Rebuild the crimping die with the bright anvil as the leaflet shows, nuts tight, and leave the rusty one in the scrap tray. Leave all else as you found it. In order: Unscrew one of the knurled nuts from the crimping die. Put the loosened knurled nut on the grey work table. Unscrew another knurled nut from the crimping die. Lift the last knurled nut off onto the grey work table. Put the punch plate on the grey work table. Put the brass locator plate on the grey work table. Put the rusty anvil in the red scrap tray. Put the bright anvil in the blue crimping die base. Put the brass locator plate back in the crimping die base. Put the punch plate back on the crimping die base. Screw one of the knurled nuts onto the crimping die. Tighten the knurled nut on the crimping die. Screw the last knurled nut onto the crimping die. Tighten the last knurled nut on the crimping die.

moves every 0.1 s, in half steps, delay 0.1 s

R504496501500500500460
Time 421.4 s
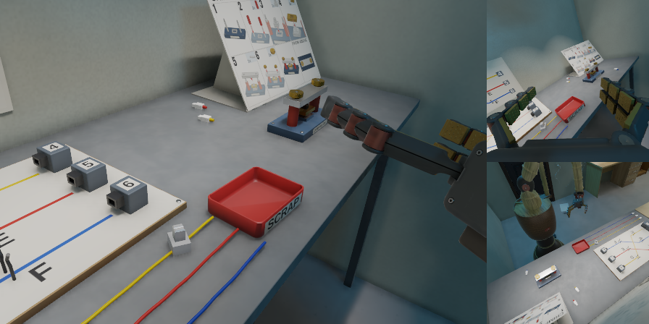C530 R539535333470508595592530527132e579428284

R503498517495510505460
R504498542485526515460
R503498570475542526500
R504498586472554531460
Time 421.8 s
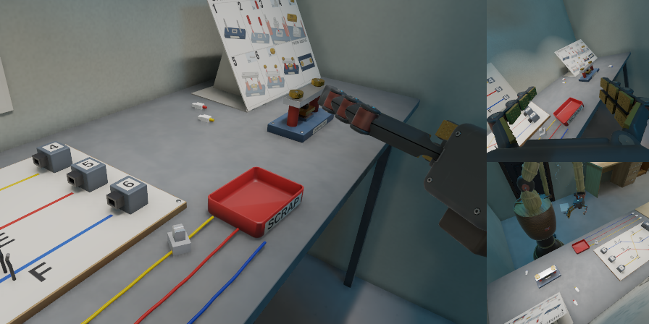C530 R539535338480512597592538514129e577427287

R506498593471560535460
R506498593472564539460
R507498591474564542460
R505500591477564542460
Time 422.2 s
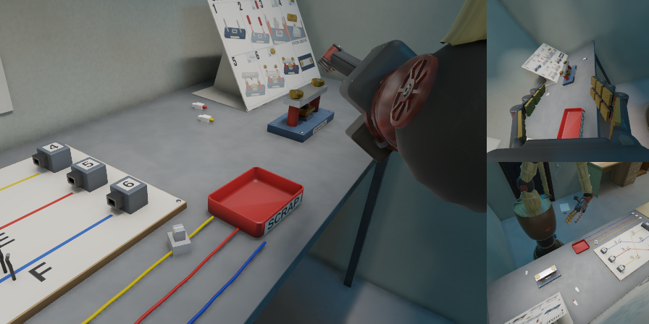C530 R539535357516531594575558468095e570420307

R504500593481566543460
R504500593485568546464
R504500593487568546500
R502500592489568545500
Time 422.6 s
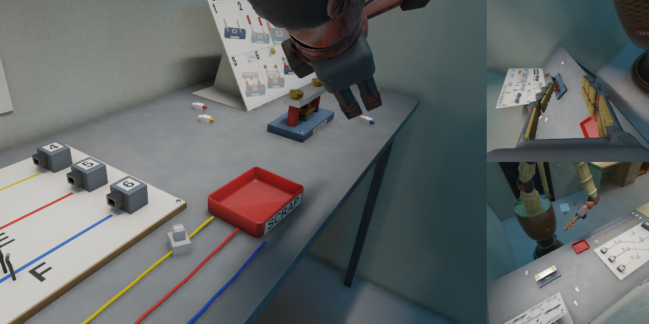C530 R540536375543552573530568434058e568414330

R502500592491570545500
R502502592495572546500
R502502592497574546500
R502504594499576547500
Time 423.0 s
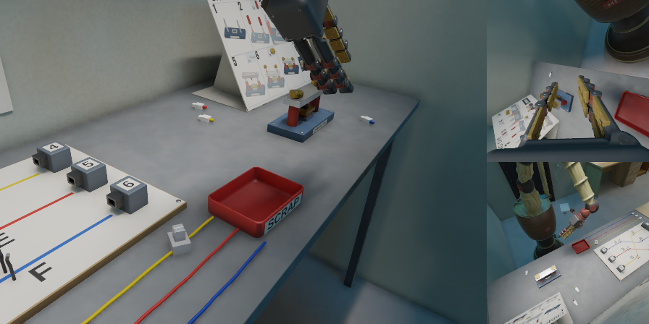C530 R540537392554569548479566428045e571409351

R500502596501578545500
R500504596502578543500
R498504595504578544500
R498506595506580544500
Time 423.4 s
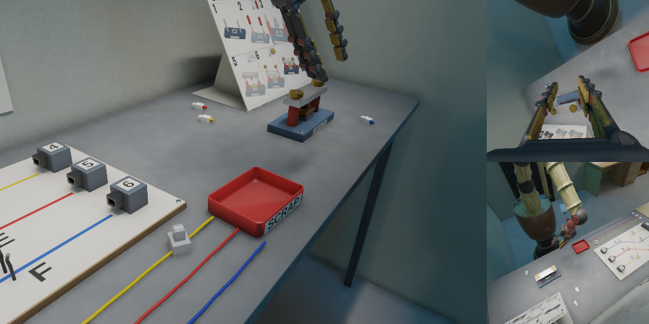C530 R539538414546587516422548460045e578407370

R499506598508582542500
R499508598508582542500
R498512595510582541500
R499518591511580539500
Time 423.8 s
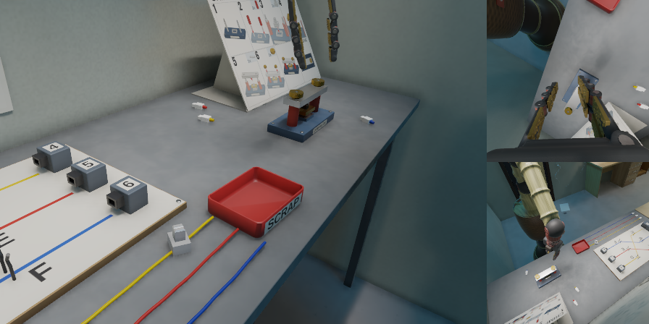C530 R538540434522597500404522515045e587406384

R498520575508568532500
R498522551508550524500
R497516524505530515500
hold
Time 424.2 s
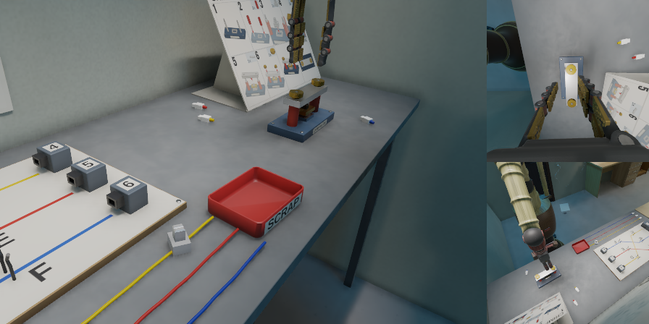C530 R538544448503600499416503554045e594407393

hold
hold
hold
hold
hold
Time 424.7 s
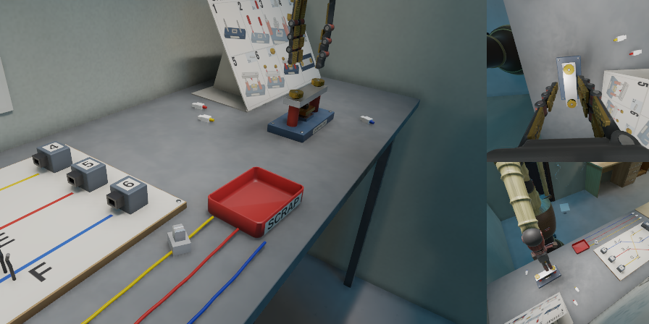C530 R537545449500600500419500558045e594407393

R503496496
R503494494
hold
R501496496
hold
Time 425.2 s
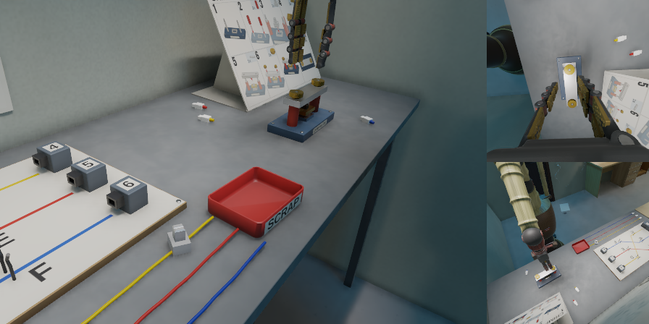C530 R538545448500600500418500558045e594407393

hold
R490520488
R481544480
R478562477
R481556484
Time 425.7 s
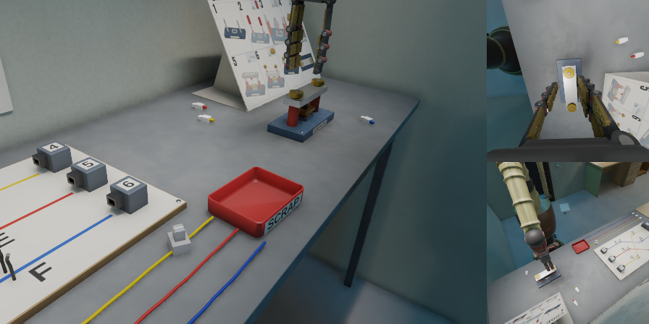C530 R536550446500600500419501558045e592410393

R492548488
R499534494
R503518496
hold
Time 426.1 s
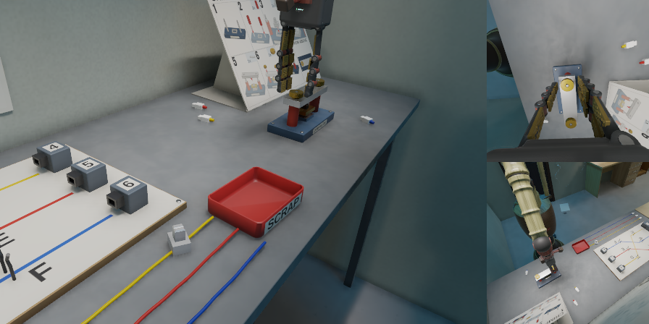C530 R533560444501600500419501558045e587415396

hold
R502496498500500500474
hold
hold
hold
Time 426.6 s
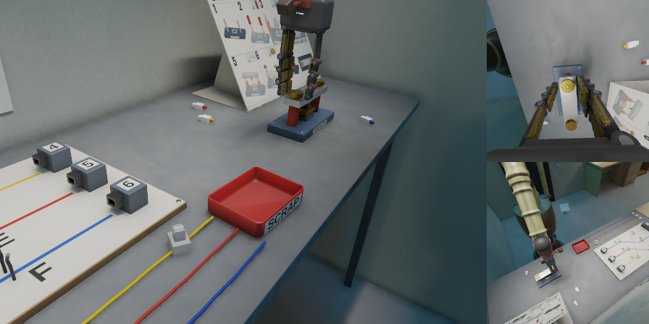C530 R533561445500600500418500558045e587416396

hold
hold
hold
hold
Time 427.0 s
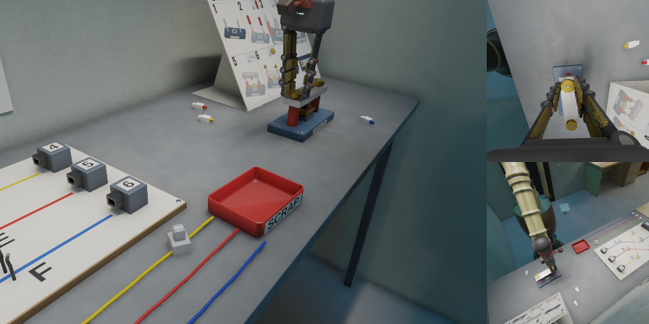C530 R533561444501600500418501558029e587416396

hold
hold
hold
hold
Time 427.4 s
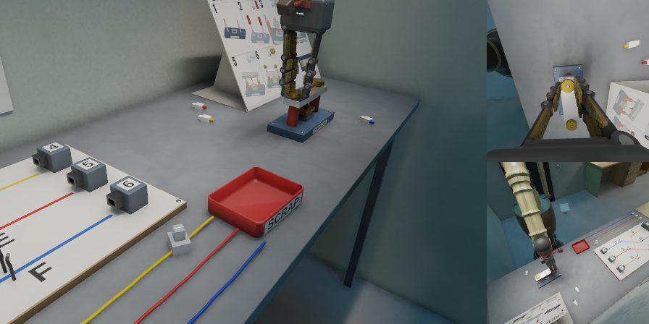C530 R533561444501600500419501558028e587416396

R498496498502456502500
R498496498500412502500
R500496498500390502500
R500496498500388502500
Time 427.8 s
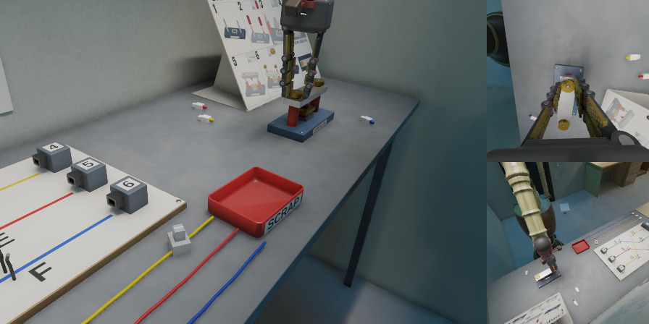C530 R533561444500600500406500533028e587416396

R500496498500388502500
R500496498498388502500
R500496498498388502500
R500496498498388502500
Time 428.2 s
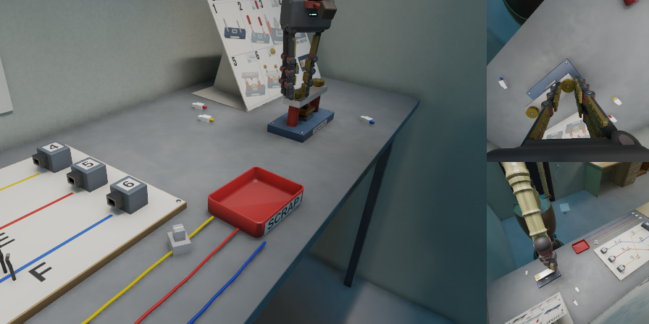C530 R533561445500600500410501457028e587416396

R500496498500388502500
R502496498498388502500
R502496498498388502500
R502496498498388502500
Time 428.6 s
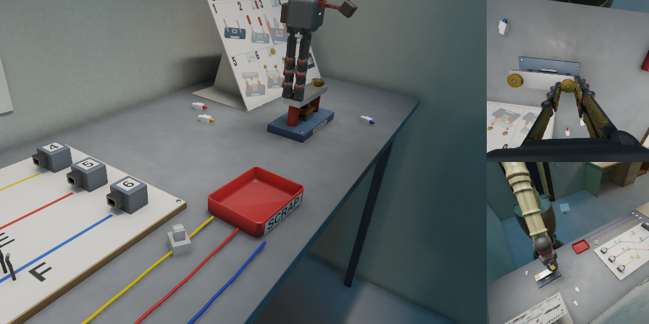C530 R533561444500600500467500405028e587416396

R502496498498388502500
R502496498498388500500
R502496500498388500500
R502496500498388500500
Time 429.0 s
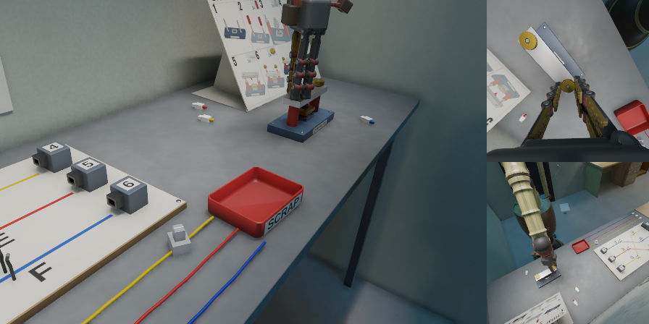C530 R533561444499600500544500410028e587416396

R502496500498388500500
R502496500500388500500
R502496500500388500500
R502496500500388500500
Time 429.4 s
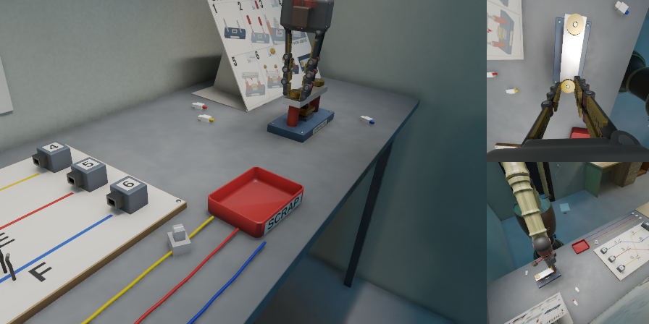C530 R533561444500600500595500468028e587416396

R502496502500388500500
R502496502500396500500
R502496502500432500500
hold
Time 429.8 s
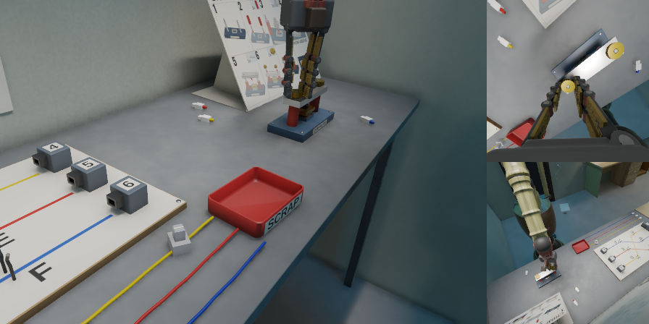C530 R533561444501600500591500543028e587416396

hold
hold
R502496498500500500500
hold
hold
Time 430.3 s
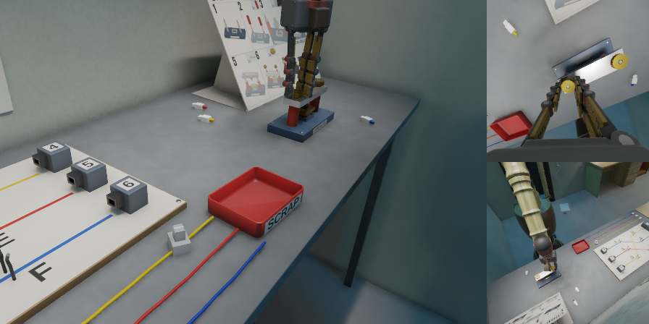C530 R533561444501600500584500553028e587416395

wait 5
R502496498500500500510
R502496498500500500508
hold
hold
hold
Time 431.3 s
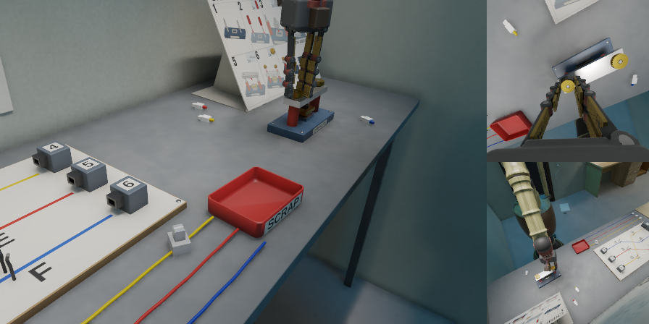C530 R533561444501600500585499553032e587416395

hold
R500498498500510500500
R500496500502550500500
R500496500502592500500
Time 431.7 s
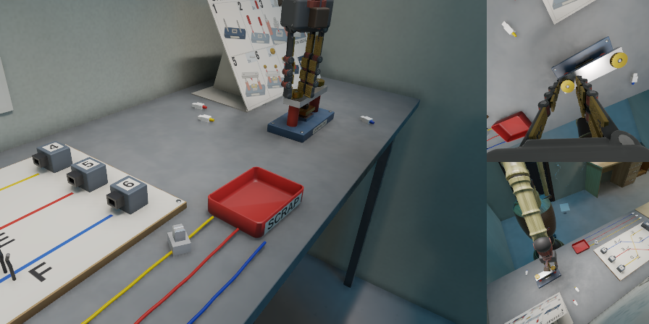C530 R533561444501600500587500549036e587416395

R500494500502614500500
R500496498500618500500
R500496498500620500500
R502498498500620500500
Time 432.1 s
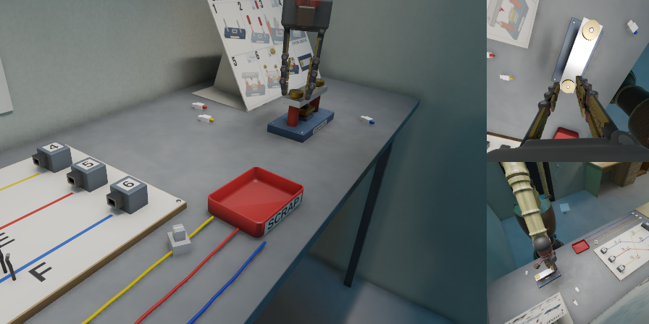C530 R533561444500600500596500472036e587416395

R502496498502618498500
R503496496502618498500
R501496496502618498500
R501498496500618500500
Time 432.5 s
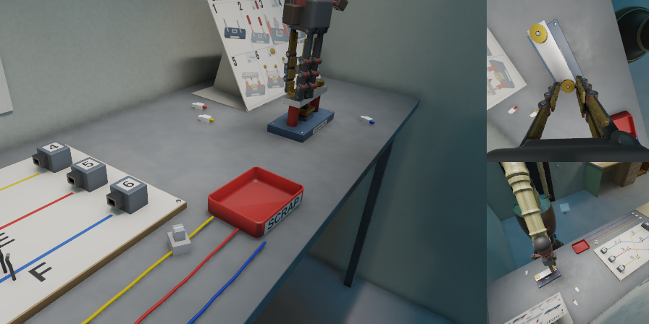C530 R533561444500600500544500410036e587416395

R500496498500618500500
R502496498500618500500
R502496498502618498500
R502498498502618498500
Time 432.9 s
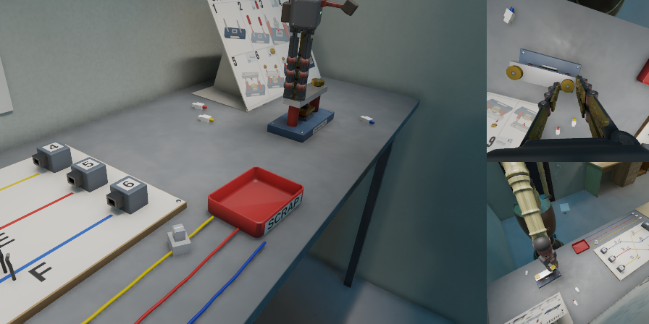C530 R533561444500600500463500407036e587416395

R502498498500618500500
R502496498500618500500
R502496498500618500500
R500496498502618500500
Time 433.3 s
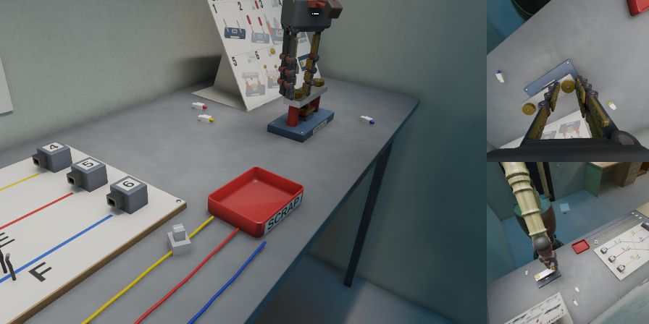C530 R533561444500600500407500465036e587416395

R500496498502618500500
R501496496500618498500
R503496496500618498500
R502498498502618500500
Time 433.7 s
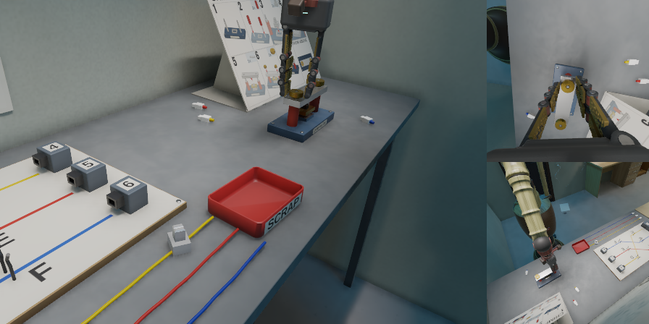C530 R533561444500600500411500545036e587416395

R502498498502618500500
R502496498500620500500
R500496498500620500500
R500496498502608500500
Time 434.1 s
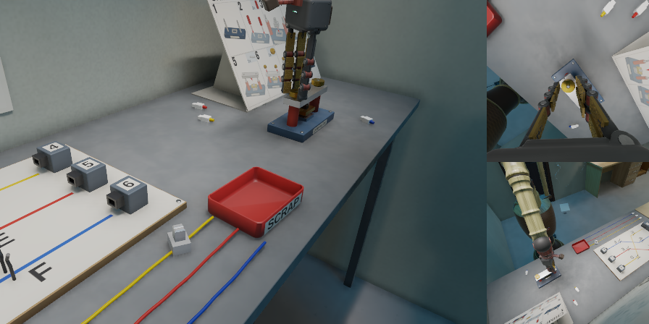C530 R533561444500600500474500597036e587416395

R500498498502566498500
R500496498500526500500
R500496498500504500500
R502496498500500500486
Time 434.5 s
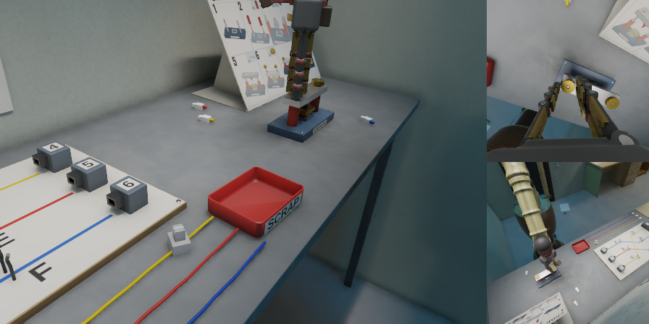C530 R533561444500600500514500599036e587416395

hold
hold
hold
hold
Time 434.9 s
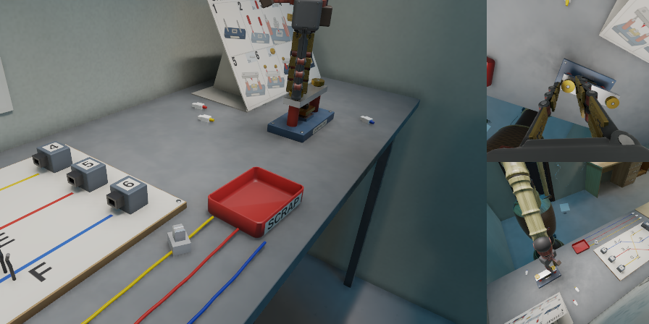C530 R533561444500600500514500599032e587416395

hold
hold
hold
R500496498500488500500
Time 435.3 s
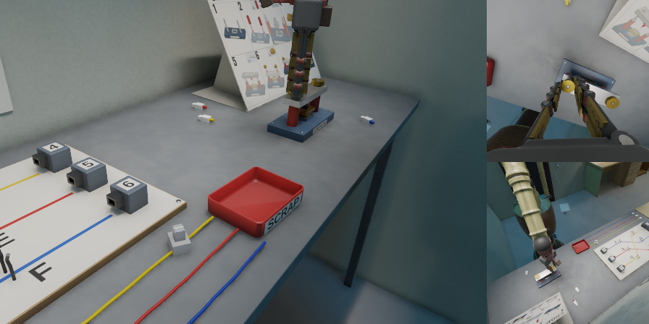C530 R533561444500600500514500599028e587416395

R500496498500448500500
R500496498500408502500
R500496498500386502500
R500496498498382502500
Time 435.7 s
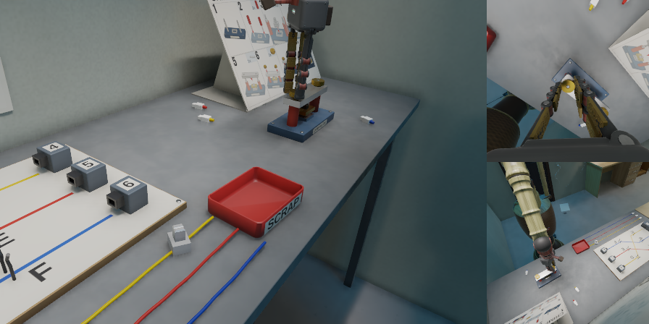C530 R533561444500600500471500596028e587416395

R500496498498382500500
R500496498498382500500
R500496498498382502500
R500496498498382502500
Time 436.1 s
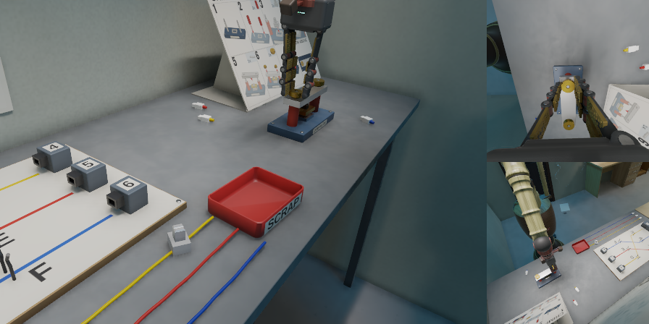C530 R533561444500600501410500543028e587416395

R500496498498382500500
R501496496500380500500
R501496496500380502500
R501496496500382502500
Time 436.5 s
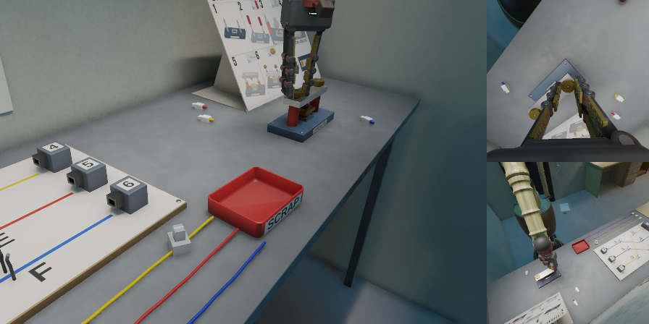C530 R533561444500600500407500462028e588416395

R501496496498382502500
R501496496498382500500
R501496496498382500500
R501496496498382502500
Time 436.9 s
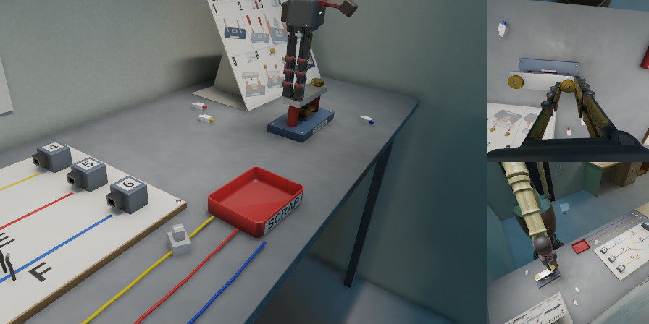C530 R533561444500600500465500406028e588416395

R503496496498380502500
R503496496498380502500
R503496496498382500500
R503496496498382500500
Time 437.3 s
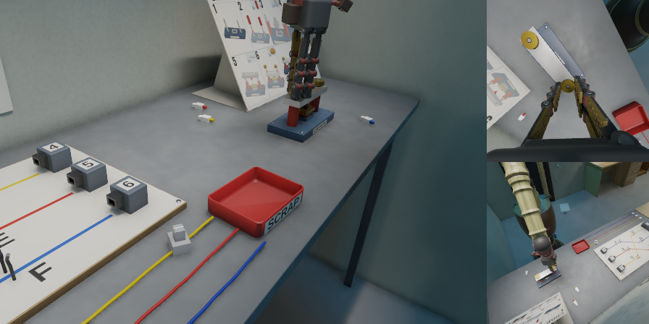C530 R533561444499600500547500412028e588416395

R503496496498382500500
R503496496498382500500
R503496496500380500500
R503496496500380500500
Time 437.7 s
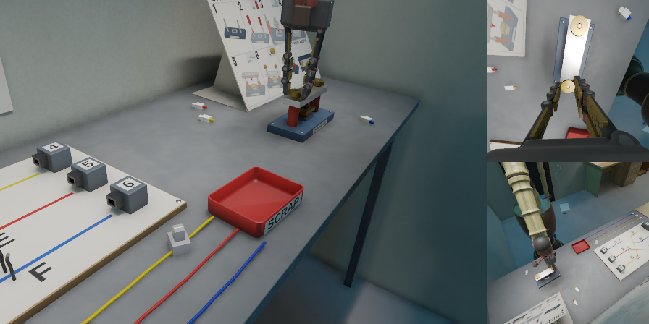C530 R533561444500600500597500474028e588416395

R502496498500382500500
R502496498498392500500
R502496498498432500500
R502496498500474500500
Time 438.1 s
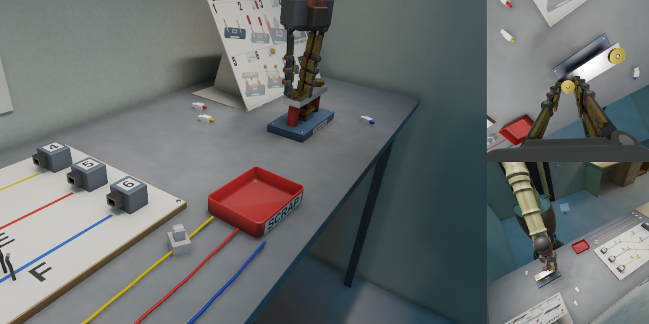C530 R533561444500600500587500550028e588416395

hold
hold
R502496498500500500510
R502496498500500500508
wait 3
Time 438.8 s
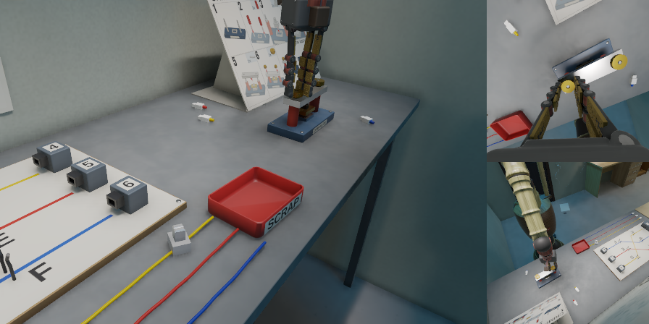C530 R533561444500600500584500554028e588416395

hold
R500496498500510500500
R500496498500550500500
R500496498500592500500
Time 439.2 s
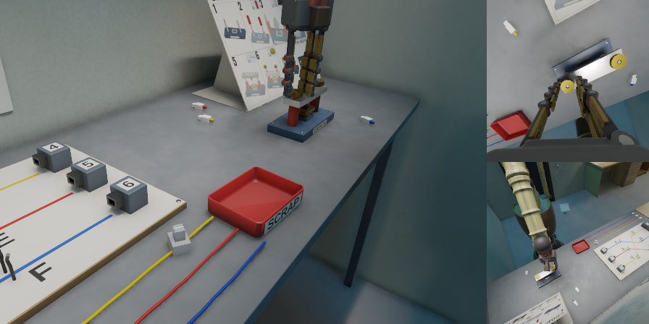C530 R533560444500600500585500552037e588416395

R500496498502614500500
R502496498502618498500
R502496498502618498500
R500498498500620500500
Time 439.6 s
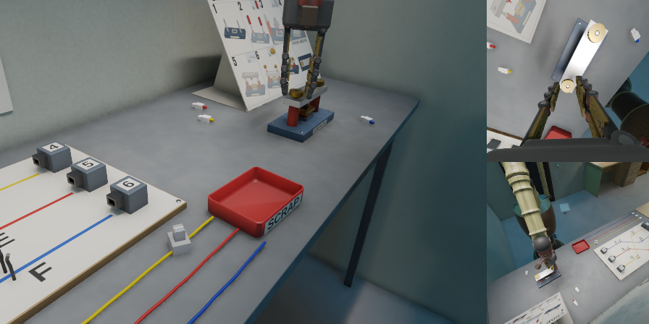C530 R533560444500600500599500483037e588416395

R500498498500620500500
R502498498502618500500
R502496498502618498500
R503496496500618498500
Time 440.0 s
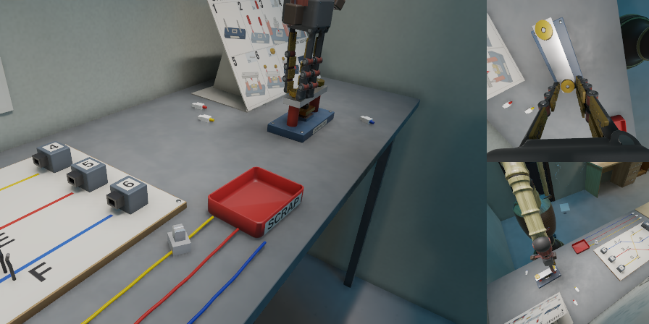C530 R533561444500600500553500415037e588416395

R500496498500618500500
R500498498502618500500
R502496498502618500500
R502496498500618498500
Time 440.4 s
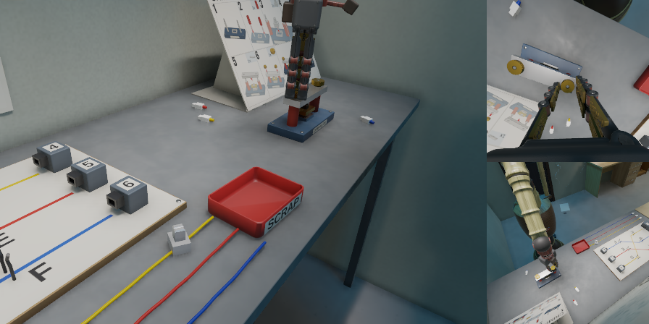C530 R533560444500600500474500404036e588416395

R502496498500618500500
R500498498500618500500
R502496498500620500500
R502496498500620498500
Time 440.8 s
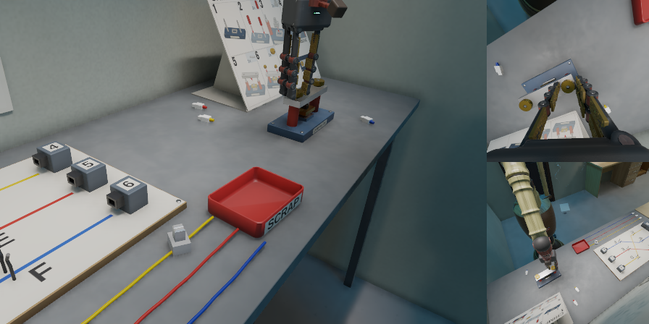C530 R533560444500600500411500455036e588416395

R502496498502618498500
R500498498502618498500
R500496498502618500500
R500496498500618500500
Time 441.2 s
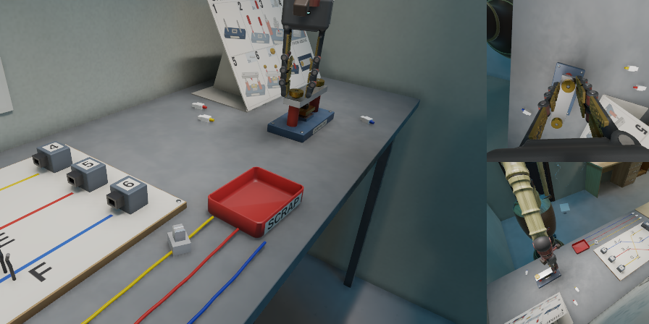C530 R533560444500600500407500536036e588416395

R502496498500618500500
R502498498502618500500
R501498496502618498500
R501496496502608500500
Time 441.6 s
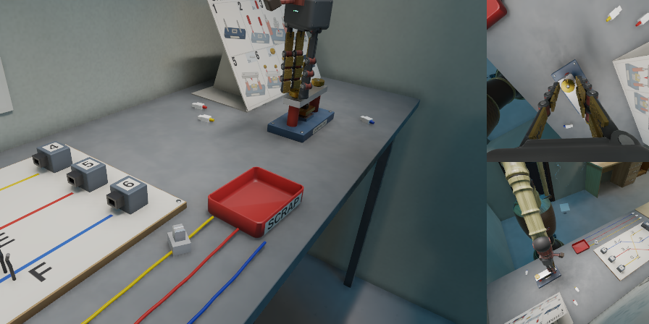C530 R533561444500600500464500593037e588416395

R500496498500568500500
R502496498500526500500
R500496498500504500500
R500496498500500500486
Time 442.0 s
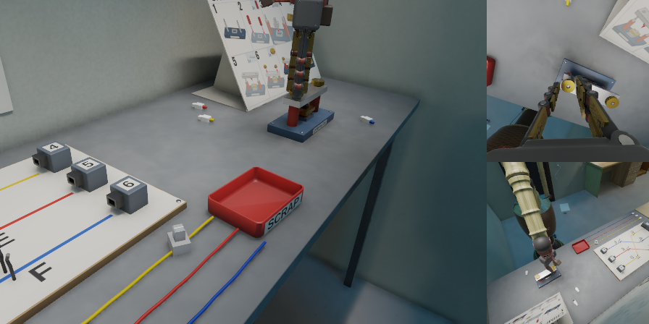C530 R533560444500600500514500599037e588416395

hold
hold
hold
hold
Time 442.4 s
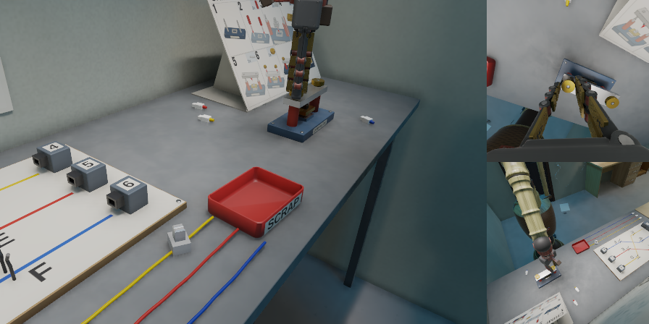C530 R533560444500600500514500599031e588416395

hold
hold
hold
R503496496500490500500
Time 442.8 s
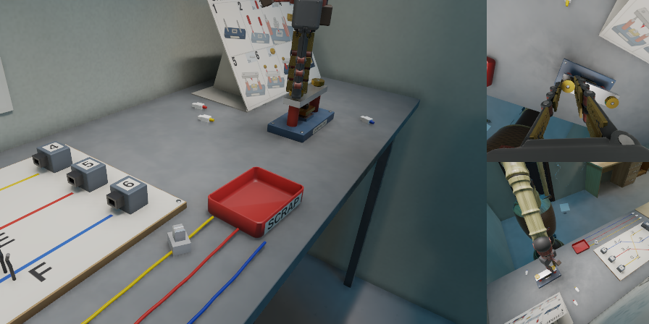C530 R533560444500600500514500599029e588416395

R503496496500450500500
R503496496500408500500
R502496498500384502500
R502496498500380502500
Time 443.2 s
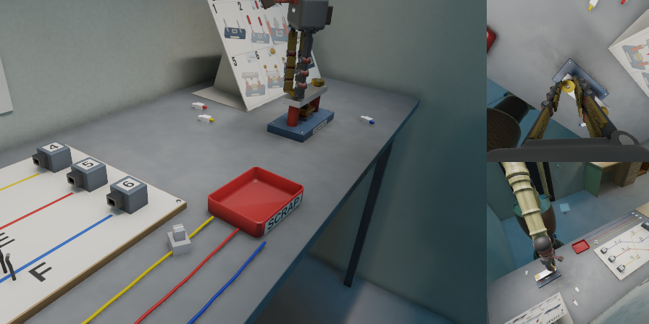C530 R533560444500600500472500596028e588416395

R502496498500380502500
R503496496500382500500
R503496496500382500500
R501496496498382500500
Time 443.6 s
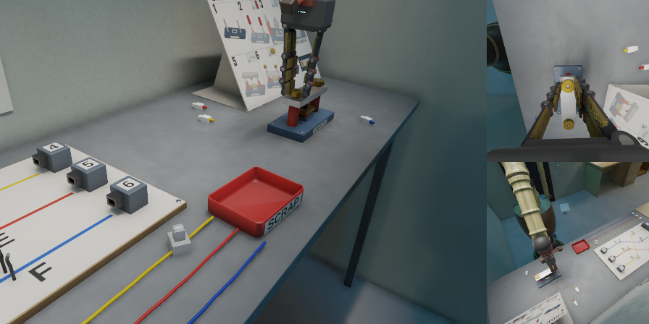C530 R533560444500600501410500543028e588416394

R501496496498382500500
R503496496498382500500
R503496496498380500500
R503496496498380500500
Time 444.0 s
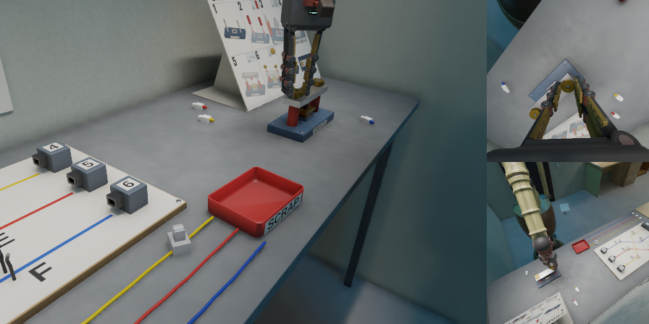C530 R533560444500600500407500463028e588416394

R503496496498382500500
R503496496498382502500
R503496496498382502500
R503496496498382500500
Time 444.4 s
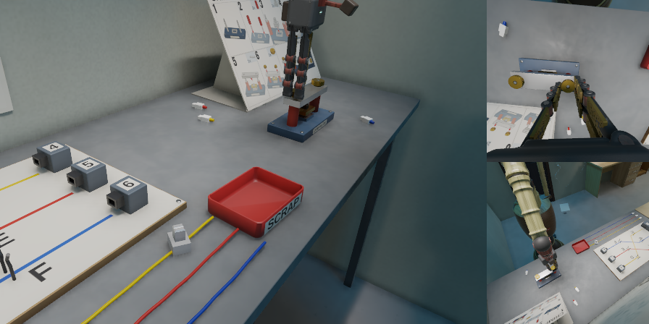C530 R533560444499600500466500406028e588416394

R503496496498382500500
R503496496498380500500
R503496496498380500500
R503496496498382500500
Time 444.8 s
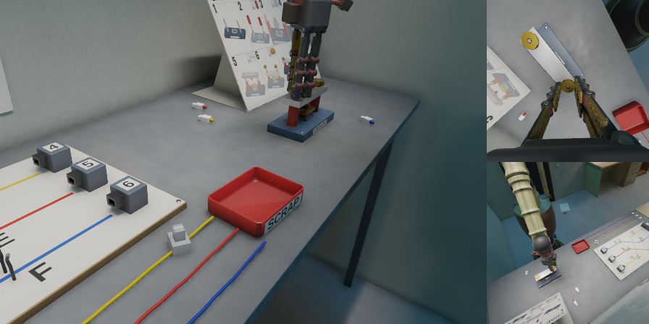C530 R533560444500600500547500411028e588416395

R503496496498382500500
R503496496498382500500
R503496496498380500500
R503496496500380500500
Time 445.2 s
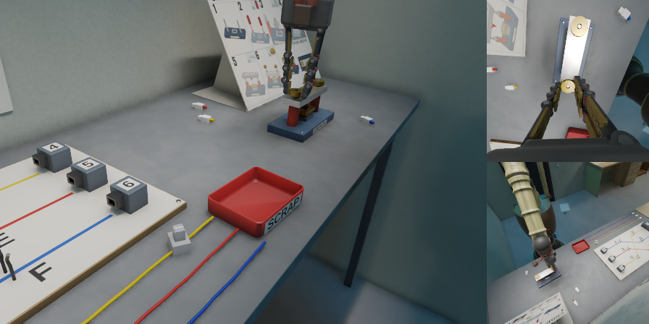C530 R533560444500600500597500475028e588416395

R503496496500382500500
R503496496500392500500
R503496496498432500500
hold
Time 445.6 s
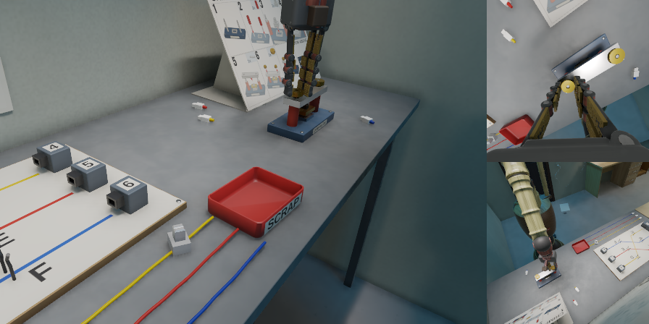C530 R533560444500600500587500550028e588416394

hold
R503496496500500500510
R503496496500500500508
hold
hold
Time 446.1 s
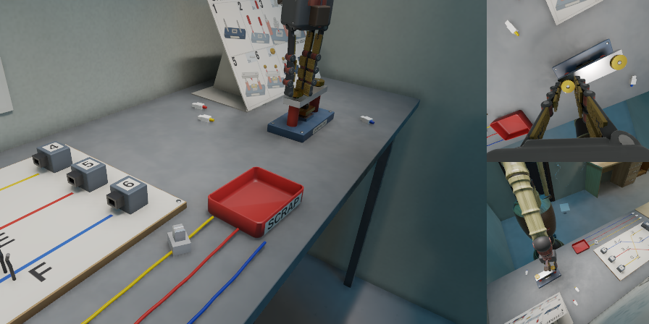C530 R533560444500600500584500554029e588416394

hold
hold
hold
R500498500500528500500
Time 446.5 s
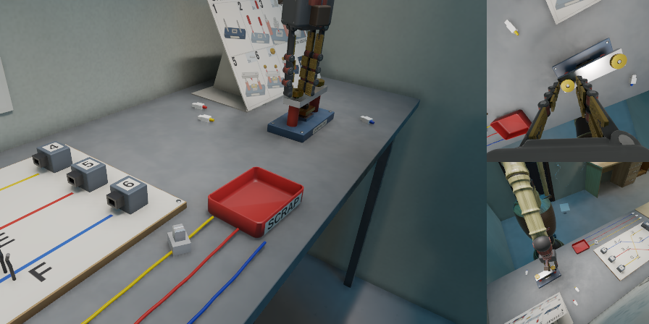C530 R533560444500600500584500554037e588416394

R502498498500568500500
R502496498502600500500
R502496498502610498500
R500496498500610498500
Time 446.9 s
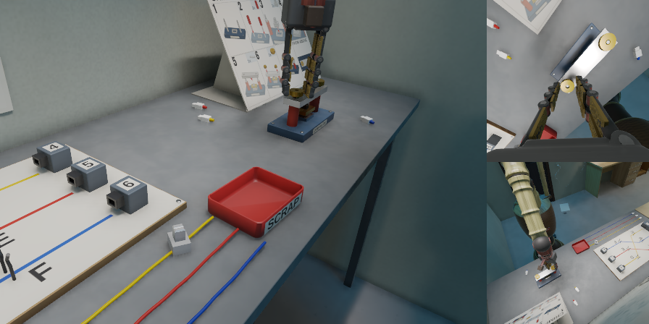C530 R533560444500600500600500507037e588416395

R500498498500610500500
R502498498502610500500
R502496498502610498500
R502496498500610498500
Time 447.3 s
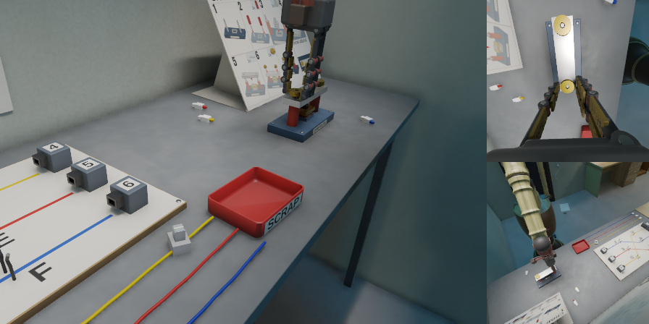C530 R533560444500600500576500435037e588416395

R500496498500610500500
R502498498502610500500
R502496498502610500500
R501496496500610500500
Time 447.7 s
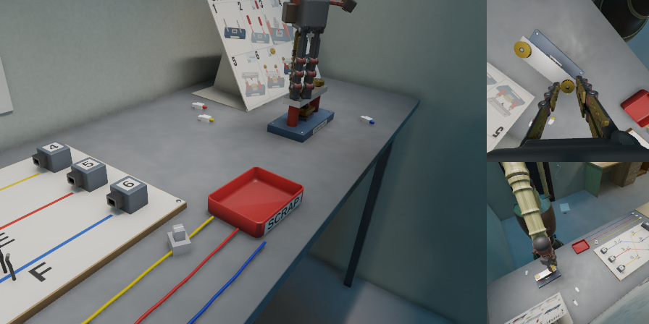C530 R533560444500600500509500400037e588416395

R500496498500610500500
R500496498500610498500
R502496498500610498500
R502496498502610500500
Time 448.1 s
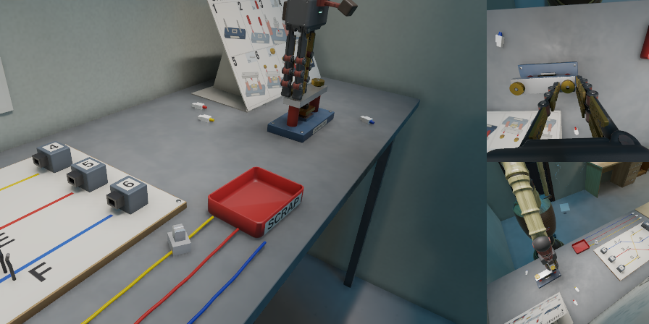C530 R533560444500600500437500422037e588416395

R502496498502610500500
R500496498500610500500
R500496498500610500500
R500498498500610498500
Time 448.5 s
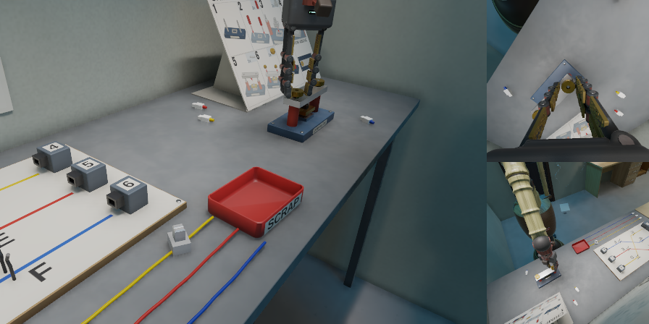C530 R533560444500600500401500489037e588416394

R502498498500610498500
R502496498502610500500
R502496498502610500500
R503496496502610500500
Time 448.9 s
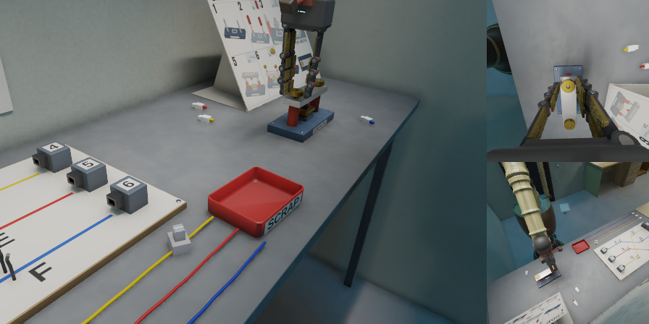C530 R533560444500600500421500562037e588416394

R500496498500610498500
R500496498500610498500
R500498498502608500500
R502498498502582500500
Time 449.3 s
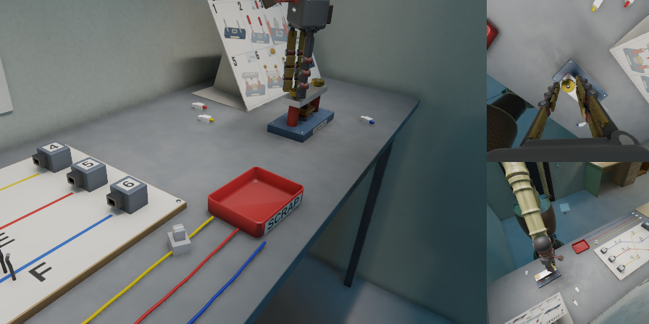C530 R533560444501600500487500599037e588416394

R503496496500542500500
hold
R500498498500500500486
hold
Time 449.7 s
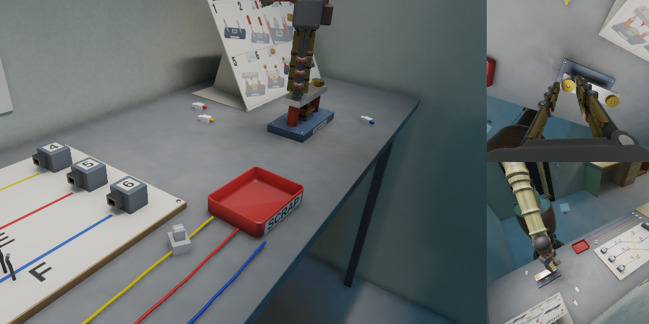C530 R533560444500600500515500599037e588416394

hold
hold
hold
hold
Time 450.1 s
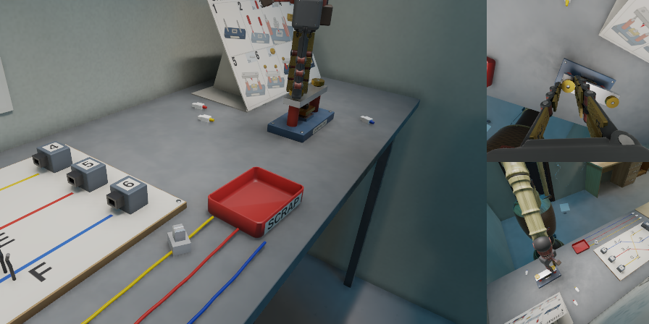C530 R533560444500600500514500599029e588417394

hold
hold
hold
R503496496500472500500
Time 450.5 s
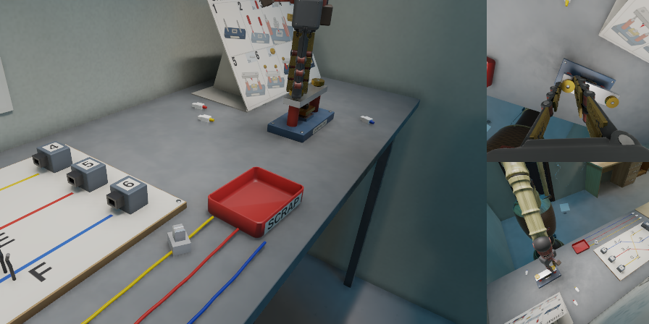C530 R533560444500600500514500599028e588417394

R503496496500426500500
R503496496500392500500
R503496496498382502500
R503496496498382502500
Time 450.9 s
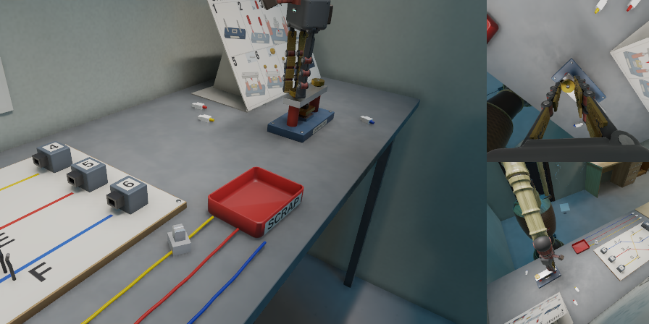C530 R533560444500600501462500593028e588416394

R503496496498380500500
R503496496500380500500
R503496496498380500500
R503496496498380500500
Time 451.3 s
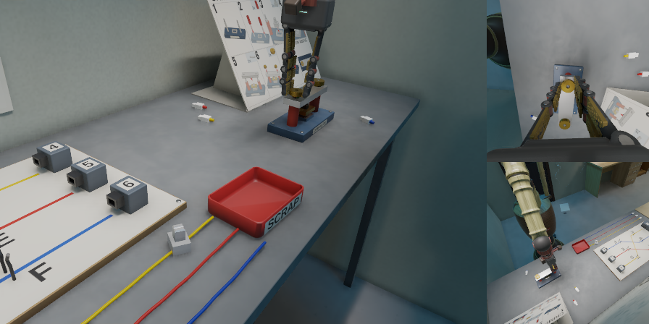C530 R533560444500600501406499535028e588416394

R503496496498380500500
R503496496498380500500
R503496494498380500500
R503496494498382500500
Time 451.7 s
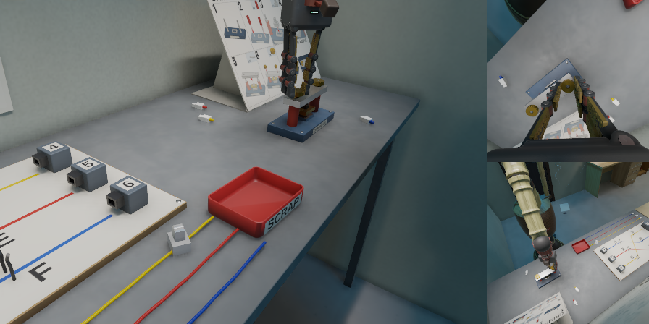C530 R533560444500600500411500454028e588416394

R503496494498382500500
R503496494498380500500
R503496494498380500500
R503496496498380500500
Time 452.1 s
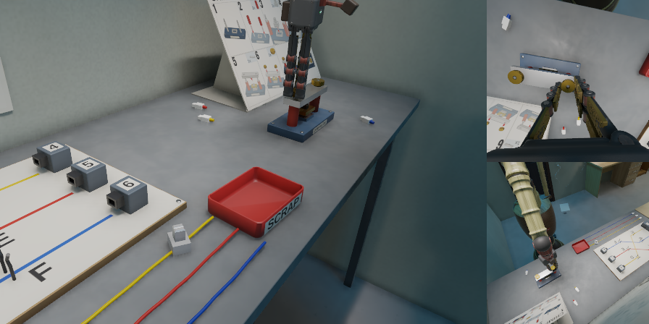C530 R533560444500600501475501403028e588416394

R505496497498380500500
R505496497498380500500
R505496497498380500500
R505496497498380500500
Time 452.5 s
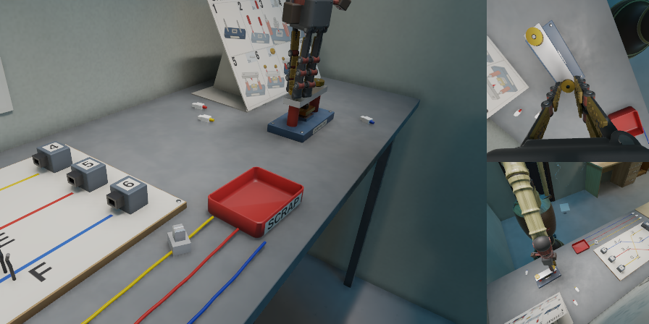C530 R533560444499600501555501416028e588416394

R505496497498380500500
R505496497498380498500
R505496497498382498500
R505496497498382500500
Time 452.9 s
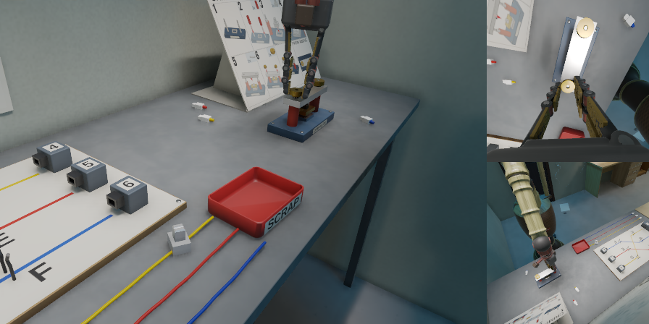C530 R533560444500600500599500484028e589416394

R505496497500380500500
R505496497500408500500
R503496496500454500500
hold
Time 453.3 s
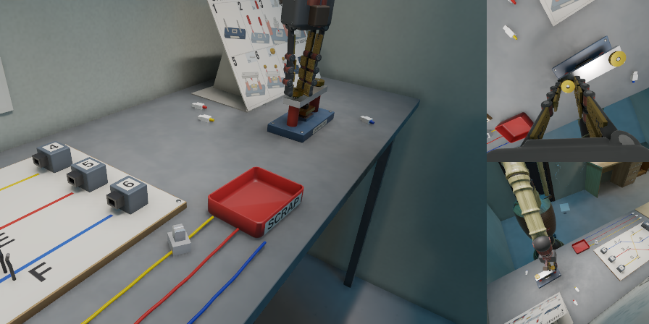C530 R533560444500600500586500552028e588416394

hold
R503496496500500500510
R503496496500500500508
Re486502511
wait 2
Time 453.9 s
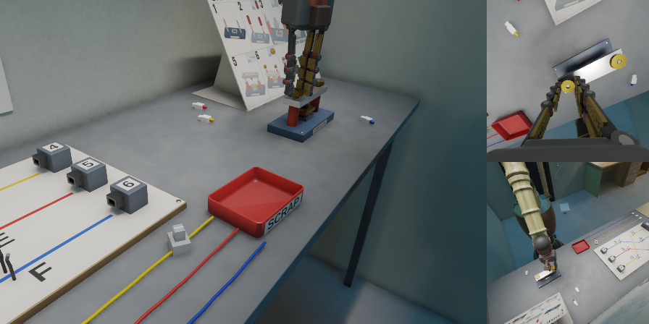C530 R533560444500600500585500553031e588416394

hold
R502496500500510500500
R502496500500550500500
R502496498500592500500
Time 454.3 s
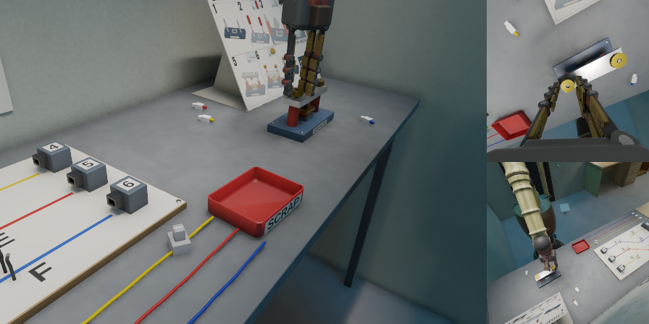C530 R533560444500600500586500551036e588416395

R500496498500614498500
R500496498500618498500
R500496498502618498500
R502496498502618500500
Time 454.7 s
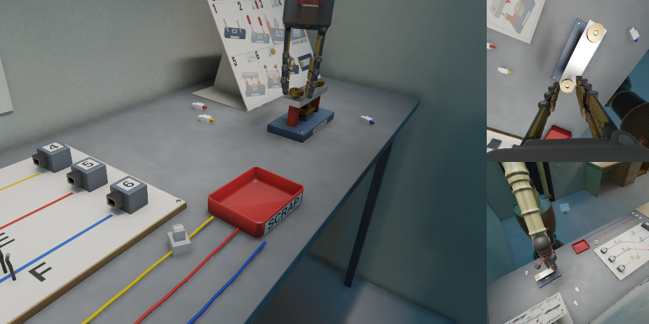C530 R533560444500600499598500483036e588416395

R502496498502618500500
R502496498500620500500
R500498498500620498500
R500498498500618498500
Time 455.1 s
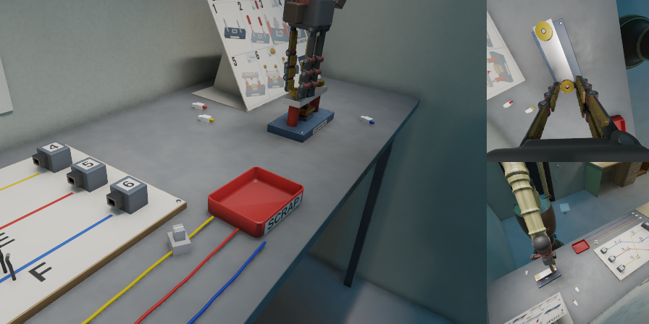C530 R533560444500600500562500421036e588416395

R500498498502618498500
R502496498502618500500
R502496498502618500500
R502496498500618500500
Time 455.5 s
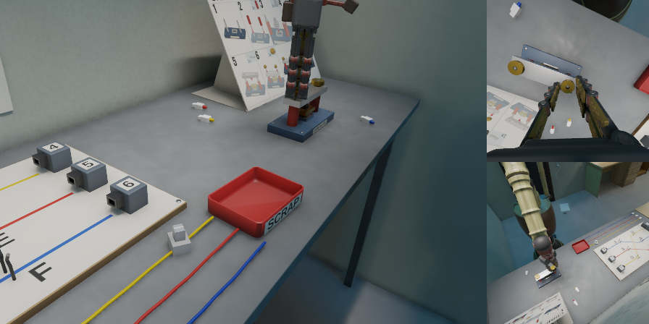C530 R533560444500600500483500401036e588416395

R500496498500618500500
R500496498500618500500
R502496498500618498500
R502498498500618498500
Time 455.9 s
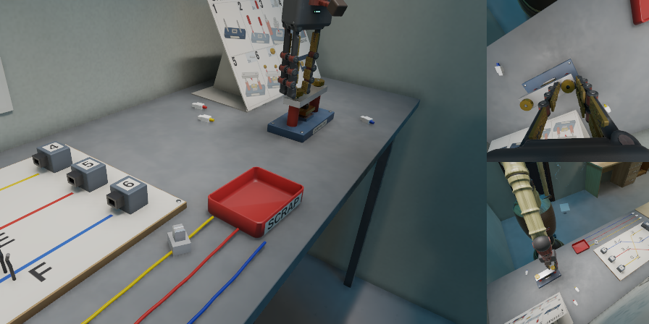C530 R533560444500600500411500455036e588416395

R500498498502618500500
R501496496502618500500
R503494496502620500500
R502496498500620498500
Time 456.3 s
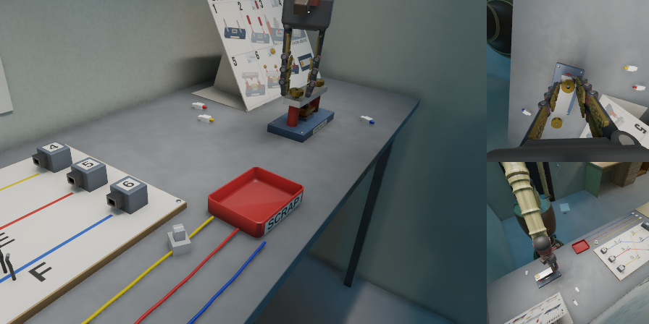C530 R533560444500600500407500536036e588416394

R502498498500618500500
R500498498500618500500
R500496498502618500500
R500496498502608498500
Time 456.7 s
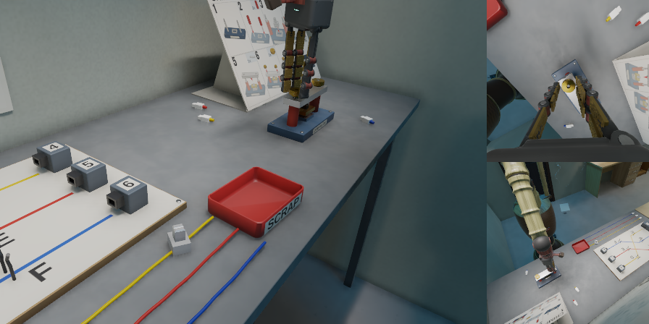C530 R533560444500600500455500589036e588416395

R502496498500568498500
R502496498500526500500
hold
R500496498500498500486
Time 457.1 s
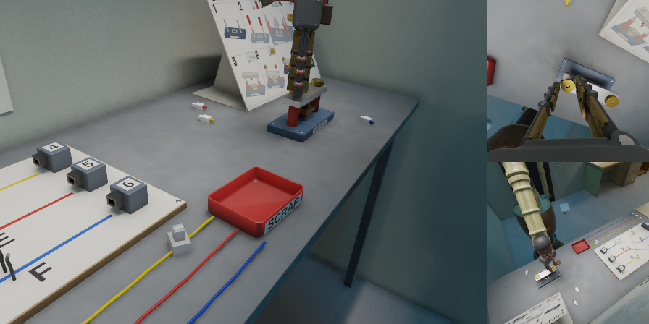C530 R533560444500600500515500599036e588416395

R500498498
R500498498500500500500
hold
hold
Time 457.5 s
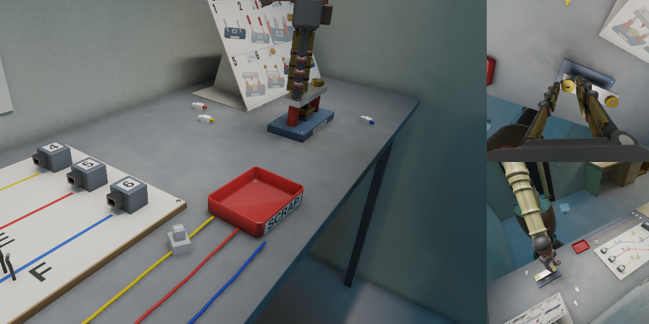C530 R533560444501600500514500599036e588416395

hold
hold
hold
R503496496500490500500
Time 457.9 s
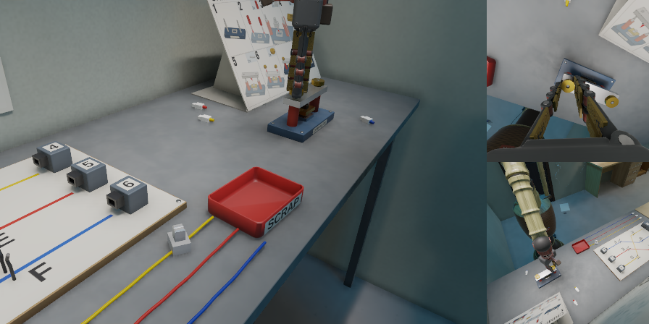C530 R533560444500600500514500599029e588416395

R503496496500448500500
R503494496500408500500
R503494496500386502500
R503494496500382502500
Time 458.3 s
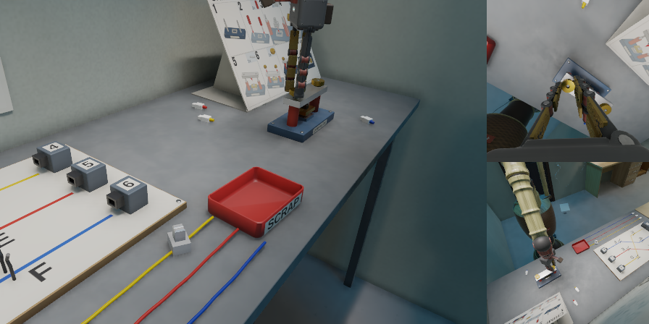C530 R533560444501600500482500598028e588416394

R503494496498380502500
R501494496498380500500
R501492496500380500500
R501492496500380500500
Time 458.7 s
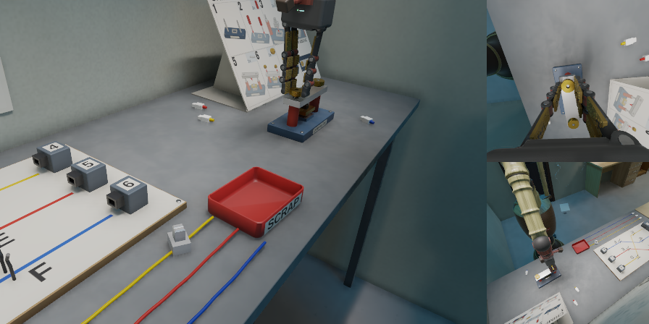C530 R533560444500600500415500553028e588416394

R503492496498380500500
R503492496498382500500
R503492494498382500500
R503492494498380500500
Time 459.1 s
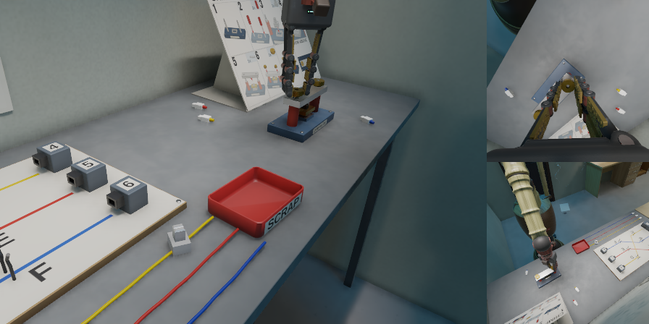C530 R533560444500600501404500473028e588416394

R503492494498380500500
R503492494498380500500
R503492494498380500500
R505492495498380500500
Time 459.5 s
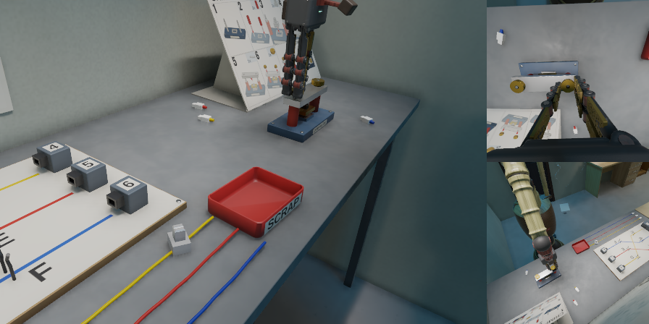C530 R533560444499600501456500410028e589416394

R505492495498382500500
R505492497498382500500
R505492497498382498500
R505492497498380498500
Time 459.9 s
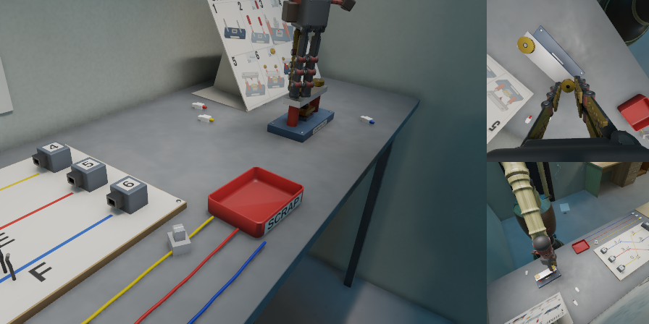C530 R533560444499600500536501407028e589415394

R505492497498380500500
R505492497498380500500
R505492497500380500500
R505492497500380500500
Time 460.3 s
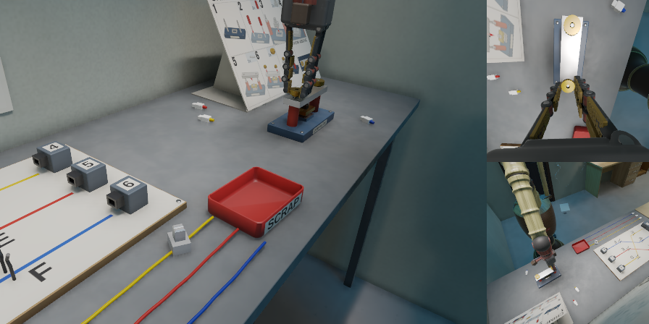C530 R533560444499600500593500464028e589416394

R502492498500382500500
R502496498498392500500
R502496498500432500500
R502498498500474500500
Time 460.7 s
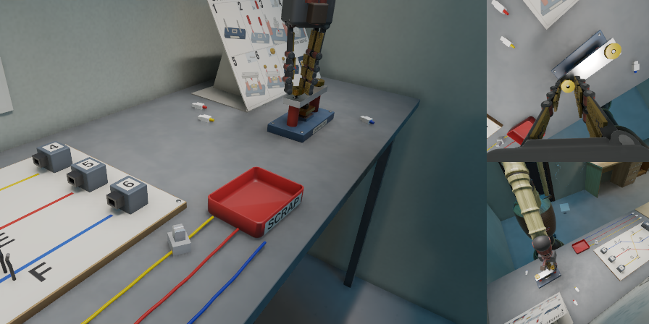C530 R533559444500600500590500543028e589416394

hold
hold
R502494498
R503480496500508500500
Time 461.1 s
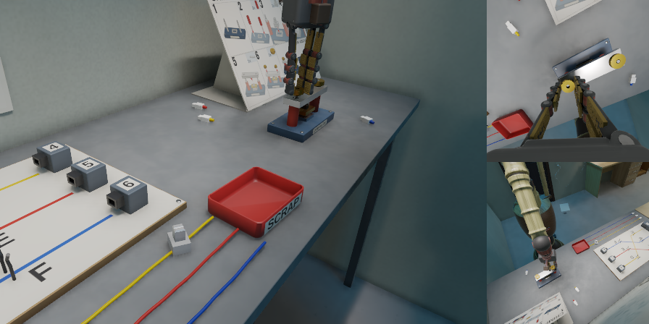C530 R533559444500600500584500554028e589416394

R505466495500520500500
R520468481500546498500
R535482468500572498500
R543506459500592498500
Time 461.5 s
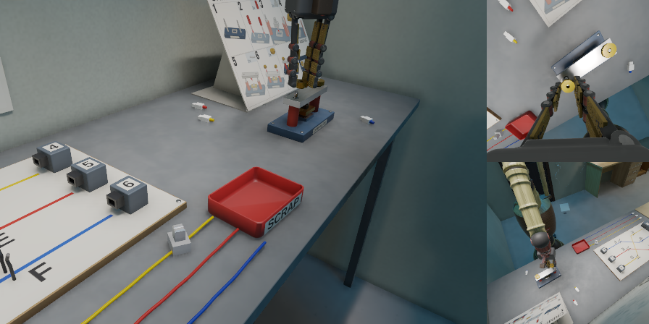C530 R536555442500600500594500534028e591412392

R543520459502600500500
R543536459500604498500
R540544463500604498500
R534550470500604498500
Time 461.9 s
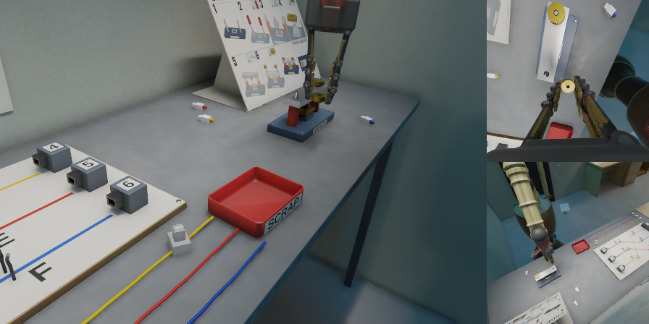C530 R544560434500600500593500465028e594410389

R530556473502604500500
R522558480502600500500
R515556485500592500500
R507544493500570500500
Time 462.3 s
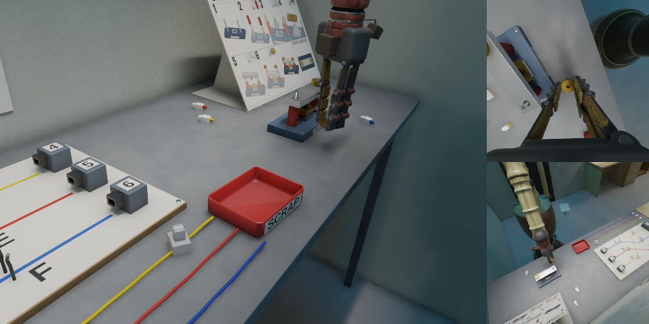C530 R549572429500600500548500412028e592414391

R505534497500544500500
R502528498502520500500
R503526496502508500515
R502516498
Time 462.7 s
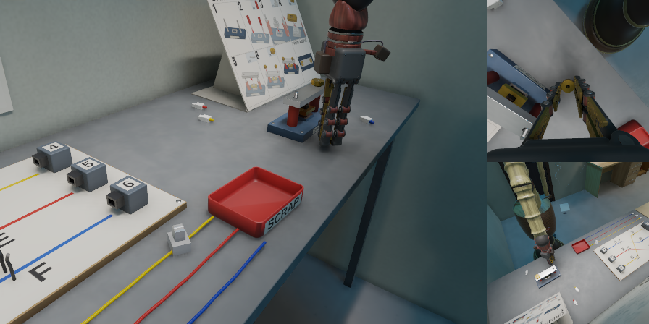C530 R550580429500600500521500402028e589420394

hold
hold
hold
hold
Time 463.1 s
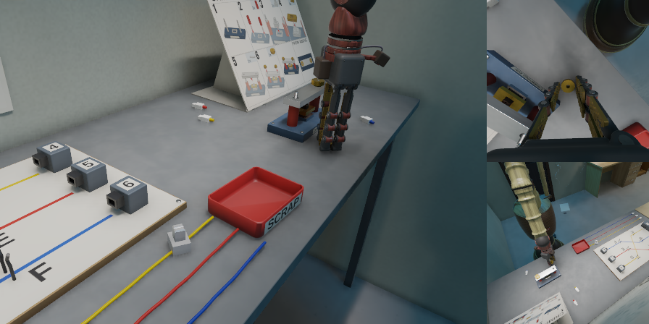C530 R550582429500600500521500402040e588421395

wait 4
R500496500
hold
hold
hold
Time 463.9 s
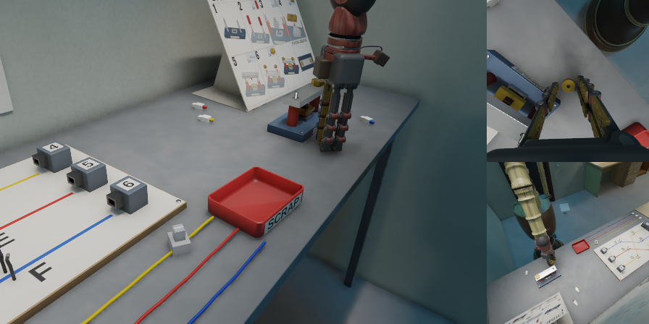C530 R550582429500600500521500402043e588421395

R502472500500508500500
R503448505500520500500
R500428522500550500500
R501426535500578500500
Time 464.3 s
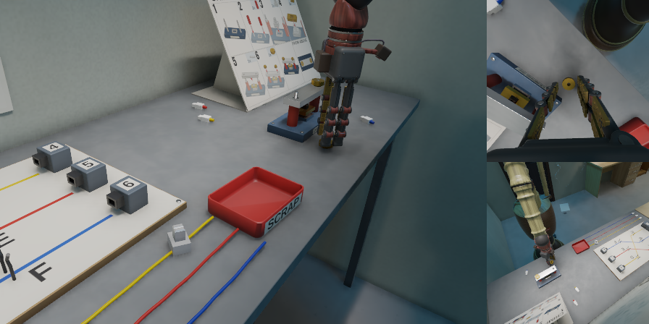C530 R550577430500600500515500401043e590418393

R498426553500596500500
R499430559500600498500
R498434565500600498500
R500436565500600498500
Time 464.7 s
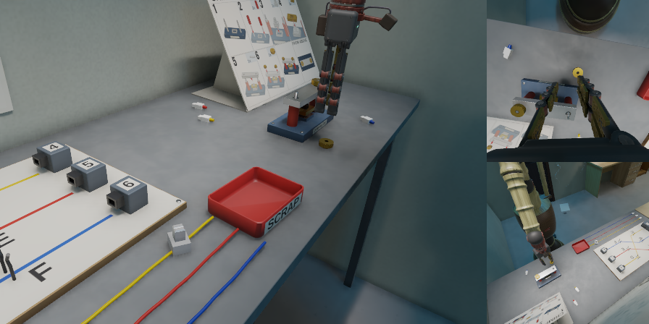C530 R550563439500600500455500411043e596412393

R501440567500600500500
R500444571502600500500
R500452575502600498500
R498462575500596498500
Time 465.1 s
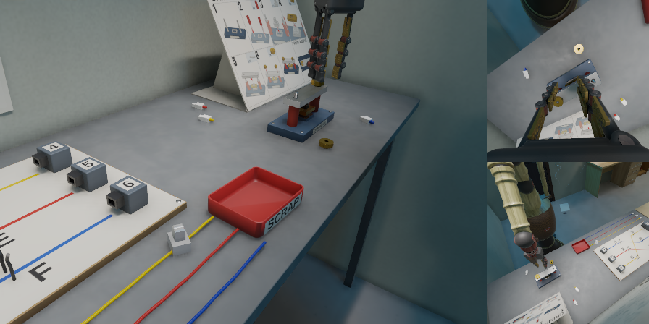C530 R549551453499600500408499461043e599409396

R497488567500588500500
R498512553502576500500
R503526529502556498500
R502522513502538498500
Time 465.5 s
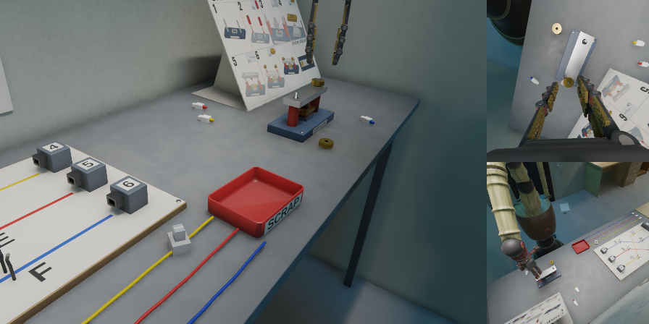C530 R549548466500600499401500516043e599413403

R500512498502520500500
hold
hold
hold
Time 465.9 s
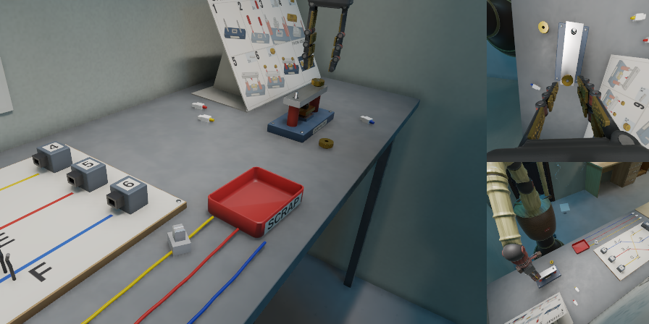C530 R549552469500600500408500540043e598416405

R502498498500500500500
hold
R500500498
R501518496
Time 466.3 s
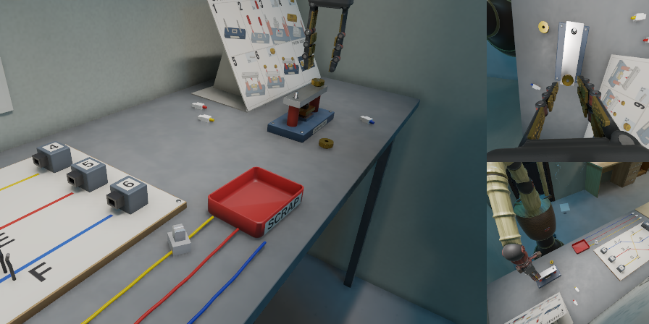C530 R549552469500600500408500540043e598416405

R501536496
R502544498
R500534500
R502518498
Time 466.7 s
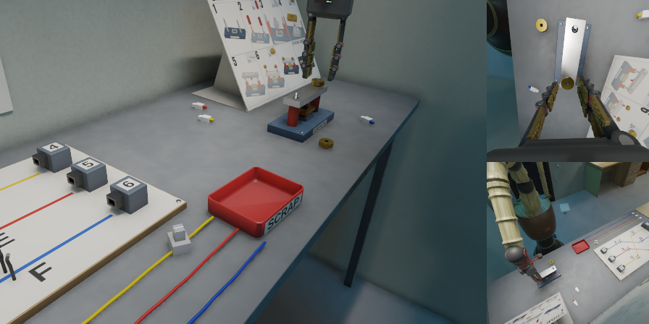C530 R549558469500600500408500540043e597419407

hold
hold
R501494496500500500476
Re492498509
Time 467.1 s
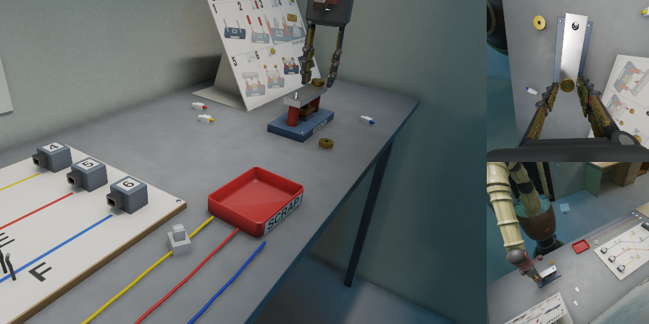C530 R549561469500600500408500540043e596421408

hold
hold
hold
hold
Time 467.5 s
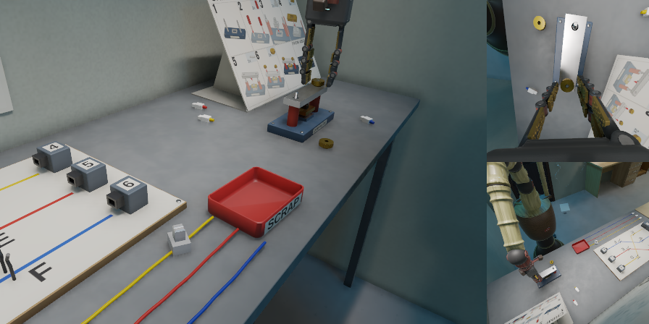C530 R549561469500600500408500540043e596420408

hold
hold
hold
hold
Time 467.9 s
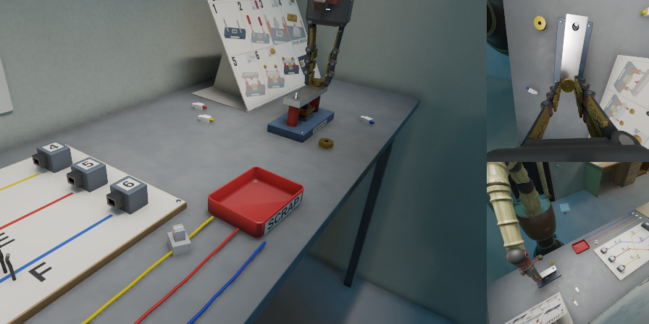C530 R549561469500600500408500540029e596420408

hold
hold
hold
hold
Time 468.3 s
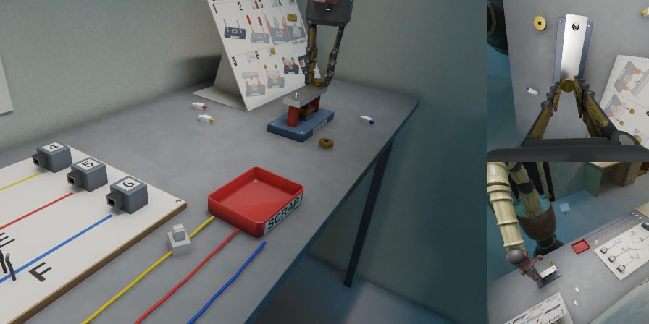C530 R549561469500600500408500540028e596420408

R500496498500456500500
R500496498500412502500
R500496498500390502500
R500496498500390502500
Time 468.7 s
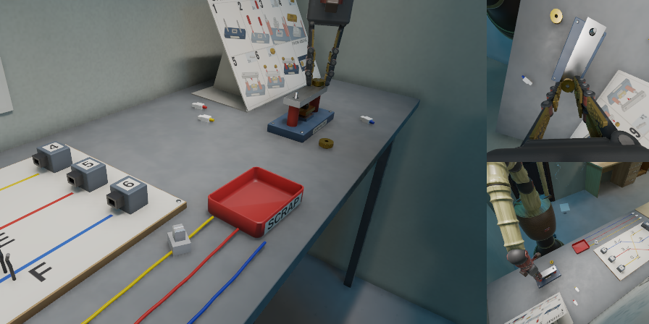C530 R549561469500600500400500502028e596420408

R500496498500388502500
R502496498500388502500
R502496498498388502500
R502496498498388502500
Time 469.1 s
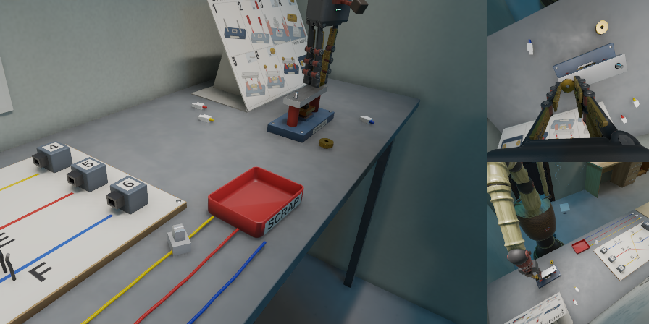C530 R549561469500600500428500431028e596420408

R504496499498388502500
R504496499500390502500
R504496499500390500500
R504496501500388500500
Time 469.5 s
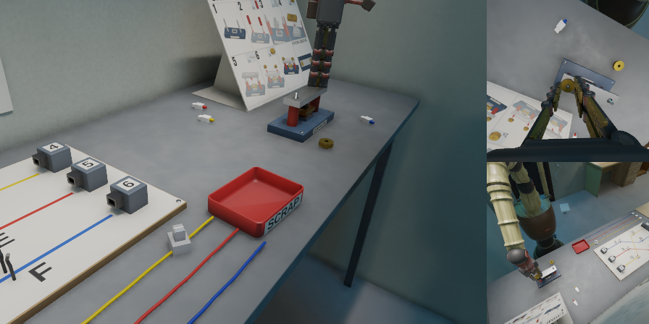C530 R549561469499600500497500400028e596420408

R504496501500388500500
R504496501500388500500
R504496503500388500500
R504496503500388500500
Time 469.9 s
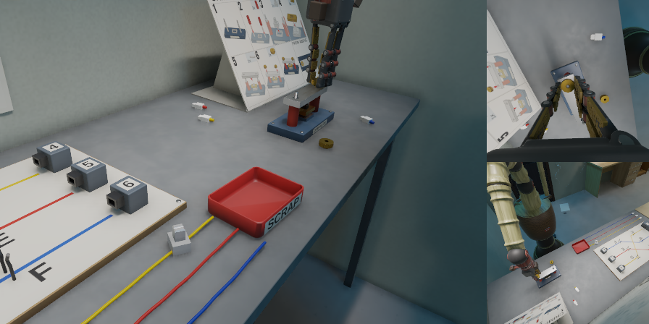C530 R549561468500600500569500428028e596420408

R504496503500388500500
R503496505500388500500
R503496505500388500500
R501496504502396500500
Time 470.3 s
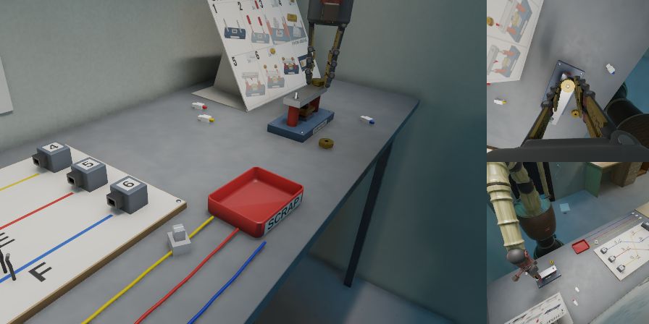C530 R549561468500600499600500498028e596420408

R501496504502432500500
hold
hold
R501496504502500502500
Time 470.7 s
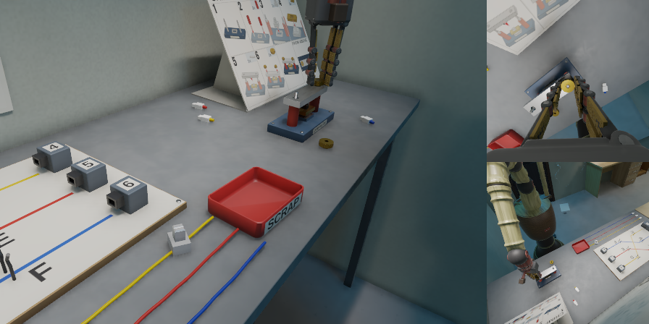C530 R549561468501600499593500537028e595421408

hold
hold
hold
R502496498500500500500
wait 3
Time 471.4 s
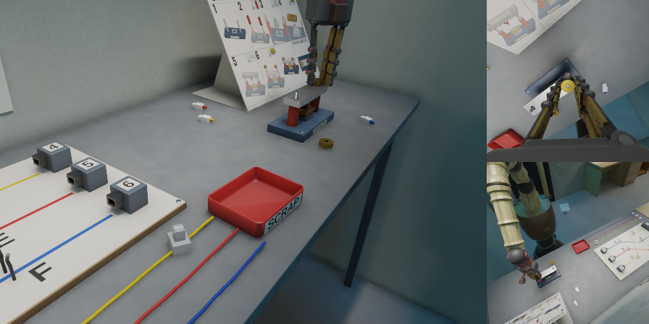C530 R549561468501600499593500538028e596420408

R501496496500500500500
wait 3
R503496496500500500510
R503496496500500500508
hold
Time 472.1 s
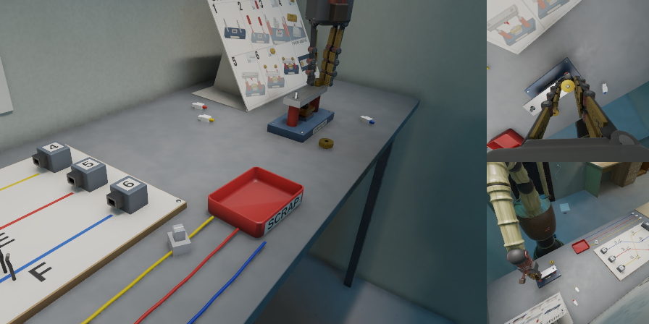C530 R549561468501600499592500538028e596420408

hold
hold
hold
R500496500502512500500
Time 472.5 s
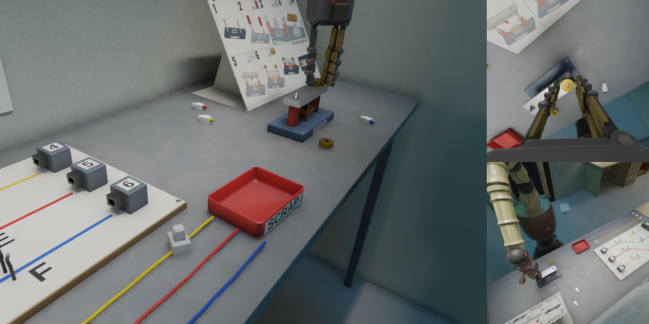C530 R549561468501600499592500538037e596420408

R500496502504548501500
R499496504504584501500
R500496502502606500500
R500496500500612500500
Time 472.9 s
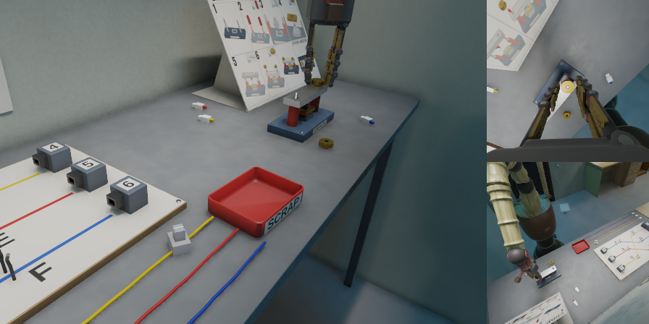C530 R549561469500600500600500500037e596420408

R500496498500612498500
R500496498500612498500
R500496498502612498500
R502496498502612500500
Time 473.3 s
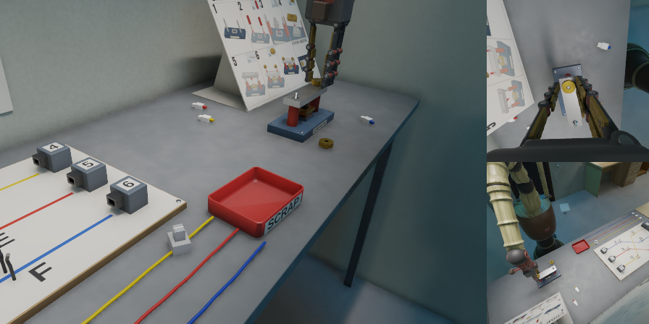C530 R549561469500600499570499428037e596420408

R502496498502612500500
R502496498500612500500
R500496498500612498500
R501496496500612498500
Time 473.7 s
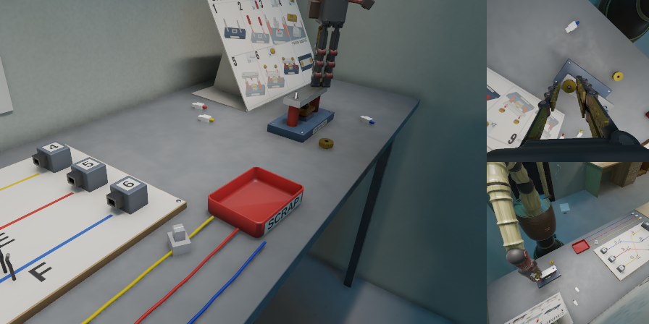C530 R549561469500600500498500400037e596420408

R501496496500612500500
R501496496502612500500
R502496498502612500500
R500496498500612498500
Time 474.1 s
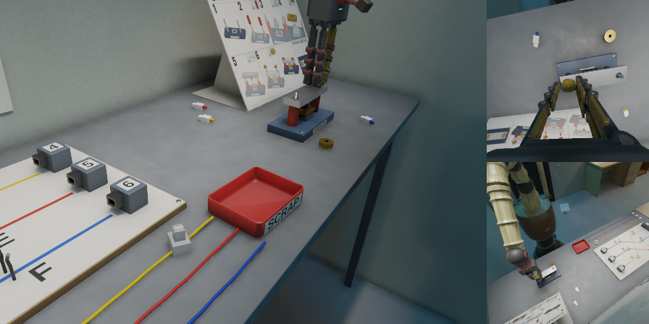C530 R549561469500600500428500431037e596420408

R500496498500612500500
R500496498500612500500
R503496496500612500500
R503496496500612498500
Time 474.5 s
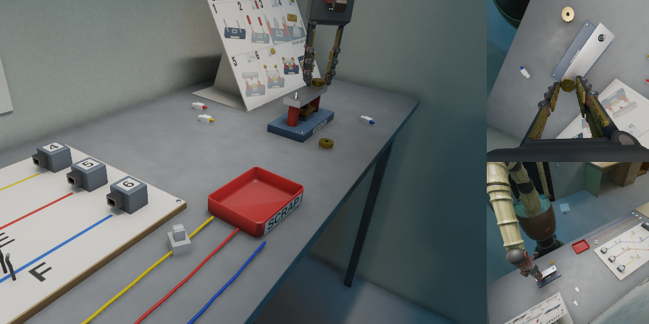C530 R549561469500600500400500502037e596420408

R500496498502612498500
R500496498502612498500
R500496498502612500500
R501496496500612500500
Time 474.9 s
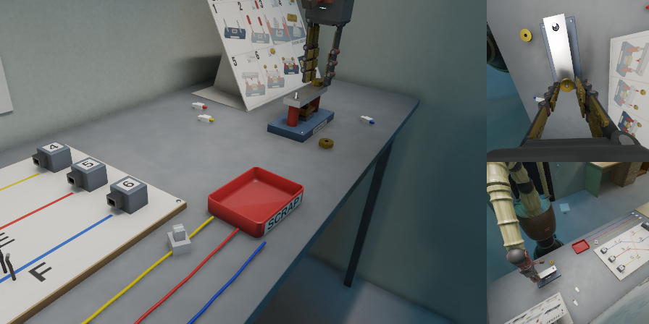C530 R549561469500600500431500573037e596420408

R501496496500612500500
R500496498500612498500
R500498498502612498500
R500496498502604500500
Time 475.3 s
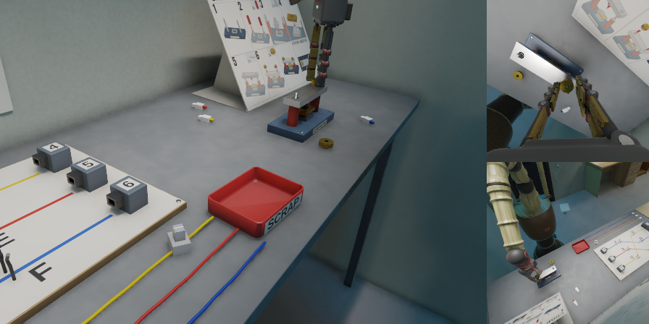C530 R549561469501600500503500600037e596421408

R503496496502568500500
R502496498500528500500
hold
R500496498500500500486
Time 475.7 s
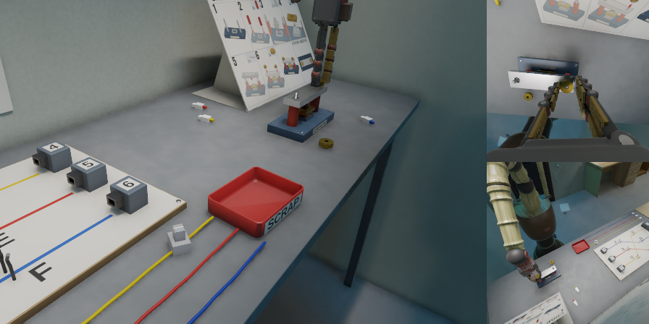C530 R549561469500600500542500591037e596420408

hold
hold
hold
hold
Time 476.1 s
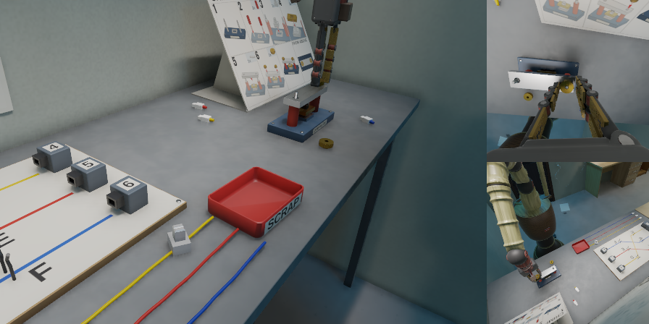C530 R549561469500600500542500591035e596421408

hold
hold
hold
R502496502502492500500
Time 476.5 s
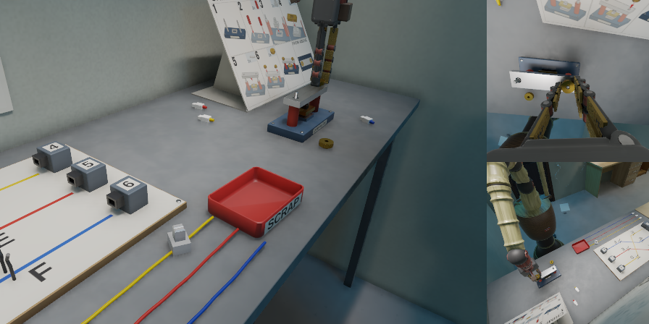C530 R549561469500600499542501591029e596421408

R502496502502456500500
R502496502502416500500
R502496502500392500500
R504496503500386502500
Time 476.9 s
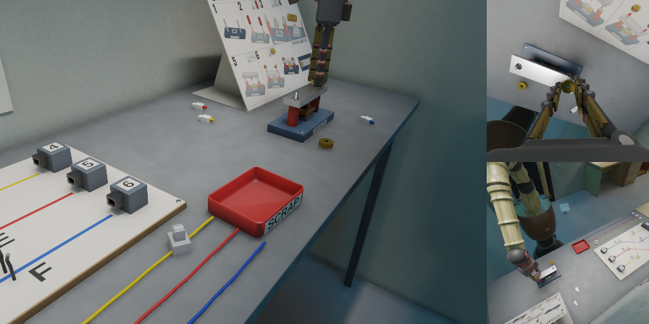C530 R549561469500600500506500600028e596421408

R504496503500386502500
R504496503500388502500
R501496504500388500500
R501496504500386500500
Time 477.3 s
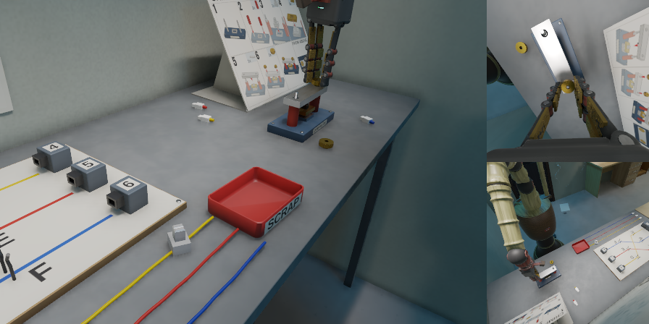C530 R549561469500600500433500575028e596420408

R501496504502386502500
R501496504502386502500
R501496504502386502500
R499496504500386500500
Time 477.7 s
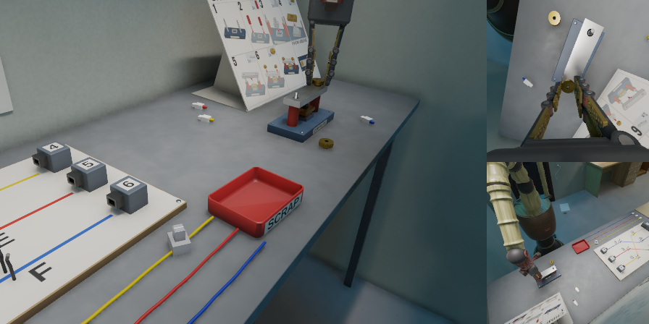C530 R549561469500600500400500505028e596420408

R500496502500386500500
R500496502502386502500
R500496502502386502500
R500496502500386502500
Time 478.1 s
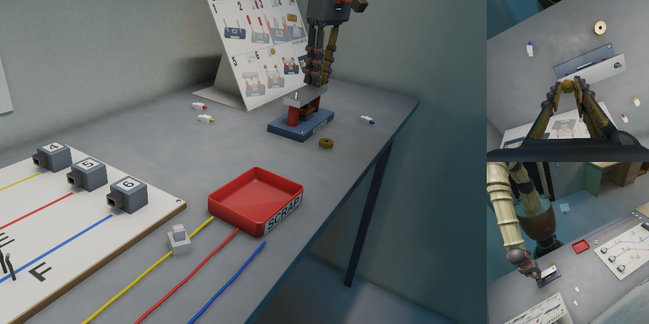C530 R549561469500600500426500433028e596421408

R500496502500386502500
R500496502500388502500
R502496502500388502500
R502496502500386502500
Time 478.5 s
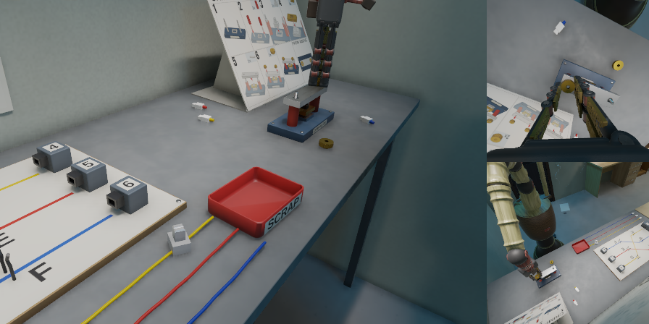C530 R549561469500600499495499400028e596421408

R502496502500386502500
R502496502500386502500
R502494502500386502500
R502494502500386502500
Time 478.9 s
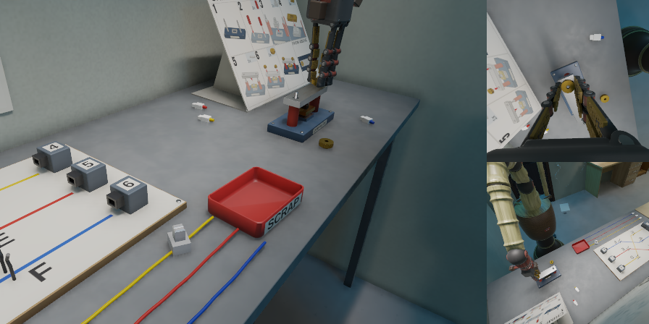C530 R549561469500600499568499427028e596421408

R502494502502386500500
R502494502502386500500
R502494502502386502500
R502494502500394502500
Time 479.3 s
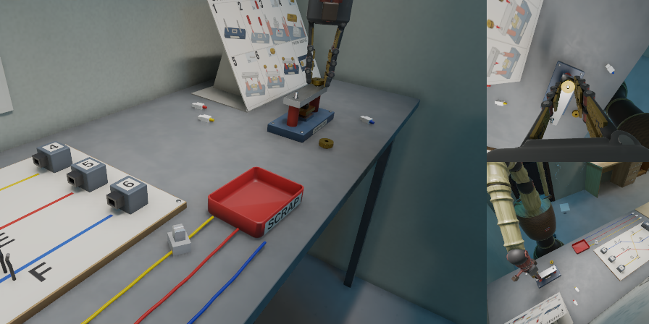C530 R549561469501600499600499497028e596421408

R502494502502432502500
R502496502502470500500
hold
hold
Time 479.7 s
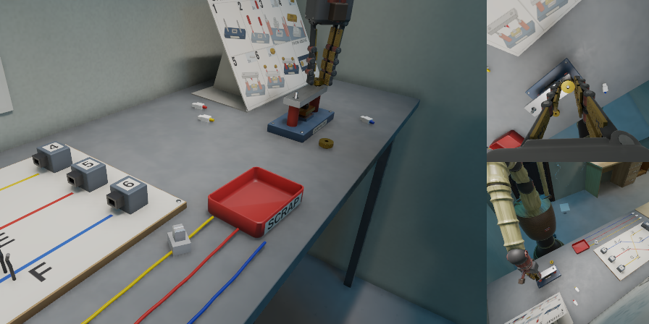C530 R549561469500600499593500537028e596421408

R500496498500500500500
hold
hold
hold
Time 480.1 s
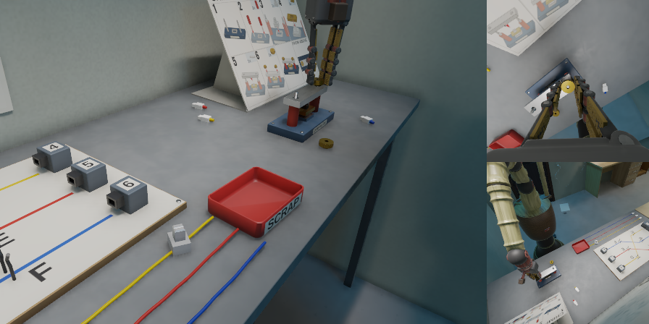C530 R549561469501600499593500537028e596421408

R501496496
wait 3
R501496496500500500510
R501496496500500500508
hold
hold
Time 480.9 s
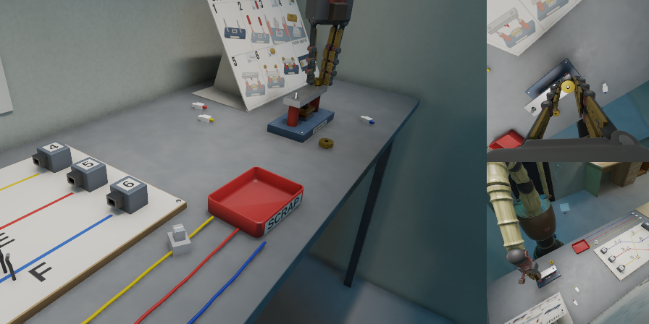C530 R549561469501600499593500537030e596421408

hold
R502496500502528500500
R503496505502570500500
R502496502502600500500
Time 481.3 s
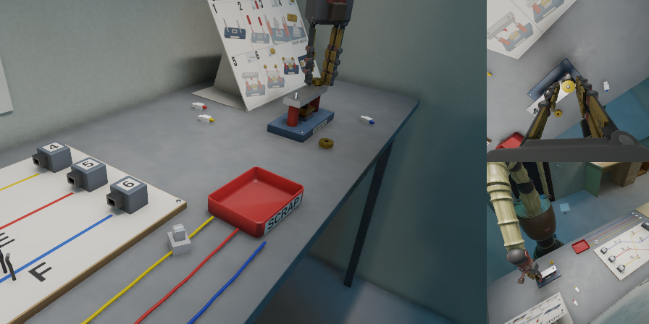C530 R549561469500600499597500524036e596420407

R502496500502610498500
R500496498502612498500
R500496498500612498500
R500496498500612500500
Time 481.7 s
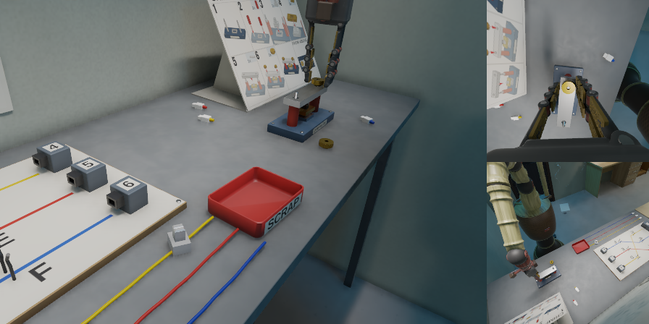C530 R549561469500600500587500450036e596421408

R502496498502612500500
R503496496502612498500
R501496496500612498500
R499496496500612500500
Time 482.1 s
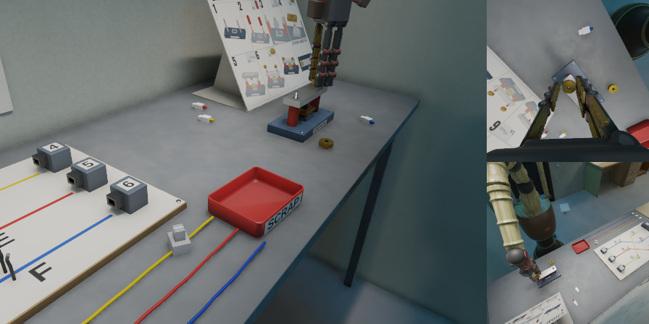C530 R549560469500600500526500403036e596420408

R500496498502612500500
R502496498502612498500
R502496498500612498500
R500496498500612500500
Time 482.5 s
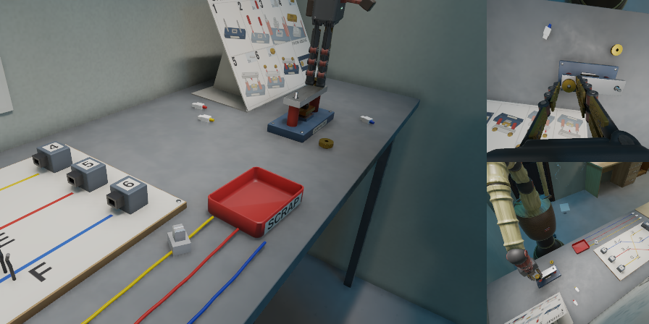C530 R549560469500600500449500414036e596420407

R500496498500612500500
R501496496502612500500
R501496496502612500500
R501496496500612500500
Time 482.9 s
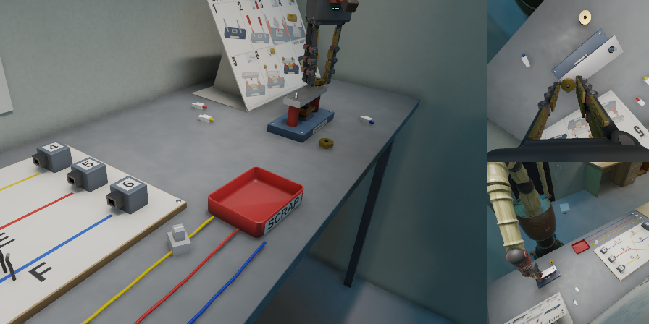C530 R549561469500600500403500475036e596420408

R502496498500612498500
R502496498500612498500
R500496498502610500500
R501496496502610500500
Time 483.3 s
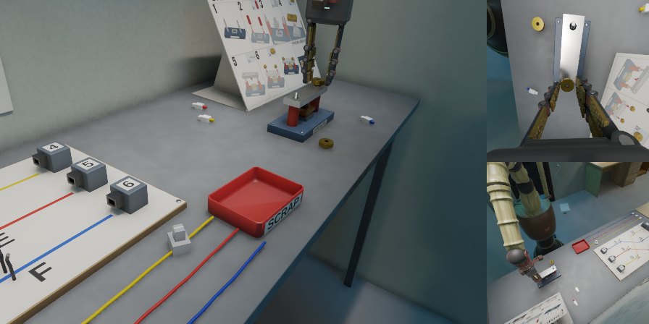C530 R549560469500600500414500551036e596421408

R501496496500612500500
R501496496500612500500
R500496498500612498500
R502496498500612498500
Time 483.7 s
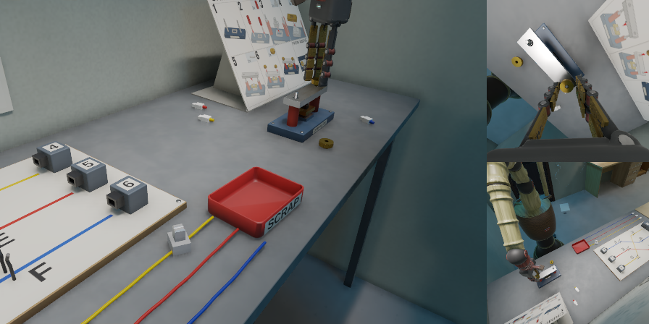C530 R549560469500600500475500597036e596420407

R500496498502612498500
R500496498502584500500
R501496496502542500500
hold
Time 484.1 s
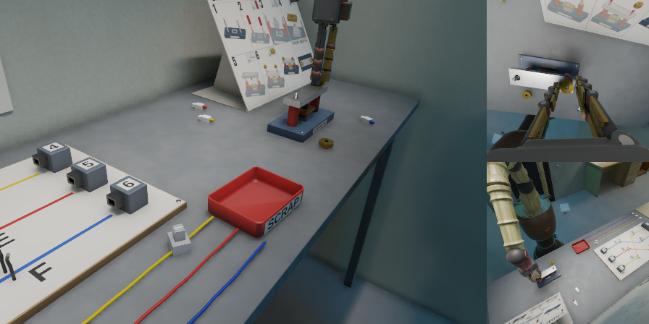C530 R549560469500600500540500592036e596421407

R501498496500500500486
hold
hold
hold
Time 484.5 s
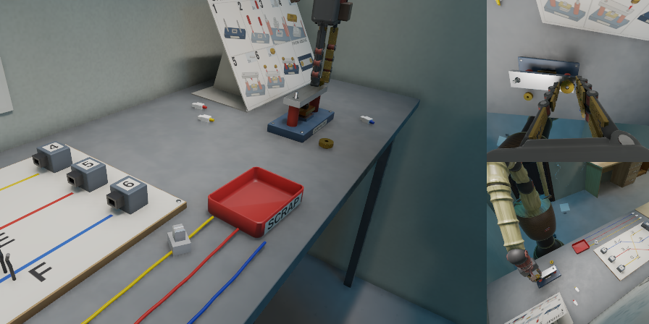C530 R549561469500600500542500591036e596421407

R502494498
hold
hold
hold
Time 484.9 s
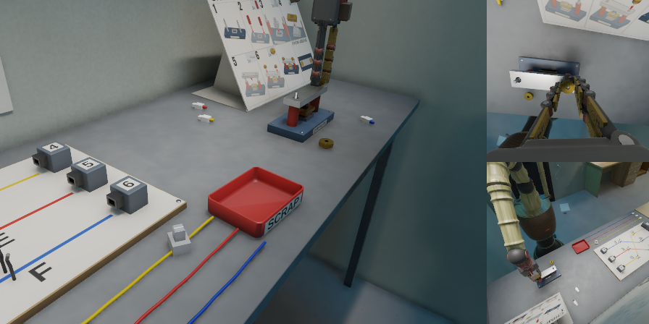C530 R549561469500600500541500591029e596421407

hold
R504494501500474500500
R504494501500430500500
R504494501500398500500
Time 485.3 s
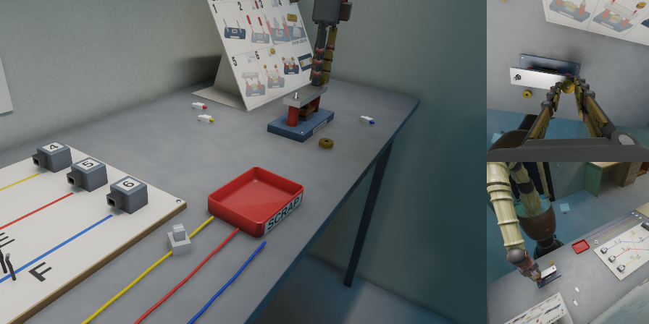C530 R549561469500600499530500595028e596421407

R504494503500388502500
R504494503500388502500
R504494503502388502500
R502494502502386500500
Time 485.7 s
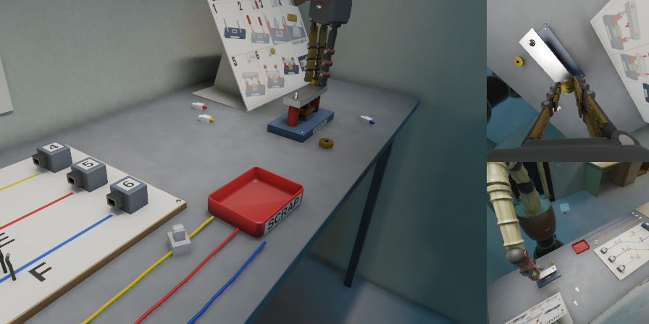C530 R549561469500600499456501590028e596421408

R501494504502386500500
R501494504500386500500
R501494504500386500500
R501494504502386502500
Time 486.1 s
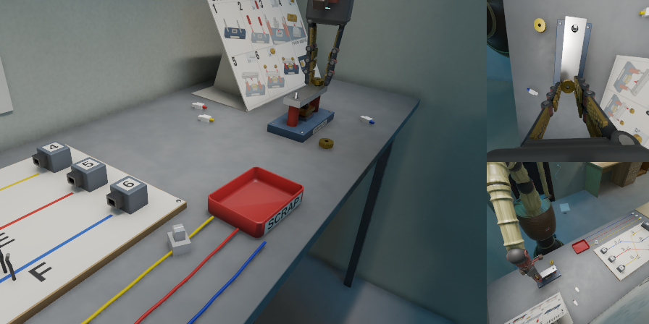C530 R549561469500600499405500532028e596421408

R501494504502386502500
R499494504502386502500
R499494504502386500500
R500494502502386502500
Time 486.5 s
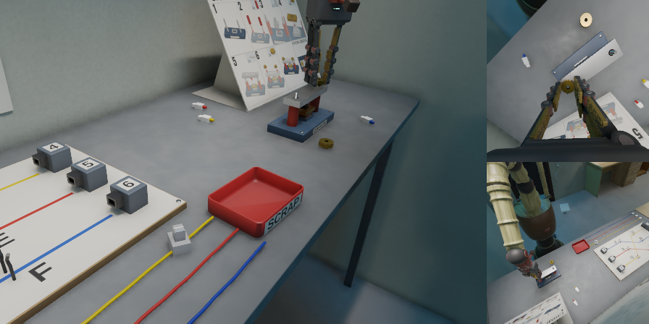C530 R549561469500600499411500455028e596421408

R500494502500388502500
R500494502500388502500
R500494502500386502500
R500494502500386502500
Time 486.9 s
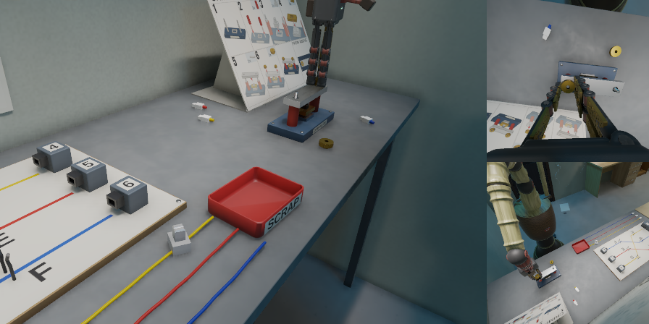C530 R549561469500600499469499405028e596421408

R500494502500386502500
R500494502500386502500
R500494502500386502500
R500494502500386502500
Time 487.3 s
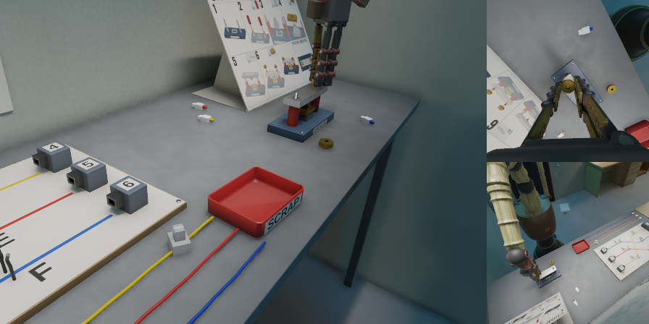C530 R549561469500600499546499411028e596421408

R500494502500388502500
R502494502500388502500
R502494502500386502500
R502494502502386502500
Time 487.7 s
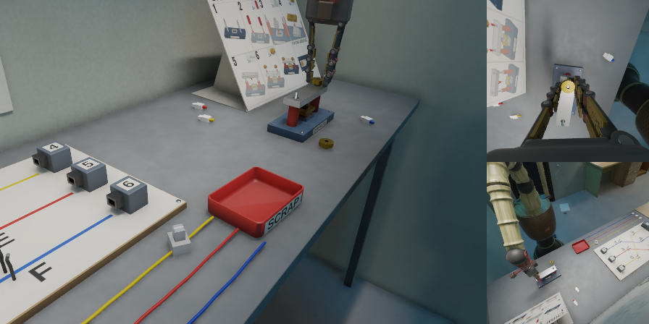C530 R549560469500600499595499469028e596421408

R502494502502386502500
R502494502502414500500
R502494502502456500500
hold
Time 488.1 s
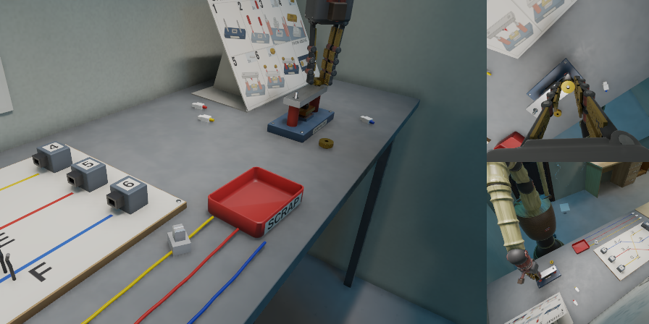C530 R549560469501600499594500535028e596421408

hold
R502496498500500500500
hold
hold
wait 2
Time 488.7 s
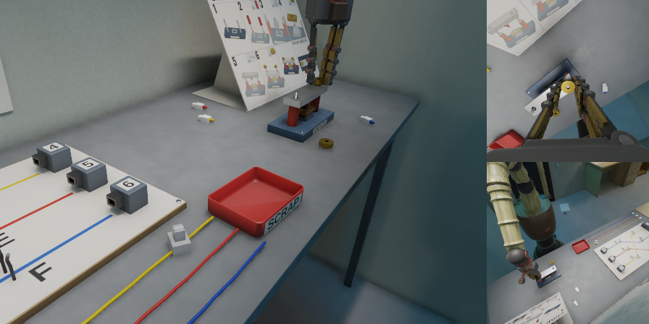C530 R549560469501600499593500537028e596421407

R501496496
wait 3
R500496498500500500510
R500496498500500500508
hold
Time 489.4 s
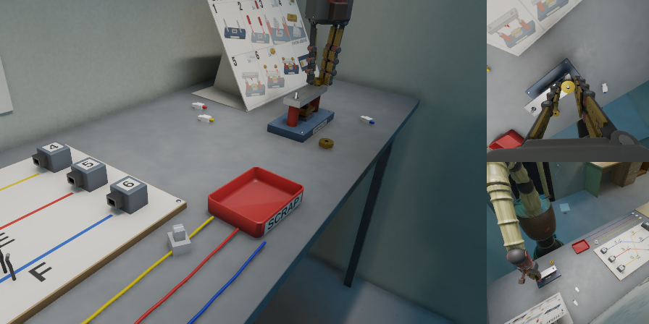C530 R549560469501600499593500537028e596421407

hold
hold
R503496496
R502496498502512500500
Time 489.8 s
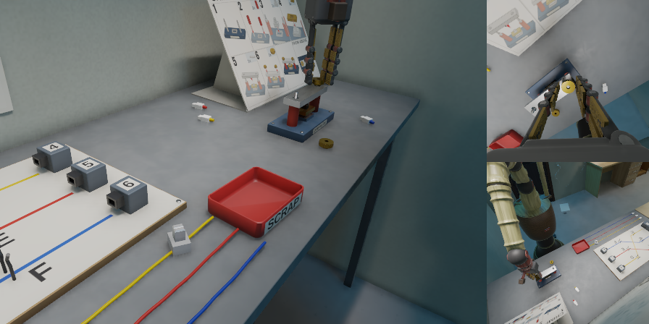C530 R549560469501600499593500537036e596421407

R502494500502552500500
R502494502502590500500
R502496500502608500500
R502496498500612500500
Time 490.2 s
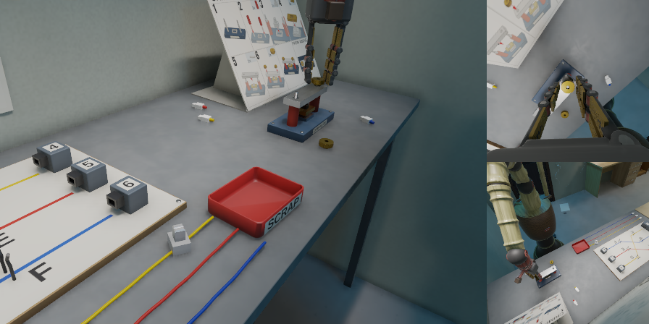C530 R549560469500600500599500514036e596420407

R501496496500612498500
R500496498500612498500
R500496498502612498500
R500496498502612500500
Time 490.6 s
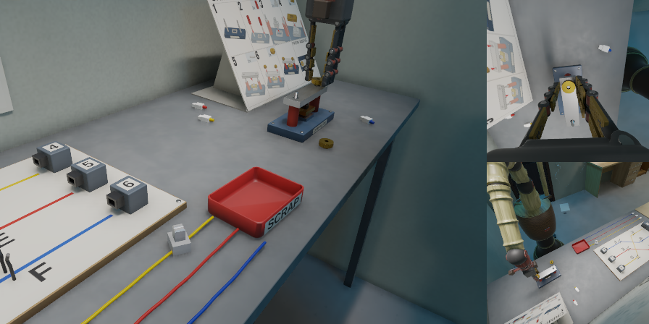C530 R549560469500600499574499433036e596421407

R501496496502612500500
R503496496500612500500
R502496498500612498500
R500496498500612498500
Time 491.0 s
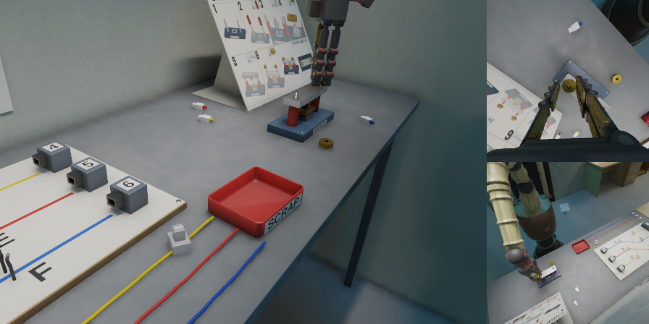C530 R549560469500600500504500400036e596420407

R500498498500612498500
R501496496502612500500
R503496496502610500500
R501494496500610500500
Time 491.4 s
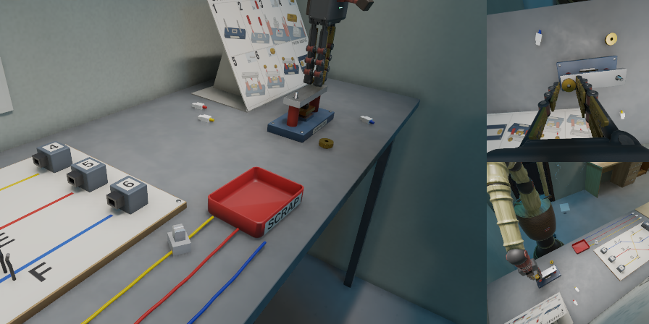C530 R549560469500600500432500427036e596420407

R500496498500612500500
R500496498500612498500
R502498498500612498500
R500496498502612500500
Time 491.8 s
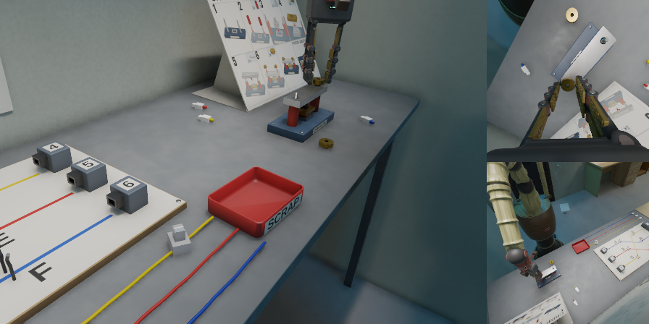C530 R549560469500600500400500496036e596420407

R500496498502612500500
R501496496502612500500
R503496496500612498500
R503496496500612498500
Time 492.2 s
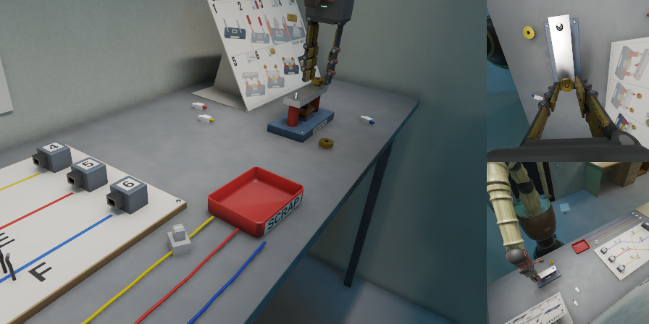C530 R549560469500600500427500568036e596420407

R500496498500612500500
R500496498502612500500
R500496498502612498500
R501496496502598498500
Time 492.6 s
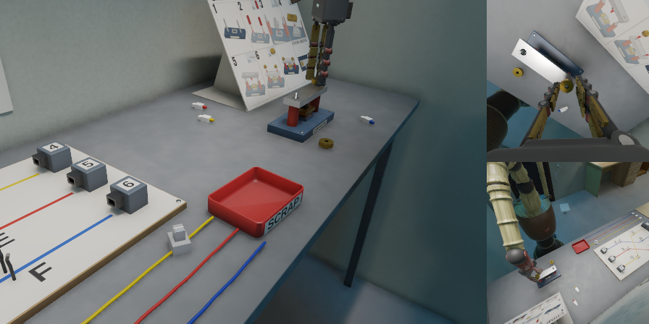C530 R549560469500600500497500600036e596420407

R501498496500558500500
R502496498500522500500
R502496498
R500496498502500500486
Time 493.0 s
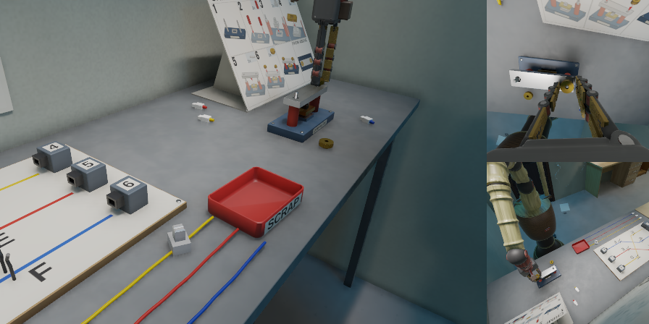C530 R549560469500600500541500591036e596421407

hold
hold
hold
R502496498
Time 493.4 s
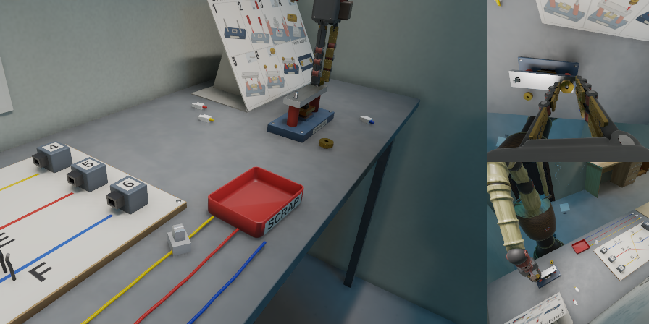C530 R549560469500600500542500591033e596420407

hold
hold
hold
R504496501500486500500
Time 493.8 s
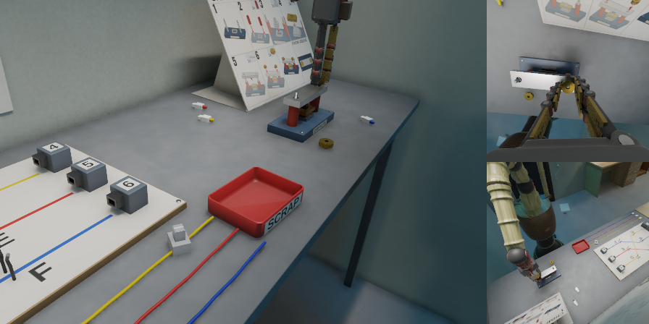C530 R549560469500600500542500591029e596420407

R504496501500446500500
R504496501500410500500
R504496503500390500500
R504496503500386502500
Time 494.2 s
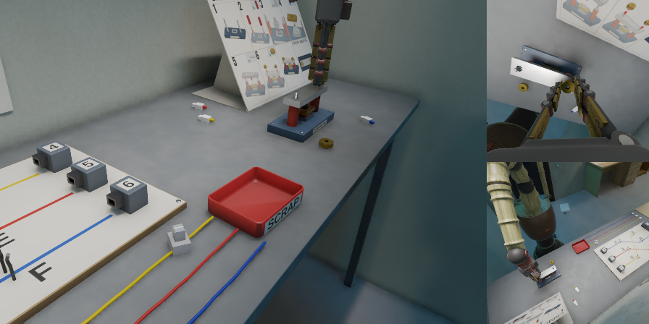C530 R549560469500600500510500599029e596420407

R504496503500386502500
R504496503500388500500
R501496504500388500500
R501496504500386500500
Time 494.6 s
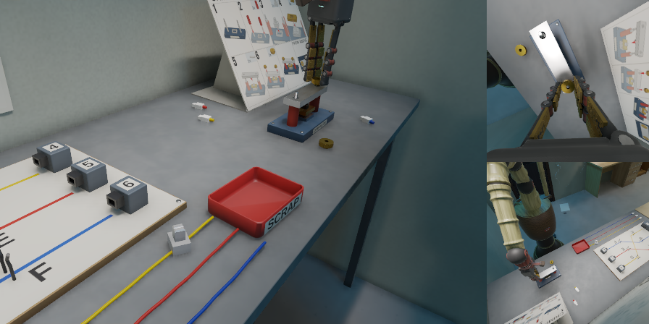C530 R549560469500600500437500578028e596420407

R501496504500386500500
R501496504502386500500
R501496504502386502500
R501494504500386502500
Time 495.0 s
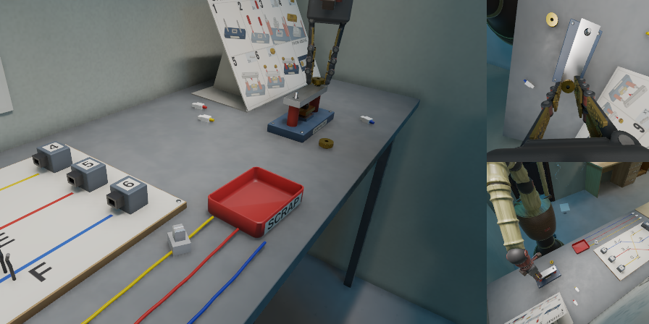C530 R549560469500600499401500510028e596421407

R501494504500386502500
R500494502502386502500
R500494502502386502500
R500494502502386502500
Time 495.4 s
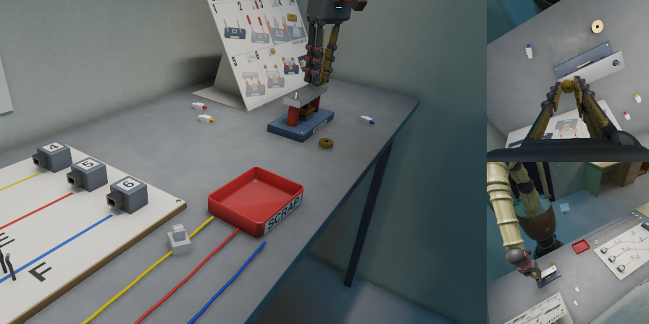C530 R549560469500600499423499436028e596421407

R500494502500388502500
R500494502500388502500
R500494502500386502500
R500494502500386502500
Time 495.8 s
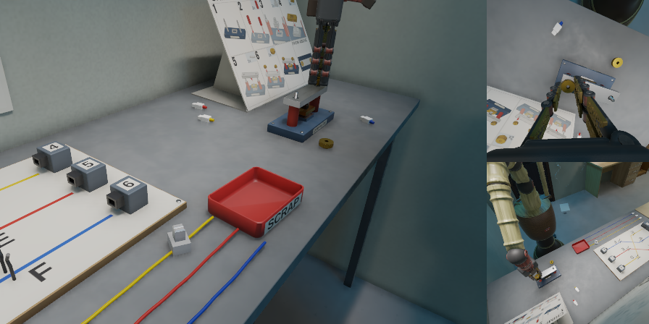C530 R549560469500600499490499400028e596421407

R502494502500386502500
R502494502500386502500
R502494502500386502500
R502494502500386500500
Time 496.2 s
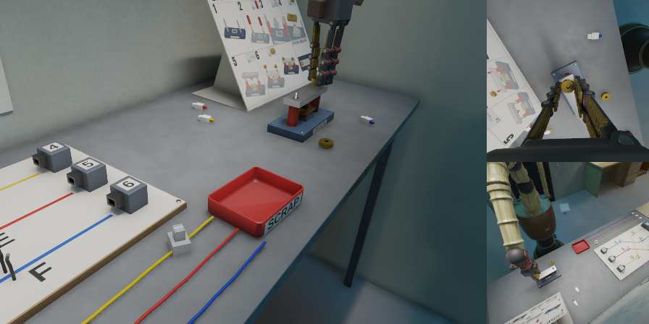C530 R549560469500600499564499423028e596421407

R502494502500386500500
R502494502502386502500
R502494502500388502500
R502494502502400502500
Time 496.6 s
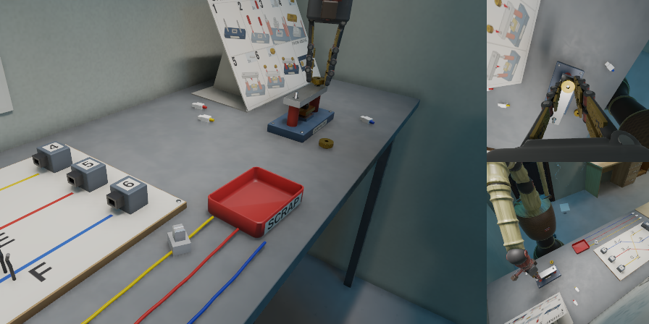C530 R549560469500600499600500492028e596421407

R502494502502438500500
hold
hold
R502496498500500500500
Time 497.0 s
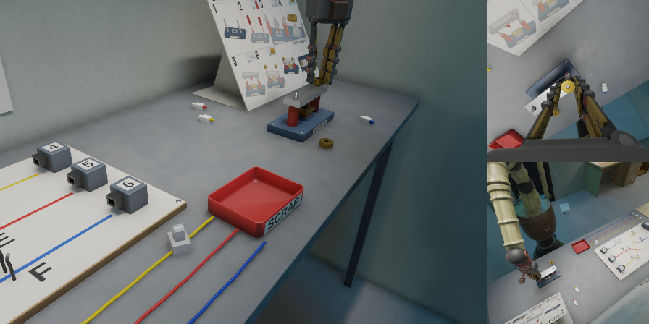C530 R549560469500600499593500537028e596421407

hold
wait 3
R501496496
hold
hold
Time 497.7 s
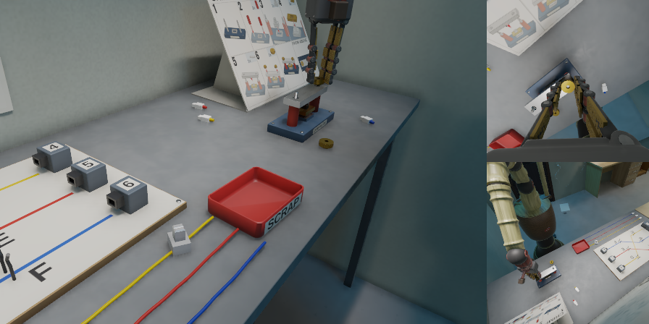C530 R549560469500600499593500537028e596420407

hold
R500496498500500500510
R500496498500500500508
hold
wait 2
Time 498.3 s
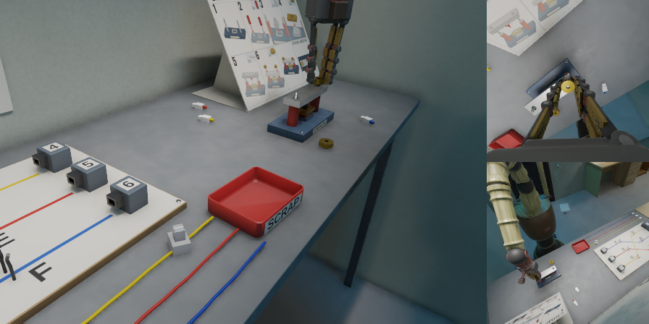C530 R549560469501600499593500537030e596420407

R503496496
R502496498502516500500
R502496500502556500500
R502496502502592500500
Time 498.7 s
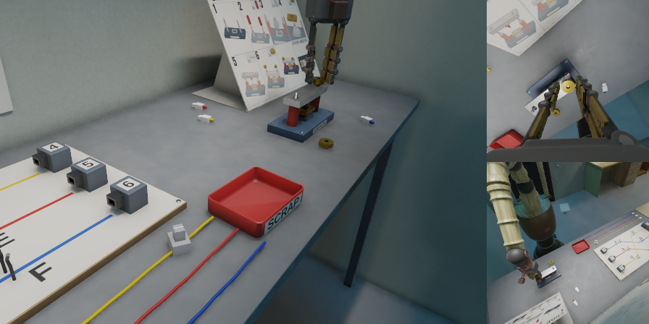C530 R549560469500600500594500534036e596420407

R502496500500610500500
R502496498500612498500
R500496498500612498500
R500496498502612498500
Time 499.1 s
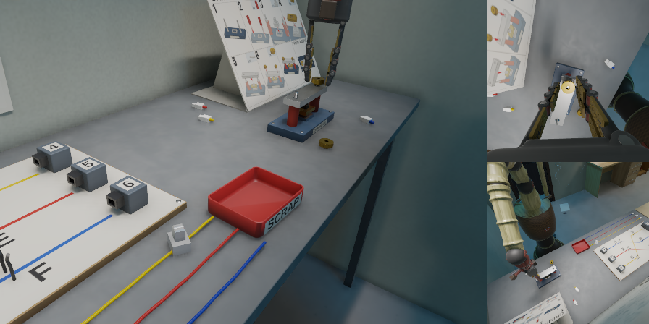C530 R549560469500600499594500465036e596420407

R501496496502612498500
R501496496502612500500
R500496498500612500500
R502496498500612500500
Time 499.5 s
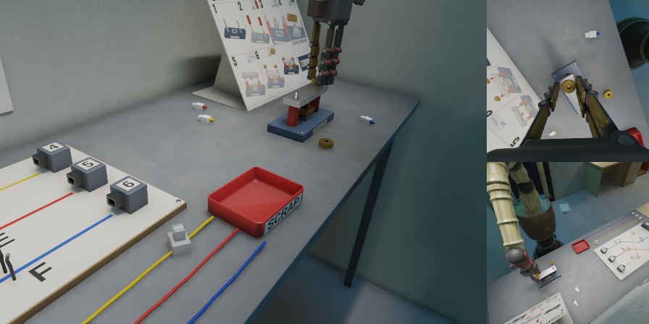C530 R549560469500600500541500409036e596420407

R502496498500612498500
R501496496502612498500
R501496496502612498500
R501496496500612500500
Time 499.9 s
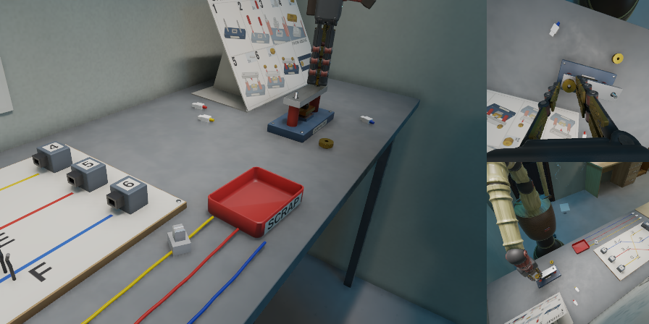C530 R549560469500600500464500407036e596420407

R502496498500612500500
R502496498500612500500
R500498498502610498500
R500496498502612498500
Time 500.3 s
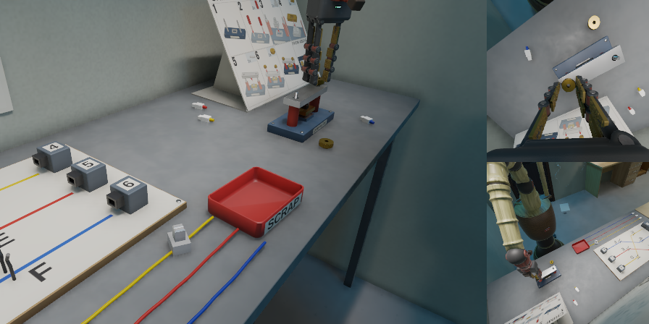C530 R549560469500600500408500460036e597420407

R501496496500612500500
R500496498500612500500
R502496498500612500500
R500496498502612498500
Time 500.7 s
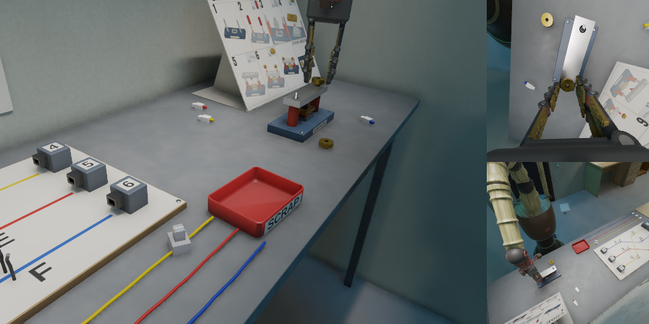C530 R549560469500600500407500536036e597420407

R501496496502612498500
R501496496502612500500
R501496496502612500500
R502496498500612500500
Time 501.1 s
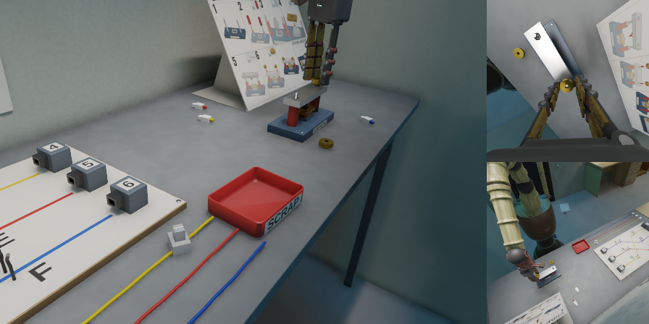C530 R549560469500600500460500592036e596420407

R500496498500612500500
R500496498500594500500
R501496496500554498500
hold
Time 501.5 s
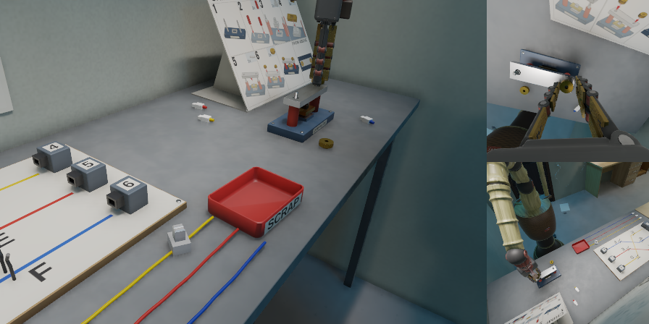C530 R549560469500600500534500594036e597420407

R500496498502502500500
R500498498502500500486
hold
hold
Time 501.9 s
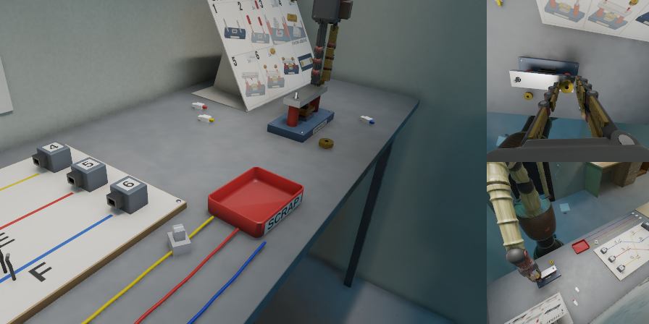C530 R549560469500600500542500591036e596420407

hold
hold
hold
hold
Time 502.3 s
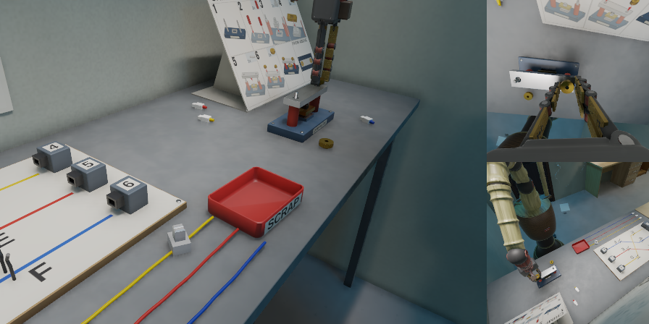C530 R549560469500600500541500591031e596420407

hold
hold
hold
R504494501500484500500
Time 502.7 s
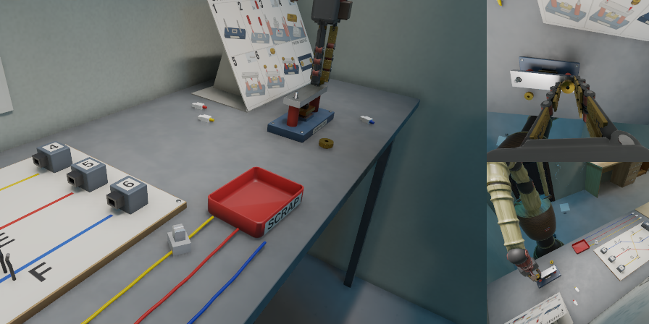C530 R549560469500600500541500591029e596421407

R504494501500444500500
R504494501500406502500
R504494501500390502500
R504492503500386502500
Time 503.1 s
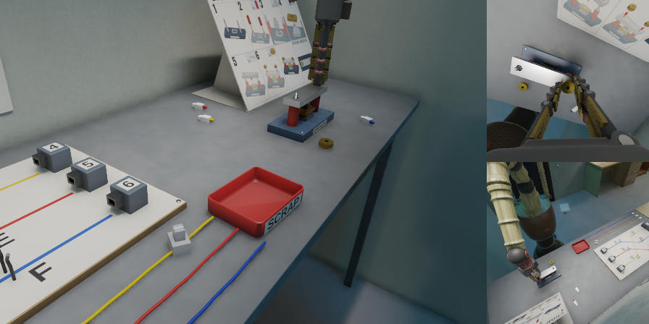C530 R549560469500600500508500600029e596420407

R504492503500386500500
R504492503500386500500
R503492505500386500500
R503492505500386500500
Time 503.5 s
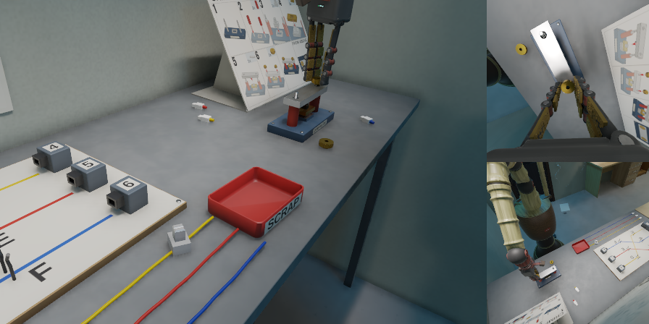C530 R549560468500600500435500576029e597420407

R503490505500388500500
R501490504502388500500
R501490504502386502500
R501490504502386502500
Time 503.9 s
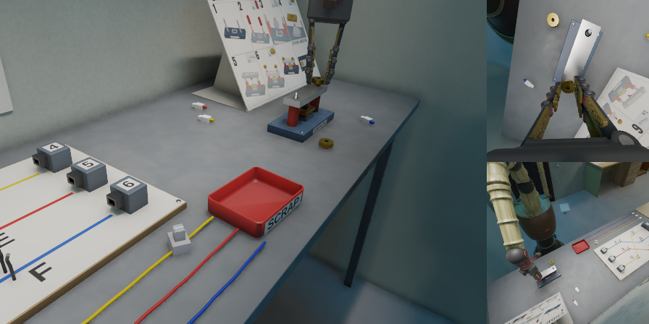C530 R549560468500600499400500508029e596420407

R501490504502386502500
R501490504502386502500
R499490504502386502500
R499490504500386502500
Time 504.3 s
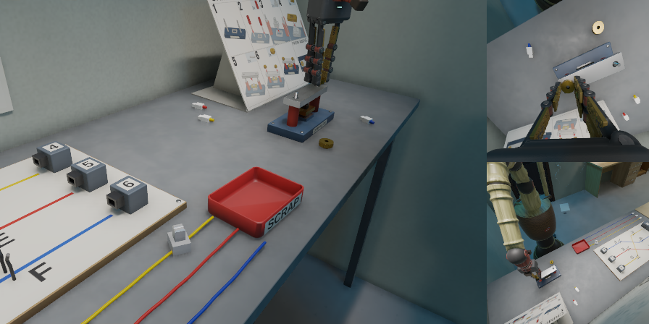C530 R549560469500600499424500435029e597420407

R499490504500388502500
R499490504500388502500
R500490502502386502500
R500490502500386502500
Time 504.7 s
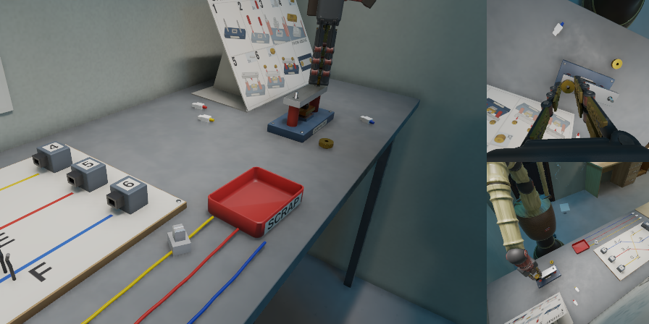C530 R549560469501600499492499400029e596420407

R500490502500386502500
R500490502500386502500
R500490502500386502500
R500490500500388502500
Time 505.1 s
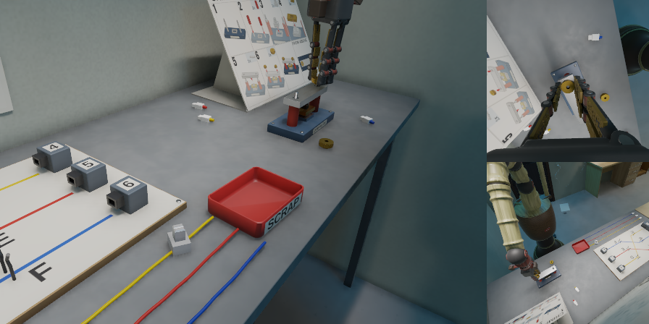C530 R549560469500600499566499425029e596420407

R500490500500388502500
R500490500500386502500
R500492500500386502500
R500496498502404500500
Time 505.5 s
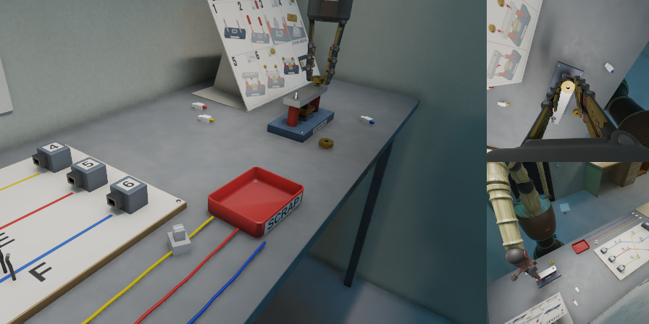C530 R549559469500600499600500494029e597420407

R502496498502446500500
R502496498
R502496500500498500500
R502496500500500500500
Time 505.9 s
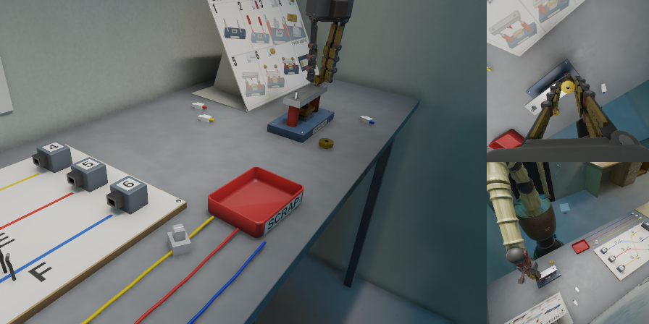C530 R549559469500600500593500537029e597420407

hold
hold
R502474498502508500500
R509456496502516500500
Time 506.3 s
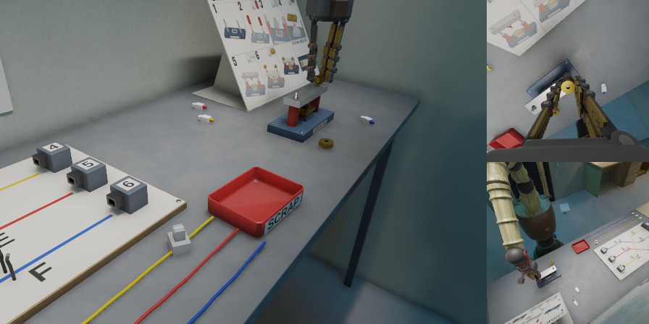C530 R549559469500600499593500538029e597420407

R527454489500530500500
R550478475500544498500
R572520467500564498500
R583558463500578498500
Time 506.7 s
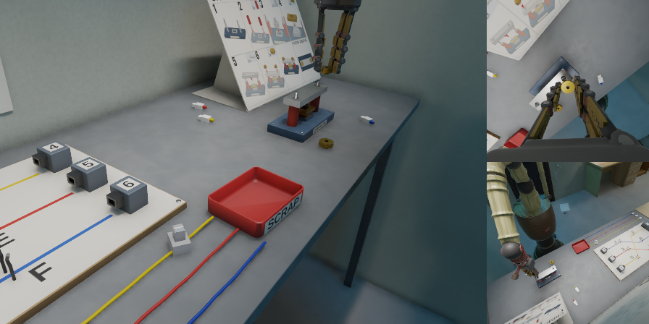C530 R554553467500600500598500519029e601414403

R574590467500584500500
R556600474500582500500
R532590482500566498500
R516566491500544498500
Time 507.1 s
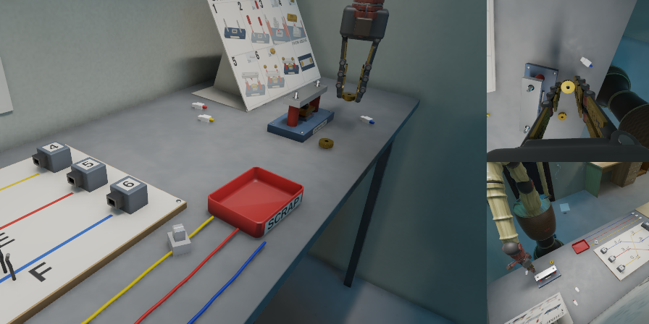C530 R568569461500600499593500464029e604418407

R505544497502522500500
R503532496502508500514
R501516496
hold
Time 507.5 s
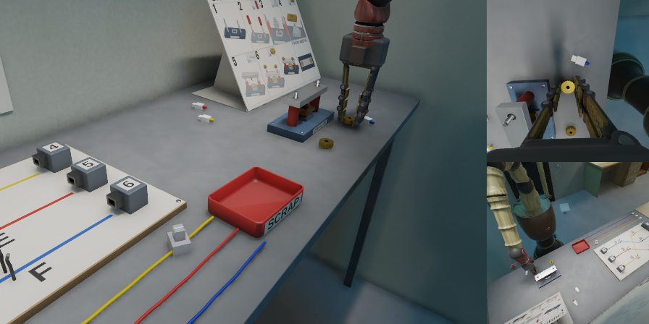C530 R570581461500600499584499445029e602425411

hold
R502496498
hold
hold
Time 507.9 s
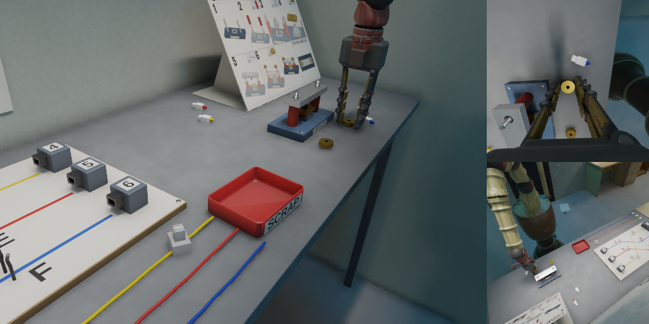C530 R570582460500600500584500445037e602426411

hold
hold
hold
R500466498500500500512
R496434497
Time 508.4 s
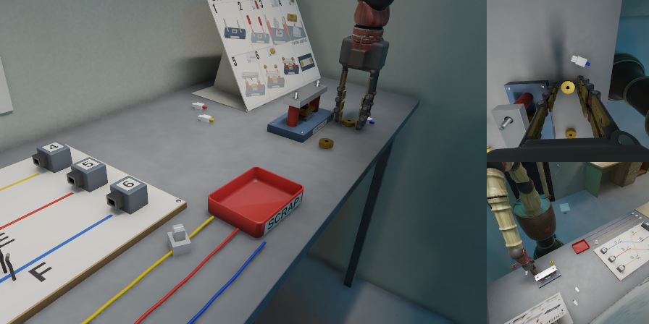C530 R570582461500600500584500445043e602426411

R484398497
R469388492
R443390491
R416408490
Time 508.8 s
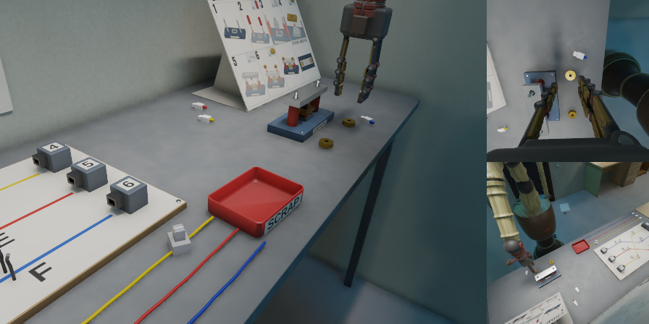C530 R566562460500600500584500445050e605415404

R396440488
R391472485
R415504486
R447522490
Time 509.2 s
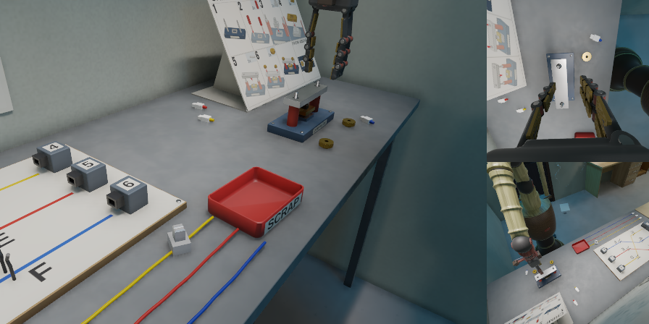C530 R546552457501600500584499445055e598413399

R479518494
hold
R500496498
hold
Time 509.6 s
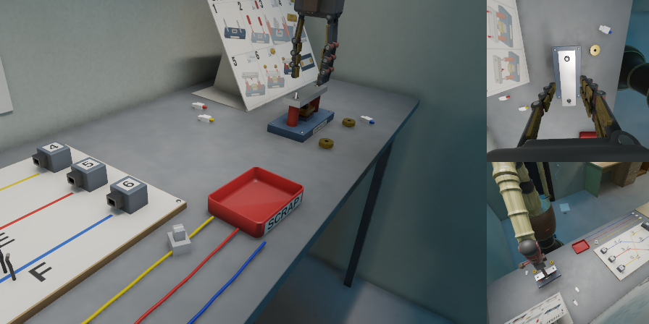C530 R541555457501600500584499445055e594416399

hold
hold
R501520496
R501542496
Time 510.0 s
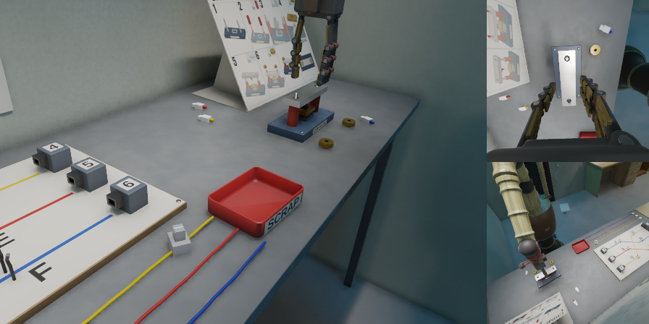C530 R541556457500600500584500445055e593416399

R501552494
R498538498
R501520496
hold
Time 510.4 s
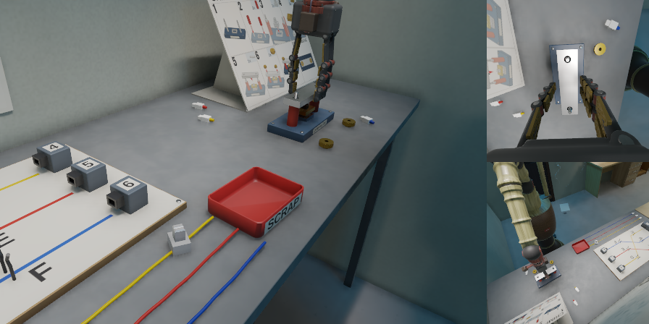C530 R541566457500600499584499445055e591421402

hold
R503496496500500500476
hold
hold
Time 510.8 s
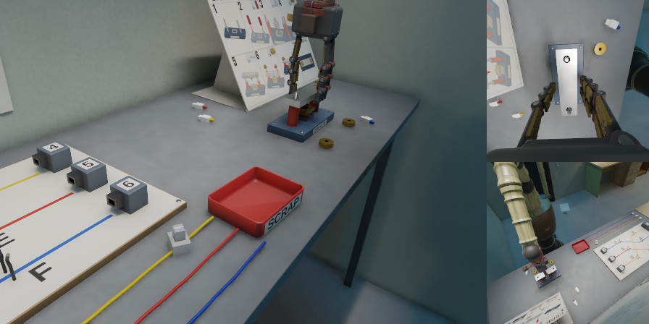C530 R541566456500600499584499445055e591422402

hold
hold
hold
hold
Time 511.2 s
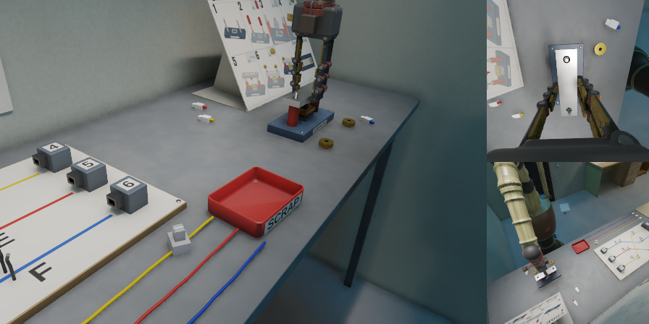C530 R541566456500600499584499445040e591422402

hold
hold
hold
R500492498
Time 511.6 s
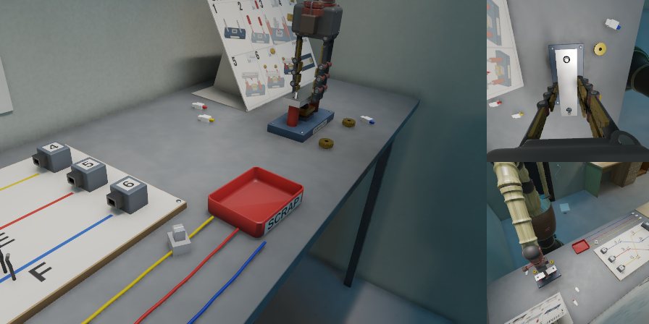C530 R541566456500600499584499445039e591422402

R500478498
R500462498
R500452498
R500456498
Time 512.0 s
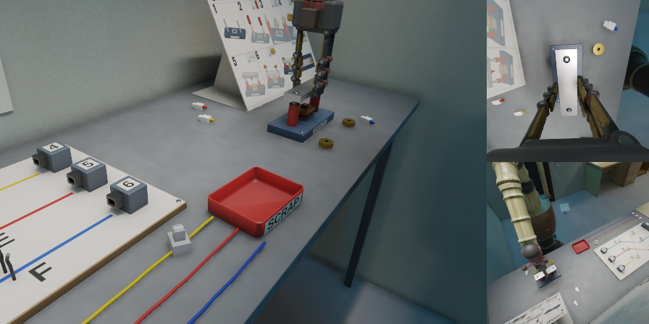C530 R541562456500600499584499445039e591420401

R500472498
R500484500
R500494498
hold
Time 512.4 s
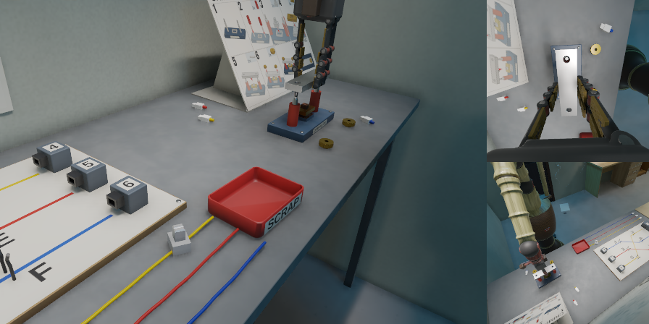C530 R541557456500600499584499445039e593417400

hold
hold
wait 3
R471488494
R439484490
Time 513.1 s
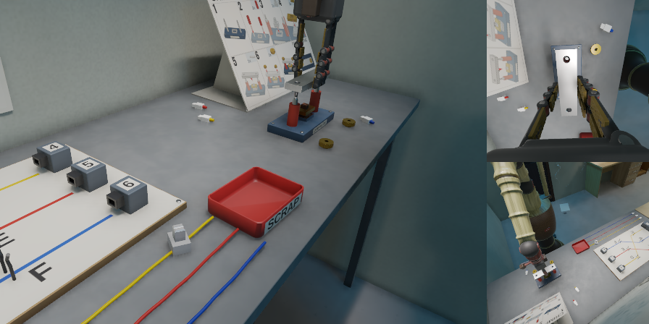C530 R541558456500600499584499445039e593417400

R405486488
R391500485
R389522487
R403548487502500502500
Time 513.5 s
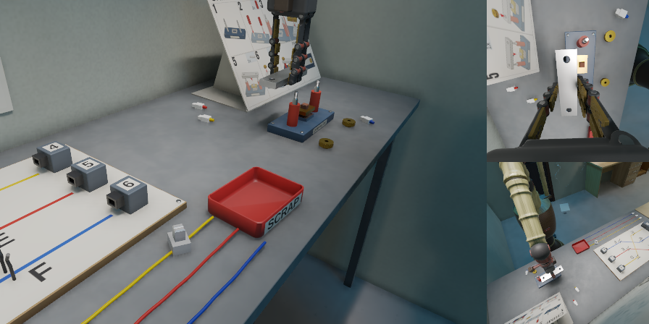C530 R524556455501600499584499445039e584422399

R431572489
R457582492
R483570495
R496550497
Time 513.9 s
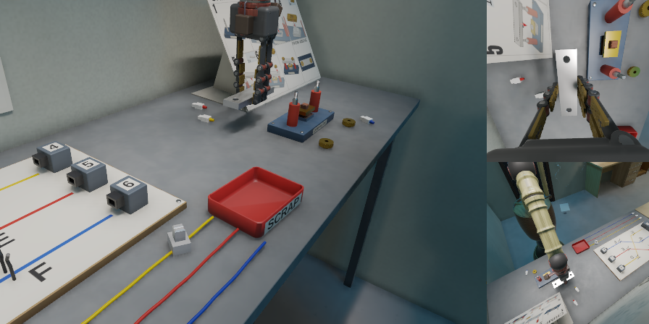C530 R508570453501600500584499445039e572436401

R502532498
R504528499500500502514
R502516498
hold
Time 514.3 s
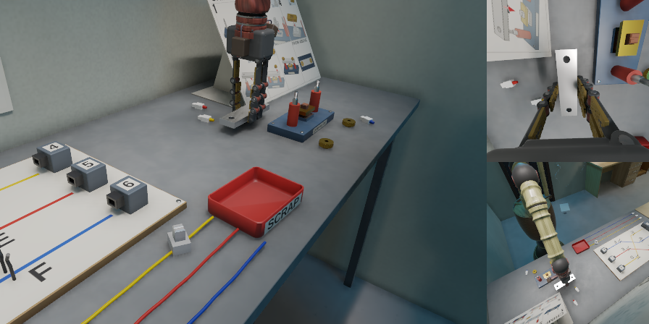C530 R507579452500600500584500445039e570442403

R500496498
hold
hold
hold
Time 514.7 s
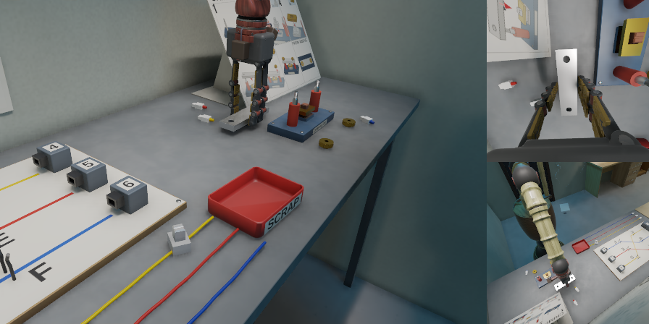C530 R507580452500600500584500445050e570442403

hold
hold
R502496498
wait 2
R502472500500500500493
R507450503
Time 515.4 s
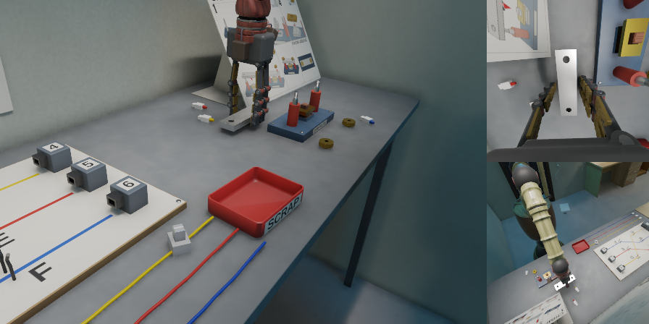C530 R507580452500600499584500445053e570443403

R527432519
R557434533
R584436539
R602444530
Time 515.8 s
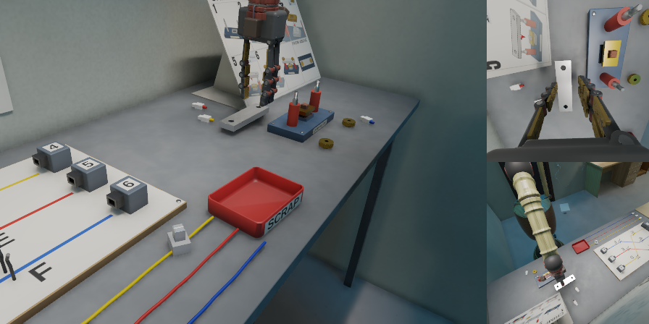C530 R514568457499600500584500445046e575434403

R614458510
R610472489500500498500
R586496476
R556512476
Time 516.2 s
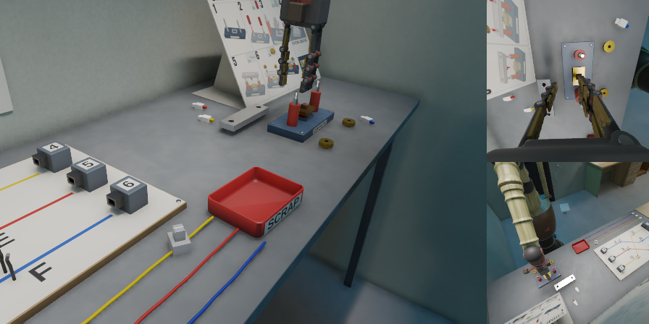C530 R536561459499600500584501445046e589422402

R526514483
hold
hold
R503496496
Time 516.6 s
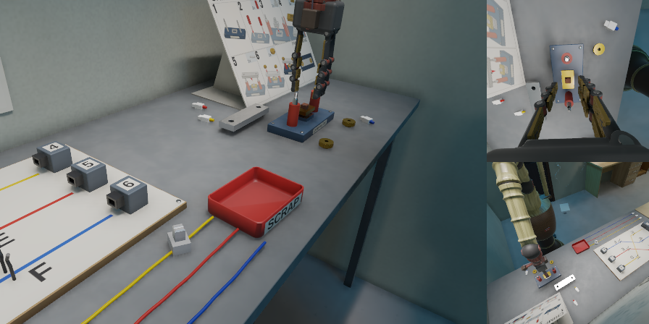C530 R541563456500600500584500445046e592420402

hold
hold
R500520498
R500544498
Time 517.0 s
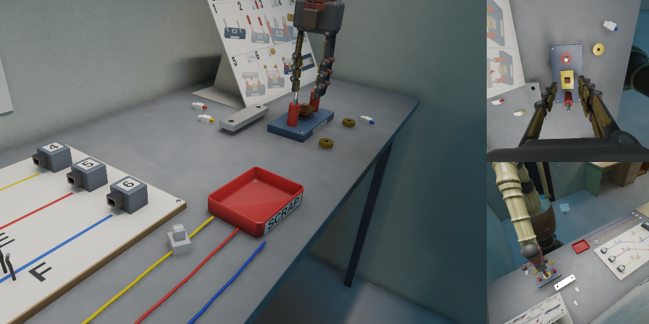C530 R541563456500600500584500445046e592420401

R501552496
R498536500
R500518498
hold
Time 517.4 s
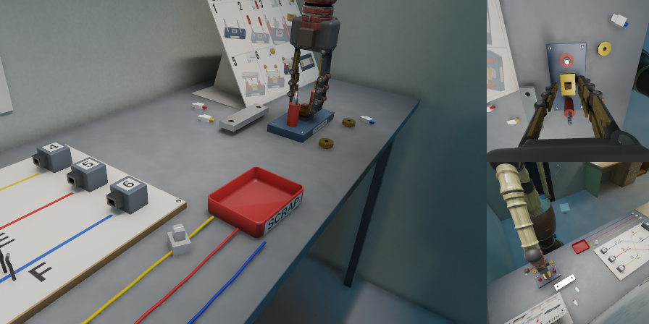C530 R541573457500600499584499445046e589426404

hold
R502496498500500500478
hold
R500496498
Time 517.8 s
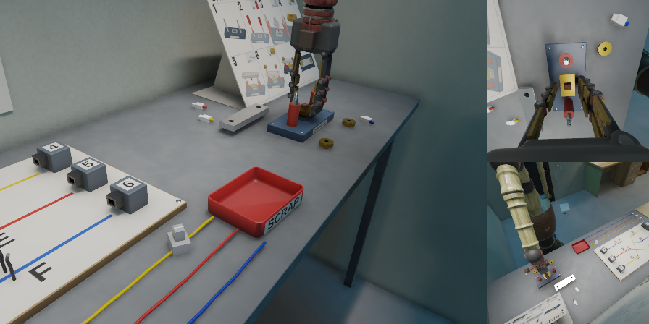C530 R541573456500600500584500445046e589426405

hold
hold
hold
hold
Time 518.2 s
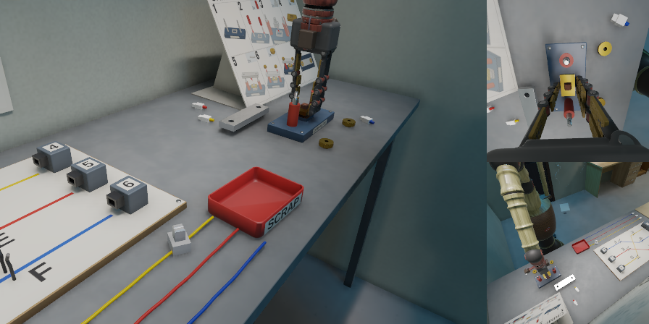C530 R541573456500600500584500445034e589426405

hold
hold
hold
R500494498
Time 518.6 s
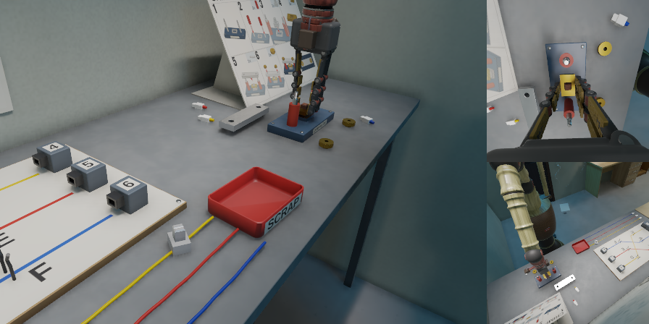C530 R541573456500600499584500445032e589426405

R500484498
R500472498
R500464498
R502466498
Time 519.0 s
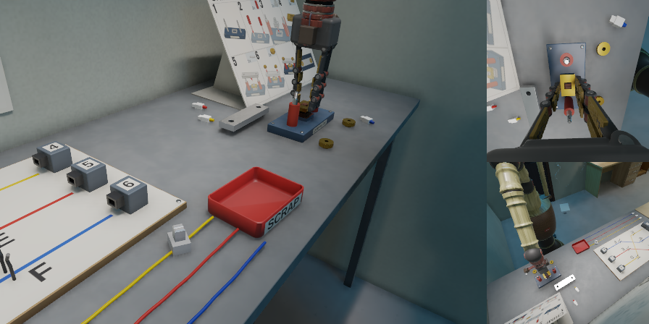C530 R541570456500600500584500445032e589425404

R502476498
hold
hold
hold
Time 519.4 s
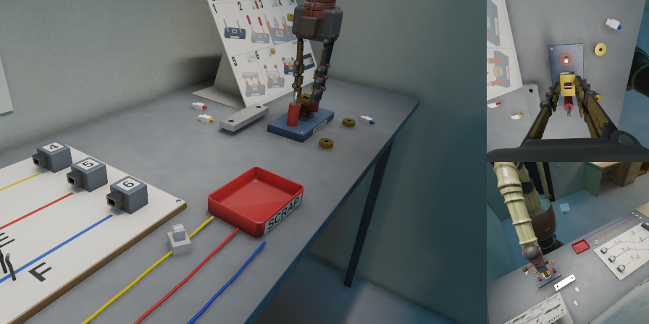C530 R541567456500600499584500445032e590422403

hold
R524490482
R550488465
R575494449
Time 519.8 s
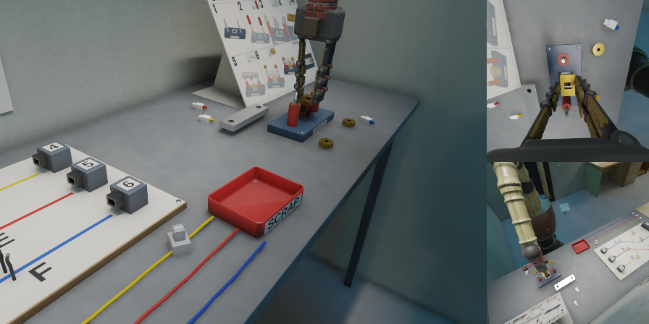C530 R544567455500600500584500445032e591422402

R582510443
R570536453
R547554466
R523556484
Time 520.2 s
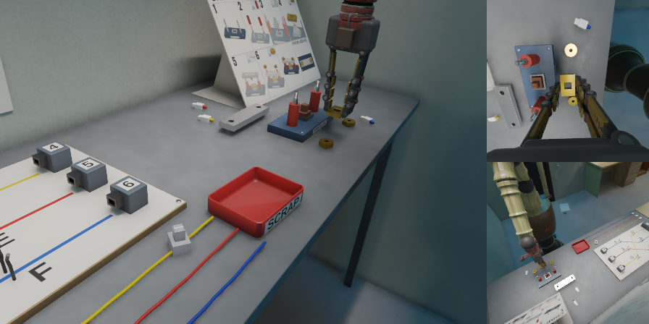C530 R558571445500600500584500445032e598416399

R509546494
R503534496
R503526496502500500512
R503512496
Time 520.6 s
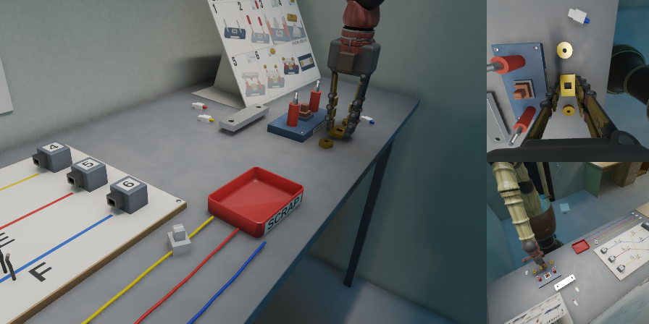C530 R560581444500600499584499445032e596422402

hold
hold
hold
hold
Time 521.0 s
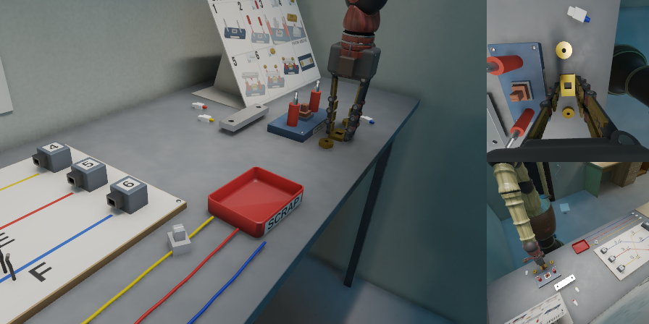C530 R560582444500600500584500445032e595423403

hold
hold
R500496498
hold
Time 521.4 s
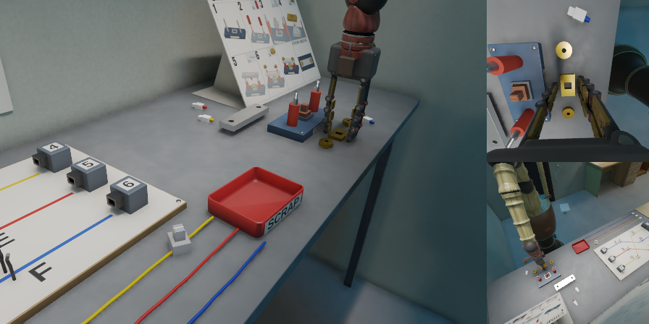C530 R560582444500600500584500445044e595423403

hold
hold
R500466500500500502486
R496436501500506502500
R489424506502532511500
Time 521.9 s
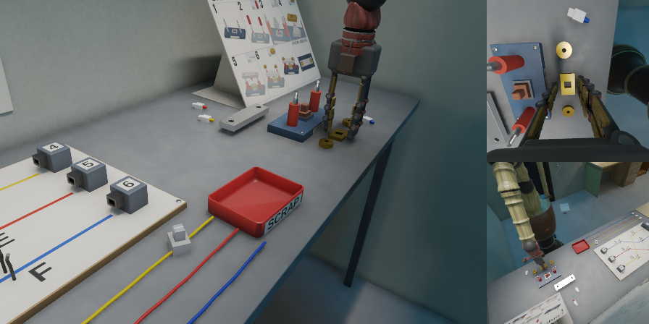C530 R560579444500600500584500445044e596422402

R485438505503560517500
R482452511503578525500
R479460512503586527500
R477468514499588528500
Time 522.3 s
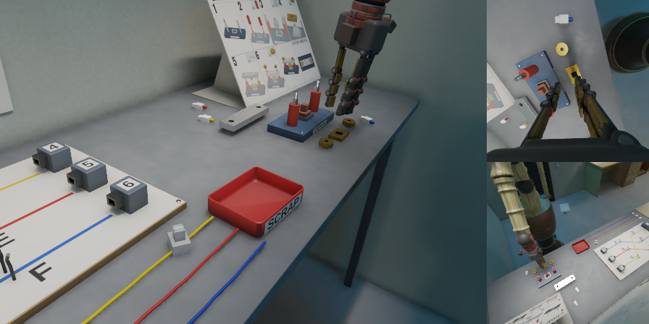C530 R557567446487599505553511416030e602413397

R475470513496586530500
R473474515494584531500
R473480515494582531500
R472490517492576531500
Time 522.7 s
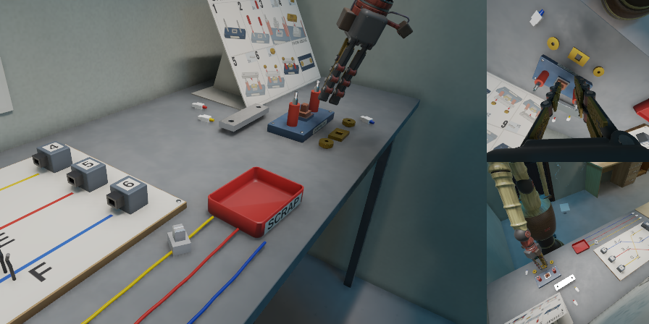C530 R551562449472595514492512401030e606410393

R475498515492568529500
R482502511493552523500
R491504504497534518500
R496502499498516510500
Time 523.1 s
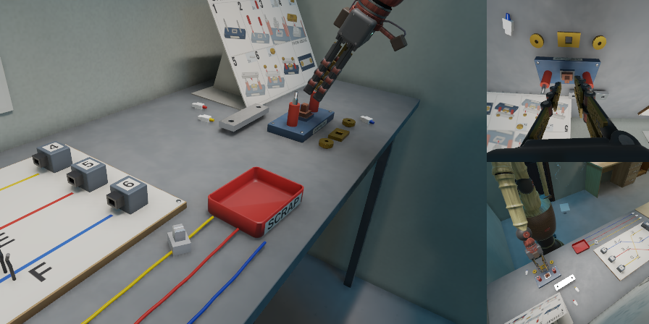C530 R547562453464590523449502414030e609414389

hold
hold
hold
hold
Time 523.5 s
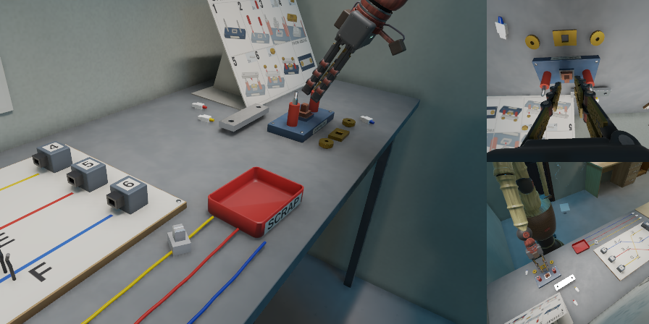C530 R546563453462589524446500416030e611417387

R495518505
R485538513
R483546513
R486536509
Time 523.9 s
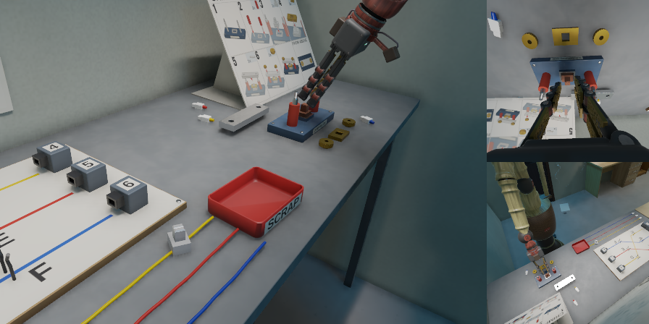C530 R544568455462589524446500416030e609420389

R493518503
hold
hold
R503496496500500500478
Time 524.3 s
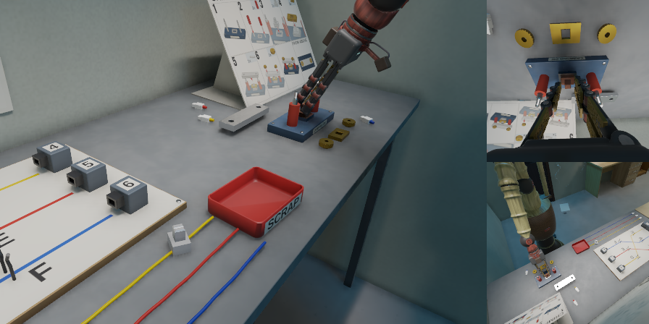C530 R543572456462589524446500416030e607425391

hold
hold
hold
hold
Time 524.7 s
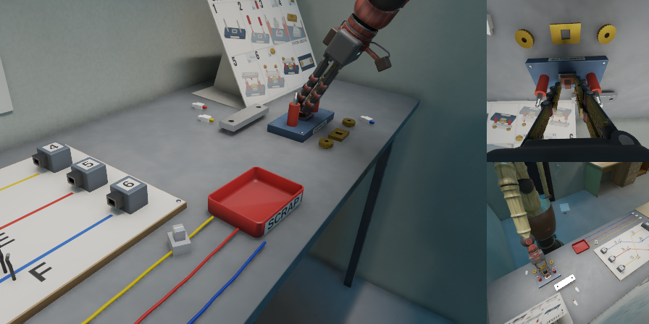C530 R543572456462589524446500416030e607425391

hold
hold
hold
hold
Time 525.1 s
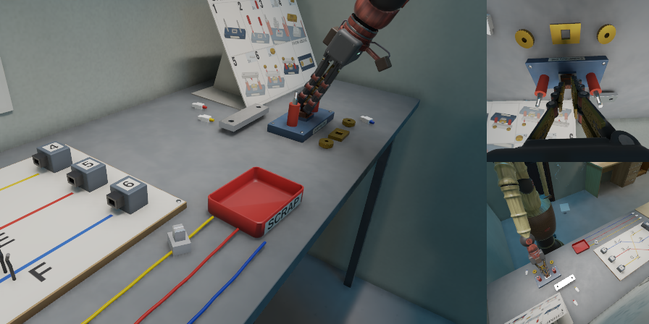C530 R543572456462589524446500416014e607425391

hold
R502494498
R502478498
R500462498
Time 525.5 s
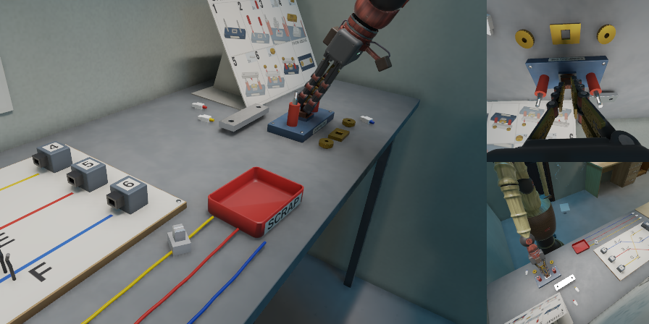C530 R543572456462589524446500416013e607425391

R500466498
R503482496
hold
R500496500
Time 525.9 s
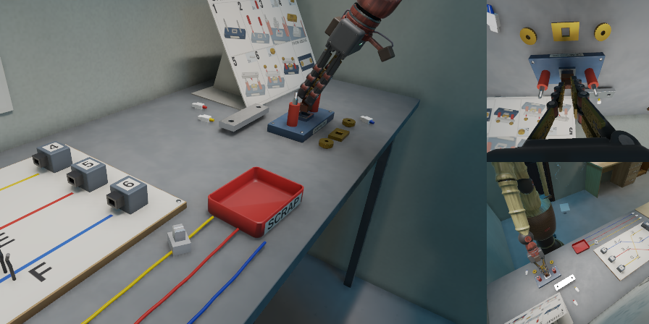C530 R543567455462589524446500416013e607420390

hold
R503488484
R510474461
R512464427
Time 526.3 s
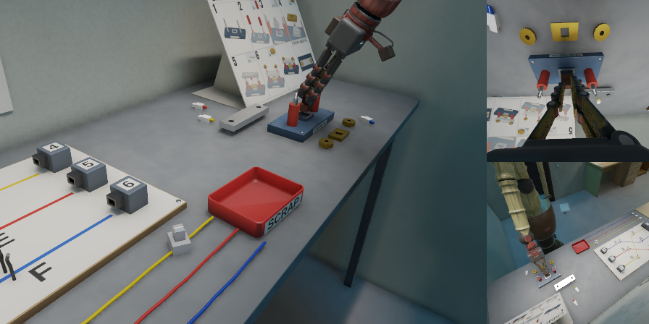C530 R543566454462589524446500416013e608420390

R513464390
R505470369500492500500
R495476360500478502500
R482482362498466502500e523488435
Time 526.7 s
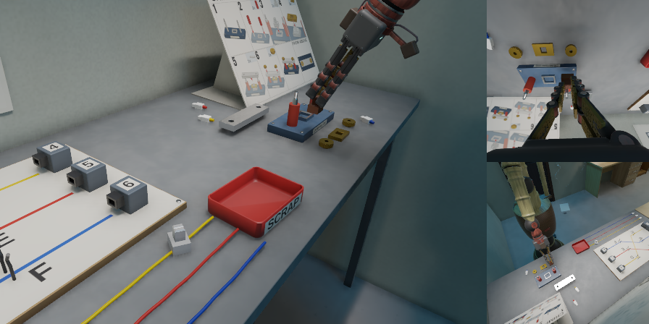C530 R545560436462589525447501415013e614413375

R474488362498460502500e514490448
R461492366498456502500e504492460
R452496368496454501500
R441498372498454500500
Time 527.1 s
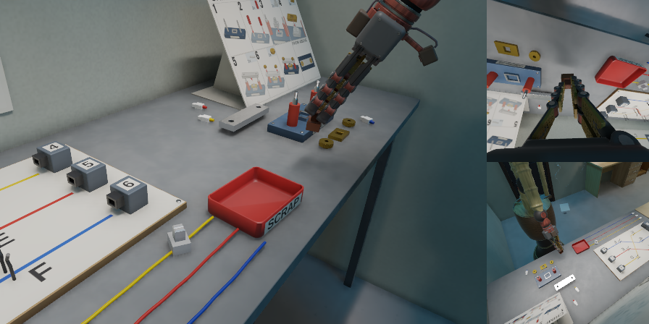C530 R538558405456589513474501404013e618411362

R432502377498454500500
R424510385498454500500
R418518397498456502500
R426524418498462502500
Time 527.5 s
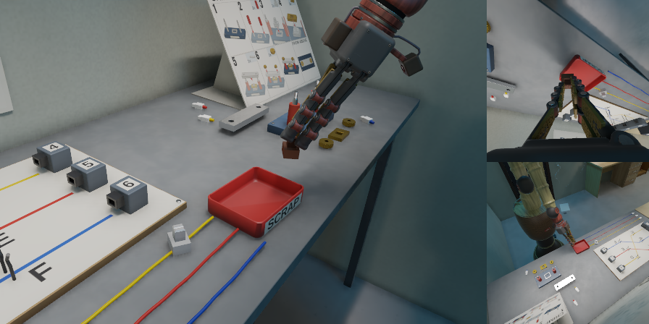C530 R524560381455589499505501400013e612412357

R447530447498472502500
R473526472498482502500
R492512490
R498498500500496502500
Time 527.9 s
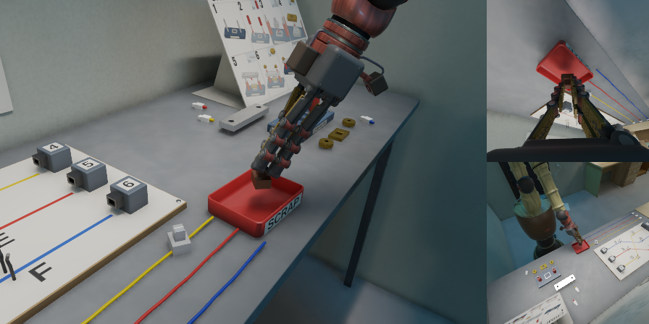C530 R514566370456589490522500402013e603419357

hold
hold
hold
hold
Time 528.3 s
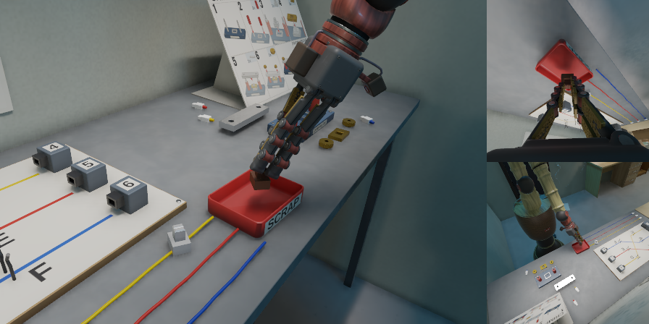C530 R514566370456589490523500403013e603420357

R504496503
R503498505
hold
hold
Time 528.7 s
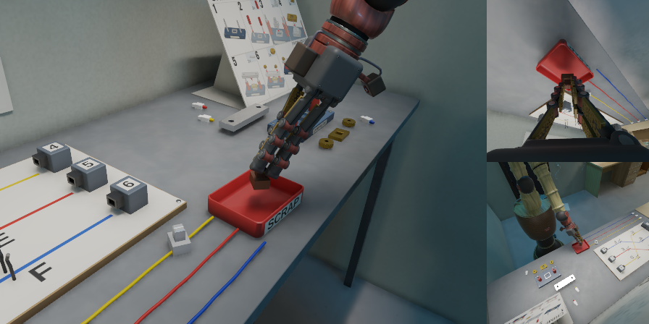C530 R514566371456589490523500403013e603420357

R502496502
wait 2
R504512501
R506532499
R506540499
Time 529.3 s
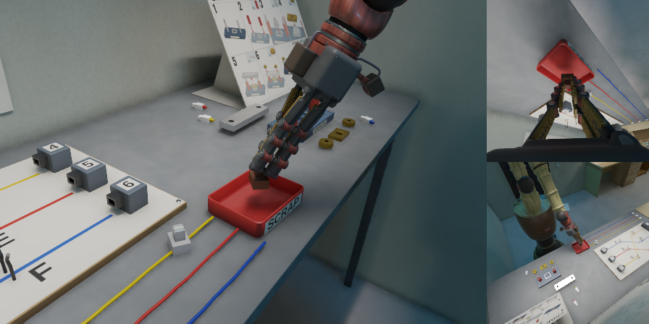C530 R514567371456589490523500403013e602421358

R504534501
R502522500
R504518501500502500517
R504508501
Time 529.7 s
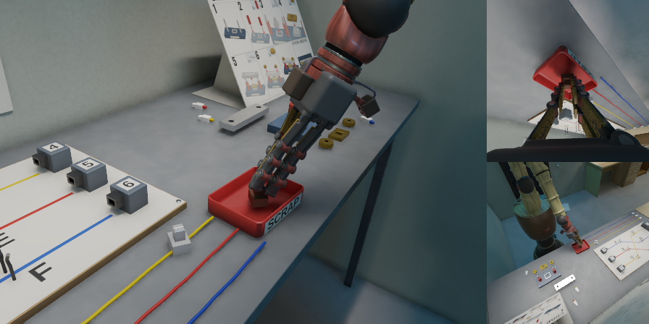C530 R514575371456589489523500403013e601427358

hold
hold
hold
R502498500
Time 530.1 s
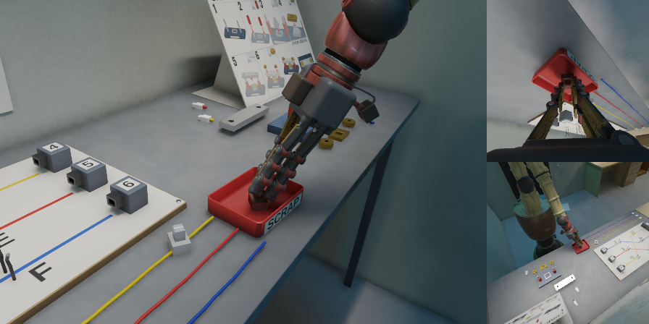C530 R514576371456589490522500402016e601428358

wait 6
R504498501
hold
hold
hold
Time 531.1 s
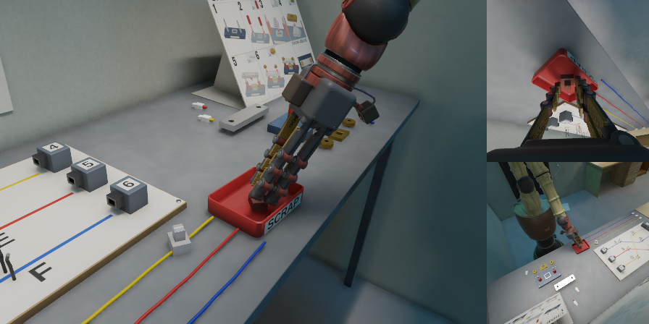C530 R514576371456589490522500402031e601429358

R514476501500498502500
R518456500500496502500
R505444487500494502500
R480450468498490502500
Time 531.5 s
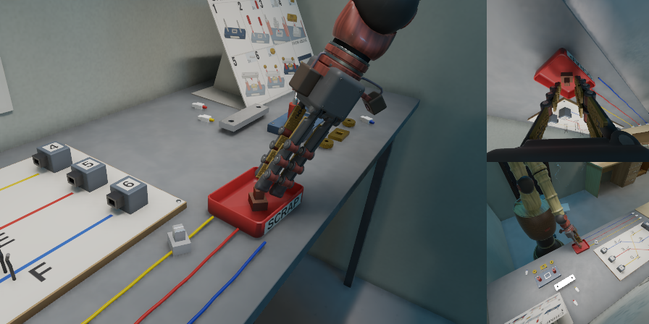C530 R516571371456589489524500403031e604426357

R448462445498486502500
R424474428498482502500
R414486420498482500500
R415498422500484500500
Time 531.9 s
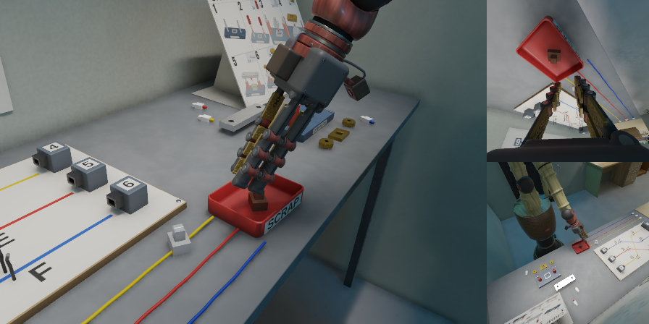C530 R504565359456588484533499406031e599421355

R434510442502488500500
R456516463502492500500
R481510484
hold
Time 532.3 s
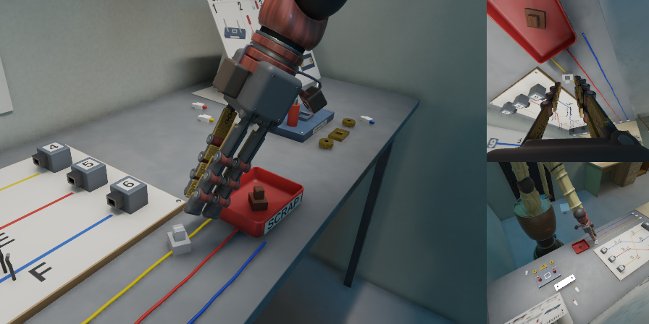C530 R492568348459589482540500408031e587424351

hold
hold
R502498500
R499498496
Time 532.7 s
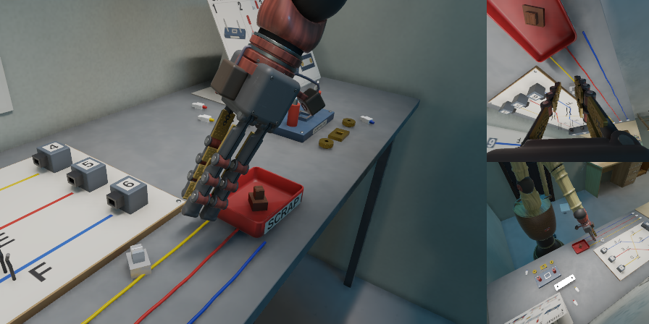C530 R492568348458589482540500408031e586425351

R480490476498498502500
R460484454497496504500
R451492448
R457506457500498500500
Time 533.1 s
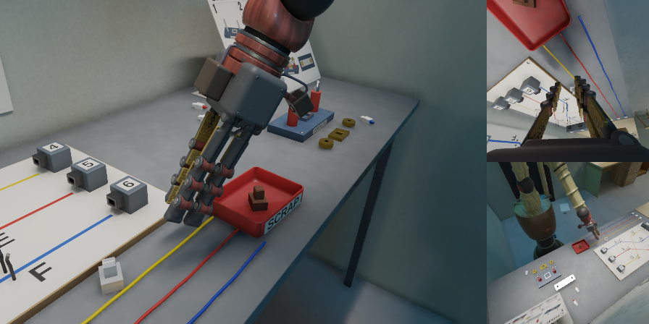C530 R486566341458588480542500409031e584425349

R474506477e465514491
Re482508497
R504494501
hold
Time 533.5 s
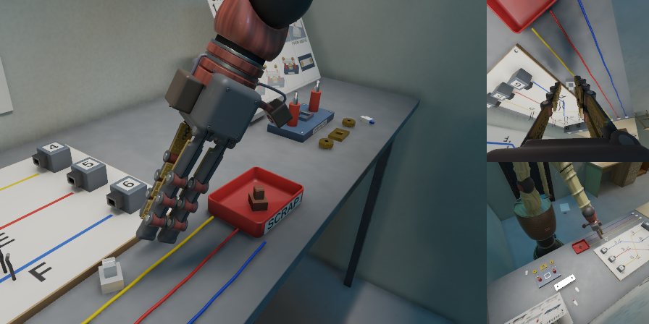C530 R481568337458589480542500409031e578427347

R504496501500500502500
hold
hold
hold
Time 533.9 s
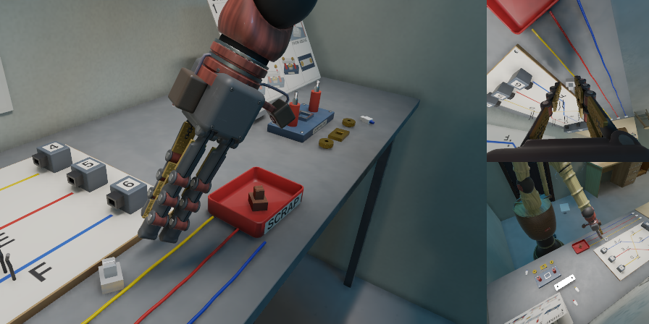C530 R481568337458588480542500409031e579427347

R488490488
R474486475498502502500
R467494471500504502500
R474506479500504502500
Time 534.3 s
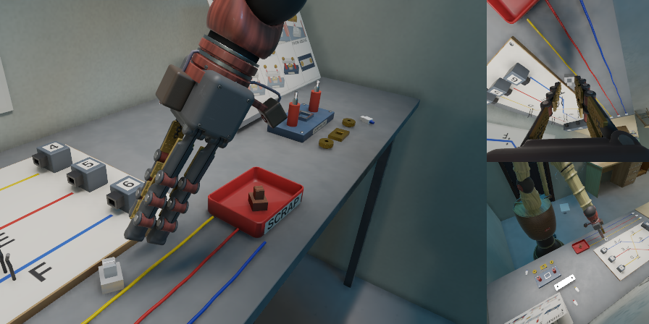C530 R477566334457588480541499409031e577427345

R486506489
R496498497
hold
hold
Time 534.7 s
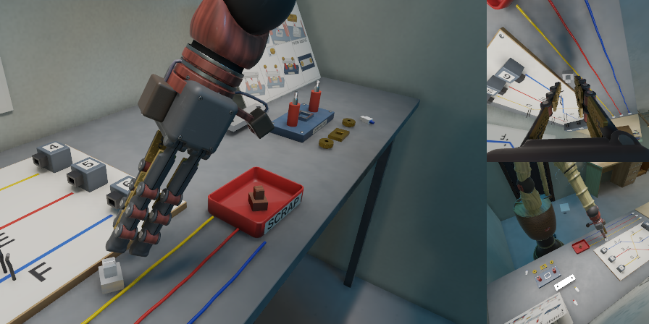C530 R474568331456588480540500408031e574429344

hold
R491520494
R482540490500498500500
R480548490
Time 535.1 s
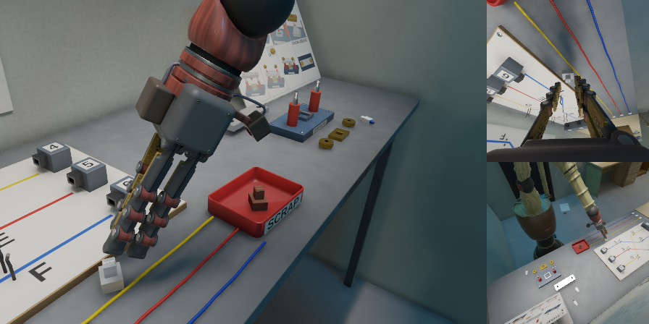C530 R473570331456588480540500408031e574430344

R483534493500498500500
R495516495
R502502498
hold
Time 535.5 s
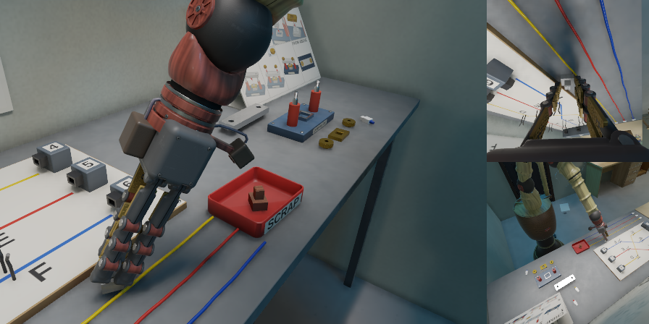C530 R470577329457588480541499409031e569437343

R504496503500500502477
hold
R502498500500500500500
hold
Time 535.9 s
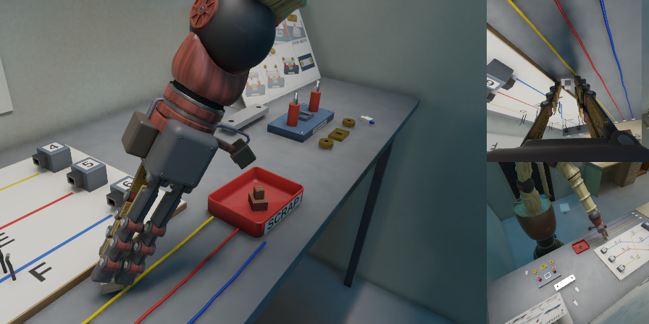C530 R470577329456588480541500409031e569437343

hold
hold
hold
hold
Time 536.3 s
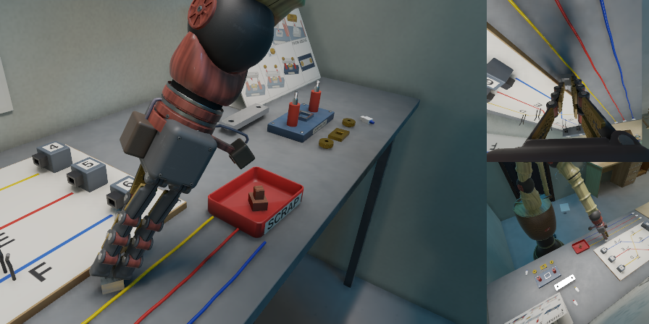C530 R470577329457588480541500409014e569437343

hold
hold
R504494503
R504482503
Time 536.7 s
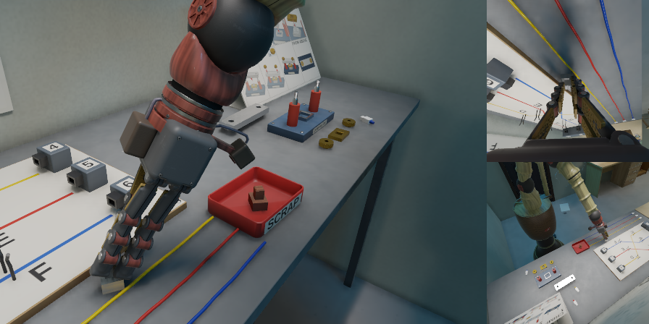C530 R470577329457588480541500409014e569437343

R502468500
R502460500
R504466501
R504478501
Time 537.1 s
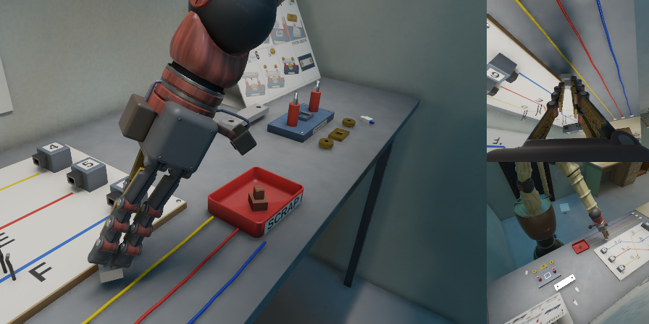C530 R470572329457588480541500409013e570433343

R502490500
hold
hold
hold
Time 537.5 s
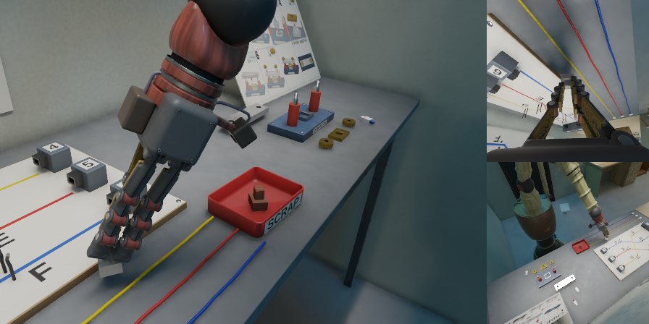C530 R470571329457588480541500409013e570432343

R521482530500508500500
R538468565500518500500
R555456594500526502500
R565456606500530500500
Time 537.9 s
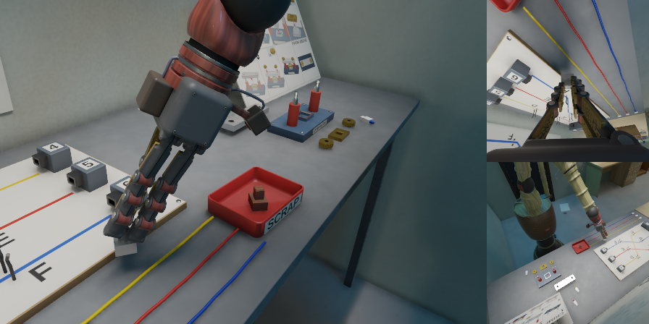C530 R474567337455588483534500406013e574429345

R568456613500532498500
R567458615500534498500
R567460615500534498500
R569462615502534498500
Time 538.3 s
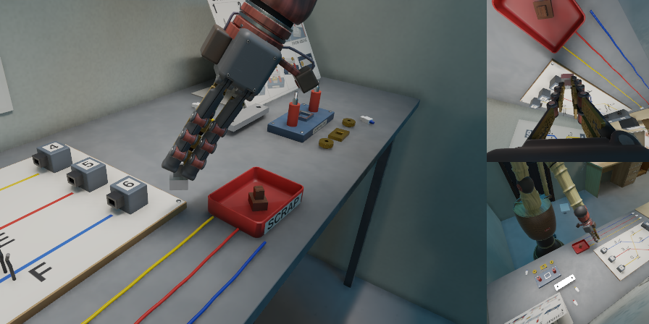C530 R487559360452588493513499401013e586419352

R569462615502532498500
R571466616502532498500
R569466617500534500500
R571470618500534498500
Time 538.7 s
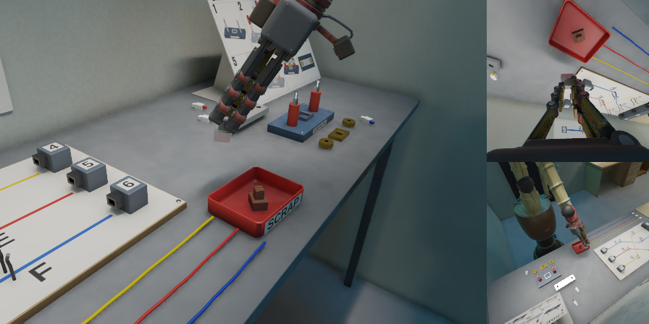C530 R501552383452588504490499400013e597411358

R570472620502534498500
R570476620502534498500
R570480620502534498500
R572484620500534498500
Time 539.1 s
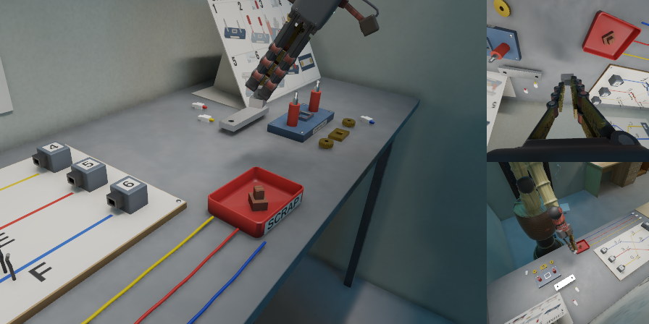C530 R514546406454588515468499405013e604406364

R572490620500534498500
R572498620502532500500
R573508618502522500500
R571520616
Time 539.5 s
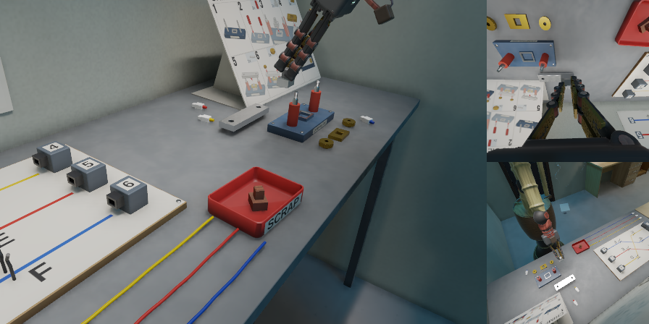C530 R528545431458588524448499414013e607403371

R568540609
R561560597
R546576570
R528582544
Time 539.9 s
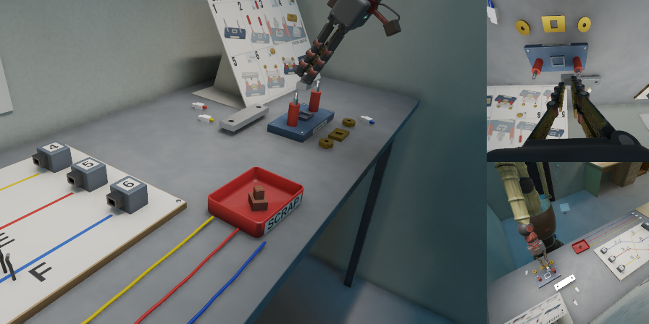C530 R541555452459588524447499415013e613413380

R515570517
R507546503
R503520496
hold
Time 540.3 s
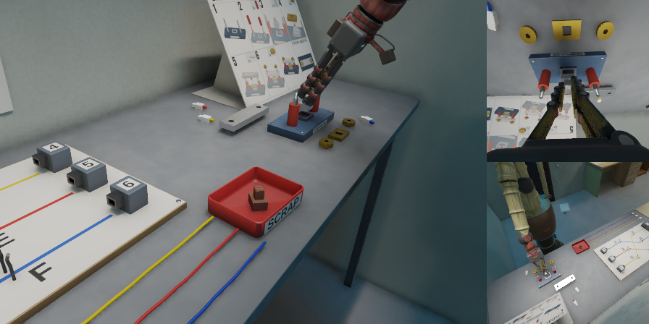C530 R543568456459588525446499416013e613426385

hold
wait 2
R501498496
R499498494
hold
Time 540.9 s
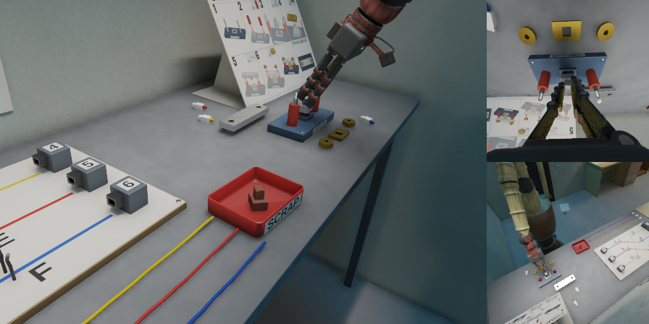C530 R543568456459588525446499416013e612427385

hold
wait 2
R502500500
R502506500
R502508498
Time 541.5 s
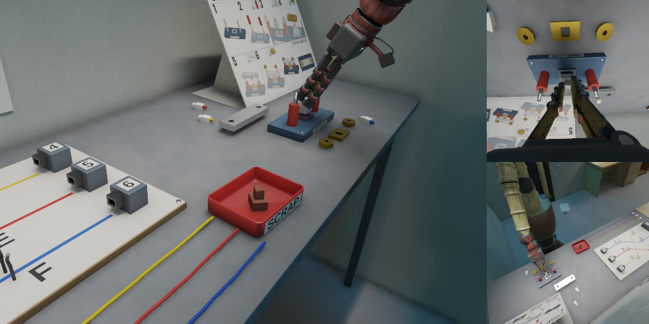C530 R543569456459588525446499416013e612428385

R502508498
R500506498
R503508496
R503506496
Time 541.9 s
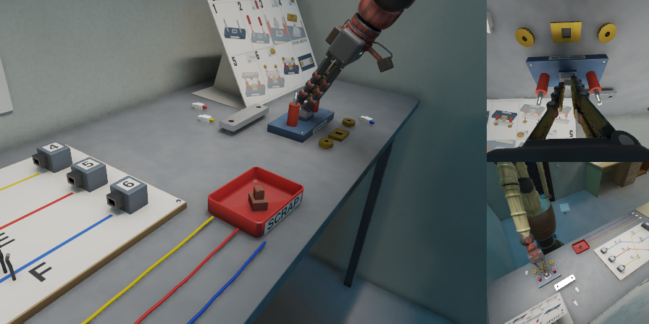C530 R543571456459588525446499416013e612430385

hold
hold
hold
hold
R503498496500500500515
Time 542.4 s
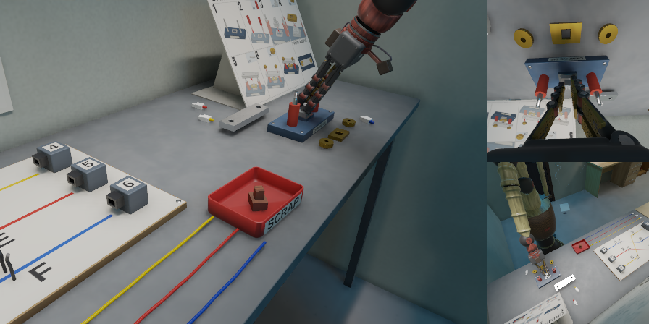C530 R543572456459588525446499416013e612431385

hold
hold
hold
hold
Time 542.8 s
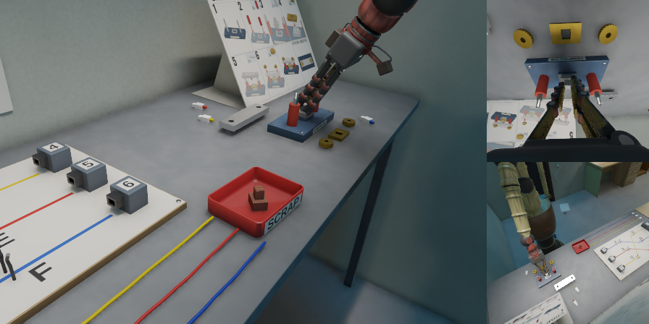C530 R543572456459588526446499416014e612431385

hold
hold
hold
hold
hold
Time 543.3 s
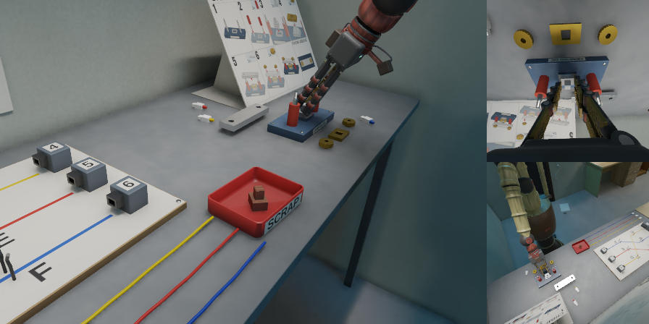C530 R543572456459588525446499416029e612431385

R509478494502492498518
R519462487503482494500
R526458483507458487500
R529472479508434481500
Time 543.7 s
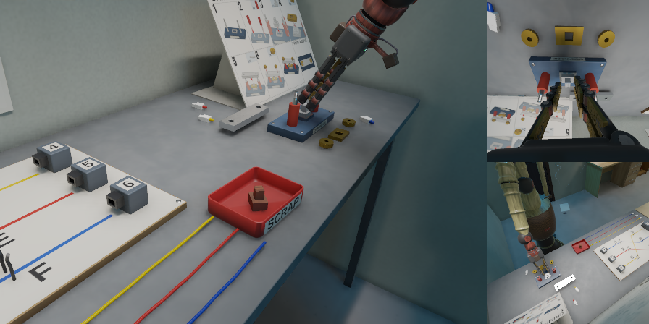C530 R545568454459588523454502411032e614428384

R529486479509420477500
R533494478509418475500
R536500474509418473500
R536504474510418471500
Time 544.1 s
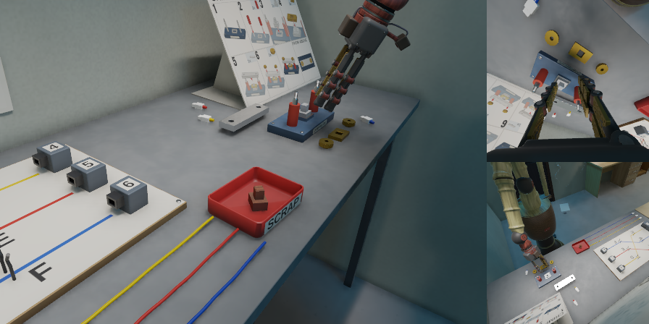C530 R551566450465593509507512401047e615424385

R533508476508420469500
R530512479506422469500
R528518483506426469500
R523520484506432471500
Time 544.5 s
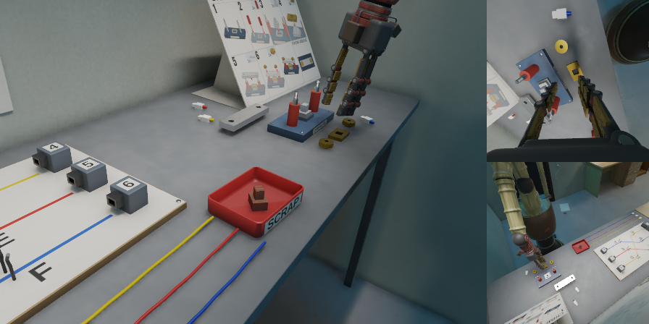C530 R558568446484599499560510421047e612424388

R516516489505448476500
R509510494503466482500
R505506497502482490500
hold
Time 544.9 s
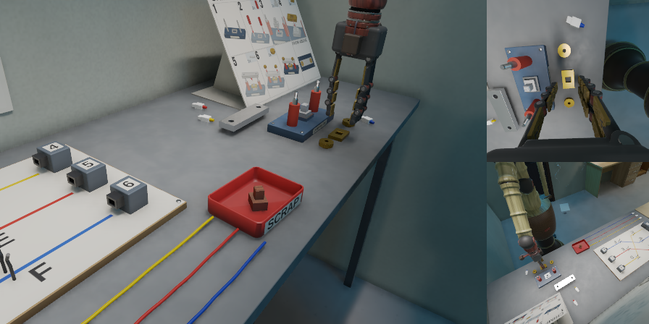C530 R560572444499600499583500444047e607426389

hold
hold
hold
R501520496
R503544496
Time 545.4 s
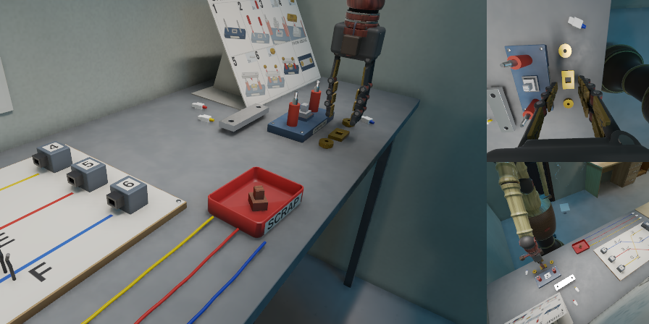C530 R560573444500600500584500446047e606427389

R503552494
R500538498
R500518498
R503504496
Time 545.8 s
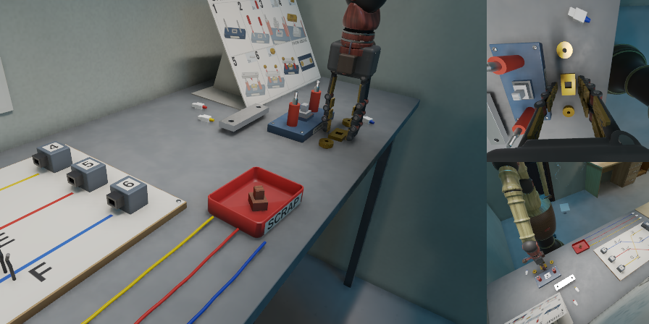C530 R560582444500600499584500446047e604432393

hold
R503496496500500500478
hold
hold
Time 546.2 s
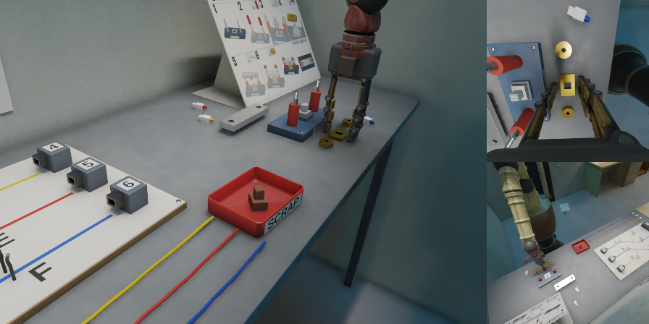C530 R560582444500600499584500446047e603433393

hold
hold
hold
hold
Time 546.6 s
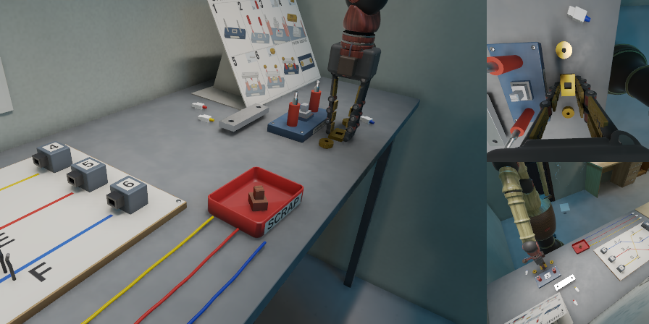C530 R560582444500600499584500446032e603433393

hold
R500496498502500500492
hold
R500494498
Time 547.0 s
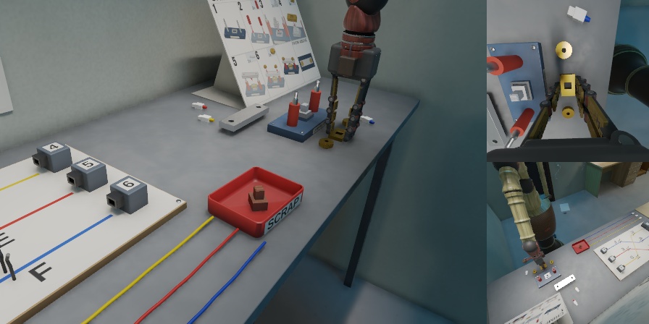C530 R560582444500600500584500446032e603433393

R500484498
R500470498
R500462498
R502466498
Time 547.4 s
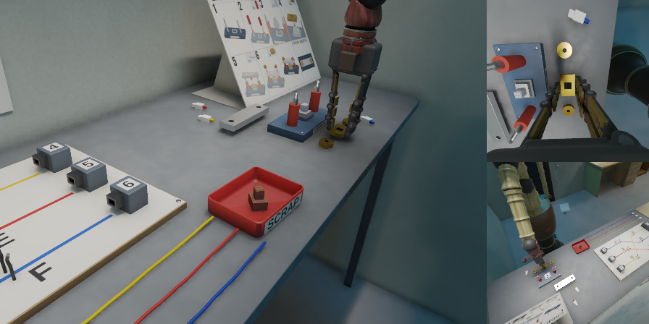C530 R560579444500600500584501446032e604431392

R502478498
R500490498
hold
hold
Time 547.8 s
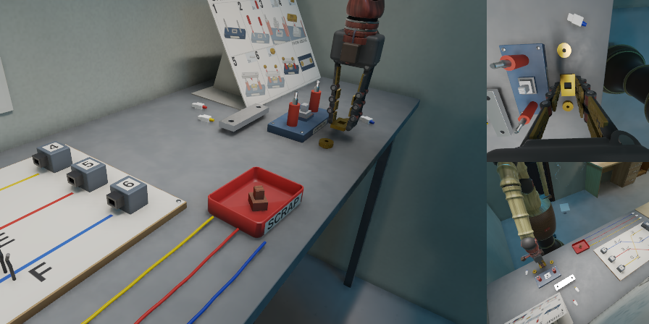C530 R560576444500600500584500446032e605428390

R502496498
hold
hold
R502494498
hold
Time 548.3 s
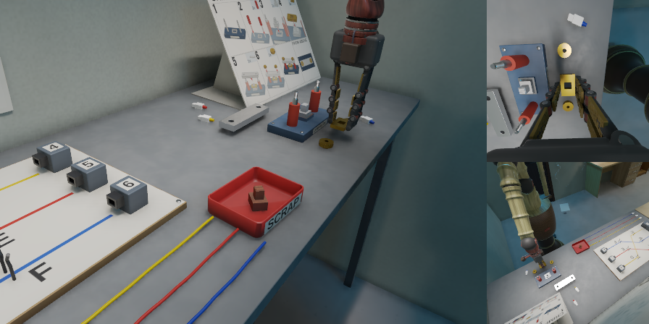C530 R560576444500600500584500446032e605428390

hold
hold
R482476511
R458456527
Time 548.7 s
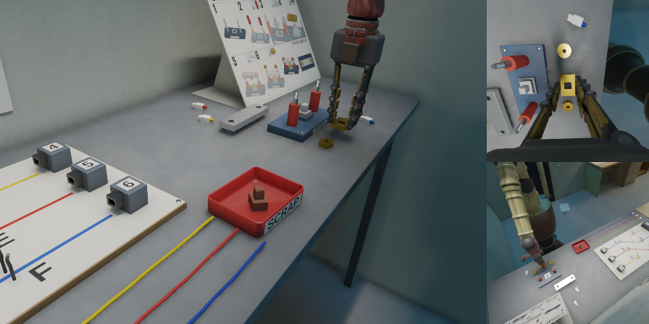C530 R560576444500600500584500446032e605428390

R435438542
R426440547
R428456543500500500500
R444482534
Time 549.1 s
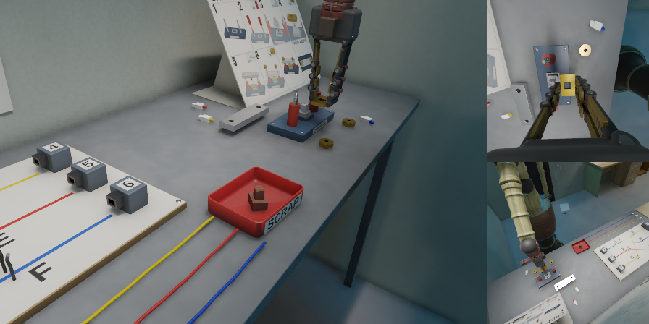C530 R547565453500600500584500446032e601427392

R468510520
R486522509
R498518500
hold
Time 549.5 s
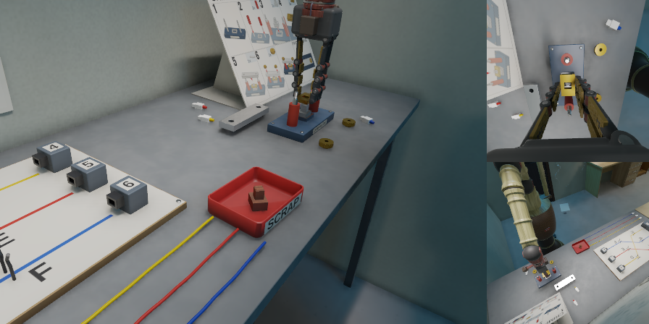C530 R541567457500600499584499446032e596432396

hold
hold
hold
hold
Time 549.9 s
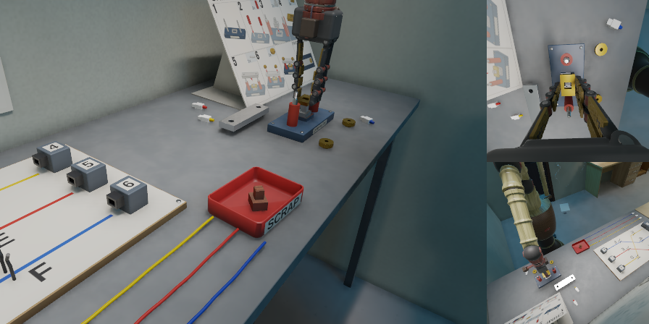C530 R541568457500600500584500446032e596432396

hold
R500496498
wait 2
R501506496
R501518496
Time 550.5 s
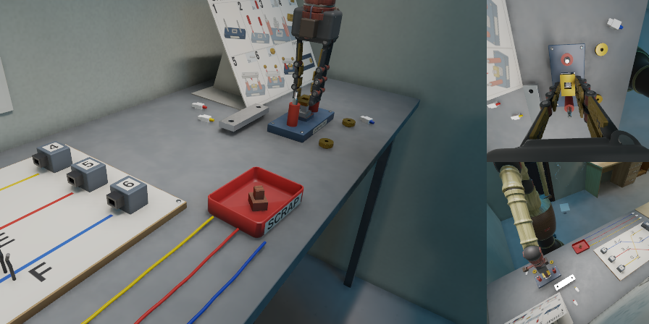C530 R541568457500600500584500446032e596432397

R501526496
R500522498
R500512498
hold
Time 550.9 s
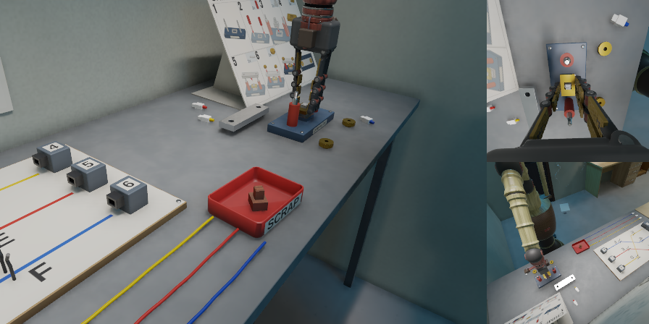C530 R541573456500600500584500446032e595435398

hold
R501498496500500500512
hold
hold
hold
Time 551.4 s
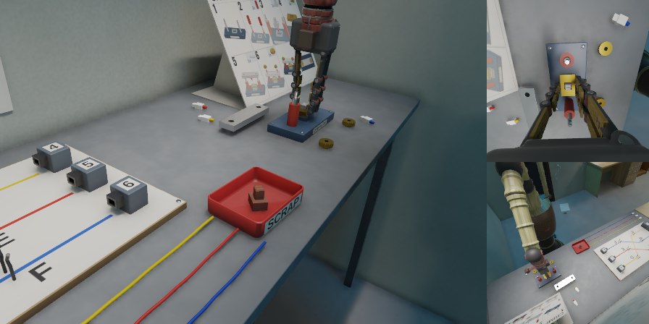C530 R541573456500600500584500446032e594435398

hold
hold
hold
hold
R500476500500500500511
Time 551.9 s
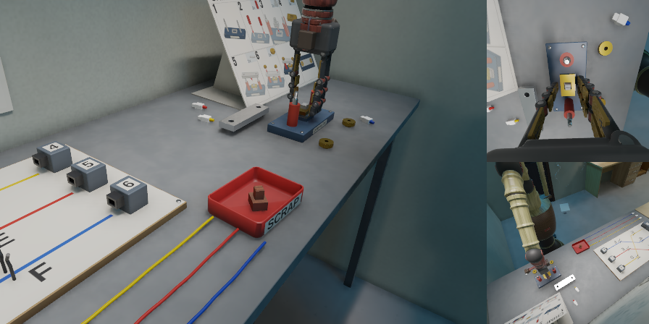C530 R541574456500600500584500446044e594436398

R493456503
R469446514
R441458521
R407474519
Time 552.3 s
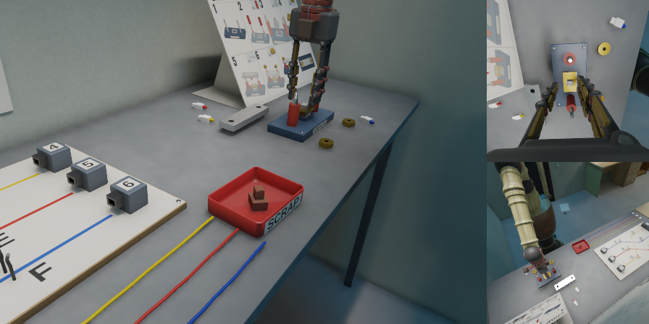C530 R538567458500600500584500446044e595433397

R389490505
R388506480
R399514462
R431524458
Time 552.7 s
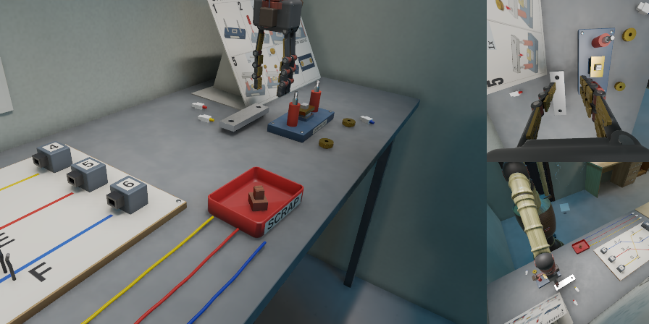C530 R518565459501600499584499446055e583440399

R460526466
R485518481
Re496520497
hold
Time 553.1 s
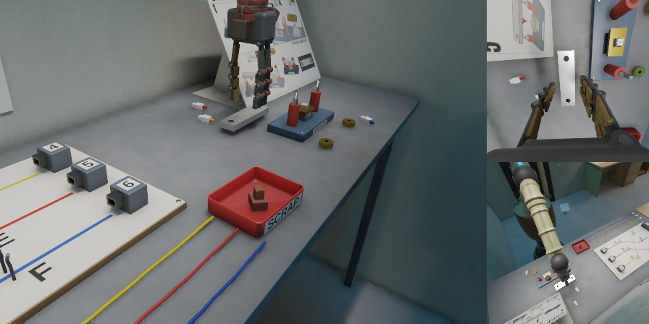C530 R507570452501600499584499446055e577445397

hold
hold
R502524498
R500546498
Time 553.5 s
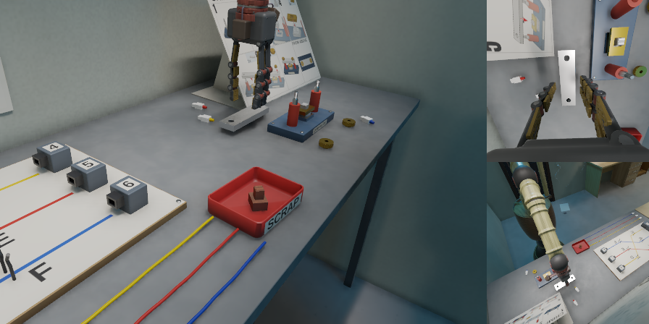C530 R507570453500600500584500446055e577445397

R503554496
R500536498
R502516498
hold
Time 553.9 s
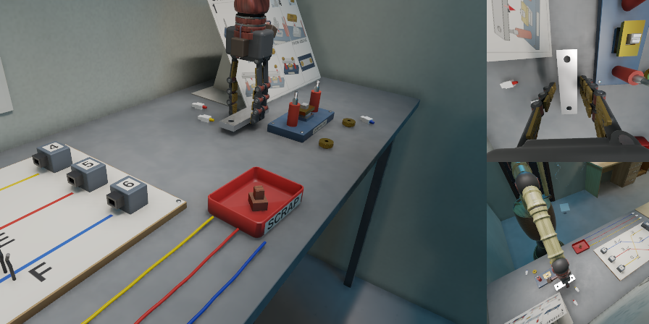C530 R507580453500600499584499446055e575451399

R502496498
R500496498502500500476
R500498498
hold
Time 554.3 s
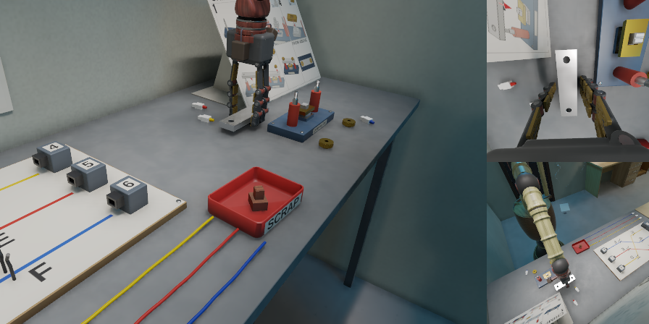C530 R507580453500600500584500446055e575451399

hold
hold
hold
hold
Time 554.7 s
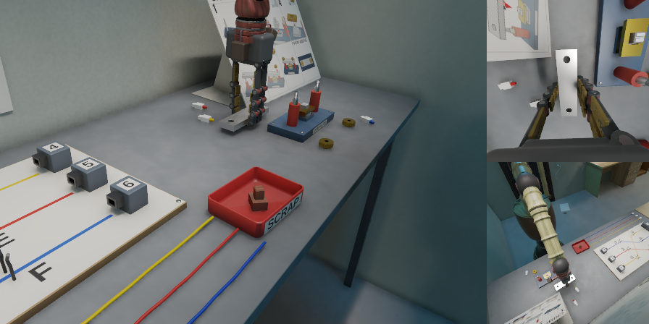C530 R507580453500600500584500446040e575451399

hold
hold
hold
R502494498
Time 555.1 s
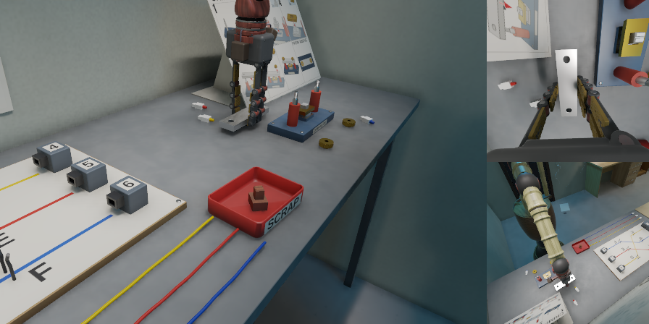C530 R507580453500600500584500446039e575451399

R502482498
R502470498
R500460500
R502464498
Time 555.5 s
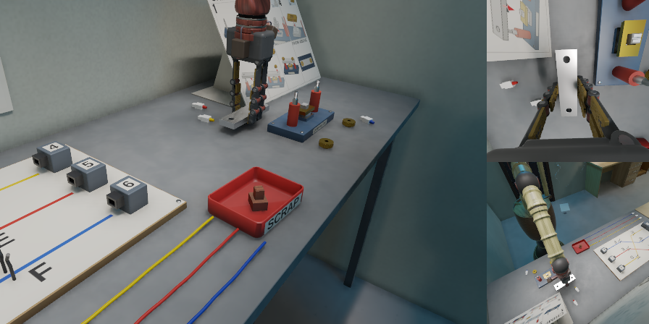C530 R507578453500600500584500446039e576450398

R500474498
hold
hold
hold
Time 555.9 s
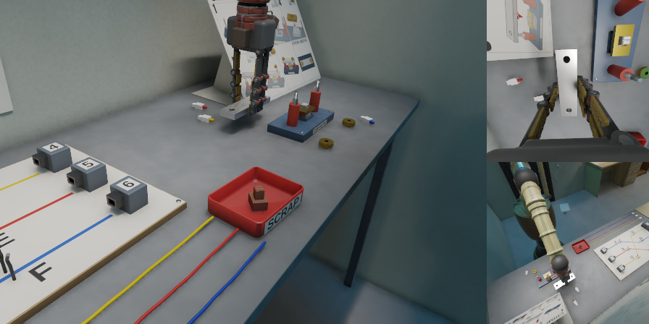C530 R507574453500600500584500446039e576447398

hold
R516466499e508492500
R534438503e524470494
R560412506
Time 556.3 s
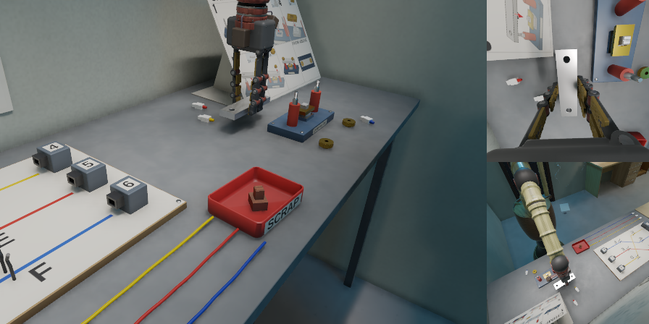C530 R507573453500600500584500446039e577446397

R582406508
R600412509498500500500
R606424510
R600454509
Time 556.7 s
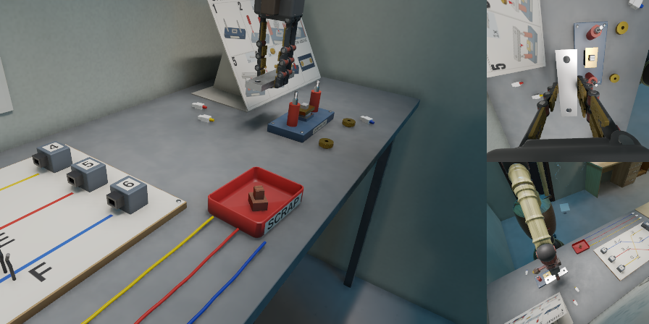C530 R522556454499600501584501446039e590431394

R588486509
R560522504
R532542502
R511544498
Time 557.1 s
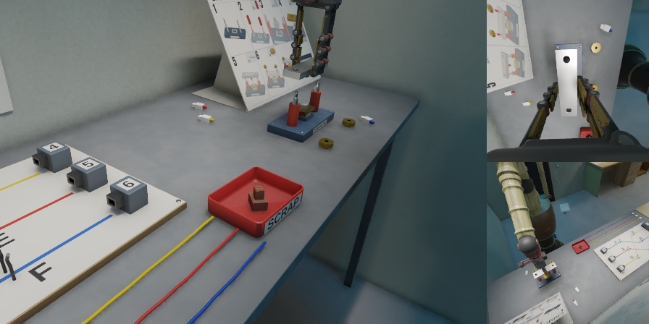C530 R540552456499600500584501446039e599424392

R502532498
R503524496
R503522496
R503524496
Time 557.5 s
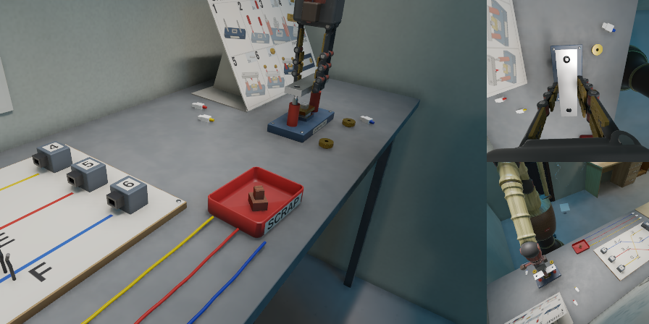C530 R541561457500600500584500446039e598428395

R500522498
R502514498
R502504498
hold
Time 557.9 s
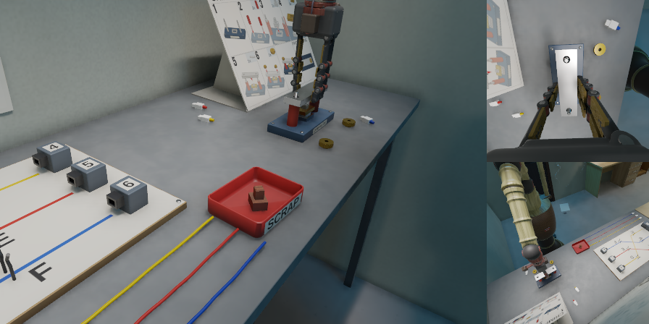C530 R541566456500600499584500446039e597431396

hold
hold
R500496498500500500514
hold
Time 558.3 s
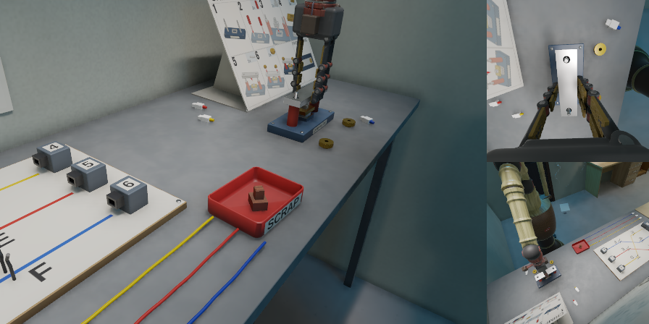C530 R541566456500600500584500446039e597431396

hold
hold
hold
hold
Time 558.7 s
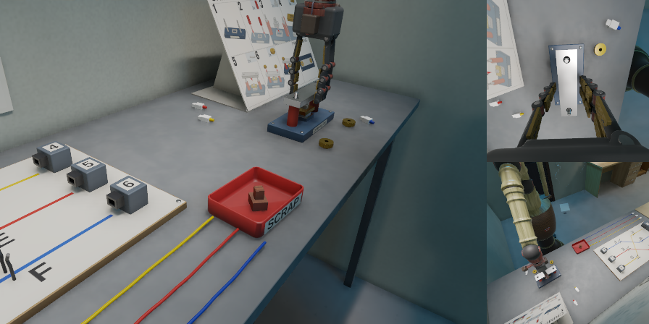C530 R541566457500600500584500446053e597431396

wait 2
R503466496500498500492
R507436493
R525426485502494500500
R552450473500492500500
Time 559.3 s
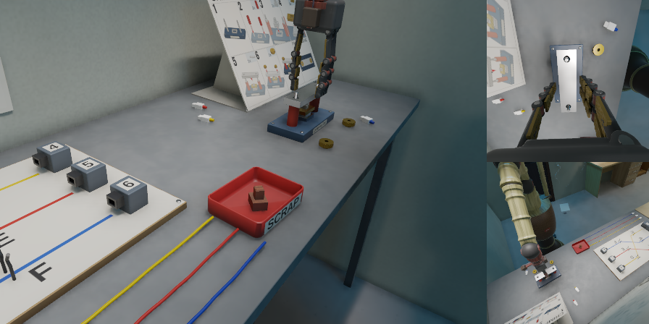C530 R541560456499600500584500446053e598428394

R582490477500488500500
R602528491498486498500
R603562514498486498500
R587574533498486500500
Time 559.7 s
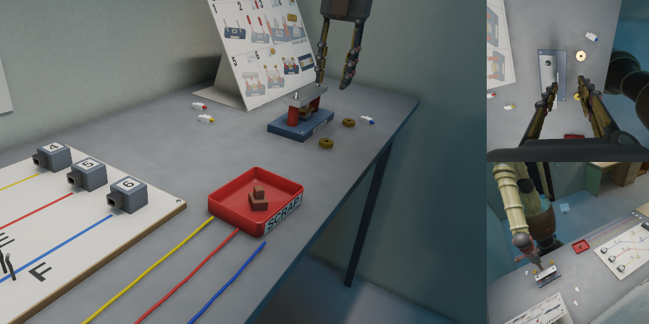C530 R556557453499600500588501453045e607421390

R560570536500488500500
R535554527500492498500
R516528513502496498500
hold
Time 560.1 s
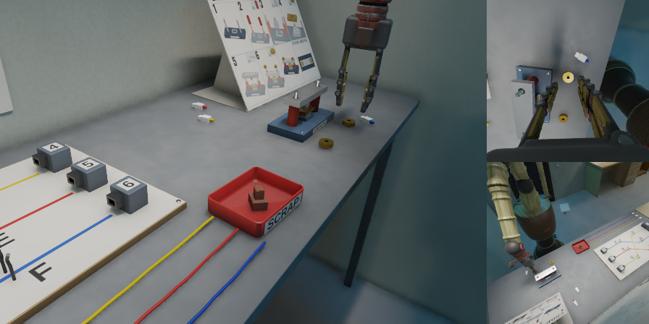C530 R569572459500600499592500460045e610428398

hold
hold
hold
R498520500
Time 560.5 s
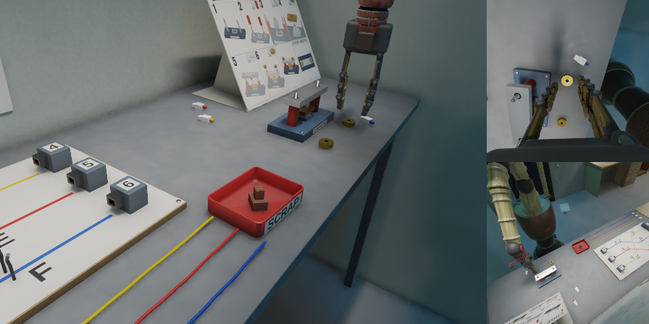C530 R570573460500600500592500461045e609428398

R498538500
R500546498
R500534498
R503518496
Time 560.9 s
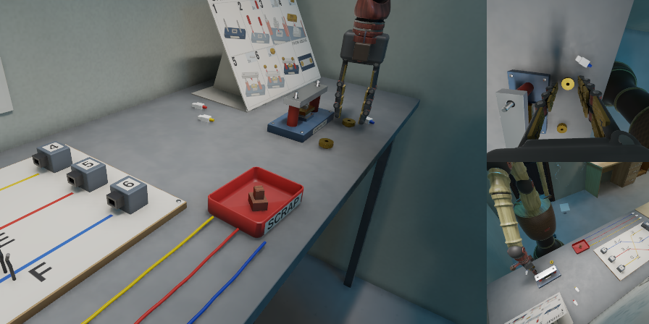C530 R570579460500600500592500461045e608433401

hold
hold
R501496496500500500476
hold
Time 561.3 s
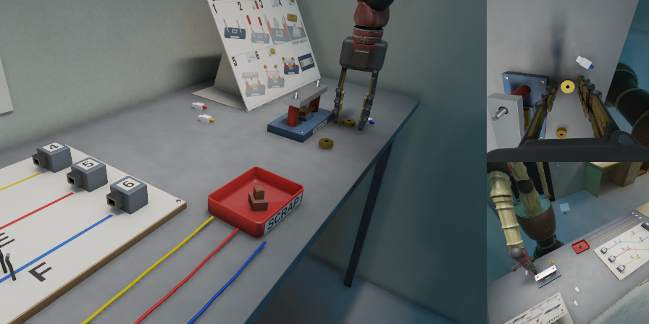C530 R570582460500600500592500461045e607434402

hold
hold
hold
hold
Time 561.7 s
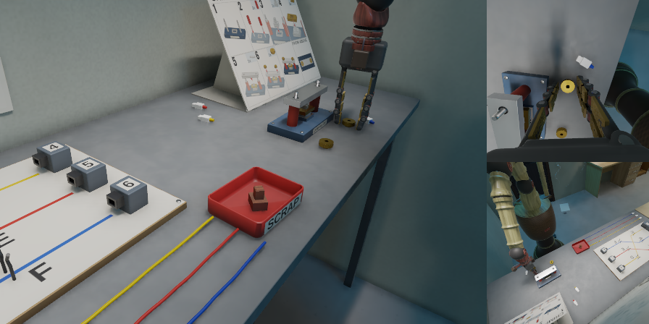C530 R570582460500600500592500461037e607434402

hold
hold
hold
hold
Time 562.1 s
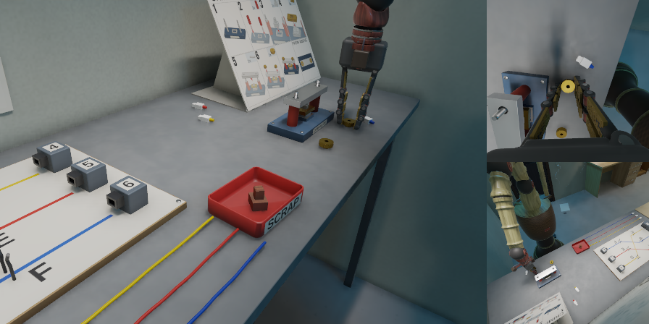C530 R570582460500600500592500461029e607434402

R500494498
R500482498
R500470498
R500462498
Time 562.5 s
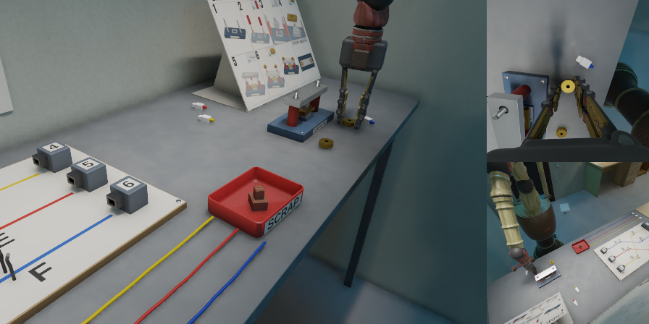C530 R570581460500600500592500461028e607434402

R502468498
R500478498
hold
R500496498
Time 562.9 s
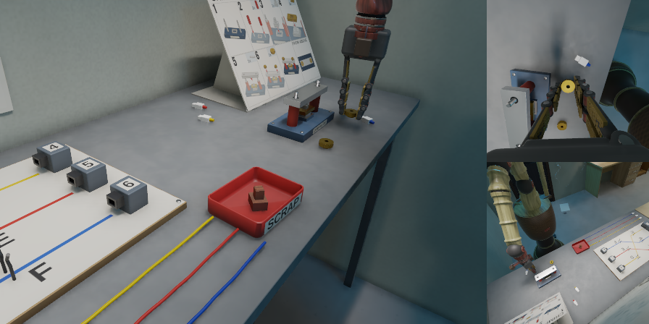C530 R570576460500600500592500461028e609430400

hold
Re505512493
hold
hold
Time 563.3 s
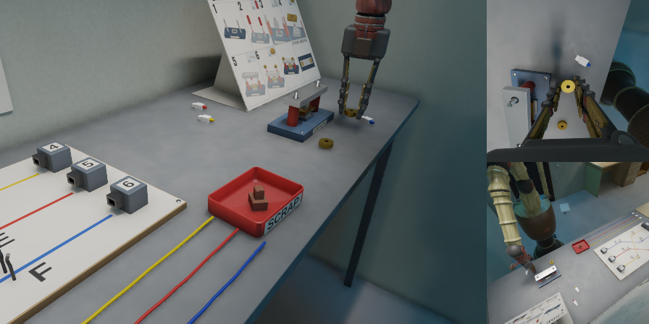C530 R570576460500600500592500461028e609430400

hold
R498474500500486500500
R494450501500470500500
R478420508500454502500
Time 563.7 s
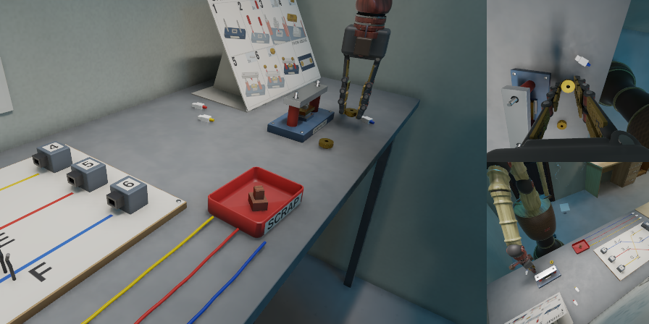C530 R570575460500600499593499464028e609430399

R463412513500444500500
R440412525500436500500
R425428528498434500500
R425456528498442500500
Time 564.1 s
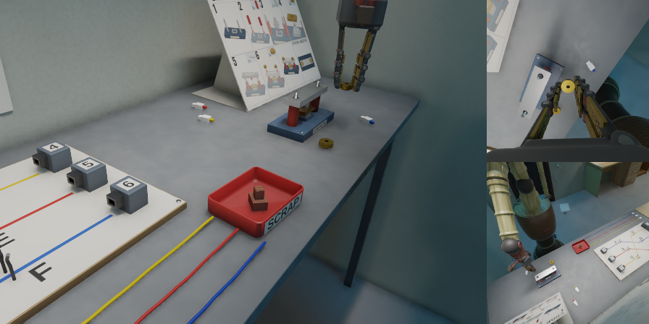C530 R562558463500600500600500500028e609423396

R436482524500454502500
R463506513502468502500
R483516505502480502500
R498514498
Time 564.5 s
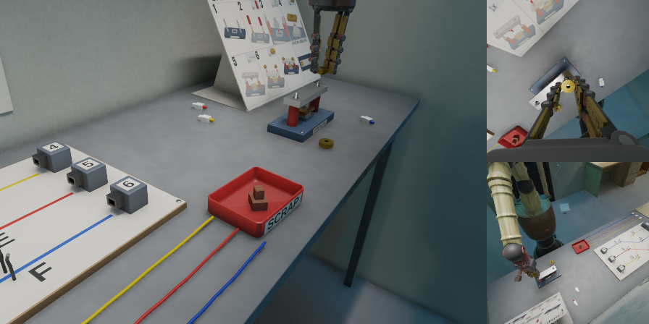C530 R549554469501600499594500534028e602426399

R500504498
hold
hold
hold
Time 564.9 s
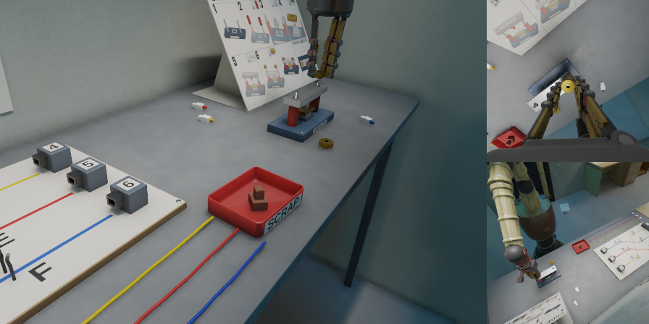C530 R549556469500600500593500537028e601428400

hold
R503500496
R503504496
R501508496
R500508498
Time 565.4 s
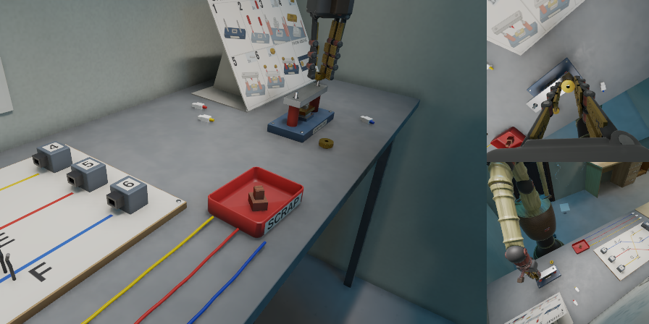C530 R549557469500600500593500537028e601428400

R500508498
R500508498
hold
R500498498
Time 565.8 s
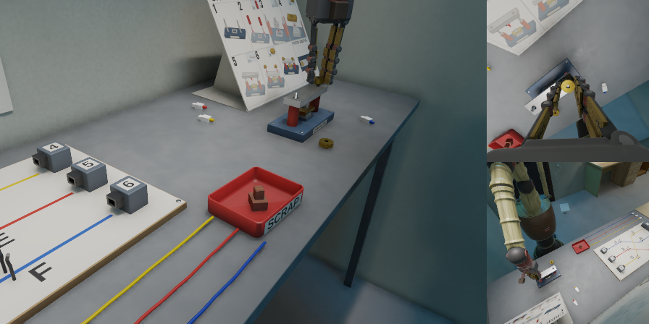C530 R549560468500600500593500537028e601429401

R500496498
hold
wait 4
R500496498500544500500
R502496498502588500500
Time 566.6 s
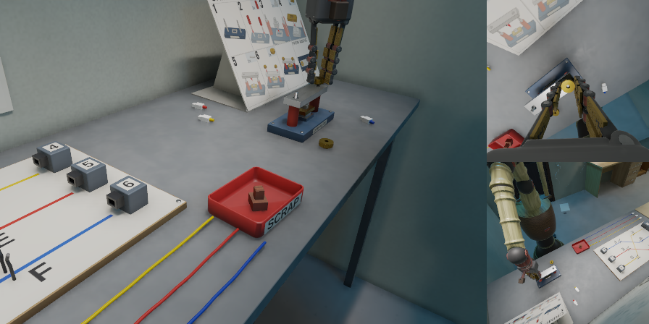C530 R549560468500600500593500536028e601429401

R502496498502612500500
R502496500502612500500
R502498498500614498500
R502498498500614498500
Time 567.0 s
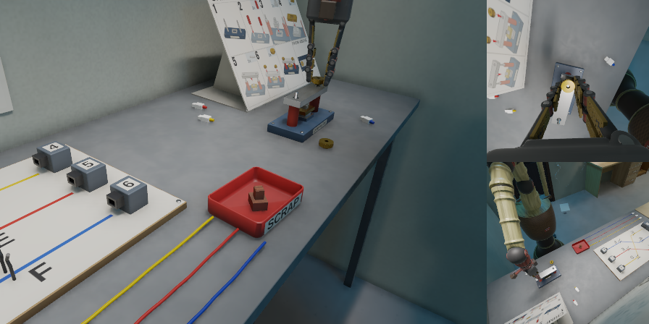C530 R549560469500600500592500461028e601429401

R504498499500614498500
R504498499500612498500
R504498499500612498500
R505498497500612498500
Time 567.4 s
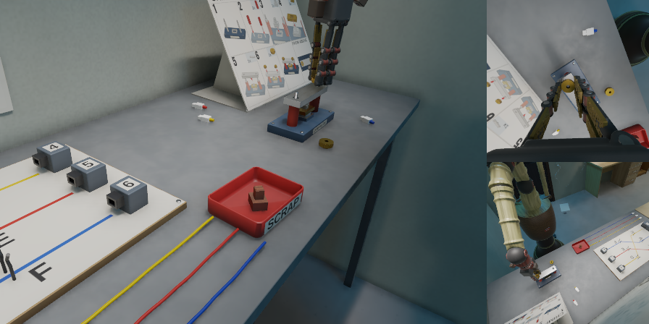C530 R549560469499600500536500407028e601429401

R505498497500614498500
R505498497500614498500
R505498495500614498500
R505498495500612498500
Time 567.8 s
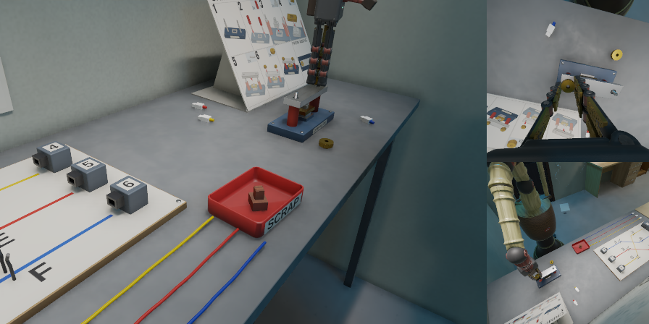C530 R549560469499600500458500409028e601428401

R505498495500612498500
R505498495501614496500
R505498495499614496500
R503498494498612498500
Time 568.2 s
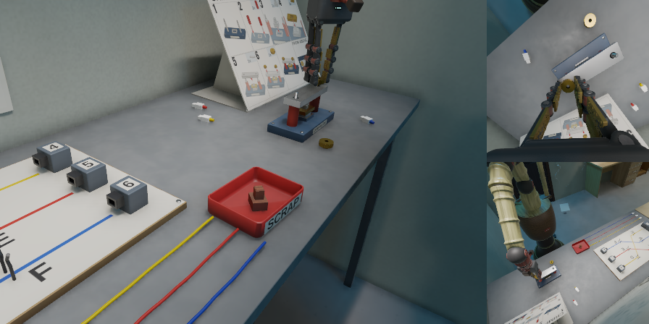C530 R549560469499600501406500466028e601428401

R503498493500612498500
R503498493500614498500
R501498494500614498500
R501498494500614498500
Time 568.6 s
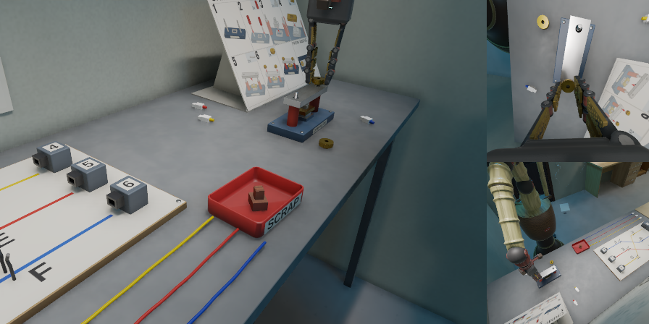C530 R549560469499600501406499534028e600427402

R501498494500612498500
R501498494500612498500
R501498494500614500500
R501498496500606500500
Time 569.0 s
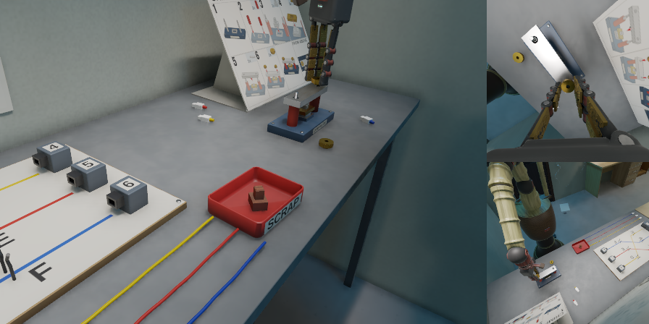C530 R549560469500600501468499595028e600427402

R501498496498570500500
hold
hold
hold
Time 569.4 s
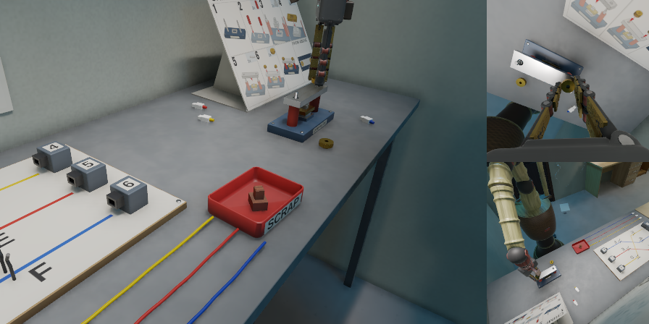C530 R549560469500600500509500600028e600427402

R501498496500500500510
R501498496500500500508
Re500526498
Re500528498
R501498496
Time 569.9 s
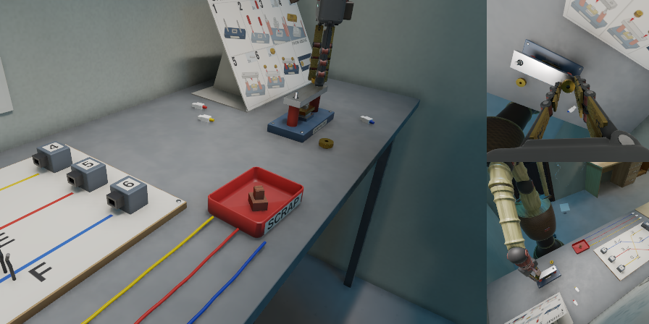C530 R549560468500600500509500600032e600428402

Re498518502
R500496498500476500500
R500496498500434500500
R500494498500400500500
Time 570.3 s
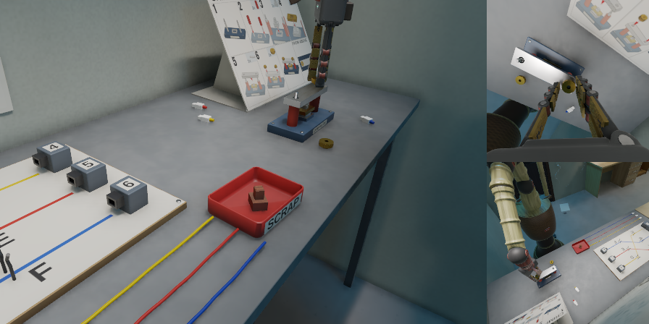C530 R549560468500600500497500600036e600429401

R502496498498388502500
R502494498498386502500
R502496498500388502500
R501496496500388500500
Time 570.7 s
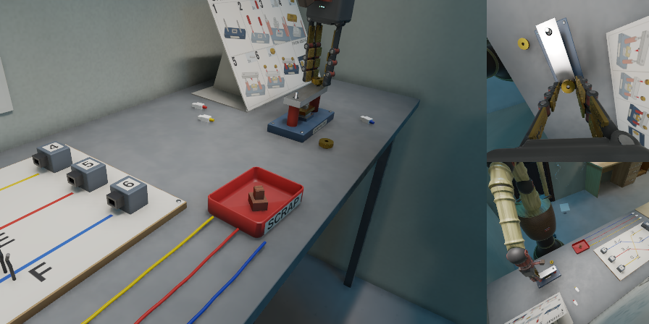C530 R549560469500600500428500569036e600428402

R501496496500386500500
R500496498500386500500
R502498498500386502500
R502496498500388502500
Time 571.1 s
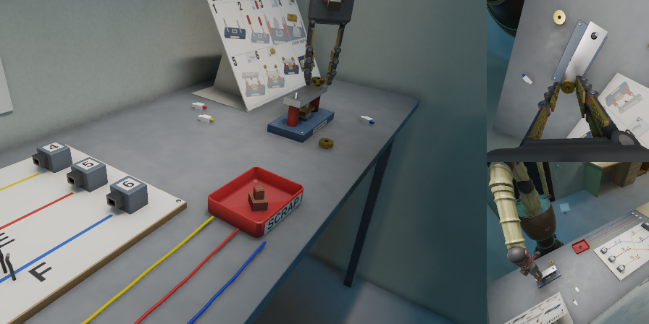C530 R549560468500600500400500497036e600428401

R502496498500388500500
R500494498500386500500
R501496496498386500500
R500496498498388500500
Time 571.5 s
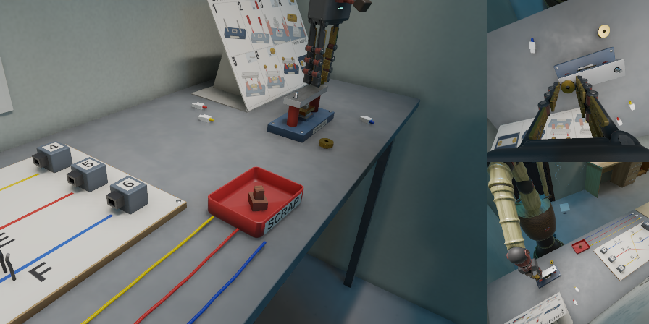C530 R549560469500600500432500426036e600428402

R500498498500388502500
R500496498500386502500
R501496496500386502500
R501496496500386500500
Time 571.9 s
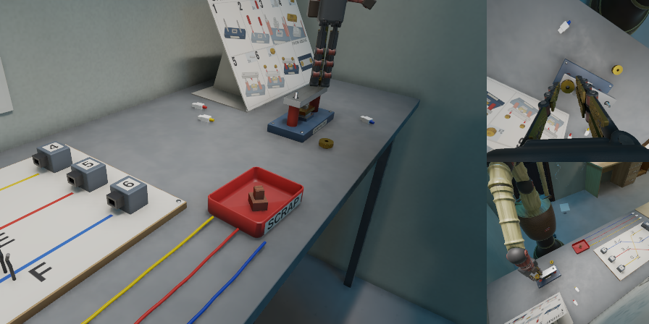C530 R549560469500600500505500400036e600427402

R500496498500388500500
R500496498500388502500
R502496498500386502500
R503496496500386502500
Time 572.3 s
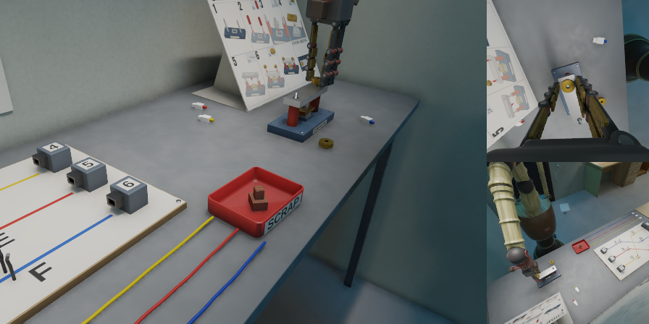C530 R549560469500600500568500427036e600427402

R500494498500386500500
R501496496500388500500
R501498496500388500500
R503498496500410502500
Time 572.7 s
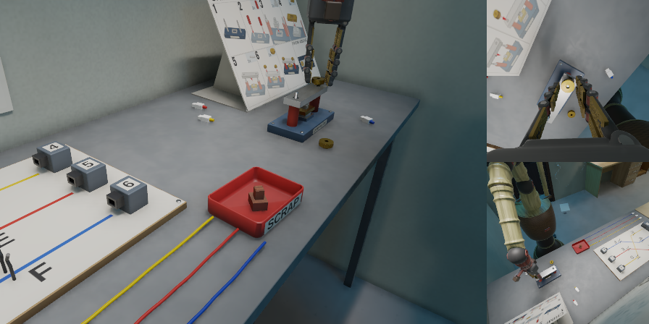C530 R549560468500600500600500508036e600427402

R502496498500452502500
Re503530494
hold
R501496496500502500487
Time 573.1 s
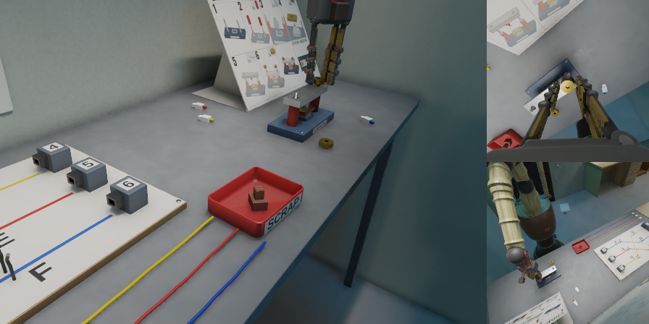C530 R549560469500600500593500538036e600427402

Re499524496
Re499524496
R500496498
hold
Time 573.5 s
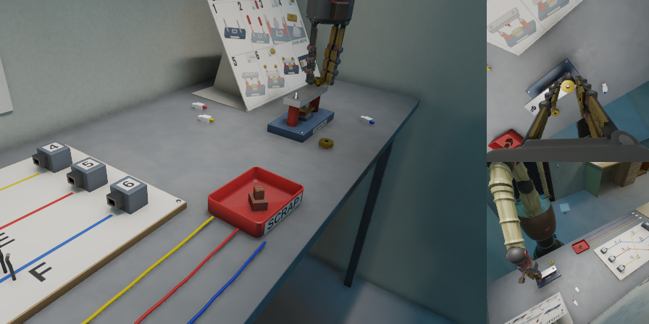C530 R549560468500600500593500537032e600428401

hold
hold
hold
R500496498500522500500
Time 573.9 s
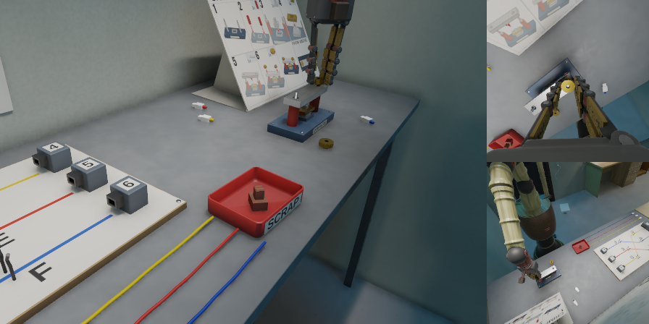C530 R549560468500600500593500537029e600429401

R500496498500566498500
R502496498500600498500
R502496498502612498500
R502496498502612498500
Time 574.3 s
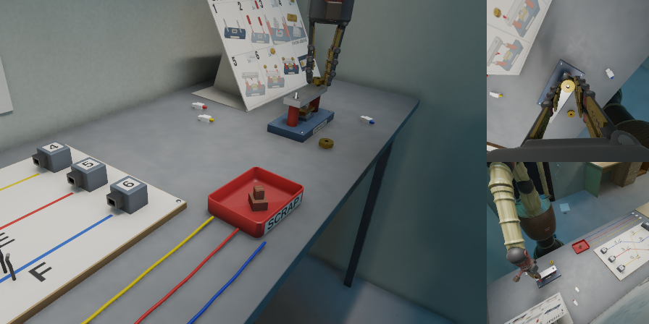C530 R549560468500600499599500489029e600428402

R502496498502612498500
R502496498500614498500
R503496496500614498500
R503496496500614498500
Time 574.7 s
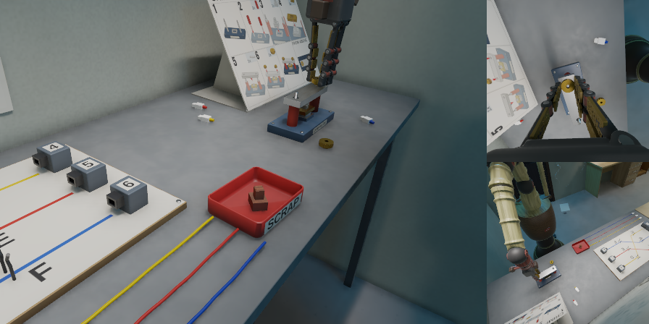C530 R549560469500600500562500421029e600428402

R503496496500612498500
R505496497500612498500
R505496497500614498500
R505496495500614498500
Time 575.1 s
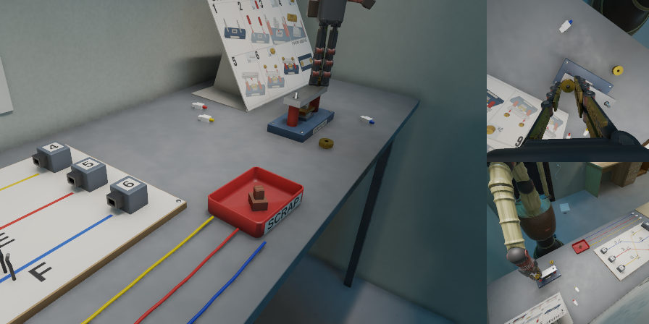C530 R549560469500600500488500401029e600428402

R503496494500614498500
R503496494500612498500
R503496494500612498500
R503496494500614498500
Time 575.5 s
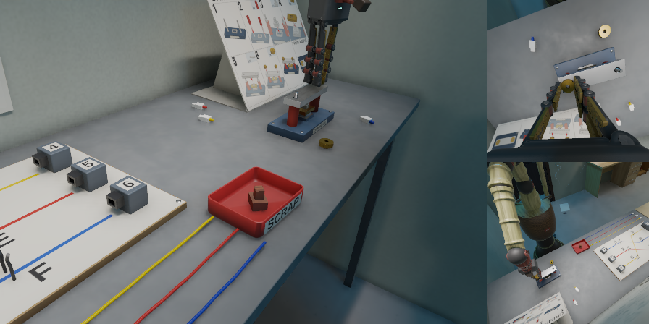C530 R549560469500600500420500440029e600427402

R503496494500614498500
R503498494500614498500
R501498494500612498500
R501498494500612498500
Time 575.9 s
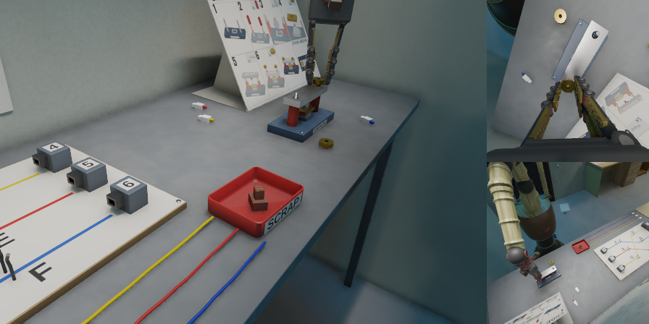C530 R549560469500600500401500515029e600427402

R501498494500614498500
R501498494500614498500
R501498494500614498500
R501498496500612498500
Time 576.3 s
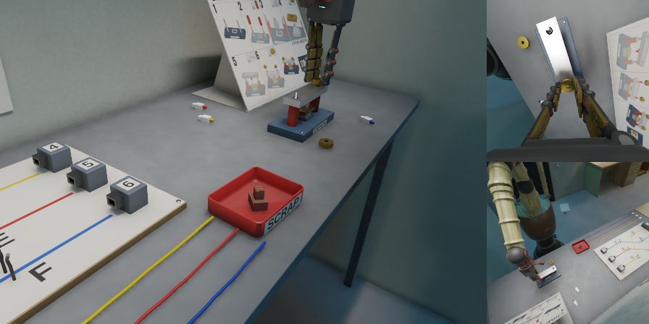C530 R549560469500600500442500581029e600427402

R501498496500612500500
R501498496500590500500
R501498496500548500500
hold
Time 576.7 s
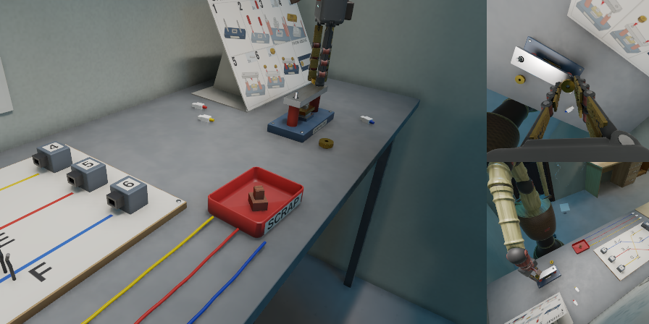C530 R549560469500600500506500600028e600427403

hold
hold
R501498496500500500510
R501498496500500500508
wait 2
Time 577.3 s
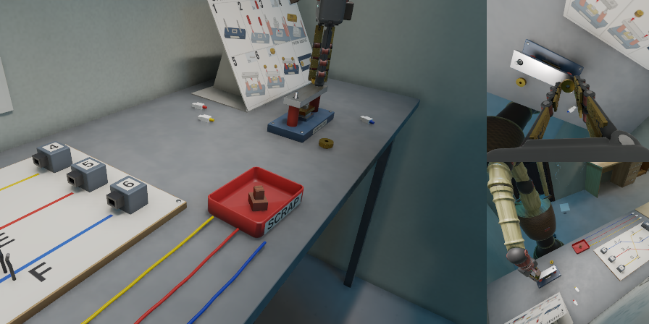C530 R549560469500600500508500600029e600427403

R500496498
hold
R500494498500476500500
R500496498500434500500
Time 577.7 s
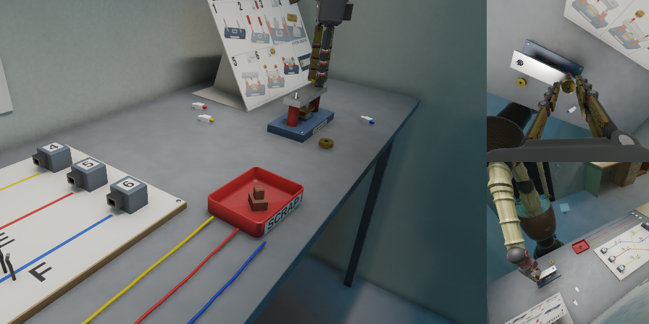C530 R549561469500600500507500600037e599427403

R500496498500400500500
R502496498500388502500
R502496498500388502500
R503496496500388500500
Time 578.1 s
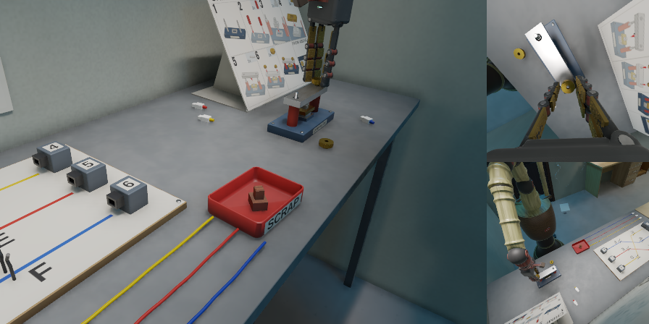C530 R549561469500600500443500582037e599427403

R501496496500386500500
R500496498500386500500
R500496498500388502500
R500496498498388502500
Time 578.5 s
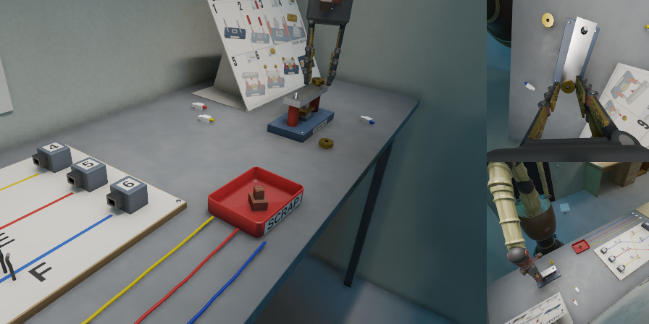C530 R549560469500600500401500517037e599426403

R500496498498386500500
R502496498500386500500
R500496498500388502500
R500494498500388502500
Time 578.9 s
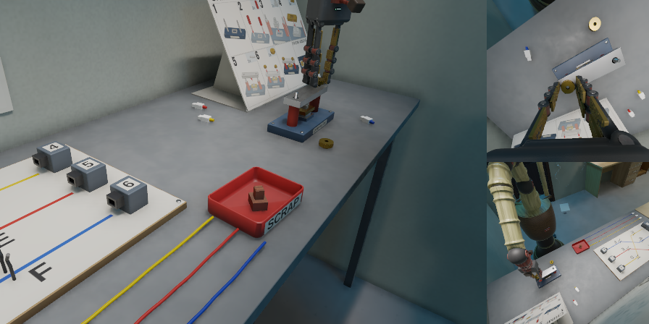C530 R549561469500600500419500441037e599426403

R501496496500388500500
R501496496500386500500
R500496498500386502500
R502496498500386502500
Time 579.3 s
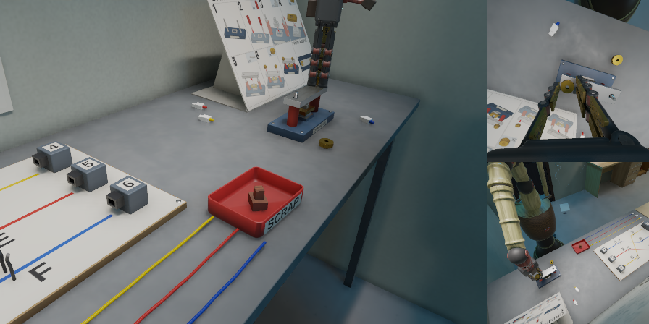C530 R549560468500600500485500401037e599426403

R502498498500388502500
R501496496500388500500
R501496496500388500500
R501496496500386500500
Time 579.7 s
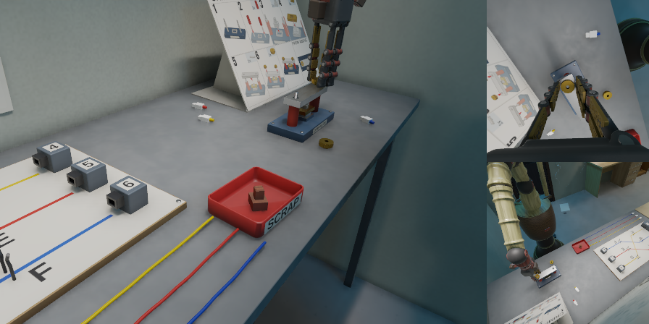C530 R549560469500600500560500420037e599426403

R502498498500386502500
R500496498500388502500
R502496498500388500500
R500496498500386500500
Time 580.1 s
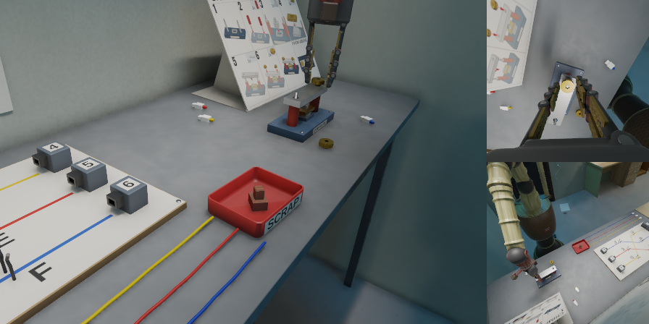C530 R549560469500600500599500487037e599425404

R501496496500410500500
R501496496500454502500
Re509542483
R502496498500500500500
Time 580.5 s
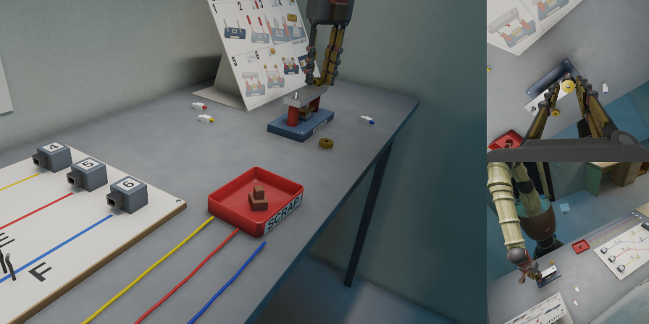C530 R549560468500600500593500537037e599425403

R500496498500500500487
hold
R500496498500500500500
hold
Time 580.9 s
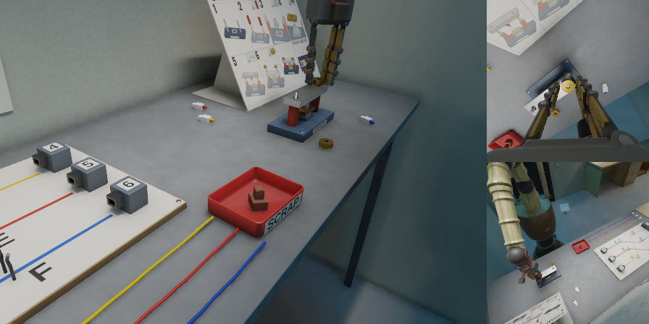C530 R549560469500600500593500537037e599425404

hold
hold
hold
hold
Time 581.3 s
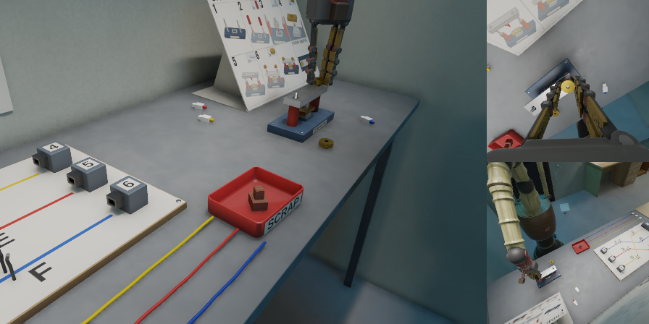C530 R549560469500600500593500537029e599425404

R503496496500524500500
R503496496500566500500
R503496496500600498500
R503498496500612498500
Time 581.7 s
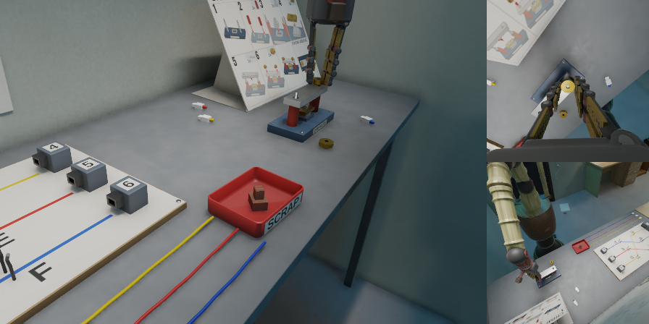C530 R549560469500600500600500509029e599425404

R503498496500612498500
R503498496500612498500
R503498496500614498500
R503498496500614498500
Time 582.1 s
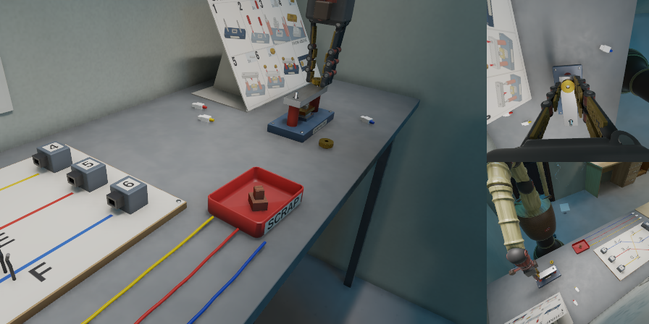C530 R549560469499600500576500435029e599425404

R503498496500614498500
R503498496500612498500
R503498496500612498500
R503498496500614498500
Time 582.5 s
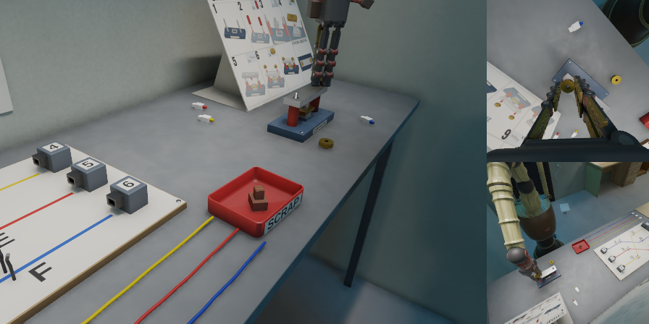C530 R549561469499600500507500400029e599425404

R503498496500614498500
R503498496500614498500
R503498494500612500500
R503498494500612500500
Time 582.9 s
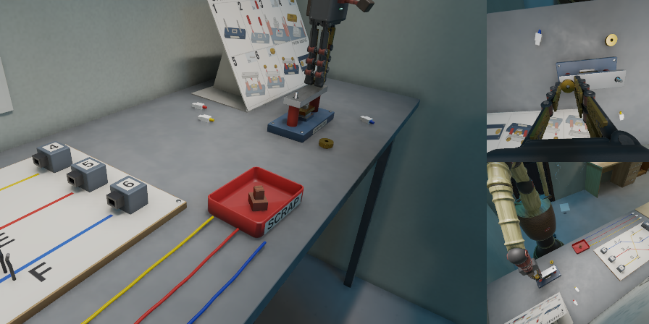C530 R549561469500600500433500426029e598425404

R503498494500614498500
R503498494500614498500
R501498494500614498500
R501498494500612498500
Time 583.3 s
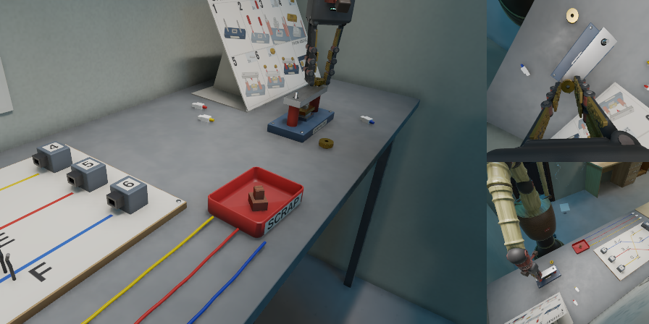C530 R549561469500600500400500496029e599424404

R501498494500612498500
R501498496500614498500
R501498496500614498500
R501498496500614500500
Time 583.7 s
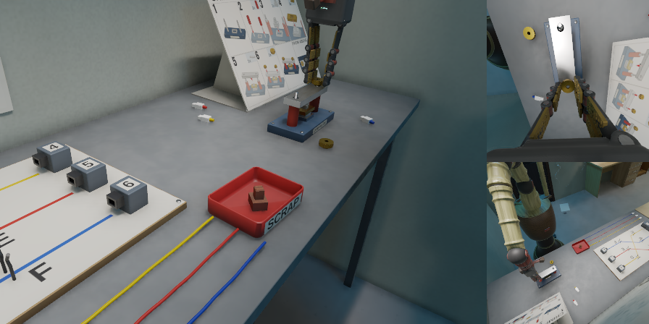C530 R549561469500600500427500569029e598424404

R501498496500612500500
R501498496500612498500
R501498496500590498500
R501498496500548500500
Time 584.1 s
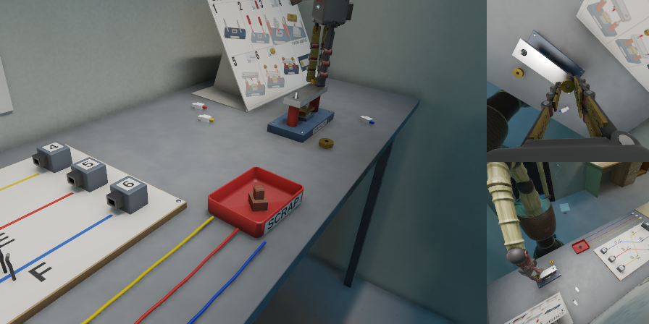C530 R549561469500600500497500600029e598424404

hold
hold
R501498496500500500510
R501498496500500500508
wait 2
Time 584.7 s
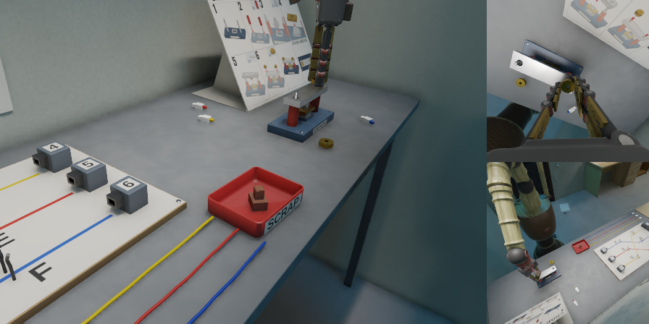C530 R549561469500600500509500600029e598424405

hold
hold
R500494498500492500500
R502494498500456500500
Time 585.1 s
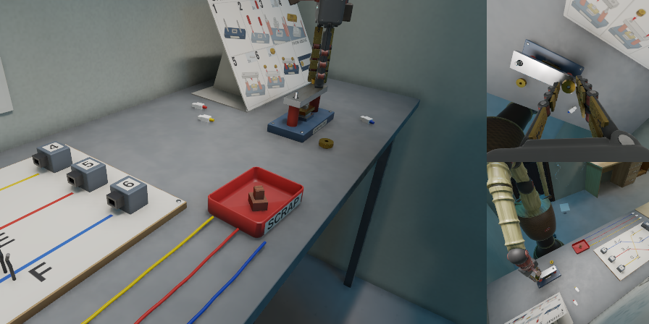C530 R549561468500600500509500600037e598424405

R502494498500416500500
R500496498500392502500
R500496498500386502500
R500496498500386502500
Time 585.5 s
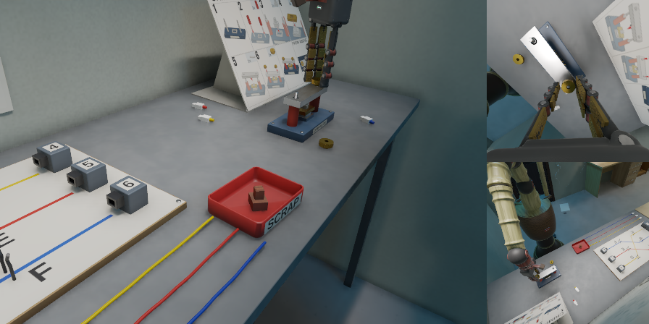C530 R549561468500600500452500588037e598424404

R500496498500386500500
R500496498500388500500
R502496498500388500500
R502496498500386502500
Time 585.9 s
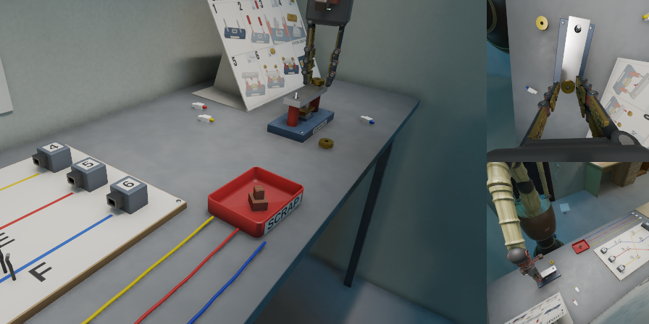C530 R549561468500600500404500527037e598424404

R502494498500386502500
R500496498500386500500
R500496498500388500500
R501498496498388500500
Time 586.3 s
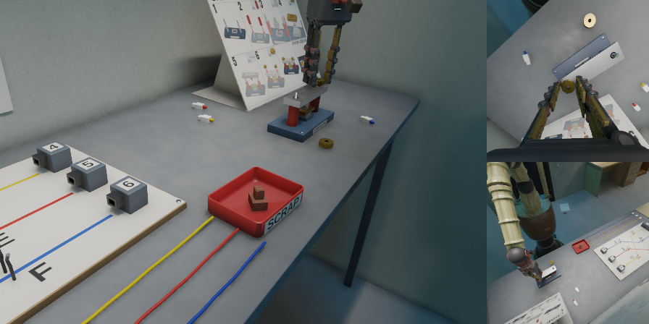C530 R549561469500600500414500450037e598424404

R500496498498388502500
R500496498500386502500
R500496498500386502500
R503496496500386500500
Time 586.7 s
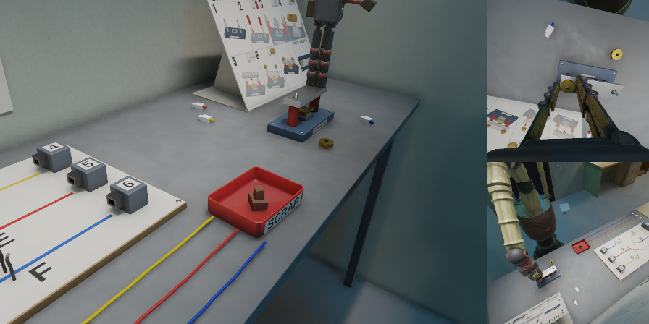C530 R549561469500600500475500403037e598424405

R501496496500386500500
R501496496500386500500
R500496498500388502500
R502496498500388502500
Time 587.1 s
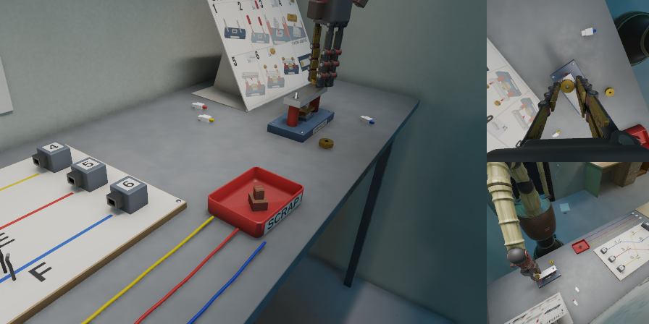C530 R549561468500600500553500415037e598424405

R502496498500388502500
R501496496500386500500
R501496496500386500500
R501496496500386502500
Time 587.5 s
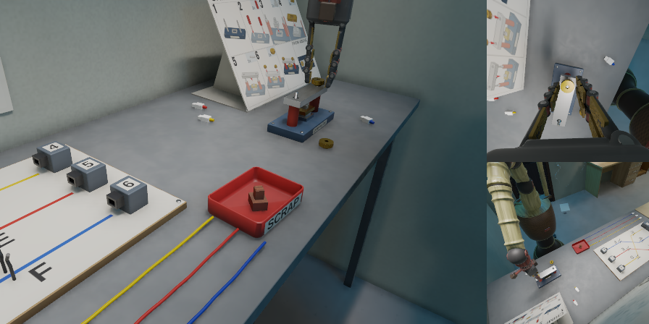C530 R549561468500600500598500478037e598424405

R500496498500394502500
R500496498500432500500
R500496498500472500500
hold
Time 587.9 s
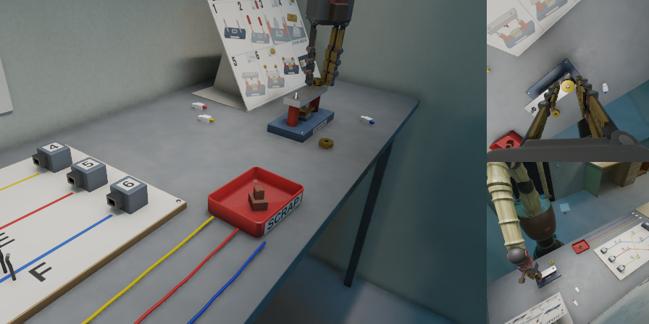C530 R549561468500600500593500537037e598423405

R502496498500500500487
hold
Re500512498
hold
hold
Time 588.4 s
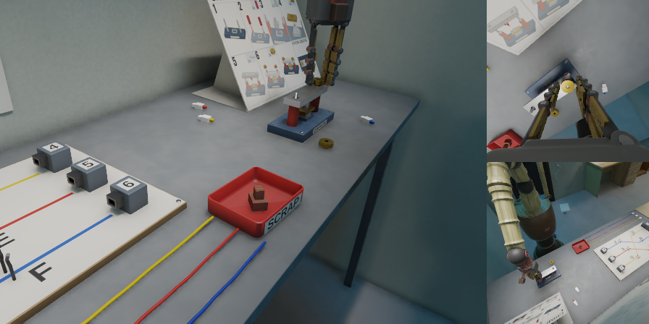C530 R549561469500600500593500538037e598424405

hold
hold
hold
hold
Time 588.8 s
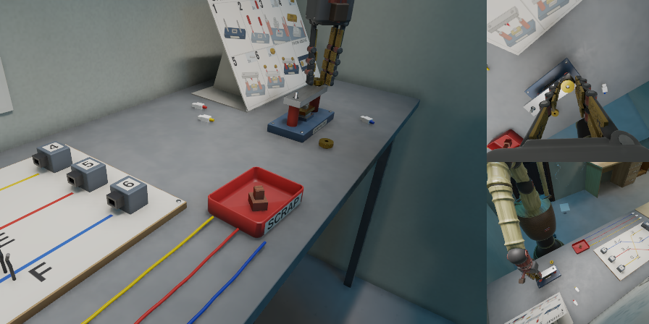C530 R549561469500600500593500538030e598424405

hold
R502496498500508500500
R502496498500544500500
R502496498502586500500
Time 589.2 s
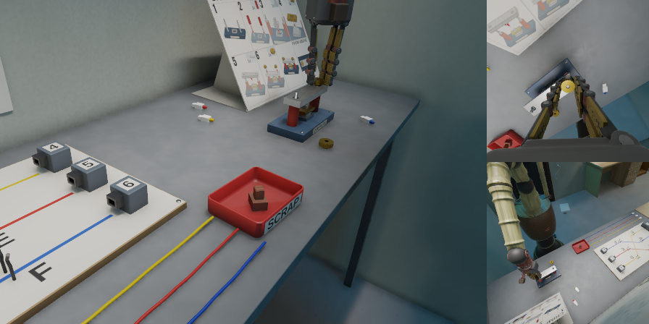C530 R549561469500600500593500536028e598424405

R502496498502610500500
R502496498500614498500
R503496496500614498500
R503496496500614498500
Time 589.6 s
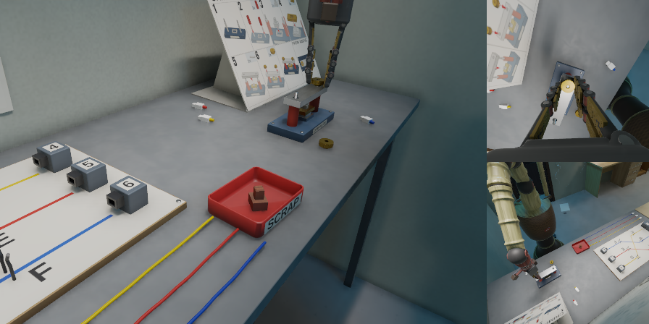C530 R549561469500600500595500470028e598424405

R503496496500614498500
R503496496500614498500
R503496496500614498500
R503496496500614498500
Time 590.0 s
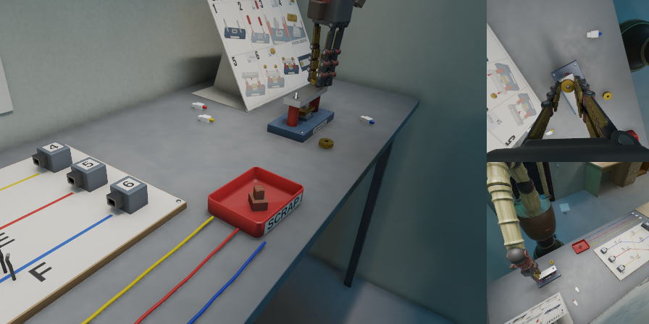C530 R549561469499600500545500411028e598423405

R503496496500614498500
R503496496500612498500
R503496494500612498500
R503496494500614498500
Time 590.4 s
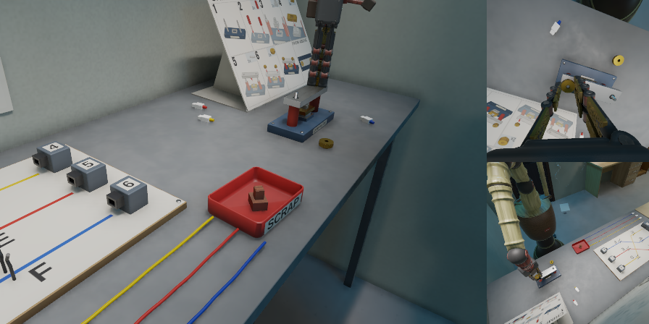C530 R549561469500600500468500405028e598423405

R503496494500614498500
R503496494500614500500
R503496494500614500500
R501496494500614498500
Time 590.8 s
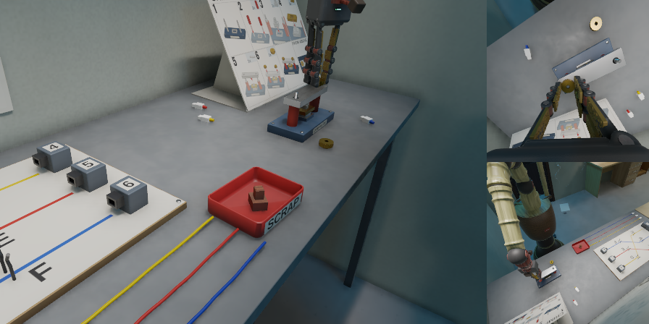C530 R549561469500600500410500457028e598423405

R501496494500614498500
R501496494500614498500
R501498496500614500500
R501498496500614500500
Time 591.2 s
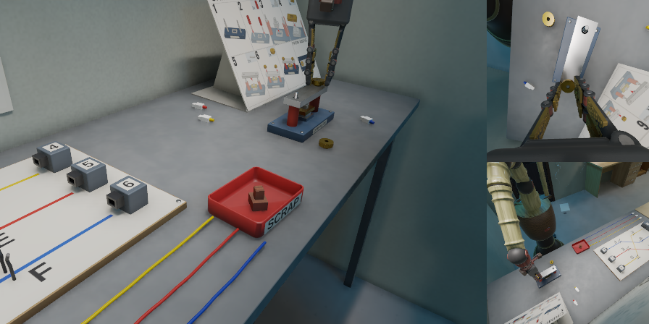C530 R549561469500600500406500534028e598423405

R501498496500614498500
R501498496500612498500
R501498496500612498500
R501498496500606500500
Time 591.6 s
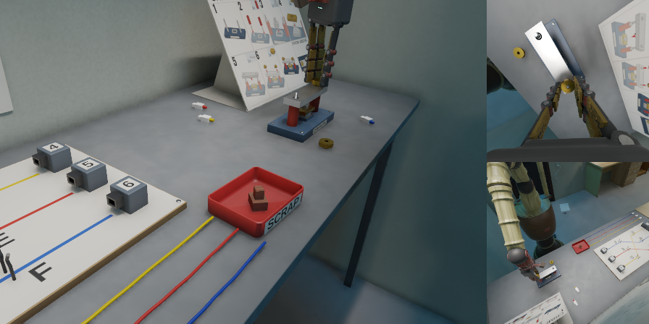C530 R549561469500600500459500591028e598423405

R501498496500570500500
hold
Re499514496
R501496496500500500500
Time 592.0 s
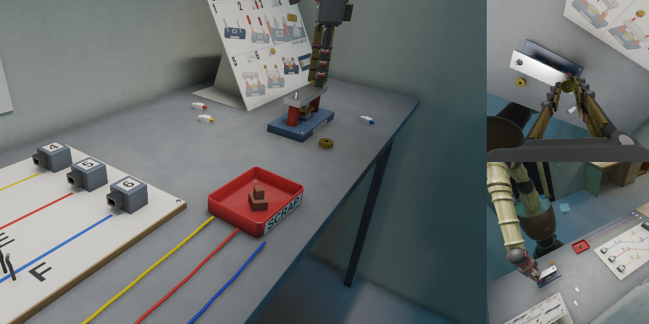C530 R549561469500600500508500600028e598423405

hold
hold
R501496496500500500510
R501496496500500500508
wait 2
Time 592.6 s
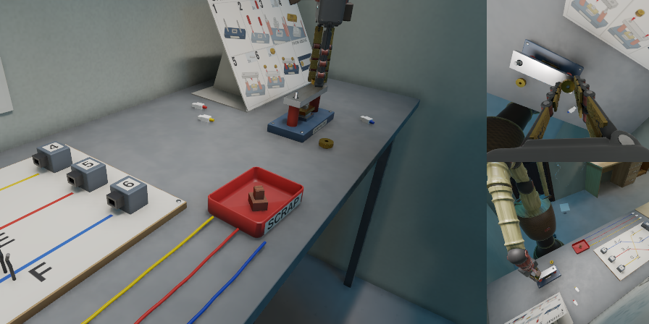C530 R549561469500600500509500600028e598424405

hold
hold
hold
hold
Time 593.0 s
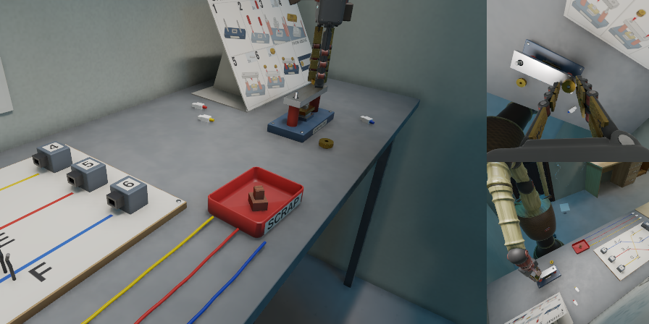C530 R549561468500600500509500600037e598424405

R502498498500476500500
R500496498500434500500
R500496498500400500500
R500496498500388502500
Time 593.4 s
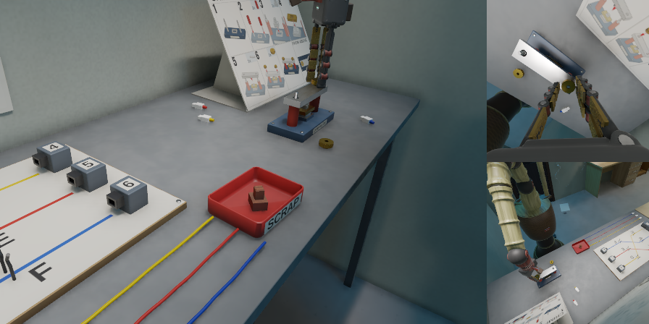C530 R549561469500600500480500598037e598424405

R502496498500388502500
R502496498500388502500
R500496498500386500500
R501496496500386500500
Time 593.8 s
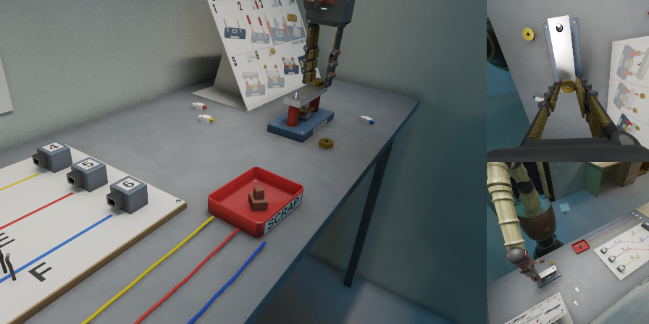C530 R549561469500600500416500554037e598424405

R501496496500386500500
R502496498500388502500
R502496498498388502500
R500496498498388500500
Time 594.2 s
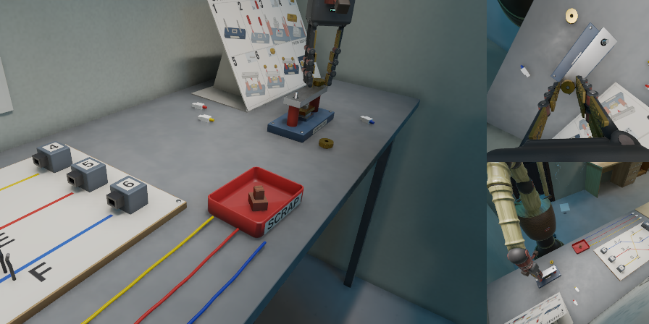C530 R549561469500600500403500478037e598423405

R500496498500386500500
R501496496500386502500
R503496496500386502500
R500496498500388502500
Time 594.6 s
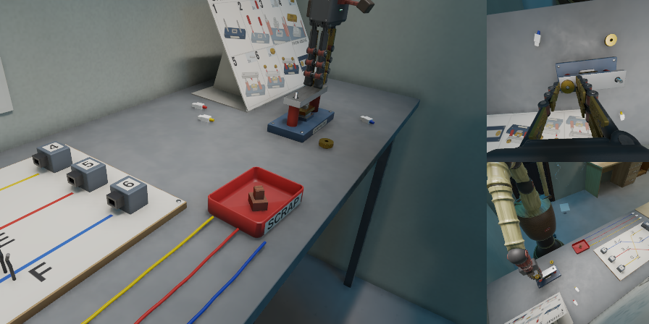C530 R549561468500600500448500415037e598423405

R500496498500388500500
R500496498500388500500
R500496498500386500500
R500496498500386502500
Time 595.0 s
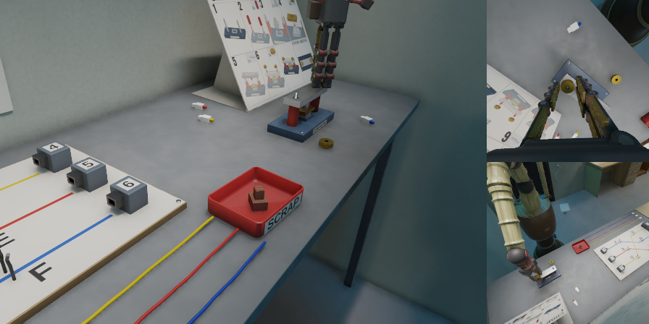C530 R549561469500600500524500403037e598423405

R501496496500386502500
R503496496500388502500
R503496496500388500500
R500496498500388500500
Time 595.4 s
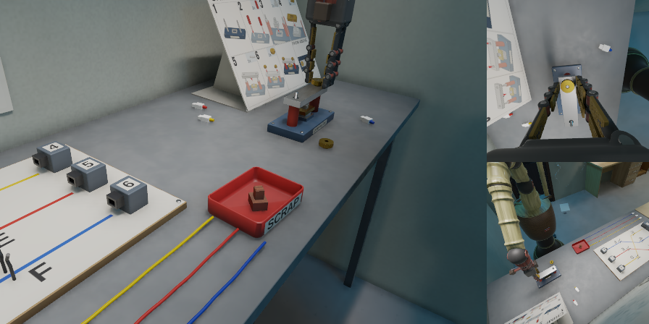C530 R549561469500600500586500450037e598423405

R500498498500386500500
R500496498500386502500
R501496496500410502500
R500496498500454500500
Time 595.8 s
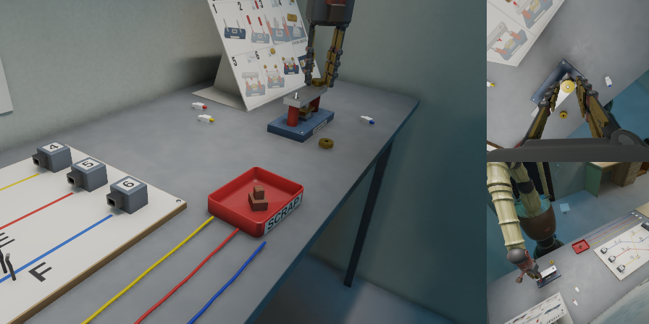C530 R549561469500600500597500526037e597423405

hold
R502496498500500500500
R503496496500500500480
hold
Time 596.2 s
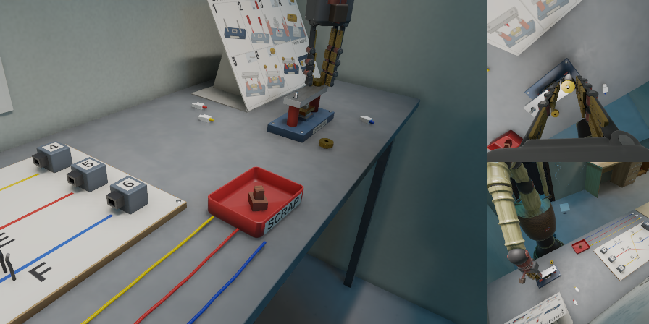C530 R549561469500600500593500537037e597423405

hold
R500496498
hold
hold
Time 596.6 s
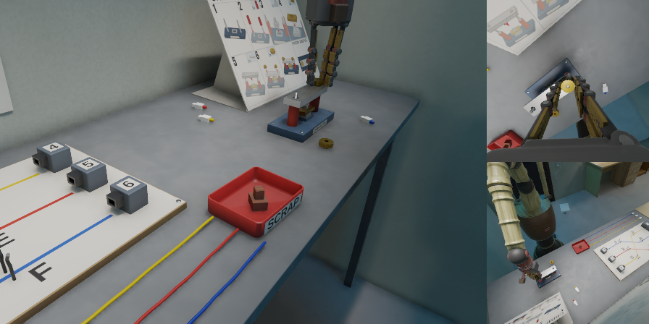C530 R549561468500600500593500537029e597423405

hold
hold
hold
hold
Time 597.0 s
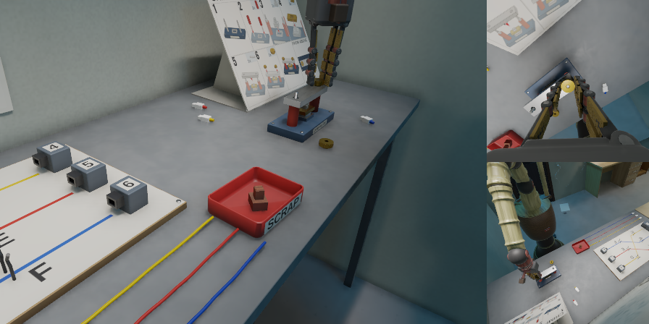C530 R549561468500600500593500537028e597423405

R500496498500524500500
R500496498500568500500
R500496498502604500500
R502496498502616500500
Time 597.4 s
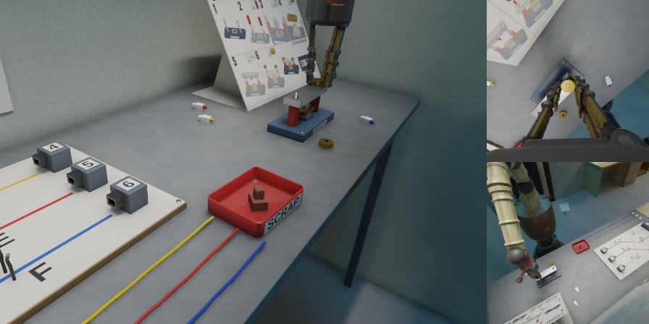C530 R549561468500600499600500508028e597423406

R502496498502618498500
R502496498500618498500
R502496498500618498500
R504496499500618498500
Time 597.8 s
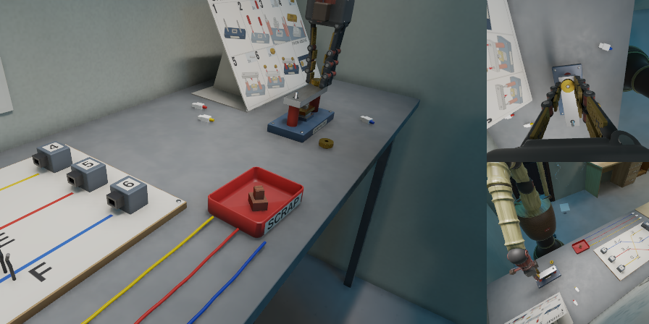C530 R549561468499600500573500432028e597423405

R505496497500618498500
R505496497500618498500
R505496497500618498500
R505496497500618498500
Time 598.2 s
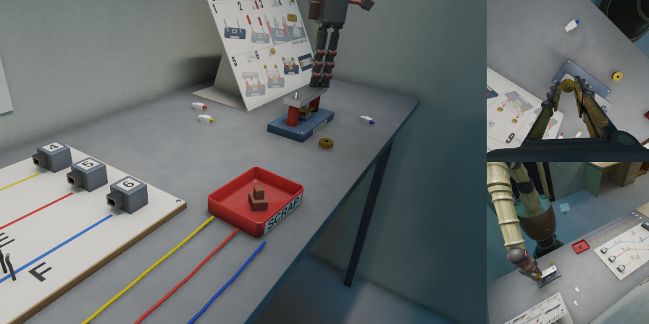C530 R549561469499600500499500400028e598423405

R505496495500618498500
R503496494500618498500
R503496494500618498500
R503496494500618498500
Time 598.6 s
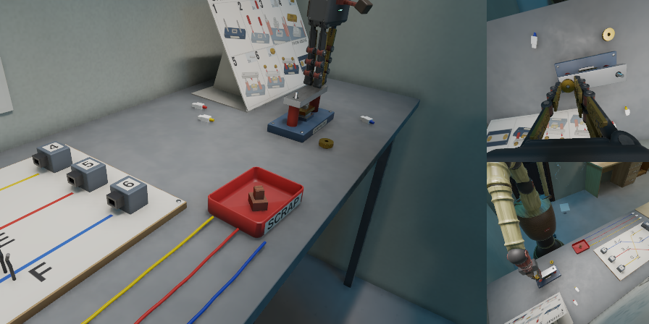C530 R549561469499600500425500433028e598423406

R503496494500618498500
R503496494500618498500
R501496494500618498500
R501496494500618498500
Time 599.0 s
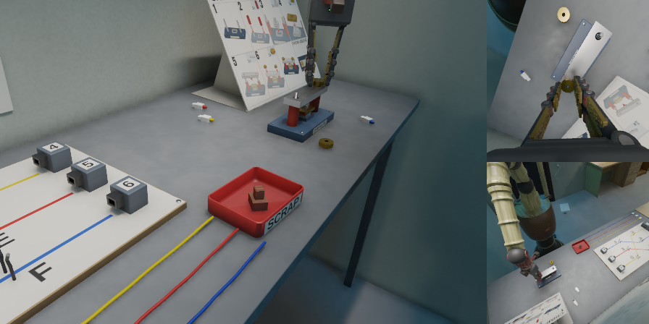C530 R549561469500600500401500510028e597423406

R501496494500606498500
R501496494500584498500
R501496494500566500500
R501496494500558500500
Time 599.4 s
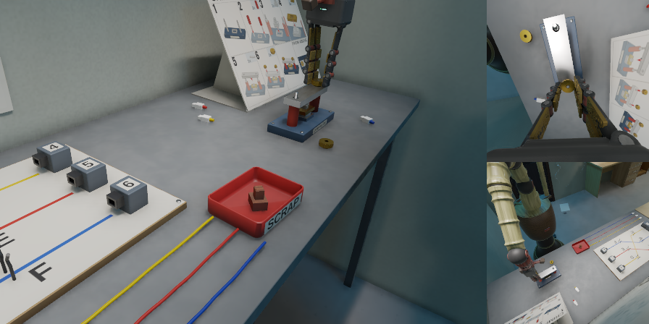C530 R549561469500600501429500570028e597423406

R501496496498558500500
R499496496500558500500
R499496496500558500500
R501496496500558500500
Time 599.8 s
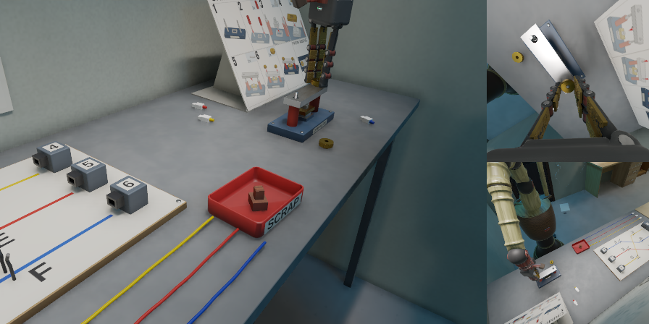C530 R549561469500600500463500593028e597423406

R501496496500560500500
R501496496500560500500
R501496496500548500500
R503496496500528500500
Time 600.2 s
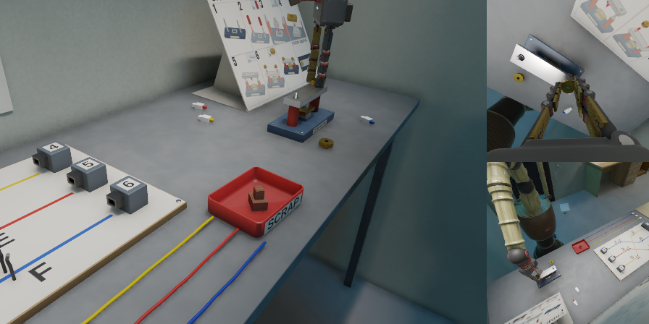C530 R549561469500600500501500600028e597423406

hold
Re499524496
Re498524498
hold
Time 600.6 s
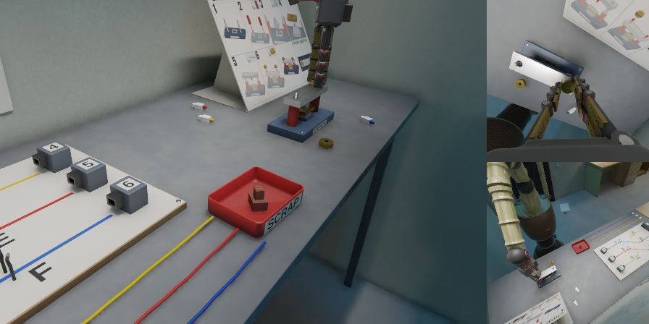C530 R549561469500600500509500600028e598423405

hold
R500496498500500500500
hold
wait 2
R502496498500500500514
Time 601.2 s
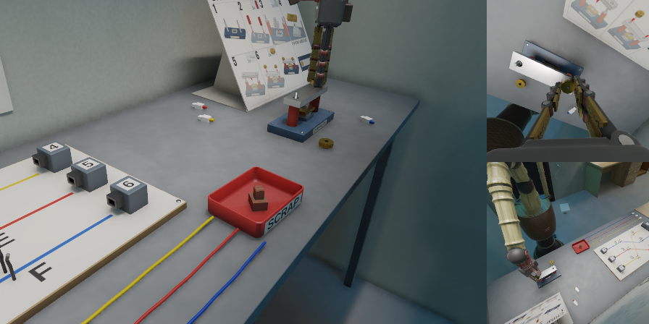C530 R549561469500600500509500600028e598424405

hold
hold
hold
hold
hold
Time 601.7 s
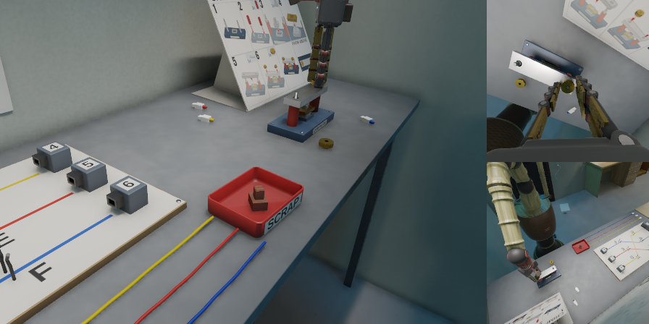C530 R549561469500600500509500600040e598424405

hold
hold
R501496496500500500474
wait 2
R500496498
hold
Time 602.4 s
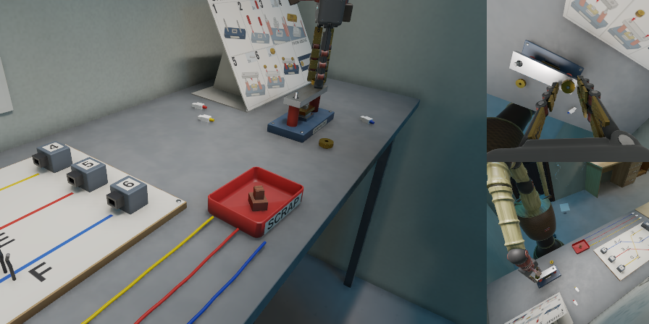C530 R549561469500600500509500600042e598424405

hold
hold
hold
hold
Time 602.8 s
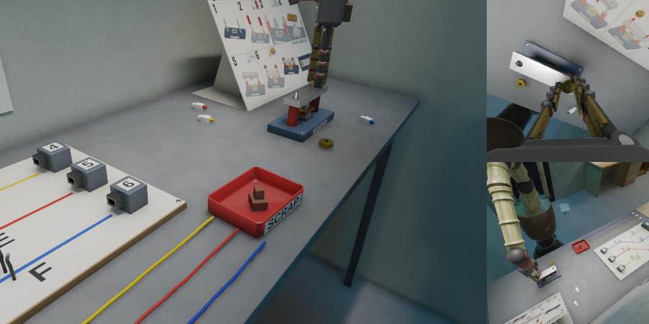C530 R549561469500600500509500600029e598424405

hold
R503496496500508500500
R503496496500526498500
R505496497500542498500
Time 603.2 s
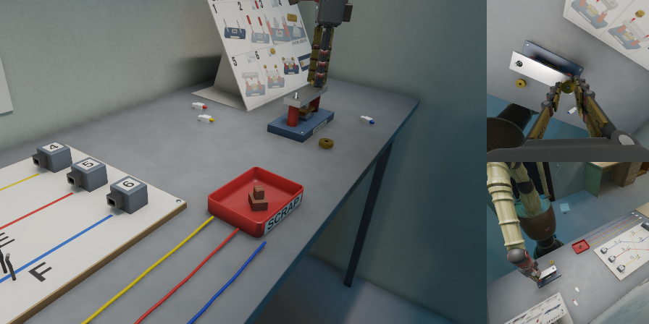C530 R549561469500600500510500600028e598424405

R503496496500550498500
R503496496500552500500
R505496497500552500500
R505496495500546500500
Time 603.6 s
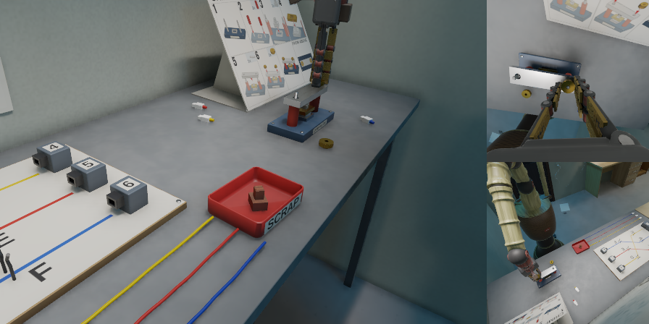C530 R549561469500600500539500592028e598424405

R507496495500528498500
R505496495500512498500
hold
hold
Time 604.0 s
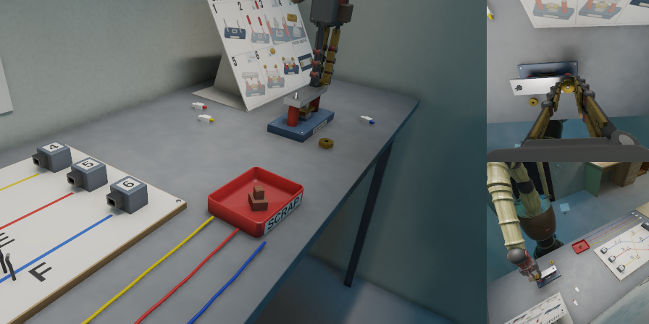C530 R549561469500600500557500582028e598423405

R503496496500514500500
R503496496500524500500
R503496496500522500500
R500496498500496500500
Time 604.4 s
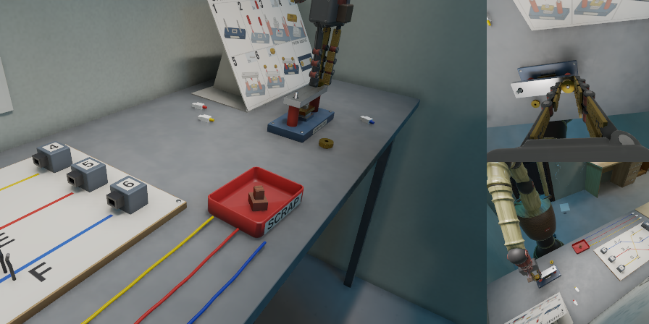C530 R549561469499600500563500577028e598423405

hold
hold
hold
hold
R501496496500498500514
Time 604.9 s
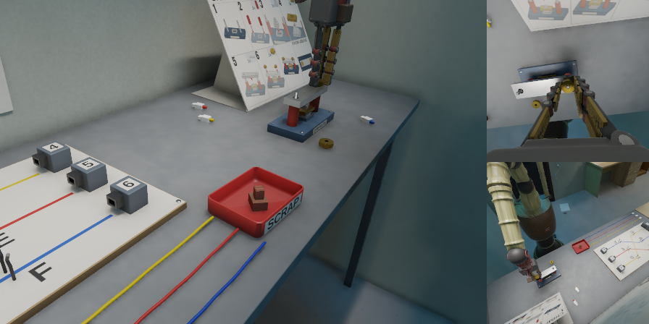C530 R549561469499600500563500578028e598423405

hold
hold
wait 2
R502496498
hold
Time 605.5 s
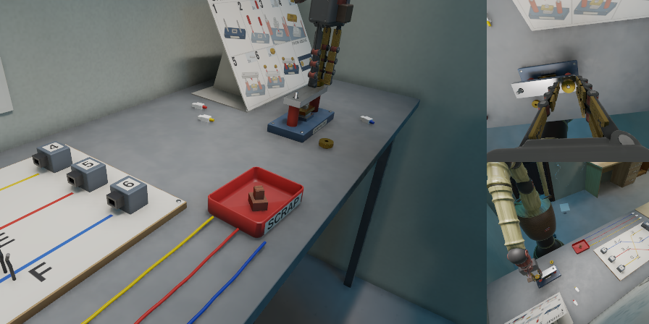C530 R549561468500600500562500578042e598423405

hold
hold
R501476496500488500503
R503458493500472500500
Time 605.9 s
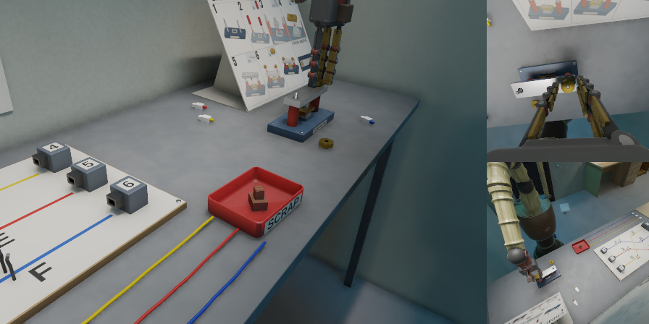C530 R549561469500600500562500578042e598423405

R512456480502442500500
R523476464500416500500
R525492454498402500500
R521498453498400500500
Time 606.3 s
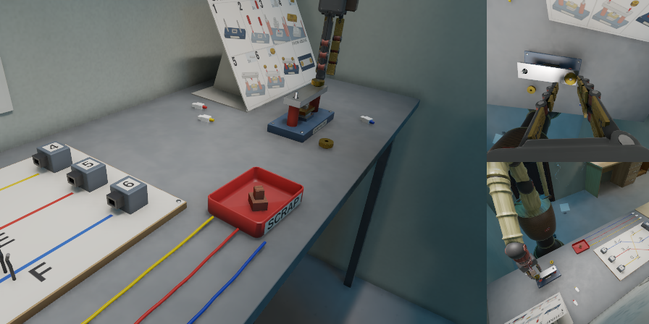C530 R551555465500600501530500595045e601418401

R518506450498398500500
R514508450498398500500
R510510449500398502500
R508512451500398502500
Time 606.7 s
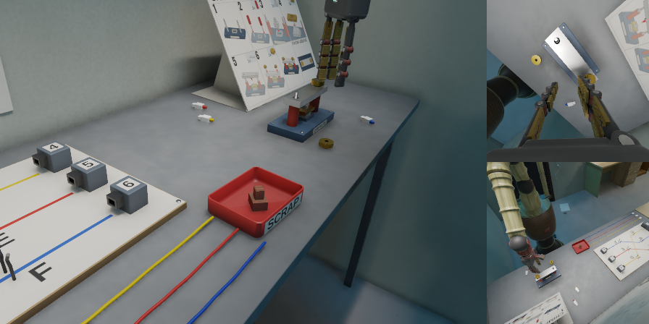C530 R555556456500600500460500592045e602415396

R506514450498398500500
R501514451498398500500
R497518451498398500500
R495520452500398500500
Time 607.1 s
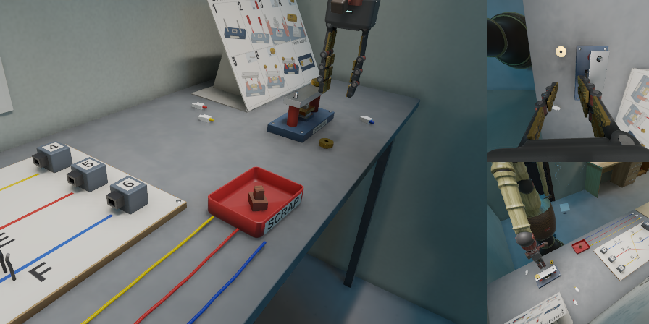C530 R556560446500600500409500542045e602413393

R493520454500396500500
R488520457500396502500
R488522457498398502500
R488524459498400502500
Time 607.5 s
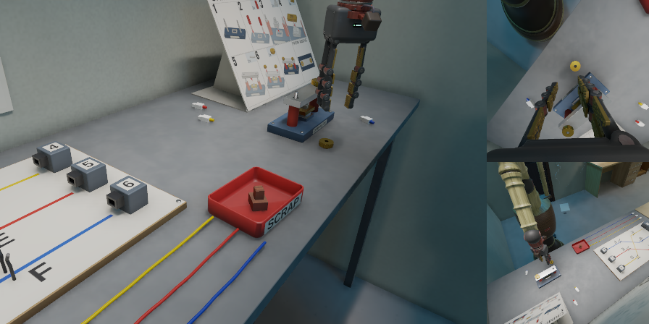C530 R554564437500600500404500471045e600414389

R485526464500404502500
R485526471500412502500
R489522482500432500500
R496516491500454500500
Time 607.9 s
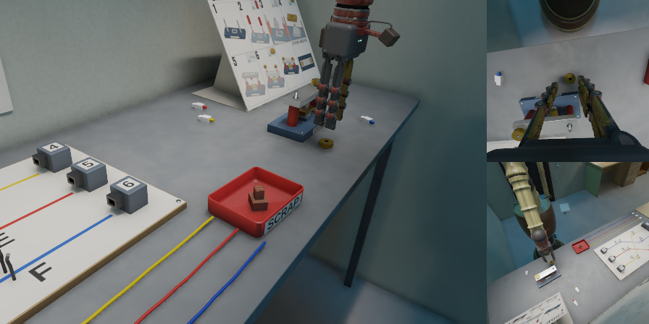C530 R550570430500600500443500418045e596416388

R501508496500476502500
hold
hold
R500496500500500500500
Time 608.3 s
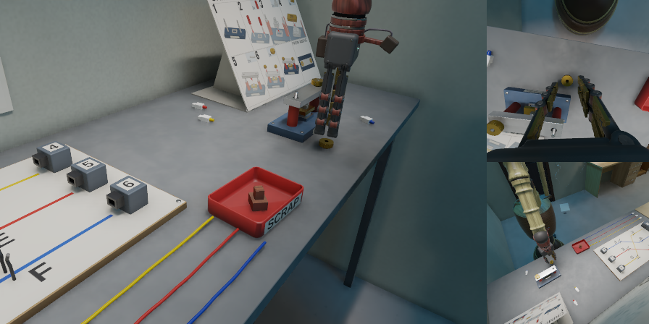C530 R550573429500600500463500407045e595418388

hold
R500508500
R502530498
R502544498
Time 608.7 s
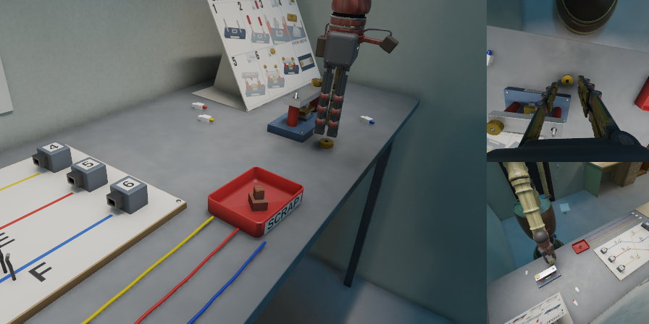C530 R550573429500600500463500407045e594418389

R502542498
R500524500
R502508498
hold
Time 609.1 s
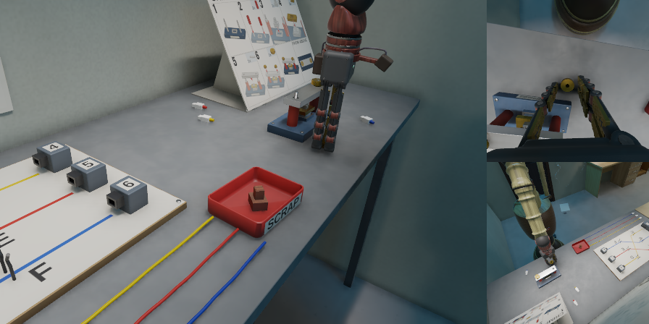C530 R550582429500600500463500407045e591424392

hold
R502498498500500500476
hold
hold
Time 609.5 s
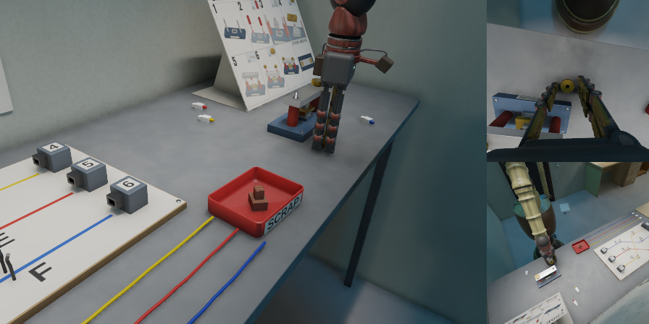C530 R550582429500600500463500407045e591424392

hold
hold
hold
hold
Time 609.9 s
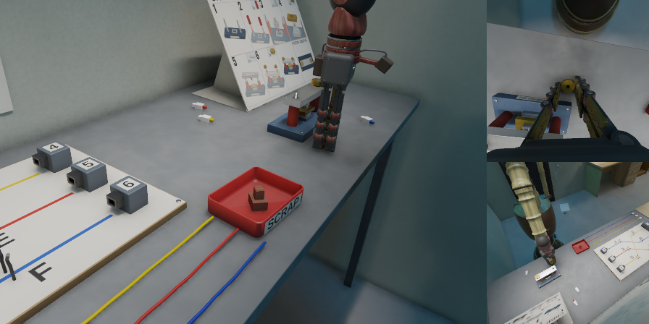C530 R550582429500600500463500407029e591424392

hold
hold
hold
R500490500
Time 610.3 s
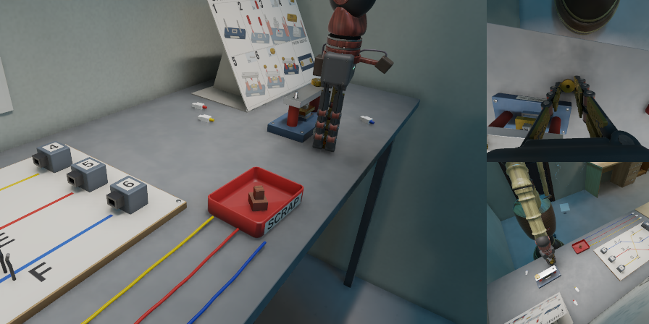C530 R550582429500600500463500407028e591424392

R500476500
R500466500
R502464498
R502472498
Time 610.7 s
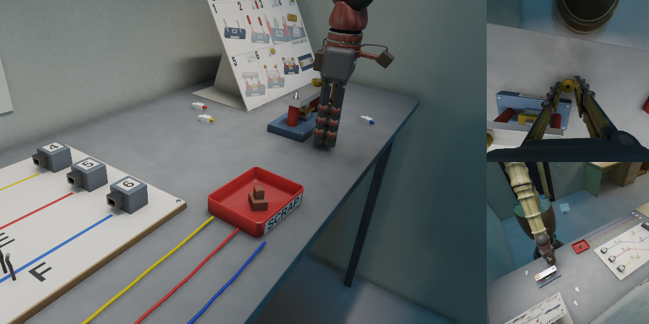C530 R550579429500600500463500407028e592422391

R500484498
hold
hold
hold
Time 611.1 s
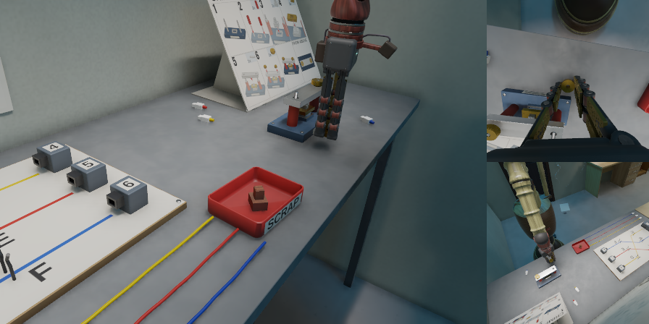C530 R550576429500600500463500407028e593420390

R502486500500480500500
R500474502500456500500
R495460505500428500500
R490456508500408500500
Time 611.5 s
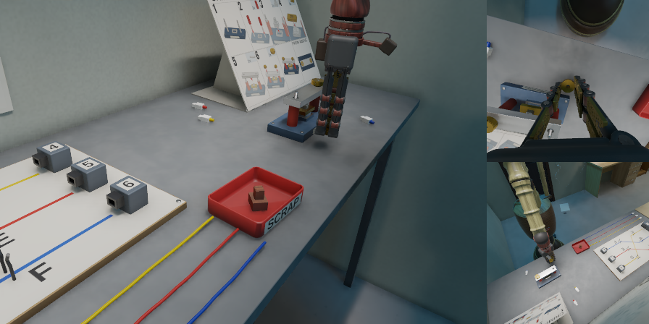C530 R549573429500600500476500403028e594418389

R483452515500396502500
R480452519498392502500
R478454520498392500500
R475458522500392500500
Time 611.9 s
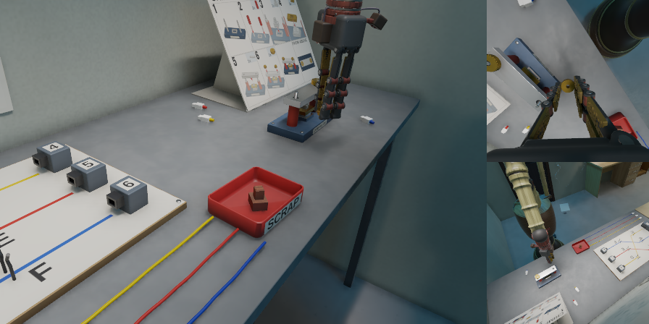C530 R546565432500600500544500410028e596414388

R473460525500392502500
R473462525500390502500
R470466527500390502500
R468472528500392500500
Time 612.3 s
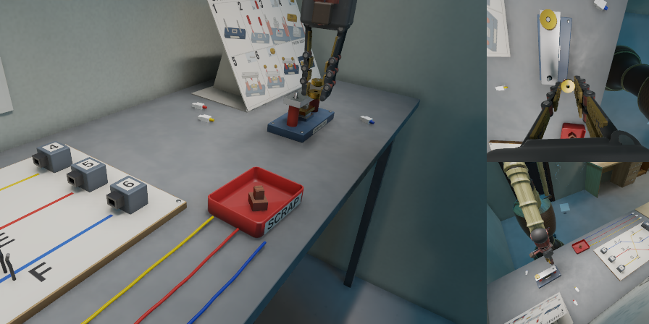C530 R541557437500600500594500465028e595413388

R468480528500398500500
R470492527500406502500
R480506517500430502500
R495516507500458502500
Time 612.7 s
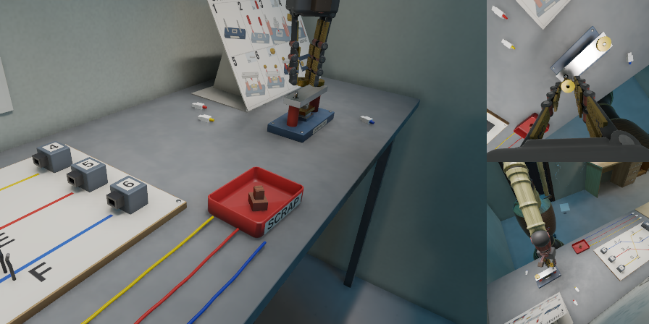C530 R534554443500600500593500536028e592415390

R500512500502482502500
R502502498502494500500
R503496496
R503496496500500500500
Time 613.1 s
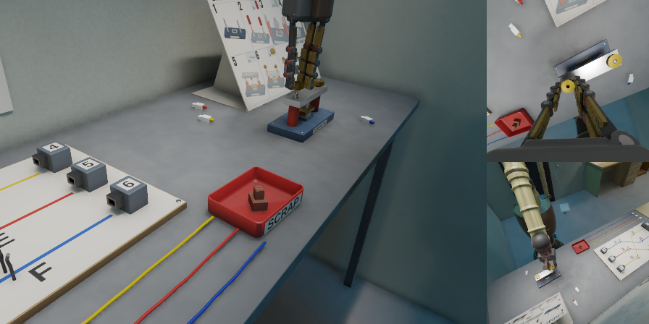C530 R533556444500600500584500553028e591417392

Re495514503
hold
hold
hold
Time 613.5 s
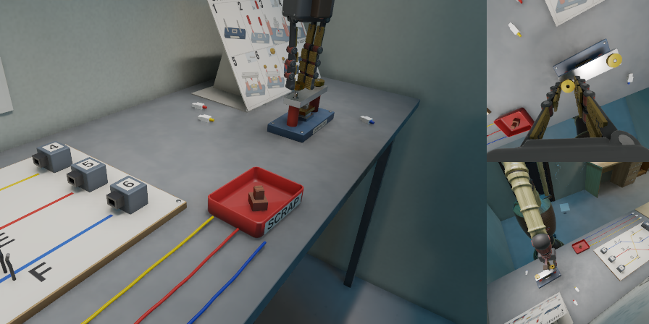C530 R533556444500600500584500554028e591417391

hold
R500496498
R500502498
R500506498
R500508498
R500508500
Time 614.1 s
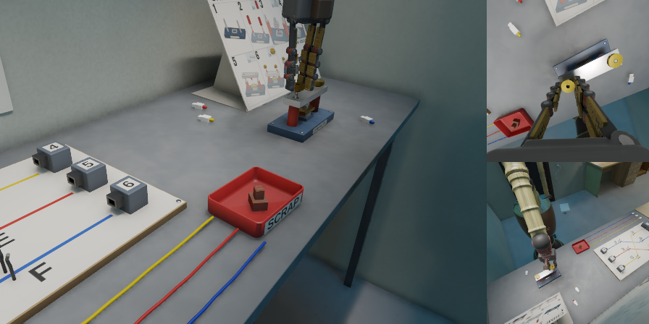C530 R533557444500600500584500553028e591417392

R502508498
R502508498
hold
R500500498
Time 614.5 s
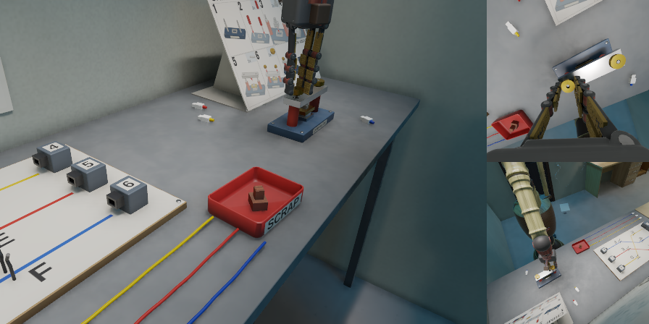C530 R533560444500600500584500553028e590419392

hold
hold
R500498500500544500500
R500498500500588500500
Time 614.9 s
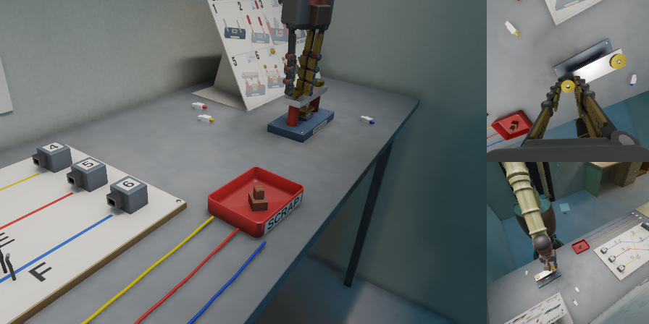C530 R533560444500600500585500552028e590419393

R500498500500612500500
R502498500502614498500
R502498500502614498500
R502498500500614498500
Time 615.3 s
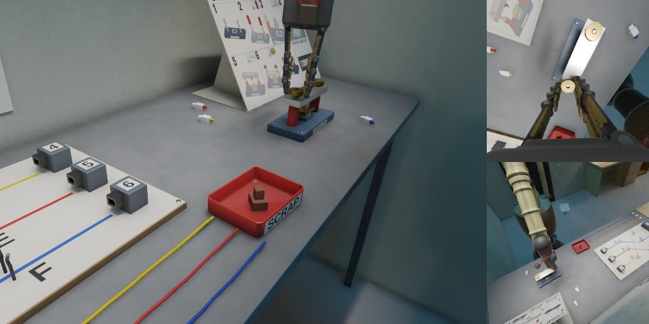C530 R533560444500600500598500479028e590419393

R502498500500614500500
R504498499500614500500
R504500499500614498500
R504500499500614498500
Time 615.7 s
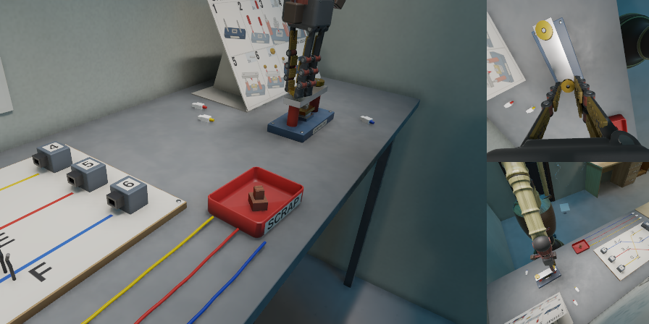C530 R533560444499600500553500415028e590419393

R504500499502614498500
R504500499500614498500
R505500497500612498500
R505500497502612500500
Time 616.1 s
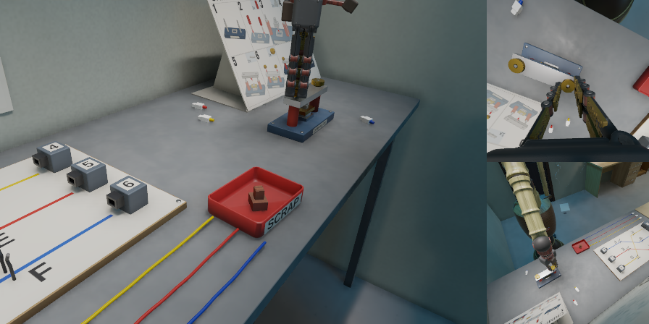C530 R533560444500600500476500403028e590419393

R505500497502614500500
R505500497500614498500
R505500497500614498500
R503500494500614498500
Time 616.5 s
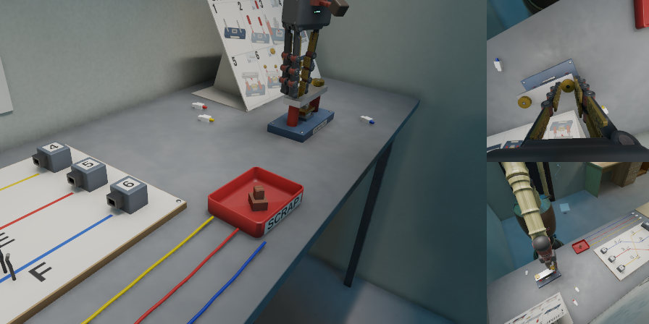C530 R533560444500600500414500449028e590419393

R503500494500614498500
R503500494500612498500
R503500494500612498500
R503500494500612498500
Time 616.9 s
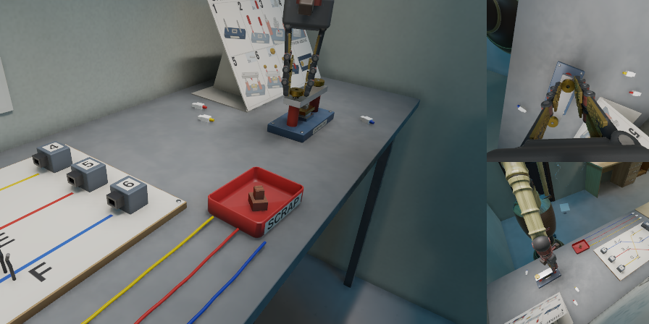C530 R533560444499600500403499526028e590419393

R501500496500614498500
R501500496500614498500
R501500496500614498500
R501500496500606498500
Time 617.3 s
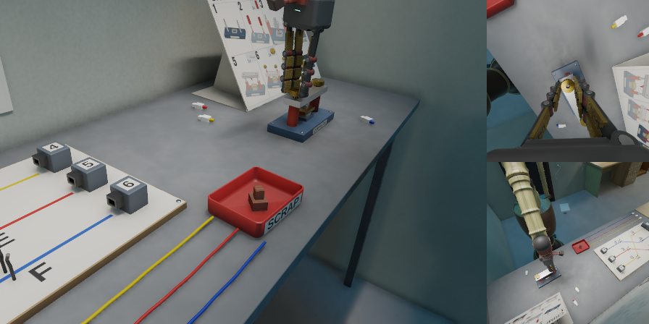C530 R533560444500600500451500587028e590419393

R501500496500568500500
R501500496500528500500
hold
hold
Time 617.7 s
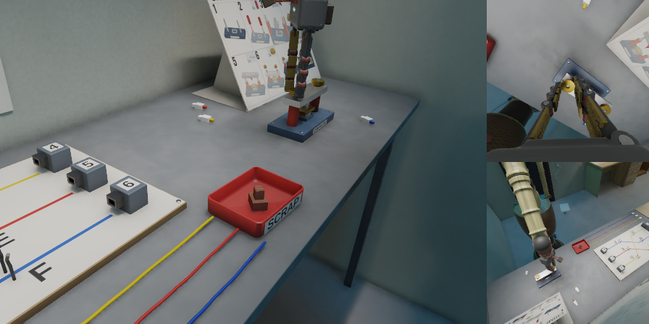C530 R533560444500600500490500600028e590419393

R500496498500500500500
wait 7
R502496498500500500510
R502496498500500500508
hold
hold
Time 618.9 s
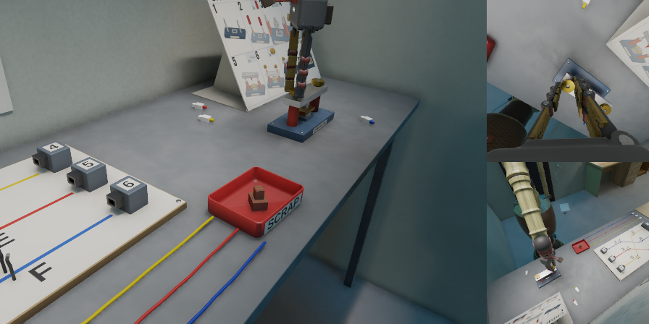C530 R533560444500600500491500600029e590419393

hold
hold
hold
R501498496500472500500
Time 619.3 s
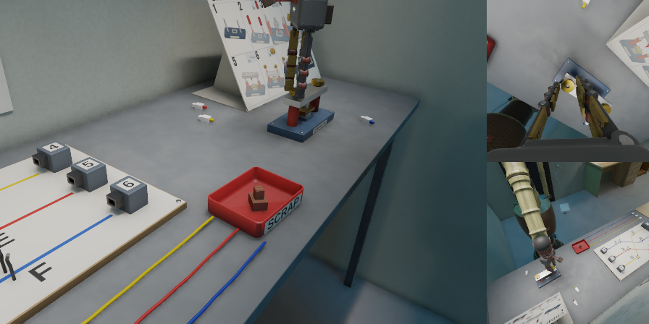C530 R533560444500600500491500600036e590418393

R501500496500432502500
R501500496498402502500
R500498498498390500500
R500496500500386500500
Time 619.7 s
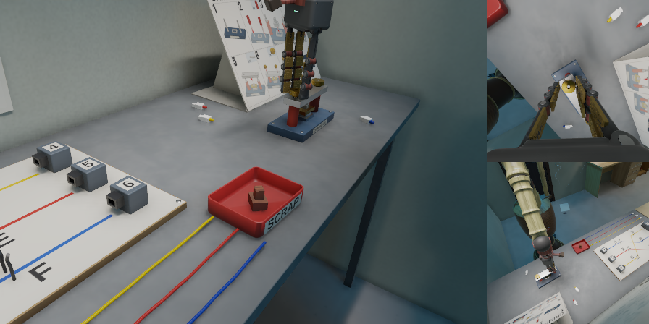C530 R533560444500600500445500583036e590419393

R502496498500386502500
R503496496500388502500
R502496498500388500500
R500496498500386500500
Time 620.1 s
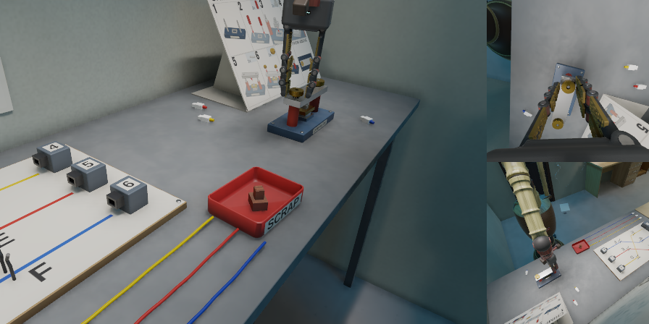C530 R533560444500600500402500519036e590418393

R500496498498386500500
R502496498498386500500
R502496500500388502500
R502496498500388502500
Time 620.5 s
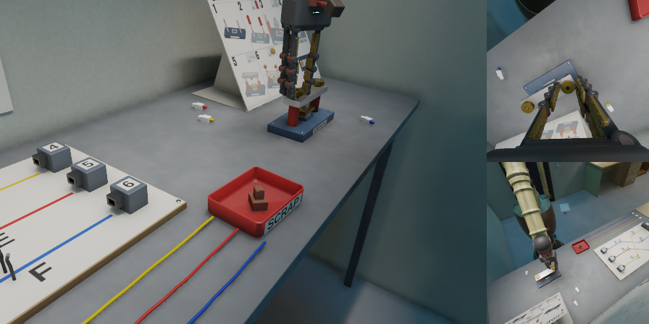C530 R533560444500600500418500442036e590418393

R502496498500386500500
R500496498500386500500
R500496498498386500500
R500496498498388500500
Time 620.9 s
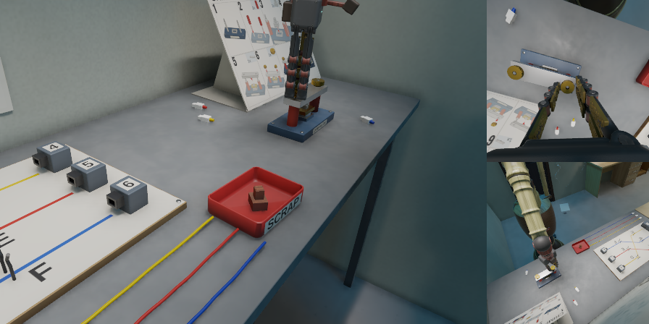C530 R533560444500600500484500401036e590418393

R500496498500388502500
R502498498500386502500
R502496498500386502500
R502496498500386500500
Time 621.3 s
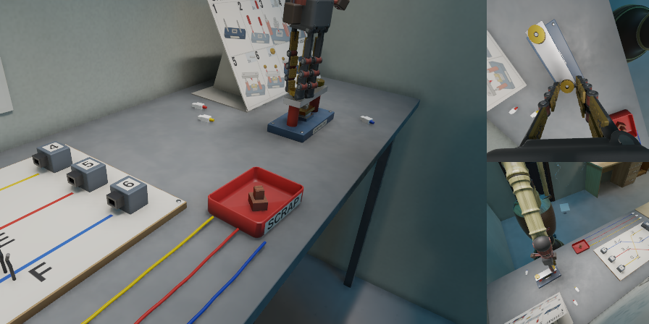C530 R533560444500600500560500420036e590418393

R500496498500388500500
R500498498500388500500
R500498498498386502500
R502496498498386502500
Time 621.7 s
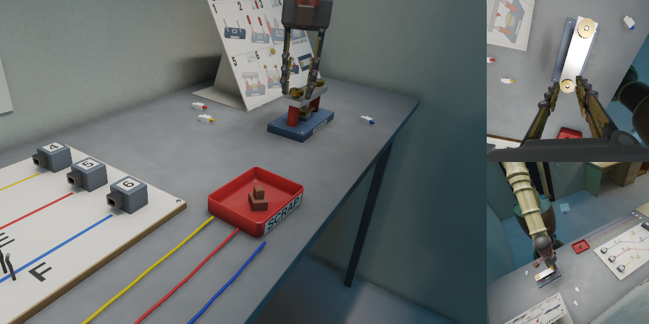C530 R533560444500600500599500486036e589418393

R502496498500386502500
R502496498500412500500
R500496498500454500500
R500496498
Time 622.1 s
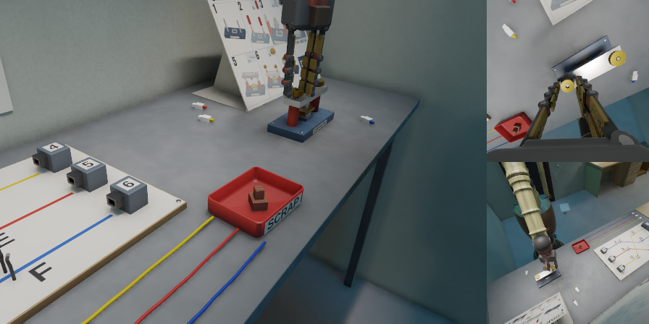C530 R533560444500600500585500552036e589418393

hold
R502498498500500500487
hold
hold
hold
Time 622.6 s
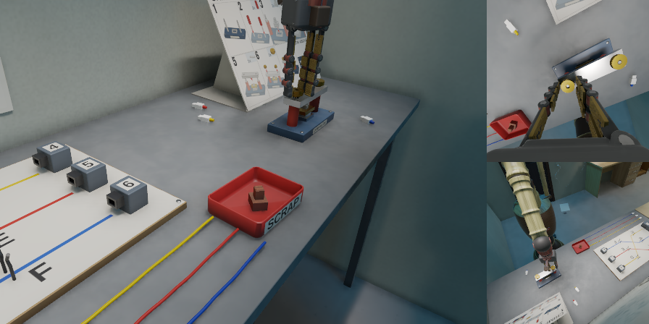C530 R533560444500600500584500554036e589418393

hold
hold
hold
hold
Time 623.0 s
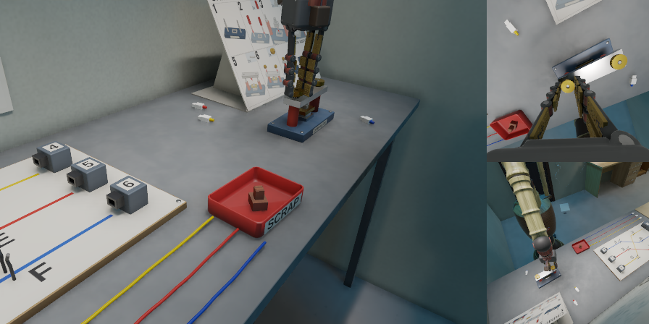C530 R533560444500600500584500554029e589418393

hold
hold
R502496498500524500500
R502496498502566500500
R502496498502600500500
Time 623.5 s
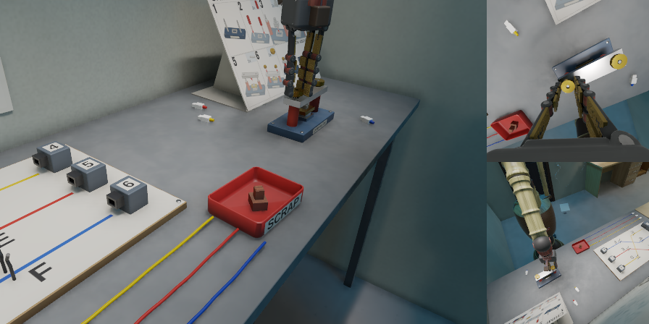C530 R533560444500600500587500550028e589418393

R502496498500612498500
R502496498500614498500
R503496496500612498500
R503496496500612498500
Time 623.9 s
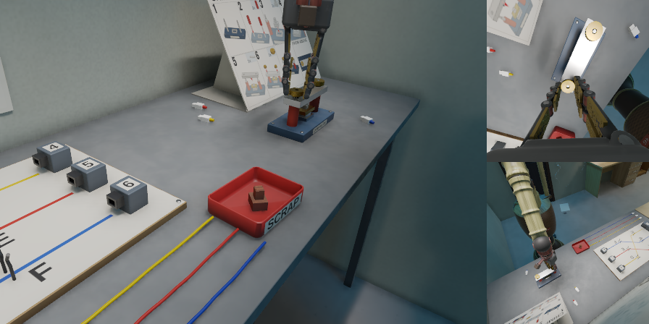C530 R533560444500600500598500478028e589418393

R503496496500614498500
R505496497500614498500
R505496497500612498500
R505496497500612498500
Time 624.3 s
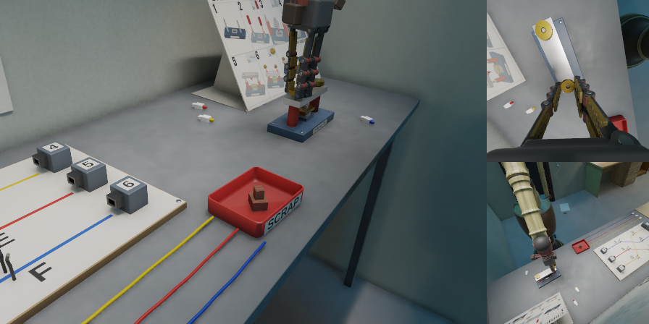C530 R533560444500600500553500415028e590418393

R505496497500614498500
R505496497500614498500
R503496494500614498500
R503496494500614498500
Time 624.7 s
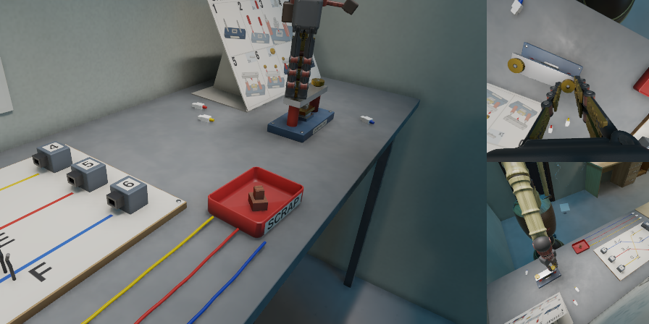C530 R533560444500600500476500403028e589418393

R503496494500612498500
R503496494500612500500
R503496494500614500500
R503496494500614498500
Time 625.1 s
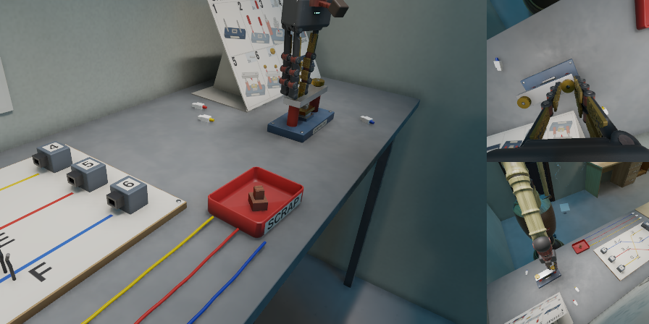C530 R533560444500600500414500449028e589418393

R503496494500612498500
R503496494500612498500
R503496494500614498500
R503496494500614498500
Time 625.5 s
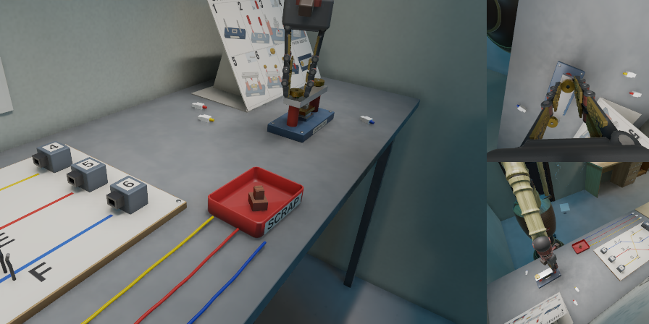C530 R533560444500600500403500525028e589418393

R501496496500614498500
R501496496500612500500
R501496496500612500500
R501496496500590500500
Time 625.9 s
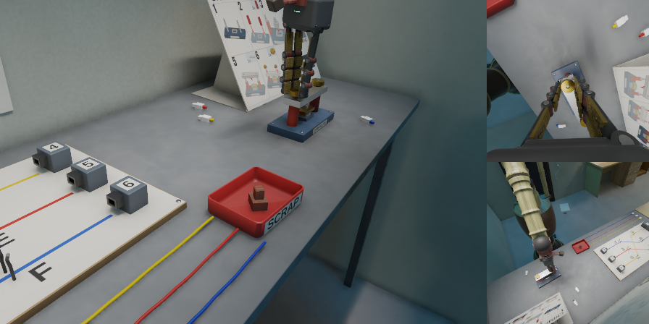C530 R533560444500600500451500587028e589418393

R501496496500548498500
hold
hold
hold
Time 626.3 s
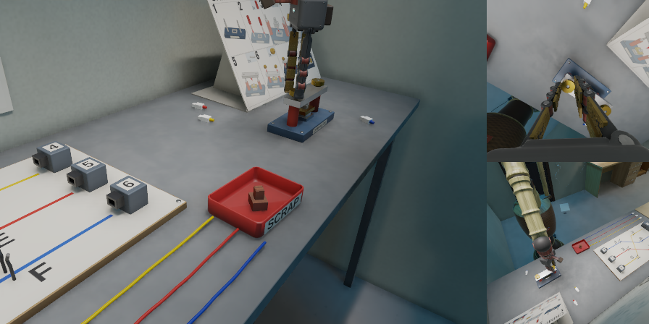C530 R533561444500600500490500599028e589418394

R503496496500500500510
R503496496500500500508
hold
hold
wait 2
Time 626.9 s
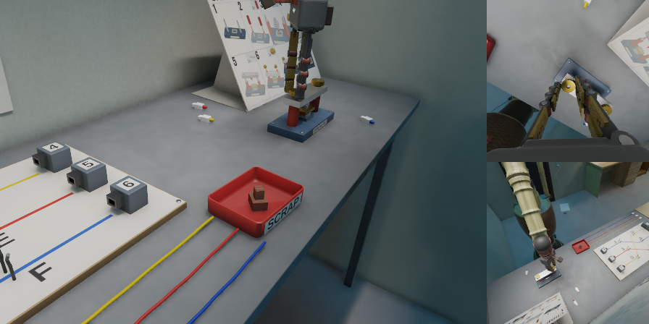C530 R533560444500600500490500599037e589418393

R500498500500476502500
R500498498500434502500
R502496498500400500500
R502496498500388500500
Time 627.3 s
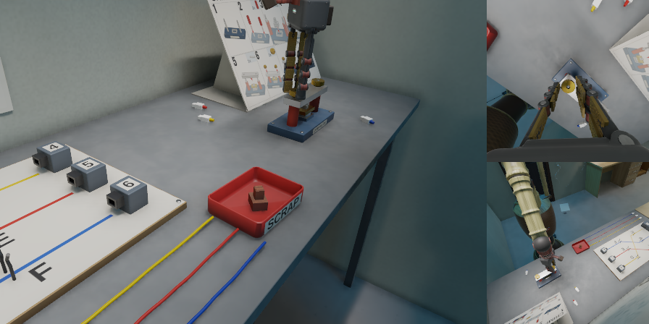C530 R533561444500600500471500596037e589418394

R500496498500386500500
R500496498498386502500
R500496498498388502500
R502496498500388500500
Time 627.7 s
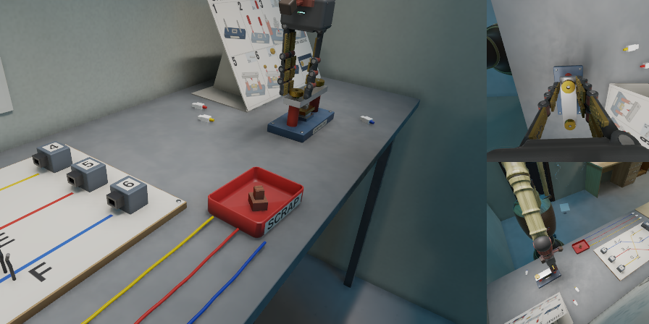C530 R533561444500600500411500546037e589418393

R502496498500386500500
R502496498500386500500
R502498498498388502500
R502498498498388502500
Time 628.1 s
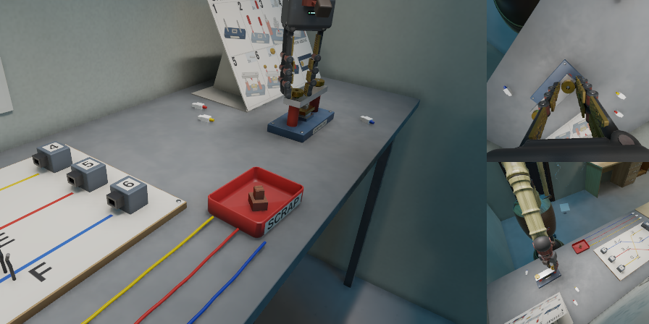C530 R533560444500600500405500468037e589418393

R500496498500386502500
R500496498500386500500
R502496498500388500500
R502496498500388500500
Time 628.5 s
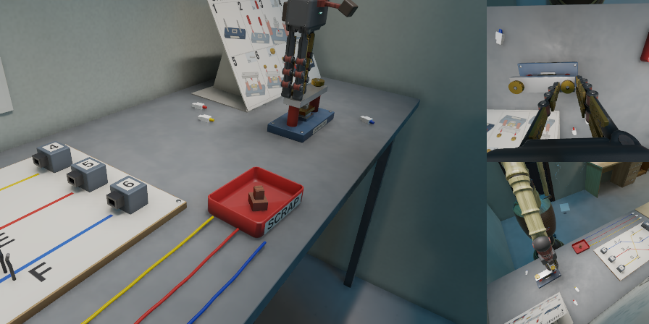C530 R533561444500600500456500410037e589418394

R500496498500386502500
R500496498500386502500
R500496498500388502500
R502496498500388500500
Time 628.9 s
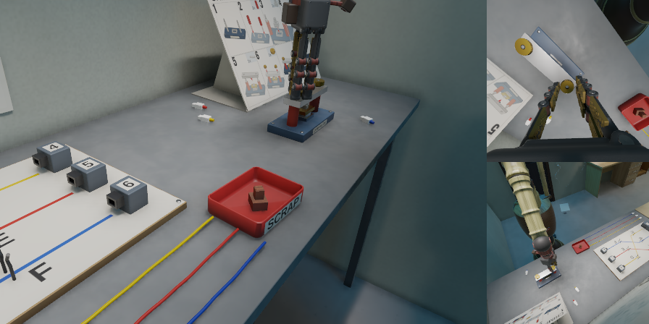C530 R533560444500600500534500406037e589418394

R502496498500386500500
R500498498500386500500
R500498498498388500500
R500496498498388500500
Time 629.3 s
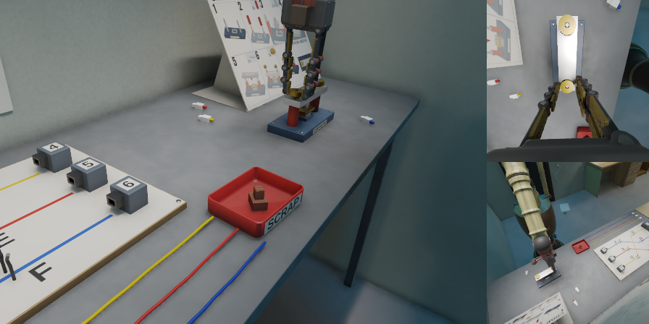C530 R533560444500600500591500458037e589418394

R502496498500386502500
R503498496500386502500
R503498496500412502500
R500496498500454500500
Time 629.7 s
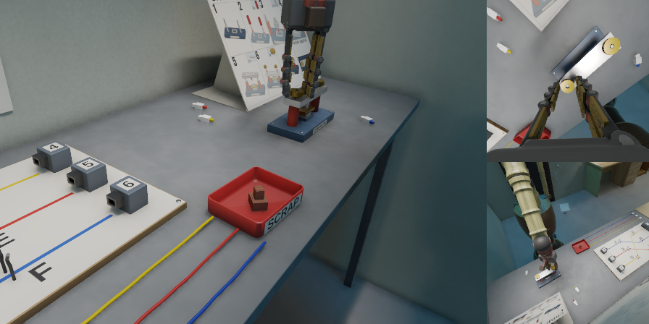C530 R533561444500600500593500536037e589418394

R502496500500486500500
hold
R502496498500500500487
hold
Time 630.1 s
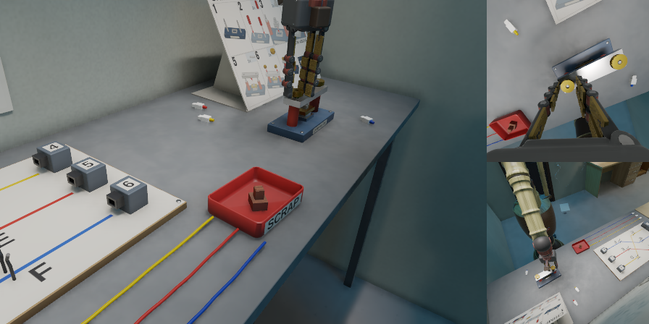C530 R533561444500600500584500554037e589418394

hold
hold
hold
hold
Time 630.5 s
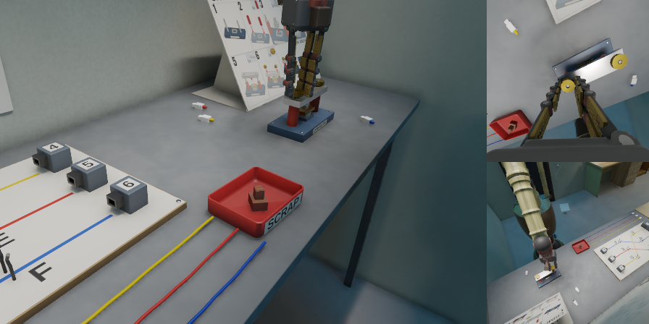C530 R533561444500600500584500554029e589418394

hold
hold
R502496498500524500500
R502496498500566500500
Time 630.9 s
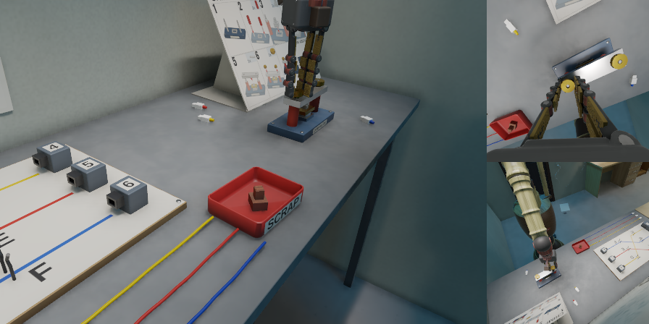C530 R533561444500600500584500554029e589418394

R502496498500600500500
R502496498502612500500
R502496498502614498500
R504496499500614498500
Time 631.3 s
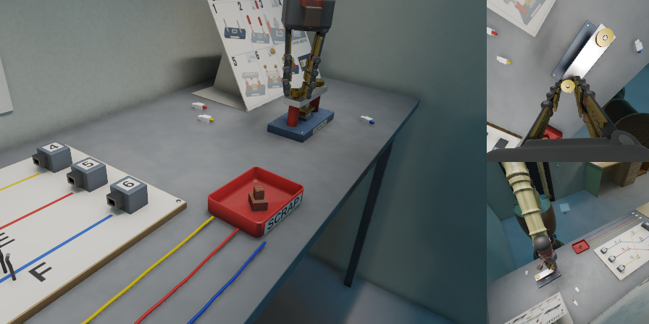C530 R533561444500600500600500499029e589418394

R504496499500614498500
R504496499500614498500
R506496499500614498500
R507496497500614498500
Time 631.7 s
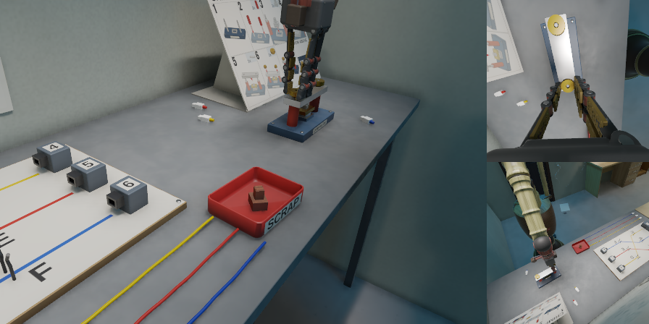C530 R533561444500600500569500428029e589418393

R507496497500614498500
R505498495500614498500
R505498495500614498500
R505498495500614498500
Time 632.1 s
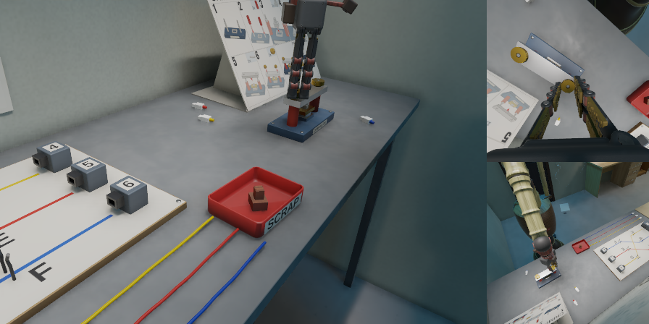C530 R533561444500600500497500400028e589418394

R505498495500614500500
R505498495500614500500
R505498495500614498500
R503498494498614498500
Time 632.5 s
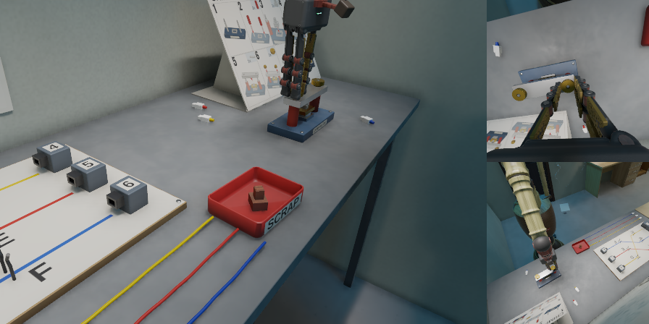C530 R533561444499600501426500433028e589417394

R503498494498614500500
R503498494500614500500
R503498494500614498500
R503498494500614498500
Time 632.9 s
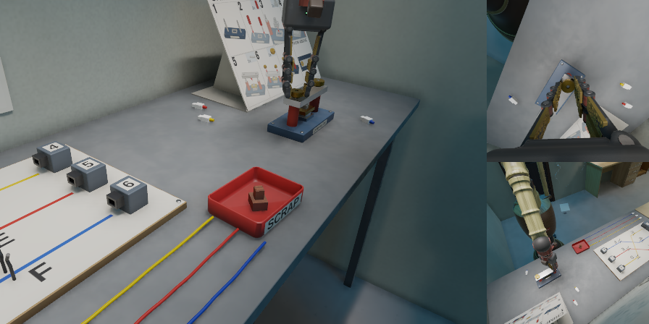C530 R533561444500600500400500506028e589418394

R503498494500614498500
R503498494500614498500
R503498494500614500500
R503498494500614500500
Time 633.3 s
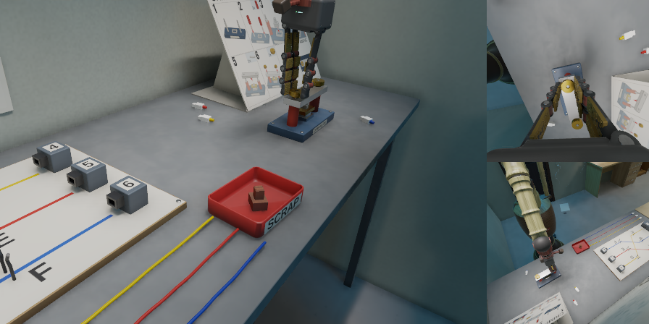C530 R533561444500600500434500575028e589418394

R503498496500592498500
R503498496500548498500
R503498496500514500500
R503498496500502500500
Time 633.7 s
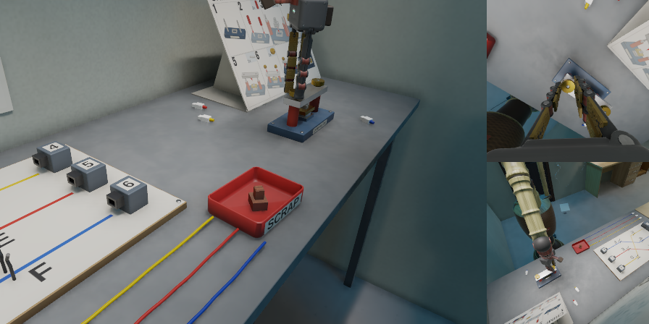C530 R533561444500600500489500599028e589418394

Re501514496
hold
hold
R503498496500500500510
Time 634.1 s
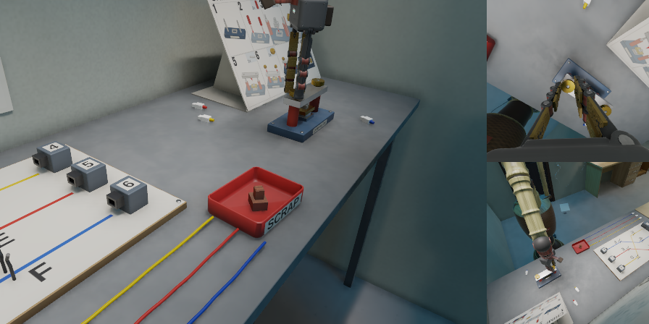C530 R533561444500600500490500599028e589418393

R503498496500500500508
hold
hold
hold
hold
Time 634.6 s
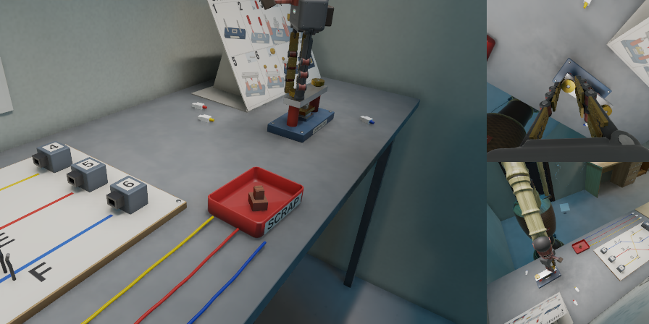C530 R534561444500600500490500599036e589418393

R500496498500492500500
R500496498500456500500
R500496498500416500500
R500496498500392500500
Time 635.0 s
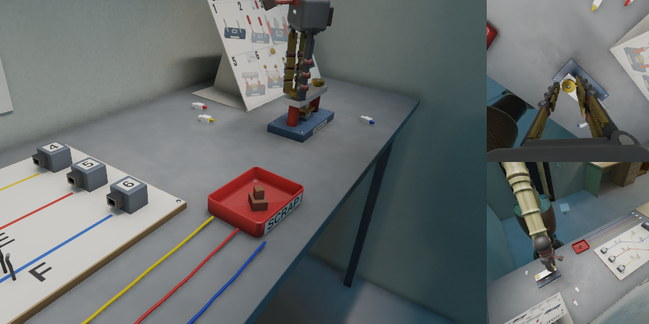C530 R533561444500600500471500596037e589418393

R502496498500386502500
R502496498498386502500
R502496498498388500500
R500498498500388500500
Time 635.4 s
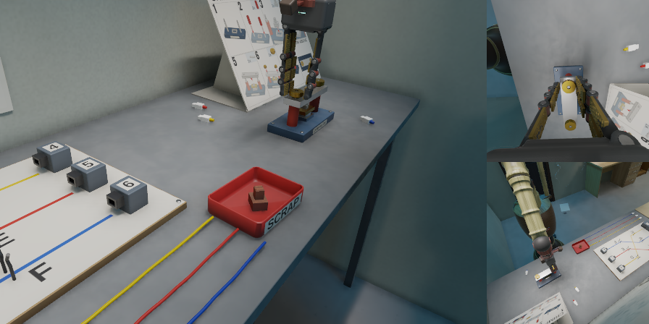C530 R533561444500600500411500546037e589418393

R500498498500388502500
R502496498500386502500
R502494498500386500500
R502496498500388500500
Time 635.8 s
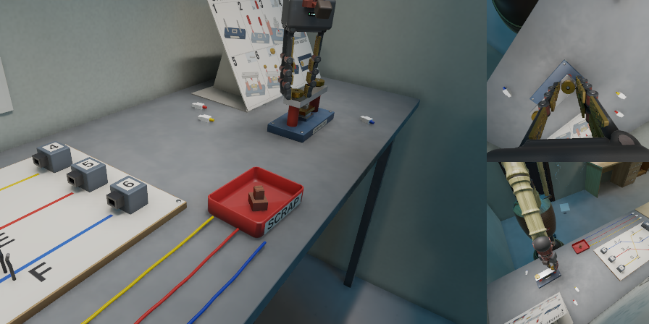C530 R533561444500600500405500469037e589418393

R500498498498388500500
R500498498498388500500
R500496500500386502500
R502496498500386502500
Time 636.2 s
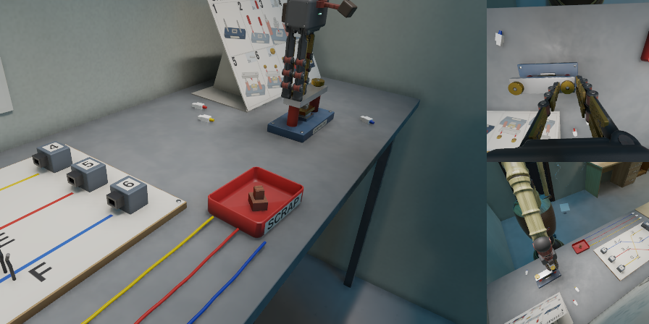C530 R533561444500600499455500411037e589418394

R502496498500388502500
R502496498500388500500
R500496498500386500500
R500496498500386500500
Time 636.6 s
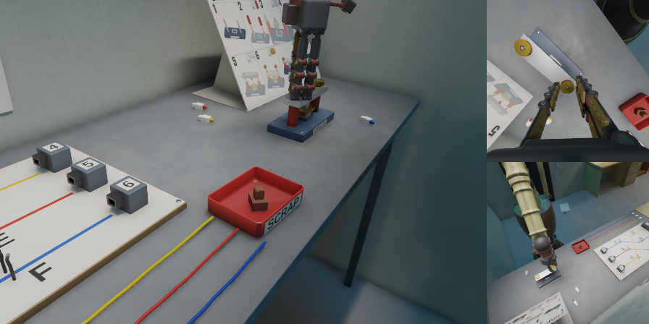C530 R533561444500600500533500405037e589418394

R500496498500388502500
R502496498500388502500
R502496498500388502500
R502496498500386500500
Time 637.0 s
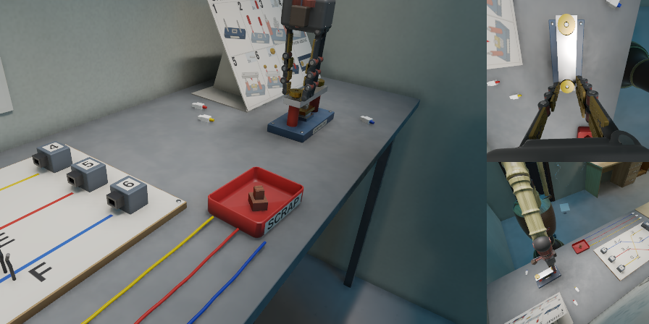C530 R533561444500600500590500457037e589418394

R500496498500386500500
R500498498498388500500
R500498498498396500500
R502496498500432502500
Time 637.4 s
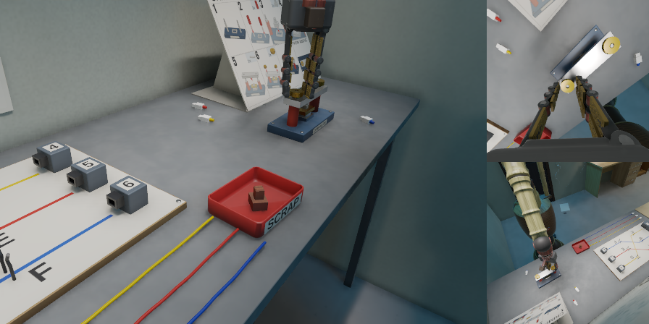C530 R533561444501600500594500534037e589418394

R502496498500472502500
hold
R500496498500500500487
hold
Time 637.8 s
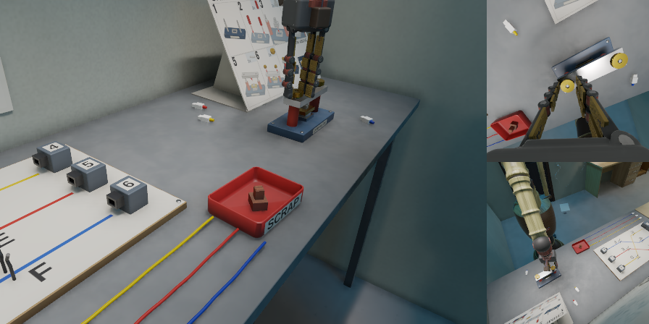C530 R534561444500600500585500553037e589418394

hold
hold
hold
hold
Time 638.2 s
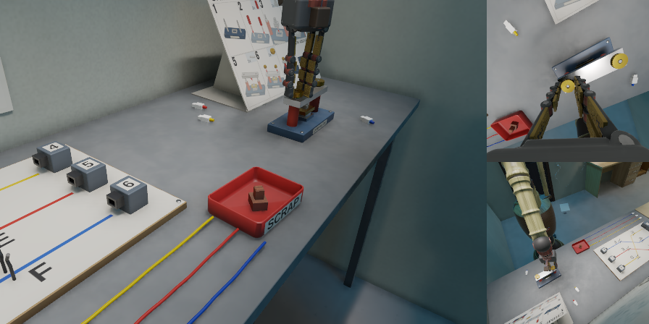C530 R533561444500600500585500553029e589418394

hold
hold
R502496498500506500500
R502498498500544500500
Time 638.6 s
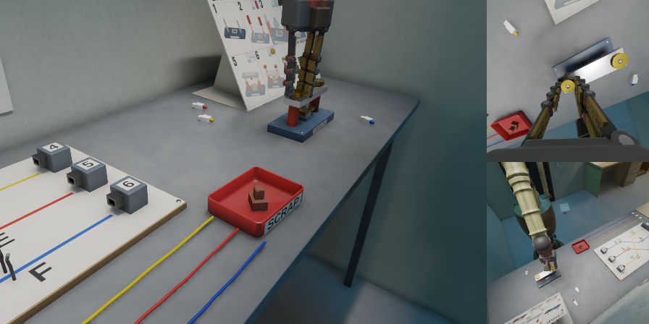C530 R533561444500600500585500553029e589418394

R502498498502586498500
R502498498502608498500
R502498498500612498500
R504498499500614498500
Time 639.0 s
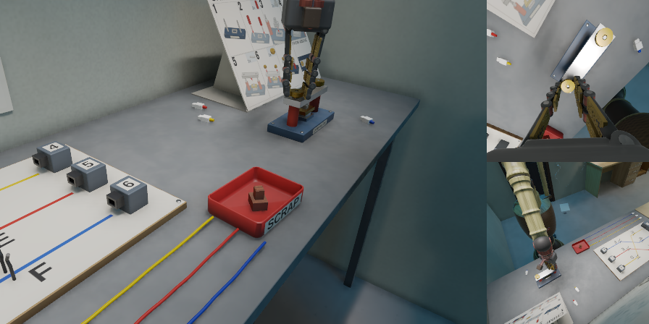C530 R533561444500600500600500497029e589418394

R504498499500614498500
R504498499500612498500
R505498497500612498500
R505498497500614498500
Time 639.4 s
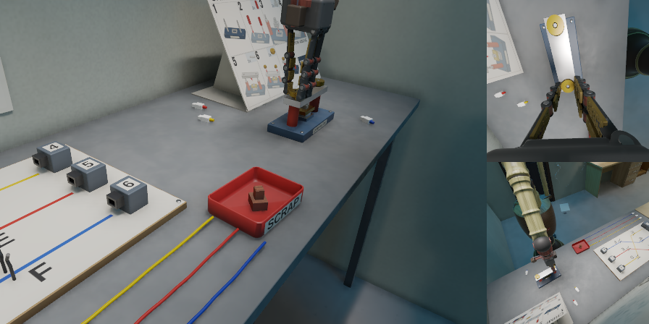C530 R533561444499600500568500427029e589418394

R507498497500614498500
R507498497500614498500
R507498495500614498500
R505498495500612498500
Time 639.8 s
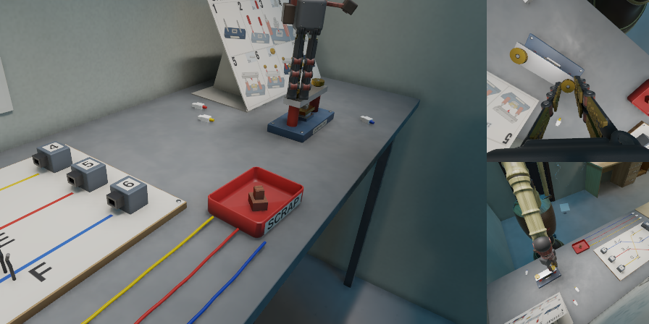C530 R533561444499600500495500400029e589418394

R505498495500612498500
R505498495500614498500
R505498495500614498500
R505498495500614500500
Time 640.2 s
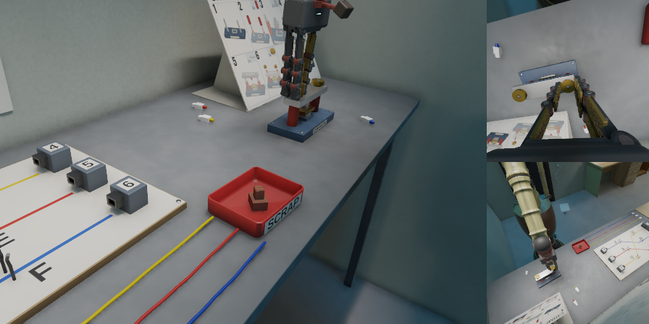C530 R533561444500600501425500434028e589418394

R503498494500612500500
R503498494500612498500
R503498494498614498500
R503498494500614500500
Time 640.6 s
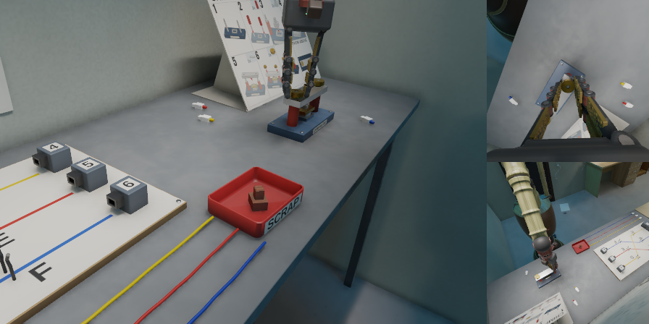C530 R533561444500600501400500507028e589418394

R503498494500614500500
R503498494500612498500
R503498494500612498500
R503498496500614498500
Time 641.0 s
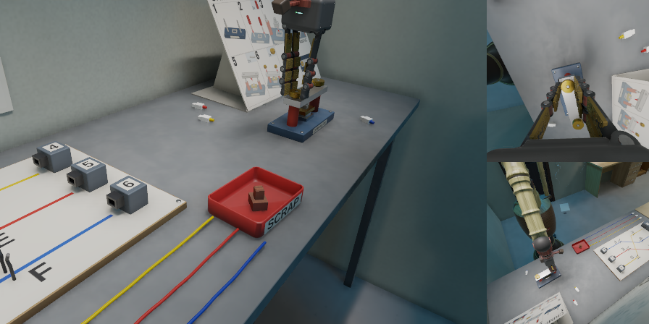C530 R533561444500600500435500576028e589418394

R503498496500606500500
R503498496500570500500
hold
hold
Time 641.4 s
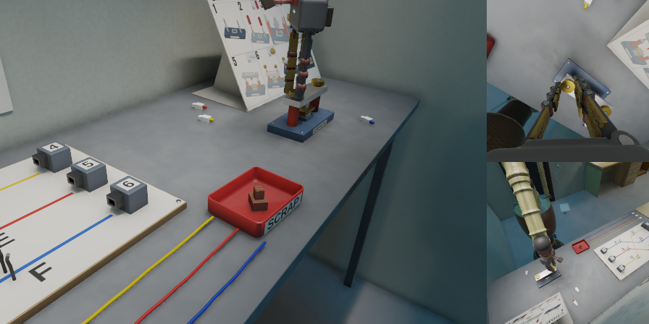C530 R533561444500600500490500600028e589418394

hold
R503498496500500500510
R503498496500500500508
hold
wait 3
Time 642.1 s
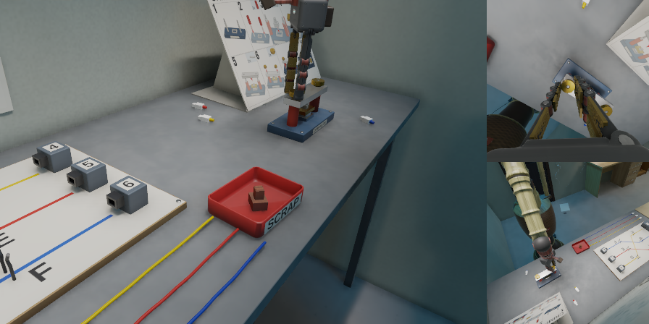C530 R533561444500600500491500600032e589418394

hold
hold
R500496498500476500500
R500496498500434500500
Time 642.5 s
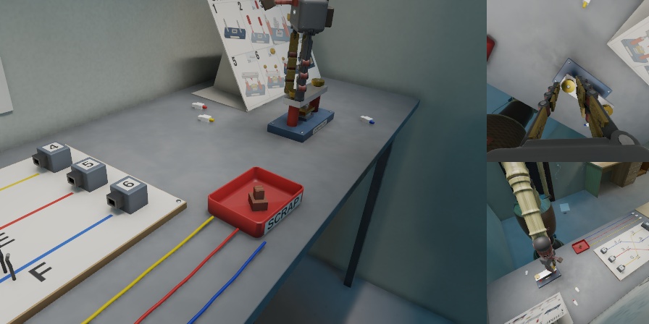C530 R533561444500600500490500600037e589418394

R500496498500400500500
R502496498500388500500
R502496498498386500500
R502496498498386500500
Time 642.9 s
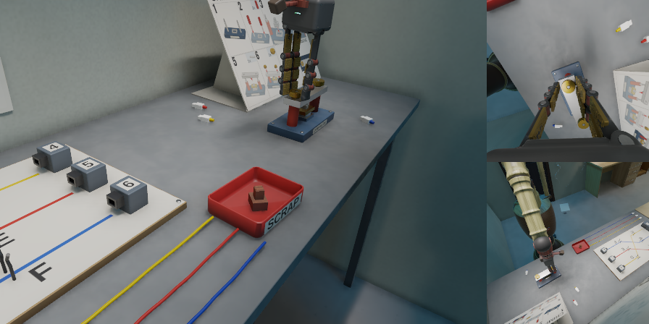C530 R533561444500600500430500571036e589418394

R500498498500386502500
R502498498500388502500
R502496498500388500500
R502496498498386500500
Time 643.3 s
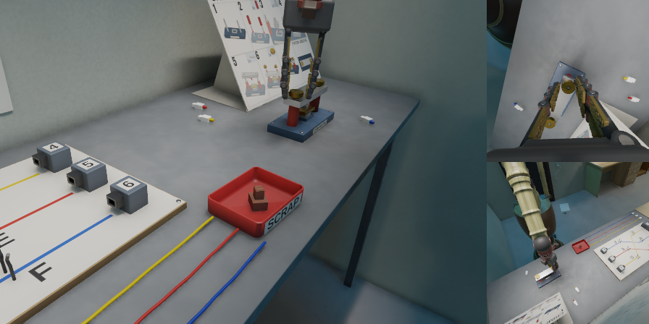C530 R533561444500600500400500499036e589418394

R500496498498386500500
R500498498500386502500
R500496498500388502500
R503498496500388500500
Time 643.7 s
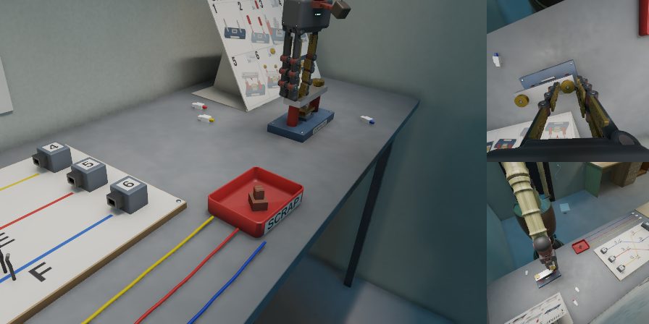C530 R533561444500600500431500428036e589418394

R502496498500388500500
R502498498500386500500
R502496498498386502500
R500496498498386502500
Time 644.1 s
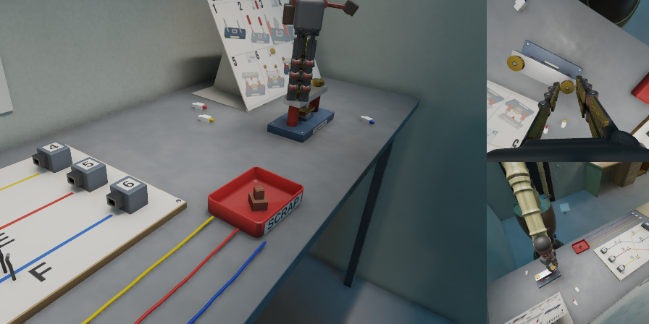C530 R533561444500600500503500400036e589418394

R500496498500388500500
R500496498500388500500
R502496498500386500500
R502496498500386502500
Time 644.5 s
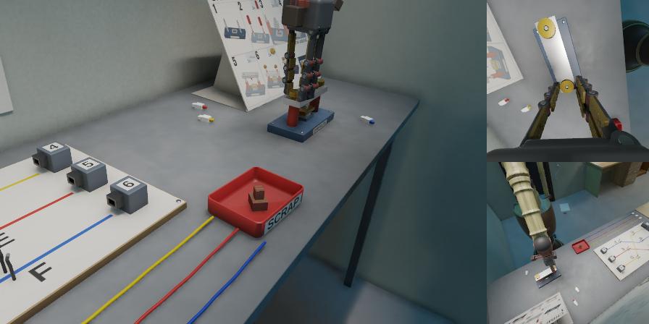C530 R533561444500600500574499432036e589418394

R502498498500386502500
R500496498500388502500
R500496498500388500500
R500496498500386500500
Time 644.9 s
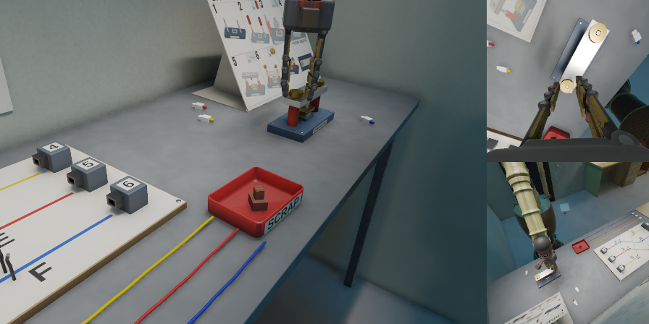C530 R533561444500600500600500505036e589418394

R502498498498410500500
R502498498498454500500
R502496498500488500500
hold
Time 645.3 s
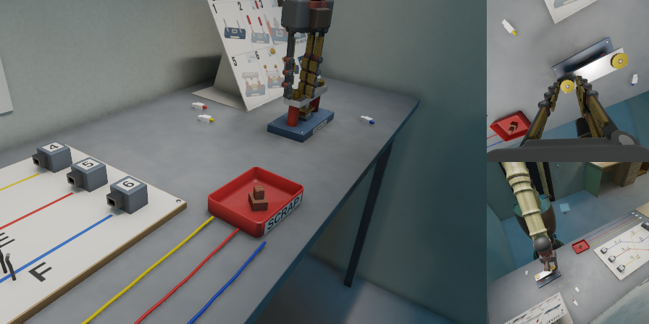C530 R533561444501600500585500553037e588418394

R500496498500500502480
hold
R502498498500500500500
R502496498
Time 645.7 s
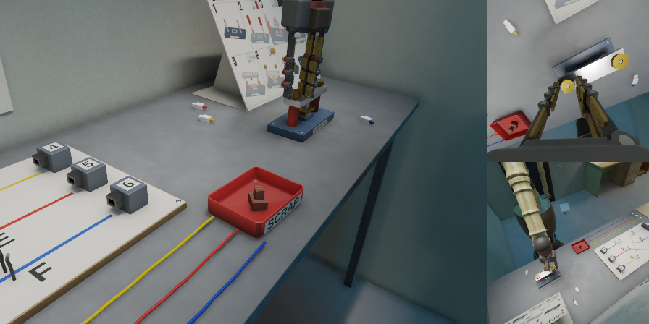C530 R533561444500600500584500554036e589418394

hold
hold
hold
hold
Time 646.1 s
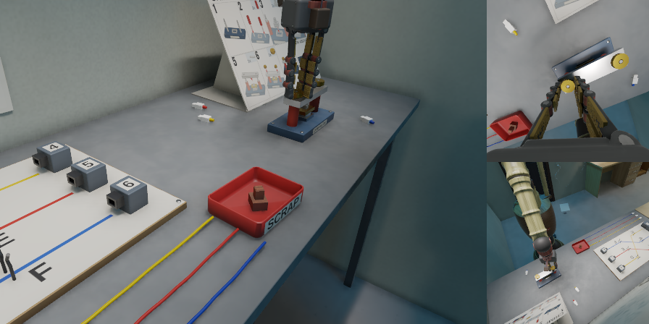C530 R533561444500600500585500553029e589418394

hold
hold
R502496498500524500500
R502496498502568500500
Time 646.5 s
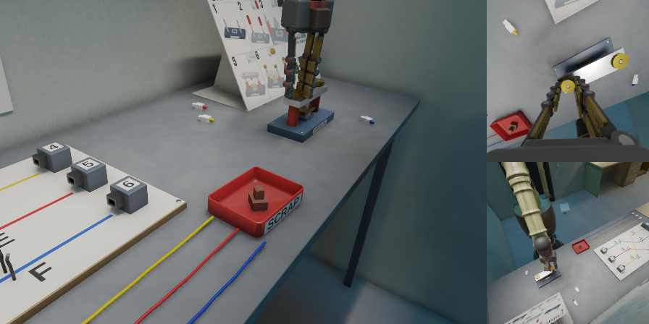C530 R533561444500600500585500553028e589418394

R502496498502604498500
R502496498502618498500
R502496498500618498500
R504496499500618498500
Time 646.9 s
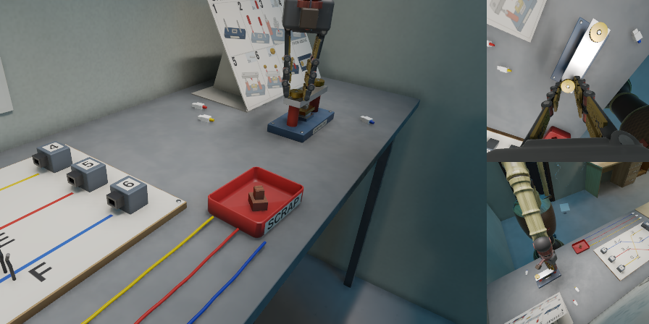C530 R533561444500600500599500485028e589418394

R504496499500618498500
R504496499500620498500
R507496497500620498500
R507496497500618498500
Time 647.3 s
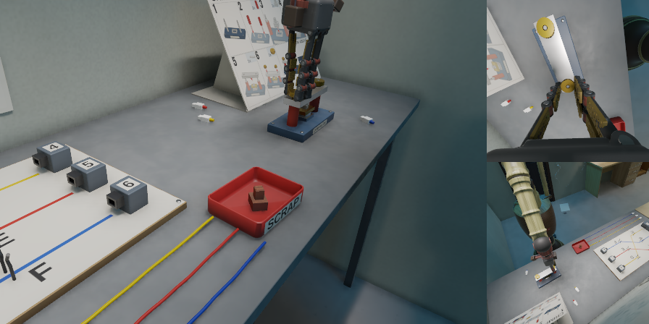C530 R533561444499600500556500417028e589418394

R507496497500618498500
R507496495501618496500
R507496495501620496500
R507496495500620498500
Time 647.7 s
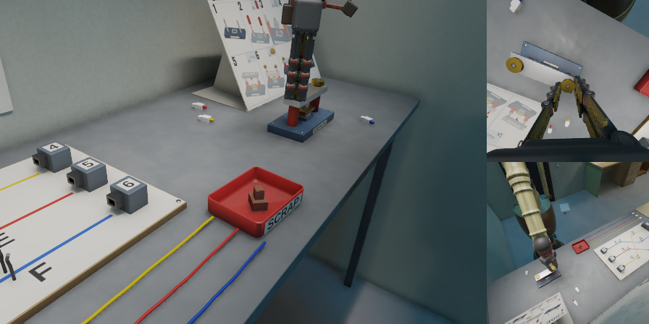C530 R533561444499600500477500403028e589418394

R507496495500618498500
R505496493500618498500
R505496493500618498500
R505496493500620498500
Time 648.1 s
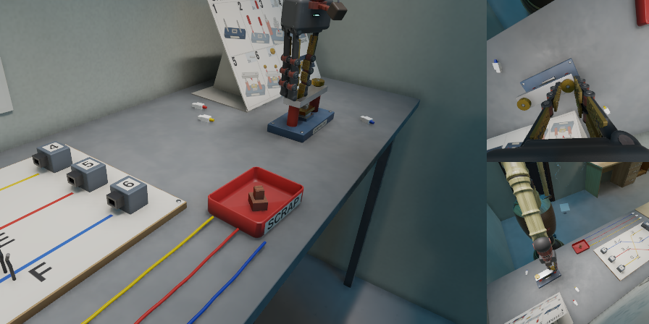C530 R533561445499600501412500452028e589418394

R505496493500620498500
R503496493500618498500
R503496493498606498500
R503496493498584498500
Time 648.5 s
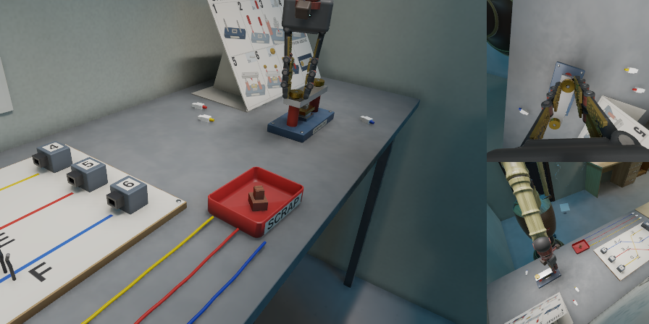C530 R533562445499600501405499532028e589418394

R502496492498566498500
R501496494500560498500
R501496494500560500500
R501496494498558500500
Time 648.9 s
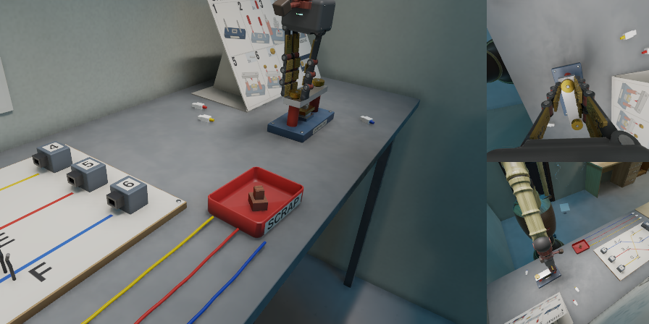C530 R533562444500600501430499572028e589418394

R501496494498558500500
R501496494500560500500
R501496494500560500500
R501496496498560500500
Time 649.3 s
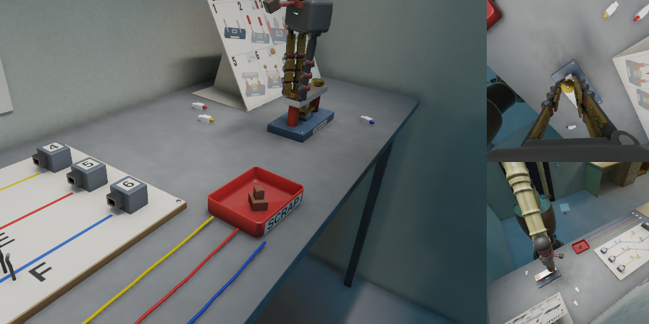C530 R533562444500600501464499593028e589418394

R503494496498548500500
R503494496498528500500
hold
hold
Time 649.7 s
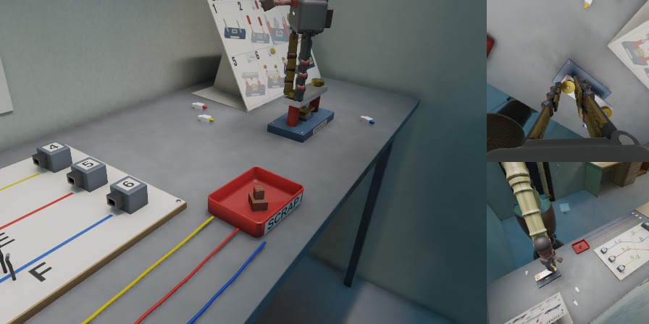C530 R533562444499600500489500599028e589418394

R502496498500500500500
hold
hold
hold
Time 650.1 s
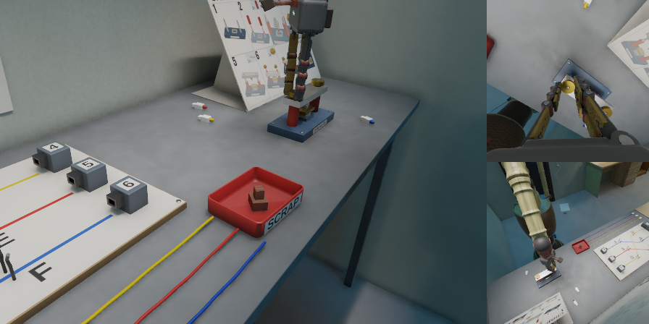C530 R533562444499600500489500599028e589418394

R502496498500500500514
hold
hold
hold
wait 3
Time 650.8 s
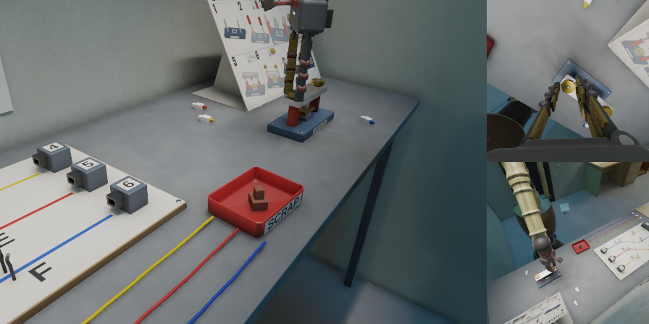C530 R533562444499600500489500599039e589418394

hold
hold
hold
R503474496504494501540
R507450493507484503540
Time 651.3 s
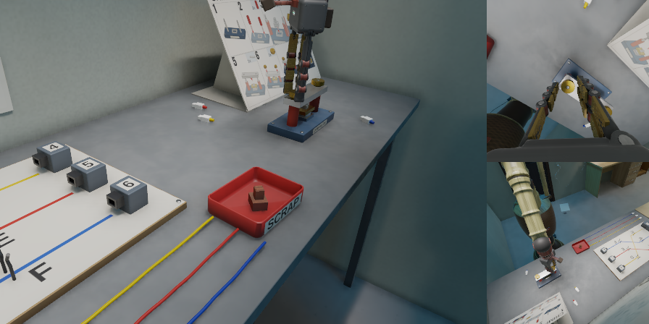C530 R533562444500600500489500599042e589418394

R518432483515462509540
R530434471520444514540
R540438463524434513540
R543442459526432511540
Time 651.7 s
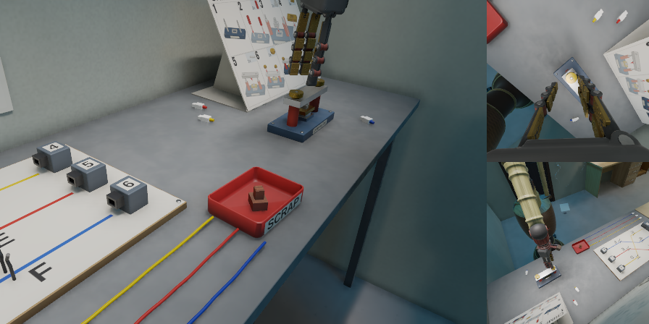C530 R537549441491599510461487591050e597408386

R543448459529432510540
R540448461529434508538
R537448466529440506500
R530450471528448503500
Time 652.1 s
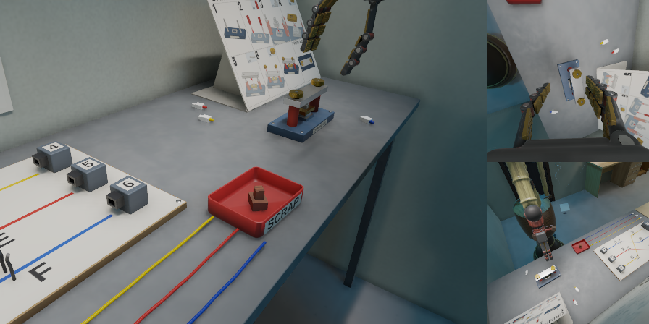C530 R546539433476594523426467559084e612397372

R522458482522460502500
R510468492514472501500
R504482499506486499500
hold
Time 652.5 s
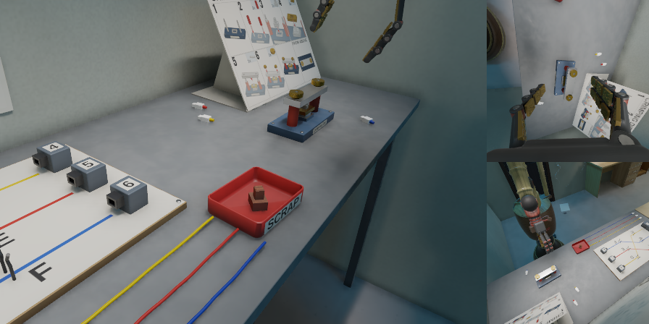C530 R549531429468590530415459532100e622391363

R502496500500500500500
hold
hold
hold
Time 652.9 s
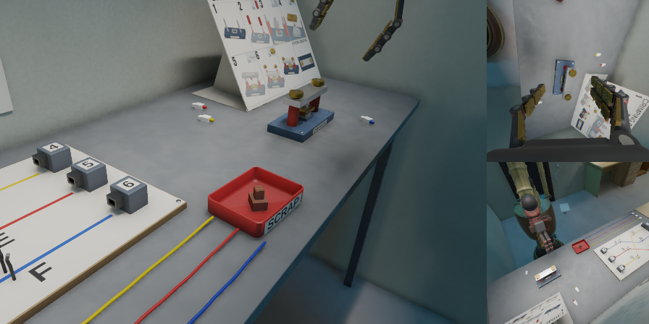C530 R549531429468590530415459532100e623391362

hold
hold
R504498501
hold
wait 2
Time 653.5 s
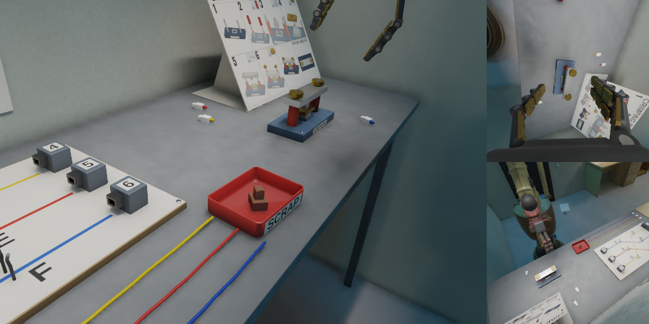C530 R549531429468590530415459532100e623391362

hold
hold
hold
hold
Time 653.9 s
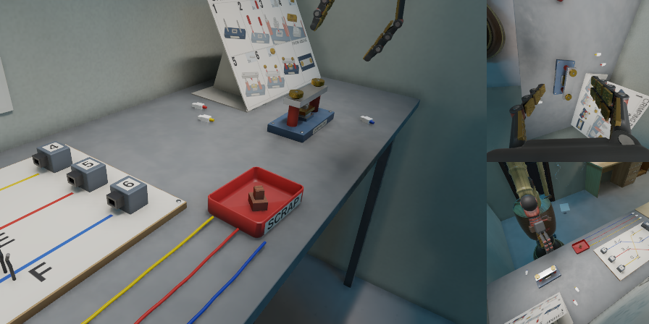C530 R549531429468590530415459532100e623391362

hold
hold
hold
hold
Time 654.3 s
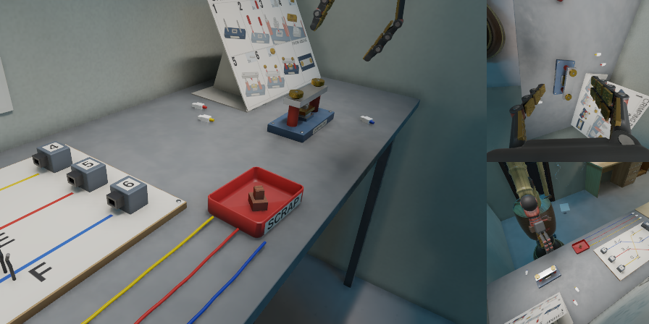C530 R549531429468590530415459532100e623391362

done
